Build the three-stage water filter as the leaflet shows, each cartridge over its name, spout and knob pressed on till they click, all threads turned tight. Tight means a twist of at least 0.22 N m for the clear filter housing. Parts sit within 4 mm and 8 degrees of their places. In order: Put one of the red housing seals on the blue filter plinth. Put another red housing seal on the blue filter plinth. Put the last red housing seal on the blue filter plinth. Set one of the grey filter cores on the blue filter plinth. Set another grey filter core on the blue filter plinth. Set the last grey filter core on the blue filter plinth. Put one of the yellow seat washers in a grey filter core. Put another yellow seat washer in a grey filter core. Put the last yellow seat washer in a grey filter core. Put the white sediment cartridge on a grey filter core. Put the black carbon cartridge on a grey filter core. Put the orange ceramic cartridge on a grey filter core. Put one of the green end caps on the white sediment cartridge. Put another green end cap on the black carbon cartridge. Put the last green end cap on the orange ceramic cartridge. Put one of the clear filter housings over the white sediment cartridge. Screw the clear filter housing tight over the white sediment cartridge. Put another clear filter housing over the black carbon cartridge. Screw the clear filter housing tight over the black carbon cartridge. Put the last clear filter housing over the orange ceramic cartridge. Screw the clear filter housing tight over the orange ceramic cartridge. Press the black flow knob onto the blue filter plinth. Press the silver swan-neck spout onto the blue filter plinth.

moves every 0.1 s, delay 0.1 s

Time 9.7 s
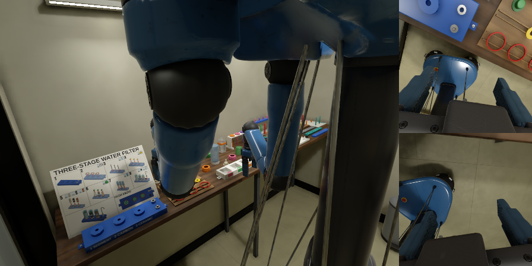C518 R555632483500600500563500578094e561594406 L453609449500600500563500578094e476574376

hold
R497497501502501501500 L499501498500498500500
R493492503504502501500 L497503496500495500500
R486484507508503502500 L493507493500491500500
R478476510512505504500 L490511490500486500474
R473471512515506506500 L488514488500482500500
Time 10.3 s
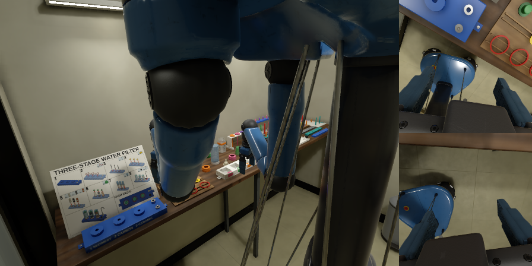C518 R548625485494599511567496574094e561594404 L451612446500600500552500586080e476576373

R473469513516507506500 L487514487500481500500
R472468513516507507500 L487514486500482500500
R472468514516506508500 L487514487500482500500
R472468513515506508500 L487514488500481500500
R473468513515506508500 L487514487500481500500
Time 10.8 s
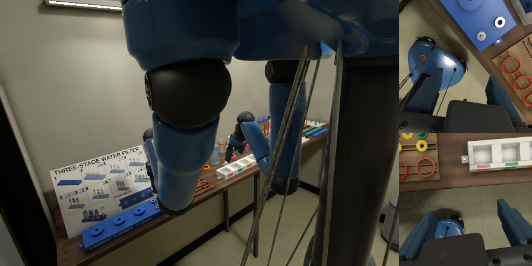C518 R531607488478590538577493563094e563594399 L446620437500600500518500598068e475581365

R473468513516506508500 L487514487500482500500
R472467513516506509500 L488515487500482500500
R473467512515505509500 L487514487500482500500
R474468512514504509500 L487514487500482500500
R478474510512504508500 L488514487500481501500
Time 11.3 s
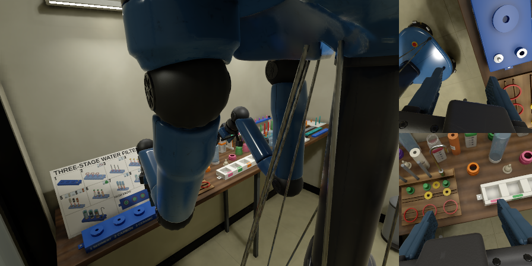C518 R515589491465571560585497553094e565594398 L441628428501600500482500598068e475585358

R485482507509503506500 L488514488500481501500
R492490504505501503500 L487514487500482500500
L487514487500482500500
L488514487500482500500
L488514487500482500500
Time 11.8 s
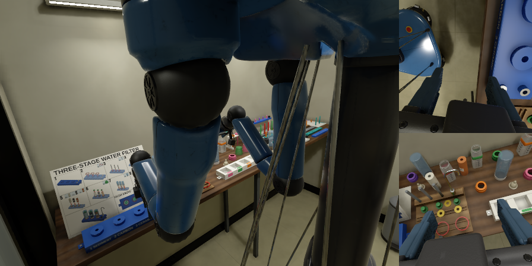C518 R510584492461564566586500550094e565594398 L436636420500600500448500586068e476587351

L490512490500485500500
R500499500 L493508493500490500500
L496504496500495500500
hold
hold
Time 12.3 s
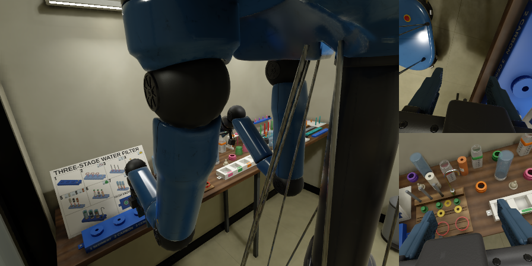C518 R510584492461564566586500551094e565594398 L433640416500600500435500576068e476588348

hold
B502496494
B508487480
R501501501 B515475463
B521465449
B524459442
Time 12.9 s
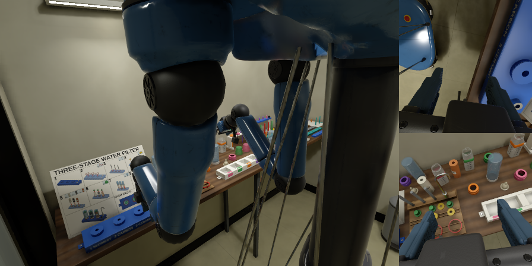C518 R522583500467564570590499543094e572594406 L440640431501600501441500581068e478588366

B524459442
B520464449
B514475463
B507488481
hold
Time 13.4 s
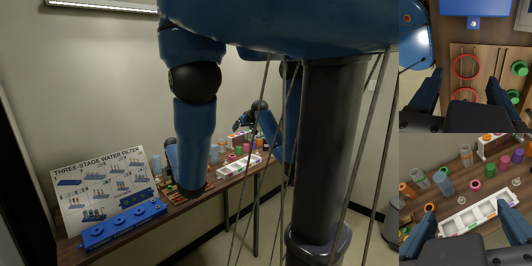C518 R557585528480565573596501526094e584594420 L462640473500600499457501590068e485588396

hold
hold
hold
hold
hold
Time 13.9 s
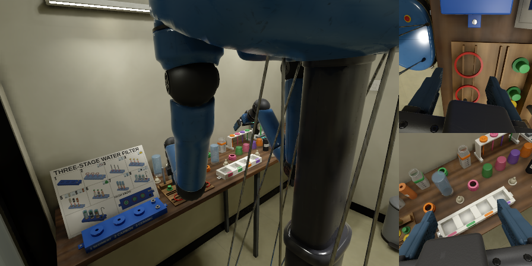C518 R555584524480564574597500526094e584594419 L461640470501600500457500590068e485588395

hold
hold
hold
hold
L500505500500498500500
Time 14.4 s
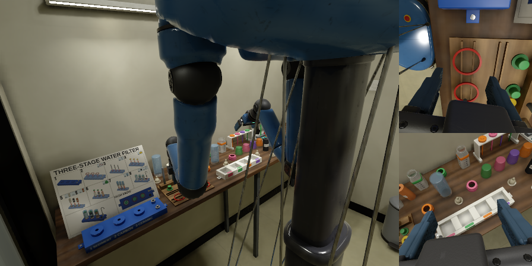C518 R555584525480564574597500526094e584594419 L461640471500600500457500590068e485588395

L500511502500495500500
L500518502500492500500
L500523500500489500500
L499520499500491500500
L499513499500494500500
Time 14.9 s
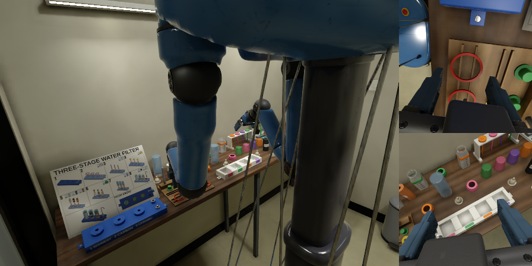C518 R556584525480564574597500526094e584594420 L461649472501600499445501584068e485588395

L499506500
hold
hold
hold
hold
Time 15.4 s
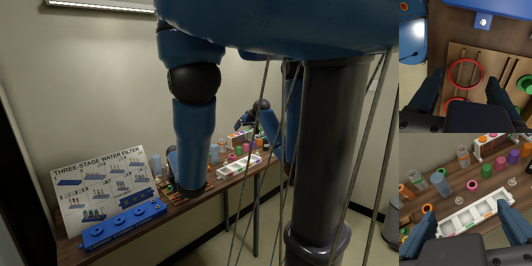C518 R556584525480564574597500526094e584594419 L461651472501600500442501582068e485588396

hold
L500503500
L500506500
L500507500500499501500
L499507500501499501485
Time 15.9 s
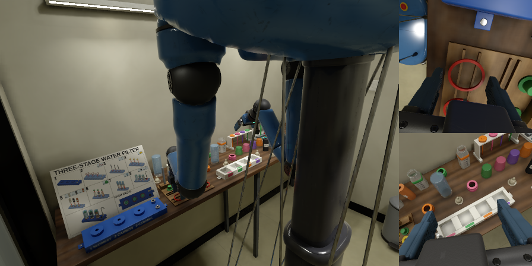C518 R556584525480564574597500526094e584594419 L461653472500600500442501582068e485588396

L500505500
L500503500
hold
hold
hold
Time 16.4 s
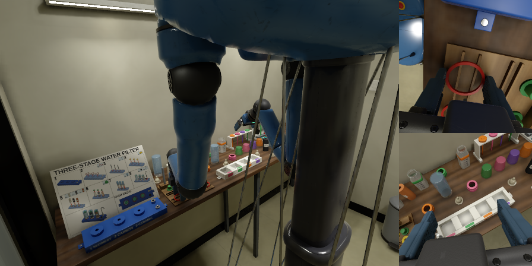C518 R556584525480564574597500526094e584594419 L461655472500600500442499581058e485588395

L500500500499500500493
hold
L500500500500500500504
hold
L500499500
L499492499
L497484498
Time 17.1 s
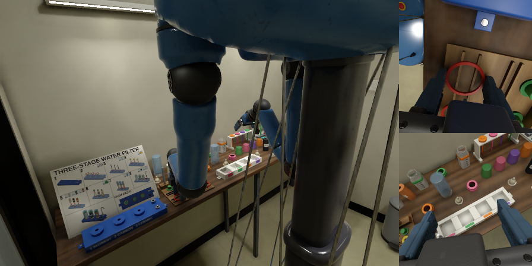C518 R556584525480564574597500526094e584594419 L461654472500600500442500581058e485588395

L490478493
L481475486
L471477479
L464481474
L461487472
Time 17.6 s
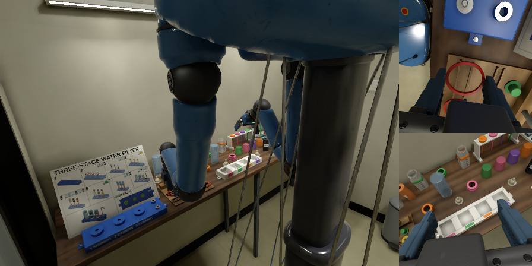C518 R556584525480564574597500526094e584594419 L450642465500600500442500581058e482590391

L459492471
L459495471
L459496471
L459497470
L458498470
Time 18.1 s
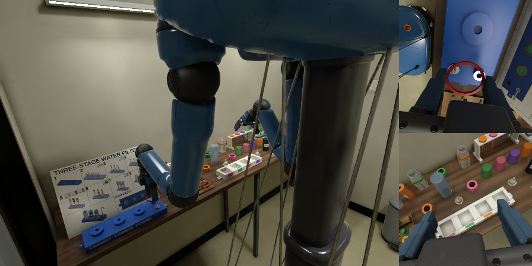C518 R556584525480564574597500526094e584594419 L427639449500600500442500581058e476590386

L459500471
L459501471
L459501471
L458502471
L459504471
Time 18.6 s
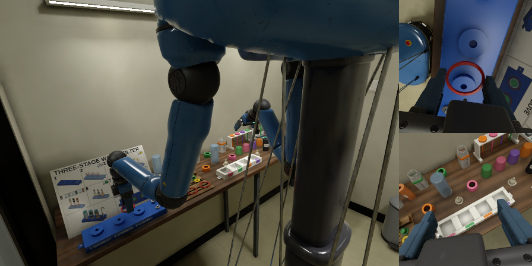C518 R556584525480564574597500526094e584594419 L404639433500600500442500581058e466587385

L460505471
L461509472
L464513475
L476514483
L488513491
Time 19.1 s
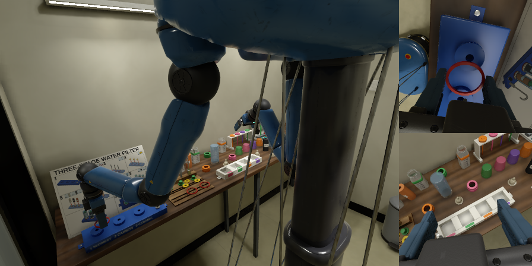C518 R555584525480564574597500526094e584594419 L383644418500600500442500581058e454583384

L496508497
hold
hold
hold
hold
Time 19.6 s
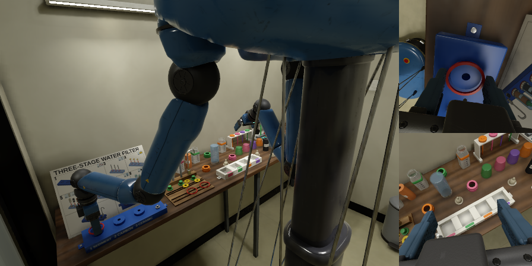C518 R556584525480564574597500526094e584594419 L381647417500600500442500581058e453582384

hold
hold
hold
hold
L500501501
L499504501
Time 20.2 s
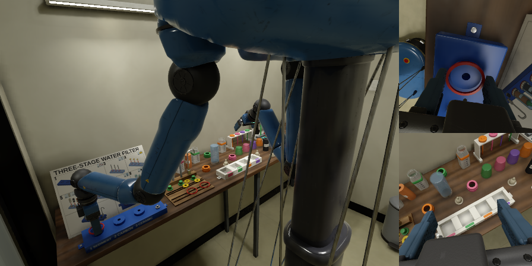C518 R556584525480564574597500526094e584594419 L381647417500600500442500581058e453582384

L499505501
L499505500
L500503500
hold
hold
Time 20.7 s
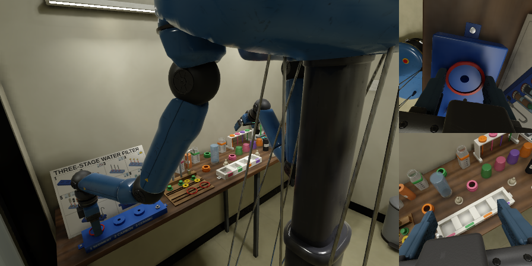C518 R556584525480564574597500526094e584594419 L380649417499600500442500581058e453582384

L500505500
L500507500
L500511499
L500513499
L500512500
hold
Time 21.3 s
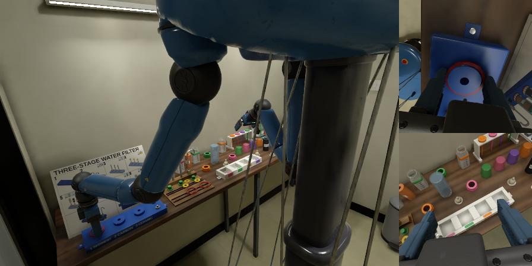C518 R556584525480564574597500526094e584594419 L380651417499600500442499581058e452581384

hold
hold
L501503499500501499510
L500501499
L500500500
L500500500500500500500
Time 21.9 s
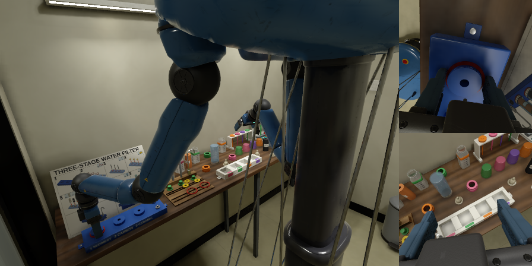C518 R556584525480564574597500526094e584594419 L380652417500600500442500581058e452582384

hold
hold
hold
hold
L500492500
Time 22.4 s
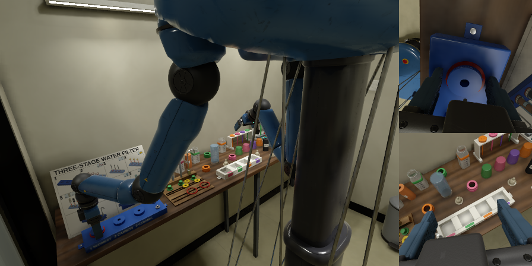C518 R556584525480564574597500526094e584594420 L380652417500600500442500581068e452581384

L503485501
L513481508
L524481516
L533484523
L538488527
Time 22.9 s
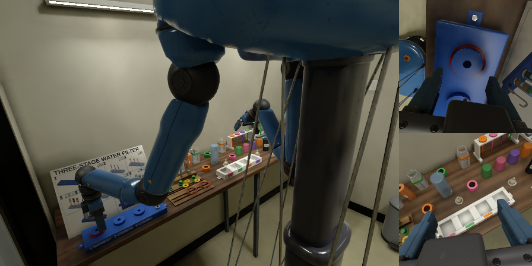C518 R555584525480564574597500526094e584594419 L387643422500600500442500581068e460585384

L541492529
L541494529
L541495528
L541496528
L541497529
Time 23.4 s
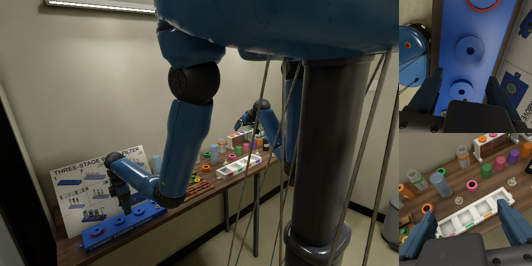C518 R556584525480564574597500526094e584594419 L411639438500600500442500581068e472589385

L541497529
L541497529
L542499529
L541499529
L541499529
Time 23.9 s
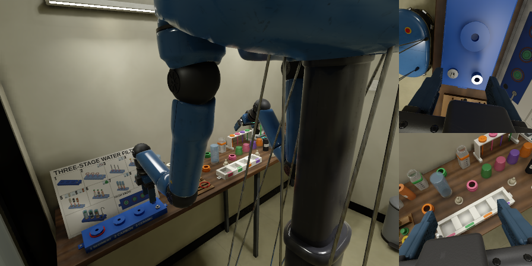C518 R556584525480564574597500526094e584594419 L434638453500600500442500581068e479590388

L541500529
L541502529
L541503529
L541505528
L540507528
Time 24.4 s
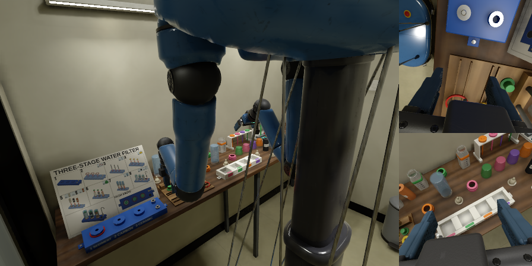C518 R556584525480564574597500526094e584594419 L457639469500600500442500581068e484588395

L539511528
L535516525
L529521519
L517520512
L507516505
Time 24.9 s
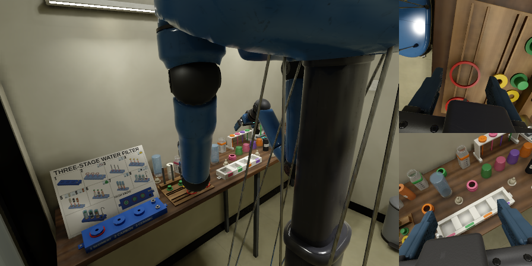C518 R556584525480564574597500526094e584594419 L475646481500600500442500581068e488586402

L502509501
hold
hold
hold
L499503501
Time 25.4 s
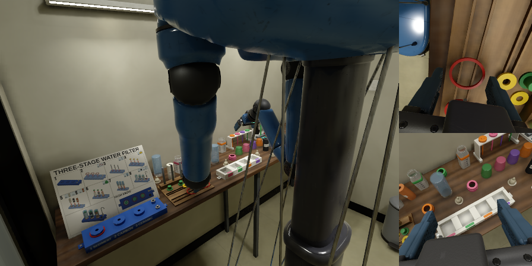C518 R556584525480564574597500526094e584594419 L477651482500600500442500581068e489585404

L499507501
L499508501
L499507501500501500485
L499505500
L500503500
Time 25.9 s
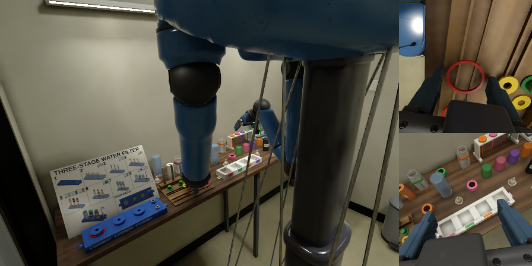C518 R556584525480564574597500526094e584594419 L477655483500600500443500582068e488585405

L500501500
hold
hold
L500501500500499500493
hold
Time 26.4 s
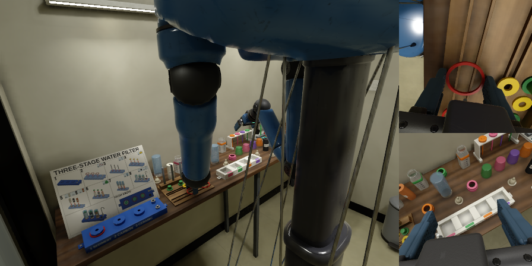C518 R556584525480564574597500526094e584594419 L477655483500600500442500582058e488585405

L500501500500500500504
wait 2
L500493499
L498485498
L490478493
L482474487
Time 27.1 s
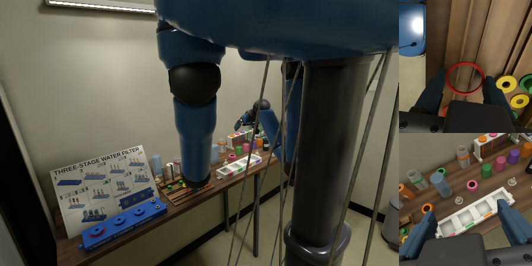C518 R556584525480564574597500526094e584594419 L476650482500600500442500582058e488586403

L473476480
L465481475
L461487472
L460492471
L459495472
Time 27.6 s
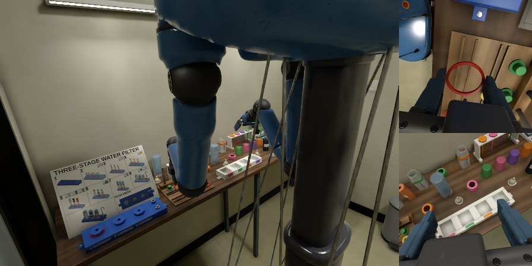C518 R556584525480564574597500526094e584594419 L458640470501600501442500582058e483589394

L459496472
L460497472
L460499471
L460500470
L460501471
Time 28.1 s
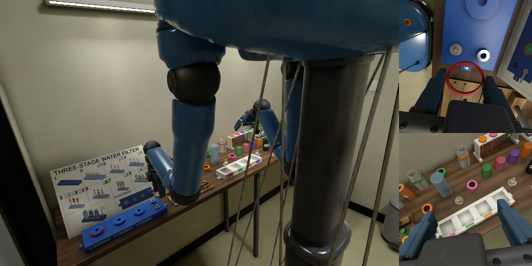C518 R556584525480564574597500526094e584594419 L435638455501600500442500582058e478590388

L459501472
L459502472
L460504471
L461506472
L462509473
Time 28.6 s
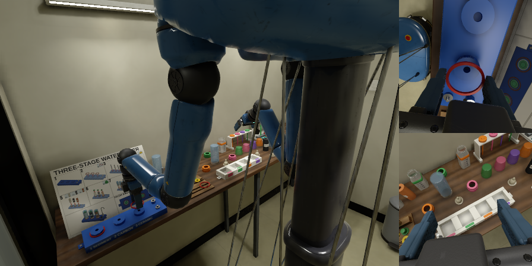C518 R556584525480564574597500526094e584594419 L412640439501600500442500582058e470588385

L466513476
L476514484
L488512492
L496507497
hold
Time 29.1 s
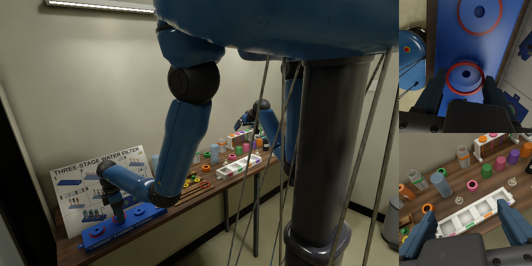C518 R555584525480564574597500526094e584594419 L399647430500600500442500582058e465587385

hold
hold
L500502500
L499504500
L499505500
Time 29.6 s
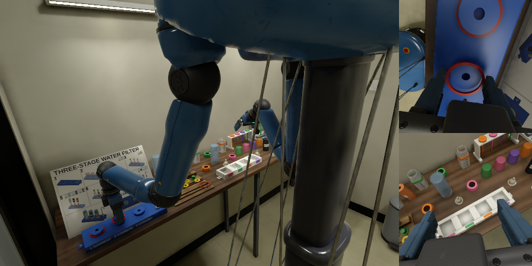C518 R556584525480564574597500526094e584594419 L399648430500600500442500582058e465587385

L500505500500500501500
hold
L501503500
hold
hold
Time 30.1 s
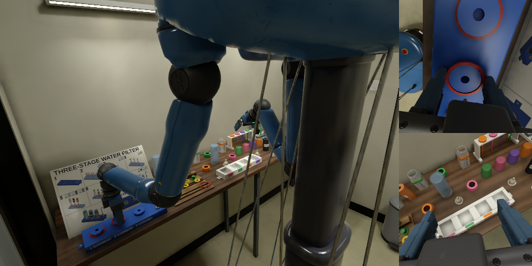C518 R556584525480564574597500526094e584594419 L398649430499600500442499582058e465587385

L501505500
L501508500
L501512500
L501514500
L501512499
hold
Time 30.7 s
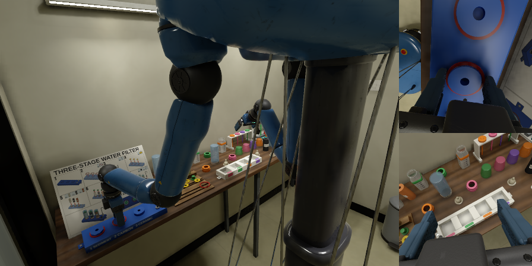C518 R556584525480564574597500526094e584594419 L399651430499600500442499582058e465587385

L500508499
hold
hold
L501503499500500499510
L501501499
L501500499
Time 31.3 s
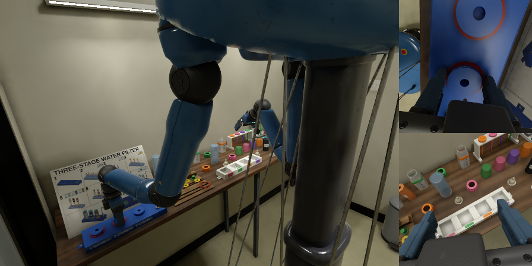C518 R556584525480564574597500526094e584594419 L398651430499600501442499582058e465587385

hold
hold
hold
hold
hold
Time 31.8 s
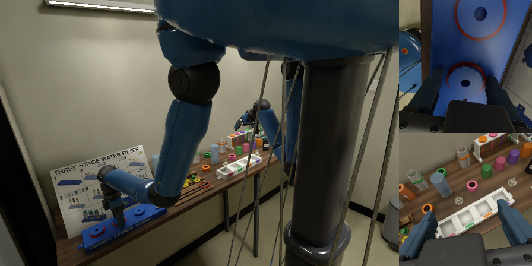C518 R556584525480564574597500526094e584594420 L399651430500600500442500582068e465587385

L500493500
L502485502
L512481508
L523481515
L532484522
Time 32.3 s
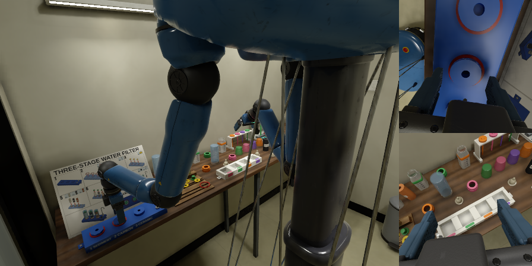C518 R555584525480564574597500526094e584594419 L401646432500600500442500582068e466587385

L538488527
L541491529
L541494529
L540495529
L540496528
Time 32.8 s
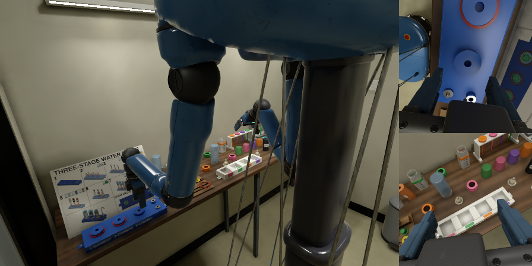C518 R556584525480564574597500526094e584594419 L424639447499600500442500582068e476590387

L541496528
L541497529
L541497529
L541498529
L541499529
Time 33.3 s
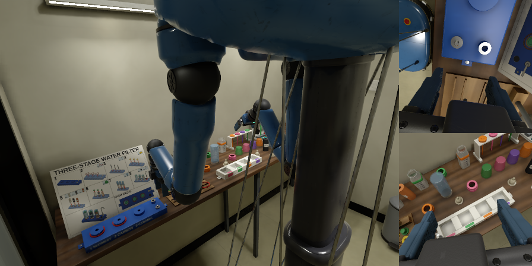C518 R556584525480564574597500526094e584594419 L447637463499600500442500582068e482589392

L540499529
L540500529
L541501529
L541503529
L541505529
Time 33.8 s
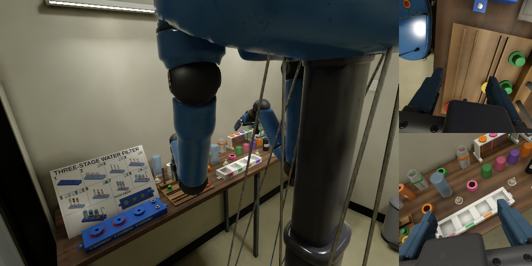C518 R556584525480564574597500526094e584594419 L470638479499600500442500582068e487586402

L541507528
L539510527
L534516524
L528521520
L517520512
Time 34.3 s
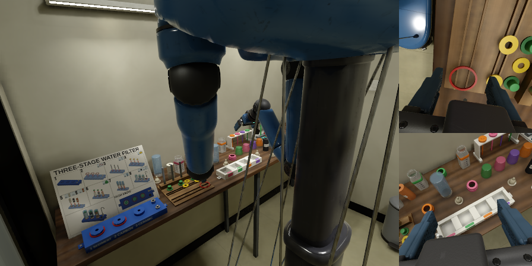C518 R556584525480564574597500526094e584594419 L491644493499600500442500582068e494579415

L507516505
L502509502
L500503500500500500500
hold
hold
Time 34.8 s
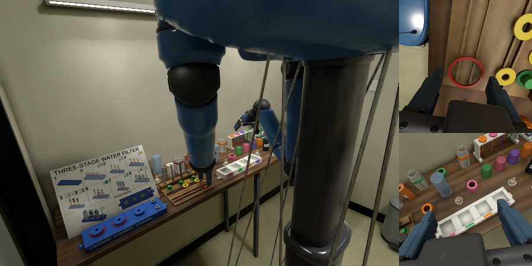C518 R555584525480564574597500526094e584594419 L495650495500600500442500582068e495578417

L499504500
L499508500
L499509500
L499509501500500500485
L499506501
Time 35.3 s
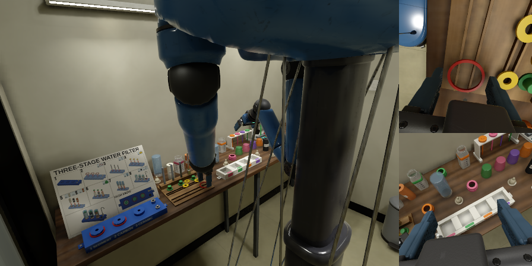C518 R556584525480564574597500526094e584594419 L494654495500600499442500582068e494577418

L500503500
hold
hold
hold
L500501499500500499493
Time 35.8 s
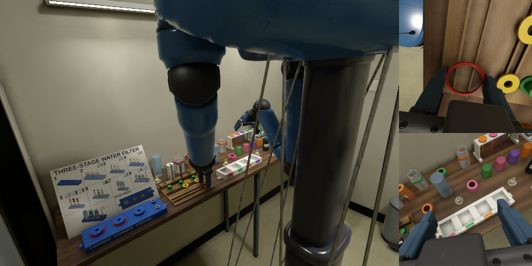C518 R556584525480564574597500526094e584594419 L494655496499600500442500582058e494577418

L500501499500500499504
L500501499500500500500
hold
L500497499
L499490499
L494481496
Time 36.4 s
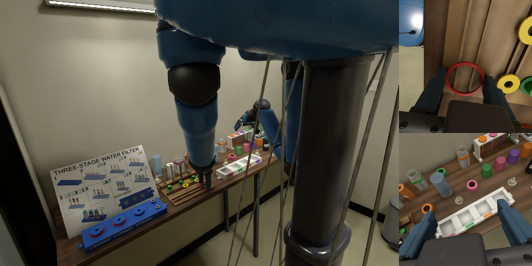C518 R556584525480564574597500526094e584594419 L494654496500600500442500582058e494577417

L487475490
L478475483
L468479477
L462484473
L460489472
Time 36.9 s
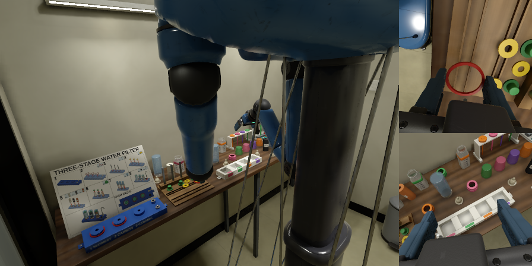C518 R556584525480564574597500526094e584594419 L482642487500600500442500582058e489584406

L460493472
L460495471
L460497471
L460499471
L460500471
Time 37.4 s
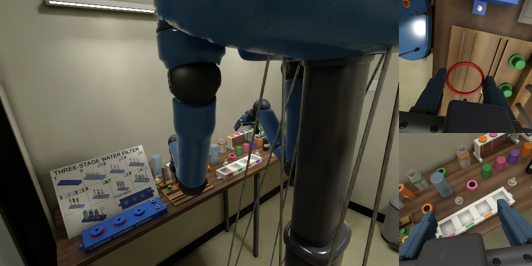C518 R556584525480564574597500526094e584594419 L460639472500600500442500582058e484588395

L459500472
L460501472
L460501472
L460503471
L461505471
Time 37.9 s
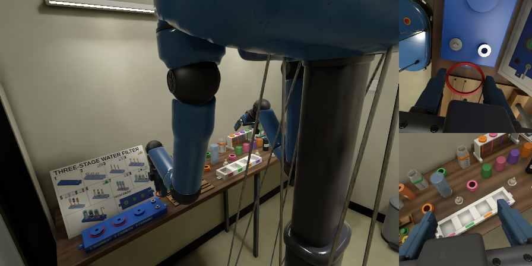C518 R556584525480564574597500526094e584594419 L437639457500600500442500582058e478590389

L462508472
L463511474
L471514480
L483514488
L493510495
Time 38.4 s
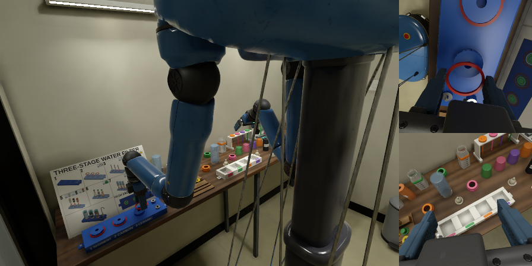C518 R555584525480564574597500526094e584594419 L418645443501600500442500582058e473589386

hold
hold
L501500500
hold
L499501500
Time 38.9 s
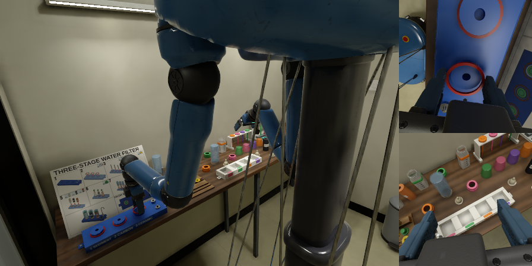C518 R556584525480564574597500526094e584594419 L417647443500600500442500582058e473589386

L499503501
L499505501
L500505501
L500504500
hold
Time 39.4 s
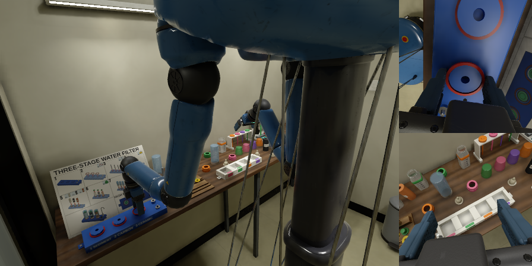C518 R556584525480564574597500526094e584594419 L417649443500600500442500582058e473589386

hold
hold
L500502500
L500505500
L500507500
L500508500
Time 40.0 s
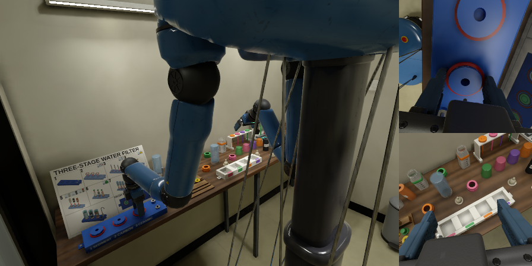C518 R556584525480564574597500526094e584594419 L417651443500600500442500582058e473589386

L500506500
hold
hold
hold
L500503500500500500510
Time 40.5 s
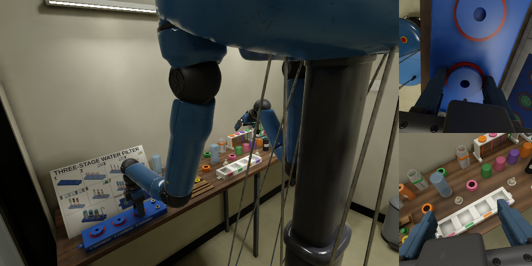C518 R556584525480564574597500526094e584594419 L417651443500600500442500582058e473589387

L500501500
hold
hold
L501500499
hold
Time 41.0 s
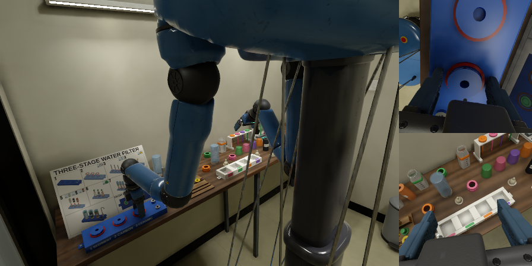C518 R555584525480564574597500526094e584594420 L417652443500600500442500582068e473589386

hold
hold
L500493501
L501484503
L505478514
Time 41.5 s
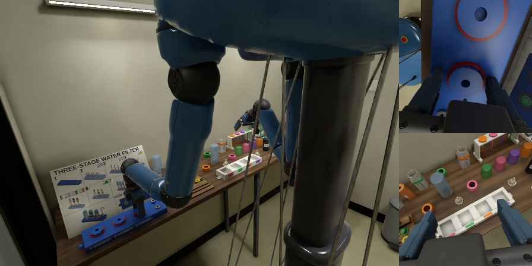C518 R556584525480564574597500526094e584594420 L417650443500600500442500582068e473589386

L509474527500500500460
L512473537500500500460
L514474541500500500460
L515474543
L515474543500500499470
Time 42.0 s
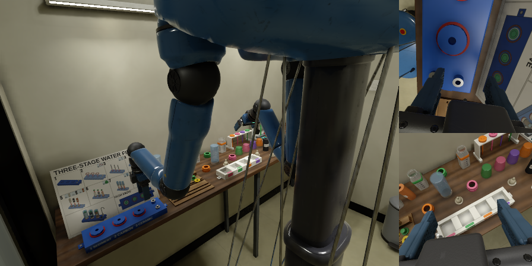C518 R556584525480564574597500526094e584594419 L423635461499600500442500582049e470584398

L515476543
L515476544
L515477545
L516480545
L515485544
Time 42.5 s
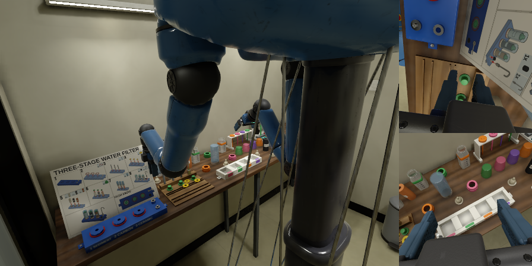C518 R556584525480564574597500526094e584594419 L432622485500600499442500582026e468573417

L514491540
L510500528
L505508514
L501507504
L500502500
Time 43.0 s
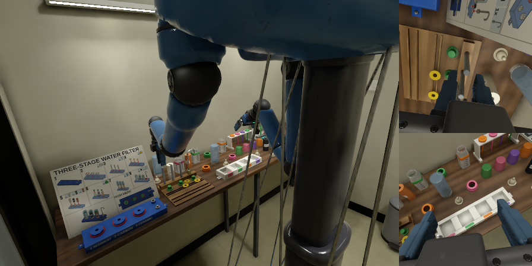C518 R556584525480564574597500526094e584594419 L438622501500600499442501582026e468564427

hold
hold
L500507500
L499516500
L499525500
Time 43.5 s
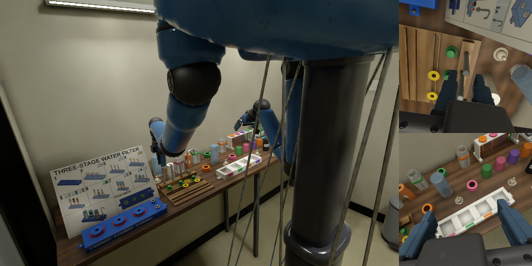C518 R556584525480564574597500526094e584594419 L438624501500600500442500582026e468564427

L499530500
L499526500
L499518500501500500481
L500510500
hold
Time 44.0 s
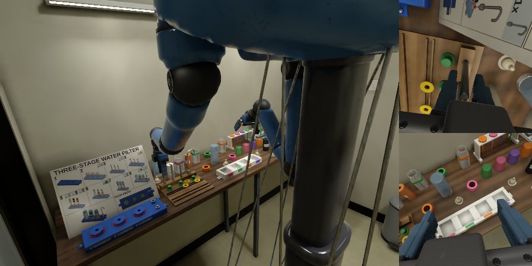C518 R555584525480564574597500526094e584594419 L437637501500600500442500582026e467562428

L500500500
hold
hold
L500500500
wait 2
L500492500
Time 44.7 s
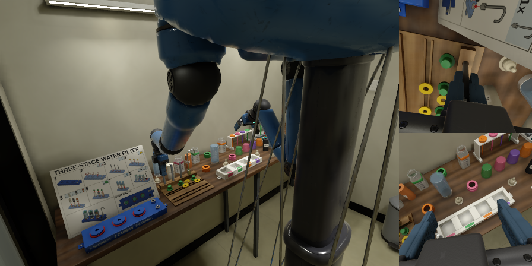C518 R556584525480564574597500526094e584594419 L437637501500600500442500582011e467562428

L500483500
L501472499
L500462499
L498459496
L495462491
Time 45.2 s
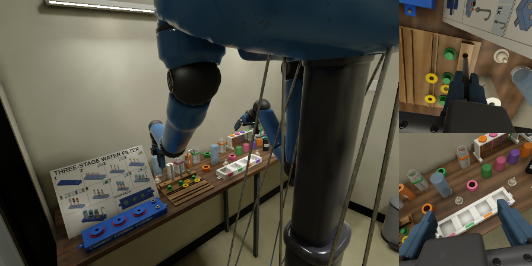C518 R556584525480564574597500526094e584594419 L437621500500600501442499582011e468565426

L489468482
L482474473
L476483464
L474491459500500501500
L472498458501500502500
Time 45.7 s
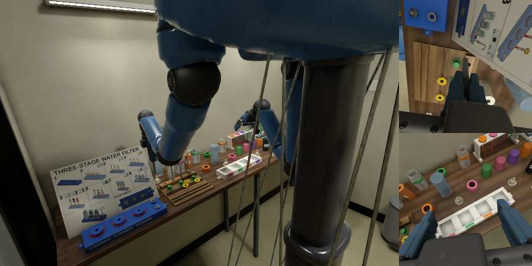C518 R556584525480564574597500526094e584594419 L426608484500600501442499582011e465572417

L472502458502500502500
L472505458502500502500
L472507459501500502500
L473509459
L473510458
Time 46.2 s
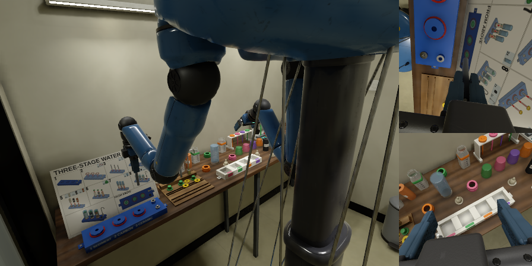C518 R556584525480564574597500526094e584594419 L410611461497600504442495582011e462579402

L473510458498500500500
L473511458497500499500
L474512458497500498500
L474512458498500498500
L474512459
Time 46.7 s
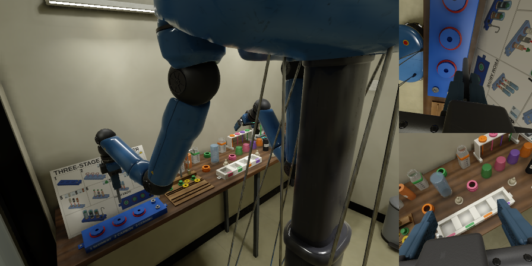C518 R556584525480564574597500526094e584594419 L395618438499600501442499582011e457582392

L474512459499500500500
L474513460
L476514464
L483513474
L490510485
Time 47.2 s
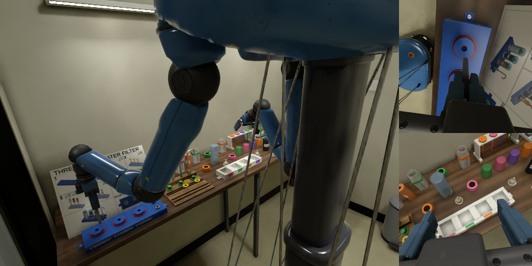C518 R555584525480564574597500526094e584594419 L382625419500600500442500582011e453582385

L496505493
hold
hold
hold
L500502501
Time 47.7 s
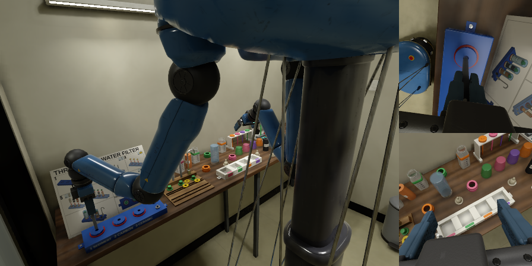C518 R556584525480564574597500526094e584594419 L381627417499600500442500582011e452582384

L499505501
L499505501
L500504500
L501504500
L501505500
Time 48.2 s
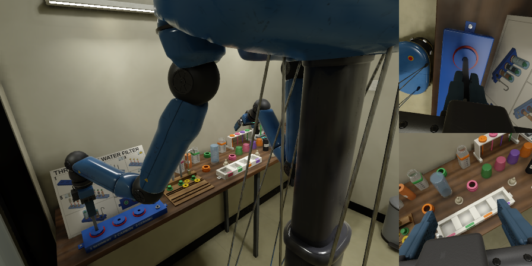C518 R556584525480564574597500526094e584594419 L380629417499600500442500582011e453582384

L500506500
L500506500
hold
L500501500
hold
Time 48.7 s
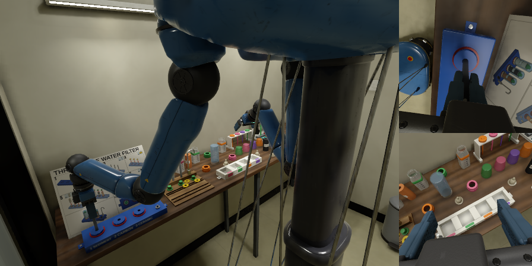C518 R556584525480564574597500526094e584594419 L380632417499600500442500582011e453582384

hold
L500500500500500500515
hold
hold
hold
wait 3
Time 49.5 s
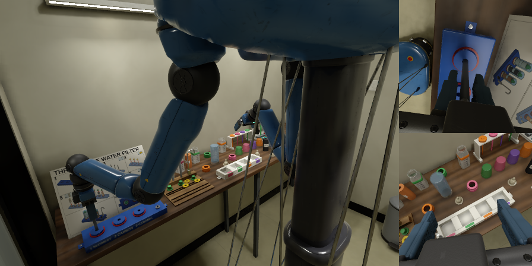C518 R556584525480564574597500526094e584594419 L380632417499600500442500582026e453582384

hold
L500491500
L500482500
L500474500
L502470501
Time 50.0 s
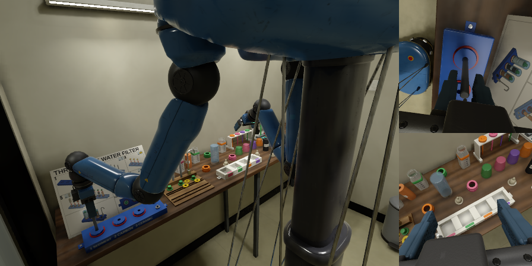C518 R555584525480564574597500526094e584594419 L380627417499600500442500582026e452581384

L508475510
L515485520
L523493530500500500500
L528496538501500501500
L530498541
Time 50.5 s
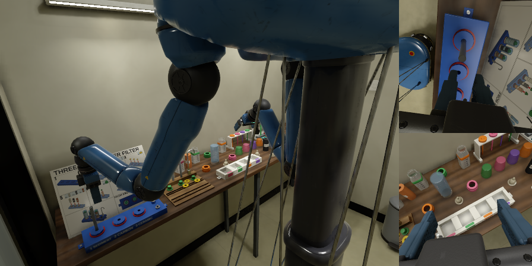C518 R555584525480564574597500526094e584594419 L388617427499600500442499582026e456582389

L531499541
L531500541
L531501540
L531501540500500499500
L531501540500500498500
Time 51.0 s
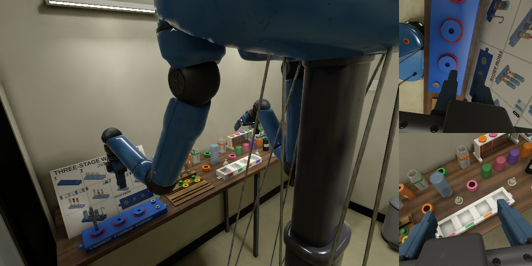C518 R556584525480564574597500526094e584594419 L406617450498600500442499582026e462582397

L531500541500500498500
L531500541
L530501540
L528501537
L521500527
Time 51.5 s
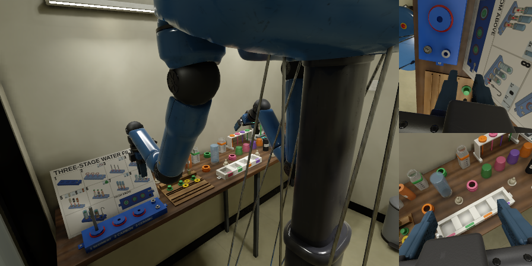C518 R556584525480564574597500526094e584594419 L423618472500600500442500582026e466578409

L513500517
L506500508
hold
hold
hold
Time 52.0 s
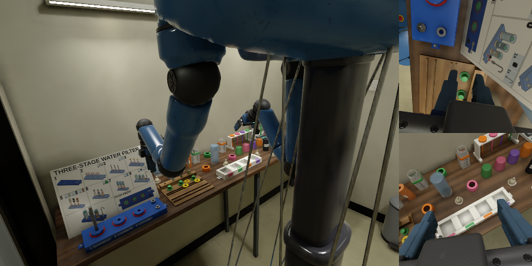C518 R556584525480564574597500526094e584594419 L429618479500600500442500582026e467577411

hold
B501497500
B505488500
B510474500
B515461499
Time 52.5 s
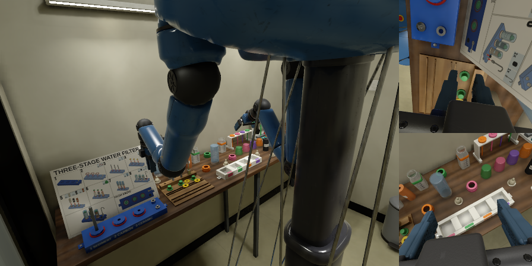C518 R556584526480564574597500526094e585594421 L429618480500600501442500582026e469577413

B518452499
B519450499
B518453500
B514462500
B509475500
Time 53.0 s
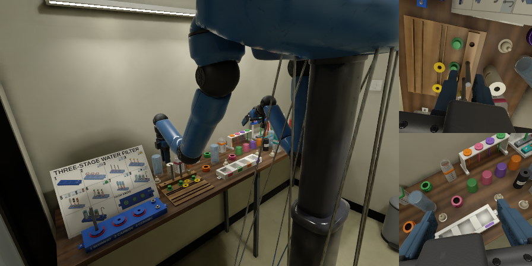C518 R574585553480565574597501526094e602594447 L447618507500600500443500582026e486577439

B504491500
hold
hold
hold
hold
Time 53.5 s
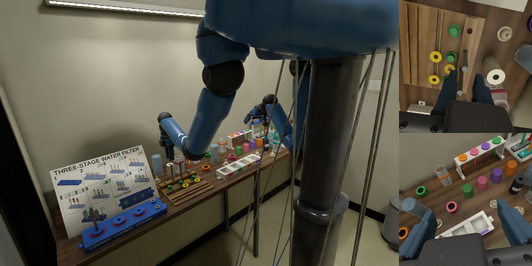C518 R575584554480564574597500526094e603594449 L447618508500600500442500582026e487577441

hold
hold
hold
hold
hold
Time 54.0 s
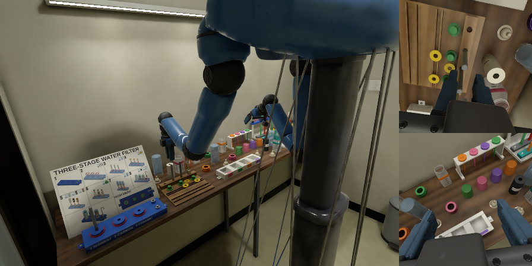C518 R576584555480564574597500526094e604594449 L449618509500600500443500582026e487577441

hold
hold
hold
L501502501500498500500
L501505500500495500500
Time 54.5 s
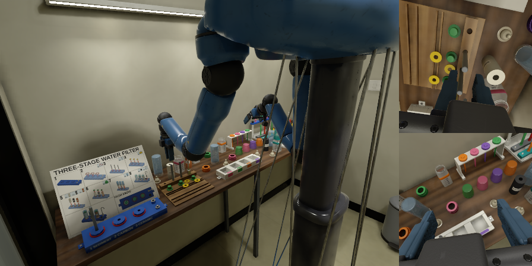C518 R576584555480564574597500526094e604594449 L448618509500600500442500582026e487577441

L500508498500492500500
L500510498500489500500
L500509499500490500500
L500506500500494500500
hold
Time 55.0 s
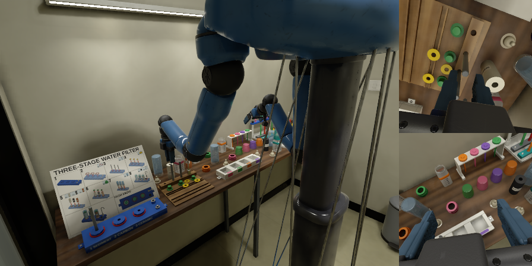C518 R575584555480564574597500526094e604594449 L448622508500600500430500571026e488577440

L501501500500499500500
hold
hold
L500506499
L500514499
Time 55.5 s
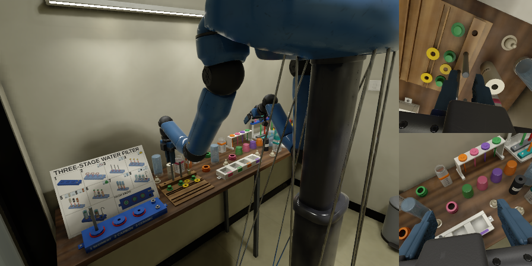C518 R575584555480564574597500526094e604594449 L449623509500600500429500570026e488578440

L500522500
L499527500
L500524500
L500517500500500501481
L500509500
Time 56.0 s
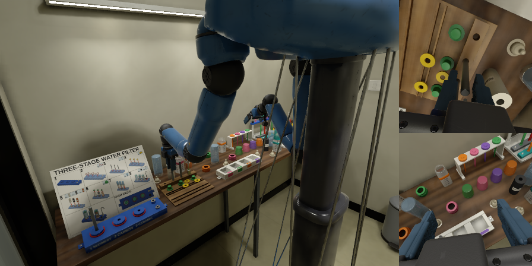C518 R575584555480564574597500526094e604594449 L449635509500600500429500570026e488578439

L500504500
hold
hold
hold
hold
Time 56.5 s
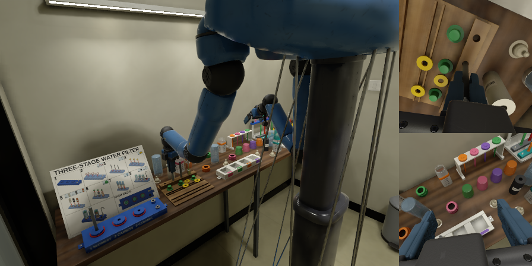C518 R575584555480564574597500526094e604594449 L448637509500600500429500570011e488578439

hold
L500491499
L500482499
L500472500
L500465499500501499500
L496471492500505499500
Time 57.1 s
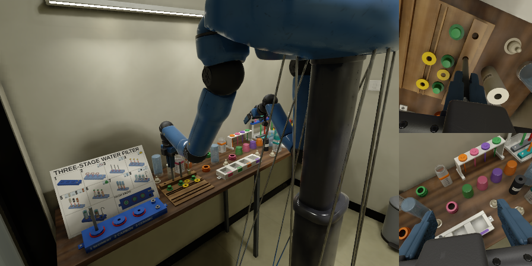C518 R576584555480564574597500526094e604594449 L448626508500600500429500571011e488578439

L490483484500509500500
L484491474500513500500
L479494466500516500500
L477496462499518500500
L477497462499519500500
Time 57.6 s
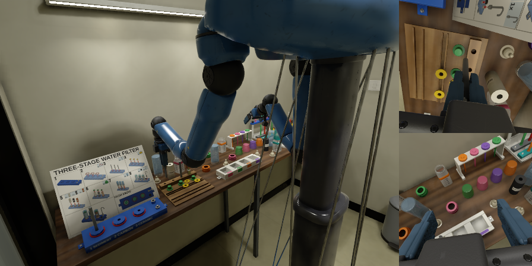C518 R575584555480564574597500526094e604594449 L439620494500600500450500587011e486581432

L478498462500519500500
L477498463501518501500
L477499464501518502500
L477499464501518503500
L477499463500518502500
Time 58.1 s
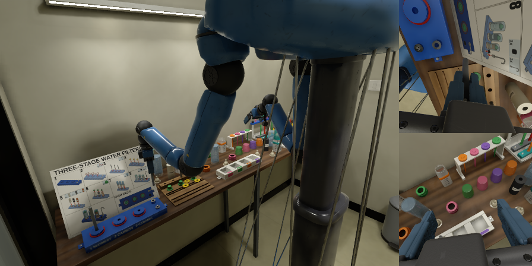C518 R576584555480564574597500526094e604594449 L426619473498600503483497599011e484585421

L477499463499518502500
L477500462499518501500
L477501462499519501500
L478501463499519501500
L478502463498518500500
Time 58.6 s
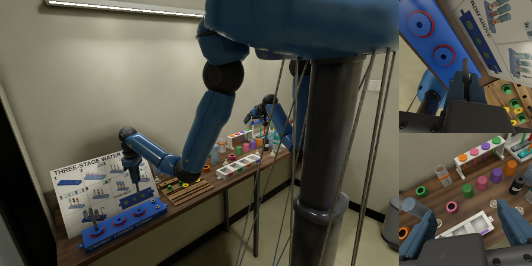C518 R575584555480564574597500526094e604594449 L412619452497600503519498598011e480586413

L478503463498518498500
L478505463498518498500
L479509465498518499500
L481512468499517500500
L487513478500513500500
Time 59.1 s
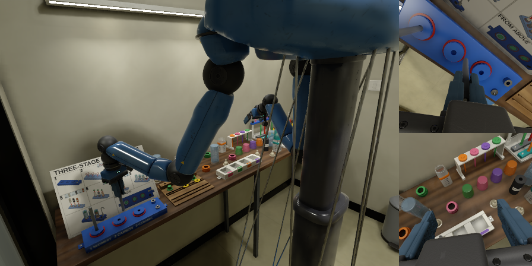C518 R575584555480564574597500526094e604594449 L400624433500600500551500586011e474584408

L494512489500508500500
L498507497
L500502500500501500500
hold
hold
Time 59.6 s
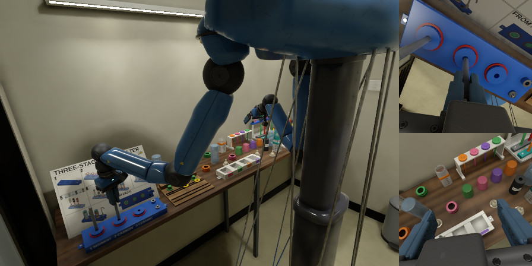C518 R576584555480564574597500526094e604594449 L398627430501600501557499582011e473584407

L500502499
L500505499500500501500
L500505499
L501504500
L500504500
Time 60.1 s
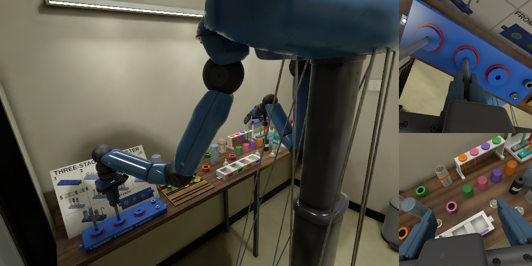C518 R575584555480564574597500526094e604594449 L398629430500600501557500582011e474584407

L500505500
L500505500
L500506500
hold
hold
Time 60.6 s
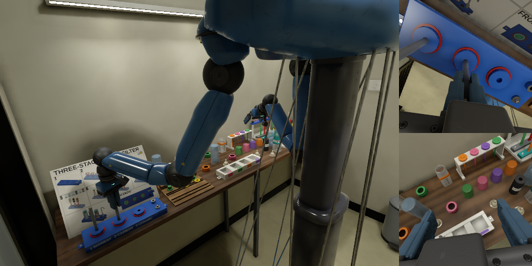C518 R575584555480564574597500526094e604594449 L398632430500600500557500582011e474584407

L500500500
hold
L500500500500500500515
hold
hold
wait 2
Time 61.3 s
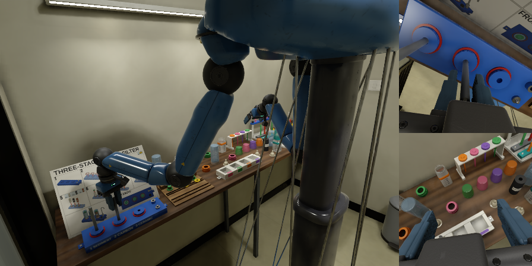C518 R575584555480564574597500526094e604594449 L398632430500600500557500582026e474584407

hold
hold
L500491500
L500482500
L501473500
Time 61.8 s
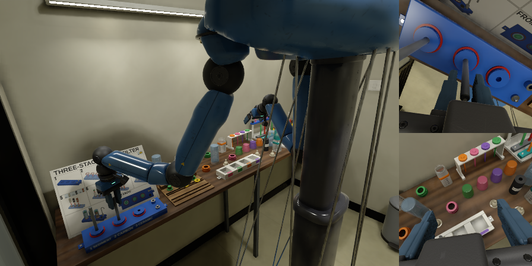C518 R575584555480564574597500526094e604594449 L398628430500600501557500582026e474584407

L502470502500501500500
L507477510501506501500
L513488520502511502500
L519495528502515503500
L522498533502517502500
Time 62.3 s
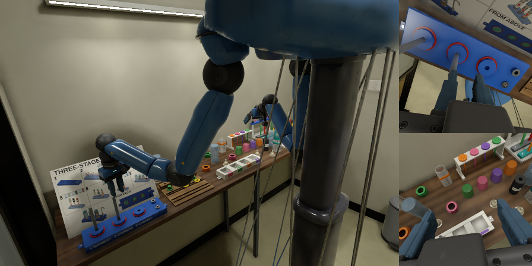C518 R575584555480564574597500526094e604594449 L404618438497600503569500572026e477585409

L523499535503518501500
L524500535503518501500
L524501535502518500500
L524502535501519499500
L524502535502519499500
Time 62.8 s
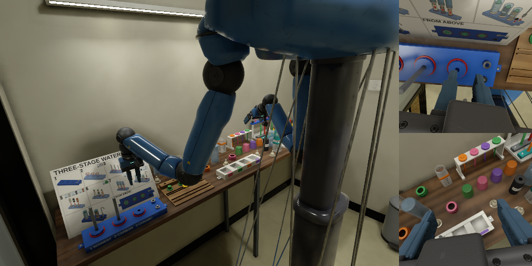C518 R576584555480564574597500526094e604594449 L417618457498600508590499544026e483587413

L524502535502518498500
L524502534501518498500
L525502534501518498500
L525502534501518498500
L524502535501518498500
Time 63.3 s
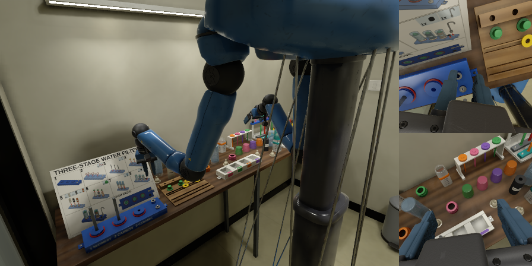C518 R575584555480564574597500526094e604594449 L432620476504599509599495510026e486586420

L524502535502518499500
L524502534503518500500
L524502534504518500500
L524502535504518500500
L524501535503518501500
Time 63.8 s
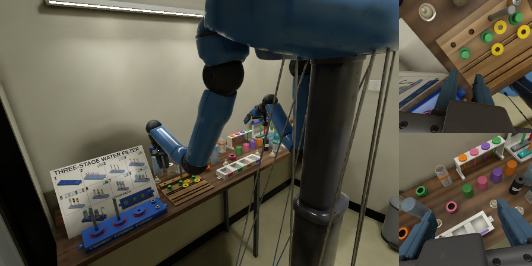C518 R575584555480564574597500526094e604594449 L445621496509599512597495475026e488584428

L524502535504518501500
L523502534504518501500
L522502532504516501500
L517501524503512501500
L510500515502508501500
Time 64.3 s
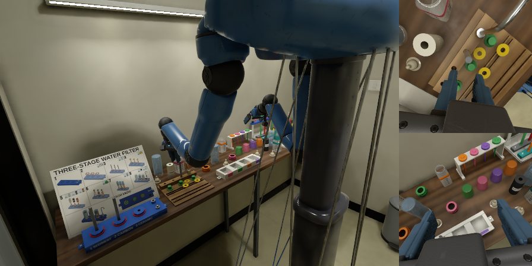C518 R576584555480564574597500526094e604594449 L458622513511598515584499446026e490581436

L505500507
hold
hold
hold
L499506500
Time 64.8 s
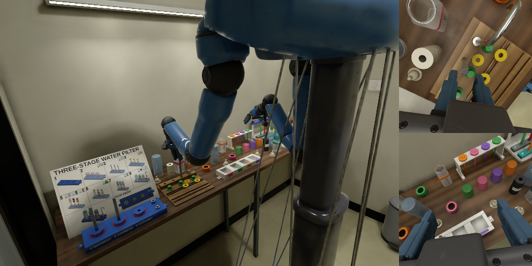C518 R575584555480564574597500526094e604594449 L459622515511598515582500443026e490580437

L499515501
L501524503500501500500
L503529504
L503525504
L502517503501500500481
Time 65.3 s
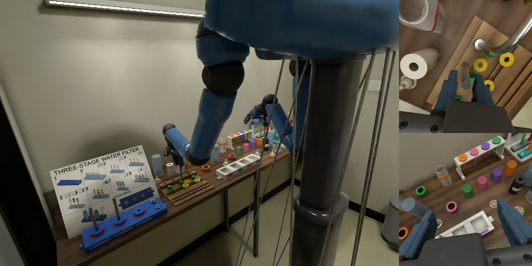C518 R575584555480564574597500526094e604594449 L460635516511598515582500443026e491580437

L501509501
L501504500
hold
hold
hold
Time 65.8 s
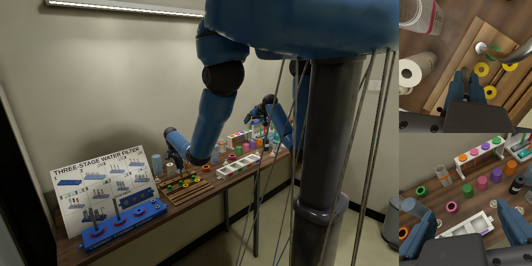C518 R576584555480564574597500526094e604594449 L460637517511598516582500443011e491581437

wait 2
L500492500
L500482500
L500472500
L499466499499499500500
L496471493499496500500
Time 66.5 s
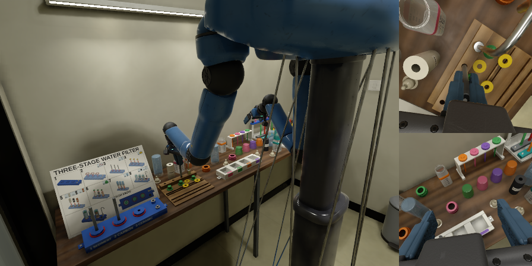C518 R575584555480564574597500526094e604594449 L460626517511598516582500443011e491580437

L491481485499492500500
L485490473499487500500
L481493465498484500500
L479496461498483500500
L478497460499482500500
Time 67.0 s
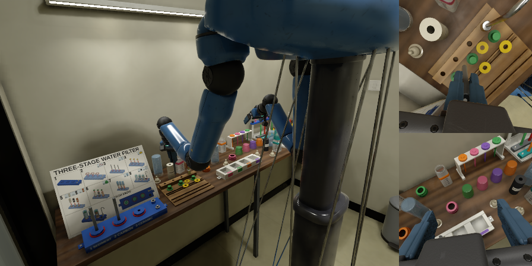C518 R575584555480564574597500526094e604594449 L451620502507599516594499465011e490584429

L478498460499482501500
L478498461499482501500
L478499461499482500500
L478499461499482500500
L478500461499482501500
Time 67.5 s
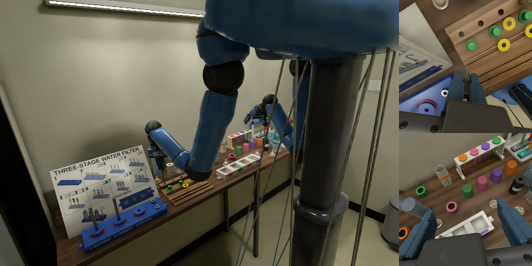C518 R576584555480564574597500526094e604594449 L438619480500599516600500500011e491588417

L478500461500482501500
L478501460500483500500
L478501460500483500500
L478503461500482501500
L479505462500482501500
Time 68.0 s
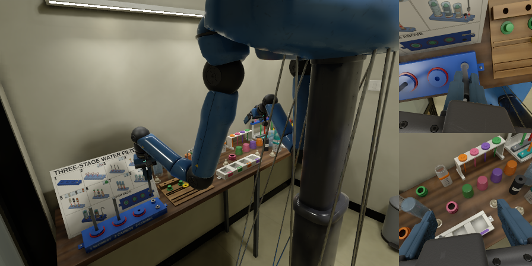C518 R575584555480564574597500526094e604594449 L425620458494599516594500534011e492590409

L480509463501482501500
L481513467501484501500
L487514478501488501500
L494513489501492500500
L498508496500496500500
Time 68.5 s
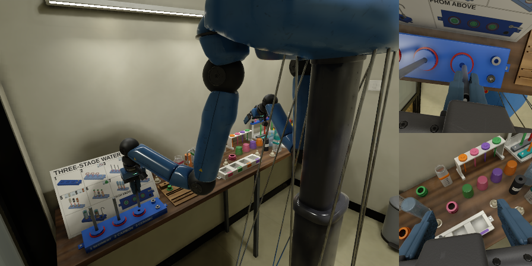C518 R575584555480564574597500526094e604594449 L417626443490598516582500557011e493591404

hold
hold
hold
hold
L500502500501500501500
L500505500
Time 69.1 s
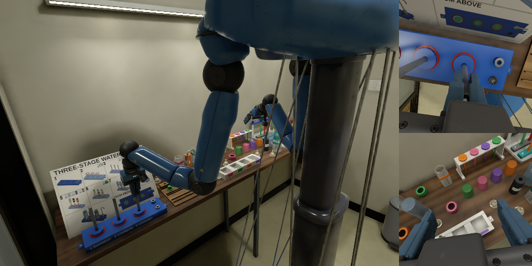C518 R575584555480564574597500526094e604594449 L417627443489598516582500558011e494592403

L500505500
L500504500
L500505500
L500505500
L500505500
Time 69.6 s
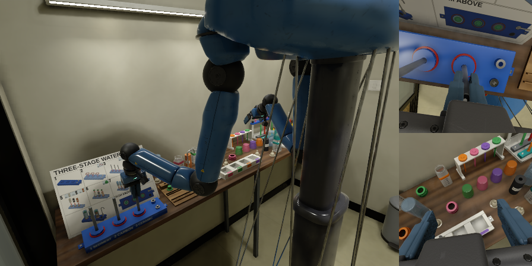C518 R576584555480564574597500526094e604594449 L417630443488598516581500558011e495592403

L500506500
hold
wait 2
L501500500500500500515
hold
hold
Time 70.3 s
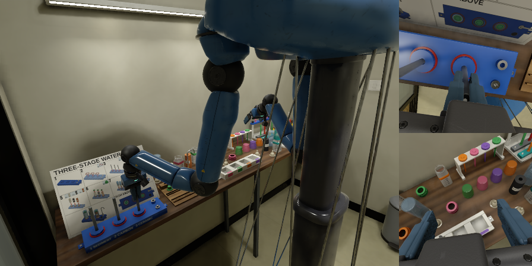C518 R575584555480564574597500526094e604594449 L417632443488598516581500558011e495592403

hold
hold
hold
hold
hold
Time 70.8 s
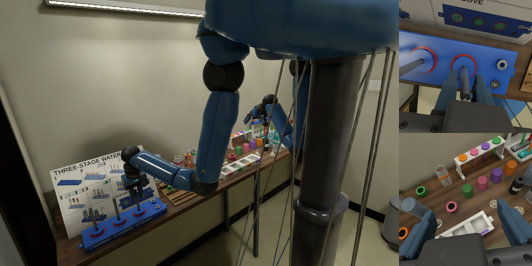C518 R576584555480564574597500526094e604594449 L417632444488598516581500558026e495592403

hold
hold
hold
hold
hold
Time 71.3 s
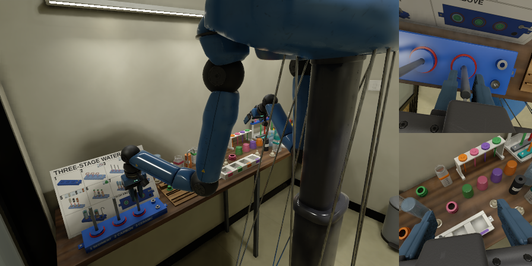C518 R575584555480564574597500526094e604594449 L417632443488598516581500558026e495592403

hold
hold
hold
hold
hold
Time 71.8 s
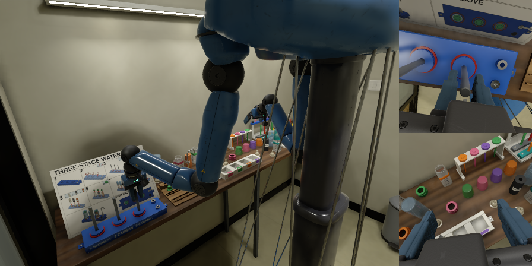C518 R575584555480564574597500526094e604594449 L417632443488598516581500558026e495592403

hold
hold
hold
hold
hold
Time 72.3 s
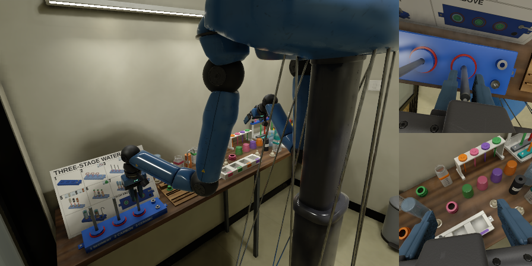C518 R575584555480564574597500526094e604594449 L417632443488598516581500558026e495592403

hold
L501492498
L502484497
L503474496
L505468496500499499500
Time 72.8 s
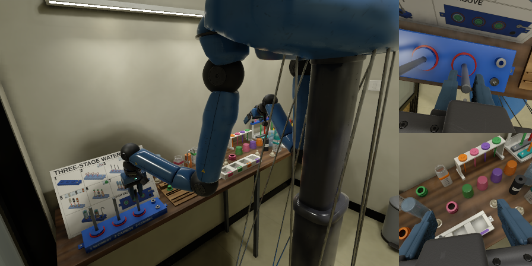C518 R575584555480564574597500526094e604594449 L417627443488598516581500558026e495592403

L511472504501495497500
L517482514501490494515
L523494524502487493500
L526502531503485492500
L527507533502485491500
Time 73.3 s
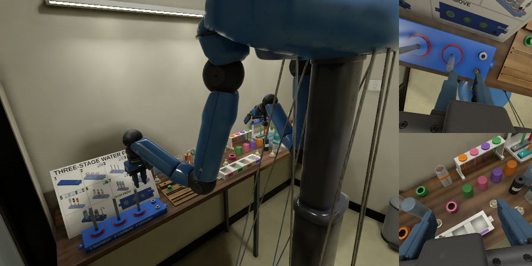C518 R575584555480564574597500526094e604594449 L426617449494598517571492570033e495592405

L526509532501486490500
L525510530501487489500
L524510529500487489500
L523511528499487488500
L523511528498487488500
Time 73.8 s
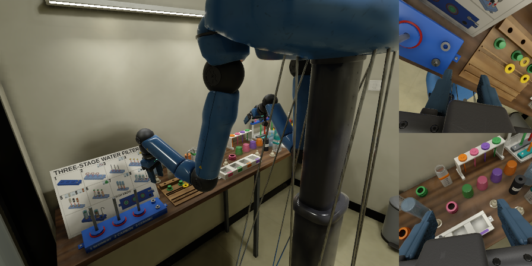C518 R576584555480564574597500526094e604594449 L441622467509598517547481586041e495591410

L522511527497487488500
L521511525496488489500
L521512523495489489500
L520513523494489488500
L520515524494488489500
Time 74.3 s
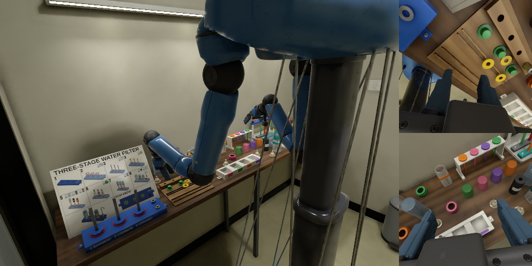C518 R576584555480564574597500526094e604594449 L453629481527596513521481596041e492588418

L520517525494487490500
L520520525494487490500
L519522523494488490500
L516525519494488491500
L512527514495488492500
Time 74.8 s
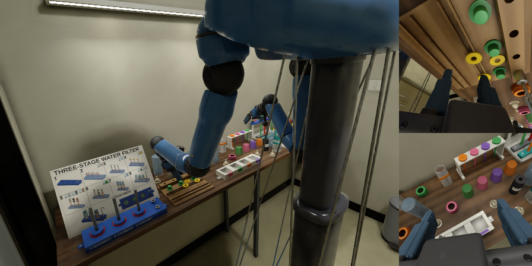C518 R576584555480564574597500526094e604594449 L464640494542590509494493600041e489585427

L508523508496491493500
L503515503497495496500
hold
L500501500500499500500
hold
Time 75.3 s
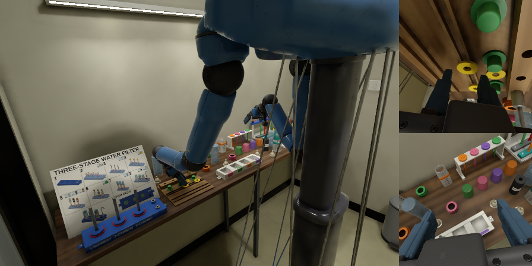C518 R575584555480564574597500526094e604594449 L467649497549587508482500598041e487583430

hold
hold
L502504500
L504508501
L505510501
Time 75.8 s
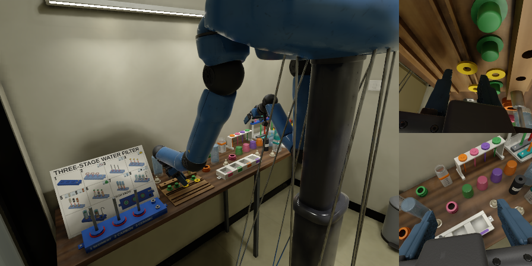C518 R575584555480564574597500526094e604594449 L468651497549587509482500598041e487583430

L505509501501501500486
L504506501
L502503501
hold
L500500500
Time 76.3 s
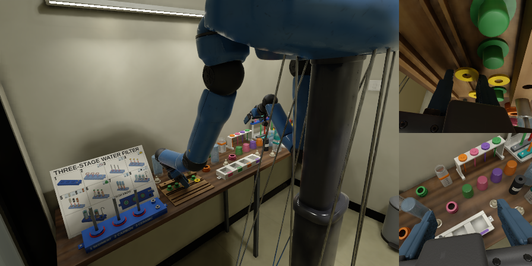C518 R576584555480564574597500526094e604594449 L470654498549587509483499598031e487583430

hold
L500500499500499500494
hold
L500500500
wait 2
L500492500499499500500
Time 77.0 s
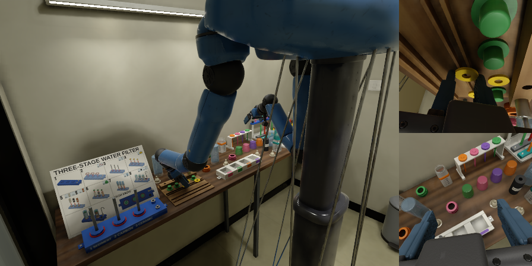C518 R576584555480564574597500526094e604594449 L470654497549587509482500598031e487583430

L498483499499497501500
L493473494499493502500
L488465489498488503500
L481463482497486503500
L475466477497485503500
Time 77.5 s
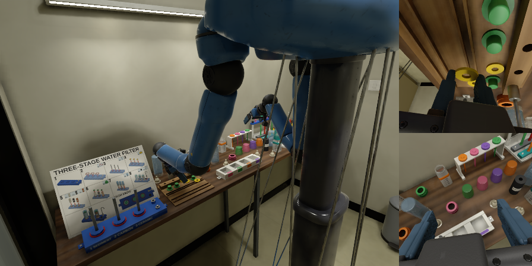C518 R576584555480564574597500526094e604594449 L466641494544589514468501595031e490586423

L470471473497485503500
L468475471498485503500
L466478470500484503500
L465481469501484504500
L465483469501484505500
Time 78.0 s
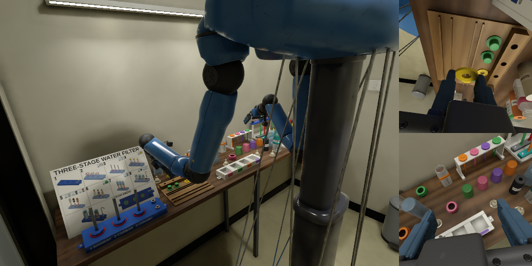C518 R575584555480564574597500526094e604594449 L448626479533592524441500581031e489588414

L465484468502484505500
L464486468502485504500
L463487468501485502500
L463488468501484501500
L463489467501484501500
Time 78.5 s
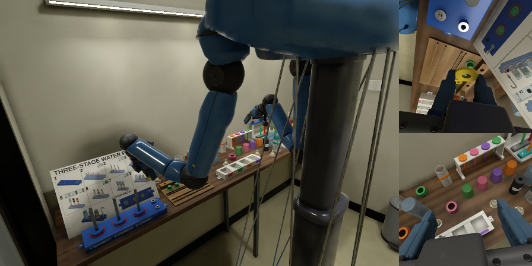C518 R576584555480564574597500526094e604594449 L427618462518592534420493560031e485588408

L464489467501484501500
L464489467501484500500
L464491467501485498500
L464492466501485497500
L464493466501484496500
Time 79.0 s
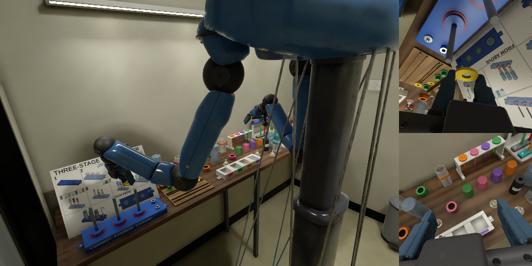C518 R576584555480564574597500526094e604594449 L407612443508591541406494533031e474585403

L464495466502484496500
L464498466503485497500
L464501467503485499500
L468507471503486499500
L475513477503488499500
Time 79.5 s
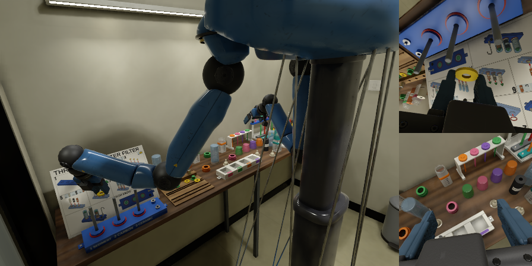C518 R575584555480564574597500526094e604594449 L386611425501588547400499503031e462578395

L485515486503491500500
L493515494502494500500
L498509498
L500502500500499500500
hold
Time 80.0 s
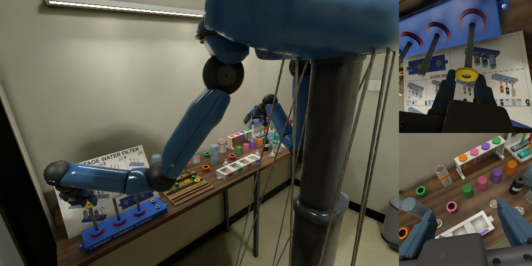C518 R575584555480564574597500526094e604594449 L380618420496587550400500491031e462578393

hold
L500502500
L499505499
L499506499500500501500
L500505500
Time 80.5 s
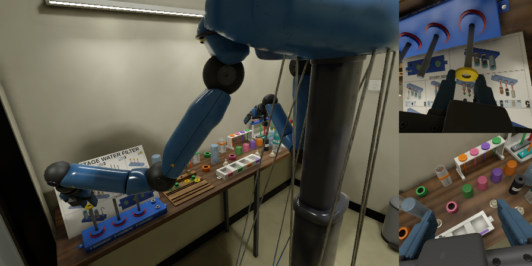C518 R575584555480564574597500526094e604594449 L380619419496587550400500491031e462578393

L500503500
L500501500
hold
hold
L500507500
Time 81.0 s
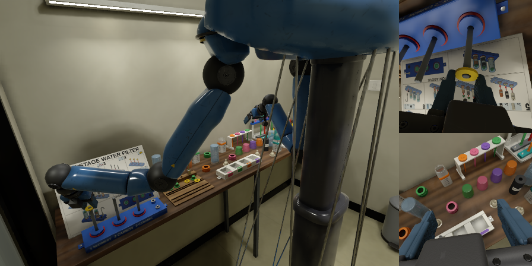C518 R575584555480564574597500526094e604594449 L380621420495587550400499491031e462578393

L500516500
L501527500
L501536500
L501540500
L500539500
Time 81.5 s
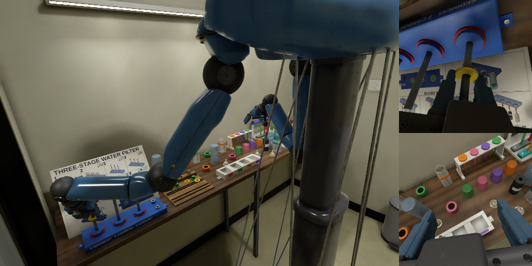C518 R575584555480564574597500526094e604594449 L380637420495586550400500491031e462578393

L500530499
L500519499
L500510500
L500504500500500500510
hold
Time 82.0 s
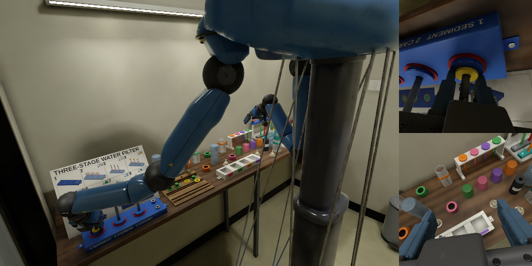C518 R575584555480564574597500526094e604594449 L380647420495586550400500491031e460577393

hold
hold
hold
hold
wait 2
L501494496
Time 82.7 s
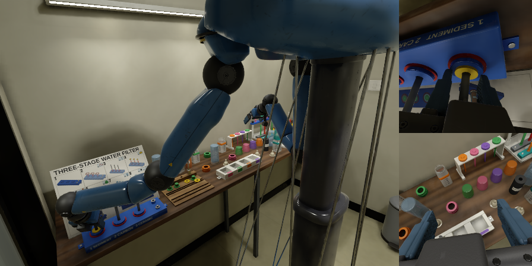C518 R576584555480564574597500526094e604594449 L380647419495586550400500491040e460577393

L502484491499501500500
L502471484498504503500
L503461478497508506500
L505456476496511509500
L506454477496512511500
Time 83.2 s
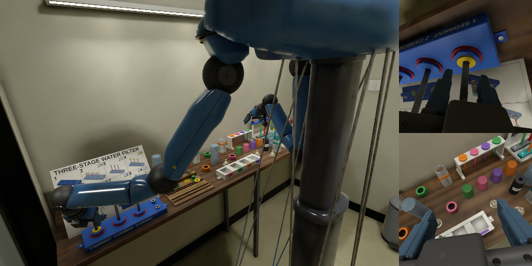C518 R575584555480564574597500526094e604594449 L381633412494588547400493500041e465580390

L509454480495512512500
L511455483495512513500
L515458489495511512500
L519461495495510511500
L522468502495509510500
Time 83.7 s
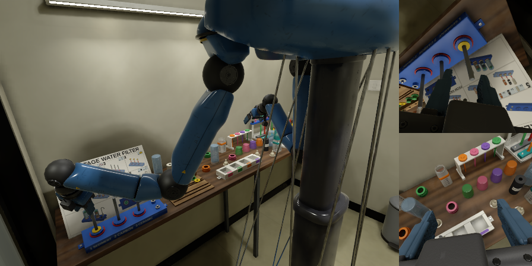C518 R575584555480564574597500526094e604594449 L387608402482589542407471522041e473584389

L525474509496509509500
L528482517497509508500
L529489523497509507500
L531496529498510506500
L533501533498511504500
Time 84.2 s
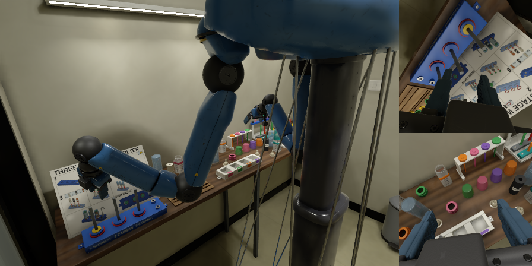C518 R576584555480564574597500526094e604594449 L402598410474588539418458540041e486590393

L533506536498512501500
L533510539499512499500
L533514540499512497500
L533516539499513496500
L532518539498513495500
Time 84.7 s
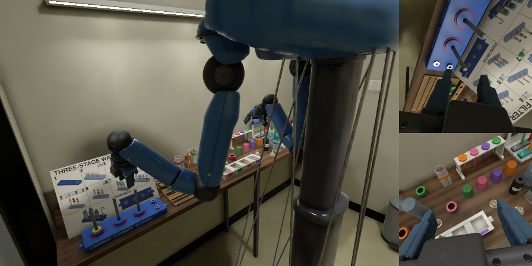C518 R576584555480564574597500526094e604594449 L421603431483590541429460558041e499593397

L531519539498513494500
L531519539498513493500
L531520539498513493500
L531520539497513492500
L531520539497513492500
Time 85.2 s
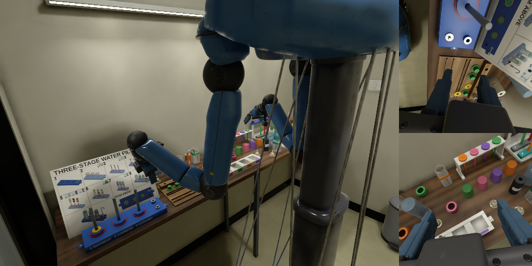C518 R575584555480564574597500526094e604594449 L439614452504592538442471576041e503593400

L530520538497514492500
L530520538496514492500
L530520538495513491500
L530520537494513491500
L530519537493513491500
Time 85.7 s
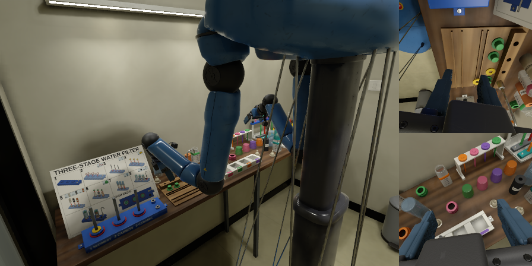C518 R576584555480564574597500526094e604594449 L457625473527593525461487591041e498592409

L530519537493513490500
L529520537494512491500
L528520537496512493500
L528521537499512494500
L527521537501512495500
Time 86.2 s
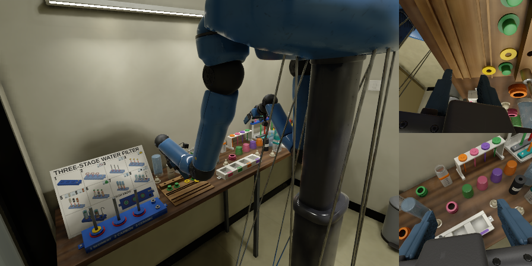C518 R575584555480564574597500526094e604594449 L474637493545589505484502599041e493586426

L524521533502511497500
L519520527503509497500
L509518518
L501515511501501500500
L498509505
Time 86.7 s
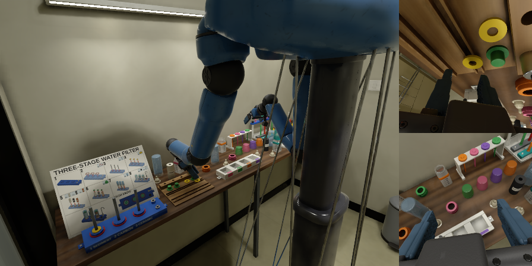C518 R576584555480564574597500526094e604594449 L484648507550586499500501600041e491579439

hold
hold
hold
L502503500
L504507500
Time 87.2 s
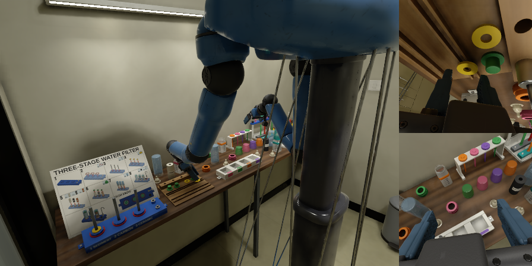C518 R576584555480564574597500526094e604594449 L484650508550587500500500600041e490579440

L505509500
L504508501501500500486
L503505501
L502503500500500500500
hold
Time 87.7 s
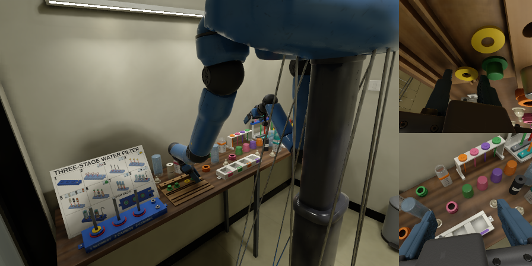C518 R575584555480564574597500526094e604594449 L486654508550587500500500600041e491579440

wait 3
L500500500500500500492
hold
hold
L499492498500502501500
L496485496501504502500
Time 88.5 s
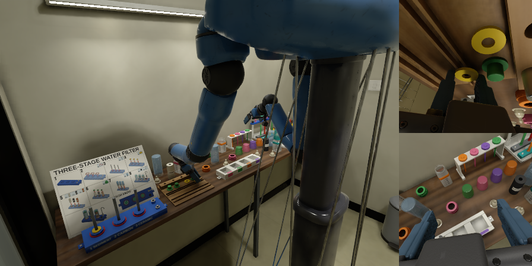C518 R575584555480564574597500526094e604594449 L486653508549587500501500600032e491579440

L488480488502509503500
L480476480503514504500
L476477476504516506500
L474481475505516507500
L474484477507516508500
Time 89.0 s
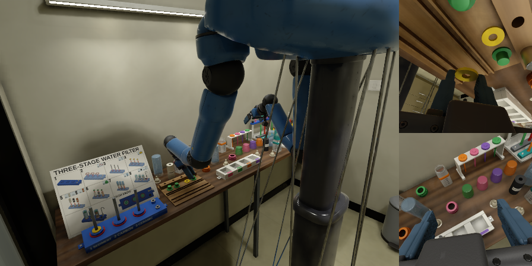C518 R575584555480564574597500526094e604594449 L475641498540592496525493597032e492583432

L475485478507515508500
L475486478507514509500
L475487478507514510500
L474487478505514510500
L474487478504514511500
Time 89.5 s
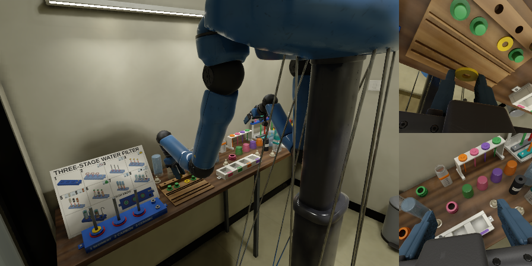C518 R576584555480564574597500526094e604594449 L460633486523597500553488584032e493587422

L474488477504514512500
L473488477503514512500
L472487476500514512500
L472487475498514512500
L472487474497515511500
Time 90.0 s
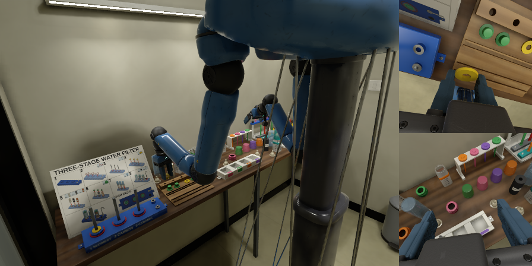C518 R576584555480564574597500526094e604594449 L445626473501600501575499566032e495590415

L471487474495515511500
L471487473493514510500
L471487473491514508500
L471487472490514507500
L471487472489514507500
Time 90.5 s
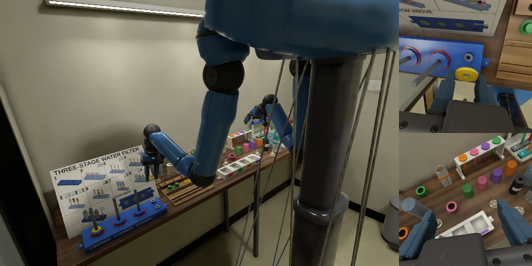C518 R576584555480564574597500526094e604594449 L428619458482598490589520541032e493590413

L471488472489514505500
L472489473488513503500
L475491475488512501500
L479493478489511499500
L483494481490509498500
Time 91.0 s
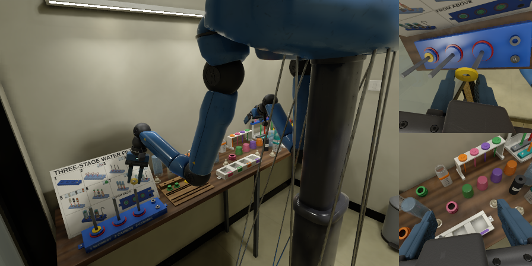C518 R575584555480564574597500526094e604594449 L413613444474593475594530513032e488588414

L486496484491507497500
L486496485492507497500
L487497486493507496500
L487498486493507496500
L487499486493507496500
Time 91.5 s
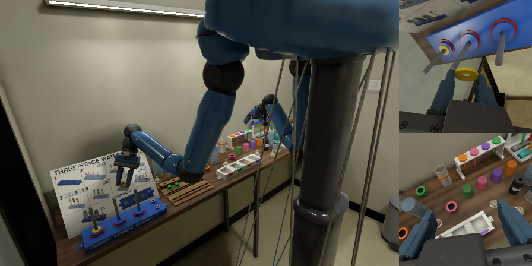C518 R576584555480564574597500526094e604594449 L406612436476590465597524495032e482586415

L487501485493507494500
L488503486493507492500
L490508487492507490500
L491511488492508489500
L494511492494507491500
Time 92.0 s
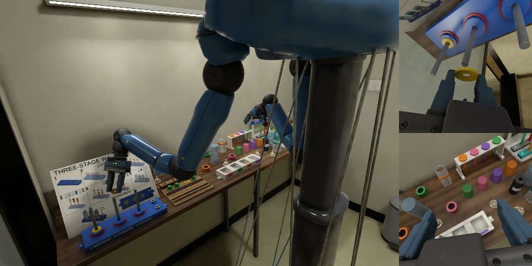C518 R575584555480564574597500526094e604594449 L399615428485588454598506479032e475583417

L497509496496505494500
L500506498
hold
hold
hold
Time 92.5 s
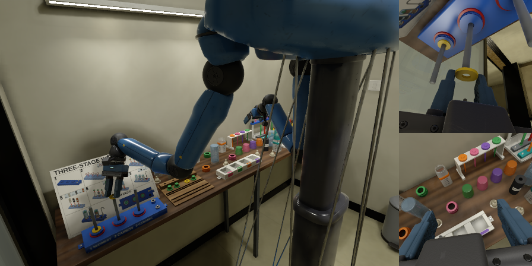C518 R576584555480564574597500526094e604594449 L398618427487587451597500475032e474582417

L499502501
L498504501
L498505500
L499506500
hold
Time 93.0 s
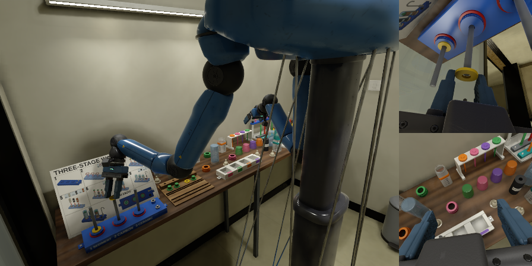C518 R575584555480564574597500526094e604594449 L398620428487587451597500475032e474582417

hold
hold
hold
L500508500
L500517500
L501527500
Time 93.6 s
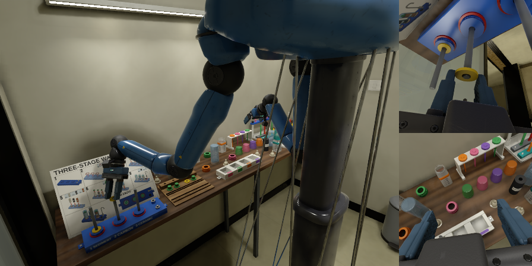C518 R576584555480564574597500526094e604594449 L398623428487586451597500475032e474582417

L501536500
L501541500
L500539500
L500530500
L500520500
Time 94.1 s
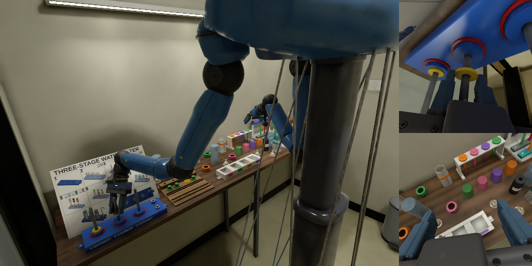C518 R575584555480564574597500526094e604594449 L398643428488586451597500475032e474582417

L500510500
L500504500501500500510
L501501500501500500509
hold
hold
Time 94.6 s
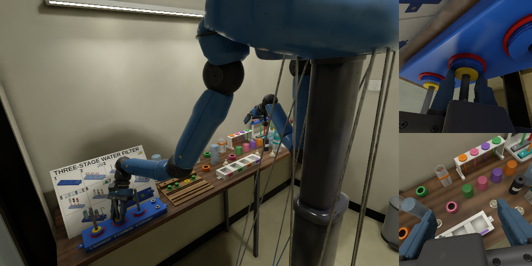C518 R576584555480564574597500526094e604594449 L398647428487587452597500475033e474582417

hold
hold
hold
hold
L501493504
L502485507
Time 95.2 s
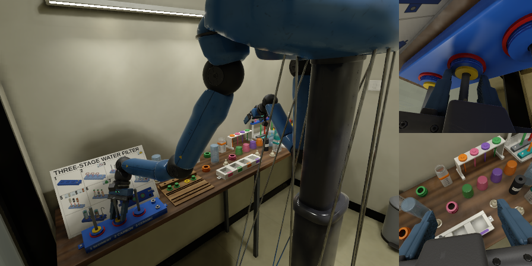C518 R575584555480564574597500526094e604594449 L398646428487587452597500475041e474582417

L501477506
L501471504500500500493
L501462502
L501456500
L500461500
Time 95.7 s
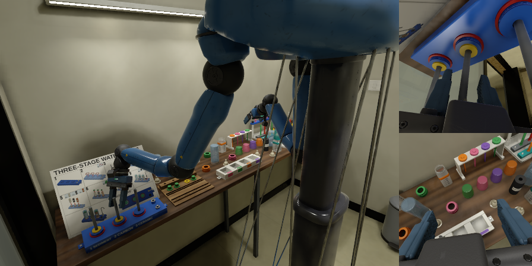C518 R576584555480564574597500526094e604594449 L399628430487587453597501475034e475582418

L500472503499502500500
L502487510500507499500
L504500518501512499500
L506506523502515499500
L508507526502517499500
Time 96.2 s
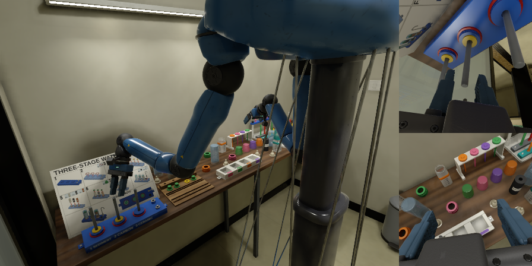C518 R575584555480564574597500526094e604594449 L401622438481588457591500459034e477583419

L508506526502518499500
L509506526502519500500
L510506527502519500500
L511505527501518500500
L512505526501518500500
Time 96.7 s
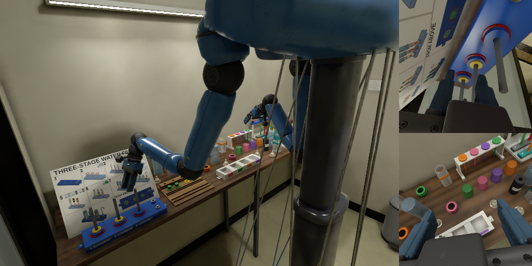C518 R575584555480564574597500526094e604594449 L406625452468589468571501430034e485586420

L513505526502518500500
L514505526501518500500
L515504526501518500500
L516503526501519500500
L516503525501519501500
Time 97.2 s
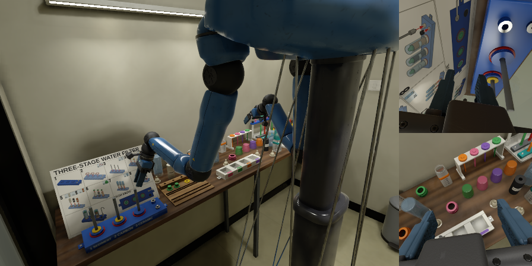C518 R575584555480564574597500526094e604594449 L415628467459590483542502409034e492588419

L517502525501518501500
L519502524501518501500
L519501524501518502500
L520502523501518502500
L521501523501518502500
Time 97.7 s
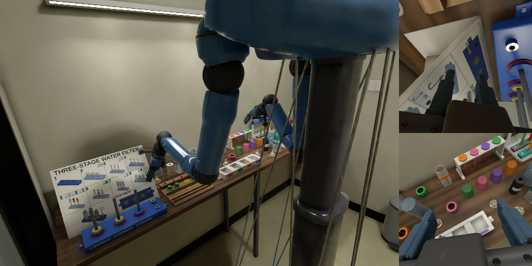C518 R575584555480564574597500526094e604594449 L425629480453588500508504400034e498590416

L522500523501518502500
L523500522501519502500
L524500521501518502500
L524499520501518503500
L525498520501518503500
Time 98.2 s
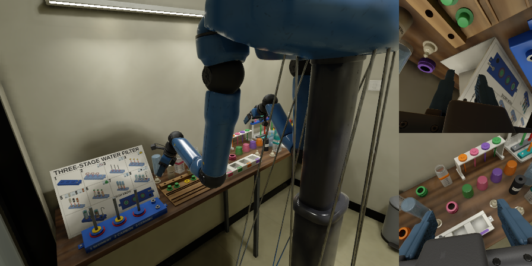C518 R575584555480564574597500526094e604594449 L438629492452586518473505404034e504592412

L527498519501518503500
L527497518501518504500
L527497517502518504500
L528497517502518504500
L529496516501518504500
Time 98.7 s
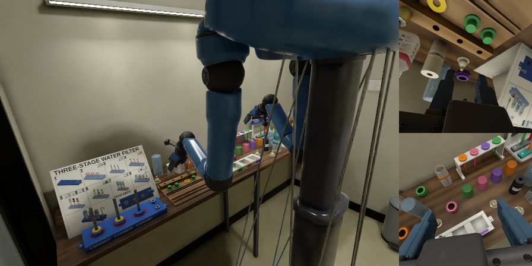C518 R576584555480564574597500526094e604594449 L454627502455582536441504419034e509593407

L530495515502518504500
L530495513502517504500
L528496511502515505500
L520501508502511504500
L511510504501507502500
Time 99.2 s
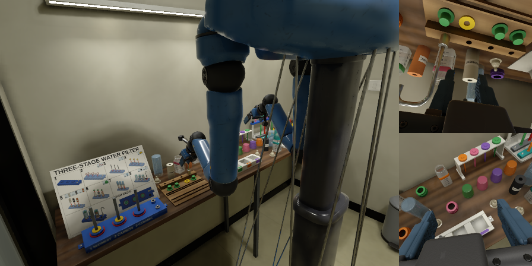C518 R576584555480564574597500526094e604594449 L469626509461577551420500440034e512594402

L504526501
L501539500
L500544500
L500542500
L499532501
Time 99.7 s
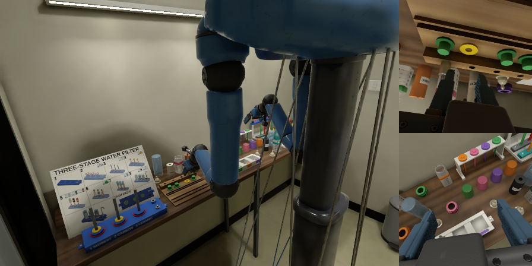C518 R575584555480564574597500526094e604594449 L470646509462577552419500442034e512594401

L499520502
L499509501
hold
hold
hold
L500500500
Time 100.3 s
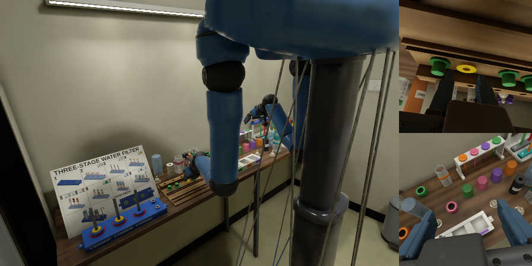C518 R575584555480564574597500526094e604594449 L470651510462576552419500442034e512594402

L499501502
L496503505
L495505507
L495506507
L495504505500500500524
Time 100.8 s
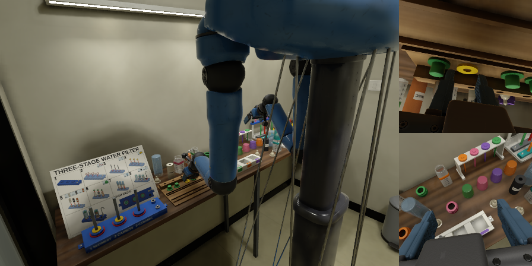C518 R576584555480564574597500526094e604594449 L468653512462577552419500442034e511593406

hold
L500500500
hold
hold
hold
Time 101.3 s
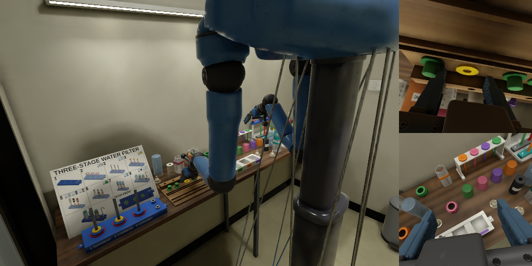C518 R576584555480564574597500526094e604594449 L467653513462576552419500442058e510593407

L500500500500500500481
hold
hold
hold
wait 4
L500501500
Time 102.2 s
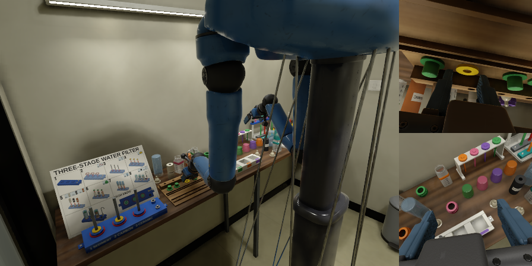C518 R576584555480564574597500526094e604594449 L467654513462576552419500442039e510593407

L500503500500500500488
L500503500
hold
L500501499
hold
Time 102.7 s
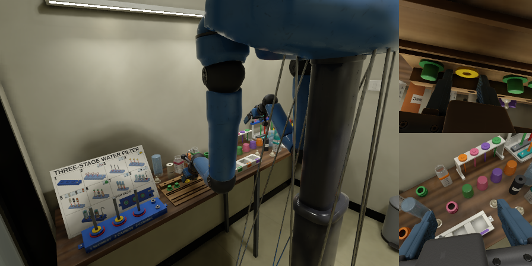C518 R576584555480564574597500526094e604594449 L467655513462576552419500442031e510593407

hold
L500500500
L500500500500500500494
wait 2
L499494498499499499500
L497488495499496498500
L490483486498491497500
L484480477497487495500
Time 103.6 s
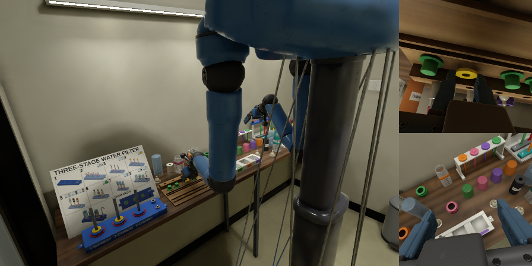C518 R575584555480564574597500526094e604594449 L466651511462578550421501438030e511593405

L481479473497484495500
L479480471497483496500
L478481470497483496500
L478481469497483497500
L478481469497482498500
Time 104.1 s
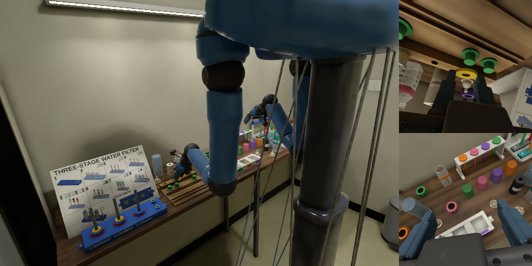C518 R575584555480564574597500526094e604594449 L455640496456584533443503418030e511594402

L478481469497482498500
L478481470497482499500
L478481470498482500500
L478481469498482500500
L478482469498482501500
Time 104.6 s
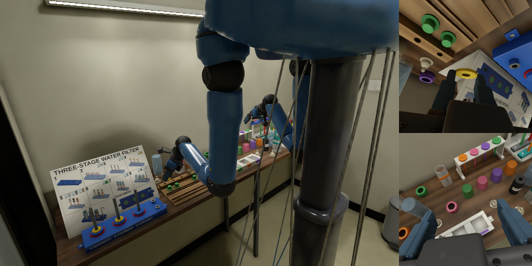C518 R576584555480564574597500526094e604594449 L442630478451586513475500403030e509594402

L478482469498482502500
L478482469498482503500
L478483468499482503500
L478483468499483504500
L477484468499483505500
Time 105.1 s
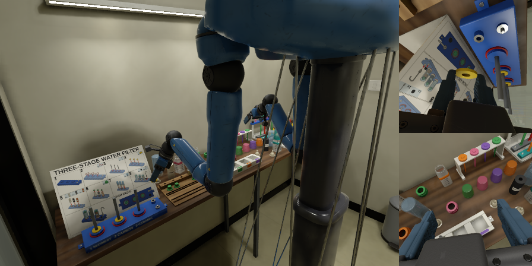C518 R576584555480564574597500526094e604594449 L430620461446584494509498400030e507593404

L477486468499483506500
L478490468499483506500
L480494470499485506500
L486501479499489505500
L493506489499493503500
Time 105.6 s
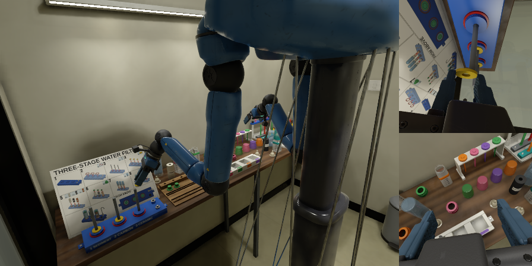C518 R575584555480564574597500526094e604594449 L417615444442578475538499408030e504593404

L497505495500497502500
L499501499500499501500
hold
hold
L500502501
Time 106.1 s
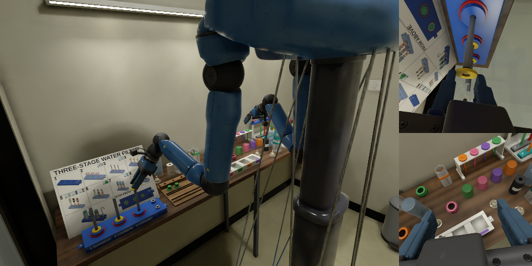C518 R576584555480564574597500526094e604594449 L416616443442576472543500410030e504593404

L499505501501500500500
L500506501
L500506500
hold
hold
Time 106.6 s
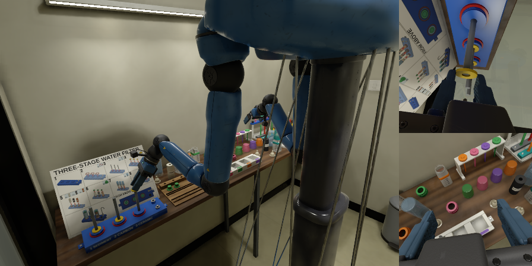C518 R575584555480564574597500526094e604594449 L416619443442577473543500410030e505593404

L501500500
hold
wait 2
L500507500
L500517500
L500528500
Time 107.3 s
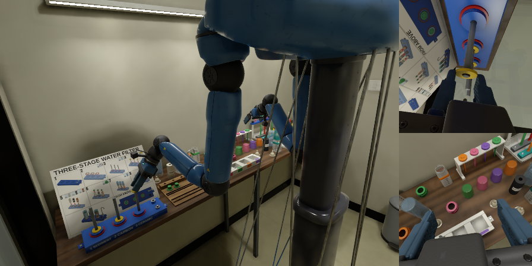C518 R576584555480564574597500526094e604594449 L416621443442577473543501410030e505593403

L500537500
L501541500
L501539500
L501530500
L500520500
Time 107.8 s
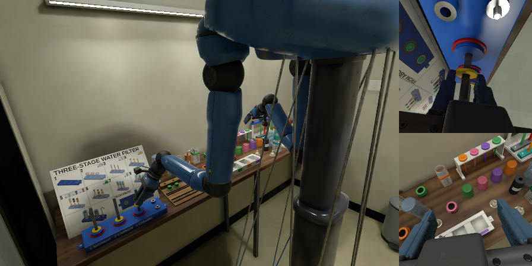C518 R575584555480564574597500526094e604594449 L416642443442577472543500410030e506594402

L500511500
L500505499500500500511
hold
L501500500
hold
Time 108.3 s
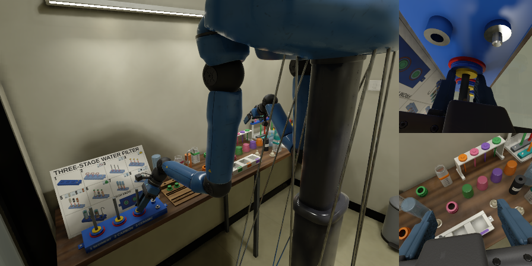C518 R576584555480564574597500526094e604594449 L416646443442577473543500410036e506594402

hold
hold
hold
hold
hold
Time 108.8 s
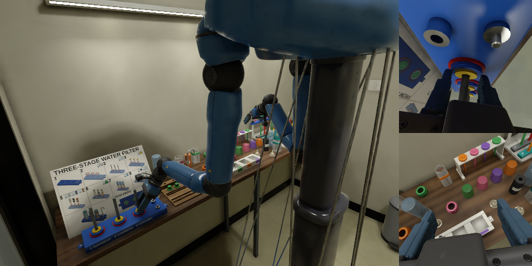C518 R575584555480564574597500526094e604594449 L416646443442577473543500410041e506594402

hold
hold
hold
hold
L501499500
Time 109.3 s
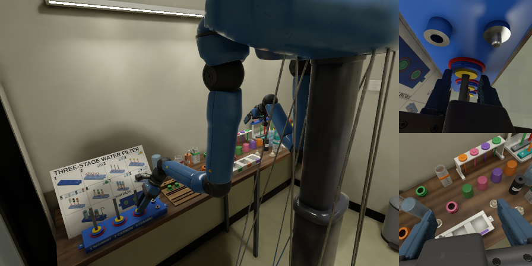C518 R575584555480564574597500526094e604594449 L416646443442577473543500410041e506594402

L505493502
L510487505501500499500
L516481510505498497500
L520477516509494496515
L521477524512492494500
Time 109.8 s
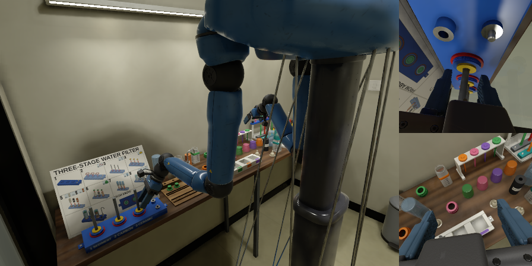C518 R575584555480564574597500526094e604594449 L422640446445580475545504411041e508594401

L520480531514491493500
L517485537514490492500
L514489541513490492500
L512493542513490491500
L511495543513489491500
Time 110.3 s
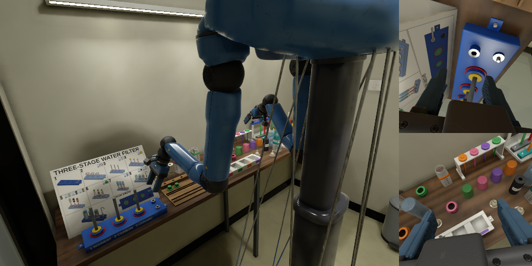C518 R575584555480564574597500526094e604594449 L432631465460591488562517423056e502592411

L509497544513489491500
L508499545512490490500
L507500544512489490500
L506501544512489490500
L505502544511489489500
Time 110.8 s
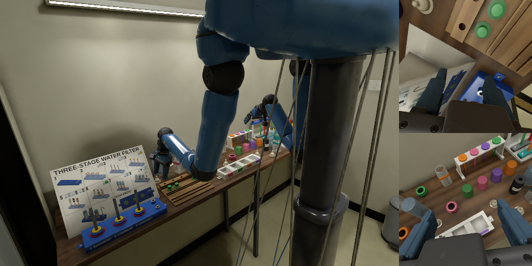C518 R576584555480564574597500526094e604594449 L437630490479598503580519443056e493587424

L505501544510489489500
L506501544510489489500
L506501544510489489500
L505500543509490488500
L505500540508490489500
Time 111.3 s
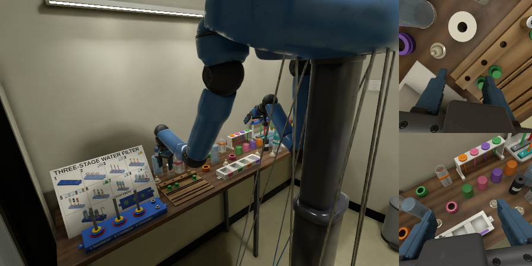C518 R575584555480564574597500526094e604594449 L441631514498598519593509464056e485578438

L504500531506492492500
L502500519504495494500
L501500509
hold
L500500499
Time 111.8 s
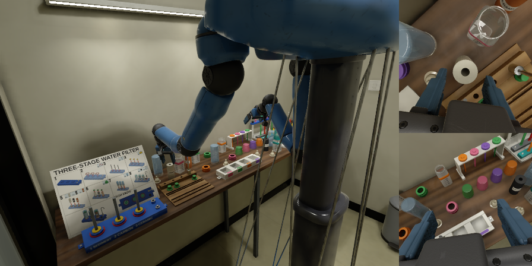C518 R575584555480564574597500526094e604594449 L442631527508596526597499475056e482572444

hold
hold
hold
L500506501
L501513503
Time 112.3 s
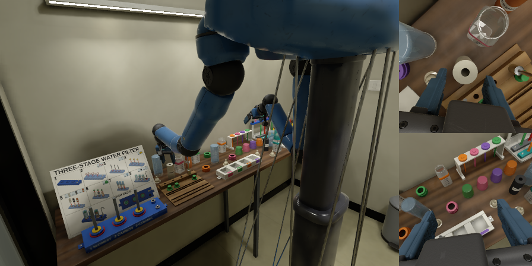C518 R575584555480564574597500526094e604594449 L442632527507596526597500474056e482572444

L502521506
L501526508
L501522507
L501515504501500500478
L501508502
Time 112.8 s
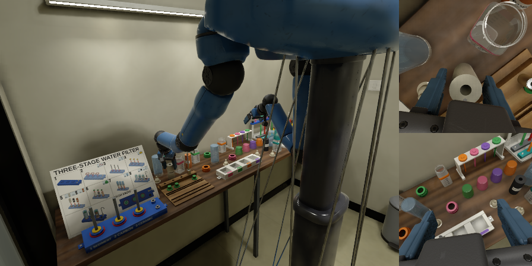C518 R575584555480564574597500526094e604594449 L443644530508596527597500474056e480568448

L501504501
hold
L500499500
hold
hold
hold
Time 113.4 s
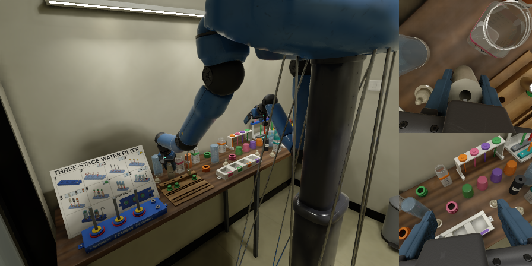C518 R575584555480564574597500526094e604594449 L443645530507596527597500474041e480568449

L500499499500500500490
hold
L500500500
hold
hold
L500491500500499500500
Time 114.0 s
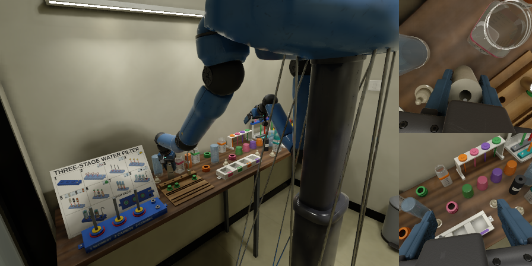C518 R575584555480564574597500526094e604594449 L443645530507596527597500474041e480568449

L500481499
L499468496500497500500
L497457492499495500500
L493453486499495500500
L491455481499495500500
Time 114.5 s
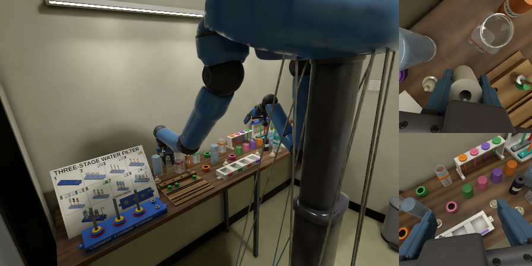C518 R576584555480564574597500526094e604594449 L442629528506596527598500480041e482573444

L488459475500495500500
L485464469500495500500
L483469464499495499500
L481473461499495499500
L480478457499494500500
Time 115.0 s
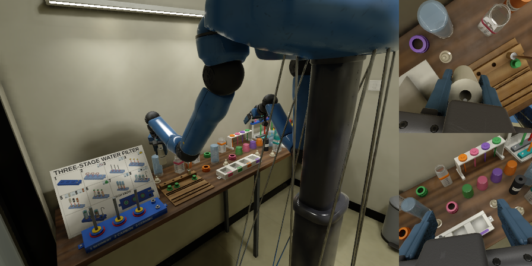C518 R575584555480564574597500526094e604594449 L434608512503596527599500489041e479577436

L479482455500494500500
L478486454500495500500
L477489453500495501500
L476492454502495503500
L476494454503494504500
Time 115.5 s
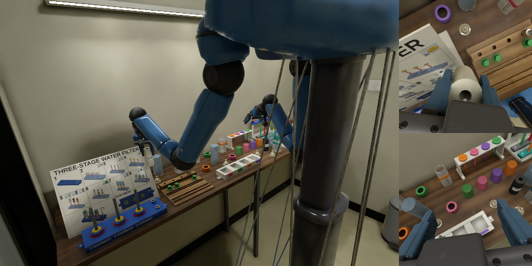C518 R575584555480564574597500526094e604594449 L421600487499596528600501500041e477581424

L477495453503494504500
L477496453502495504500
L477498453501495504500
L477498454501494503500
L477499454500494502500
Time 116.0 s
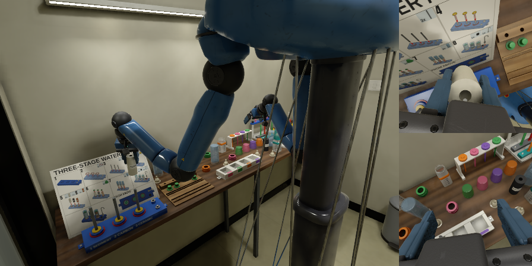C518 R576584555480564574597500526094e604594449 L408598461489594532599508510041e476584412

L477500453500495502500
L478501452499495501500
L479502453499494500500
L479504454499494499500
L481506457498495497500
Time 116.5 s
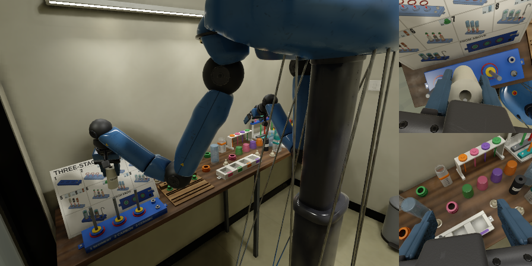C518 R575584555480564574597500526094e604594449 L395598435484594531597510521041e471583402

L486508468498496496500
L491509478498497495500
L495509488498498495500
L498508494499499495500
hold
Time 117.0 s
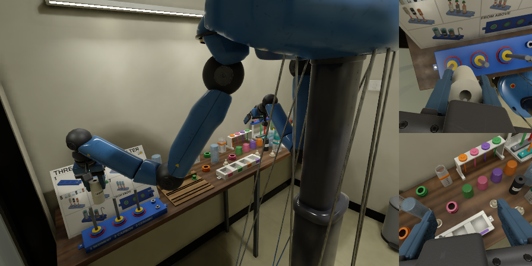C518 R575584555480564574597500526094e604594449 L389603422491596527596502526041e466581399

L501500500500500499500
L501499500
hold
L499500500
L496500499
L492501497
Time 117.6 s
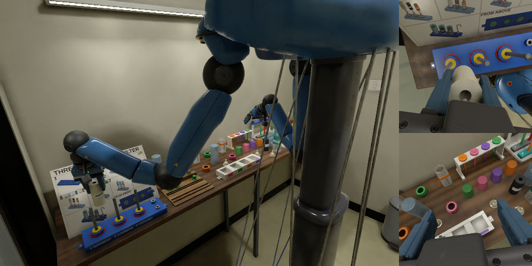C518 R576584555480564574597500526094e604594449 L389604421493596527596500526041e465580399

L485501495
L481502494
L483501495
L489501496
L495501498
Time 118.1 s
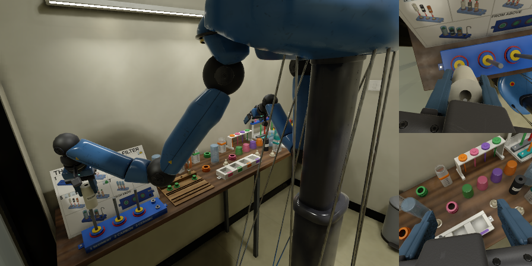C518 R575584555480564574597500526094e604594449 L380605419493596527596500526041e459576398

L500502500
L501503500
L500506500
L500511500
L500517500
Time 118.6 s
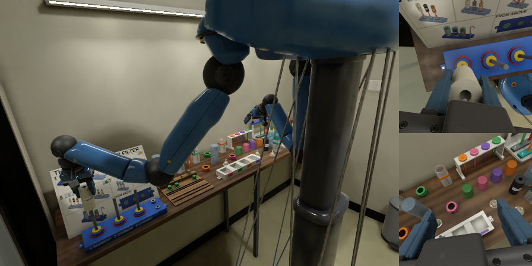C518 R576584555480564574597500526094e604594449 L380608419493596527596500526041e460576398

L500527500
L500535500
L501539500
L501538499
L500529499
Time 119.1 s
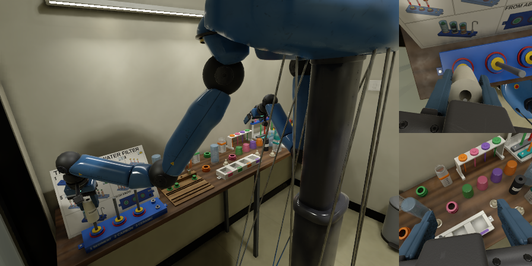C518 R575584555480564574597500526094e604594449 L380625419493596527596500526041e463579398

L500519500
L500510500
L500504500500500500515
L500501500
hold
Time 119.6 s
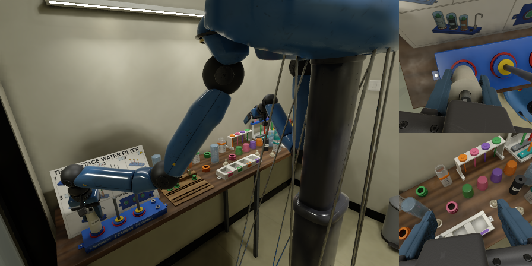C518 R575584555480564574597500526094e604594449 L380633419493596527596500526042e464579398

hold
hold
hold
L501492498
L502483495
L503474492
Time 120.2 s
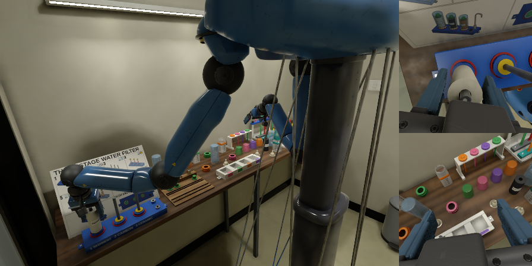C518 R575584555480564574597500526094e604594449 L380631418493596527596500526056e464579397

L504467492500502500500
L508468496499506501500
L514474504498510501500
L523482515498514500500
L529487523497516501500
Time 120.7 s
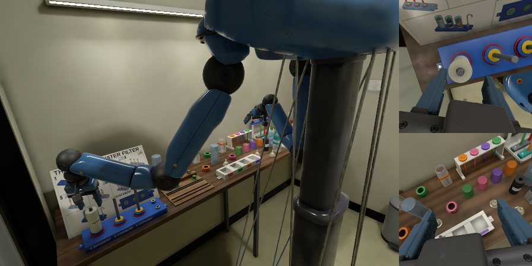C518 R575584555480564574597500526094e604594449 L385615417494596526599502515056e466581398

L531492528497517503500
L531496530498517504500
L530499530499517504500
L529501530500517504500
L529503531500517504500
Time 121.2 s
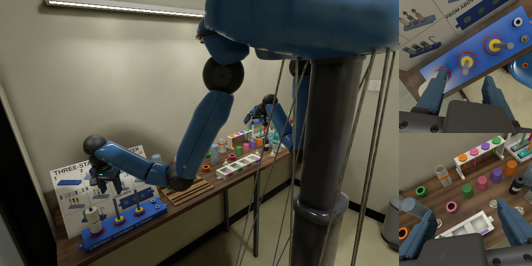C518 R576584555480564574597500526094e604594449 L402613433495597523598509483056e478586403

L530504532499517504500
L530504532499517503500
L530505532499518501500
L531506533499518501500
L531506532500517501500
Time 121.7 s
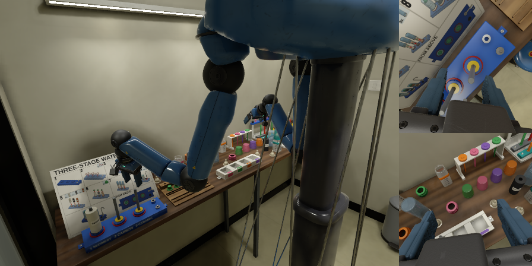C518 R576584555480564574597500526094e604594449 L419615450498597523586513451056e488590407

L531506531500517500500
L530506532499518499500
L530506532499518498500
L530506532500517498500
L531506532500517498500
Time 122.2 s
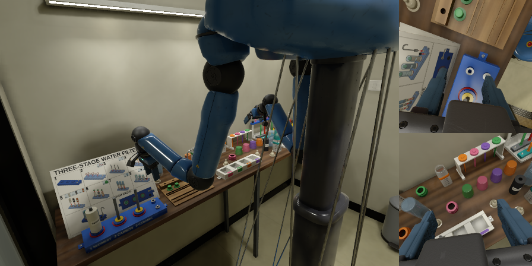C518 R576584555480564574597500526094e604594449 L437619468506598520565512425056e493590411

L531506531500518498500
L531506531500518498500
L530506531499517497500
L530506530499517497500
L530506530499517497500
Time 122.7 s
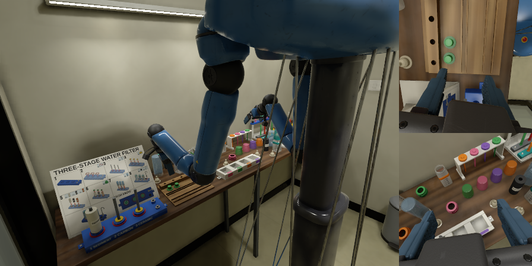C518 R576584555480564574597500526094e604594449 L454622485516598515537508407056e494589419

L529505530499516496500
L527505527498515496500
L520503519498511496500
L512501511499507497500
L506501505
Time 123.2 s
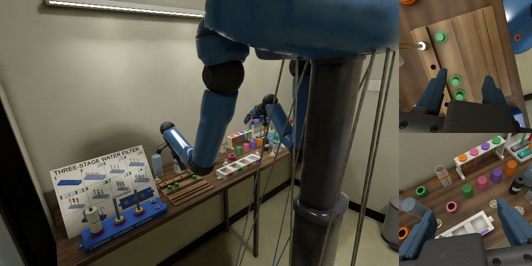C518 R576584555480564574597500526094e604594449 L468625498526596506511503401056e494585428

L502500501500501500500
hold
hold
B500499500
B500497500
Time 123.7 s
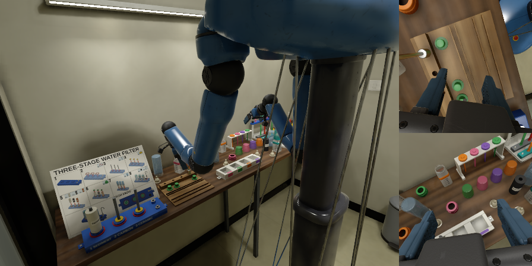C518 R576584555480564574597500526094e604594449 L469625499526596505509503400056e494585429

B500493500
B500489500
B500484500
B500479500
B500475500
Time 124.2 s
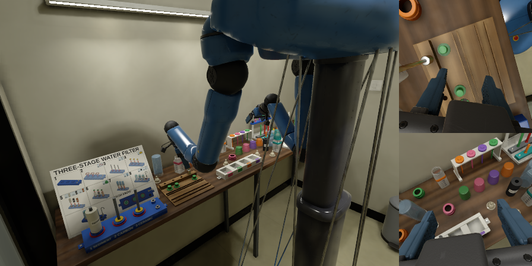C518 R581584559480564574597500526094e610594453 L475625503526596506509503400056e500585433

B500471500
B500467501
B500463501
B500459501
B500456500
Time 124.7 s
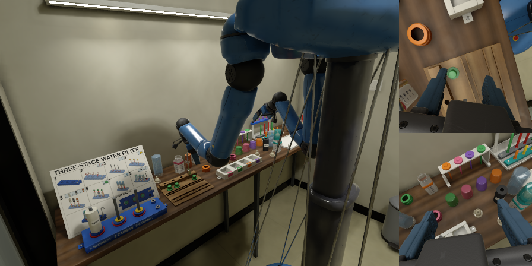C518 R596584570480564574597500526094e625594465 L490625514526596506510503401056e515585444

B500453500
B501450501
B501447501
B500445501
B500443501
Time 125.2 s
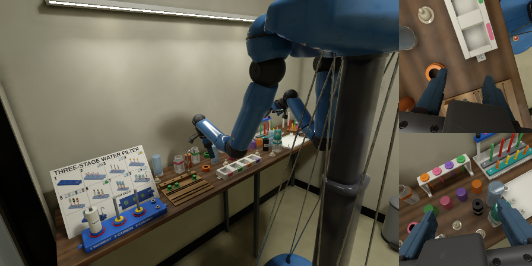C518 R619584587480564574596500526094e648594481 L513625531526596506510503401056e538585460

B500442501
B500441500
B500440500
B500439501
B500439501
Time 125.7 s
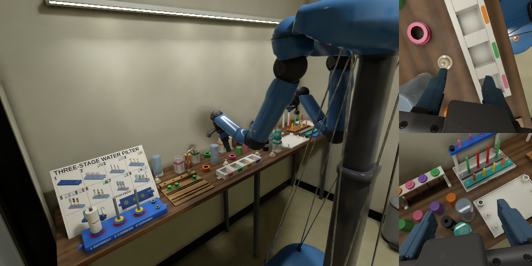C518 R646584606480564574596500527094e675594501 L540625550526596506510503401056e565585480

B500439501
B500439501
B500440501
B500442501
B500444500
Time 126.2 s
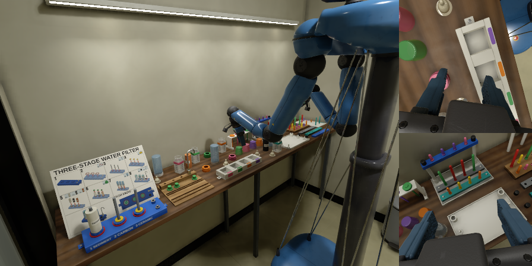C518 R673584626479564574596500527094e702594521 L567625569526596506510503401056e592585499

B500445500
B501447501
B501450501
B500453501
B500456500
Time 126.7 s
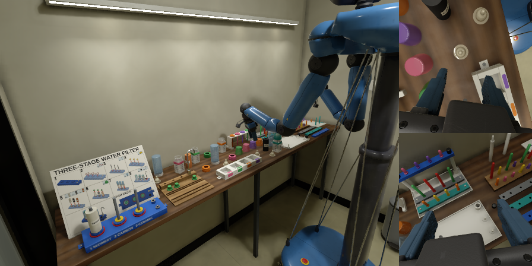C518 R696584644479564574596500527094e725594538 L590625587526596506511503401056e615585516

B500459500
B500463500
B500467501
B500471501
B500475501
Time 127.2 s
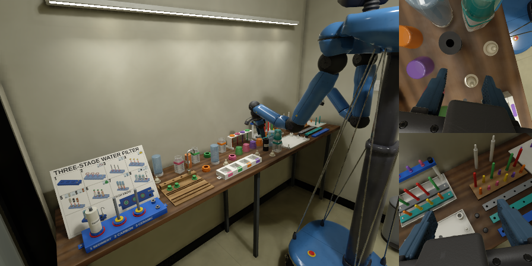C518 R712584656479564574596500527094e741594550 L606625598526596506511503401056e631585528

B500480500
B500484500
B500488500
B500493500
hold
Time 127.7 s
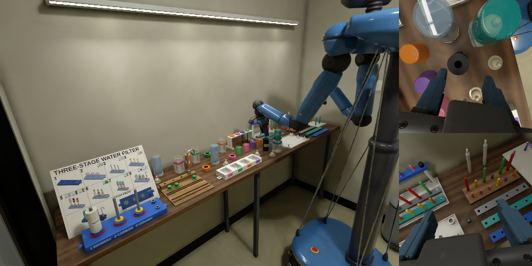C518 R718584661479564574596500527094e748594555 L613625603526596506511503401056e638585533

hold
L499501499
L500506503
L502511508498501499500
L503513510
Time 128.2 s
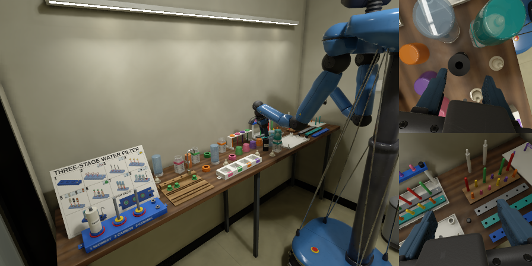C518 R717584660479564574596500527094e747594555 L612628604527596504510502401056e637584534

L503513509498501500500
L501508505
hold
hold
hold
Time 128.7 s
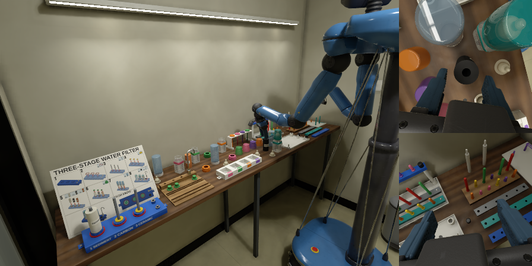C518 R718584660479564574596500527094e748594555 L613632607527596502509500400056e637583537

hold
hold
L502506500
L504513500500500499500
L507521500
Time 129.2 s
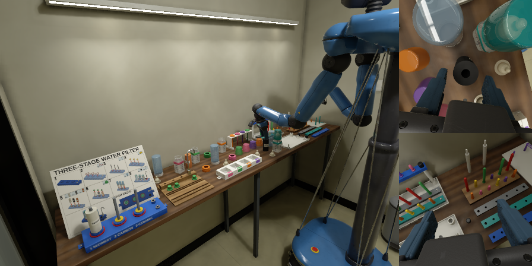C518 R718584660479564574596500527094e748594555 L614634607527596502509500400056e637584536

L508525500
L507522500
L505515501501500500478
L503508501
L501504500
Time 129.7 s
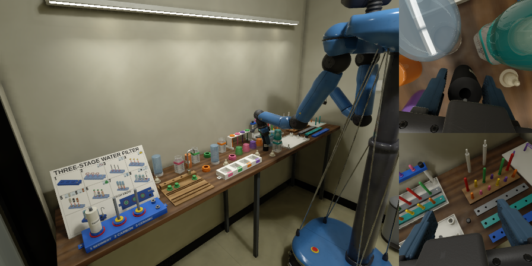C518 R718584660479564574596500527094e748594555 L617644607528596503509500400056e639584535

hold
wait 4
L500499500500500500490
hold
hold
L500498499
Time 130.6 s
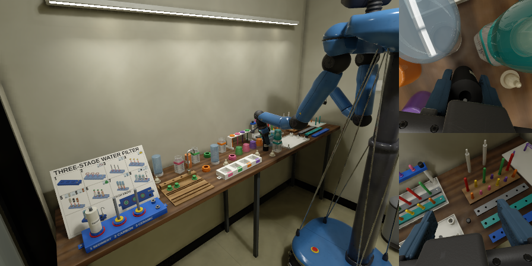C518 R718584660479564574596500527094e748594555 L617645607528596503509500400041e639584535

hold
hold
L500500500
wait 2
L500492499499498501500
L498484497499496501500
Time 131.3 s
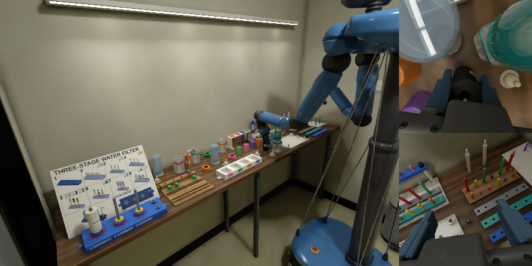C518 R718584660479564574596500527094e748594555 L617643607527596503511500401041e639585535

L491476490499491501500
L483472481498487502500
L476473474498485503500
L472476469498483503500
L470480468500483503500
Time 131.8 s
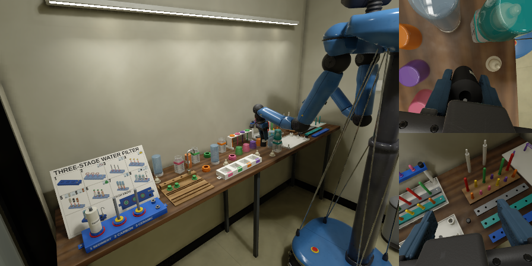C518 R718584660479564574596500527094e748594555 L607630596522597507535499406041e639587528

L470483468502483504500
L470485469503484505500
L470486468503484506500
L469487468503483505500
L468487467502483504500
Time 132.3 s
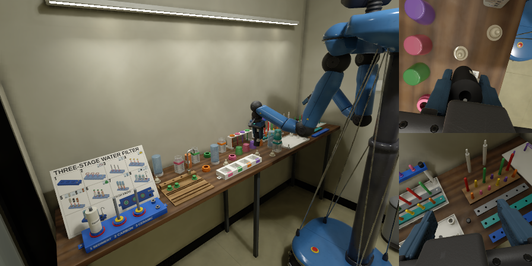C518 R718584660479564574596500527094e748594555 L590621578509598518563508422041e640590517

L468488466502483504500
L468489466502483504500
L467489466501483503500
L468489465501483503500
L468489464501483502500
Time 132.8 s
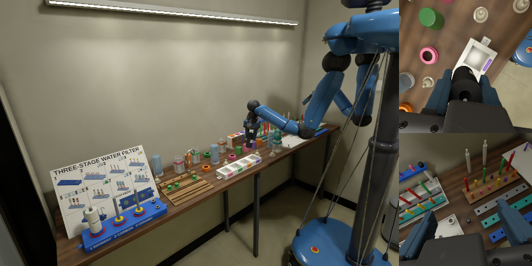C518 R718584660479564574596500527094e748594555 L571615559496597522584515447041e637591511

L467490464502482501500
L466489464502482501500
L467489463501483501500
L467490463501483500500
L467490463502482499500
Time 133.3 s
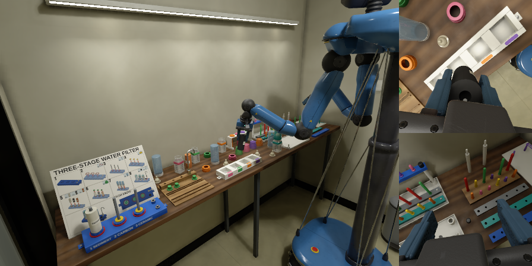C518 R718584660479564574596500527094e748594555 L553609539488597523596517479041e629589507

L468489464502482499500
L468490464502483498500
L468490464502483497500
L469489464503483497500
L469490464503483496500
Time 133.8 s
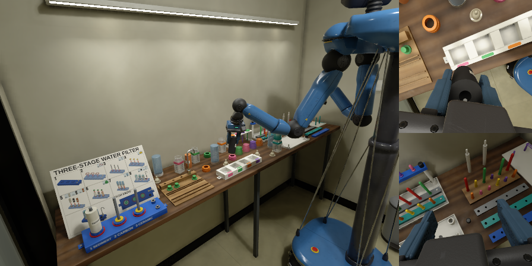C518 R718584660479564574596500527094e748594555 L535604519485596523598512513041e615583501

L470490465503483495500
L472490467503484494500
L474491469503486494500
L480493477502489496500
L488495486501493499500
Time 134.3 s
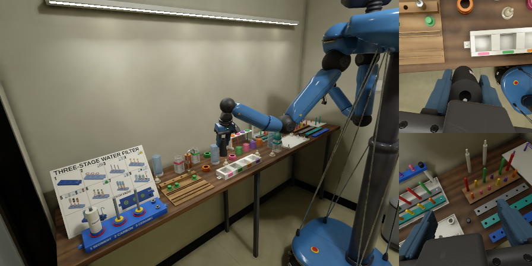C518 R718584660479564574596500527094e748594555 L520599501489596525592500540041e600573494

L495497493500497500500
L499498498500499500500
hold
hold
hold
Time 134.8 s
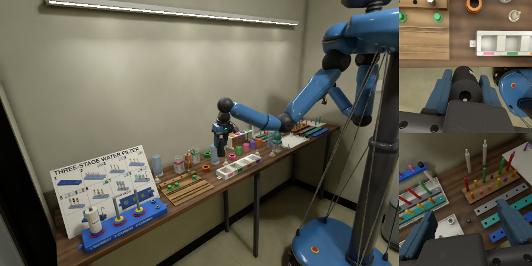C518 R718584660479564574596500527094e748594555 L518599500488596525590500543041e599572493

B500502500
B501507500
B502513500
B502519500
B503524500
B504528500
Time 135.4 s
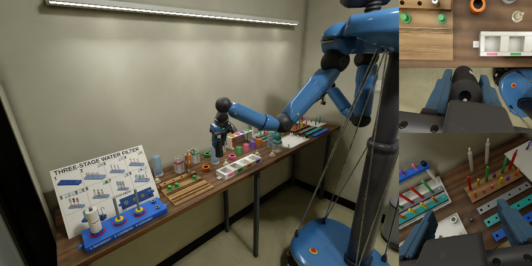C518 R713584657479564574596500527094e741594551 L513598497488596525590500543041e592572489

B504532500
B504537500
B505541500
B506544500
B506547500
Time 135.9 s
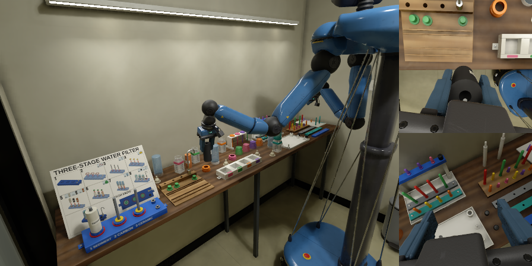C518 R695584647479564574596500527094e722594541 L495598487488596525590500543041e574572479

B506551500
B507554500
B507555500
B507557500
B507558499
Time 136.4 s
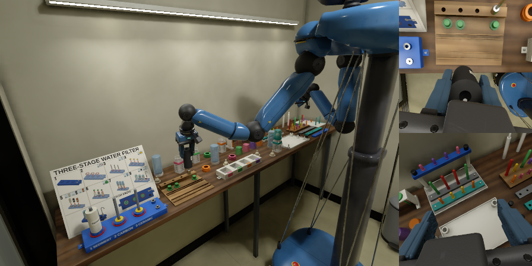C518 R668584633479564574596500527094e695594526 L469599472488596525590500543041e547572464

B508559499
B507559500
B507559500
B507558500
L501499500 B508557500
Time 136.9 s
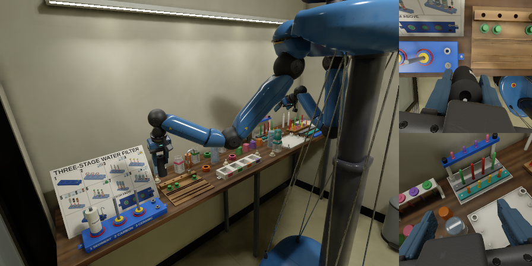C518 R640584616479564574596500527094e667594509 L440599456488596525590500543041e518572447

B507556500
B507554500
B506551500
B506548500
B505545500
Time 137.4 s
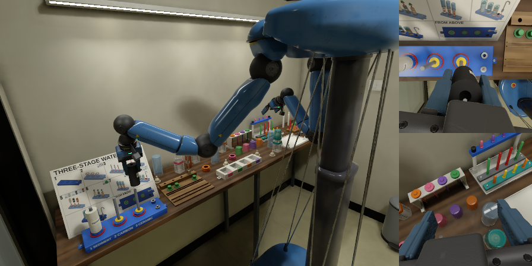C518 R613584601479564574596500527094e641594495 L413599441488596525590500543041e492572433

B505542500
B505538500
B505533500
B504529500
B503524500
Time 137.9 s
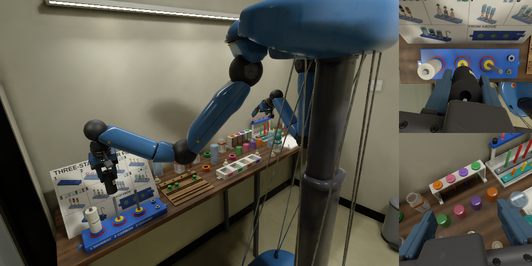C518 R594584591479564574596500527094e623594485 L394599431488596525590500543041e474572423

B502519500
B501514500
B501509500
hold
hold
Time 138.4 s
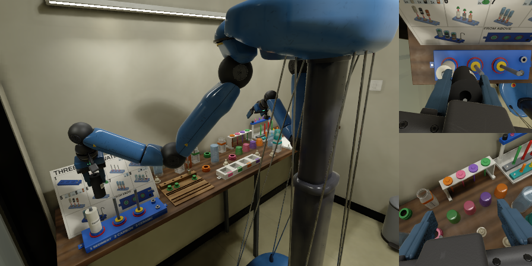C518 R587584586479564574596500527094e617594482 L387599426488596525590500543041e468572420

hold
hold
hold
hold
L501505500
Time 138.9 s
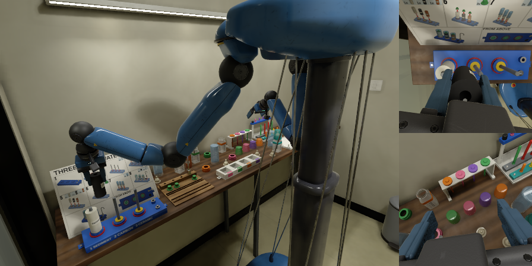C518 R587584587479564574596500527094e617594482 L388598427488596525590500543041e469572420

L504510502
L506512504501500501500
L506511504
hold
L501501500
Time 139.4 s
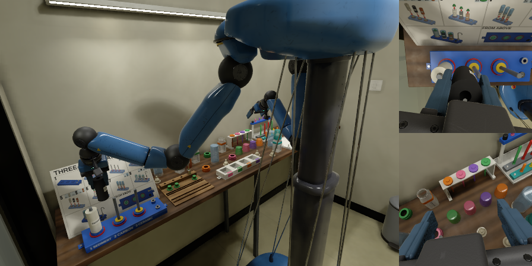C518 R587584587479564574596500527094e617594482 L390604428487596526590500543041e472575420

hold
hold
hold
L508500504
L516501508
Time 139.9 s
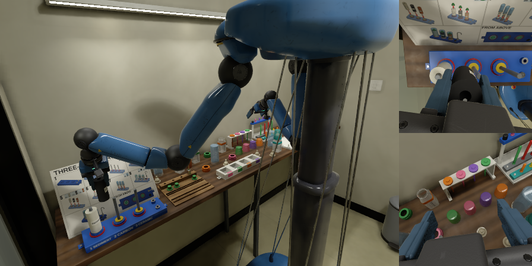C518 R587584587479564574596500527094e617594482 L390604428487596526590500543041e473576421

L518502509
L517502508
L510502505
L503502501
L500504500
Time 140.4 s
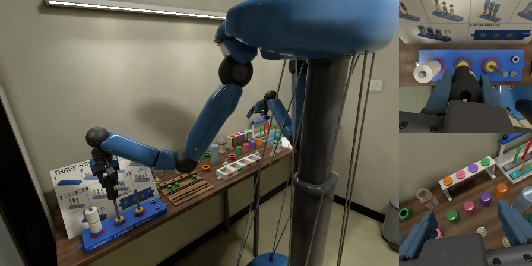C518 R587584587479564574596500527094e617594482 L398605432487596526590501543041e479580422

L500507500
L500511500
L500516500
L500526500
L500535500
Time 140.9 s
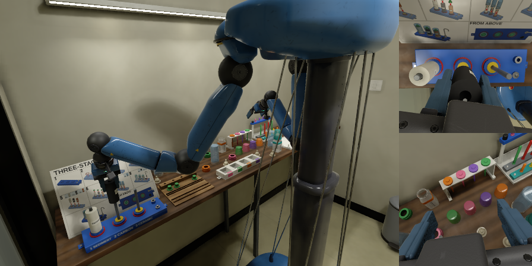C518 R587584587479564574596500527094e617594482 L397612432487596526590500543041e481581422

L501539499
L500538499
L500530500
L500519500
L501509500
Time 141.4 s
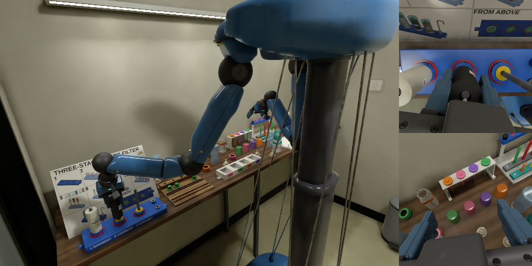C518 R587584587479564574596500527094e617594482 L397631432488596526590500543041e484583423

L501504500499500500515
hold
hold
hold
hold
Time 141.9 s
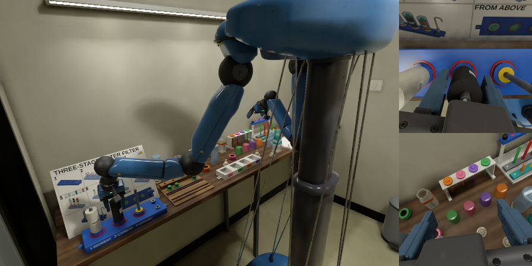C518 R587584587479564574596500527094e617594482 L398633432488596525590501543056e484583423

hold
L501491498
L502482495
L504472492
L506466493500501500500
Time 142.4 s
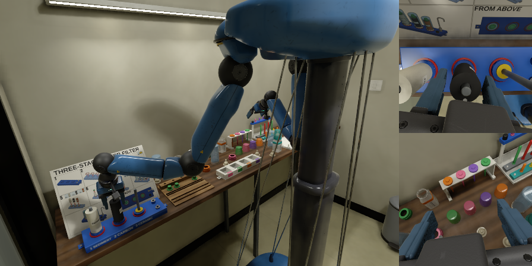C518 R587584587479564574596500527094e617594482 L398626430488596525590501543056e484583422

L510468501500503500500
L514474513500505500500
L519482527499507499500
L523487538499508499500
L525492544499508500500
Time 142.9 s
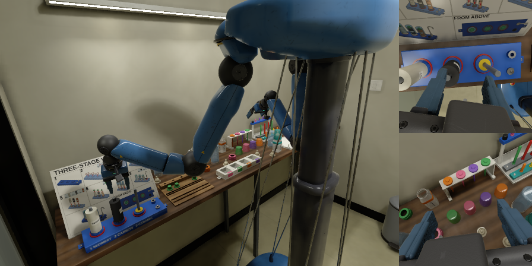C518 R587584587479564574596500527094e617594482 L407613440490596525594501533056e488585426

L525495546500508500500
L525498547500509500500
L525500547500509501500
L524501547500509500500
L524502547500509498500
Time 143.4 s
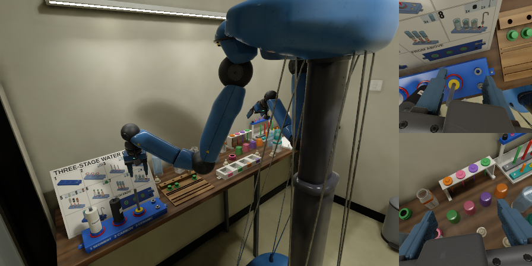C518 R587584587479564574596500527094e617594482 L421612466493597525599502517056e496588434

L524503548500509498500
L524504548500508499500
L524504547500508499500
L524505546500509500500
L523505547501509500500
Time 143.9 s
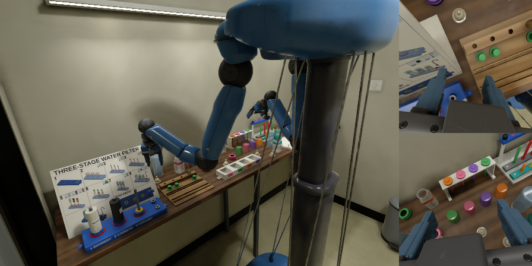C518 R587584587479564574596500527094e617594482 L435614492499597525600501500056e500588442

L523505547501509500500
L523505547501509499500
L523505548501508499500
L523506547501508500500
L523506547501509500500
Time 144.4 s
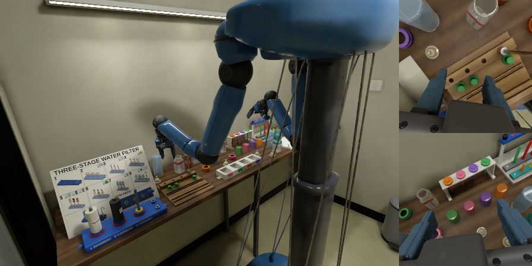C518 R587584587479564574596500527094e617594482 L448618519504597525599500484056e501586452

L523507547501509500500
L523508547501508500500
L523509546501508500500
L522510545501509500500
L521513544501509500500
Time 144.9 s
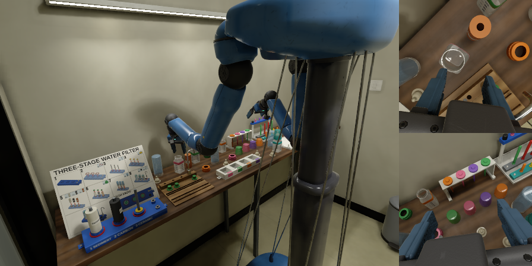C518 R587584587479564574596500527094e617594482 L461623545508597525595500467056e501581465

L520515541501508499500
L514515529501506499500
L507513515501504500500
L502508505
hold
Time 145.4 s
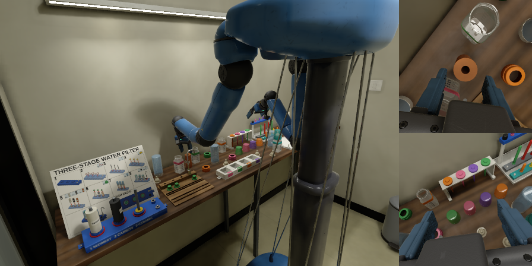C518 R587584587479564574596500527094e617594482 L468630558512596524591500458056e500575474

hold
hold
hold
hold
L500500500
L500500500
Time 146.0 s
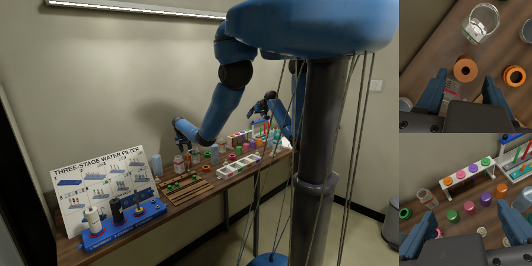C518 R587584587479564574596500527094e617594482 L468630558512596525591500458056e500575474

L500500500
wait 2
L501507502
L502514504
L503522506
L503528507
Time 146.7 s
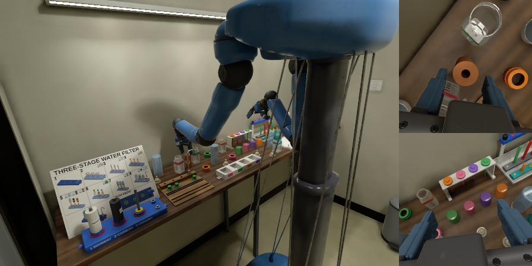C518 R587584587479564574596500527094e617594482 L468635560512596525591500458056e500574476

L503525506
L502517505501500500478
L501509503
hold
L500500500
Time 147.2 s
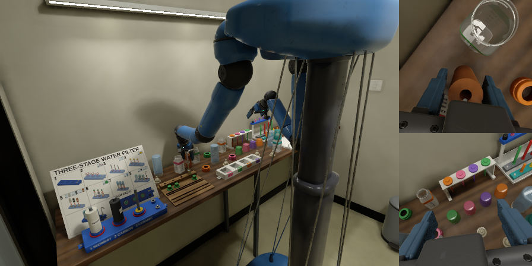C518 R587584587479564574596500527094e617594482 L469645562512596525591500458041e500572478

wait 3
L500500500500500500490
hold
hold
L500492499499498500500
L500482499499496500500
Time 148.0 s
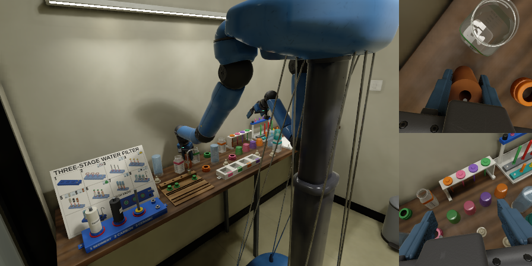C518 R587584587479564574596500527094e617594482 L469645562512596525591500459040e500572478

L499468499499493500500
L499456497498489500500
L498450496498487500500
L497449493498487500500
L495451488498487500500
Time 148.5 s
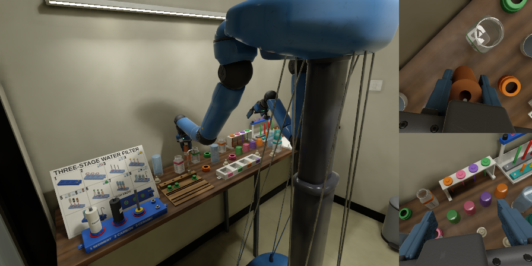C518 R587584587479564574596500527094e617594482 L469623561507597524597499476040e502575476

L492454483498487500500
L489462476498487500500
L486471469499487500500
L483484462499487500500
L482495457499488500500
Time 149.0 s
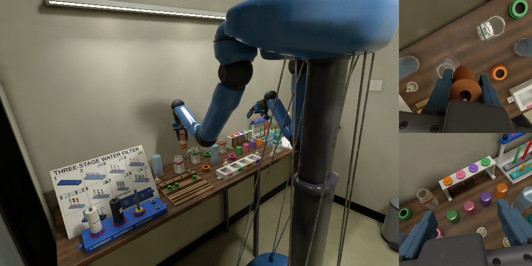C518 R587584587479564574596500527094e617594482 L463603548500597523600500501040e500578470

L481499454499487500500
L479500453500486501500
L478500453502486502500
L479500453502487503500
L480500452502487503500
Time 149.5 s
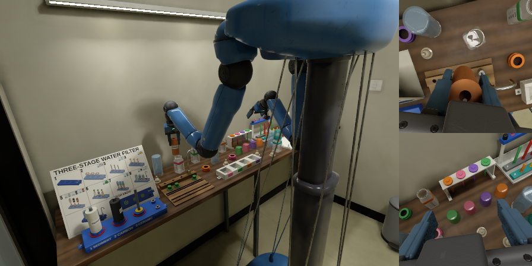C518 R587584587479564574596500527094e617594482 L451603523493597524597501526040e502586455

L479501452502486503500
L479501453501486502500
L480500453500486501500
L480500452500486501500
L479500452501486501500
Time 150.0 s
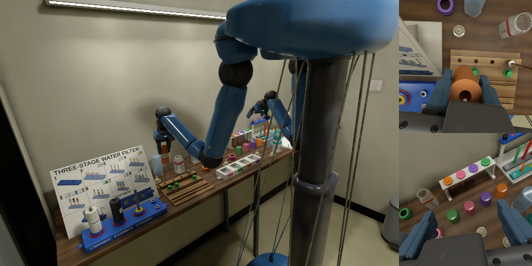C518 R587584587479564574596500527094e617594482 L440603496483596523586503550040e505590442

L479501452501487501500
L480500452500487500500
L480500453500486500500
L480500453500486500500
L481500453500487499500
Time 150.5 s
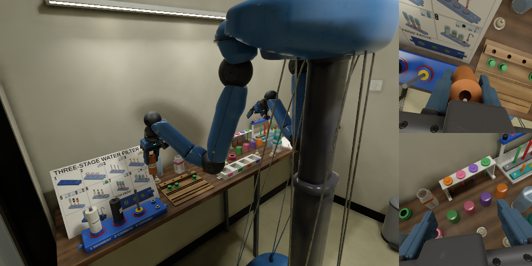C518 R587584587479564574596500527094e617594482 L428604469477595519570503571040e504591434

L482500456501488499500
L487500468500491498500
L492500480499494498500
L496500491
L499499498500499499500
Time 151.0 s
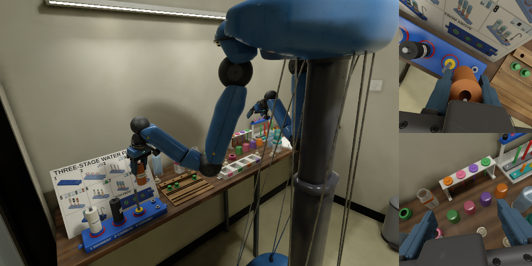C518 R587584587479564574596500527094e617594482 L421604451477596515557500582040e501590431

L501499501
hold
hold
L500499500
L497500496
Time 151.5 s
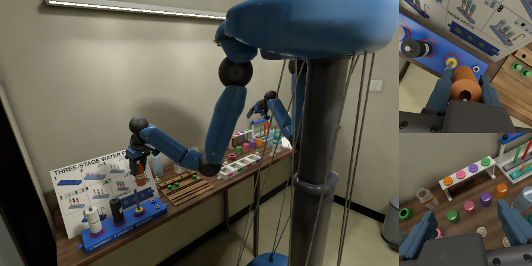C518 R587584587479564574596500527094e617594482 L421604451477596515556500583040e501590431

L492500490500500501500
L489501485
L488501484500500501500
L491501487
L496501494
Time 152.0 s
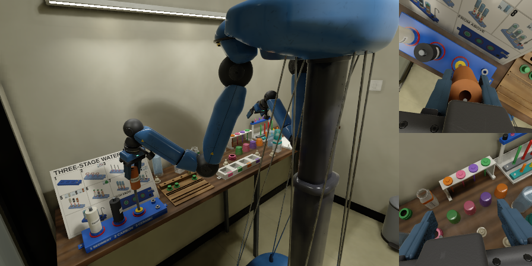C518 R587584587479564574596500527094e617594482 L415605445476596516557500582040e498589429

L499502499
L500505500
L501509500
L501513500
L500521500
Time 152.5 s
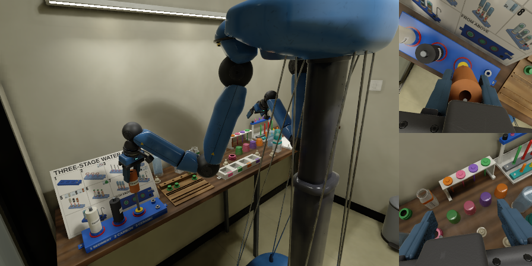C518 R587584587479564574596500527094e617594482 L415609445476596516557501582040e500590429

L500531500
L501537500
L501539500
L500534500
L500524500
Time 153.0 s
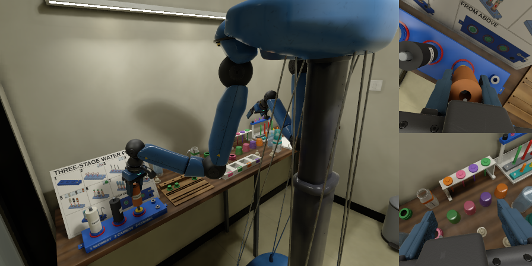C518 R587584587479564574596500527094e617594482 L415629445476596516557501582040e506592428

L500514499
L501507499
L501502500500500500516
hold
hold
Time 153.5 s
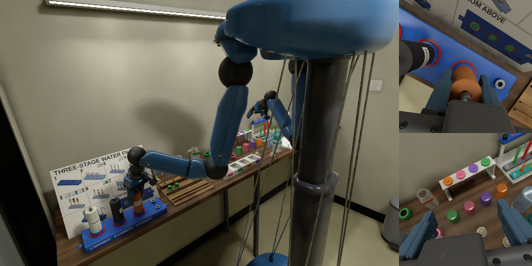C518 R587584587479564574596500527094e617594482 L415633444476596516557501582041e507592428

hold
L500500500
hold
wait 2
L502492498
L505482497
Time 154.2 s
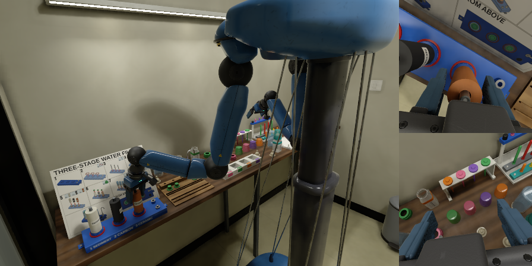C518 R587584587479564574596500527094e617594482 L415633444476596516557501582056e507592428

L508471496500501500500
L511464496500502500500
L514468503499504500500
L517479513498507499476
L521496527498509498500
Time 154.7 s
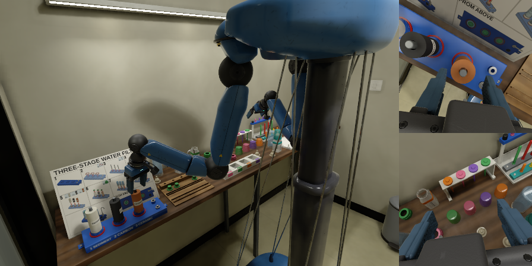C518 R587584587479564574596500527094e617594482 L421617444477596516560502580056e508592428

L522511537498510498500
L522521541498511498500
L520527540498511498500
L519529540499511498500
L518530539499511498500
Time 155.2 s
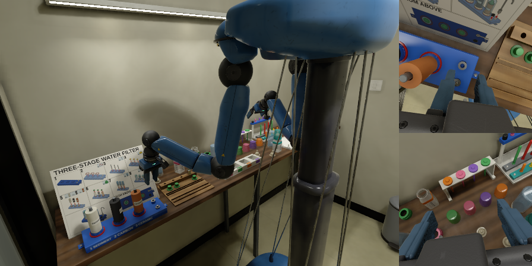C518 R587584587479564574596500527094e617594482 L433626465483597515575502566032e515593431

L517530539499511498500
L517530539499511498500
L517529539499511498500
L516528536500510498500
L512521527500508499500
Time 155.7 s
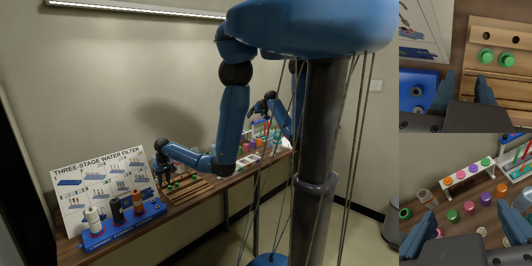C518 R587584587479564574596500527094e617594482 L443643486491598515587501548032e515593435

L508513517500505500500
L504505508
L501501502
hold
hold
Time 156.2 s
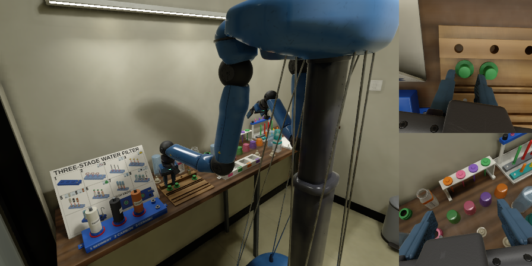C518 R587584587479564574596500527094e617594482 L446648493492598516590501543032e515593436

L498506501500501499500
L497512502
L497514502
L499514502500500500482
L500509501
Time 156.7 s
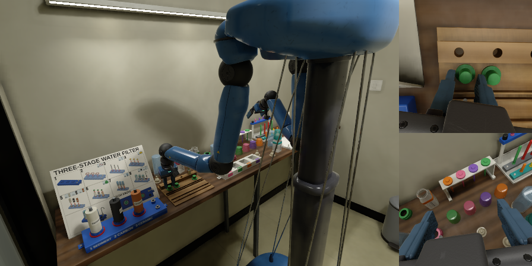C518 R587584587479564574596500527094e617594482 L445653494493599516591500542032e513592437

L500504500
hold
hold
hold
hold
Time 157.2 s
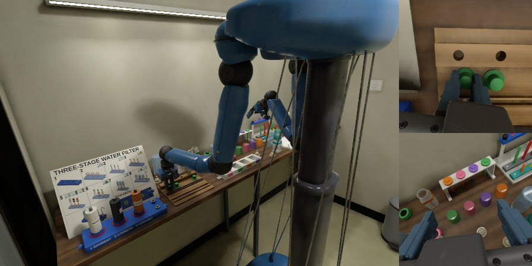C518 R587584587479564574596500527094e617594482 L445655494493598516591500542020e513592437

hold
L500500500500500500490
hold
hold
L500492500
L499483499
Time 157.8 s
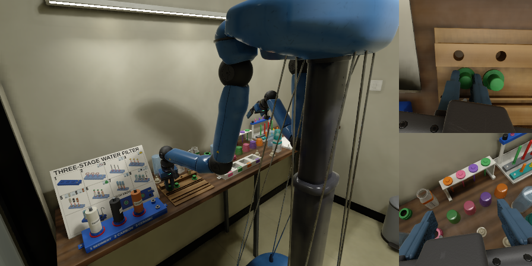C518 R587584587479564574596500527094e617594482 L445654494493598516591500542020e513592437

L495472494
L490463488
L484462480
L479466474
L476470470
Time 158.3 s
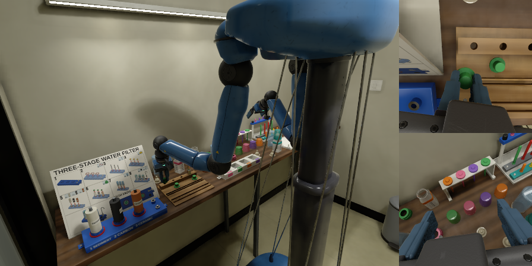C518 R587584587479564574596500527094e617594482 L438636486493598516591500542020e510592436

L473474468
L471478466
L471481464
L470484464
L470485463
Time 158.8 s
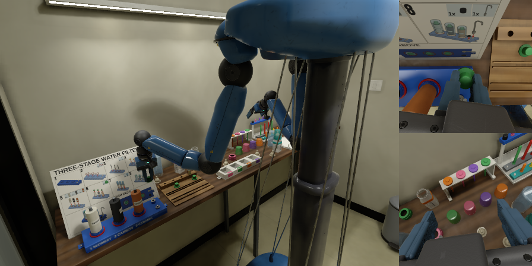C518 R587584587479564574596500527094e617594482 L422624467493598516591499542020e499589435

L470487463
L469488463
L469489462
L469489462
L469489463
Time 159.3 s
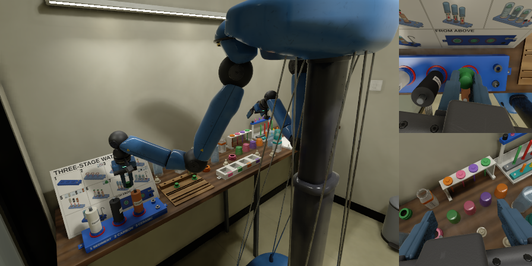C518 R587584587479564574596500527094e617594482 L404617446493598516591499542020e484583430

L469489462
L469490462
L469491462
L470492463
L472494466
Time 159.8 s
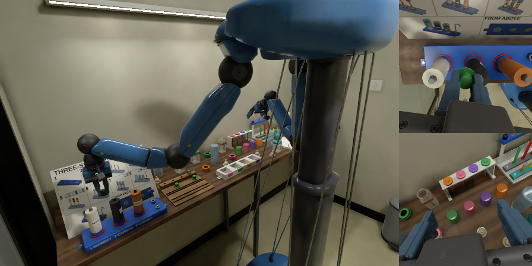C518 R587584587479564574596500527094e617594482 L387612425493598516591499542020e469572421

L479498475
L487502484
L494502493
hold
hold
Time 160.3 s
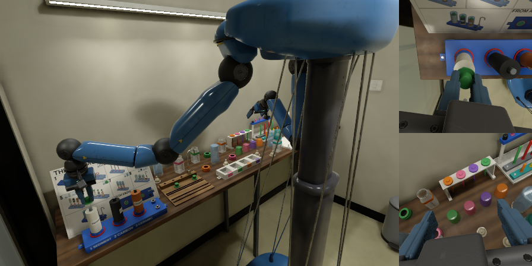C518 R587584587479564574596500527094e617594482 L380612417493598516591500542020e463566418

hold
L500505500
L500510500
L501511500
L500510500500500501500
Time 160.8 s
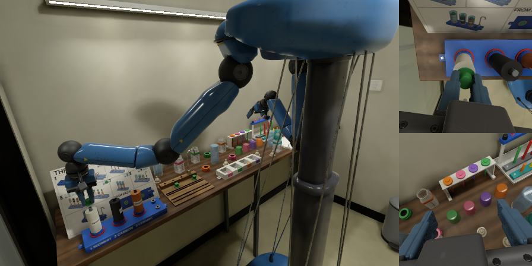C518 R587584587479564574596500527094e617594482 L380616417493598516591500542020e463567418

L500507500
L500504500
L500504500
L500504499
L501505499
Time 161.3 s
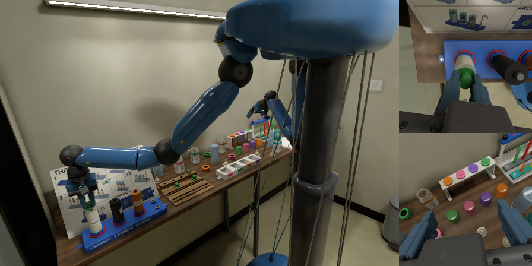C518 R587584587479564574596500527094e617594482 L380619417492598516591500542020e464567418

L500505500
L500507500
L500507500
hold
hold
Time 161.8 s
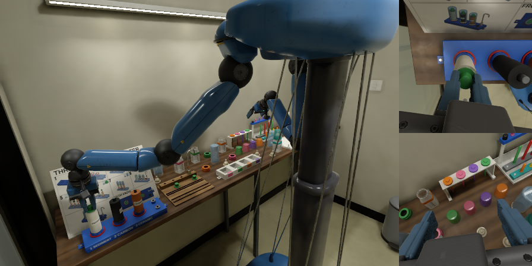C518 R587584587479564574596500527094e617594482 L380622417492598516591500542020e464568418

L500501500500500500512
hold
hold
hold
hold
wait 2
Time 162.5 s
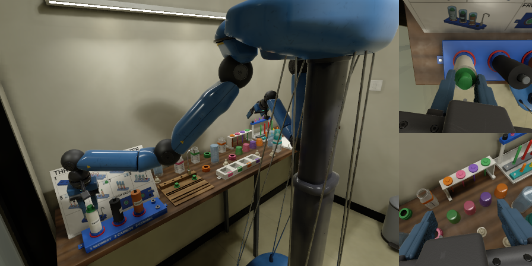C518 R587584587479564574596500527094e617594482 L380623417492598516591500542032e464568418

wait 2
L500499500
L500499500
L500493499
L502487499
L509483506500499500500
L518483515500498500500
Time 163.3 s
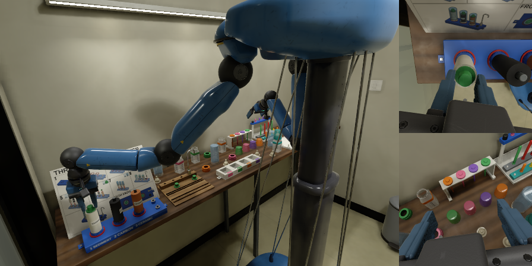C518 R587584587479564574596500527094e617594482 L381618417492598516591501543032e465569418

L527488526
L533495534500498499500
L535500538500498499500
L534502539500498500500
L534504539501498500500
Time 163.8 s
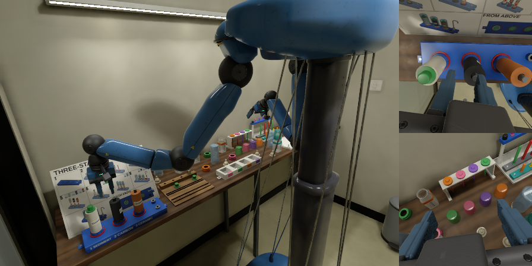C518 R587584587479564574596500527094e617594482 L397614433491598515589501546032e480581426

L534505539501498499500
L534506539500498499500
L534506539500498500500
L533507538501498500500
L533507538501498499500
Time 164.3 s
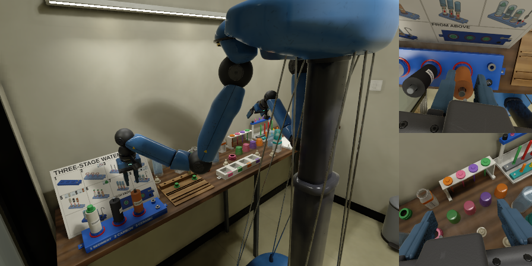C518 R587584587479564574596500527094e617594482 L416617455490598515587501550032e497588433

L533508538500498499500
L532510538
L532512538501498500500
L532513537
L532515537500498500500
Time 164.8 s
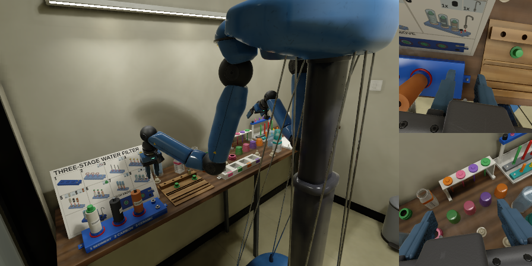C518 R587584587479564574596500527094e617594482 L435623476490598515585500553032e509592435

L531518536500498499500
L530522534501498499500
L528527532501498500500
L522532526500498500500
L517536519
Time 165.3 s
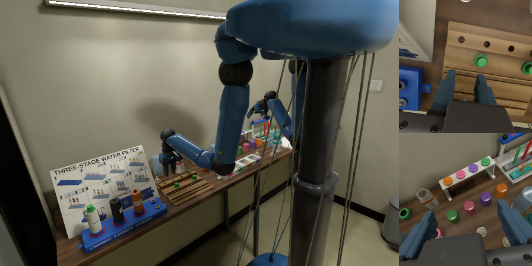C518 R587584587479564574596500527094e617594482 L451635495490598514583501556032e517593436

L510531512501499500500
L504522505501499500500
L501512501
hold
hold
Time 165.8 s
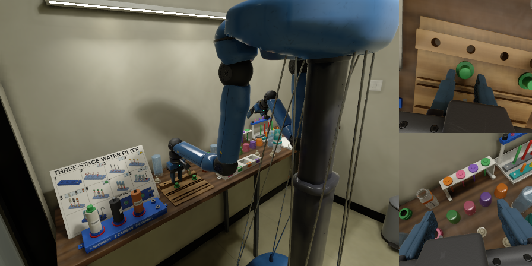C518 R587584587479564574596500527094e617594482 L455648499490598514582500558032e518593435

hold
L499506501
L499513501
L498515501
L498514501500500500482
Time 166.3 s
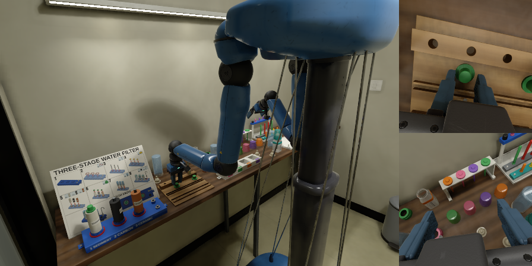C518 R587584587479564574596500527094e617594482 L454653500490598514582500558032e518593436

L499509501
L500504500
hold
hold
hold
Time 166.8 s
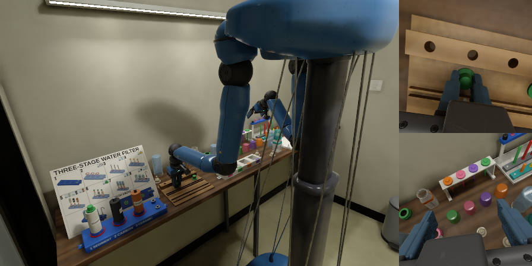C518 R587584587479564574596500527094e617594482 L454655500490598514582500558020e517593436

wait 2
L500492500500500500490
L499483498
L493473491
L487466484
L481465476
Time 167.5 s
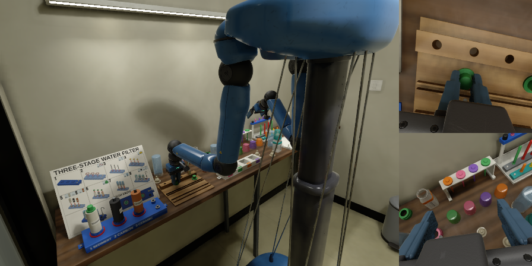C518 R587584587479564574596500527094e617594482 L452646497490598514582500558020e517593435

L477468470
L475472468
L474475466
L472477465
L471477465
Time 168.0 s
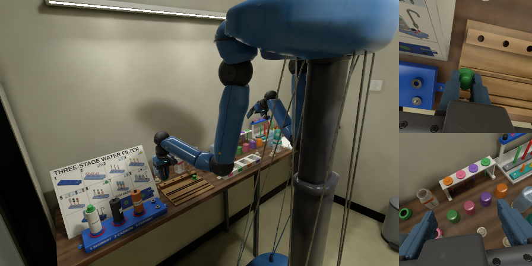C518 R587584587479564574596500527094e617594482 L439630480490598515582500558020e511592434

L472479464
L472480463
L471481463
L471482463
L471483463
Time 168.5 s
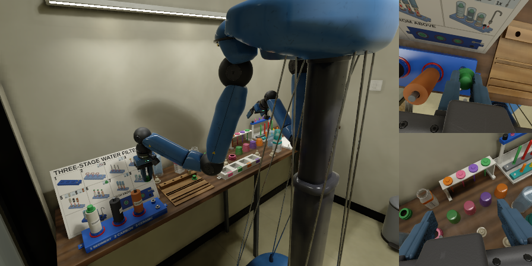C518 R587584587479564574596500527094e617594482 L423618460490598515582500558020e499589433

L471484463
L471485463
L471486462
L471490462
L473495465
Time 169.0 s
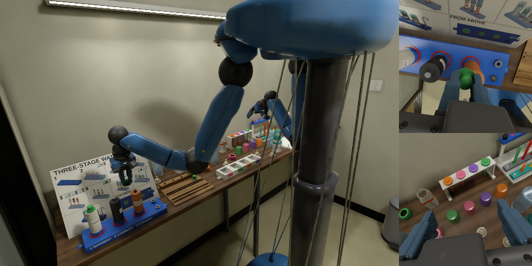C518 R587584587479564574596500527094e617594482 L406610439490598514582500558020e484583427

L481503476
L490508488
L497506496
hold
hold
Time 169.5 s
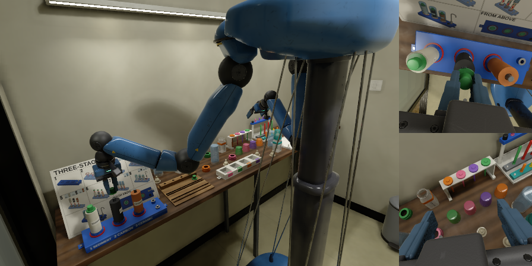C518 R587584587479564574596500527094e617594482 L399612430490598514582500558020e480581424

hold
L500505500
L499510500
L499512500
L500511500
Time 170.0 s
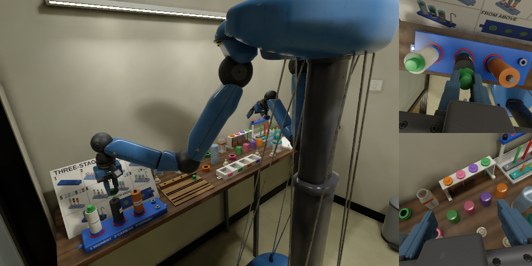C518 R587584587479564574596500527094e617594482 L399615430490598514582500558020e481581424

L500508501
L500504500
L500503500
L500504500
L500505500
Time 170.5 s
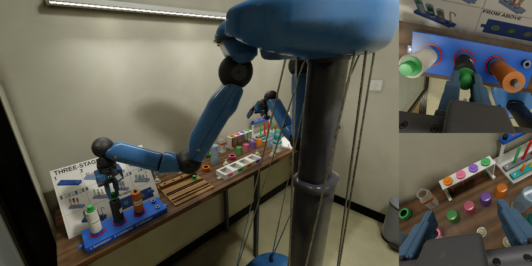C518 R587584587479564574596500527094e617594482 L399619430490598514582500558020e482582424

L500506500
L500507500
L500507500
hold
hold
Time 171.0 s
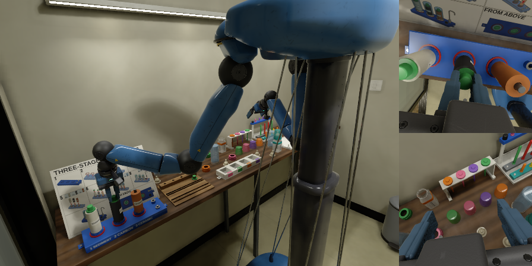C518 R587584587479564574596500527094e617594482 L398622430490598514582500558020e482582424

L500501499500500500512
hold
hold
L500501500
hold
hold
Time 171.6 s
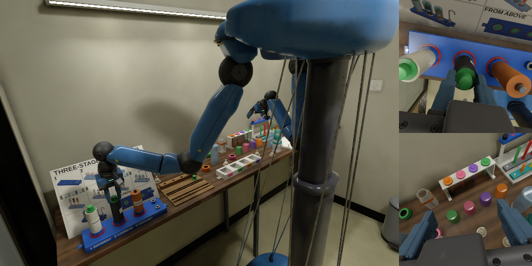C518 R587584587479564574596500527094e617594482 L398622430490598514582500558032e482582424

hold
hold
L501491499
L503483499
L509479504
L517479512
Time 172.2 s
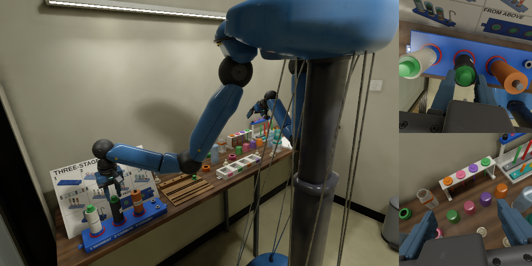C518 R587584587479564574596500527094e617594482 L399618430490598514582500558032e483582425

L526486523
L533495532
L536503536
L536508537
L534511537
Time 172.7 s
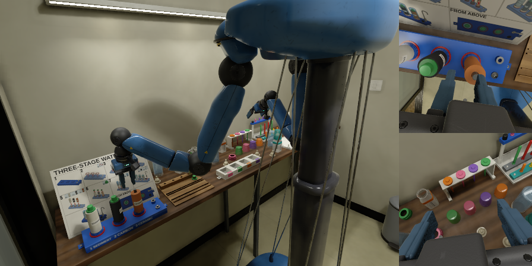C518 R587584587479564574596500527094e617594482 L416614445490598514582501558032e497589430

L534513538
L534514538
L534515537
L533515537
L533516537
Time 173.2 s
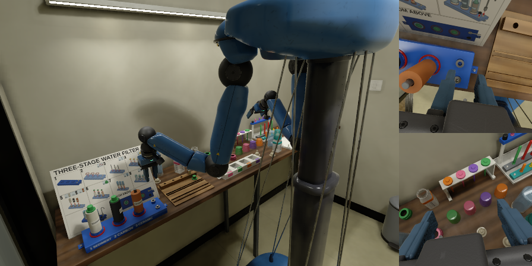C518 R587584587479564574596500527094e617594482 L435622466490599514582501558032e512593432

L533516537
L533517537
L533517537
L533517537
L532517537
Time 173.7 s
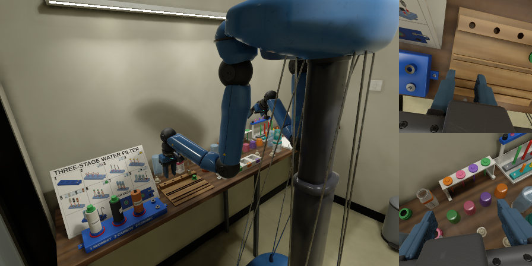C518 R587584587479564574596500527094e617594482 L454631487490599514582501558032e521594431

L532518537
L532518537
L532519537
L531519537
L529519534
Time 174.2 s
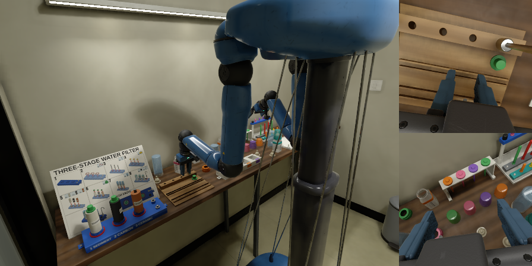C518 R587584587479564574596500527094e617594482 L472641507490599514582501558032e522594434

L521516524
L512512515
L505506507
hold
hold
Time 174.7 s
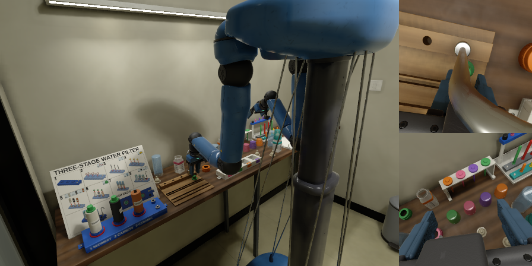C518 R587584587479564574596500527094e617594482 L480648517490598514582500558032e522593437

hold
hold
L499507501
L498514501
L498516502
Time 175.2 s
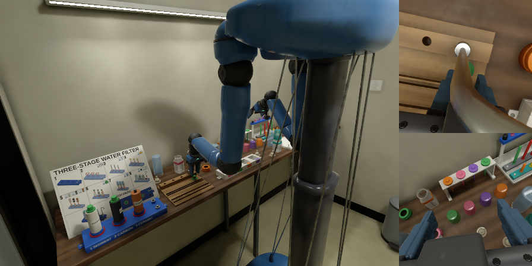C518 R587584587479564574596500527094e617594482 L480650517490599514582500558032e522593437

L498514502501500500482
L499509501
L500504500500500500500
hold
hold
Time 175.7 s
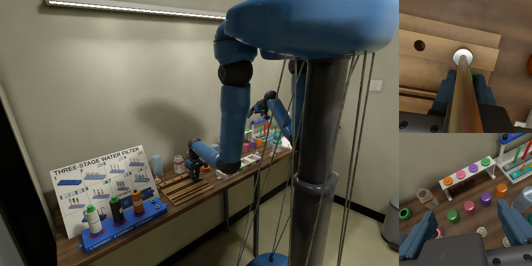C518 R587584587479564574596500527094e617594482 L479655517490598515582500558021e522593438

hold
hold
hold
L499492498500499500490
L497483494
L493478481500498500500
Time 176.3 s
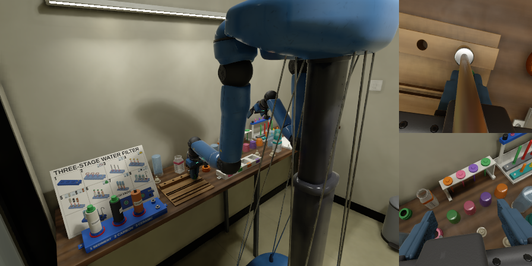C518 R587584587479564574596500527094e617594482 L478652516490598515581500559020e522593437

L490475467500496500500
L491477457500496500500
L493480452499496500500
L495483451499496500500
L496485450499496500500
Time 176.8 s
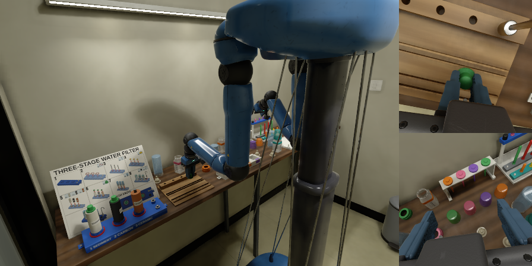C518 R587584587479564574596500527094e617594482 L474640494489598514577499564020e530594424

L495486450499496500500
L494486450499497500500
L491486450499496500500
L486486452499496500500
L478485456500496501500
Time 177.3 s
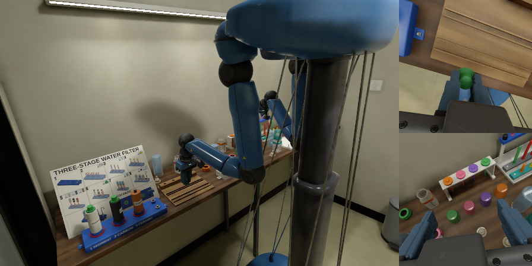C518 R587584587479564574596500527094e617594482 L469632466489598513572499569020e541593417

L471484461499495501500
L462484470499495500500
L454484480499495500500
L451485487499495500500
L450485492499495500500
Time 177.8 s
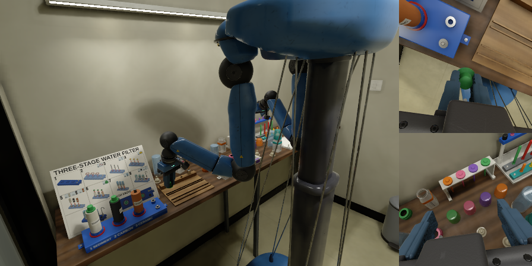C518 R587584587479564574596500527094e617594482 L448623452487598512565499576020e527594426

L450485494500495500500
L451484493500496501500
L454484488500496501500
L458484483500495500500
L471488483500496500500
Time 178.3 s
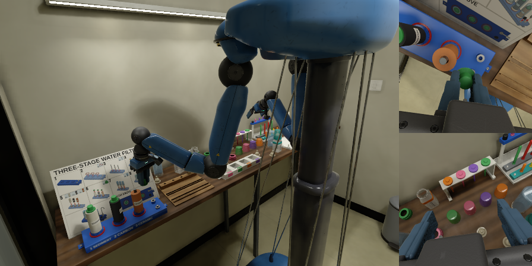C518 R587584587479564574596500527094e617594482 L422614446487599511558499581020e501590430

L483492487
L493496493500499501500
hold
hold
hold
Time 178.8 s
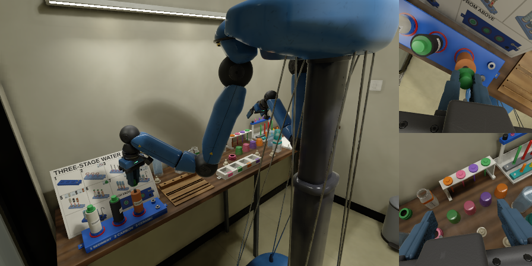C518 R587584587479564574596500527094e617594482 L417612443486598510557500582020e497589429

L500505500
L499510500
L499511501499500500500
L500510501
L501507501
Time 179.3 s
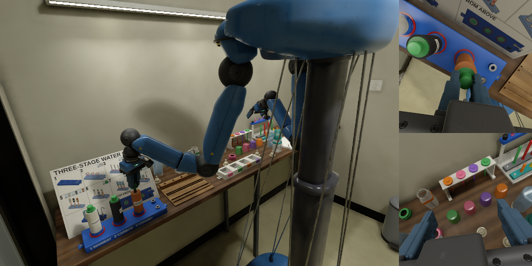C518 R587584587479564574596500527094e617594482 L417617443486599509557500582020e499589429

L500505500
L500504500
L500504500
L500505500
L500506500
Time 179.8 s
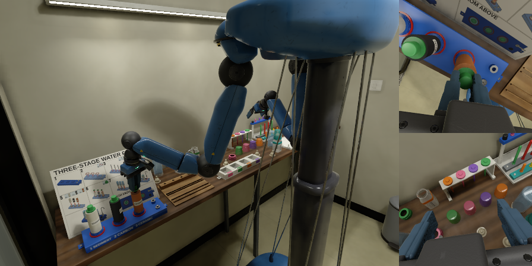C518 R587584587479564574596500527094e617594482 L417620443486599509557500582020e500590429

L500506500
L500506500
L501504499
hold
L500501500
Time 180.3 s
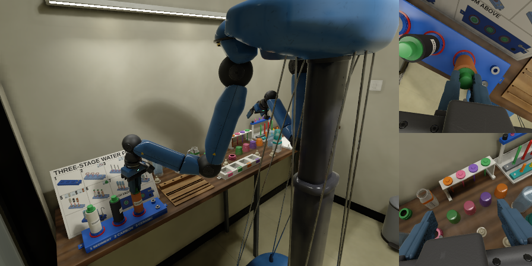C518 R587584587479564574596500527094e617594482 L417622443486598510557500582020e501590429

hold
L500501500500500500512
hold
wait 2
L500499500
L500499500
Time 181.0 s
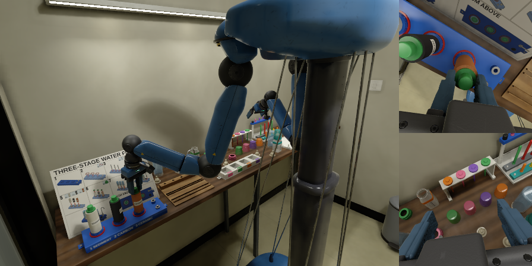C518 R587584587479564574596500527094e617594482 L417622443486598510557500582032e501590429

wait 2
L501491499
L503482500
L510477507500498502500
L517475516501497503540
L524478527502496505540
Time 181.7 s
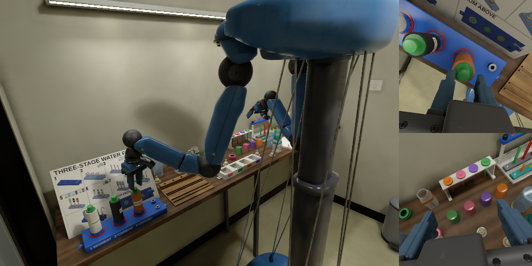C518 R587584587479564574596500527094e617594482 L420615445483598509555501583032e502590430

L529483537503496506540
L531487542504496504540
L531491543504495502532
L531494543504495501500
L532496543504496500500
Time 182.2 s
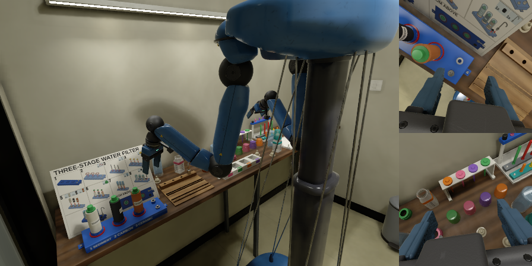C518 R587584587479564574596500527094e617594482 L436607466475596513548501588072e514593432

L532497544504496498500
L532498544505496498500
L532499544505496497500
L532500545504496496500
L532500545504496496500
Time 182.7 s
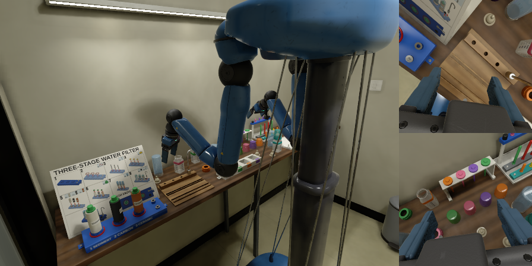C518 R587584587479564574596500527094e617594482 L454605490476595518540492591074e518593436

L532501545504496496500
L532501544504496496500
L532502544503496495500
L533502545502496494500
L533502544500496494500
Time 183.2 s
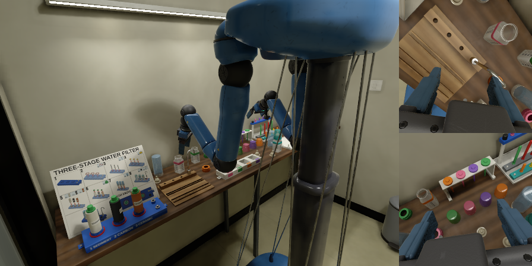C518 R587584587479564574596500527094e617594482 L473606515482596522531485594074e517592445

L532503544499496494500
L532504544499496494500
L533505543498496494500
L533505542496496494500
L532506542493496494500
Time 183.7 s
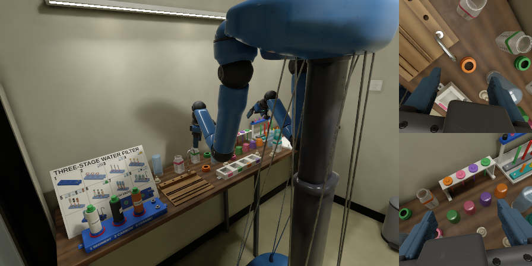C518 R587584587479564574596500527094e617594482 L491608538490598517522485596074e517586462

L532507541492496494500
L532510541491496495500
L531513540492495496500
L528517538495495497500
L524520533498496498500
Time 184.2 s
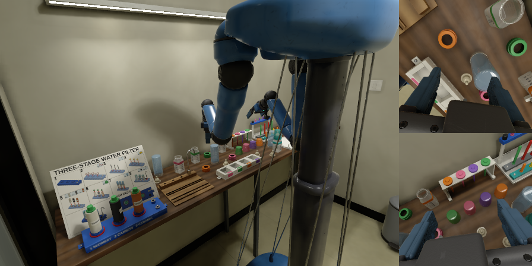C518 R587584587479564574596500527094e617594482 L509614561498600501512499599074e520572485

L516520522500497499500
L508518510501498499500
L501511503
L499503501
hold
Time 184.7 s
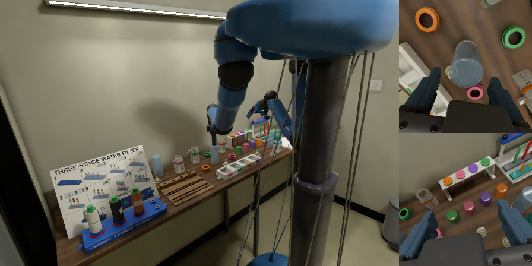C518 R587584587479564574596500527094e617594482 L515623569500600500508500600074e522568490

hold
L500500500500498500500
L500499500500495500500
L500499500500492500500
L499499500500489500500
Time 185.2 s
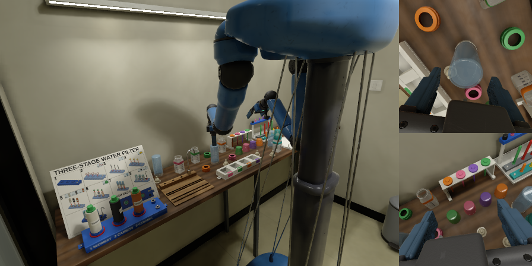C518 R587584587479564574596500527094e617594482 L515622569500600500503500600074e522568490

L499500499500491500500
L500500499500494500500
hold
L500499500500499500500
hold
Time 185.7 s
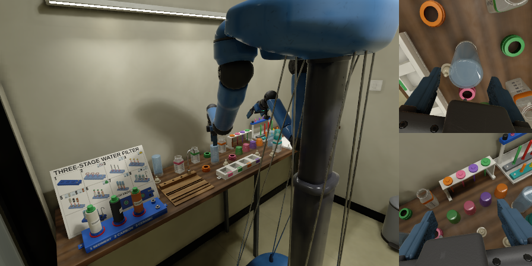C518 R587584587479564574596500527094e617594482 L515622569500600500491500600074e522568489

L500500500
L500501500
L500505500
L500512500
L500521500
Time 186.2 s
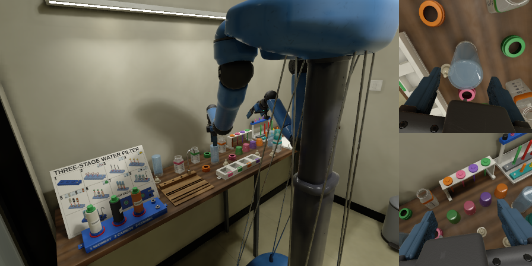C518 R587584587479564574596500527094e617594482 L515625569500600500491500600074e522568490

L500527500
L500530500
L500529500
L500522500
L500515500500500500471
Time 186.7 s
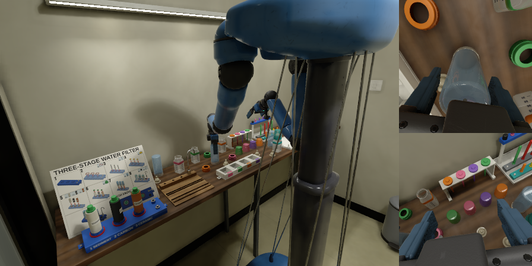C518 R587584587479564574596500527094e617594482 L515640569500600500491500600074e522567491

L500509500
hold
L500500500
hold
hold
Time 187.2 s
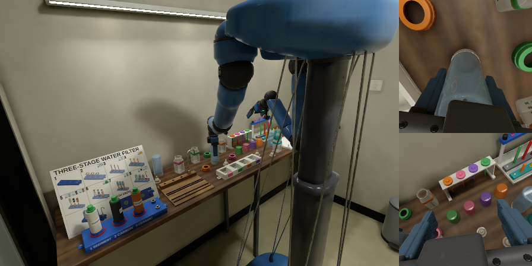C518 R587584587479564574596500527094e617594482 L515642569500600500491500600058e522566492

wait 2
L500492499
L500481499500499500500
L498468498500498500500
L495458494500496500500
L491454490502496500500
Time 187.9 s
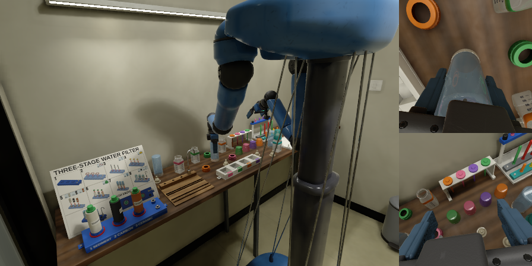C518 R587584587479564574596500527094e617594482 L514632569500600500488500599058e521569488

L487455485503496500500
L483458482506496501500
L480461480509495502500
L476465476510495502500
L472468472511496502500
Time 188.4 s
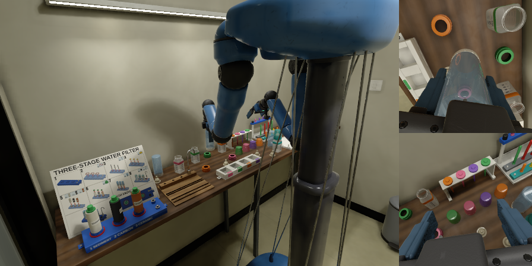C518 R587584587479564574596500527094e617594482 L505609559498599512480487597058e518578476

L470472469511496503500
L468476467511495504500
L466479466510495505500
L465481465509495506500
L465484464507495506500
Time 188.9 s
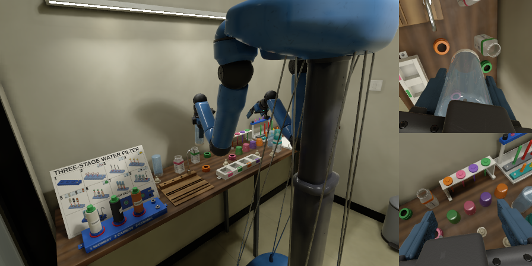C518 R587584587479564574596500527094e617594482 L487595542489594532474466590058e515587460

L464487463505495506500
L464489462504494506500
L464490461503494506500
L463492461501495506500
L463493460500494505500
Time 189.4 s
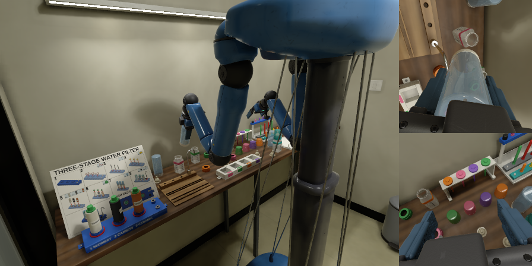C518 R587584587479564574596500527094e617594482 L468588521476589539469455584058e513590448

L463495460499494505500
L463496460498494506500
L463497459498494505500
L464498459497494504500
L464498459496494504500
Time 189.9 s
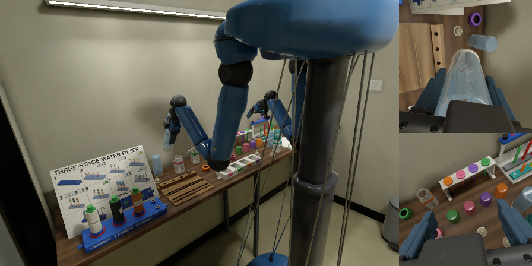C518 R587584587479564574596500527094e617594482 L447586498464587534464454581058e510591441

L463498458495494504500
L464500458495494502500
L464500459495494501500
L464500459495494501500
L465500458495494501500
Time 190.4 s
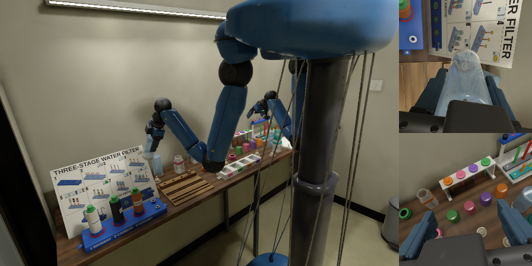C518 R587584587479564574596500527094e617594482 L427585476457588522457459581058e502590437

L465500458495494500500
L465501459495494498500
L466502459496494497500
L466502459496494497500
L466503459496495496500
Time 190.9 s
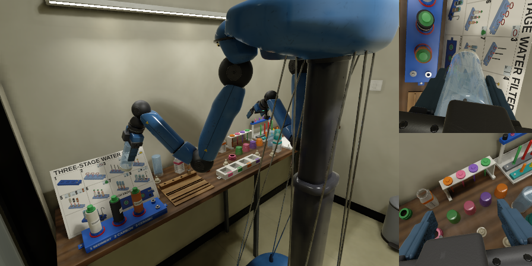C518 R587584587479564574596500527094e617594482 L408586452458590510447467578058e490585433

L467504460496495494500
L473504466497496494500
L478504472498497494500
L483503479499497494500
L487503483499498495500
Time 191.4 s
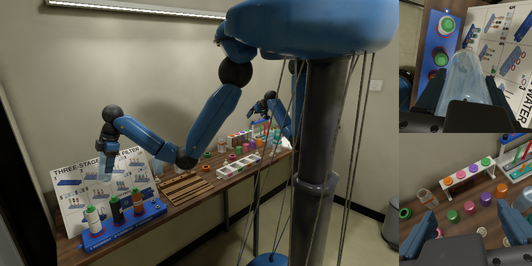C518 R587584587479564574596500527094e617594482 L392589433469595502438478575058e476578428

L490503486499498495500
L490503486499498495500
L489504486500498495500
L489505486500498494500
L490505485500498493500
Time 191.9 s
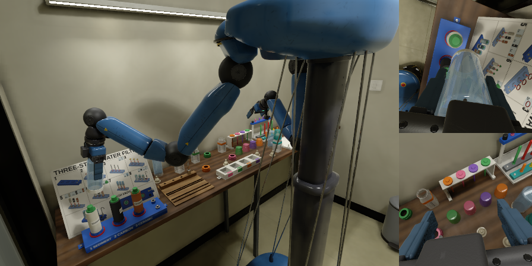C518 R587584587479564574596500527094e617594482 L386591425479598500433485573058e468571425

L490506486500499493500
L491508487500499491500
L493510488500498490500
L495512491500498492500
L497513494500499494500
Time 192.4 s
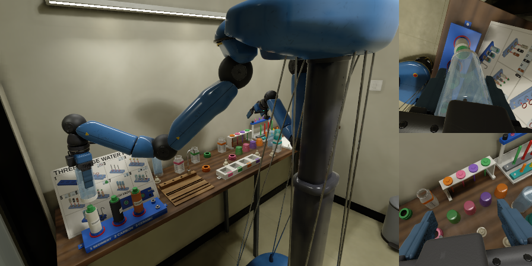C518 R587584587479564574596500527094e617594482 L381596418496600500430497571058e459562422

L499508497
L500501499500500499500
L500499500
hold
hold
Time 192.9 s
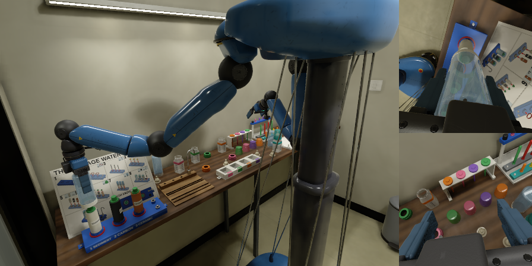C518 R587584587479564574596500527094e617594482 L380599417500600500429500571058e457561422

L500505500
L500512500501500501500
L500517500
L500520500
L501524500
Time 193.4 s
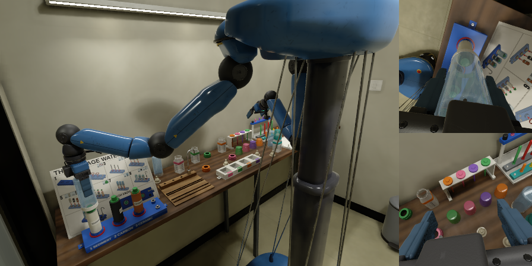C518 R587584587479564574596500527094e617594482 L380605417500600501429499571058e459562422

L501529500
L500533500
L500534500
L500527500
L500518500
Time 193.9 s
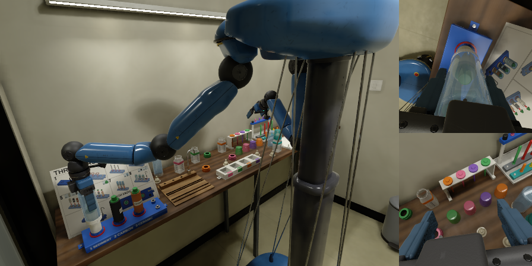C518 R587584587479564574596500527094e617594482 L380623417500600501429499571058e460564422

L500508500
hold
hold
hold
hold
L500504499
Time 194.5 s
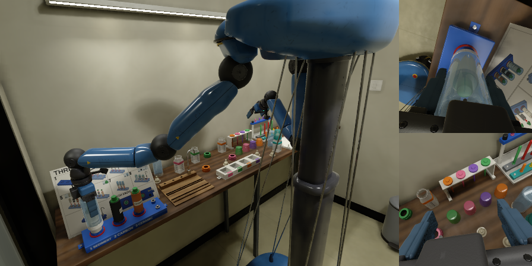C518 R587584587479564574596500527094e617594482 L380626417499600501429499571058e460564422

L500509499499500499500
L501510500
L500509500
L500507500
L500503500
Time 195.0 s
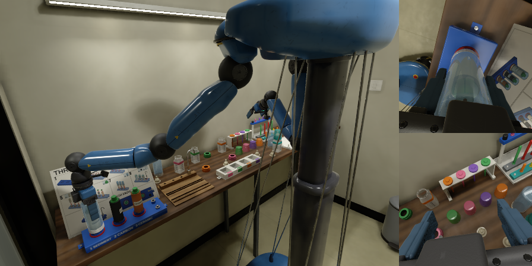C518 R587584587479564574596500527094e617594482 L380631417500600500429500571058e459563422

L501504500
L501505500
hold
hold
hold
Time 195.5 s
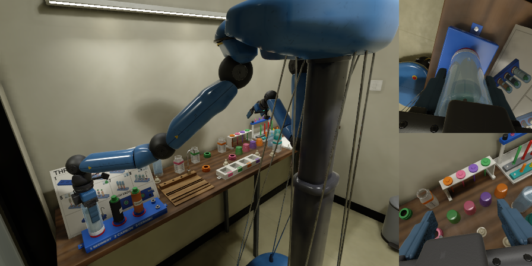C518 R587584587479564574596500527094e617594482 L380633417500600500429500571058e459563422

L500501500500522500505
L500501500500544500500
L500501500500552500500
L500501500500553500500
L501501500500553500500
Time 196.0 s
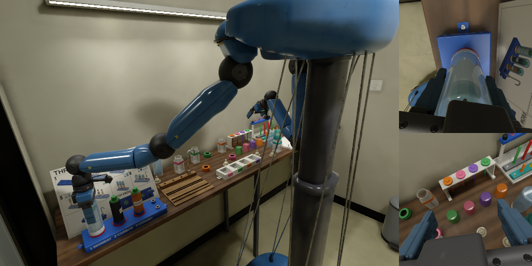C518 R587584587479564574596500527094e617594482 L380633417500600500485500599058e459563422

L501501500500552500500
L500501500500552500500
L500501500499553500500
L500501500499553500500
L500501500499552500500
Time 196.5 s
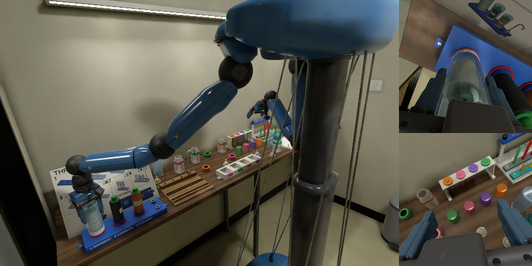C518 R587584587479564574596500527094e617594482 L380633417500600500576500566058e459563422

L500501500499552500500
L500502500499553500500
L500502500499553500500
L500502500499552500500
L500502500499552500500
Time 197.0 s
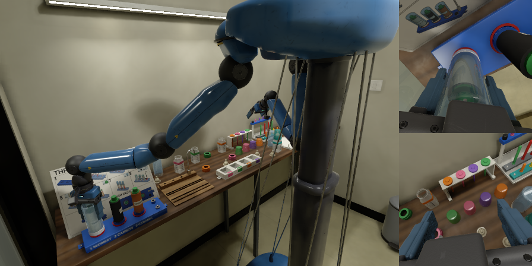C518 R587584587479564574596500527094e617594482 L380633417500600500596500471058e459563422

L500502500499553500500
L500502500499553500500
L500502500500549500513
L500502500500530500500
L500502500499510500500
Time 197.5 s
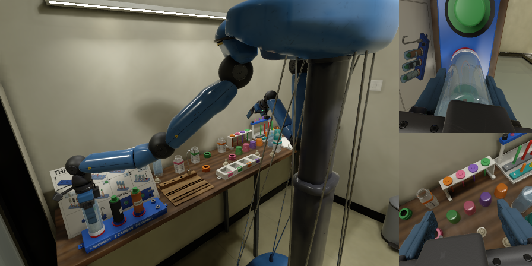C518 R587584587479564574596500527094e617594482 L380633417500600500538500408058e459562422

hold
hold
L500500500
L500499500500496500500
L500499500500478500500
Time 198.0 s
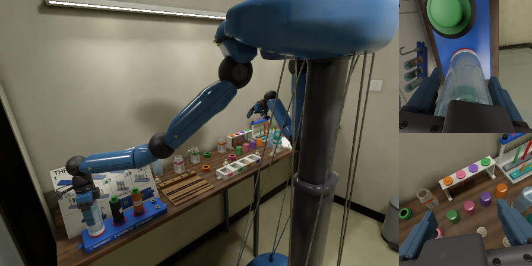C518 R587584587479564574596500527094e617594482 L380634417500600500531499405071e459563422

L500499500500458501500
L501499500500449501500
L501500500500448500500
L499500500500448500500
L499500500500448500500
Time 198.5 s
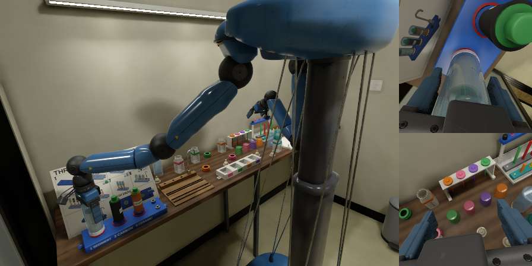C518 R587584587479564574596500527094e617594482 L380633417500600500591500458071e459563422

L500499500500448500500
L501499500500448500500
L501500499500448500500
L500500499500448500500
L500499500500448500500
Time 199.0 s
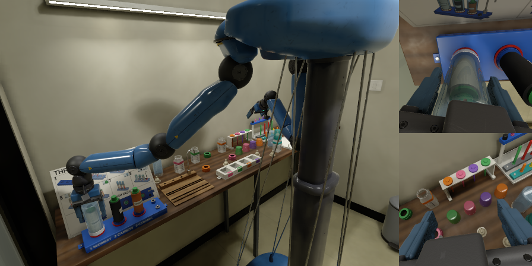C518 R587584587479564574596500527094e617594482 L380633417500600500584500554071e459563422

L500500500500448500500
L500500500500448500500
L500500500500448500500
L500500500500448500500
L500500500500448500500
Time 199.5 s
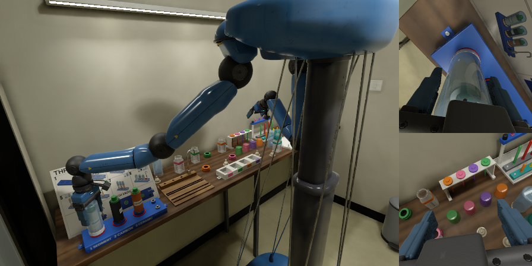C518 R587584587479564574596500527094e617594482 L380634417500600500500500600071e459563422

L500499500500448500500
L501499500500448500500
L500500500500448501500
L500500500500447500500
L500500500500448500500
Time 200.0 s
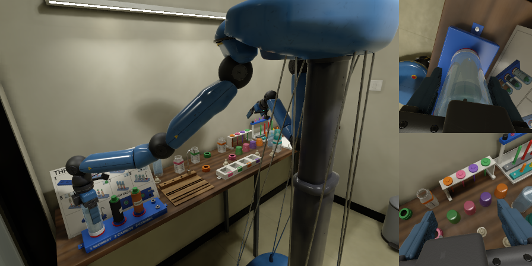C518 R587584587479564574596500527094e617594482 L380634417500600500416500554071e459563422

L500499500500448500500
L501500500500448500500
L500500500500452500500
L500500500500470500500
L500499500
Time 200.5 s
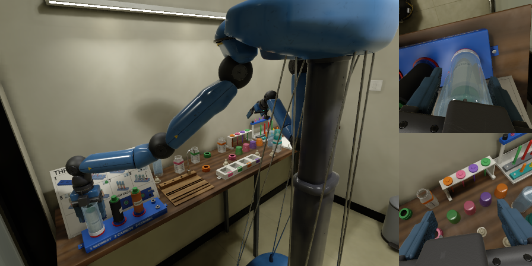C518 R587584587479564574596500527094e617594482 L380633417500600500406500465071e459562422

L501500500500498500500
L501500500500500500484
hold
hold
hold
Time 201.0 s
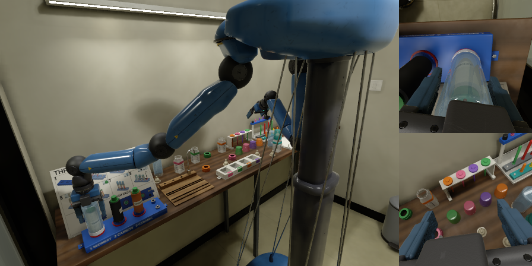C518 R587584587479564574596500527094e617594482 L380633417500600500408500461061e459563422

hold
hold
L500500500500500500494
hold
hold
L500500500500522500500
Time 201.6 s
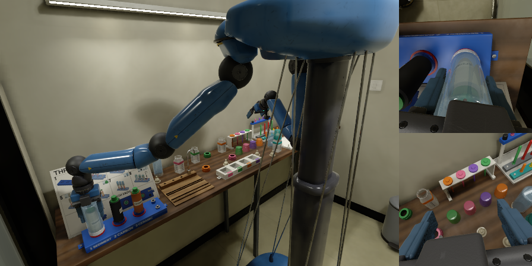C518 R587584587479564574596500527094e617594482 L380633417500600500408500461058e459563422

L500500500500544500500
L500500500500552500500
L500500500500552500500
L500500500500552500500
L500500500500552500500
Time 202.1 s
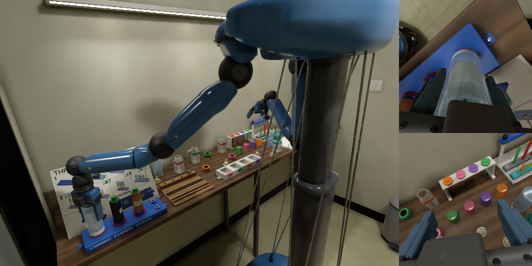C518 R587584587479564574596500527094e617594482 L380634417500600500409500542058e459563422

L500500500500552500500
L500500500500552500500
L500500500500552500500
L500500500500552500500
L500500500500552500500
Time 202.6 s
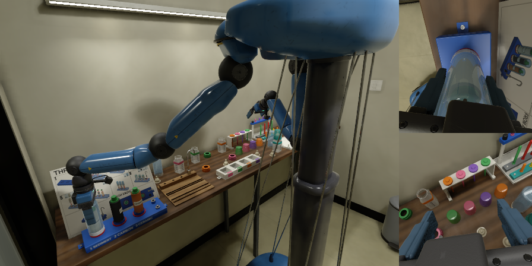C518 R587584587479564574596500527094e617594482 L380634417500600500486500599058e459563422

L500500500500553500500
L500500500500553500500
L500500500500552500500
L500500500500552500500
L500500500500552500500
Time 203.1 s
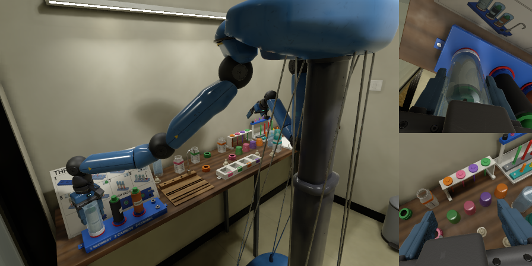C518 R587584587479564574596500527094e617594482 L380634417500600500576500565058e459563422

L500500500500552500500
L500500500500552500500
L500500500500552500500
L500500500500552500500
L500500500500552500500
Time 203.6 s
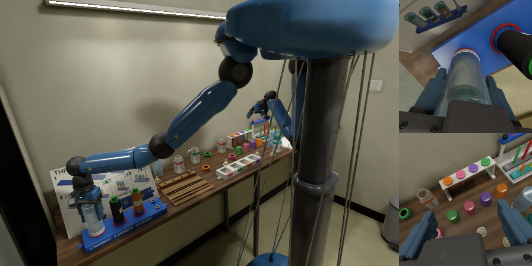C518 R587584587479564574596500527094e617594482 L380634417500600500596500471058e459563422

L500500500499552500500
L500500500499552500500
L500500500499549500513
L500500500499530500500
L500500500499510500500
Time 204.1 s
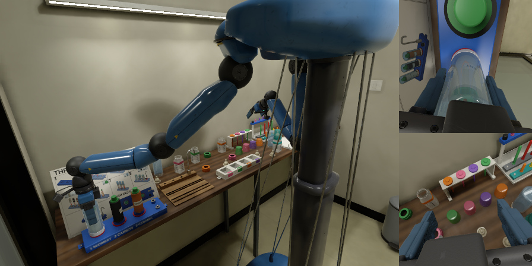C518 R587584587479564574596500527094e617594482 L380634417500600500534500406059e459563422

hold
L501499500500496500500
L501499500500478500500
L500500499500459500500
L500500500500451500500
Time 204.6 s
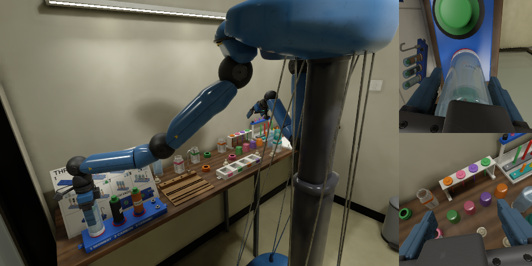C518 R587584587479564574596500527094e617594482 L380634417500600500551500414071e459563422

L500500500500449500500
L500500500500449500500
L500499500500449500500
L500499500500449500500
L500500500500449500500
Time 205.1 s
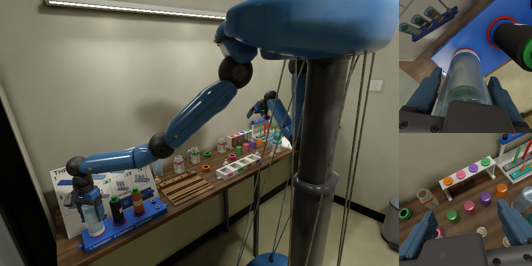C518 R587584587479564574596500527094e617594482 L380634417500600500600500494071e459562422

L500500500500448500500
L501500500500449500500
L501500500500449500500
L500500500500449500500
L500499500500449500500
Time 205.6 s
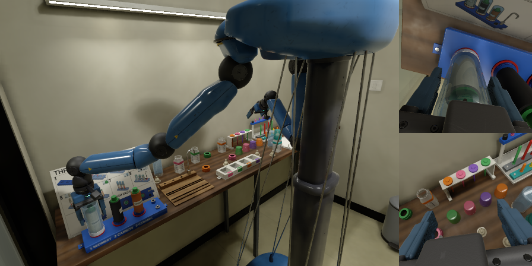C518 R587584587479564574596500527094e617594482 L380634417500600500560500580071e459563422

L500499500500449500500
L500500500500449500500
L500500500500449500500
L500500500500449500500
L500499500500449500500
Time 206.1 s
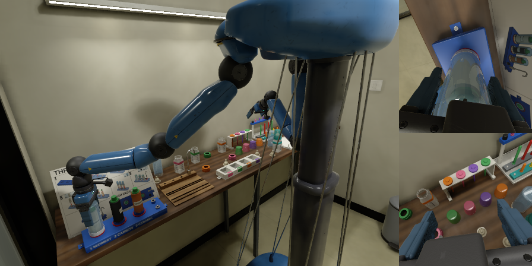C518 R587584587479564574596500527094e617594482 L380634417500600500467500594071e459562422

L500499500500449500500
L501500500500449500500
L501500499500449500500
L500500499500449500500
L500500500500449500500
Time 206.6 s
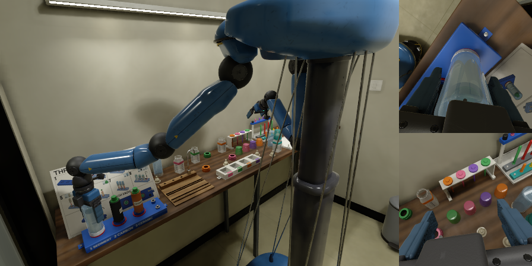C518 R587584587479564574596500527094e617594482 L380634417500600500403500525071e459562422

L500499500500448500500
L500499500499449500500
L500500500499449500500
L500500500500449501500
L500499500500453501500
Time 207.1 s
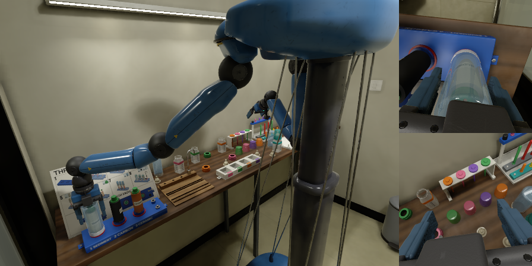C518 R587584587479564574596500527094e617594482 L380634417500600500426500433071e459563422

L501500500500471500500
L500500500500490500500
hold
L500500500500500500483
hold
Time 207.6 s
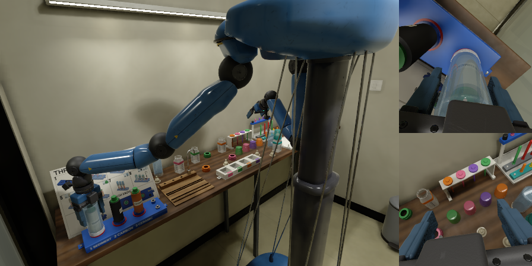C518 R587584587479564574596500527094e617594482 L380634417500600500454500411071e459563422

hold
hold
hold
hold
L500499500500500500495
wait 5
L501498500
hold
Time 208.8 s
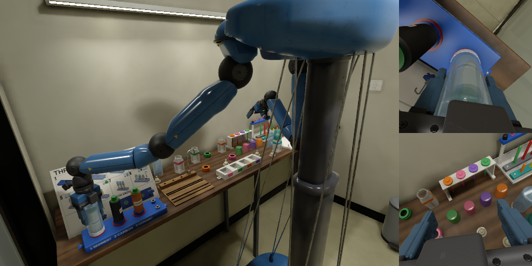C518 R587584587479564574596500527094e617594482 L380634417500600500454500411058e459563422

hold
hold
L500498500500521500500
L500499500500543500500
L500499500500550500500
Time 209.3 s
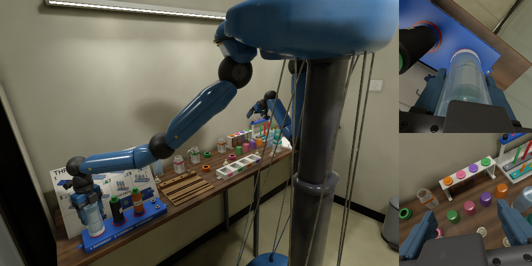C518 R587584587479564574596500527094e617594482 L380634417500600500435500424058e459563422

L501499500500550500500
L501499500500550500500
L501499500500550500500
L501499500500550500500
L501499500500550500500
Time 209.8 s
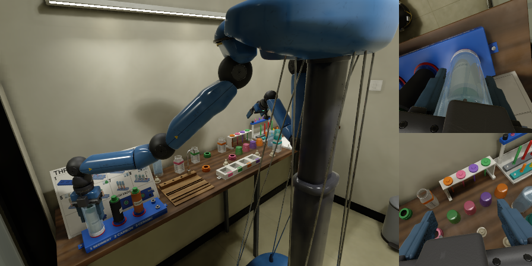C518 R587584587479564574596500527094e617594482 L380634417500600500400500509058e459563422

L501499500500550500500
L500499500500550500500
L500499500500551499500
L500499500500551500500
L500499500500550500500
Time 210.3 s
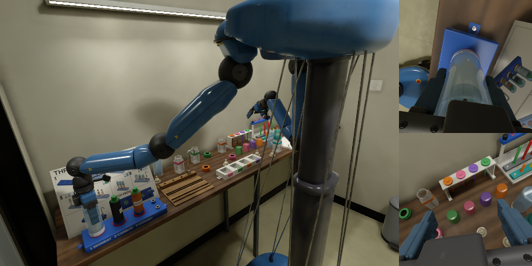C518 R587584587479564574596500527094e617594482 L380634417500600500451500587058e459563422

L501499500499550500500
L501499500499550500500
L500499500499550500500
L500499500499550500500
L500499500499550500500
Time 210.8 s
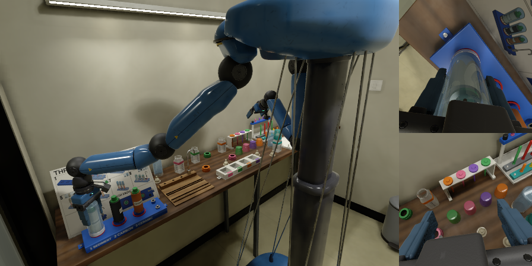C518 R587584587479564574596500527094e617594482 L380634417500600500543500590058e459563422

L500499500499550500500
L500499500499548500500
L500499500499540500500
L500499500499530500500
L500499500499521500500
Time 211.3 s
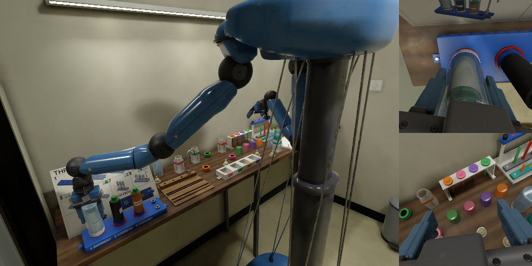C518 R587584587479564574596500527094e617594482 L380635417500600500596500527058e459562422

L500499500499515500500
L500499500499511500500
L500498500499507500500
L500498500500505500500
hold
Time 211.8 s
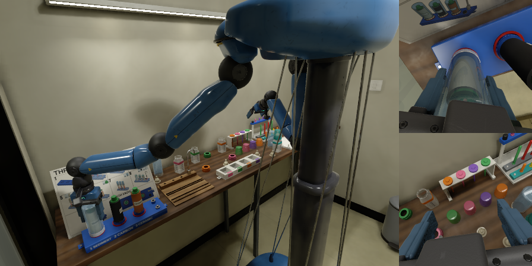C518 R587584587479564574596500527094e617594482 L380635417500600500600500506058e459563422

hold
hold
hold
L500499500500506500500
L500499500500510500500
L500499500500509500500
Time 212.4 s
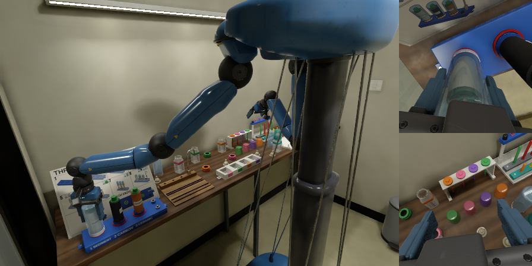C518 R587584587479564574596500527094e617594482 L380635417500600500600500500058e459563422

hold
hold
L500499500500507500500
L500499500500511500500
hold
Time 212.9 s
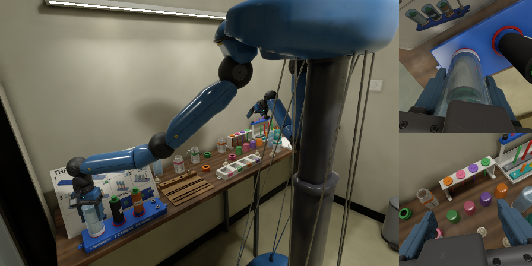C518 R587584587479564574596500527094e617594482 L380635417500600500600500492058e459563422

hold
hold
L500499500500504500516
hold
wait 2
L501499500
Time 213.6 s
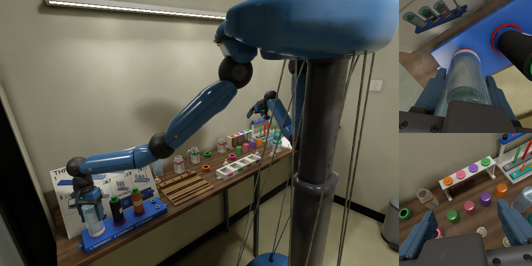C518 R587584587479564574596500527094e617594482 L380634417500600500599500490071e459562422

hold
hold
hold
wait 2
L500501500
hold
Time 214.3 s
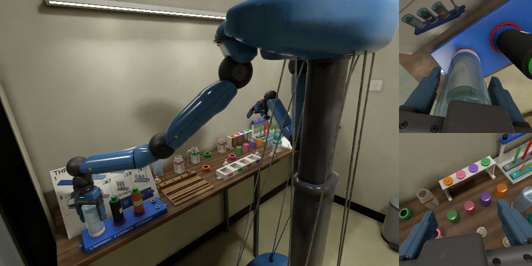C518 R587584587479564574596500527094e617594482 L380634417500600500599500488074e459563422

hold
hold
L501491500
L501482500
L500472500
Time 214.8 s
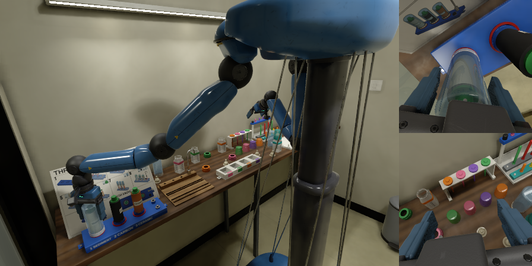C518 R587584587479564574596500527094e617594482 L380631417500600500599500488074e460564422

L500463500
L502462504500499500500
L504466510500498500500
L507470523501496500500
L511474536502494500500
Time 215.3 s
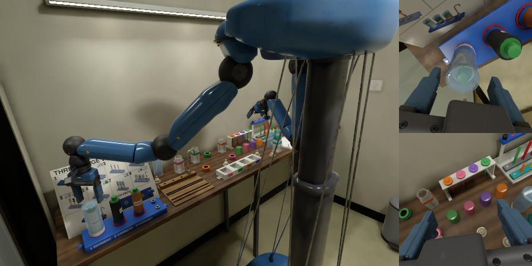C518 R587584587479564574596500527094e617594482 L382612422499600500600501491074e461566424

L514477543502493501500
L515479545502493503500
L514480545503493506500
L513481545504494508500
L513483546504494508500
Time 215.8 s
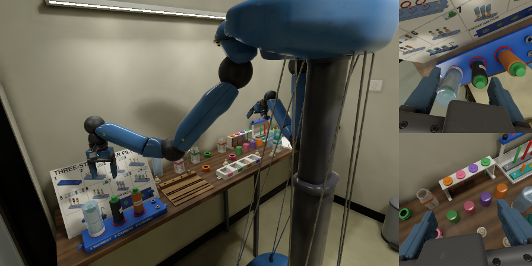C518 R587584587479564574596500527094e617594482 L390600447490599505599510504074e469572434

L513483546505493508500
L513484546506494507500
L513484547506494505500
L514484547506494504500
L515485547507494503500
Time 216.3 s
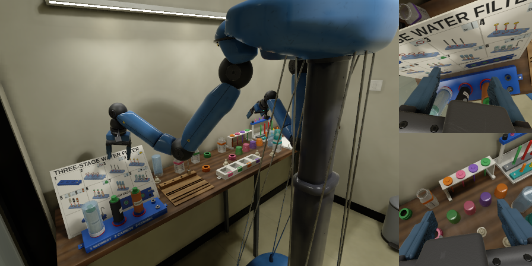C518 R587584587479564574596500527094e617594482 L398591473477596513596521518074e476576444

L515486547506494501500
L515487547506494500500
L516489548505494499500
L516491548505495497500
L517495548504495495500
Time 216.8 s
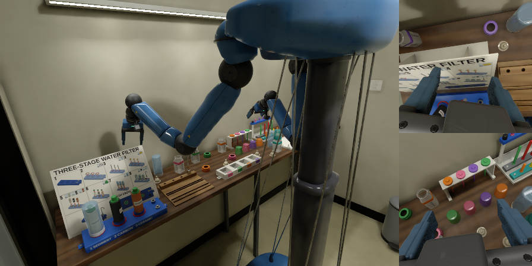C518 R587584587479564574596500527094e617594482 L406584499475595520593518531074e478574455

L517498547502494494500
L517504546500494493500
L517509544498494492500
L516514538497494492500
L513519533497495493500
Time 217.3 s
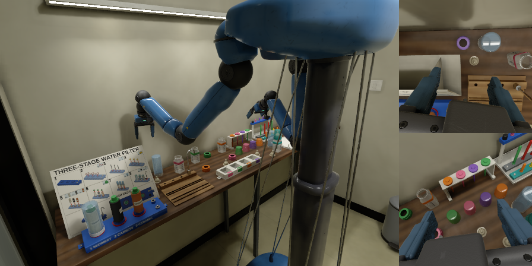C518 R587584587479564574596500527094e617594482 L416588524486598516590506542074e478566468

L511525528499495496500
L509529525501495498500
L507536520502495499500
L505541516502494500500
L504545511502494500500
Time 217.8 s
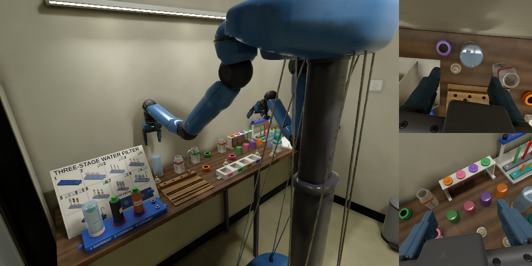C518 R587584587479564574596500527094e617594482 L420604536490598514586501551074e480565473

L502543507503494501500
L501534504502495501500
L501522501501497500500
L500509500
hold
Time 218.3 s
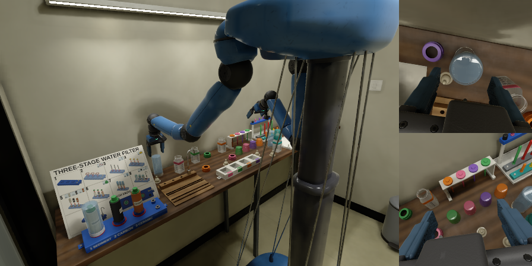C518 R587584587479564574596500527094e617594482 L421622539488598516581500558074e483568472

hold
hold
hold
L499506501
L499513502
L498520504
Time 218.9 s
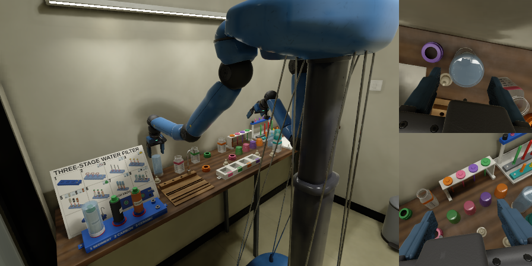C518 R587584587479564574596500527094e617594482 L421625540488598516581500558074e483568472

L496526505
L496529505
L496528505
L497522504
L498514503501500501471
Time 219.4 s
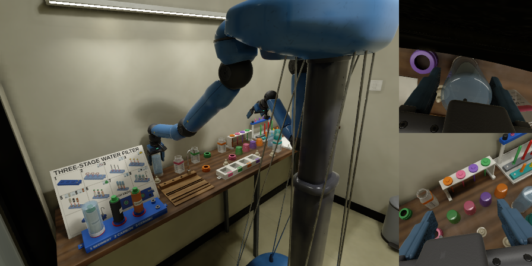C518 R587584587479564574596500527094e617594482 L419639542488598516582500558074e479561477

L500507502
L500503500500500500500
L500500500
hold
L500500500
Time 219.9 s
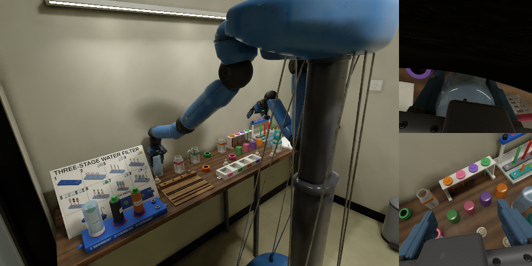C518 R587584587479564574596500527094e617594482 L419642543488598517582500558060e478559478

hold
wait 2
L500492499500499500500
L501482498500497500500
L502468495500495500500
L504458489500492499500
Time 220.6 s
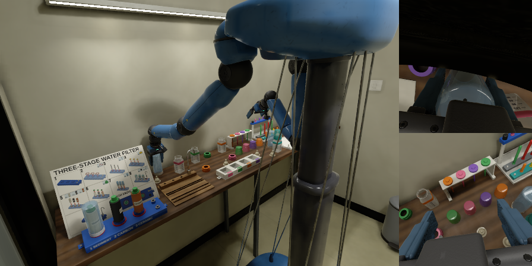C518 R587584587479564574596500527094e617594482 L419636542488598516580500561060e481564475

L507454481499491499500
L509455475499491499500
L510459470499491499500
L509463465500491500500
L508467462501491501500
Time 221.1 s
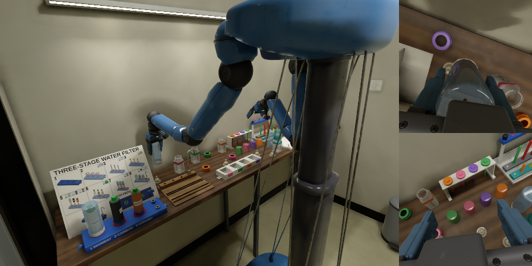C518 R587584587479564574596500527094e617594482 L423612530486598514569500573060e487574466

L508469460503492503500
L507472457504492505500
L506475455505492506500
L504478454505492506500
L502481452504492506500
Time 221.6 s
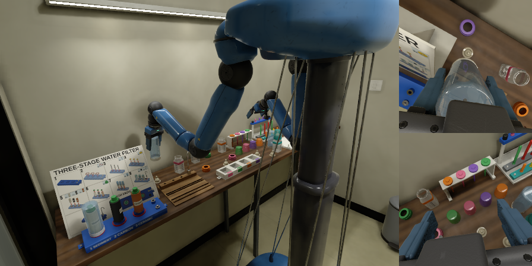C518 R587584587479564574596500527094e617594482 L427597507475595519557499582060e495584452

L499484451504491507500
L497486450503491507500
L494489449502490505500
L490492448501489504500
L484496449500489503500
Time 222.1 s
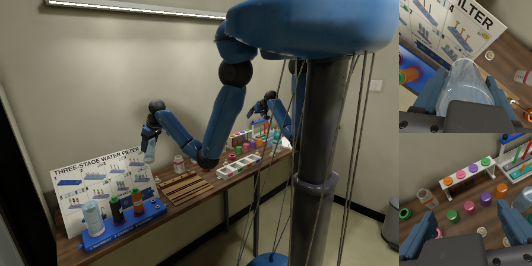C518 R587584587479564574596500527094e617594482 L425589479461590519542498591060e501589439

L479498451500488501500
L473500455499486499500
L468502458499486497500
L466504460499486495500
L466506461499486495500
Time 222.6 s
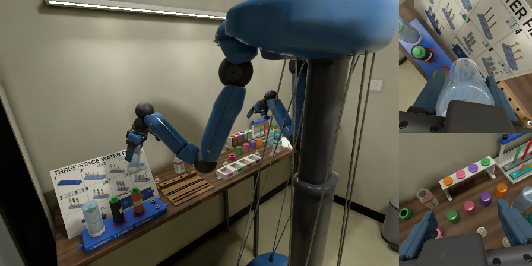C518 R587584587479564574596500527094e617594482 L411589454460591509518498598060e492587434

L470507461499487494500
L477508462499488493500
L485508469499491494500
L492507478500494495500
L496507484500495495500
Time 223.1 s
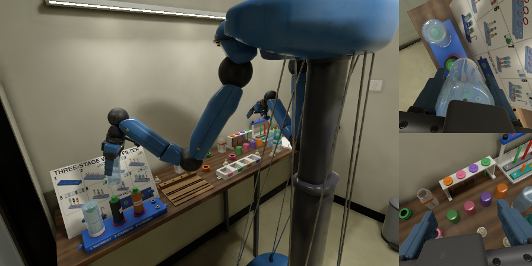C518 R587584587479564574596500527094e617594482 L398593435470595500497499600060e482582429

L498508488499496495500
L499509491499497495500
L500508495500498495500
L501505498
hold
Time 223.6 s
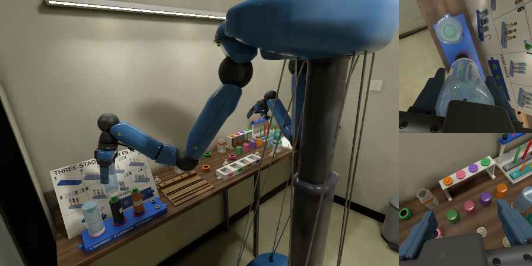C518 R587584587479564574596500527094e617594482 L397598430479598498491500600060e479580428

hold
hold
hold
L499505500
L498512500
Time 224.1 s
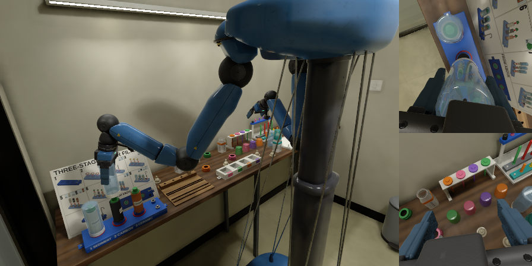C518 R587584587479564574596500527094e617594482 L397598430479598498491500600060e479580428

L498517500
L499520500
L500525500
L501529500
L501533500
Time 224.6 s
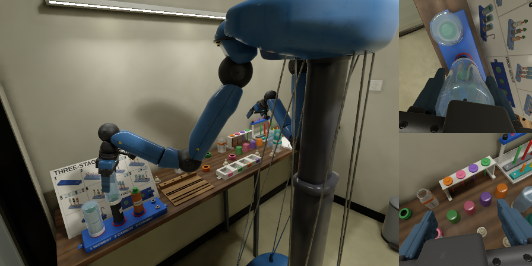C518 R587584587479564574596500527094e617594482 L397610430479598498491500600060e484583428

L501535500
L500527500
L500518500
L500508500
hold
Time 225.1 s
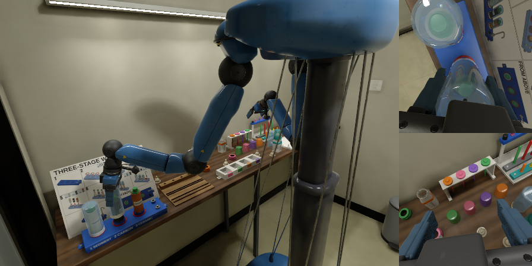C518 R587584587479564574596500527094e617594482 L397625430479598498491500600060e487584428

hold
hold
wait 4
L500503500
L500508500
L501511500
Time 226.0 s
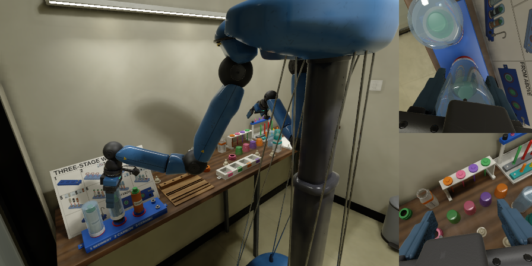C518 R587584587479564574596500527094e617594482 L397627430479598498491500600060e487585428

L501510500
L500507500
L500505500
L501504499
L501504499
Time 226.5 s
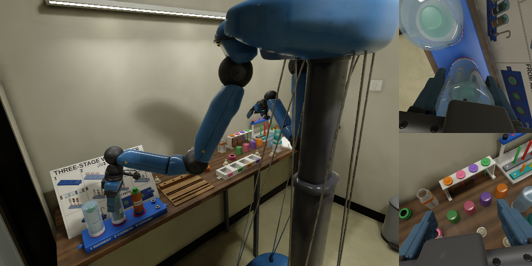C518 R587584587479564574596500527094e617594482 L397631430479598498491500600060e488585428

L500503500
hold
hold
L501500499500500500511
hold
hold
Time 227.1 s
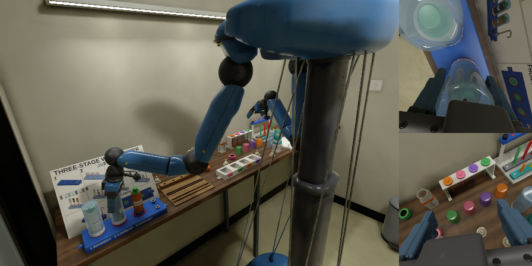C518 R587584587479564574596500527094e617594482 L397632430479598498491500600060e488585428

hold
L500500500
L501500500500500497500
L501500501501500494500
L502501501501500490500
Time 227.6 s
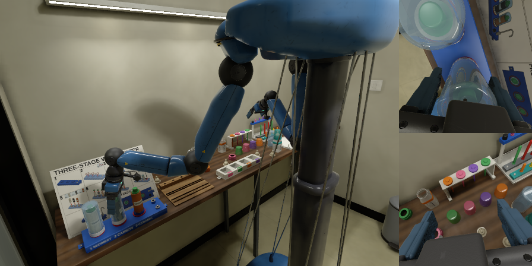C518 R587584587479564574596500527094e617594482 L397632430482598498491500600071e486584427

L503502500501500487500
L503501500501500489500
L503500500501500493500
hold
L501499500500500499500
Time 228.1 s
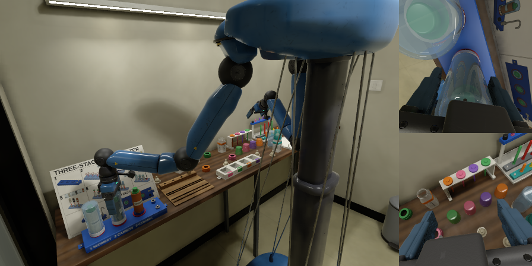C518 R587584587479564574596500527094e617594482 L399633430500600500491500600071e479580427

hold
L500499500500500500483
hold
hold
hold
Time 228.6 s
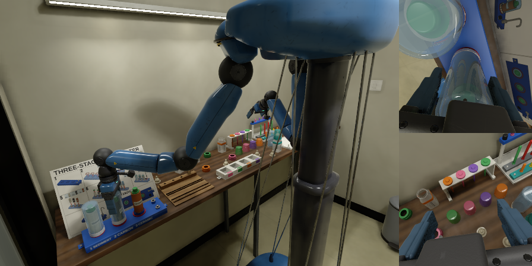C518 R587584587479564574596500527094e617594482 L399632430500600500491500600059e478580427

hold
hold
L500500499500500500494
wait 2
L500501499500521500500
L500501499500542500500
L500501499500548500500
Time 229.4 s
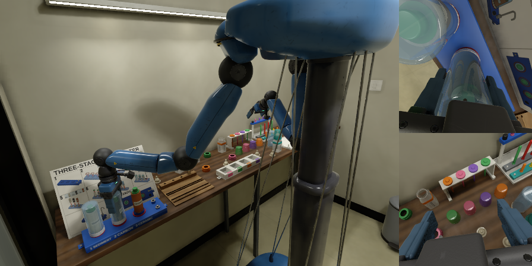C518 R587584587479564574596500527094e617594482 L399632430500600500522500597059e478579427

L500501499500549500500
L500501500500549500500
L500501500500549500500
L500501500500549500500
L500501500500549500500
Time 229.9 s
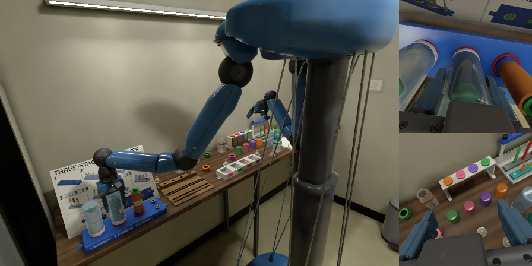C518 R587584587479564574596500527094e617594482 L398633430500600500592500540059e478579427

L500501500500549500500
L501501500500549500500
L501501500500550500500
L501501500500550500500
L501501500500549500500
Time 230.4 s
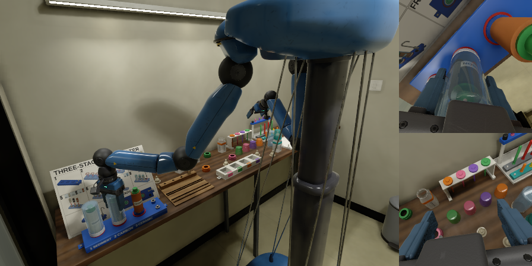C518 R587584587479564574596500527094e617594482 L398633430500600500586500448059e478579427

L501501500500549500500
L501501500500549500500
L501501500500546500512
L501501499500528500500
L501501499500509500500
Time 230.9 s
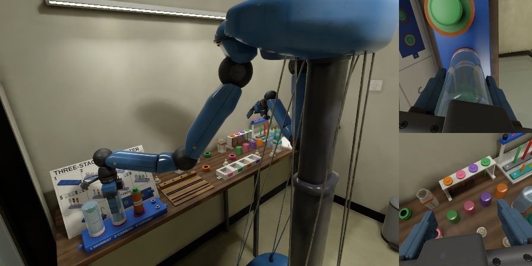C518 R587584587479564574596500527094e617594482 L398633430500600500522500403059e478579427

hold
L500500500500500500500
L500499500
L500499500500496500500
L500499500500478500500
L500500500500460500500
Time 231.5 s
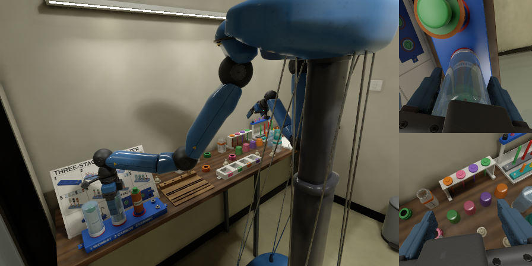C518 R587584587479564574596500527094e617594482 L399633430500600500528500404071e478579427

L500500500500452500500
L500500500500450500500
L500499500500449500500
L500499500500449500500
L500500500500450500500
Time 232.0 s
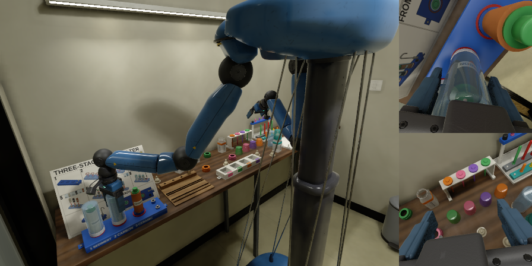C518 R587584587479564574596500527094e617594482 L398633430500600500594500465071e478579427

L501500500500450500500
L501500500500450500500
L500500500500450500500
L500500500500450500500
L500499500500450500500
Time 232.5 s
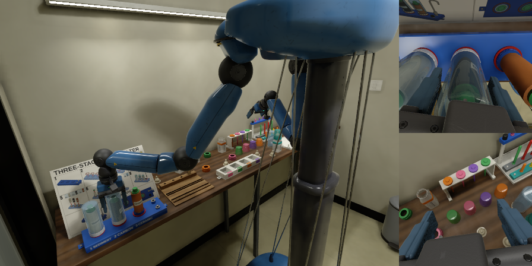C518 R587584587479564574596500527094e617594482 L399633430500600500582500557071e478580427

L500499500500449500500
L500500500500449500500
L500500500500450500500
L500500500500450500500
L500500500500450500500
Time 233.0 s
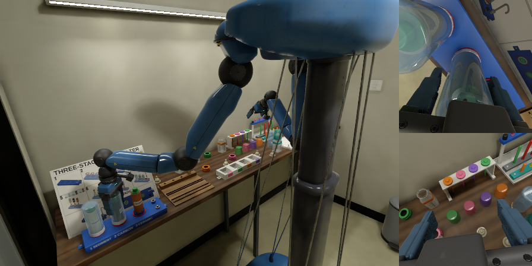C518 R587584587479564574596500527094e617594482 L399633430500600500500500600071e478580427

L500500500500450500500
L500499500500450500500
L501499500500449500500
L501500500500450500500
L500500500500450500500
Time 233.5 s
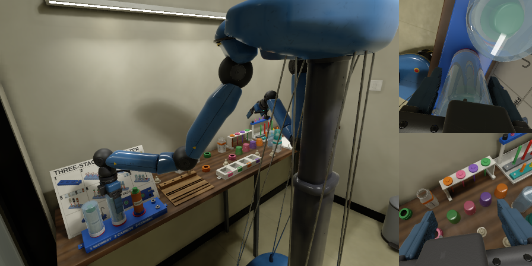C518 R587584587479564574596500527094e617594482 L399633430500600500417500556071e478580428

L500500500500449500500
L500500500500450500500
L500500500500450500500
L500499500500449501500
L500499500500450501500
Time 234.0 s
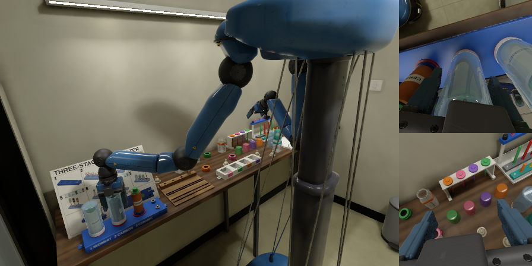C518 R587584587479564574596500527094e617594482 L399633430500600500407500464071e478580427

L500500500500454500500
L500500500500471500500
L500500499500490500500
hold
L500499500500500500484
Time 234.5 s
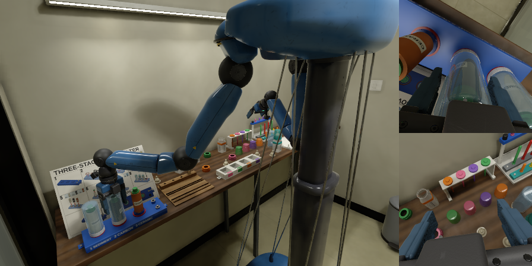C518 R587584587479564574596500527094e617594482 L398633430500600500439500420071e478579427

hold
hold
hold
hold
hold
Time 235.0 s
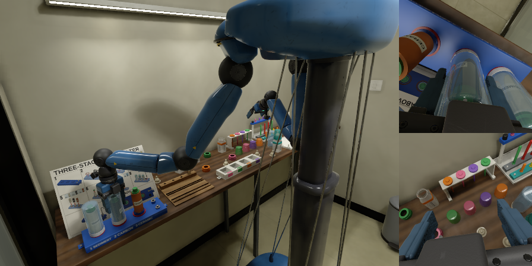C518 R587584587479564574596500527094e617594482 L399633430500600500439500420058e478579427

hold
L500500500500501500494
hold
L500500500500500500500
hold
L500500499500503500500
L500500499500521500500
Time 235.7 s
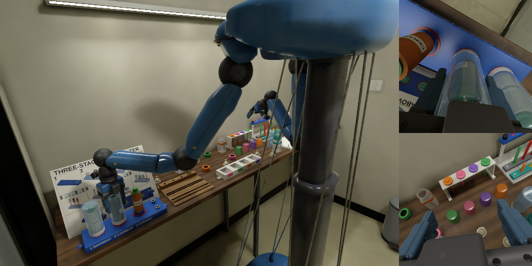C518 R587584587479564574596500527094e617594482 L399633430500600500437500422058e478579427

L500500499500541500500
L500500500500549500500
L500500500500550500500
L500500500500550500500
L501500500500550500500
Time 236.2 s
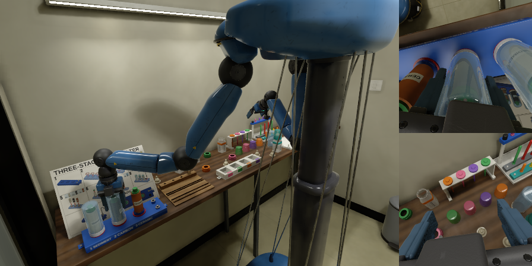C518 R587584587479564574596500527094e617594482 L398633430500600500400500498058e478579427

L501500500500551500500
L501500500500551500500
L501500500500550500500
L501500499500550500500
L501500499500550500500
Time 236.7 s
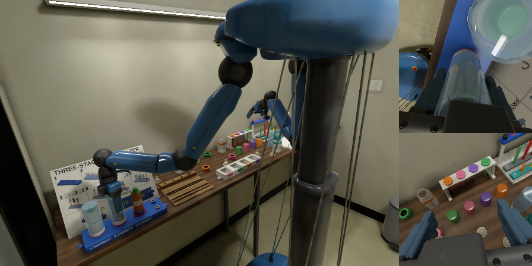C518 R587584587479564574596500527094e617594482 L398633430500600500442500582058e478580427

L501500499500550500500
L501500500500551500500
L501500499500551500500
L501500499500550500500
L501500499500550500500
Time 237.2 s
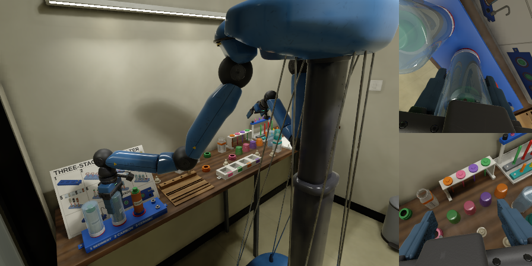C518 R587584587479564574596500527094e617594482 L398633430500600500534500594058e478579427

L501500499500550500500
L501500499500550500500
L501500499500550500500
L501501499500551500500
L501501499500551500500
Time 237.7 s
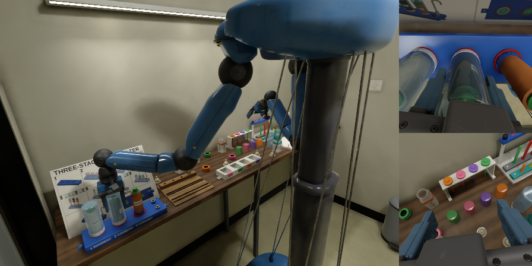C518 R587584587479564574596500527094e617594482 L398633430500600500597500525058e478579427

L501501499500550500500
L501501499500550500500
L501501499500551500500
L500501499500550500500
L500501499500550500500
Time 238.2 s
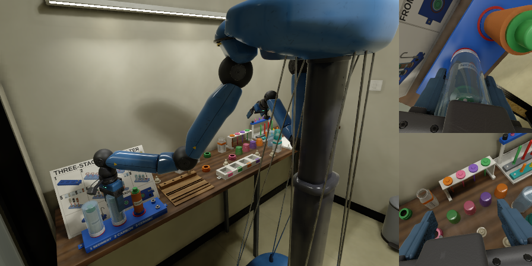C518 R587584587479564574596500527094e617594482 L399634430500600500576500435058e478579427

L500501499500550500500
L500501499500547500513
L500500499500529500500
L500500499500510500500
hold
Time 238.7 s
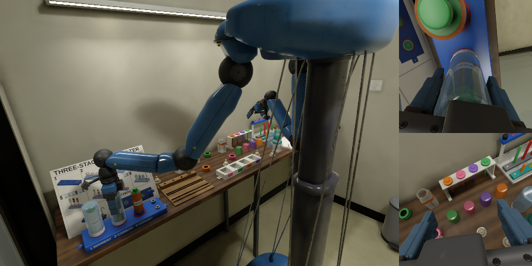C518 R587584587479564574596500527094e617594482 L399634430500600500521500402071e478580427

L500500500500496500500
L500500500500478500500
L500499500500459500500
L500499500500450500500
L500500500500449500500
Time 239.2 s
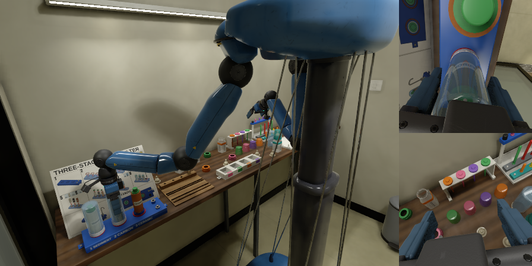C518 R587584587479564574596500527094e617594482 L399634430500600500567500426071e478579427

L500500500500449500500
L500500500500449500500
L500499500500449500500
L501499500500449500500
L501500500500449500500
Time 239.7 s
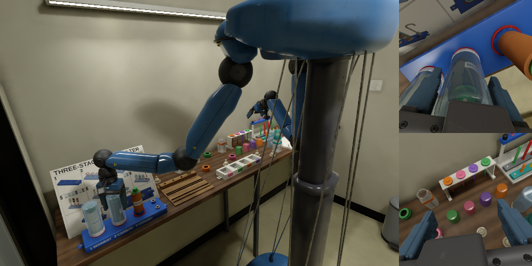C518 R587584587479564574596500527094e617594482 L399634430500600500599500515071e478580427

L500500500500449500500
L500500500500449500500
L500500500500449500500
L500500500500449500500
L500500500500449500500
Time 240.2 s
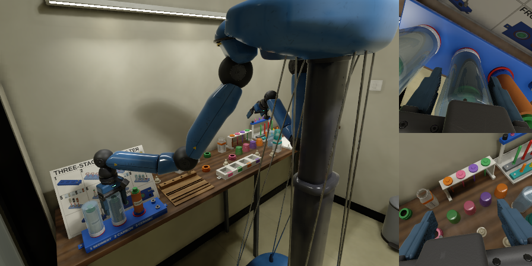C518 R587584587479564574596500527094e617594482 L399634430500600500543500590071e479580427

L500499500500448500500
L500499500500449500500
L500500500500449500500
L500500500500449500500
L500500500500449500500
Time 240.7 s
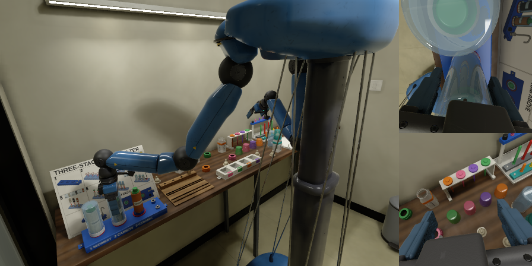C518 R587584587479564574596500527094e617594482 L398634430500600500449500586071e478580428

L501500500500449500500
L501499500500449500500
L500499500500449500500
L500500500500449500500
L500500499500449501500
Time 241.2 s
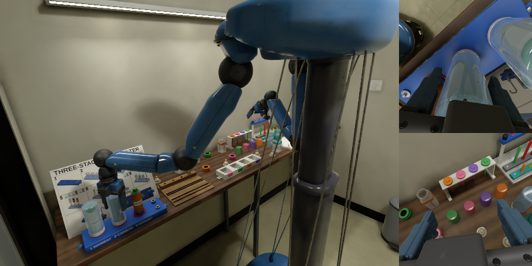C518 R587584587479564574596500527094e617594482 L399634430501600500400501505071e478579428

L500500499500449501500
L500500500500449500500
L500500500500449500500
L500499500500452500500
L500499500500470500500
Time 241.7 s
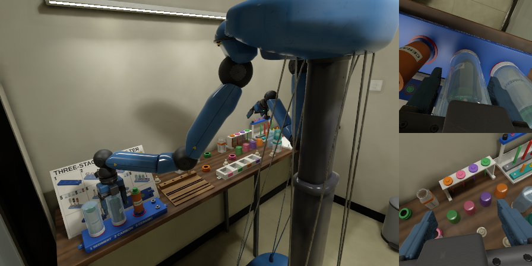C518 R587584587479564574596500527094e617594482 L399634430500600500439500421071e478579427

hold
hold
L501500500500500500483
hold
L500500500
hold
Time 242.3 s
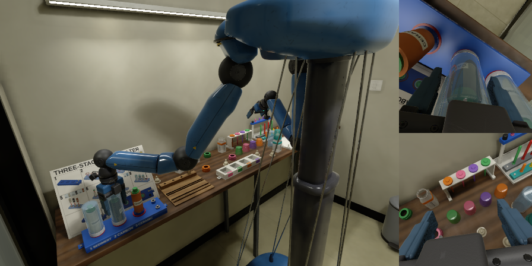C518 R587584587479564574596500527094e617594482 L399634430500600500446500416059e478579427

hold
hold
L500500500500500500494
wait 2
L500500500500522500500
L500500500500543500500
L500500500500549500500
L500500500500550500500
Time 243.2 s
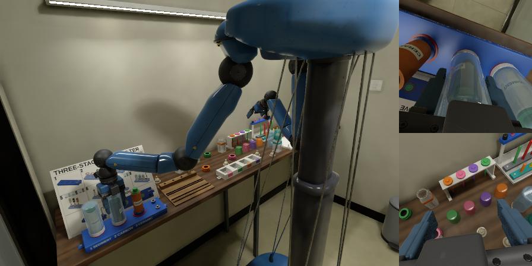C518 R587584587479564574596500527094e617594482 L399634430500600500417500445058e478580427

L500500500500551500500
L500500500500550500500
L501500500500550500500
L501500500500550500500
L501500500500550500500
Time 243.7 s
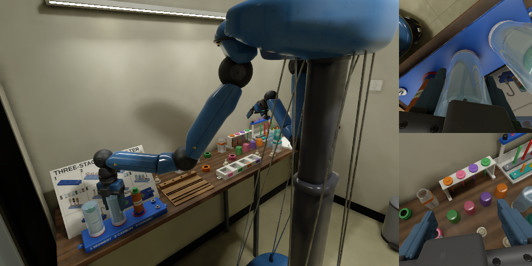C518 R587584587479564574596500527094e617594482 L398634430500600500407500537058e478580427

L501500500500550500500
L501500500500550500500
L501500500500550500500
L502500500500550499500
L502500500500550499500
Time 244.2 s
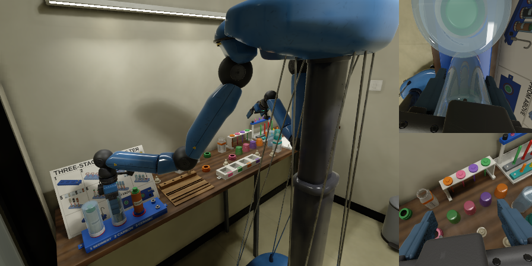C518 R587584587479564574596500527094e617594482 L398634430500600500477500597058e478580427

L502500499500550500500
L502500499500550500500
L502500499500551500500
L501500499500551500500
L501500499500550500500
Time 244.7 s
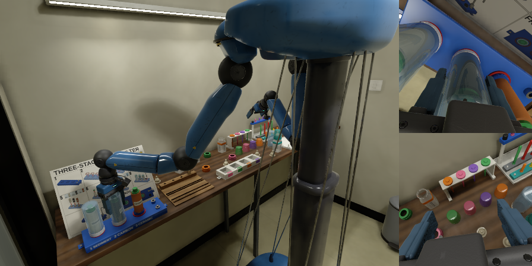C518 R587584587479564574596500527094e617594482 L398634430500600500567500574058e478580427

L501500499500548500500
L501500499500540500500
L501500499500530500500
L501500498500521500500
L501500498500515500500
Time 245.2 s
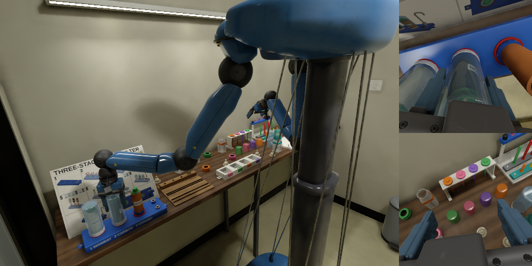C518 R587584587479564574596500527094e617594482 L398634430500600500600500509058e478580427

L501500498500511500500
L501500499500507500500
L501500499500504500500
hold
hold
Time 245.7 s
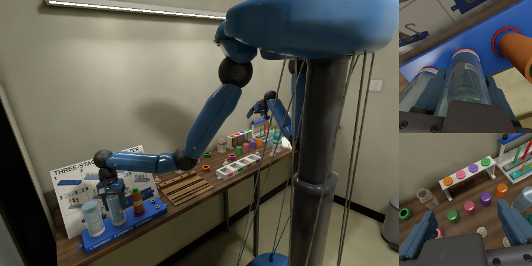C518 R587584587479564574596500527094e617594482 L398634430500600500600500496058e478580427

L500499500500500500500
hold
hold
hold
L500499500500500500516
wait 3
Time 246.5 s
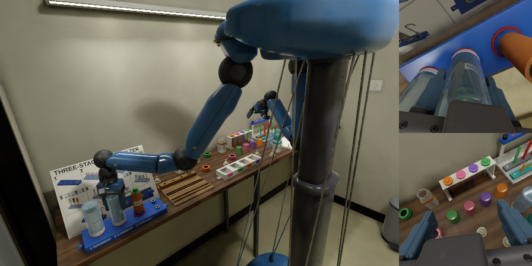C518 R587584587479564574596500527094e617594482 L398634430500600500600500496059e478580427

L501500500
hold
hold
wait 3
L500500499500501500500
L500500499500502500500
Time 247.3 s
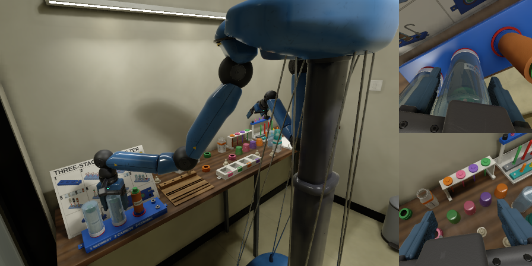C518 R587584587479564574596500527094e617594482 L399634430500600500600500496074e478580427

hold
hold
L500492500
L500482500
L501471500
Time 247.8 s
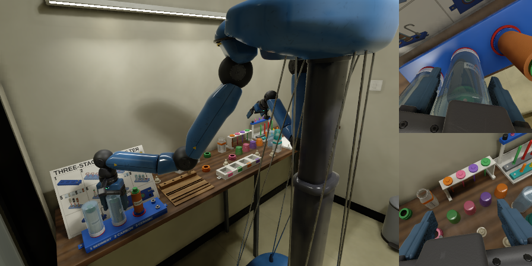C518 R587584587479564574596500527094e617594482 L398632430500600500600500494074e478579427

L501463500
L502464503500499502500
L506470508500499504500
L515478520501498506500
L524484531501496509500
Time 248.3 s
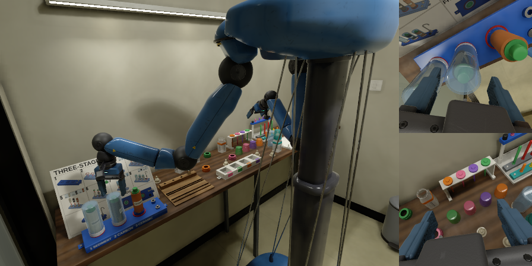C518 R587584587479564574596500527094e617594482 L401614432495600500600505496074e481581429

L529488538502496509500
L531490540503496508500
L531492540504495506500
L531495539505496504500
L531496539505496503500
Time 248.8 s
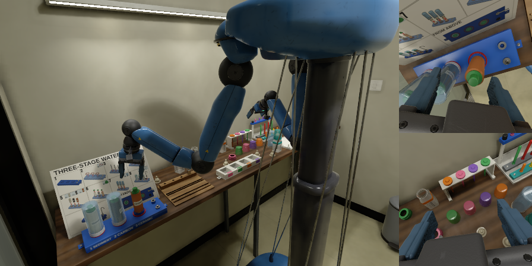C518 R587584587479564574596500527094e617594482 L417608454480598504598520505074e499589434

L531496540505496502500
L532496540506496501500
L533497540506496500500
L533497541506497499500
L533497541506497499500
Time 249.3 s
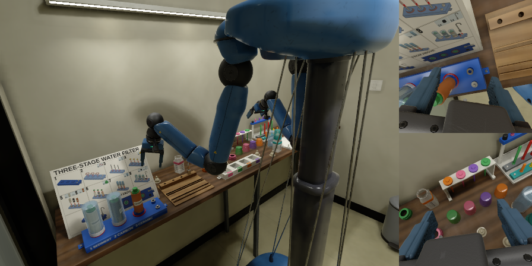C518 R587584587479564574596500527094e617594482 L435606476476596512596522514074e510592436

L533498540505496498500
L532499540505496497500
L532498540505497497500
L533498540505497496500
L534499540504496495500
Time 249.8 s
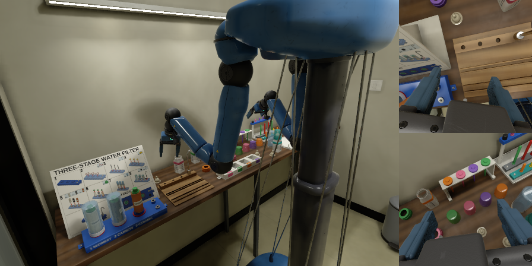C518 R587584587479564574596500527094e617594482 L454605498479596520596517523074e514592440

L534499540504496495500
L533500540503497495500
L533501540502497495500
L533501540501497495500
L533502539500496494500
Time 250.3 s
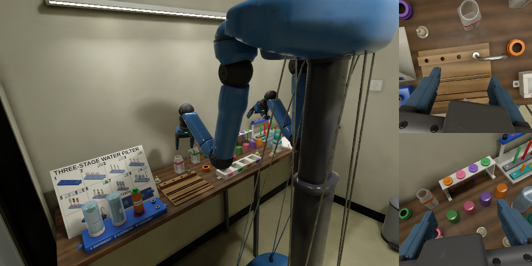C518 R587584587479564574596500527094e617594482 L473605520486596523595507531074e515590449

L534504539499496494500
L534505538498496494500
L533507537496496494500
L532510535493496494500
L529515531490497495500
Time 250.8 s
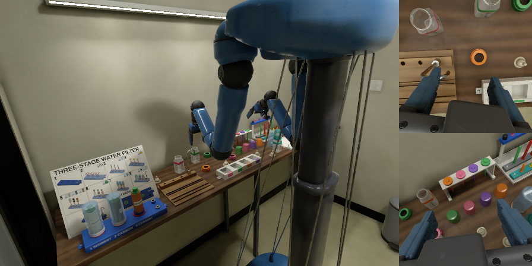C518 R587584587479564574596500527094e617594482 L491608541494598516592499538074e516585465

L524518525489497496500
L515518515491497497500
L507515506494498498500
L502508501
L501502499500500499500
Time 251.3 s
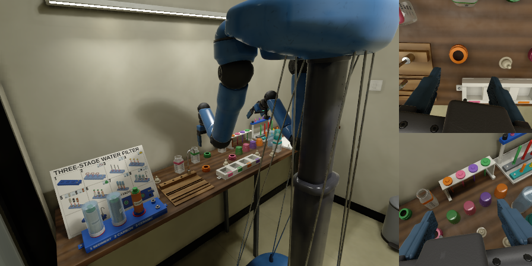C518 R587584587479564574596500527094e617594482 L501617550500600499590501543074e517579475

L500500499
hold
hold
hold
hold
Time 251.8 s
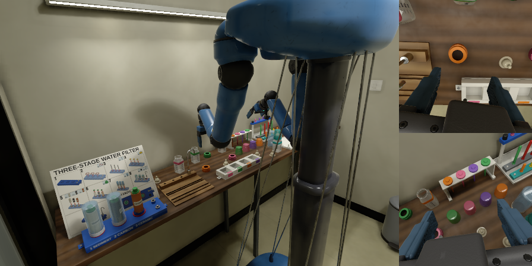C518 R587584587479564574596500527094e617594482 L501617550500600500590500543074e517579475

L500500500
hold
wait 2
B500498500
B499494500
B498488500
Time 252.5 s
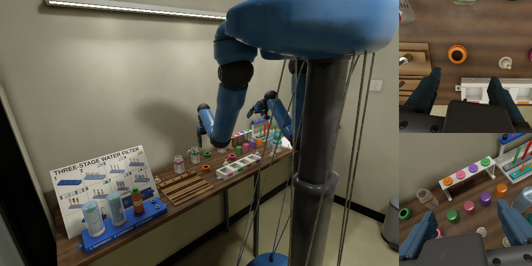C518 R588584587479564574596500527094e618594482 L501618551500600500590500543074e518579475

B498484500
B497480500
B496476500
B496471500
B496468500
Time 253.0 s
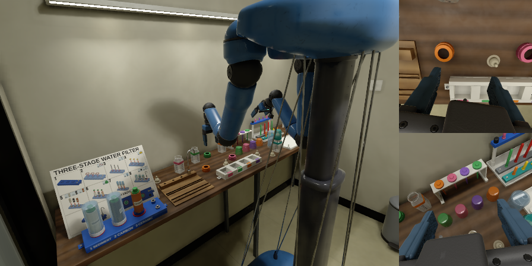C518 R599584593479564574596500527094e629594488 L512618556500600500590500543074e529579481

B495464500
B494461500
L501499501 B494458500
B494455500
B493453500
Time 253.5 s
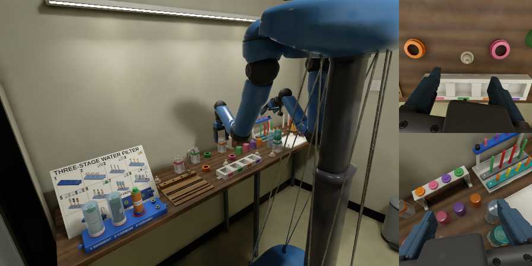C518 R619584604479564574596500527094e648594499 L532617567500600500590500543074e549579492

B492451500
B492449499
B493448500
B493447500
B492446500
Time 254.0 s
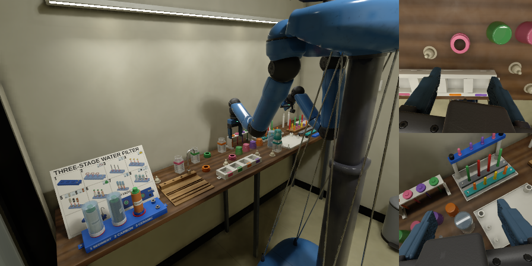C518 R644584617479564574596500527094e674594512 L558617581500600500590500543074e574579506

B492445500
B492446500
B492446499
B492448499
B493449500
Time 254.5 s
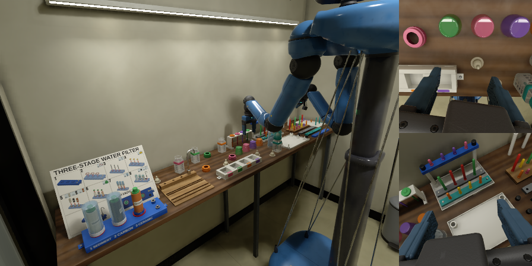C518 R672584632479564574596500527094e701594526 L585617595500600500590500543074e601579520

B493450500
B493452500
B494455500
B494458500
B494460500
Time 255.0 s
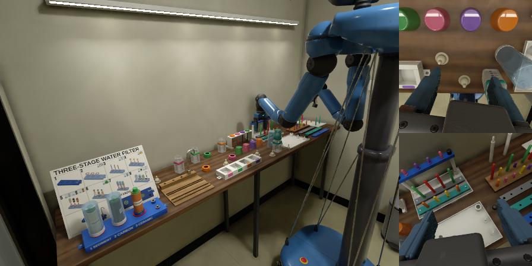C518 R695584644479564574596500527094e724594539 L608617608500600500590500543074e624579532

B495463500
B496467500
B496472500
B496475500
B497479500
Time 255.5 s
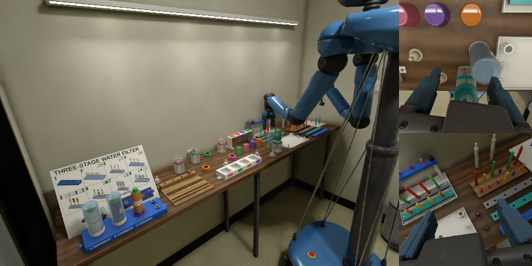C518 R711584653479564574596500527094e740594547 L624617617500600500590500543074e640579541

B497484500
B498488500
B499492500
hold
hold
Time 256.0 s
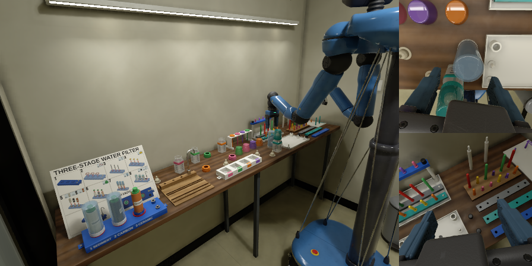C518 R716584656479564574596500527094e745594550 L630617619500600500590500543074e645579544

hold
hold
hold
hold
E501500
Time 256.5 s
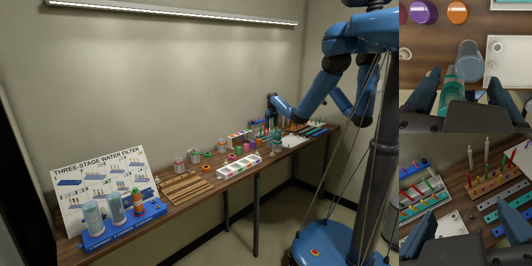C518 R716584655479564574596500527094e745594550 L629617619500600500590500543074e645579543

E512498
E536495
E566490
E597486
E623482
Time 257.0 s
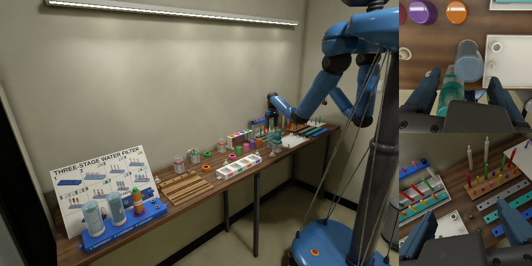C518 R716584655479564574596500527094e745594550 L629617619500600500590500543074e645579544

E643479
E653478
E654477
E645479
E628481
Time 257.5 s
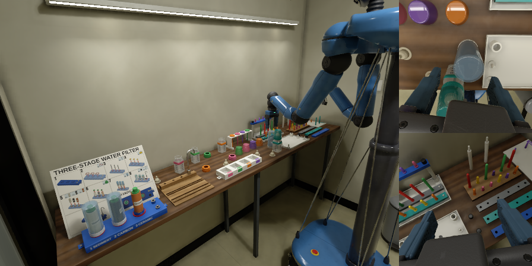C518 R716584655479564574596500527094e745594550 L629617619500600500590500543074e645579544

E602485
E571490
hold
hold
hold
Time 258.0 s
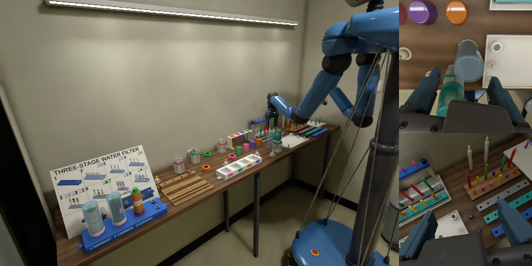C518 R716584655479564574596500527094e745594550 L629617619500600500590500543074e645579544

hold
hold
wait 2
L501504499
L502509497
L502511496
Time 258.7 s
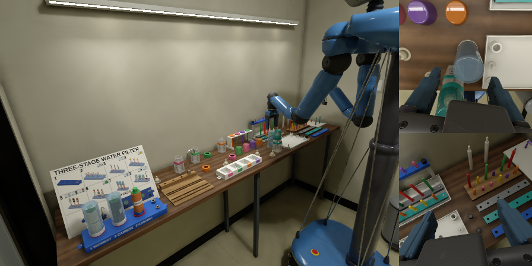C518 R716584655479564574596500527094e745594550 L630619619500600500590500543074e645579543

L502510497
L501506498
hold
hold
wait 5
L500505500
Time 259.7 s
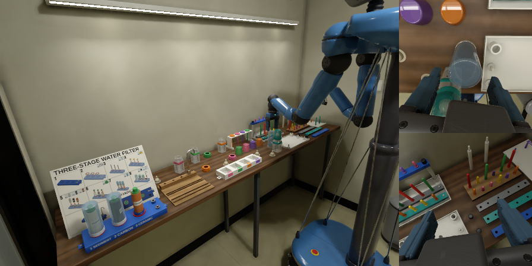C518 R716584655479564574596500527094e745594550 L631622620500600500590500543074e646580543

L500512500
L499521500
L499528500
L500530501
L500529501
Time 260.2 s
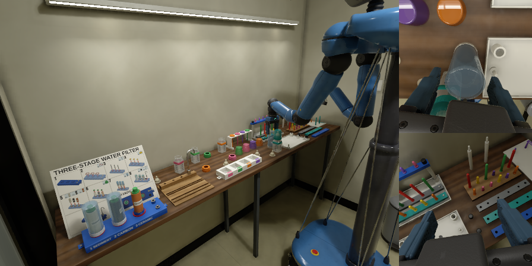C518 R716584655479564574596500527094e745594550 L631633620500600500590500543074e646580542

L500523500
L500515500500500500471
L500507500
L500503500
hold
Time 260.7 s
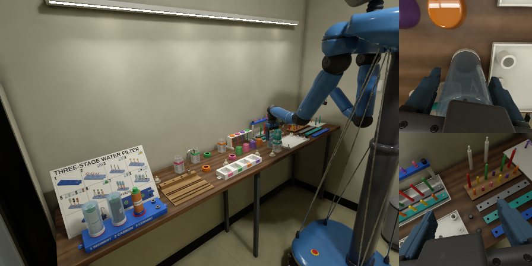C518 R716584655479564574596500527094e745594550 L630642620500600500590500543074e646580542

hold
hold
hold
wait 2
L502493502
L502486506500499500500
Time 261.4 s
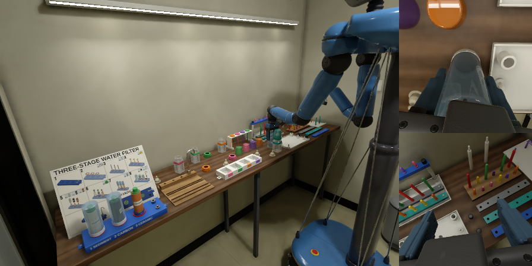C518 R716584655479564574596500527094e745594550 L630642620500600500590500543058e646580542

L497480511501494500500
L490476516501489500500
L483476524500485500500
L478477530500483500500
L476480534501482500500
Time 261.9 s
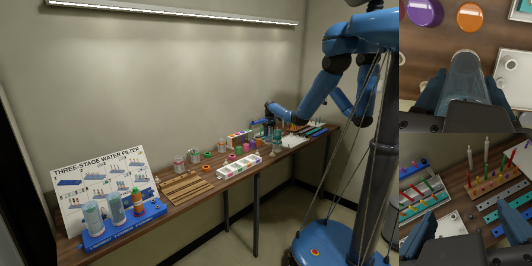C518 R716584655479564574596500527094e745594550 L620630616500600500581500559058e642581539

L476482536501482500500
L477483536501482500500
L478483537501483500500
L478484537501483500500
L477484537501482499500
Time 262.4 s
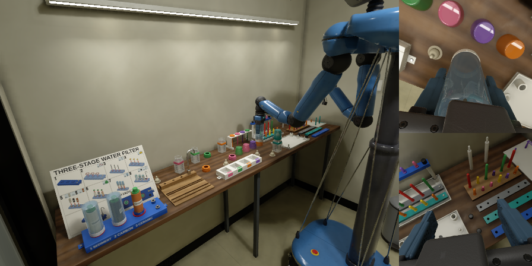C518 R716584655479564574596500527094e745594550 L598621606498600501556500583058e634581537

L476485537501482499500
L475485536501482500500
L475485535501482499500
L474486534502482498500
L473487533503483498500
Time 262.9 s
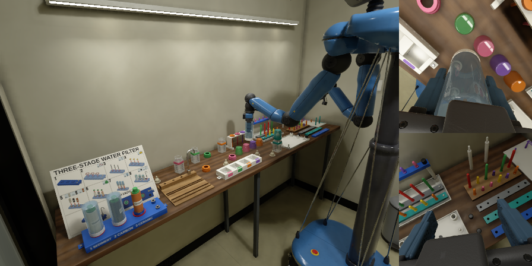C518 R716584655479564574596500527094e745594550 L577613596497600502524498597058e624579534

L473486532503483497500
L472486530503483497500
L470487530503483497500
L469487529503483497500
L468487529503482497500
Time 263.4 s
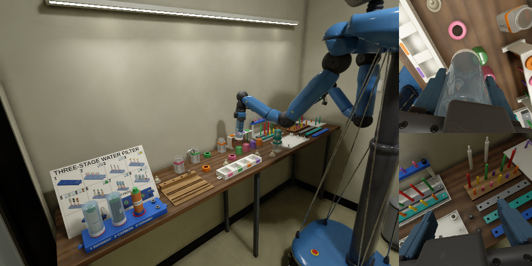C518 R716584655479564574596500527094e745594550 L557605582491599507491492599058e617578529

L467487528502482498500
L466487528502483498500
L466487528501483498500
L466487528500482498500
L466488528500482498500
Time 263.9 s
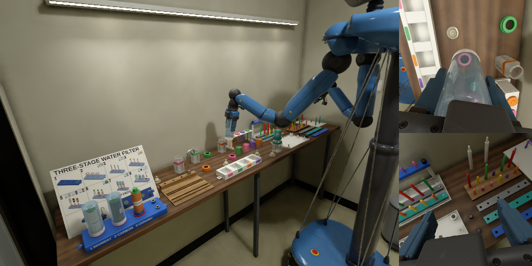C518 R716584655479564574596500527094e745594550 L539598566486599508459487590058e607574523

L467489529499482499500
L470490528497483500500
L473492525495485500500
L481497517495490500500
L490500509496494501500
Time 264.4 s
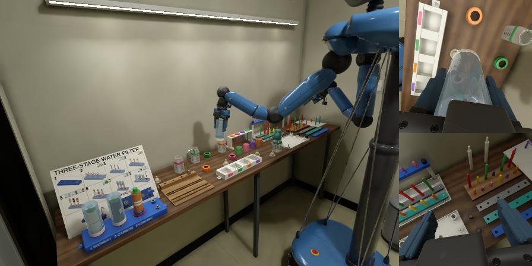C518 R716584655479564574596500527094e745594550 L522594552490599504432490573058e595565520

L496500504
hold
L500499499
hold
hold
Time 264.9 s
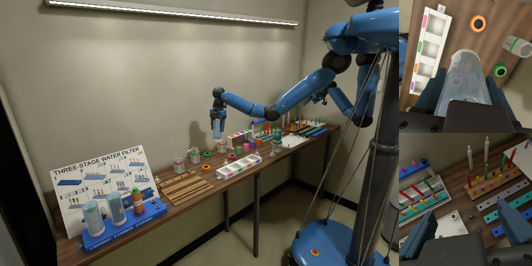C518 R716584655479564574596500527094e745594550 L520594550493600503429493570058e593564520

B500503500
B499507500
B498511500
B497515500
B497519500
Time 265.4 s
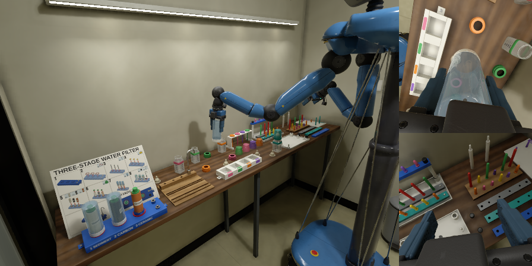C518 R714584653479564574596500527094e742594547 L518594548492600502429493570058e590564517

B496524500
B495528500
B494531499
B494534499
B494537500
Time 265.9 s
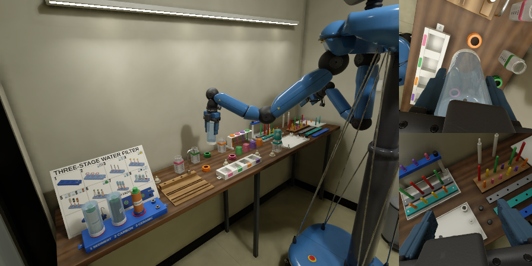C518 R703584642479564574596500527094e731594535 L507594537493600503429493570058e579564506

B493541500
B492544500
B492546499
B492548499
B491550499
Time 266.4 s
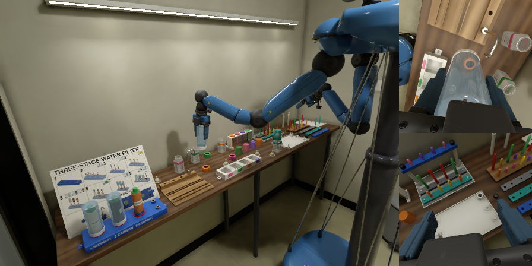C518 R686584624480564574596500527094e713594517 L490594520493600503430493571058e561564488

B491551500
B491552500
B491553500
B490553499
B490553499
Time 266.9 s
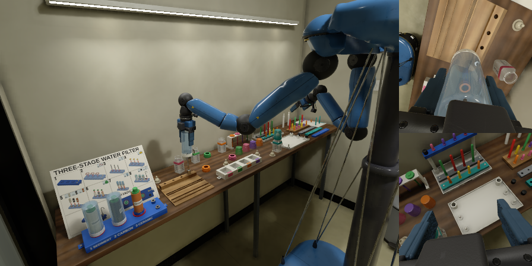C518 R666584603480564574596500527094e693594496 L470594499493600503430493571058e541564466

B491553499
B491553500
B491552500
B491550500
B492548499
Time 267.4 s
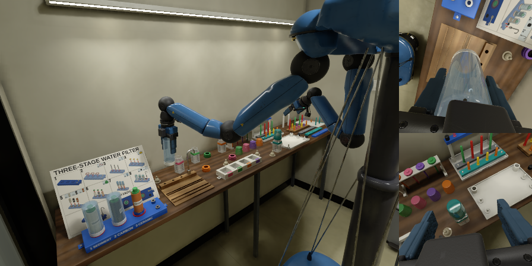C518 R645584582480564574596500526094e672594474 L449594478493600503430493571058e520564445

B492546499
B492544500
B493541500
B494538499
B494535499
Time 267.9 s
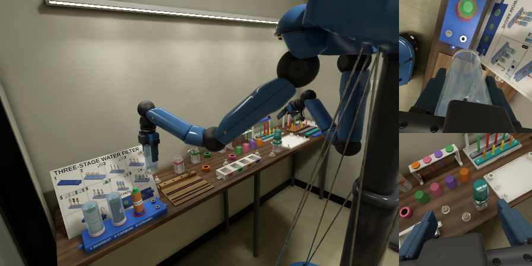C518 R628584563480564574597500526094e655594457 L432594460493600503430493571058e503564428

B494531500
B495528500
B496524500
B497520500
B497515500
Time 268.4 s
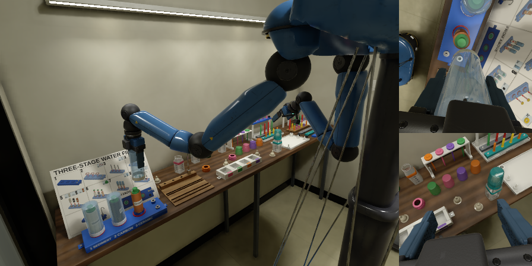C518 R617584552480564574597500526094e645594446 L420594449493600503430493571058e493564418

B498511500
B499507500
hold
hold
hold
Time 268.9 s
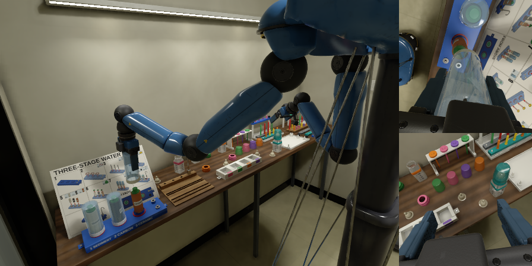C518 R614584549480564574597500526094e643594444 L417594446493600503430493571058e490564415

L499501499499498500500
L496504499498495500500
L494508500496491500500
L493511500495489501500
L494509500496490501500
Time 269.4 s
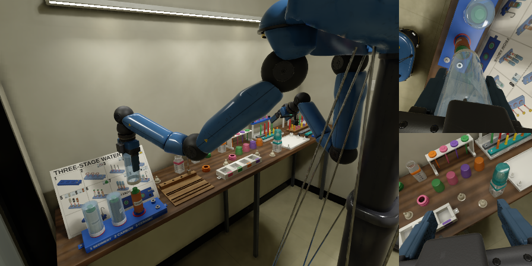C518 R614584549480564574597500526094e643594444 L417597444497600501423497564058e489563415

L496506499498493500500
hold
hold
L500499499
hold
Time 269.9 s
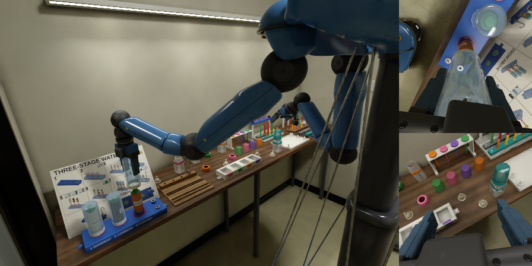C518 R614584549480564574597500526094e643594444 L417599443500600500418499557058e489563414

L500501500
L499506500
L499511501499500501500
L499516501
L500520500
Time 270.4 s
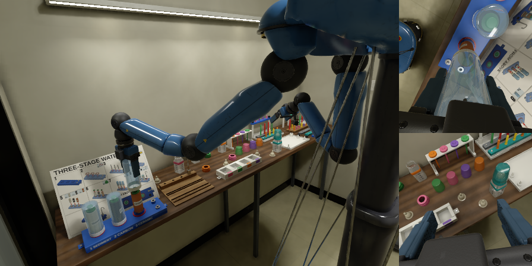C518 R614584549480564574597500526094e643594444 L417603443500600499418501557058e489563414

L500525499
L500528500
L500533500
L500535500
L500528500
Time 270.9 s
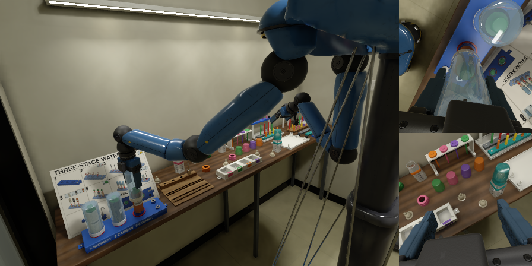C518 R614584549480564574597500526094e643594444 L417619443501600499418501557058e491565414

L500518500
L500508499
hold
L500499500
hold
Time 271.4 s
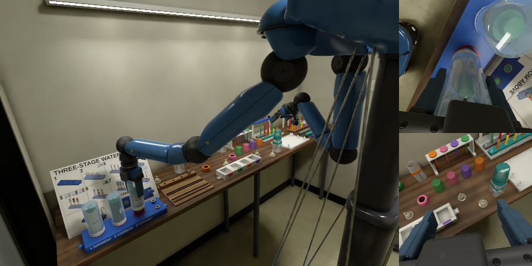C518 R614584549480564574597500526094e643594444 L417626443500600499418501557058e491566413

hold
L500503500
L500508500501500499500
L501510500
L501510500
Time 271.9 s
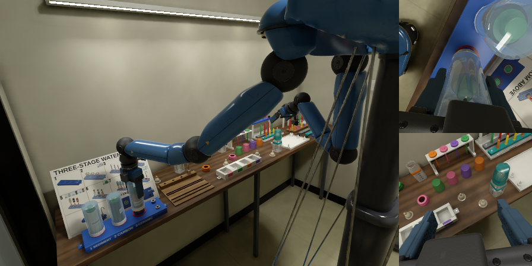C518 R614584549480564574597500526094e643594444 L417629443500600500418500557058e491566413

L501506501
L500504500
L500504500
L500505499
hold
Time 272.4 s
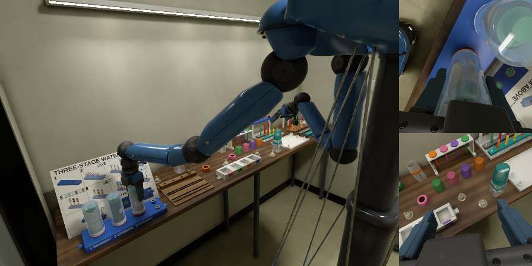C518 R614584549480564574597500526094e643594444 L417632443500600500418500557058e491565414

L500501499
hold
hold
L500500500
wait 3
L500500500500521500504
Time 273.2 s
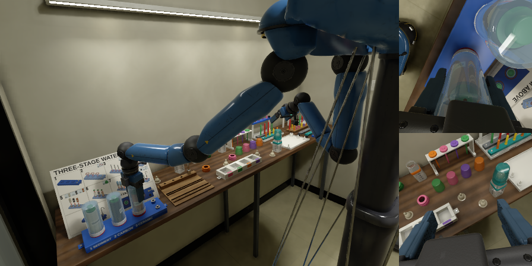C518 R614584549480564574597500526094e643594444 L417633443500600500418500557058e491565414

L500501500501543500500
L500501499501550500500
L500501499500550500500
L500501499500550500500
L500501499501550500500
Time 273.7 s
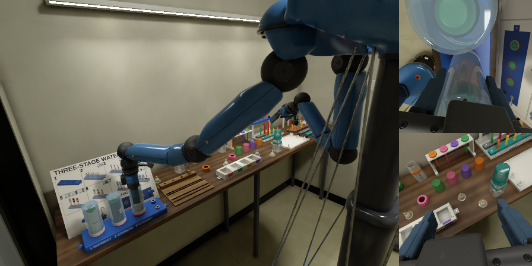C518 R614584549480564574597500526094e643594444 L417633443500600500484500599058e491565414

L500501499501550500500
L500501500500550500500
L500501500500550500500
L500501500501550500500
L500501500501550500500
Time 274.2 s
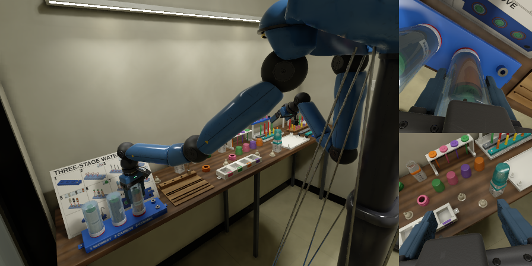C518 R614584549480564574597500526094e643594444 L417633443500600500572500570058e490565414

L500501499501550500500
L500501500501551500500
L500501500501551500500
L499501500501550500500
L500501500501550500500
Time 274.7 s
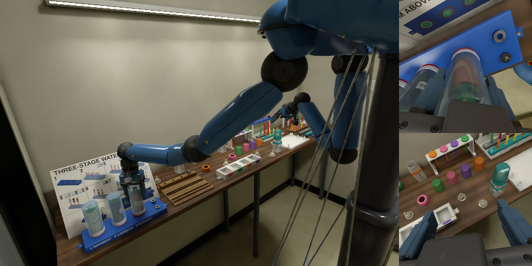C518 R614584549480564574597500526094e643594444 L417633443500600500598500480058e490565414

L500501500501550500500
L500501500501550500500
L500501500501551500500
L500501500501550500500
L500501500501550500500
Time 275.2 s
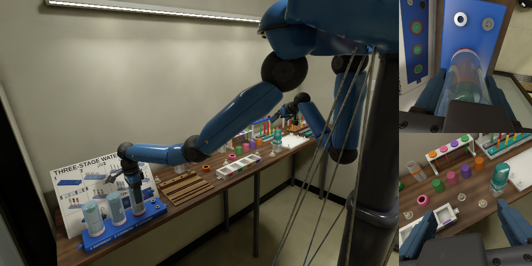C518 R614584549480564574597500526094e643594444 L417633443500600500540500408058e491565414

L500502500501547500513
L500502500501529500500
L500502500501510500500
hold
L500501500
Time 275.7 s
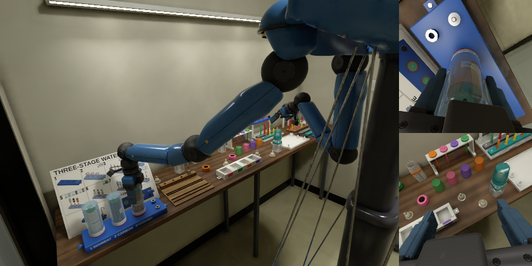C518 R614584549480564574597500526094e643594444 L417633443500600500486500401070e491565414

hold
L500499500500496500500
L500499500500479500500
L500499500500460499500
L500500500500452499500
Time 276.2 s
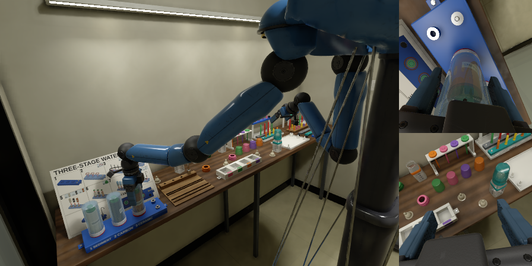C518 R614584549480564574597500526094e643594444 L417633443500600500508500400071e491565414

L499500500500450500500
L500499500500450500500
L500499500500450500500
L500500500500451500500
L500500500500451500500
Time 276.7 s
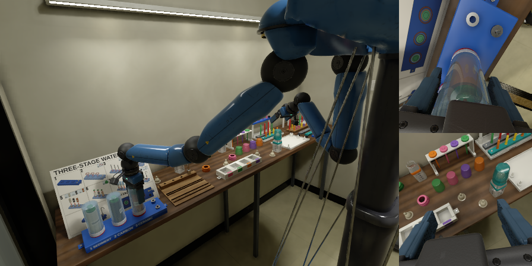C518 R614584549480564574597500526094e643594444 L417633443499600500586501450071e491565414

L500499500500450499500
L500499500500450499500
L500500500499451500500
L500500500499451500500
L500500500500450500500
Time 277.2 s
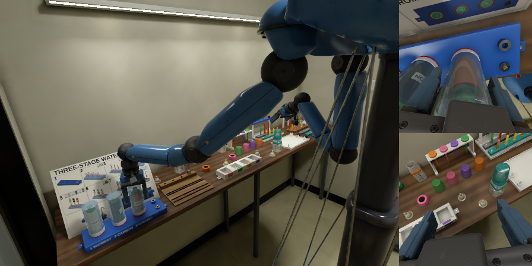C518 R614584549480564574597500526094e643594444 L417633443500600500591500541071e490565414

L500500499500450500500
L500500499500451500500
L500500499500451499500
L500500500500450499500
L499499500500450500500
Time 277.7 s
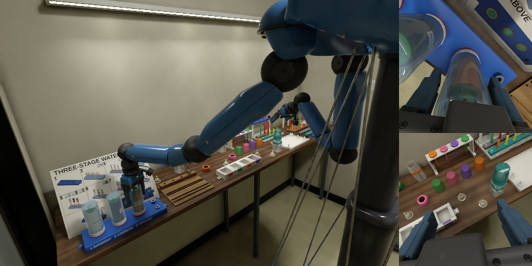C518 R614584549480564574597500526094e643594444 L417634443500600501519500598071e491565413

L500499500500451500500
L500500500500451500500
L500500500500450500500
L500499500500454499500
L500500500500472499500
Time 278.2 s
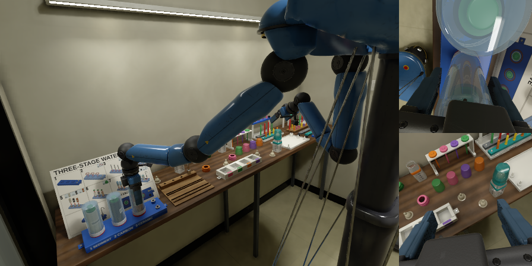C518 R614584549480564574597500526094e643594444 L417633443500600500432500573071e491565414

L500500500500490500500
hold
L500499499500500500483
hold
L500500500
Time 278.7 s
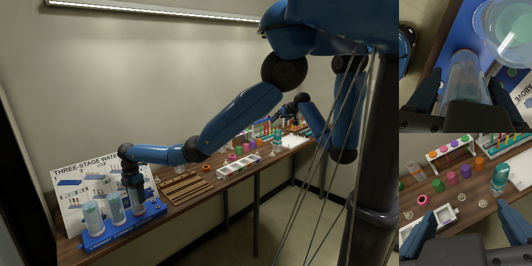C518 R614584549480564574597500526094e643594444 L417633443500600500420499560071e491565413

hold
hold
hold
hold
L499500500500501500495
hold
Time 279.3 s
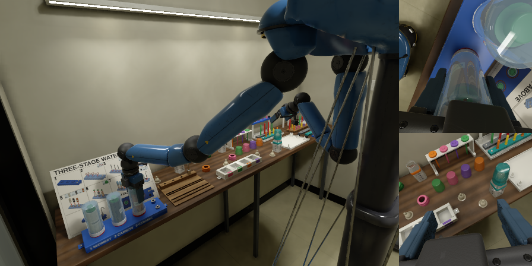C518 R614584549480564574597500526094e643594444 L417634443500600500420500561058e491565414

hold
hold
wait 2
L500500500500521500500
L500500500500542500500
L500500500500549500500
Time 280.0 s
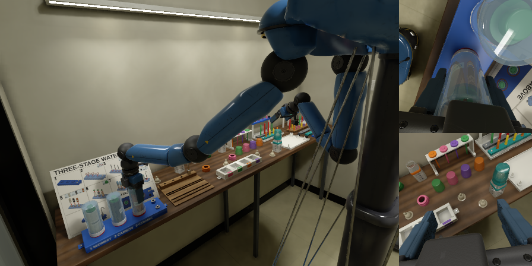C518 R614584549480564574597500526094e643594444 L417634443500600500429500571058e491565414

L499500500500549500500
L499500500501549500500
L499500500501550500500
L500500500501550500500
L500500500501550500500
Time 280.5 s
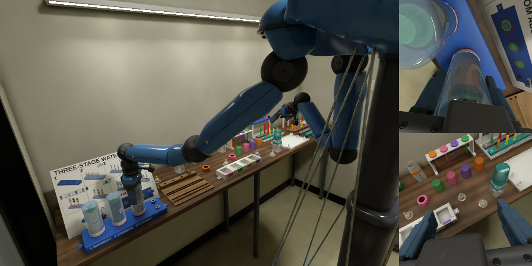C518 R614584549480564574597500526094e643594444 L417634443500600500526500597058e491565414

L500500500501550500500
L500500500501550500500
L500500500501549500500
L500500500501549500500
L500500500501550500500
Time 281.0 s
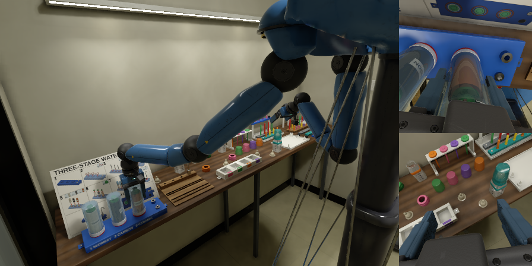C518 R614584549480564574597500526094e643594444 L417634443500600500594500535058e490565414

L500500500501550500500
L500500500501550500500
L500500500501550500500
L500500500501550500500
L500500500501549500500
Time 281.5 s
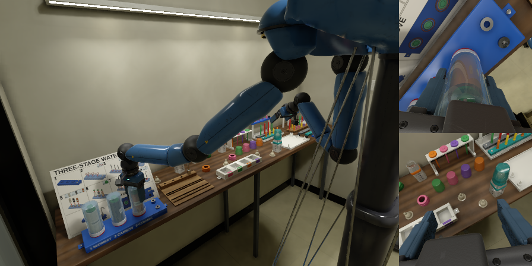C518 R614584549480564574597500526094e643594444 L417634443500600500583500444058e490565414

L500500500501549500500
L500500500501550500500
L500500500501550499500
L500500500501546499513
L500500499500529499500
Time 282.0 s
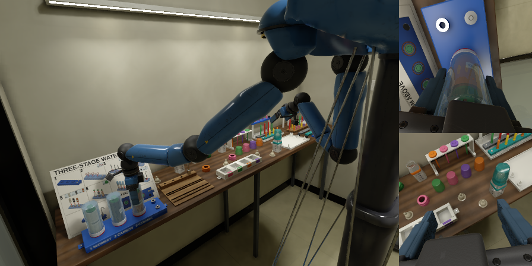C518 R614584549480564574597500526094e643594444 L417634443500600500503500400058e490565414

hold
hold
hold
hold
L500499500501496500500
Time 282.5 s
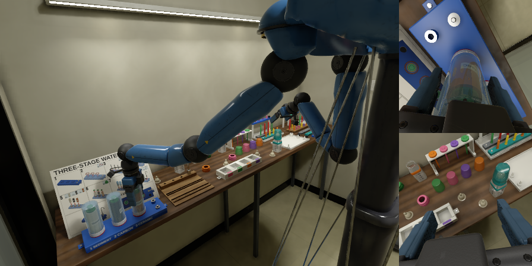C518 R614584549480564574597500526094e643594444 L417634443500600500486500401071e491565414

L500500501500478500500
L500500500500459500500
L500499500500451500500
L500500499500449500500
L500499500500449500500
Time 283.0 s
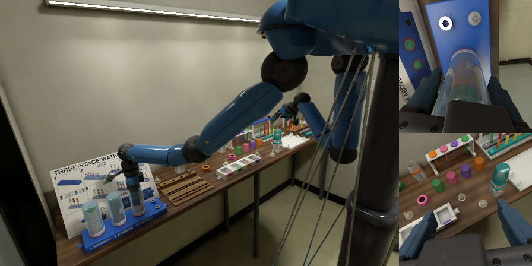C518 R614584549480564574597500526094e643594444 L417634443500600500546500411071e491565414

L500500500500449500500
L500500500500449499500
L500500500500449499500
L500499500500449500500
L500499500500449500500
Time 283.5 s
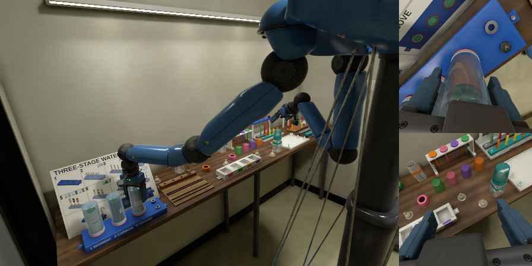C518 R614584549480564574597500526094e643594444 L417634443499600501599501490071e491565414

L500500500500449500500
L500500500499449499500
L500499500500449499500
L499500500500449500500
L500500499499449500500
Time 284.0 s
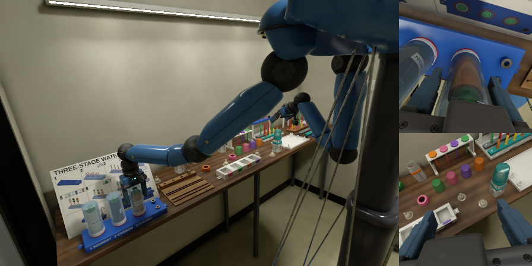C518 R614584549480564574597500526094e643594444 L417634443499600500564500577071e491565414

L500499500500449500500
L500500500500449500500
L500500499500449499500
L500499500500449499500
L500500500500449500500
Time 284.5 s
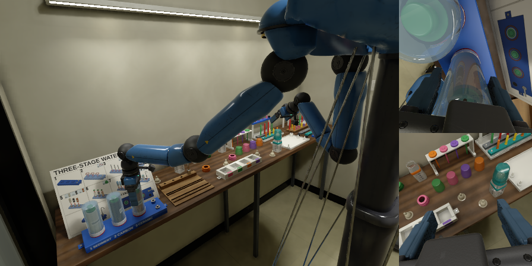C518 R614584549480564574597500526094e643594444 L417634443500600501472499596071e491565413

L500500500500449500500
L500500499500449500500
L500499500500449500500
L500499500500449499500
L500500500500449499500
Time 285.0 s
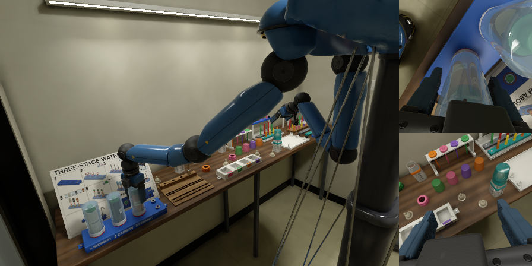C518 R614584549480564574597500526094e643594444 L417634443499600500405499530071e491565414

L499500500500449500500
L500499500500449500500
L500500500500452500500
L500500499500470500500
hold
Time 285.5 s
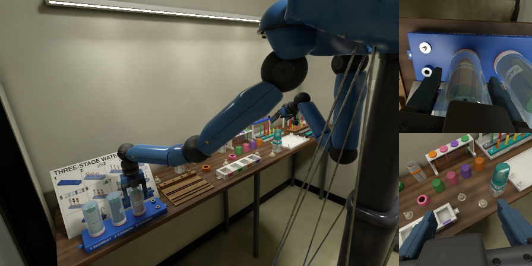C518 R614584549480564574597500526094e643594444 L417634443500600500418500442071e491565414

hold
L500500500500500500484
hold
hold
hold
hold
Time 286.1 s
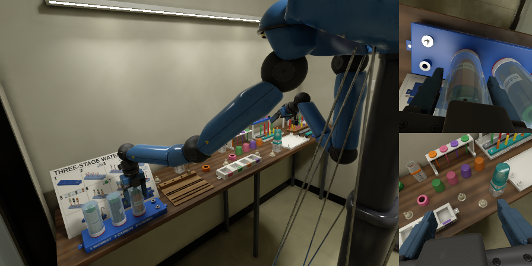C518 R614584549480564574597500526094e643594444 L417634443499600500420500439058e491565414

L500499500500500500495
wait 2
L500499500500522500500
L500499500500543500500
L500500500500549500500
L500500500500550500500
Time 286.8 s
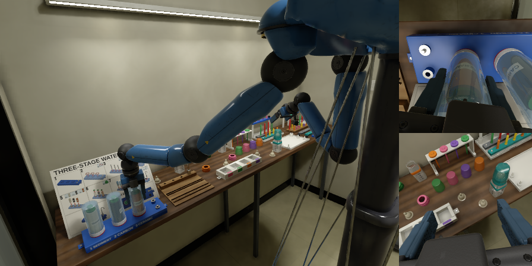C518 R614584549480564574597500526094e643594444 L417634443500600500403500477058e491565414

L500500500500550500500
L500500500500550500500
L500500499500550500500
L500500499500550500500
L500500499501550500500
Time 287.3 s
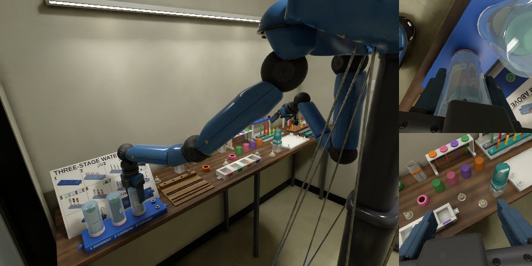C518 R614584549480564574597500526094e643594444 L417634443500600501425500567058e490565414

L500500499501550500500
L500500499501550500500
L500500499501550500500
L500500499501550500500
L500500499501550500500
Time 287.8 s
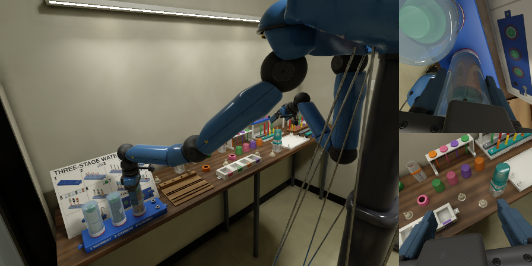C518 R614584549480564574597500526094e643594444 L417634443500600500512500599058e490565414

L500500499501550500500
L500500499501551500500
L499500499501551500500
L499500499501550500500
L499500499501549500500
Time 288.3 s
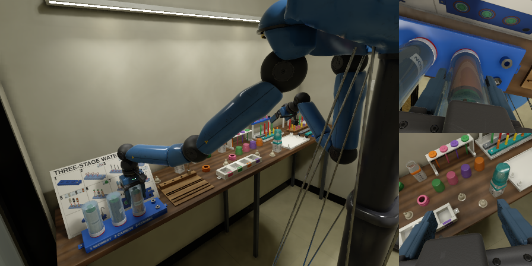C518 R614584549480564574597500526094e643594444 L417635443500600500589500547058e490565414

L499500499501548500500
L499500500501540500500
L499500500501530500500
L499500500501521500500
L499500500501515500500
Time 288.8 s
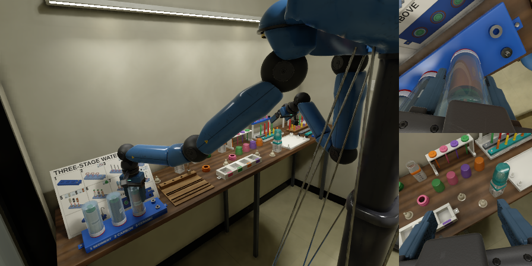C518 R614584549480564574597500526094e643594444 L417635443500600500597500475058e490564414

L499499500501511500500
L499499500501508500500
L500499500500506500500
hold
hold
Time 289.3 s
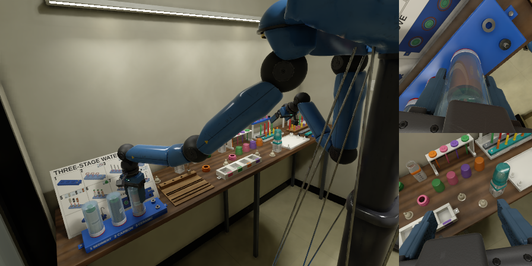C518 R614584549480564574597500526094e643594444 L417635443500600500593500463058e490565414

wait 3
L500499499
hold
hold
L500499500500500500500
hold
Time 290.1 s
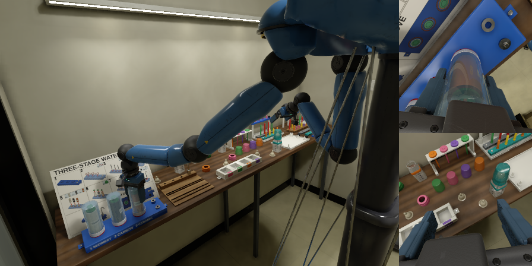C518 R614584549480564574597500526094e643594444 L417635443500600500593500462058e490565414

hold
hold
L500500500
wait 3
L500500500500500500516
hold
hold
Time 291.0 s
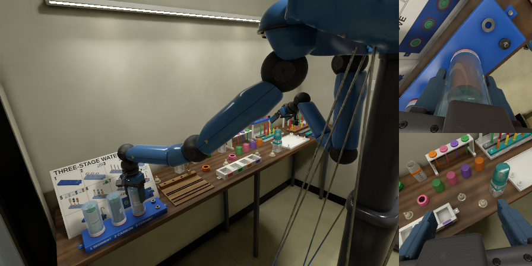C518 R614584549480564574597500526094e643594444 L417635443500600500593500462058e490564414

hold
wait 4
L500499500500500500481
hold
hold
hold
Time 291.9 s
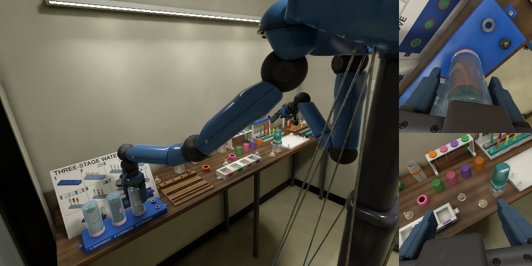C518 R614584549480564574597500526094e643594444 L417635443500600500593500462074e490564414

hold
hold
L500500500500501500495
L500499500500506500500
L500499499501509500500
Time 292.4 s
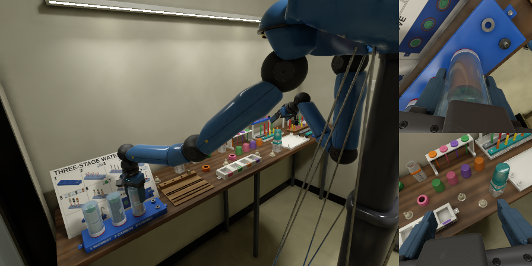C518 R614584549480564574597500526094e643594444 L417635443500600500592500460058e490564414

L500499499501508500500
hold
hold
hold
hold
hold
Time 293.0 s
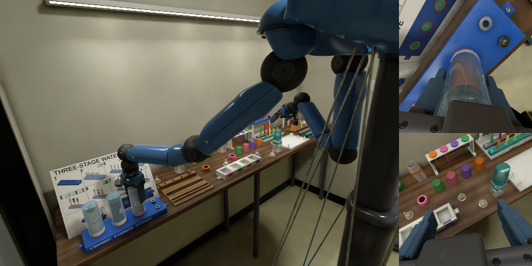C518 R614584549480564574597500526094e643594444 L417635443500600500590500457058e491565414

hold
hold
L500499499500503500516
hold
hold
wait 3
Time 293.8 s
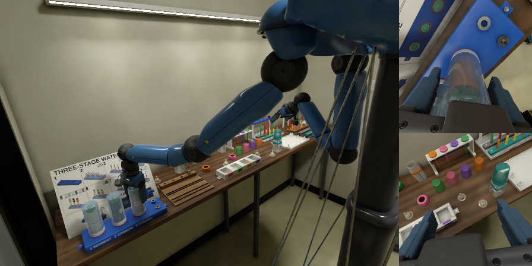C518 R614584549480564574597500526094e643594444 L417634443500600500589500455074e491565414

hold
hold
hold
L500491500
L500482500
L500471500
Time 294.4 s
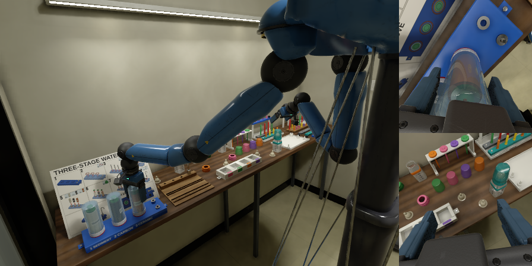C518 R614584549480564574597500526094e643594444 L417631443500600500589500454074e491565414

L500463499501501500500
L502465498502502500500
L506472497503505501500
L514477493505509503500
L521480489508513504500
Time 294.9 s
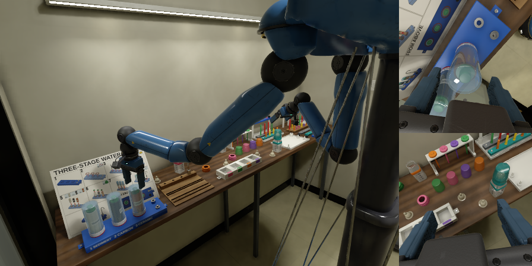C518 R614584549480564574597500526094e643594444 L419614446494600499585505447074e495568415

L525481488509515505500
L526482487509515506500
L526483486509514506500
L526484486508514506500
L526484487508514507500
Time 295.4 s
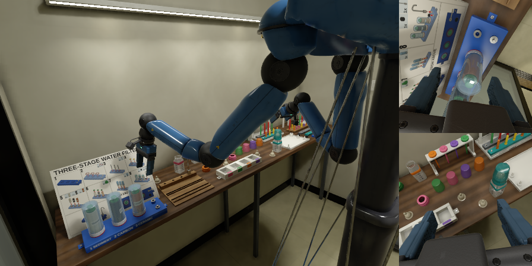C518 R614584549480564574597500526094e643594444 L428604459475597496565514425074e506575420

L526484487508514508500
L527484487508514508500
L527484486508514509500
L527484486508513509500
L527484486507513509500
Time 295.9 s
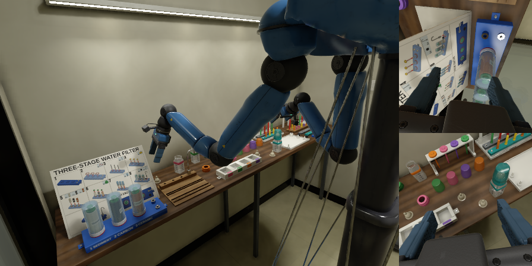C518 R614584549480564574597500526094e643594444 L438595473456589492540512409074e515577427

L526484486507513510500
L526484486507513511500
L526484487507512511500
L525484488507511510500
L519488490505508508500
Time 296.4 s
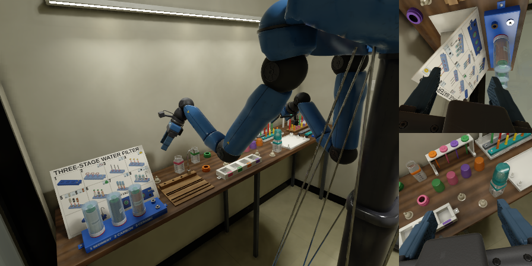C518 R614584549480564574597500526094e643594444 L448586486440579489516499401074e523576434

L511492493503505505500
L505497497501502503500
hold
L499500501500500500500
hold
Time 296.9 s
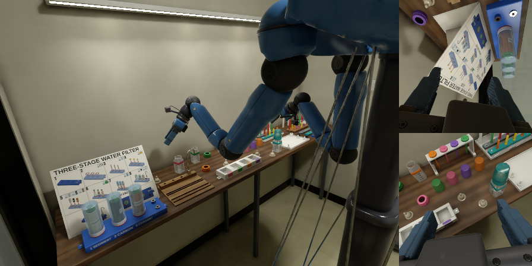C518 R614584549480564574597500526094e643594444 L450584489437576488512494401074e524576436

hold
hold
hold
L499501499
hold
L500500500
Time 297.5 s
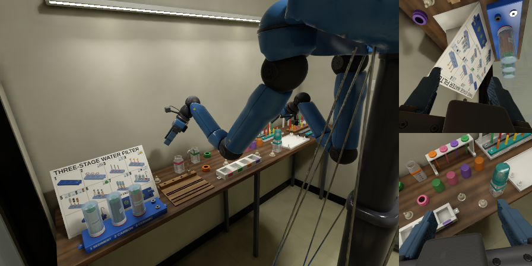C518 R614584549480564574597500526094e643594444 L450584489437576488512494401074e524576435

hold
hold
B501502500
B505507500
B510515500
B515523500
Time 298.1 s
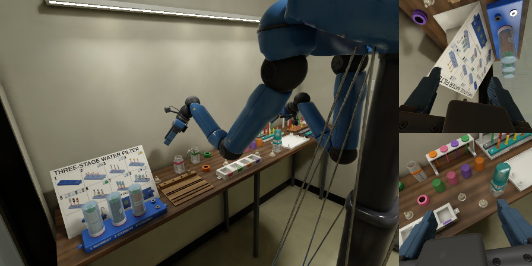C518 R613584549480564574597500526094e639594444 L449583489436576488512494401074e520576435

B520530500
B524536500
B527541501
B530545501
B533549500
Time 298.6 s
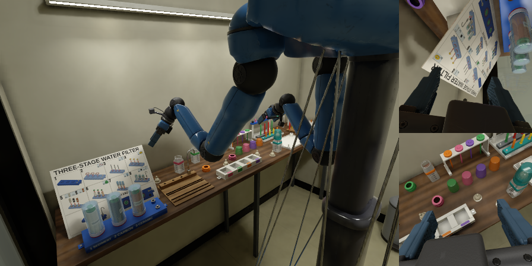C518 R588584548480564574596500526094e614594443 L424584488437576488512494401074e496576434

B534551500
B535552500
B535552500
B534552500
B533549501
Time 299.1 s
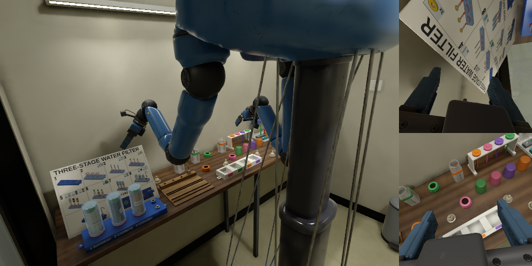C518 R554584547480564574597500526094e579594441 L389584486437577488512494401074e461576433

B531546501
B528542500
B524536500
B520530500
B516524500
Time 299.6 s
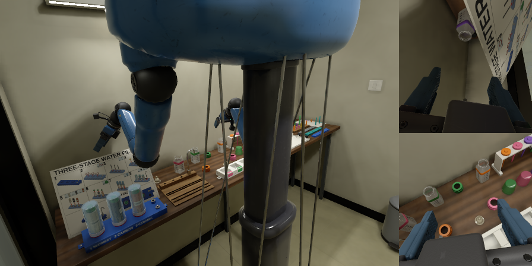C518 R525584546480564574596500526094e552594441 L361585485437577488512494401074e434576432

B511517500
B506509500
hold
hold
hold
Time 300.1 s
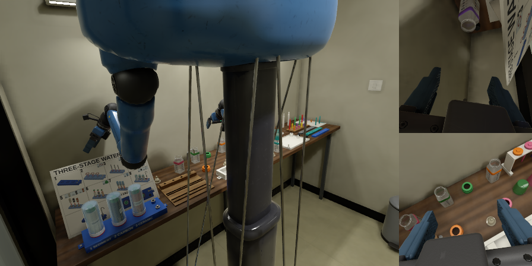C518 R517584546480564574596500526094e547594440 L353584485437577488512494401074e428576432

hold
hold
hold
B500503500
B501514500
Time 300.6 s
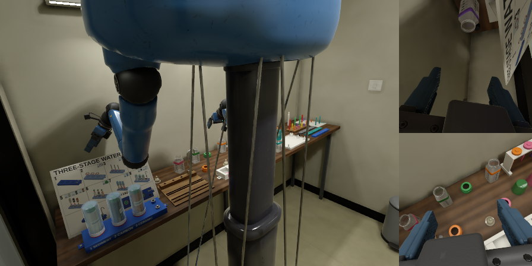C518 R518584546480564574596500526094e546594440 L354584485437577488512494401074e428576431

B503529500
B505540500
B505542500
B504536500
B502522500
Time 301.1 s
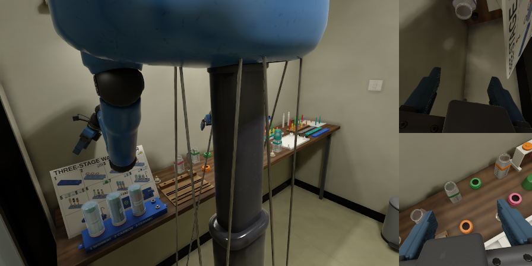C518 R502584537480564574596500526094e530594431 L338584476437577488512495401074e411576422

hold
hold
hold
hold
hold
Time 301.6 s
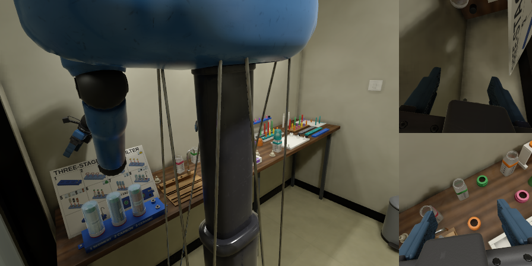C518 R502585536480564574597501526094e529594430 L338583476436576488512494401074e411576421

hold
hold
hold
hold
hold
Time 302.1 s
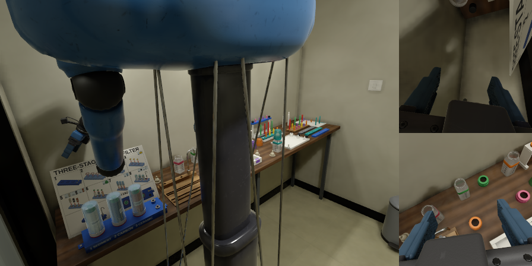C518 R498584535480564574596500526094e528594430 L334585474437577488512495401074e410576421

L501498498500498498500 B500500500
L499498501500495495500
L498496503500491492500
L499495503500488490500
L501498501500487489500
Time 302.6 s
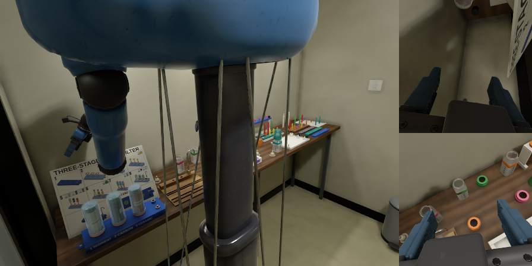C518 R499584535480564574596500526094e528594430 L335583474439578489522503402074e408575422

L503502499501486489500
L503505498501486489500
L502506499500486489486
L501508501500485489500
L500508502500485489500
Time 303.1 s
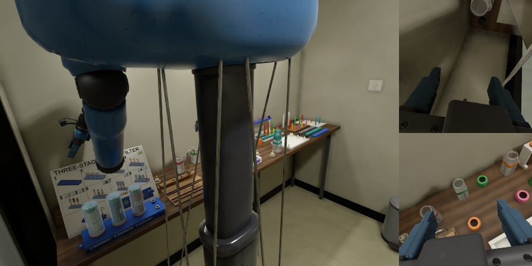C518 R500584535480564574596500526094e528594430 L336585475444582490547522415073e407574422

L500508501500485489500
L501508500500485489500
L502507500500485489500
L502507499499485490500
L501508499499485490500
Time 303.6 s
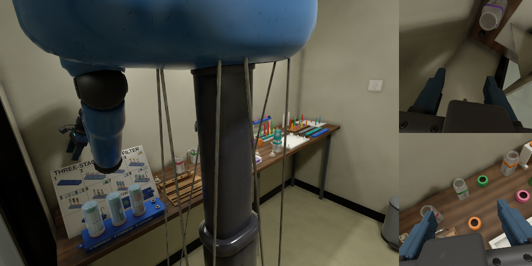C518 R499584535480564574596500526094e528594430 L335589476449586491570536439060e406574422

L501508500499485490500
L501508501499484490500
L501507501500484491500
L501507500500484491500
L501507499499484491500
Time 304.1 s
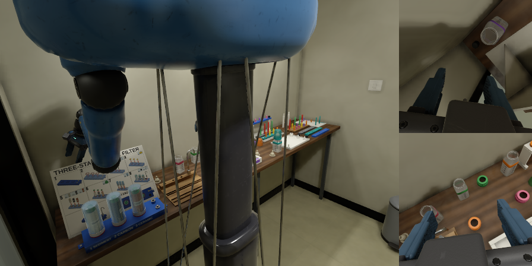C518 R499584535480564574596500526094e528594430 L335594477455589493586541470060e404573421

L501508499499484491500
L501508500499484491500
L501508500499484491500
L501507500499484492500
L501508500498484492500
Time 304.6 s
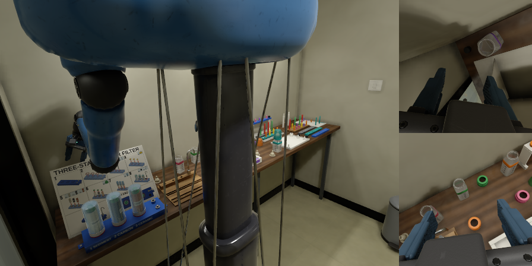C518 R499584535480564574596500526094e528594430 L335599477461592495592539505060e403573421

L501507500498483492500
L501507500498483492500
L501508500499483493500
L501508500499483493500
L500508499498483493500
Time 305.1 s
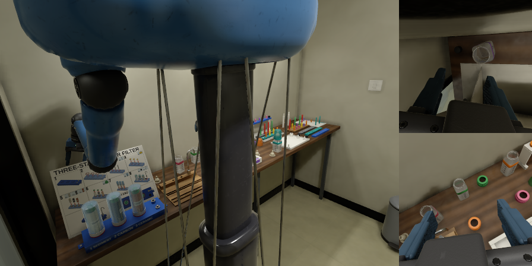C518 R499584535480564574596500526094e528594430 L335603478467594496586532540060e402572421

L500507499498483493500
L501507500498483493500
L501507500498483494500
L501508500498483494500
L501508500498483494500
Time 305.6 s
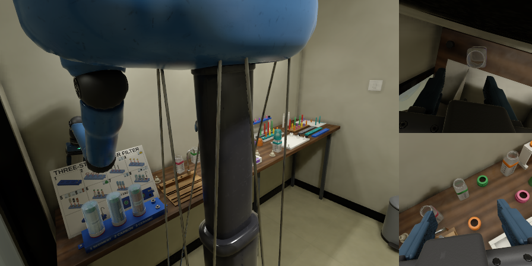C518 R499584535480564574596500526094e528594430 L335607478474596497569521569060e400572421

L501507500498483494500
L501507500497483495500
L501507500497483495500
L501507500498482495500
L501508499497482495500
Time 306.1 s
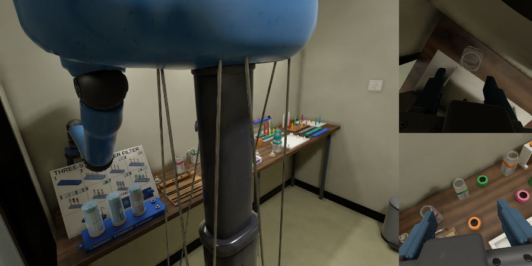C518 R499584535480564574596500526094e528594430 L335612479480598499543509590060e398571421

L501507499497483495500
L501507500497483496500
L501507500497482496500
L501507500497482496500
L501507500497482496500
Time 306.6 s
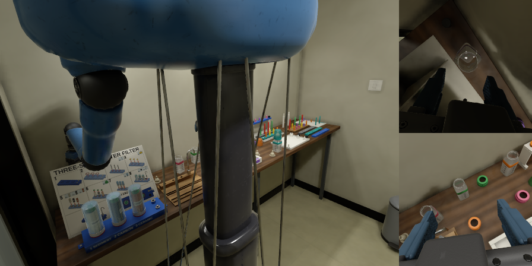C518 R499584535480564574596500526094e528594430 L336616480487599501510500599060e396569421

L501508500497482497500
L500508499497483497500
L501507499497483497500
L501507499496482497500
L501507500497483498500
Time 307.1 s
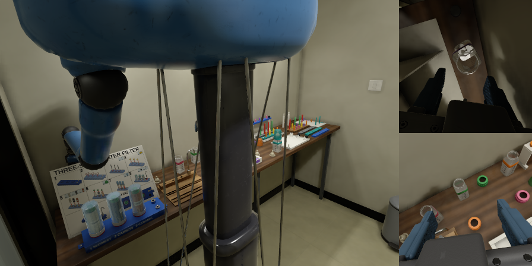C518 R499584535480564574596500526094e528594430 L336620480494600503476496597060e394568421

L500507500497486498500
L500508500498490498500
L500512500499495499500
L500515500
L500510500
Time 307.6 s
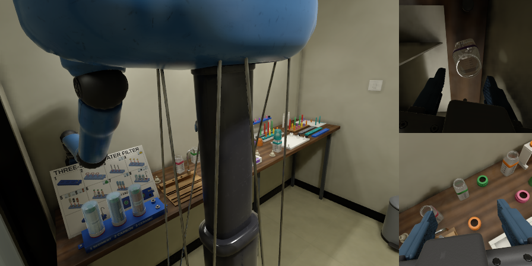C518 R499584535480564574596500526094e528594430 L336626480498600504457496590060e393567421

hold
hold
hold
L501505500
L502511501
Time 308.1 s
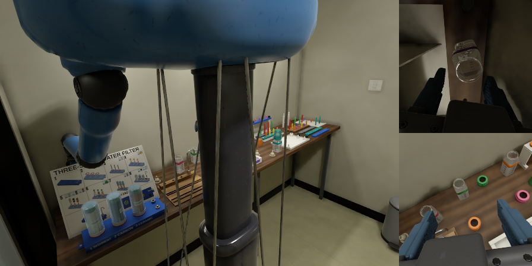C518 R499584535480564574596500526094e528594430 L336629481498600504457495590060e393567421

L503513502
L503512502
L502508501
L500504500
hold
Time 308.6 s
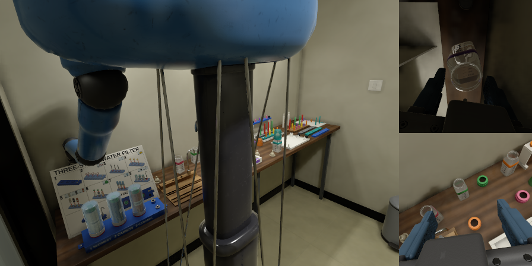C518 R499584535480564574596500526094e528594430 L335634482498600504457496590060e392565423

hold
L500499500500500500497
L500500500500500500496
hold
L500500500500500500497
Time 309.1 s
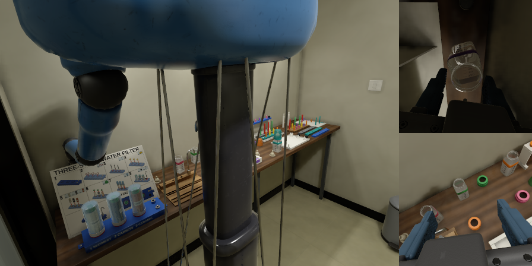C518 R499584535480564574596500526094e528594430 L335634482498600504457496590056e392565423

hold
L500499500500500500497
hold
L500500500500500500497
hold
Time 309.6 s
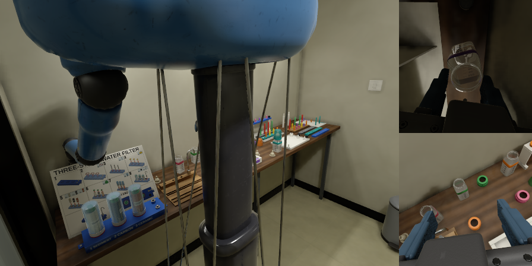C518 R499584535480564574596500526094e528594430 L335634482498600504457496590047e392565423

L500499500500500500497
hold
L499500500500500500497
hold
hold
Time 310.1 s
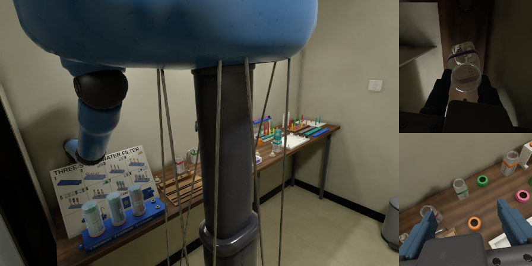C518 R499584535480564574596500526094e528594430 L335634482498600504457496590042e392565423

L500500500500500500497
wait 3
L500492499
L499484500500499500500
L495483503500497501500
L490486507501495501500
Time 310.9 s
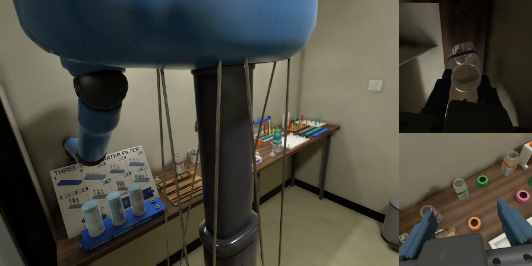C518 R499584535480564574596500526094e528594430 L335631482498600504457496590042e392565422

L483491512501492502500
L476497516501488503500
L477499516501487503500
L480500513501487502500
L480500512501485502500
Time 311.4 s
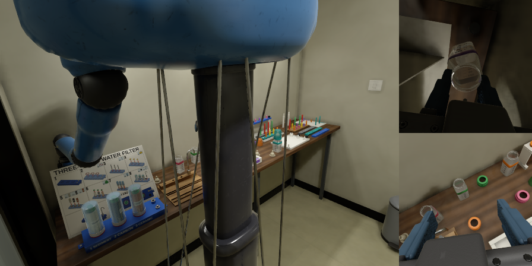C518 R499584535480564574596500526094e528594430 L326627472495600499440498580042e389565419

L476500513501482503500
L475499514501482503500
L476499514501484502500
L482499511501487501500
L488500507501492501500
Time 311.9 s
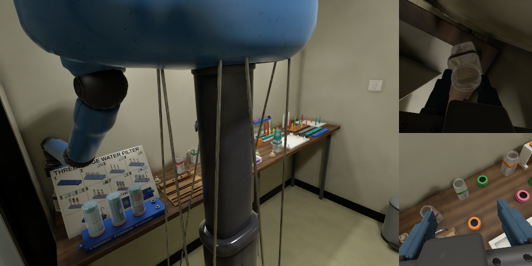C518 R499584535480564574596500526094e528594430 L317627461494600493418499557042e384563416

L495500502501496501500
L499499500
hold
hold
L499506502501501499500
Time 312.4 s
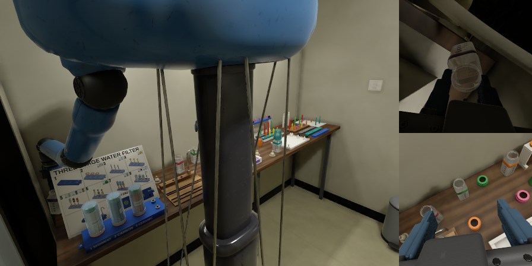C518 R499584535480564574596500526094e528594430 L316627459493599492415498552042e384563416

L499512504501501497500
L499513503501500497500
L500510501501501498500
L502506501501505498500
L504501502500510498500
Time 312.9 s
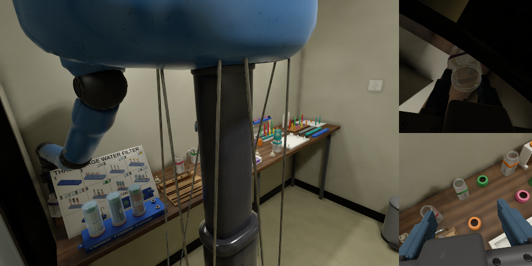C518 R499584535480564574596500526094e528594430 L315633459492600496416495554042e384564414

L504500503500514499500
L505500504500517499500
L506500504499519499500
L505499504498519500500
L505499504499518500500
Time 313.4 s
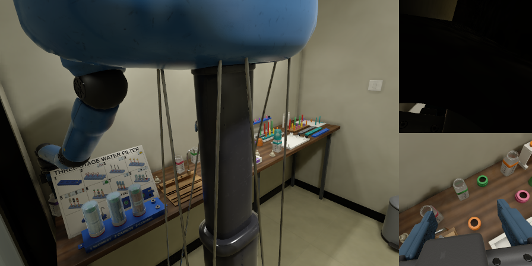C518 R499584535480564574596500526094e528594430 L313633462493600501436495577042e381560416

L505500502501518499500
L505499500502519498500
L504499499502518498500
L503499500502518497500
L503500499502518496500
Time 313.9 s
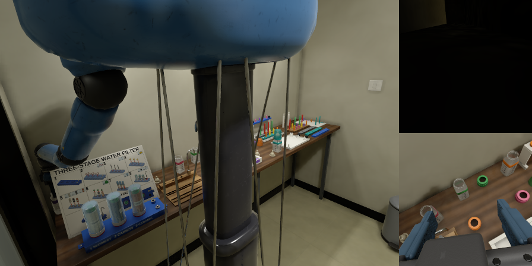C518 R499584535480564574596500526094e528594430 L313633464492600505463493593042e381561416

L503499499502516497500
L503499499501513498500
L505500496500507498500
L507500493500502499500
L508500490
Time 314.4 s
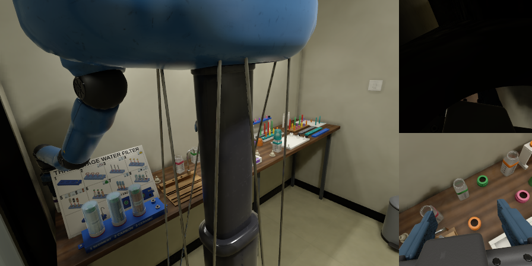C518 R499584535480564574596500526094e528594430 L314633467493599513489487599042e383564414

L509499489500500501500
L509500489
L509500491
L508500491499500500500
L507500492
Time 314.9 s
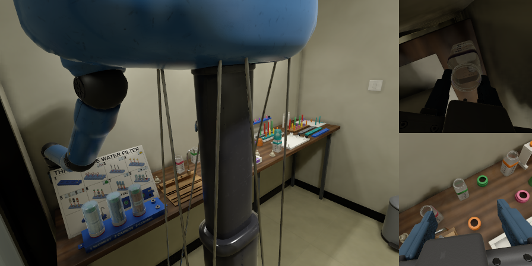C518 R499584535480564574596500526094e528594430 L320633471493599512490487599042e387567415

L504500495
hold
hold
hold
L504499496499501500500
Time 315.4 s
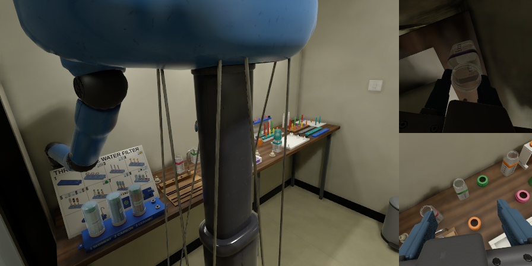C518 R499584535480564574596500526094e528594430 L322633472494599512490488599042e388567415

L508499492498502501500
L511499489498503501500
L512499487498503500500
L514499485498501500500
L516500482
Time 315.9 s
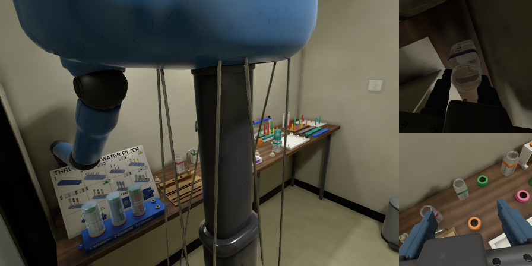C518 R499584535480564574596500526094e528594430 L329633477498599510493489599042e390567418

L517500480499500501500
L518500480
L518499480
L518500480
L518500480499500501500
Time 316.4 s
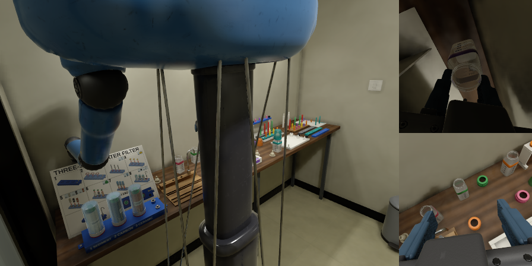C518 R499584535480564574596500526094e528594430 L342633485499600509493491599042e396569421

L517499480
L515499483
L511500487499500500500
L506500494
hold
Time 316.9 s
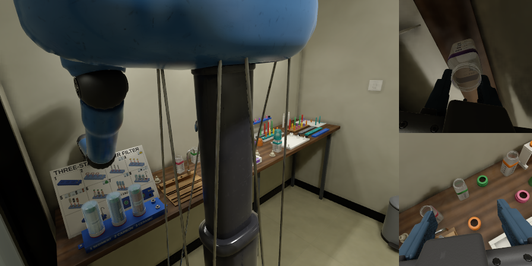C518 R499584535480564574596500526094e528594430 L350633491500600508492492599042e400569424

L500499500
hold
L500500499
L503500496500502500500
L507499492500504500500
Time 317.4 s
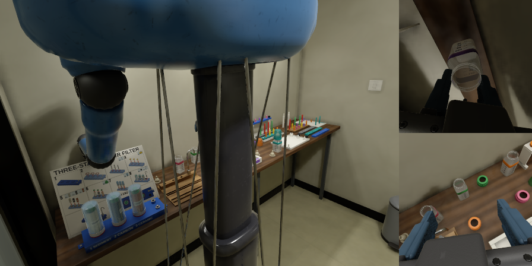C518 R499584535480564574596500526094e528594430 L351633492500600508494492599042e400569424

L510499489500505500500
L512499488500504500500
L513499487500503500500
L514500485
L515500483499500500500
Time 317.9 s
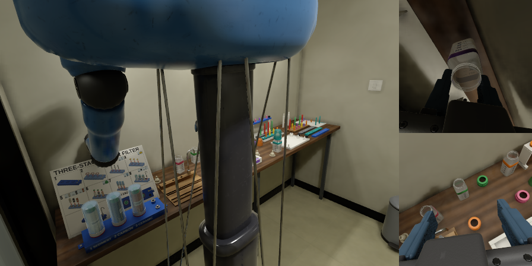C518 R499584535480564574596500526094e528594430 L359633497501600508500492600042e403569427

L515500483
L515499483499500500500
L515500483
L516500483499500500500
L516500483
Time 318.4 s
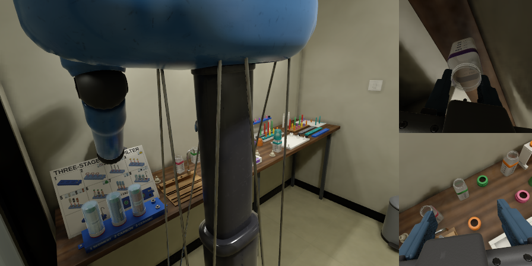C518 R499584535480564574596500526094e528594430 L370633505502600507500493600042e407568431

L515499484
L515499484499500500500
L513500485
L510500488
L506499494
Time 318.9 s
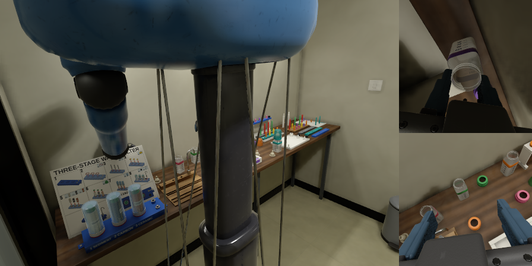C518 R499584535480564574596500526094e528594430 L379633511503600507500493600042e411566435

L502499498
hold
hold
L494498505499499499500
L489497510498498499500
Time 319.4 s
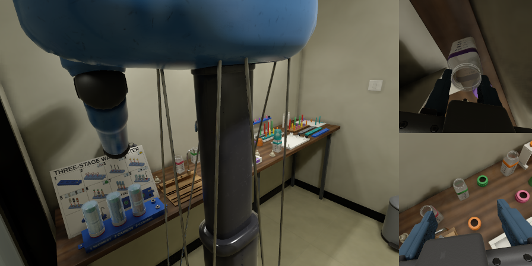C518 R499584535480564574596500526094e528594430 L379633511504600508499492600042e410566434

L485497513498496499500
L483497517498495499500
L478498522498493499500
L475499528499490500500
L472500531499488501500
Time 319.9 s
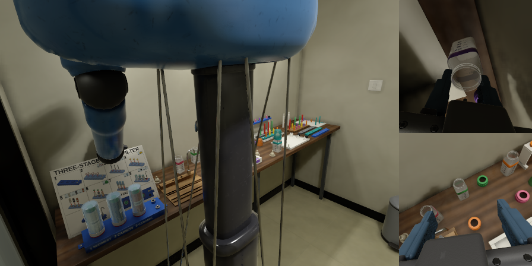C518 R499584535480564574596500526094e528594430 L366632502507599509487492599042e405568428

L470499533499488501500
L470499534499488501500
L470499534499488501500
L471499532499489501500
L474500528499490501500
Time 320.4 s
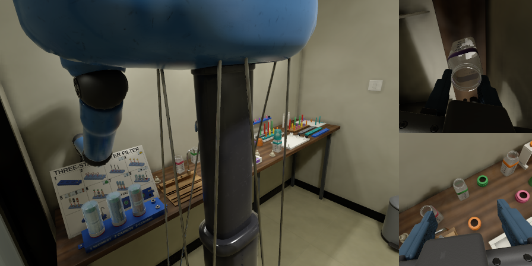C518 R499584535480564574596500526094e528594430 L345631488507599509464494593042e395566423

L481501521500492501500
L487501515500495500500
L490504511
L492505508500500501500
L496504505
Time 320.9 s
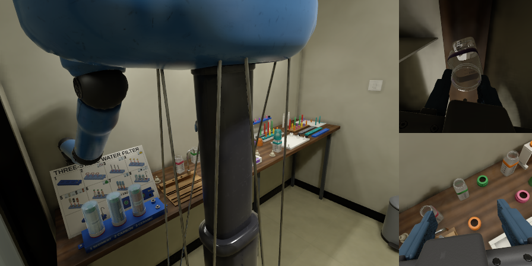C518 R499584535480564574596500526094e528594430 L336633482507599508457496590042e389563422

L499503502
hold
hold
L500501499500500500490
L500502500500500500518
hold
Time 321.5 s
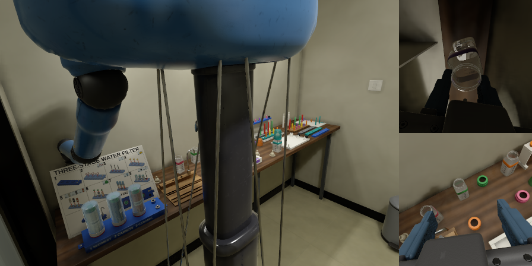C518 R499584535480564574596500526094e528594430 L335634481507599508457496590042e388562422

hold
hold
L500500500
hold
hold
hold
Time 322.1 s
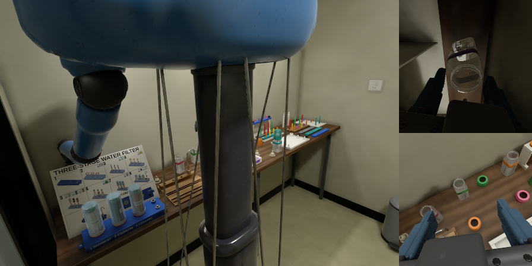C518 R499584535480564574596500526094e528594430 L335635481507599508457496590060e389562422

R502504506499498500500 L500491500
R505510515498495501460 L500483500
R508516526497491502460 L500474500503504499500
R510522534495487503460 L500467501507507498500
R510524538495485503500 L500463502510510497500
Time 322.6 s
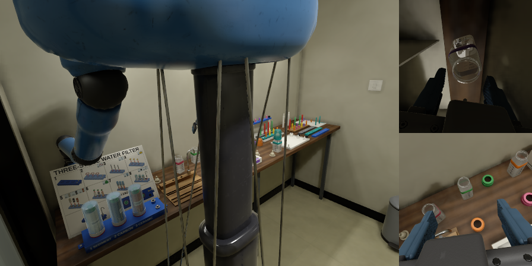C518 R491590539475567570593497536094e527594436 L335626481504599510461493592060e392567420

R508524540496485503460 L499460501512512497500
R505523541495485503466 L497459500512513498500
R503522542495485502500 L495459499512513498500
R501522543496485502500 L492460498513512498500
R499522543496485502500 L490461496513512499500
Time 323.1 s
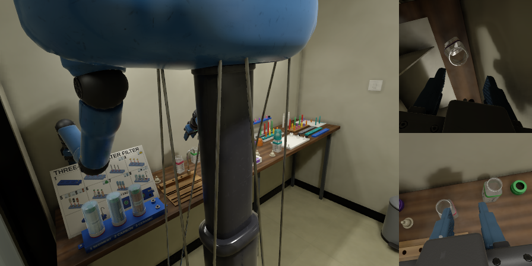C518 R469603546463574556579493561040e521593448 L335603480485597519486479597060e398574415

R497521542496484502500 L485464492513512500500
R494520543496484503500 L480468489514512501500
R492519543497485503500 L474478486514512501500
R489518542497485502500 L470487483514512501500
R487518542497484502500 L467494481514511502500
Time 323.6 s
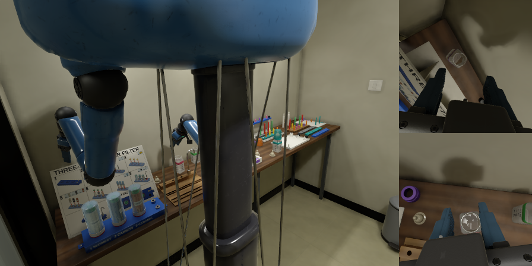C518 R445615547454580539557492582040e512590460 L339587468466590529514475596060e407583405

R484517542497484502500 L465497481514510503500
R482516541497484502500 L466498481514510503500
R480515540497484502500 L467499481514511503500
R478514539498484502500 L466499480514510504500
R475513538498484502500 L466498480515509504500
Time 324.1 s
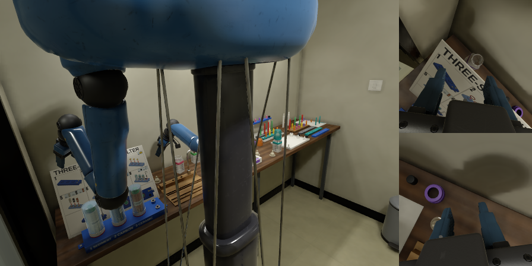C518 R421625540449584520529494596040e500585468 L347585448449578537540484590060e425593386

R472512537498484502500 L467497481515509504500
R470510535498485502500 L469497482513508504500
R468509534498485502500 L476498486510505504500
R467509532498484502500 L485499491507503503500
R469508527498486502500 L494500496
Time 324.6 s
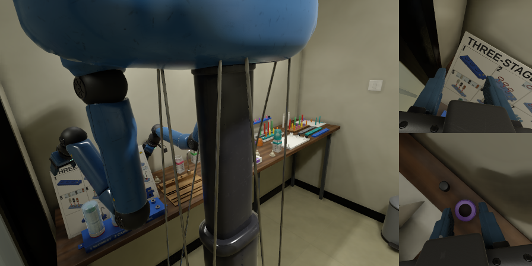C518 R398631527449586501498498600040e486577473 L354584431437565542554499584060e445594370

R473506521499489502500
R484507515500494501500 L500500501500500500500
R494509508500498500500 L500500500
R498506503
hold
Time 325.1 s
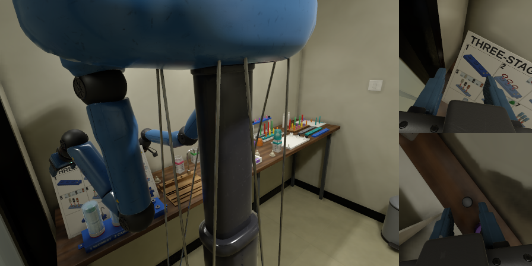C518 R388636519451587492484500599040e479572475 L354584430436564542555500583060e446594370

hold
hold
R500500500
R500505500e500505500 L500505500e500505500
R500513500e500513500 L500513500e500513500
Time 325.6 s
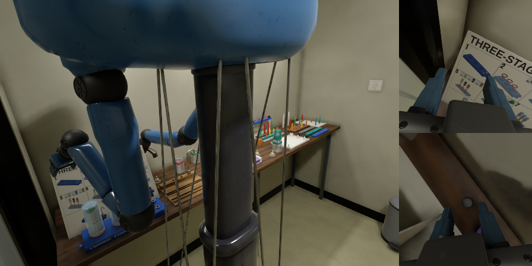C518 R388637519451587492485500599040e479573475 L355585430436564542555500583060e446594370

R500520500e500519500 L500520500e500519499
R500522500e500520501 L500523500e499520498
R500522500e500519501 L500523500e499520498
R500519500e500520500 L500518500e500520500
R500511500e500518499 L500511500e502518504
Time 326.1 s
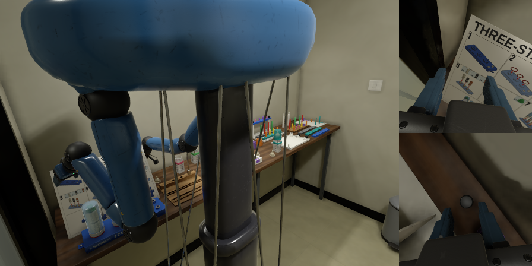C518 R388649519451587492485500599040e479584475 L354597430436564542555500583060e447605369

hold
hold
hold
hold
hold
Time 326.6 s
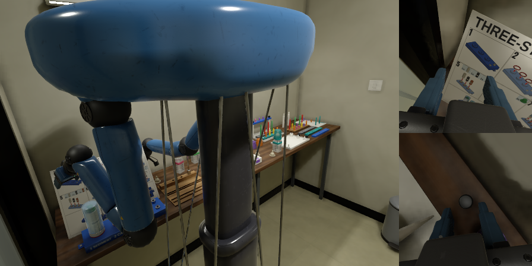C518 R388649519451587492485500599040e479586475 L354598430436564542555500583060e446607370

R499507504
R498514508
R498516509
R499515508500500500460
R499509505
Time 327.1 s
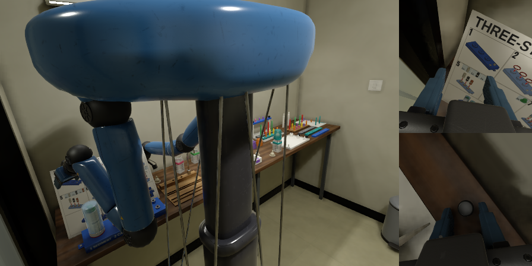C518 R384656518451587492484500599040e474580477 L354598430436564542555500583060e446607370

R499503502
hold
hold
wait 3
R500500500
hold
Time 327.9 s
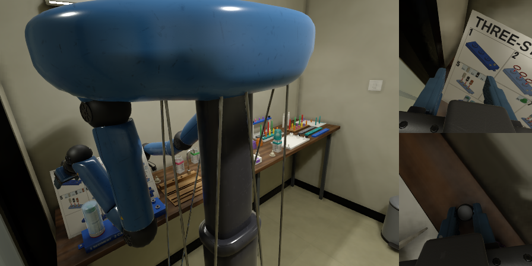C518 R384657518451587492485500599025e473579478 L354598430436564542555500583060e446607370

hold
R500492500
R500481500
R500468500
R501457500
R501450501
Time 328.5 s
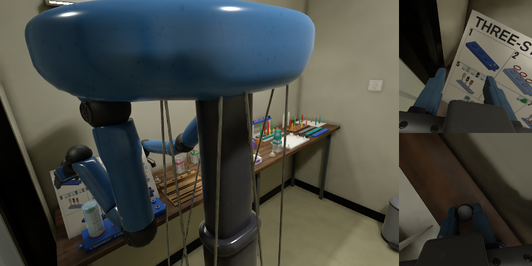C518 R383646519450587492485500599025e476583475 L354598430436564542555500583060e446607370

R501448501
R501448501
R501448501
R499449499
R496450496
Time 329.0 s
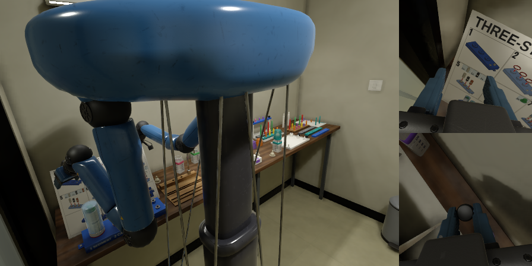C518 R383617519450587493485500599025e475582476 L354598430436564542555500583060e446607370

R494457494500501500500
R493465493499503500500
R491471491498509500500
R489474488498514500500
R486477485498517500500
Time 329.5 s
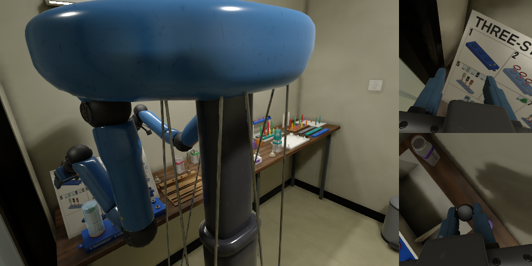C518 R387596515451587498495500600025e474582474 L354598430436564542555500583060e446607370

R484479482498518500500
R481485478499518500500
R478490476500518500500
R476496474500518500500
R476500473500518500500
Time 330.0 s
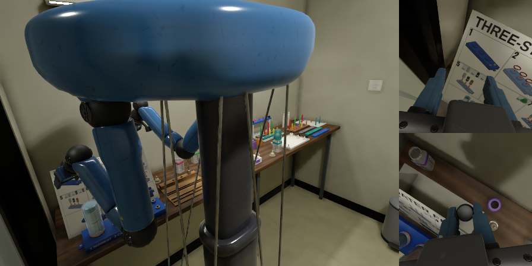C518 R397587503454588514529500596025e477589464 L354598430436564542555500583060e446607370

R475505473501517500500
R475510474501516499500
R476514475501513499500
R477518476501508500500
R478527476
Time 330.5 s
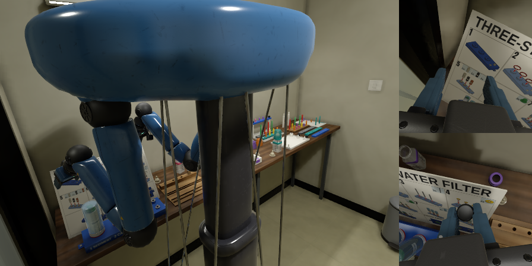C518 R409592487459587528555500583025e488599451 L354598430436564542555500583060e446607370

R478536477500501500500
R480542480
R484546484
R489548489
R492546493
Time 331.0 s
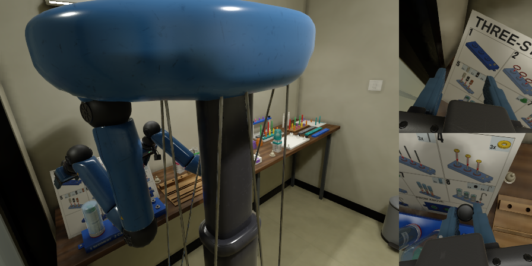C518 R419614475459587529557500582025e510606442 L355598430436564542555500583060e446607370

R496535497 L500500500
R499522499
R500511499
hold
hold
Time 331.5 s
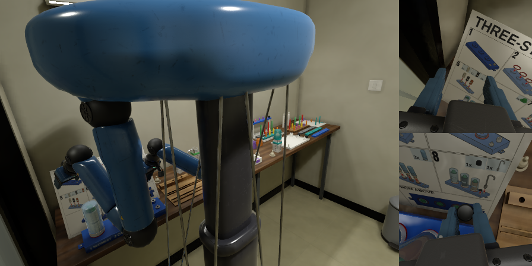C518 R420628474459587528557500582025e516607440 L354598430436564542555500583060e446607370

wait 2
B499500500
B492500500
B478500500
B462500500
B451500500
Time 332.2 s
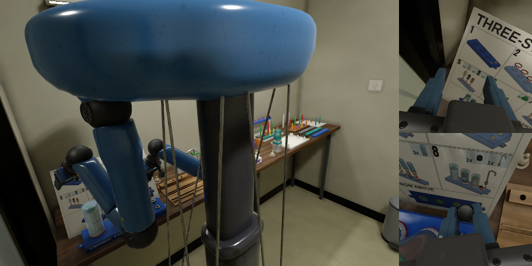C518 R422629470459587528557500582025e521607433 L357599427436565542555500583060e451607363

B445500500
B445500500
B450500500
B460500500
B473500500
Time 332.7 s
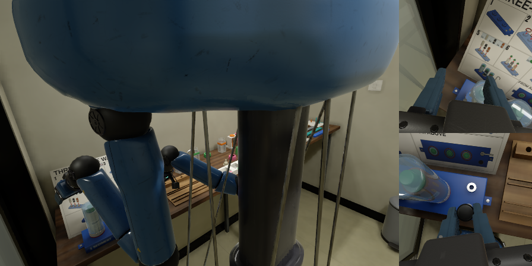C518 R441627444459586529557500582025e538607410 L376597400436564542555500583060e468607340

B488500500
hold
hold
R504504504500503500500 B499500500
R504506504500506500500
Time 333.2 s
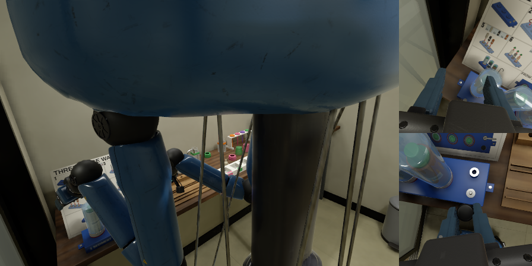C518 R443628442459587529557500582025e539607408 L378598398436564542555500583060e469607337

R504510505500510500500
R507514508500514500500
R511518511500516500500
R512518513500516500500
R509514510500512500500
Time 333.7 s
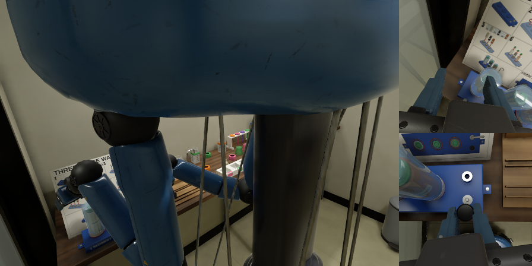C518 R440636446467587537575500566025e533606408 L379598397436564542555500583060e470607337

R505508505500508500500
R502503501
hold
hold
hold
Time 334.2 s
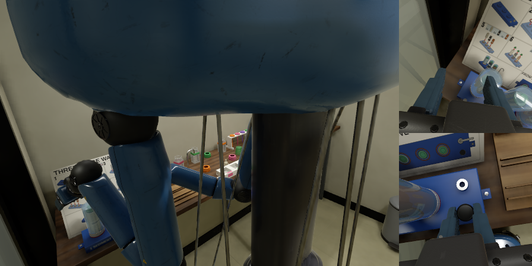C518 R438639448471587541582500558025e531606409 L378598397436564542555500583060e470607337

R501504501501500500500
R501509501
R500511500
R500510500
R500507500
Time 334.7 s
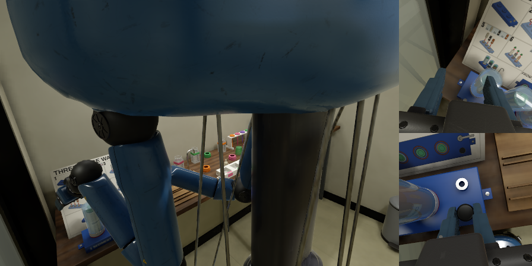C518 R437643449471586541582500558025e532606409 L378598397436564542555500583060e470607337

R500504500
R500504500
R500505500
R500504500
hold
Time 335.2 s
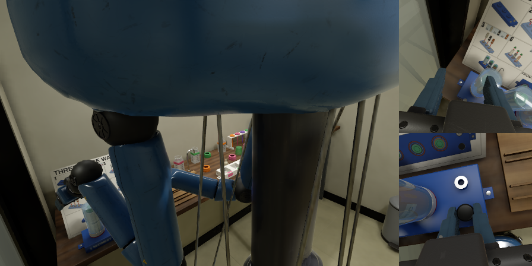C518 R437646449471586541582500558025e532606409 L378598397436564542555500583060e470607337

hold
hold
R500503500
R500506500
R500508500
R499510499
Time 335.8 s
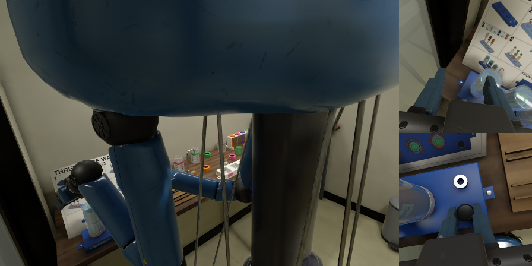C518 R437647449470586541582500558025e532606409 L378598397436564542555500583060e470607337

R499513499
R500516499
R500517499
hold
hold
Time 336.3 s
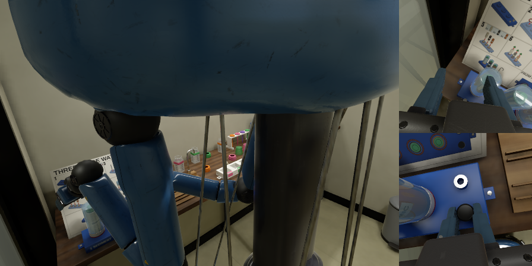C518 R437648449469585543582501558025e533606408 L379597397436564542555500583060e470607337

R500512499
R500509499
R500505499
R500502499
R500500500
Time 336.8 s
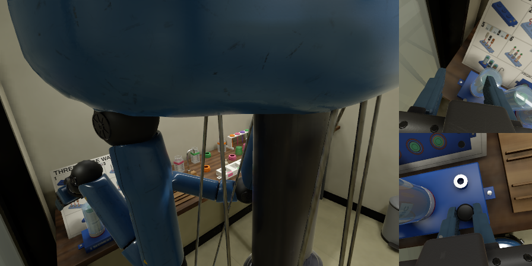C518 R437648449470586542582501558025e533606408 L378598397436564542555500583060e470608337

R500499500
hold
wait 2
R500498500500500500516
hold
hold
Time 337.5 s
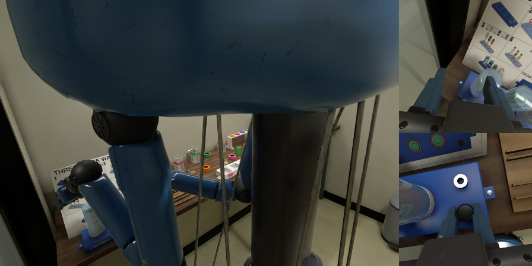C518 R437648449470586541582501558025e532606409 L378598397436564542555500583060e470607337

hold
hold
hold
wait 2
R497494497
R495487494
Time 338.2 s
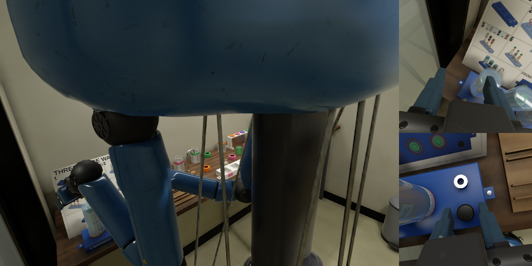C518 R437647449471586541582501558041e532606408 L378598397436564542555500583060e470607337

R500485492500504502500
R508487492501508505486
R517490493502511507500
R525492493501514509500
R529494494501516510500
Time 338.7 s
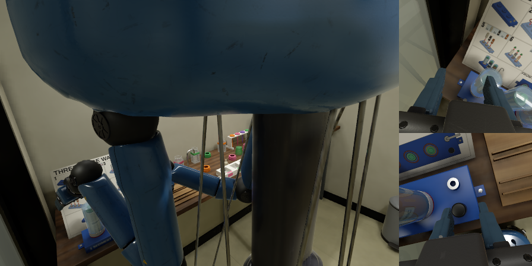C518 R442640452473589537588507546032e532606410 L378598397436564542555500583060e470607337

R529495494501516509500
R528496494501515508500
R529496494501516508500
R529496495501516508500
R529497495500516508500
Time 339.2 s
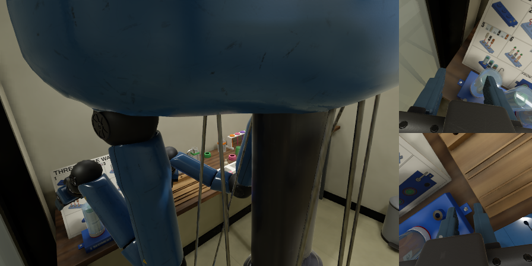C518 R447638468479593529597517515027e528604417 L378598397436564542555500583060e470607337

R529497495500516508500
R529497494500516508500
R529497495499517507500
R528496495499517507500
R528496494499516507500
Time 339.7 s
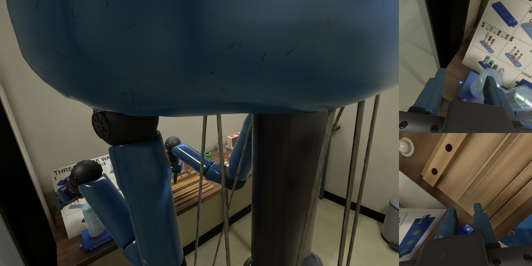C518 R453636484486597520596518481027e522601427 L378598397436564542555500583060e470607337

R529497494499516506500
R529497495498517506500
R529497495498517506500
R529497495498517505500
R529497495498517505500
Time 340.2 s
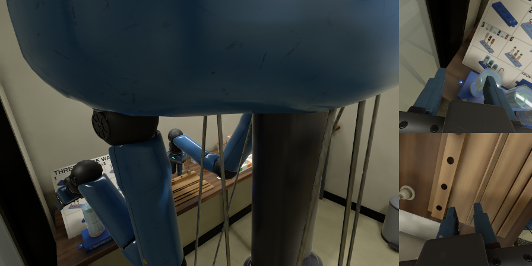C518 R458635499492599512585513449027e517595439 L378598397436564542555500583060e470607337

R529496495497517505500
R529496494497517505500
R528497494497517505500
R526497495497515504500
R519497497498511502500
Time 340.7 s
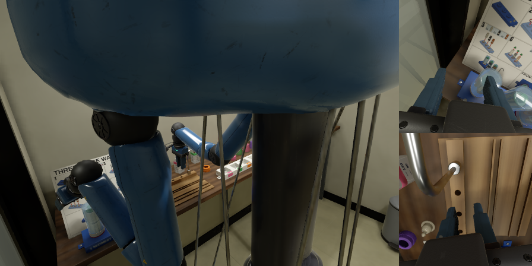C518 R463633515498600502564503423027e513585452 L378598397436564542555500583060e470607337

R512498498499508501500
R505499499499504501500
R502499499
hold
hold
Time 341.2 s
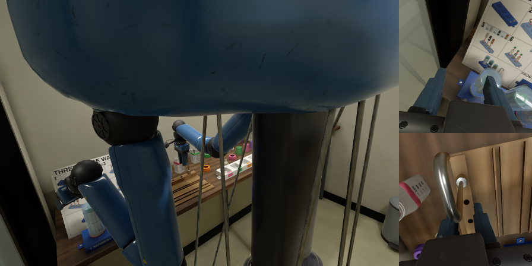C518 R465632519500600500556500417027e512582456 L378598397436564542555500583060e470607337

R502500498
R506500494
R511500489
R513500487
R511501489
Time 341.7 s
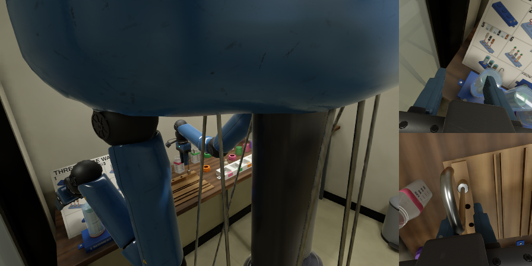C518 R469633522500600500556500417027e514582457 L378598397436564542555500583060e470607337

R507502492500500500474
R503503496
hold
R500501500
hold
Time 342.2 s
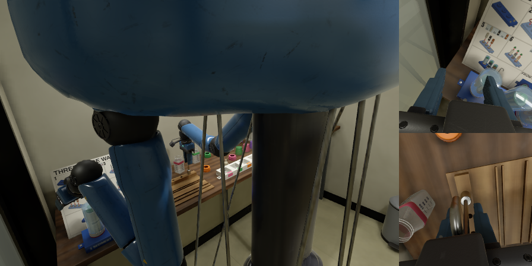C518 R472634524500600500556500417022e515582458 L378598397436564542555500583060e470607337

hold
hold
hold
hold
hold
R499491500
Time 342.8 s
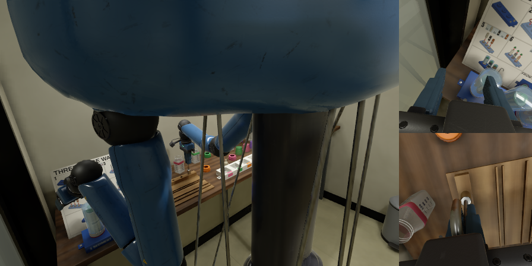C518 R472634524500600500556500417007e515582458 L378598397436564542555500583060e470607337

R498483500
R490477505
R479474510
R467479516500499499500
R459485521501499499500
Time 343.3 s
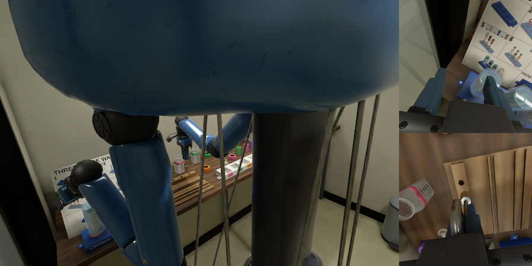C518 R466623517500600501557501418007e513584454 L378598397436564542555500583060e470607337

R455490524503500498500
R455493524505500497500
R455495524505500497500
R455496524504499498500
R454498523503499500500
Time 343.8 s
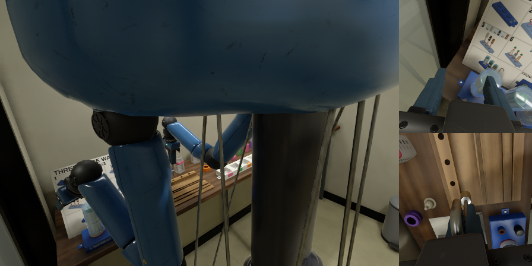C518 R449619494493600507557510419007e509590441 L378598397436564542555500583060e470607337

R454499523503500501500
R454501524501500501500
R454503523499499502500
R455508521496499503500
R460512518494500503500
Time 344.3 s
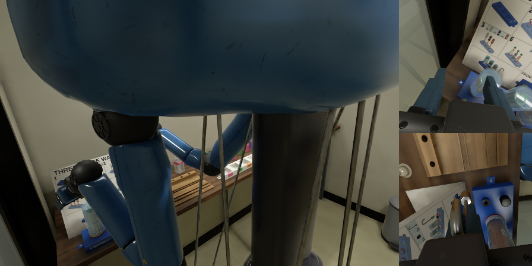C518 R433621470494600504558507419007e502590431 L378598397436564542555500583060e470607337

R473514512495500503500
R487513505496500502500
R496508501
R499502500
hold
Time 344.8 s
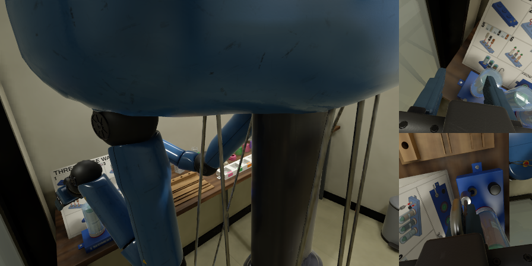C518 R429626463500600501558501418007e498588429 L378598397436564542555500583060e470607337

hold
R497500498500499501500
R494501495
R494501494501500501500
R494501495501500501500
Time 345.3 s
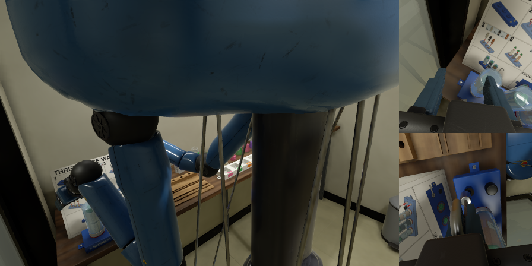C518 R430626461499600499559500419007e500589428 L378598397436564542555500583060e470607337

R496501497
R498502499
R500504500
R500506500
hold
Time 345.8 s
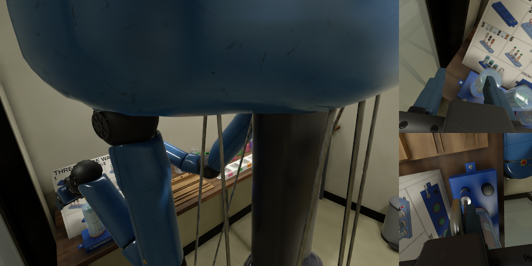C518 R430628459499600499559500419007e501590427 L378598397436564542555500583060e470607337

hold
hold
hold
R500503500
R500507500
R500509500
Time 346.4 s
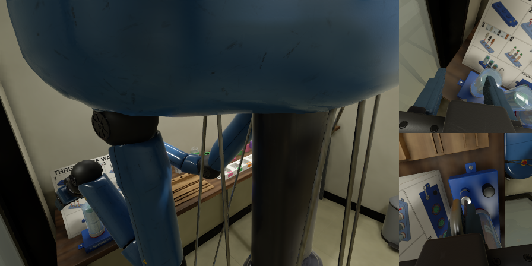C518 R430630459499600499559500419007e502591427 L378598397436564542555500583060e470607337

R500510500
R500512500
R500515500
R500515500
hold
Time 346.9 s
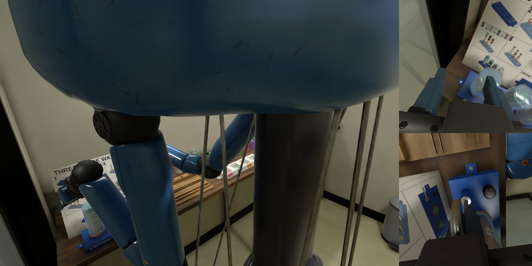C518 R430631460498600499559500419007e501590428 L379598397436564542555500583060e470607337

hold
R500512500
R500509500
R500505500
R500502500
R500500500
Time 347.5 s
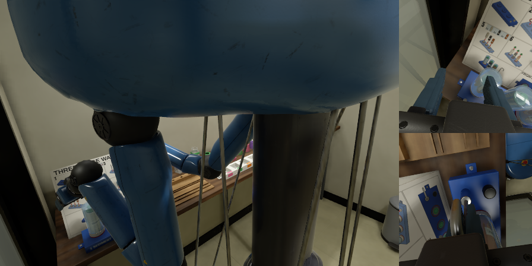C518 R430631460499600499559500419007e502591427 L378598397436564542555500583060e470608337

R500499500
hold
R500498500
hold
hold
R500499500
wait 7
R500500500500500500519
hold
hold
hold
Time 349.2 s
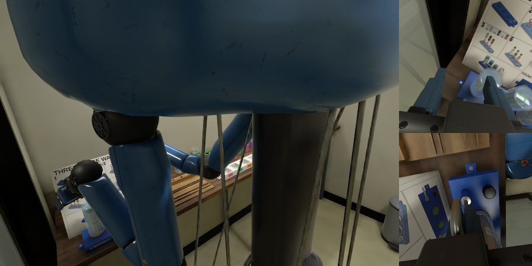C518 R431631460499600499559500419007e502591427 L378598397436564542555500583060e470607337

hold
hold
hold
hold
R495496504
R490492510
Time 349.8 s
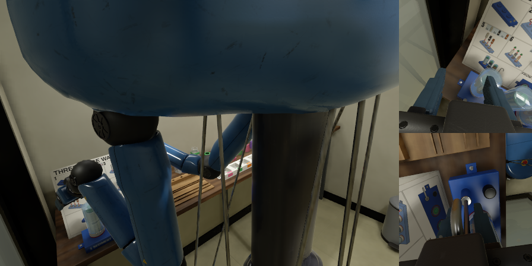C518 R430630459499600499559500419026e501590427 L378598397436564542555500583060e470607337

R489489512501500500500
R490485510503500499500
R494473506508500498500
R499462501512500497500
R501457497515500496500
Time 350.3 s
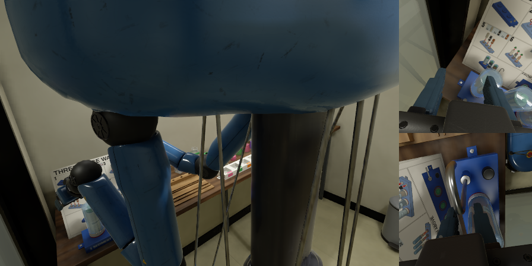C518 R425618456488599503558510419026e500590426 L378598397436564542555500583060e470607337

R501457494516500495500
R500458490517500495500
R499461484517500495500
R498469474515500495500
R498477465513500496500
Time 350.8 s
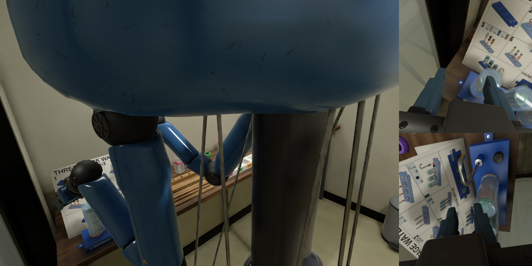C518 R432596454459590517551538423026e510597421 L378598397436564542555500583060e470607337

R497485459512500497500
R496490457510500497500
R497494466508500497500
R499497479506500498500
R499499490
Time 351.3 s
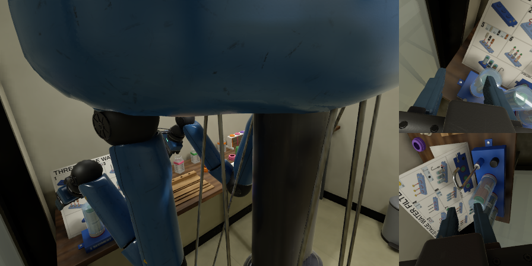C518 R451590450444579524543552426026e529605415 L379598397436564542555500583060e470607337

hold
hold
hold
hold
hold
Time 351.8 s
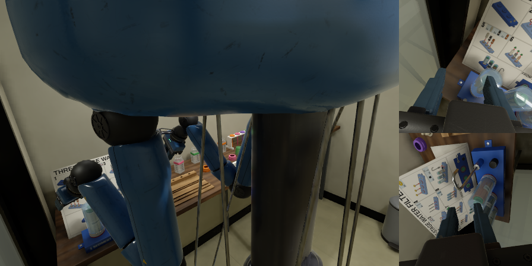C518 R451590450444580524543552426026e530605414 L378598397436564542555500583060e470607337

hold
hold
hold
hold
hold
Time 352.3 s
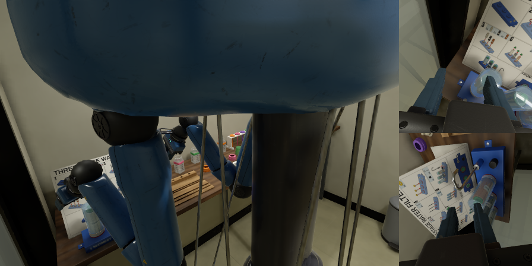C518 R451590450444580524543552426026e530605414 L378598397436564542555500583060e470607337

hold
hold
hold
hold
hold
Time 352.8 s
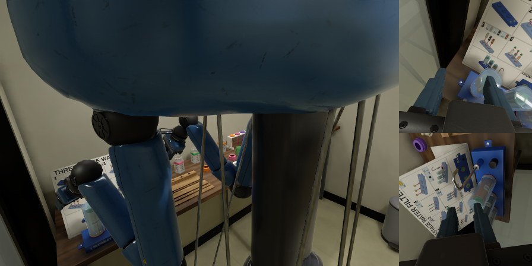C518 R451590450444580524543552426026e530605414 L378598397436564542555500583060e470607337

done
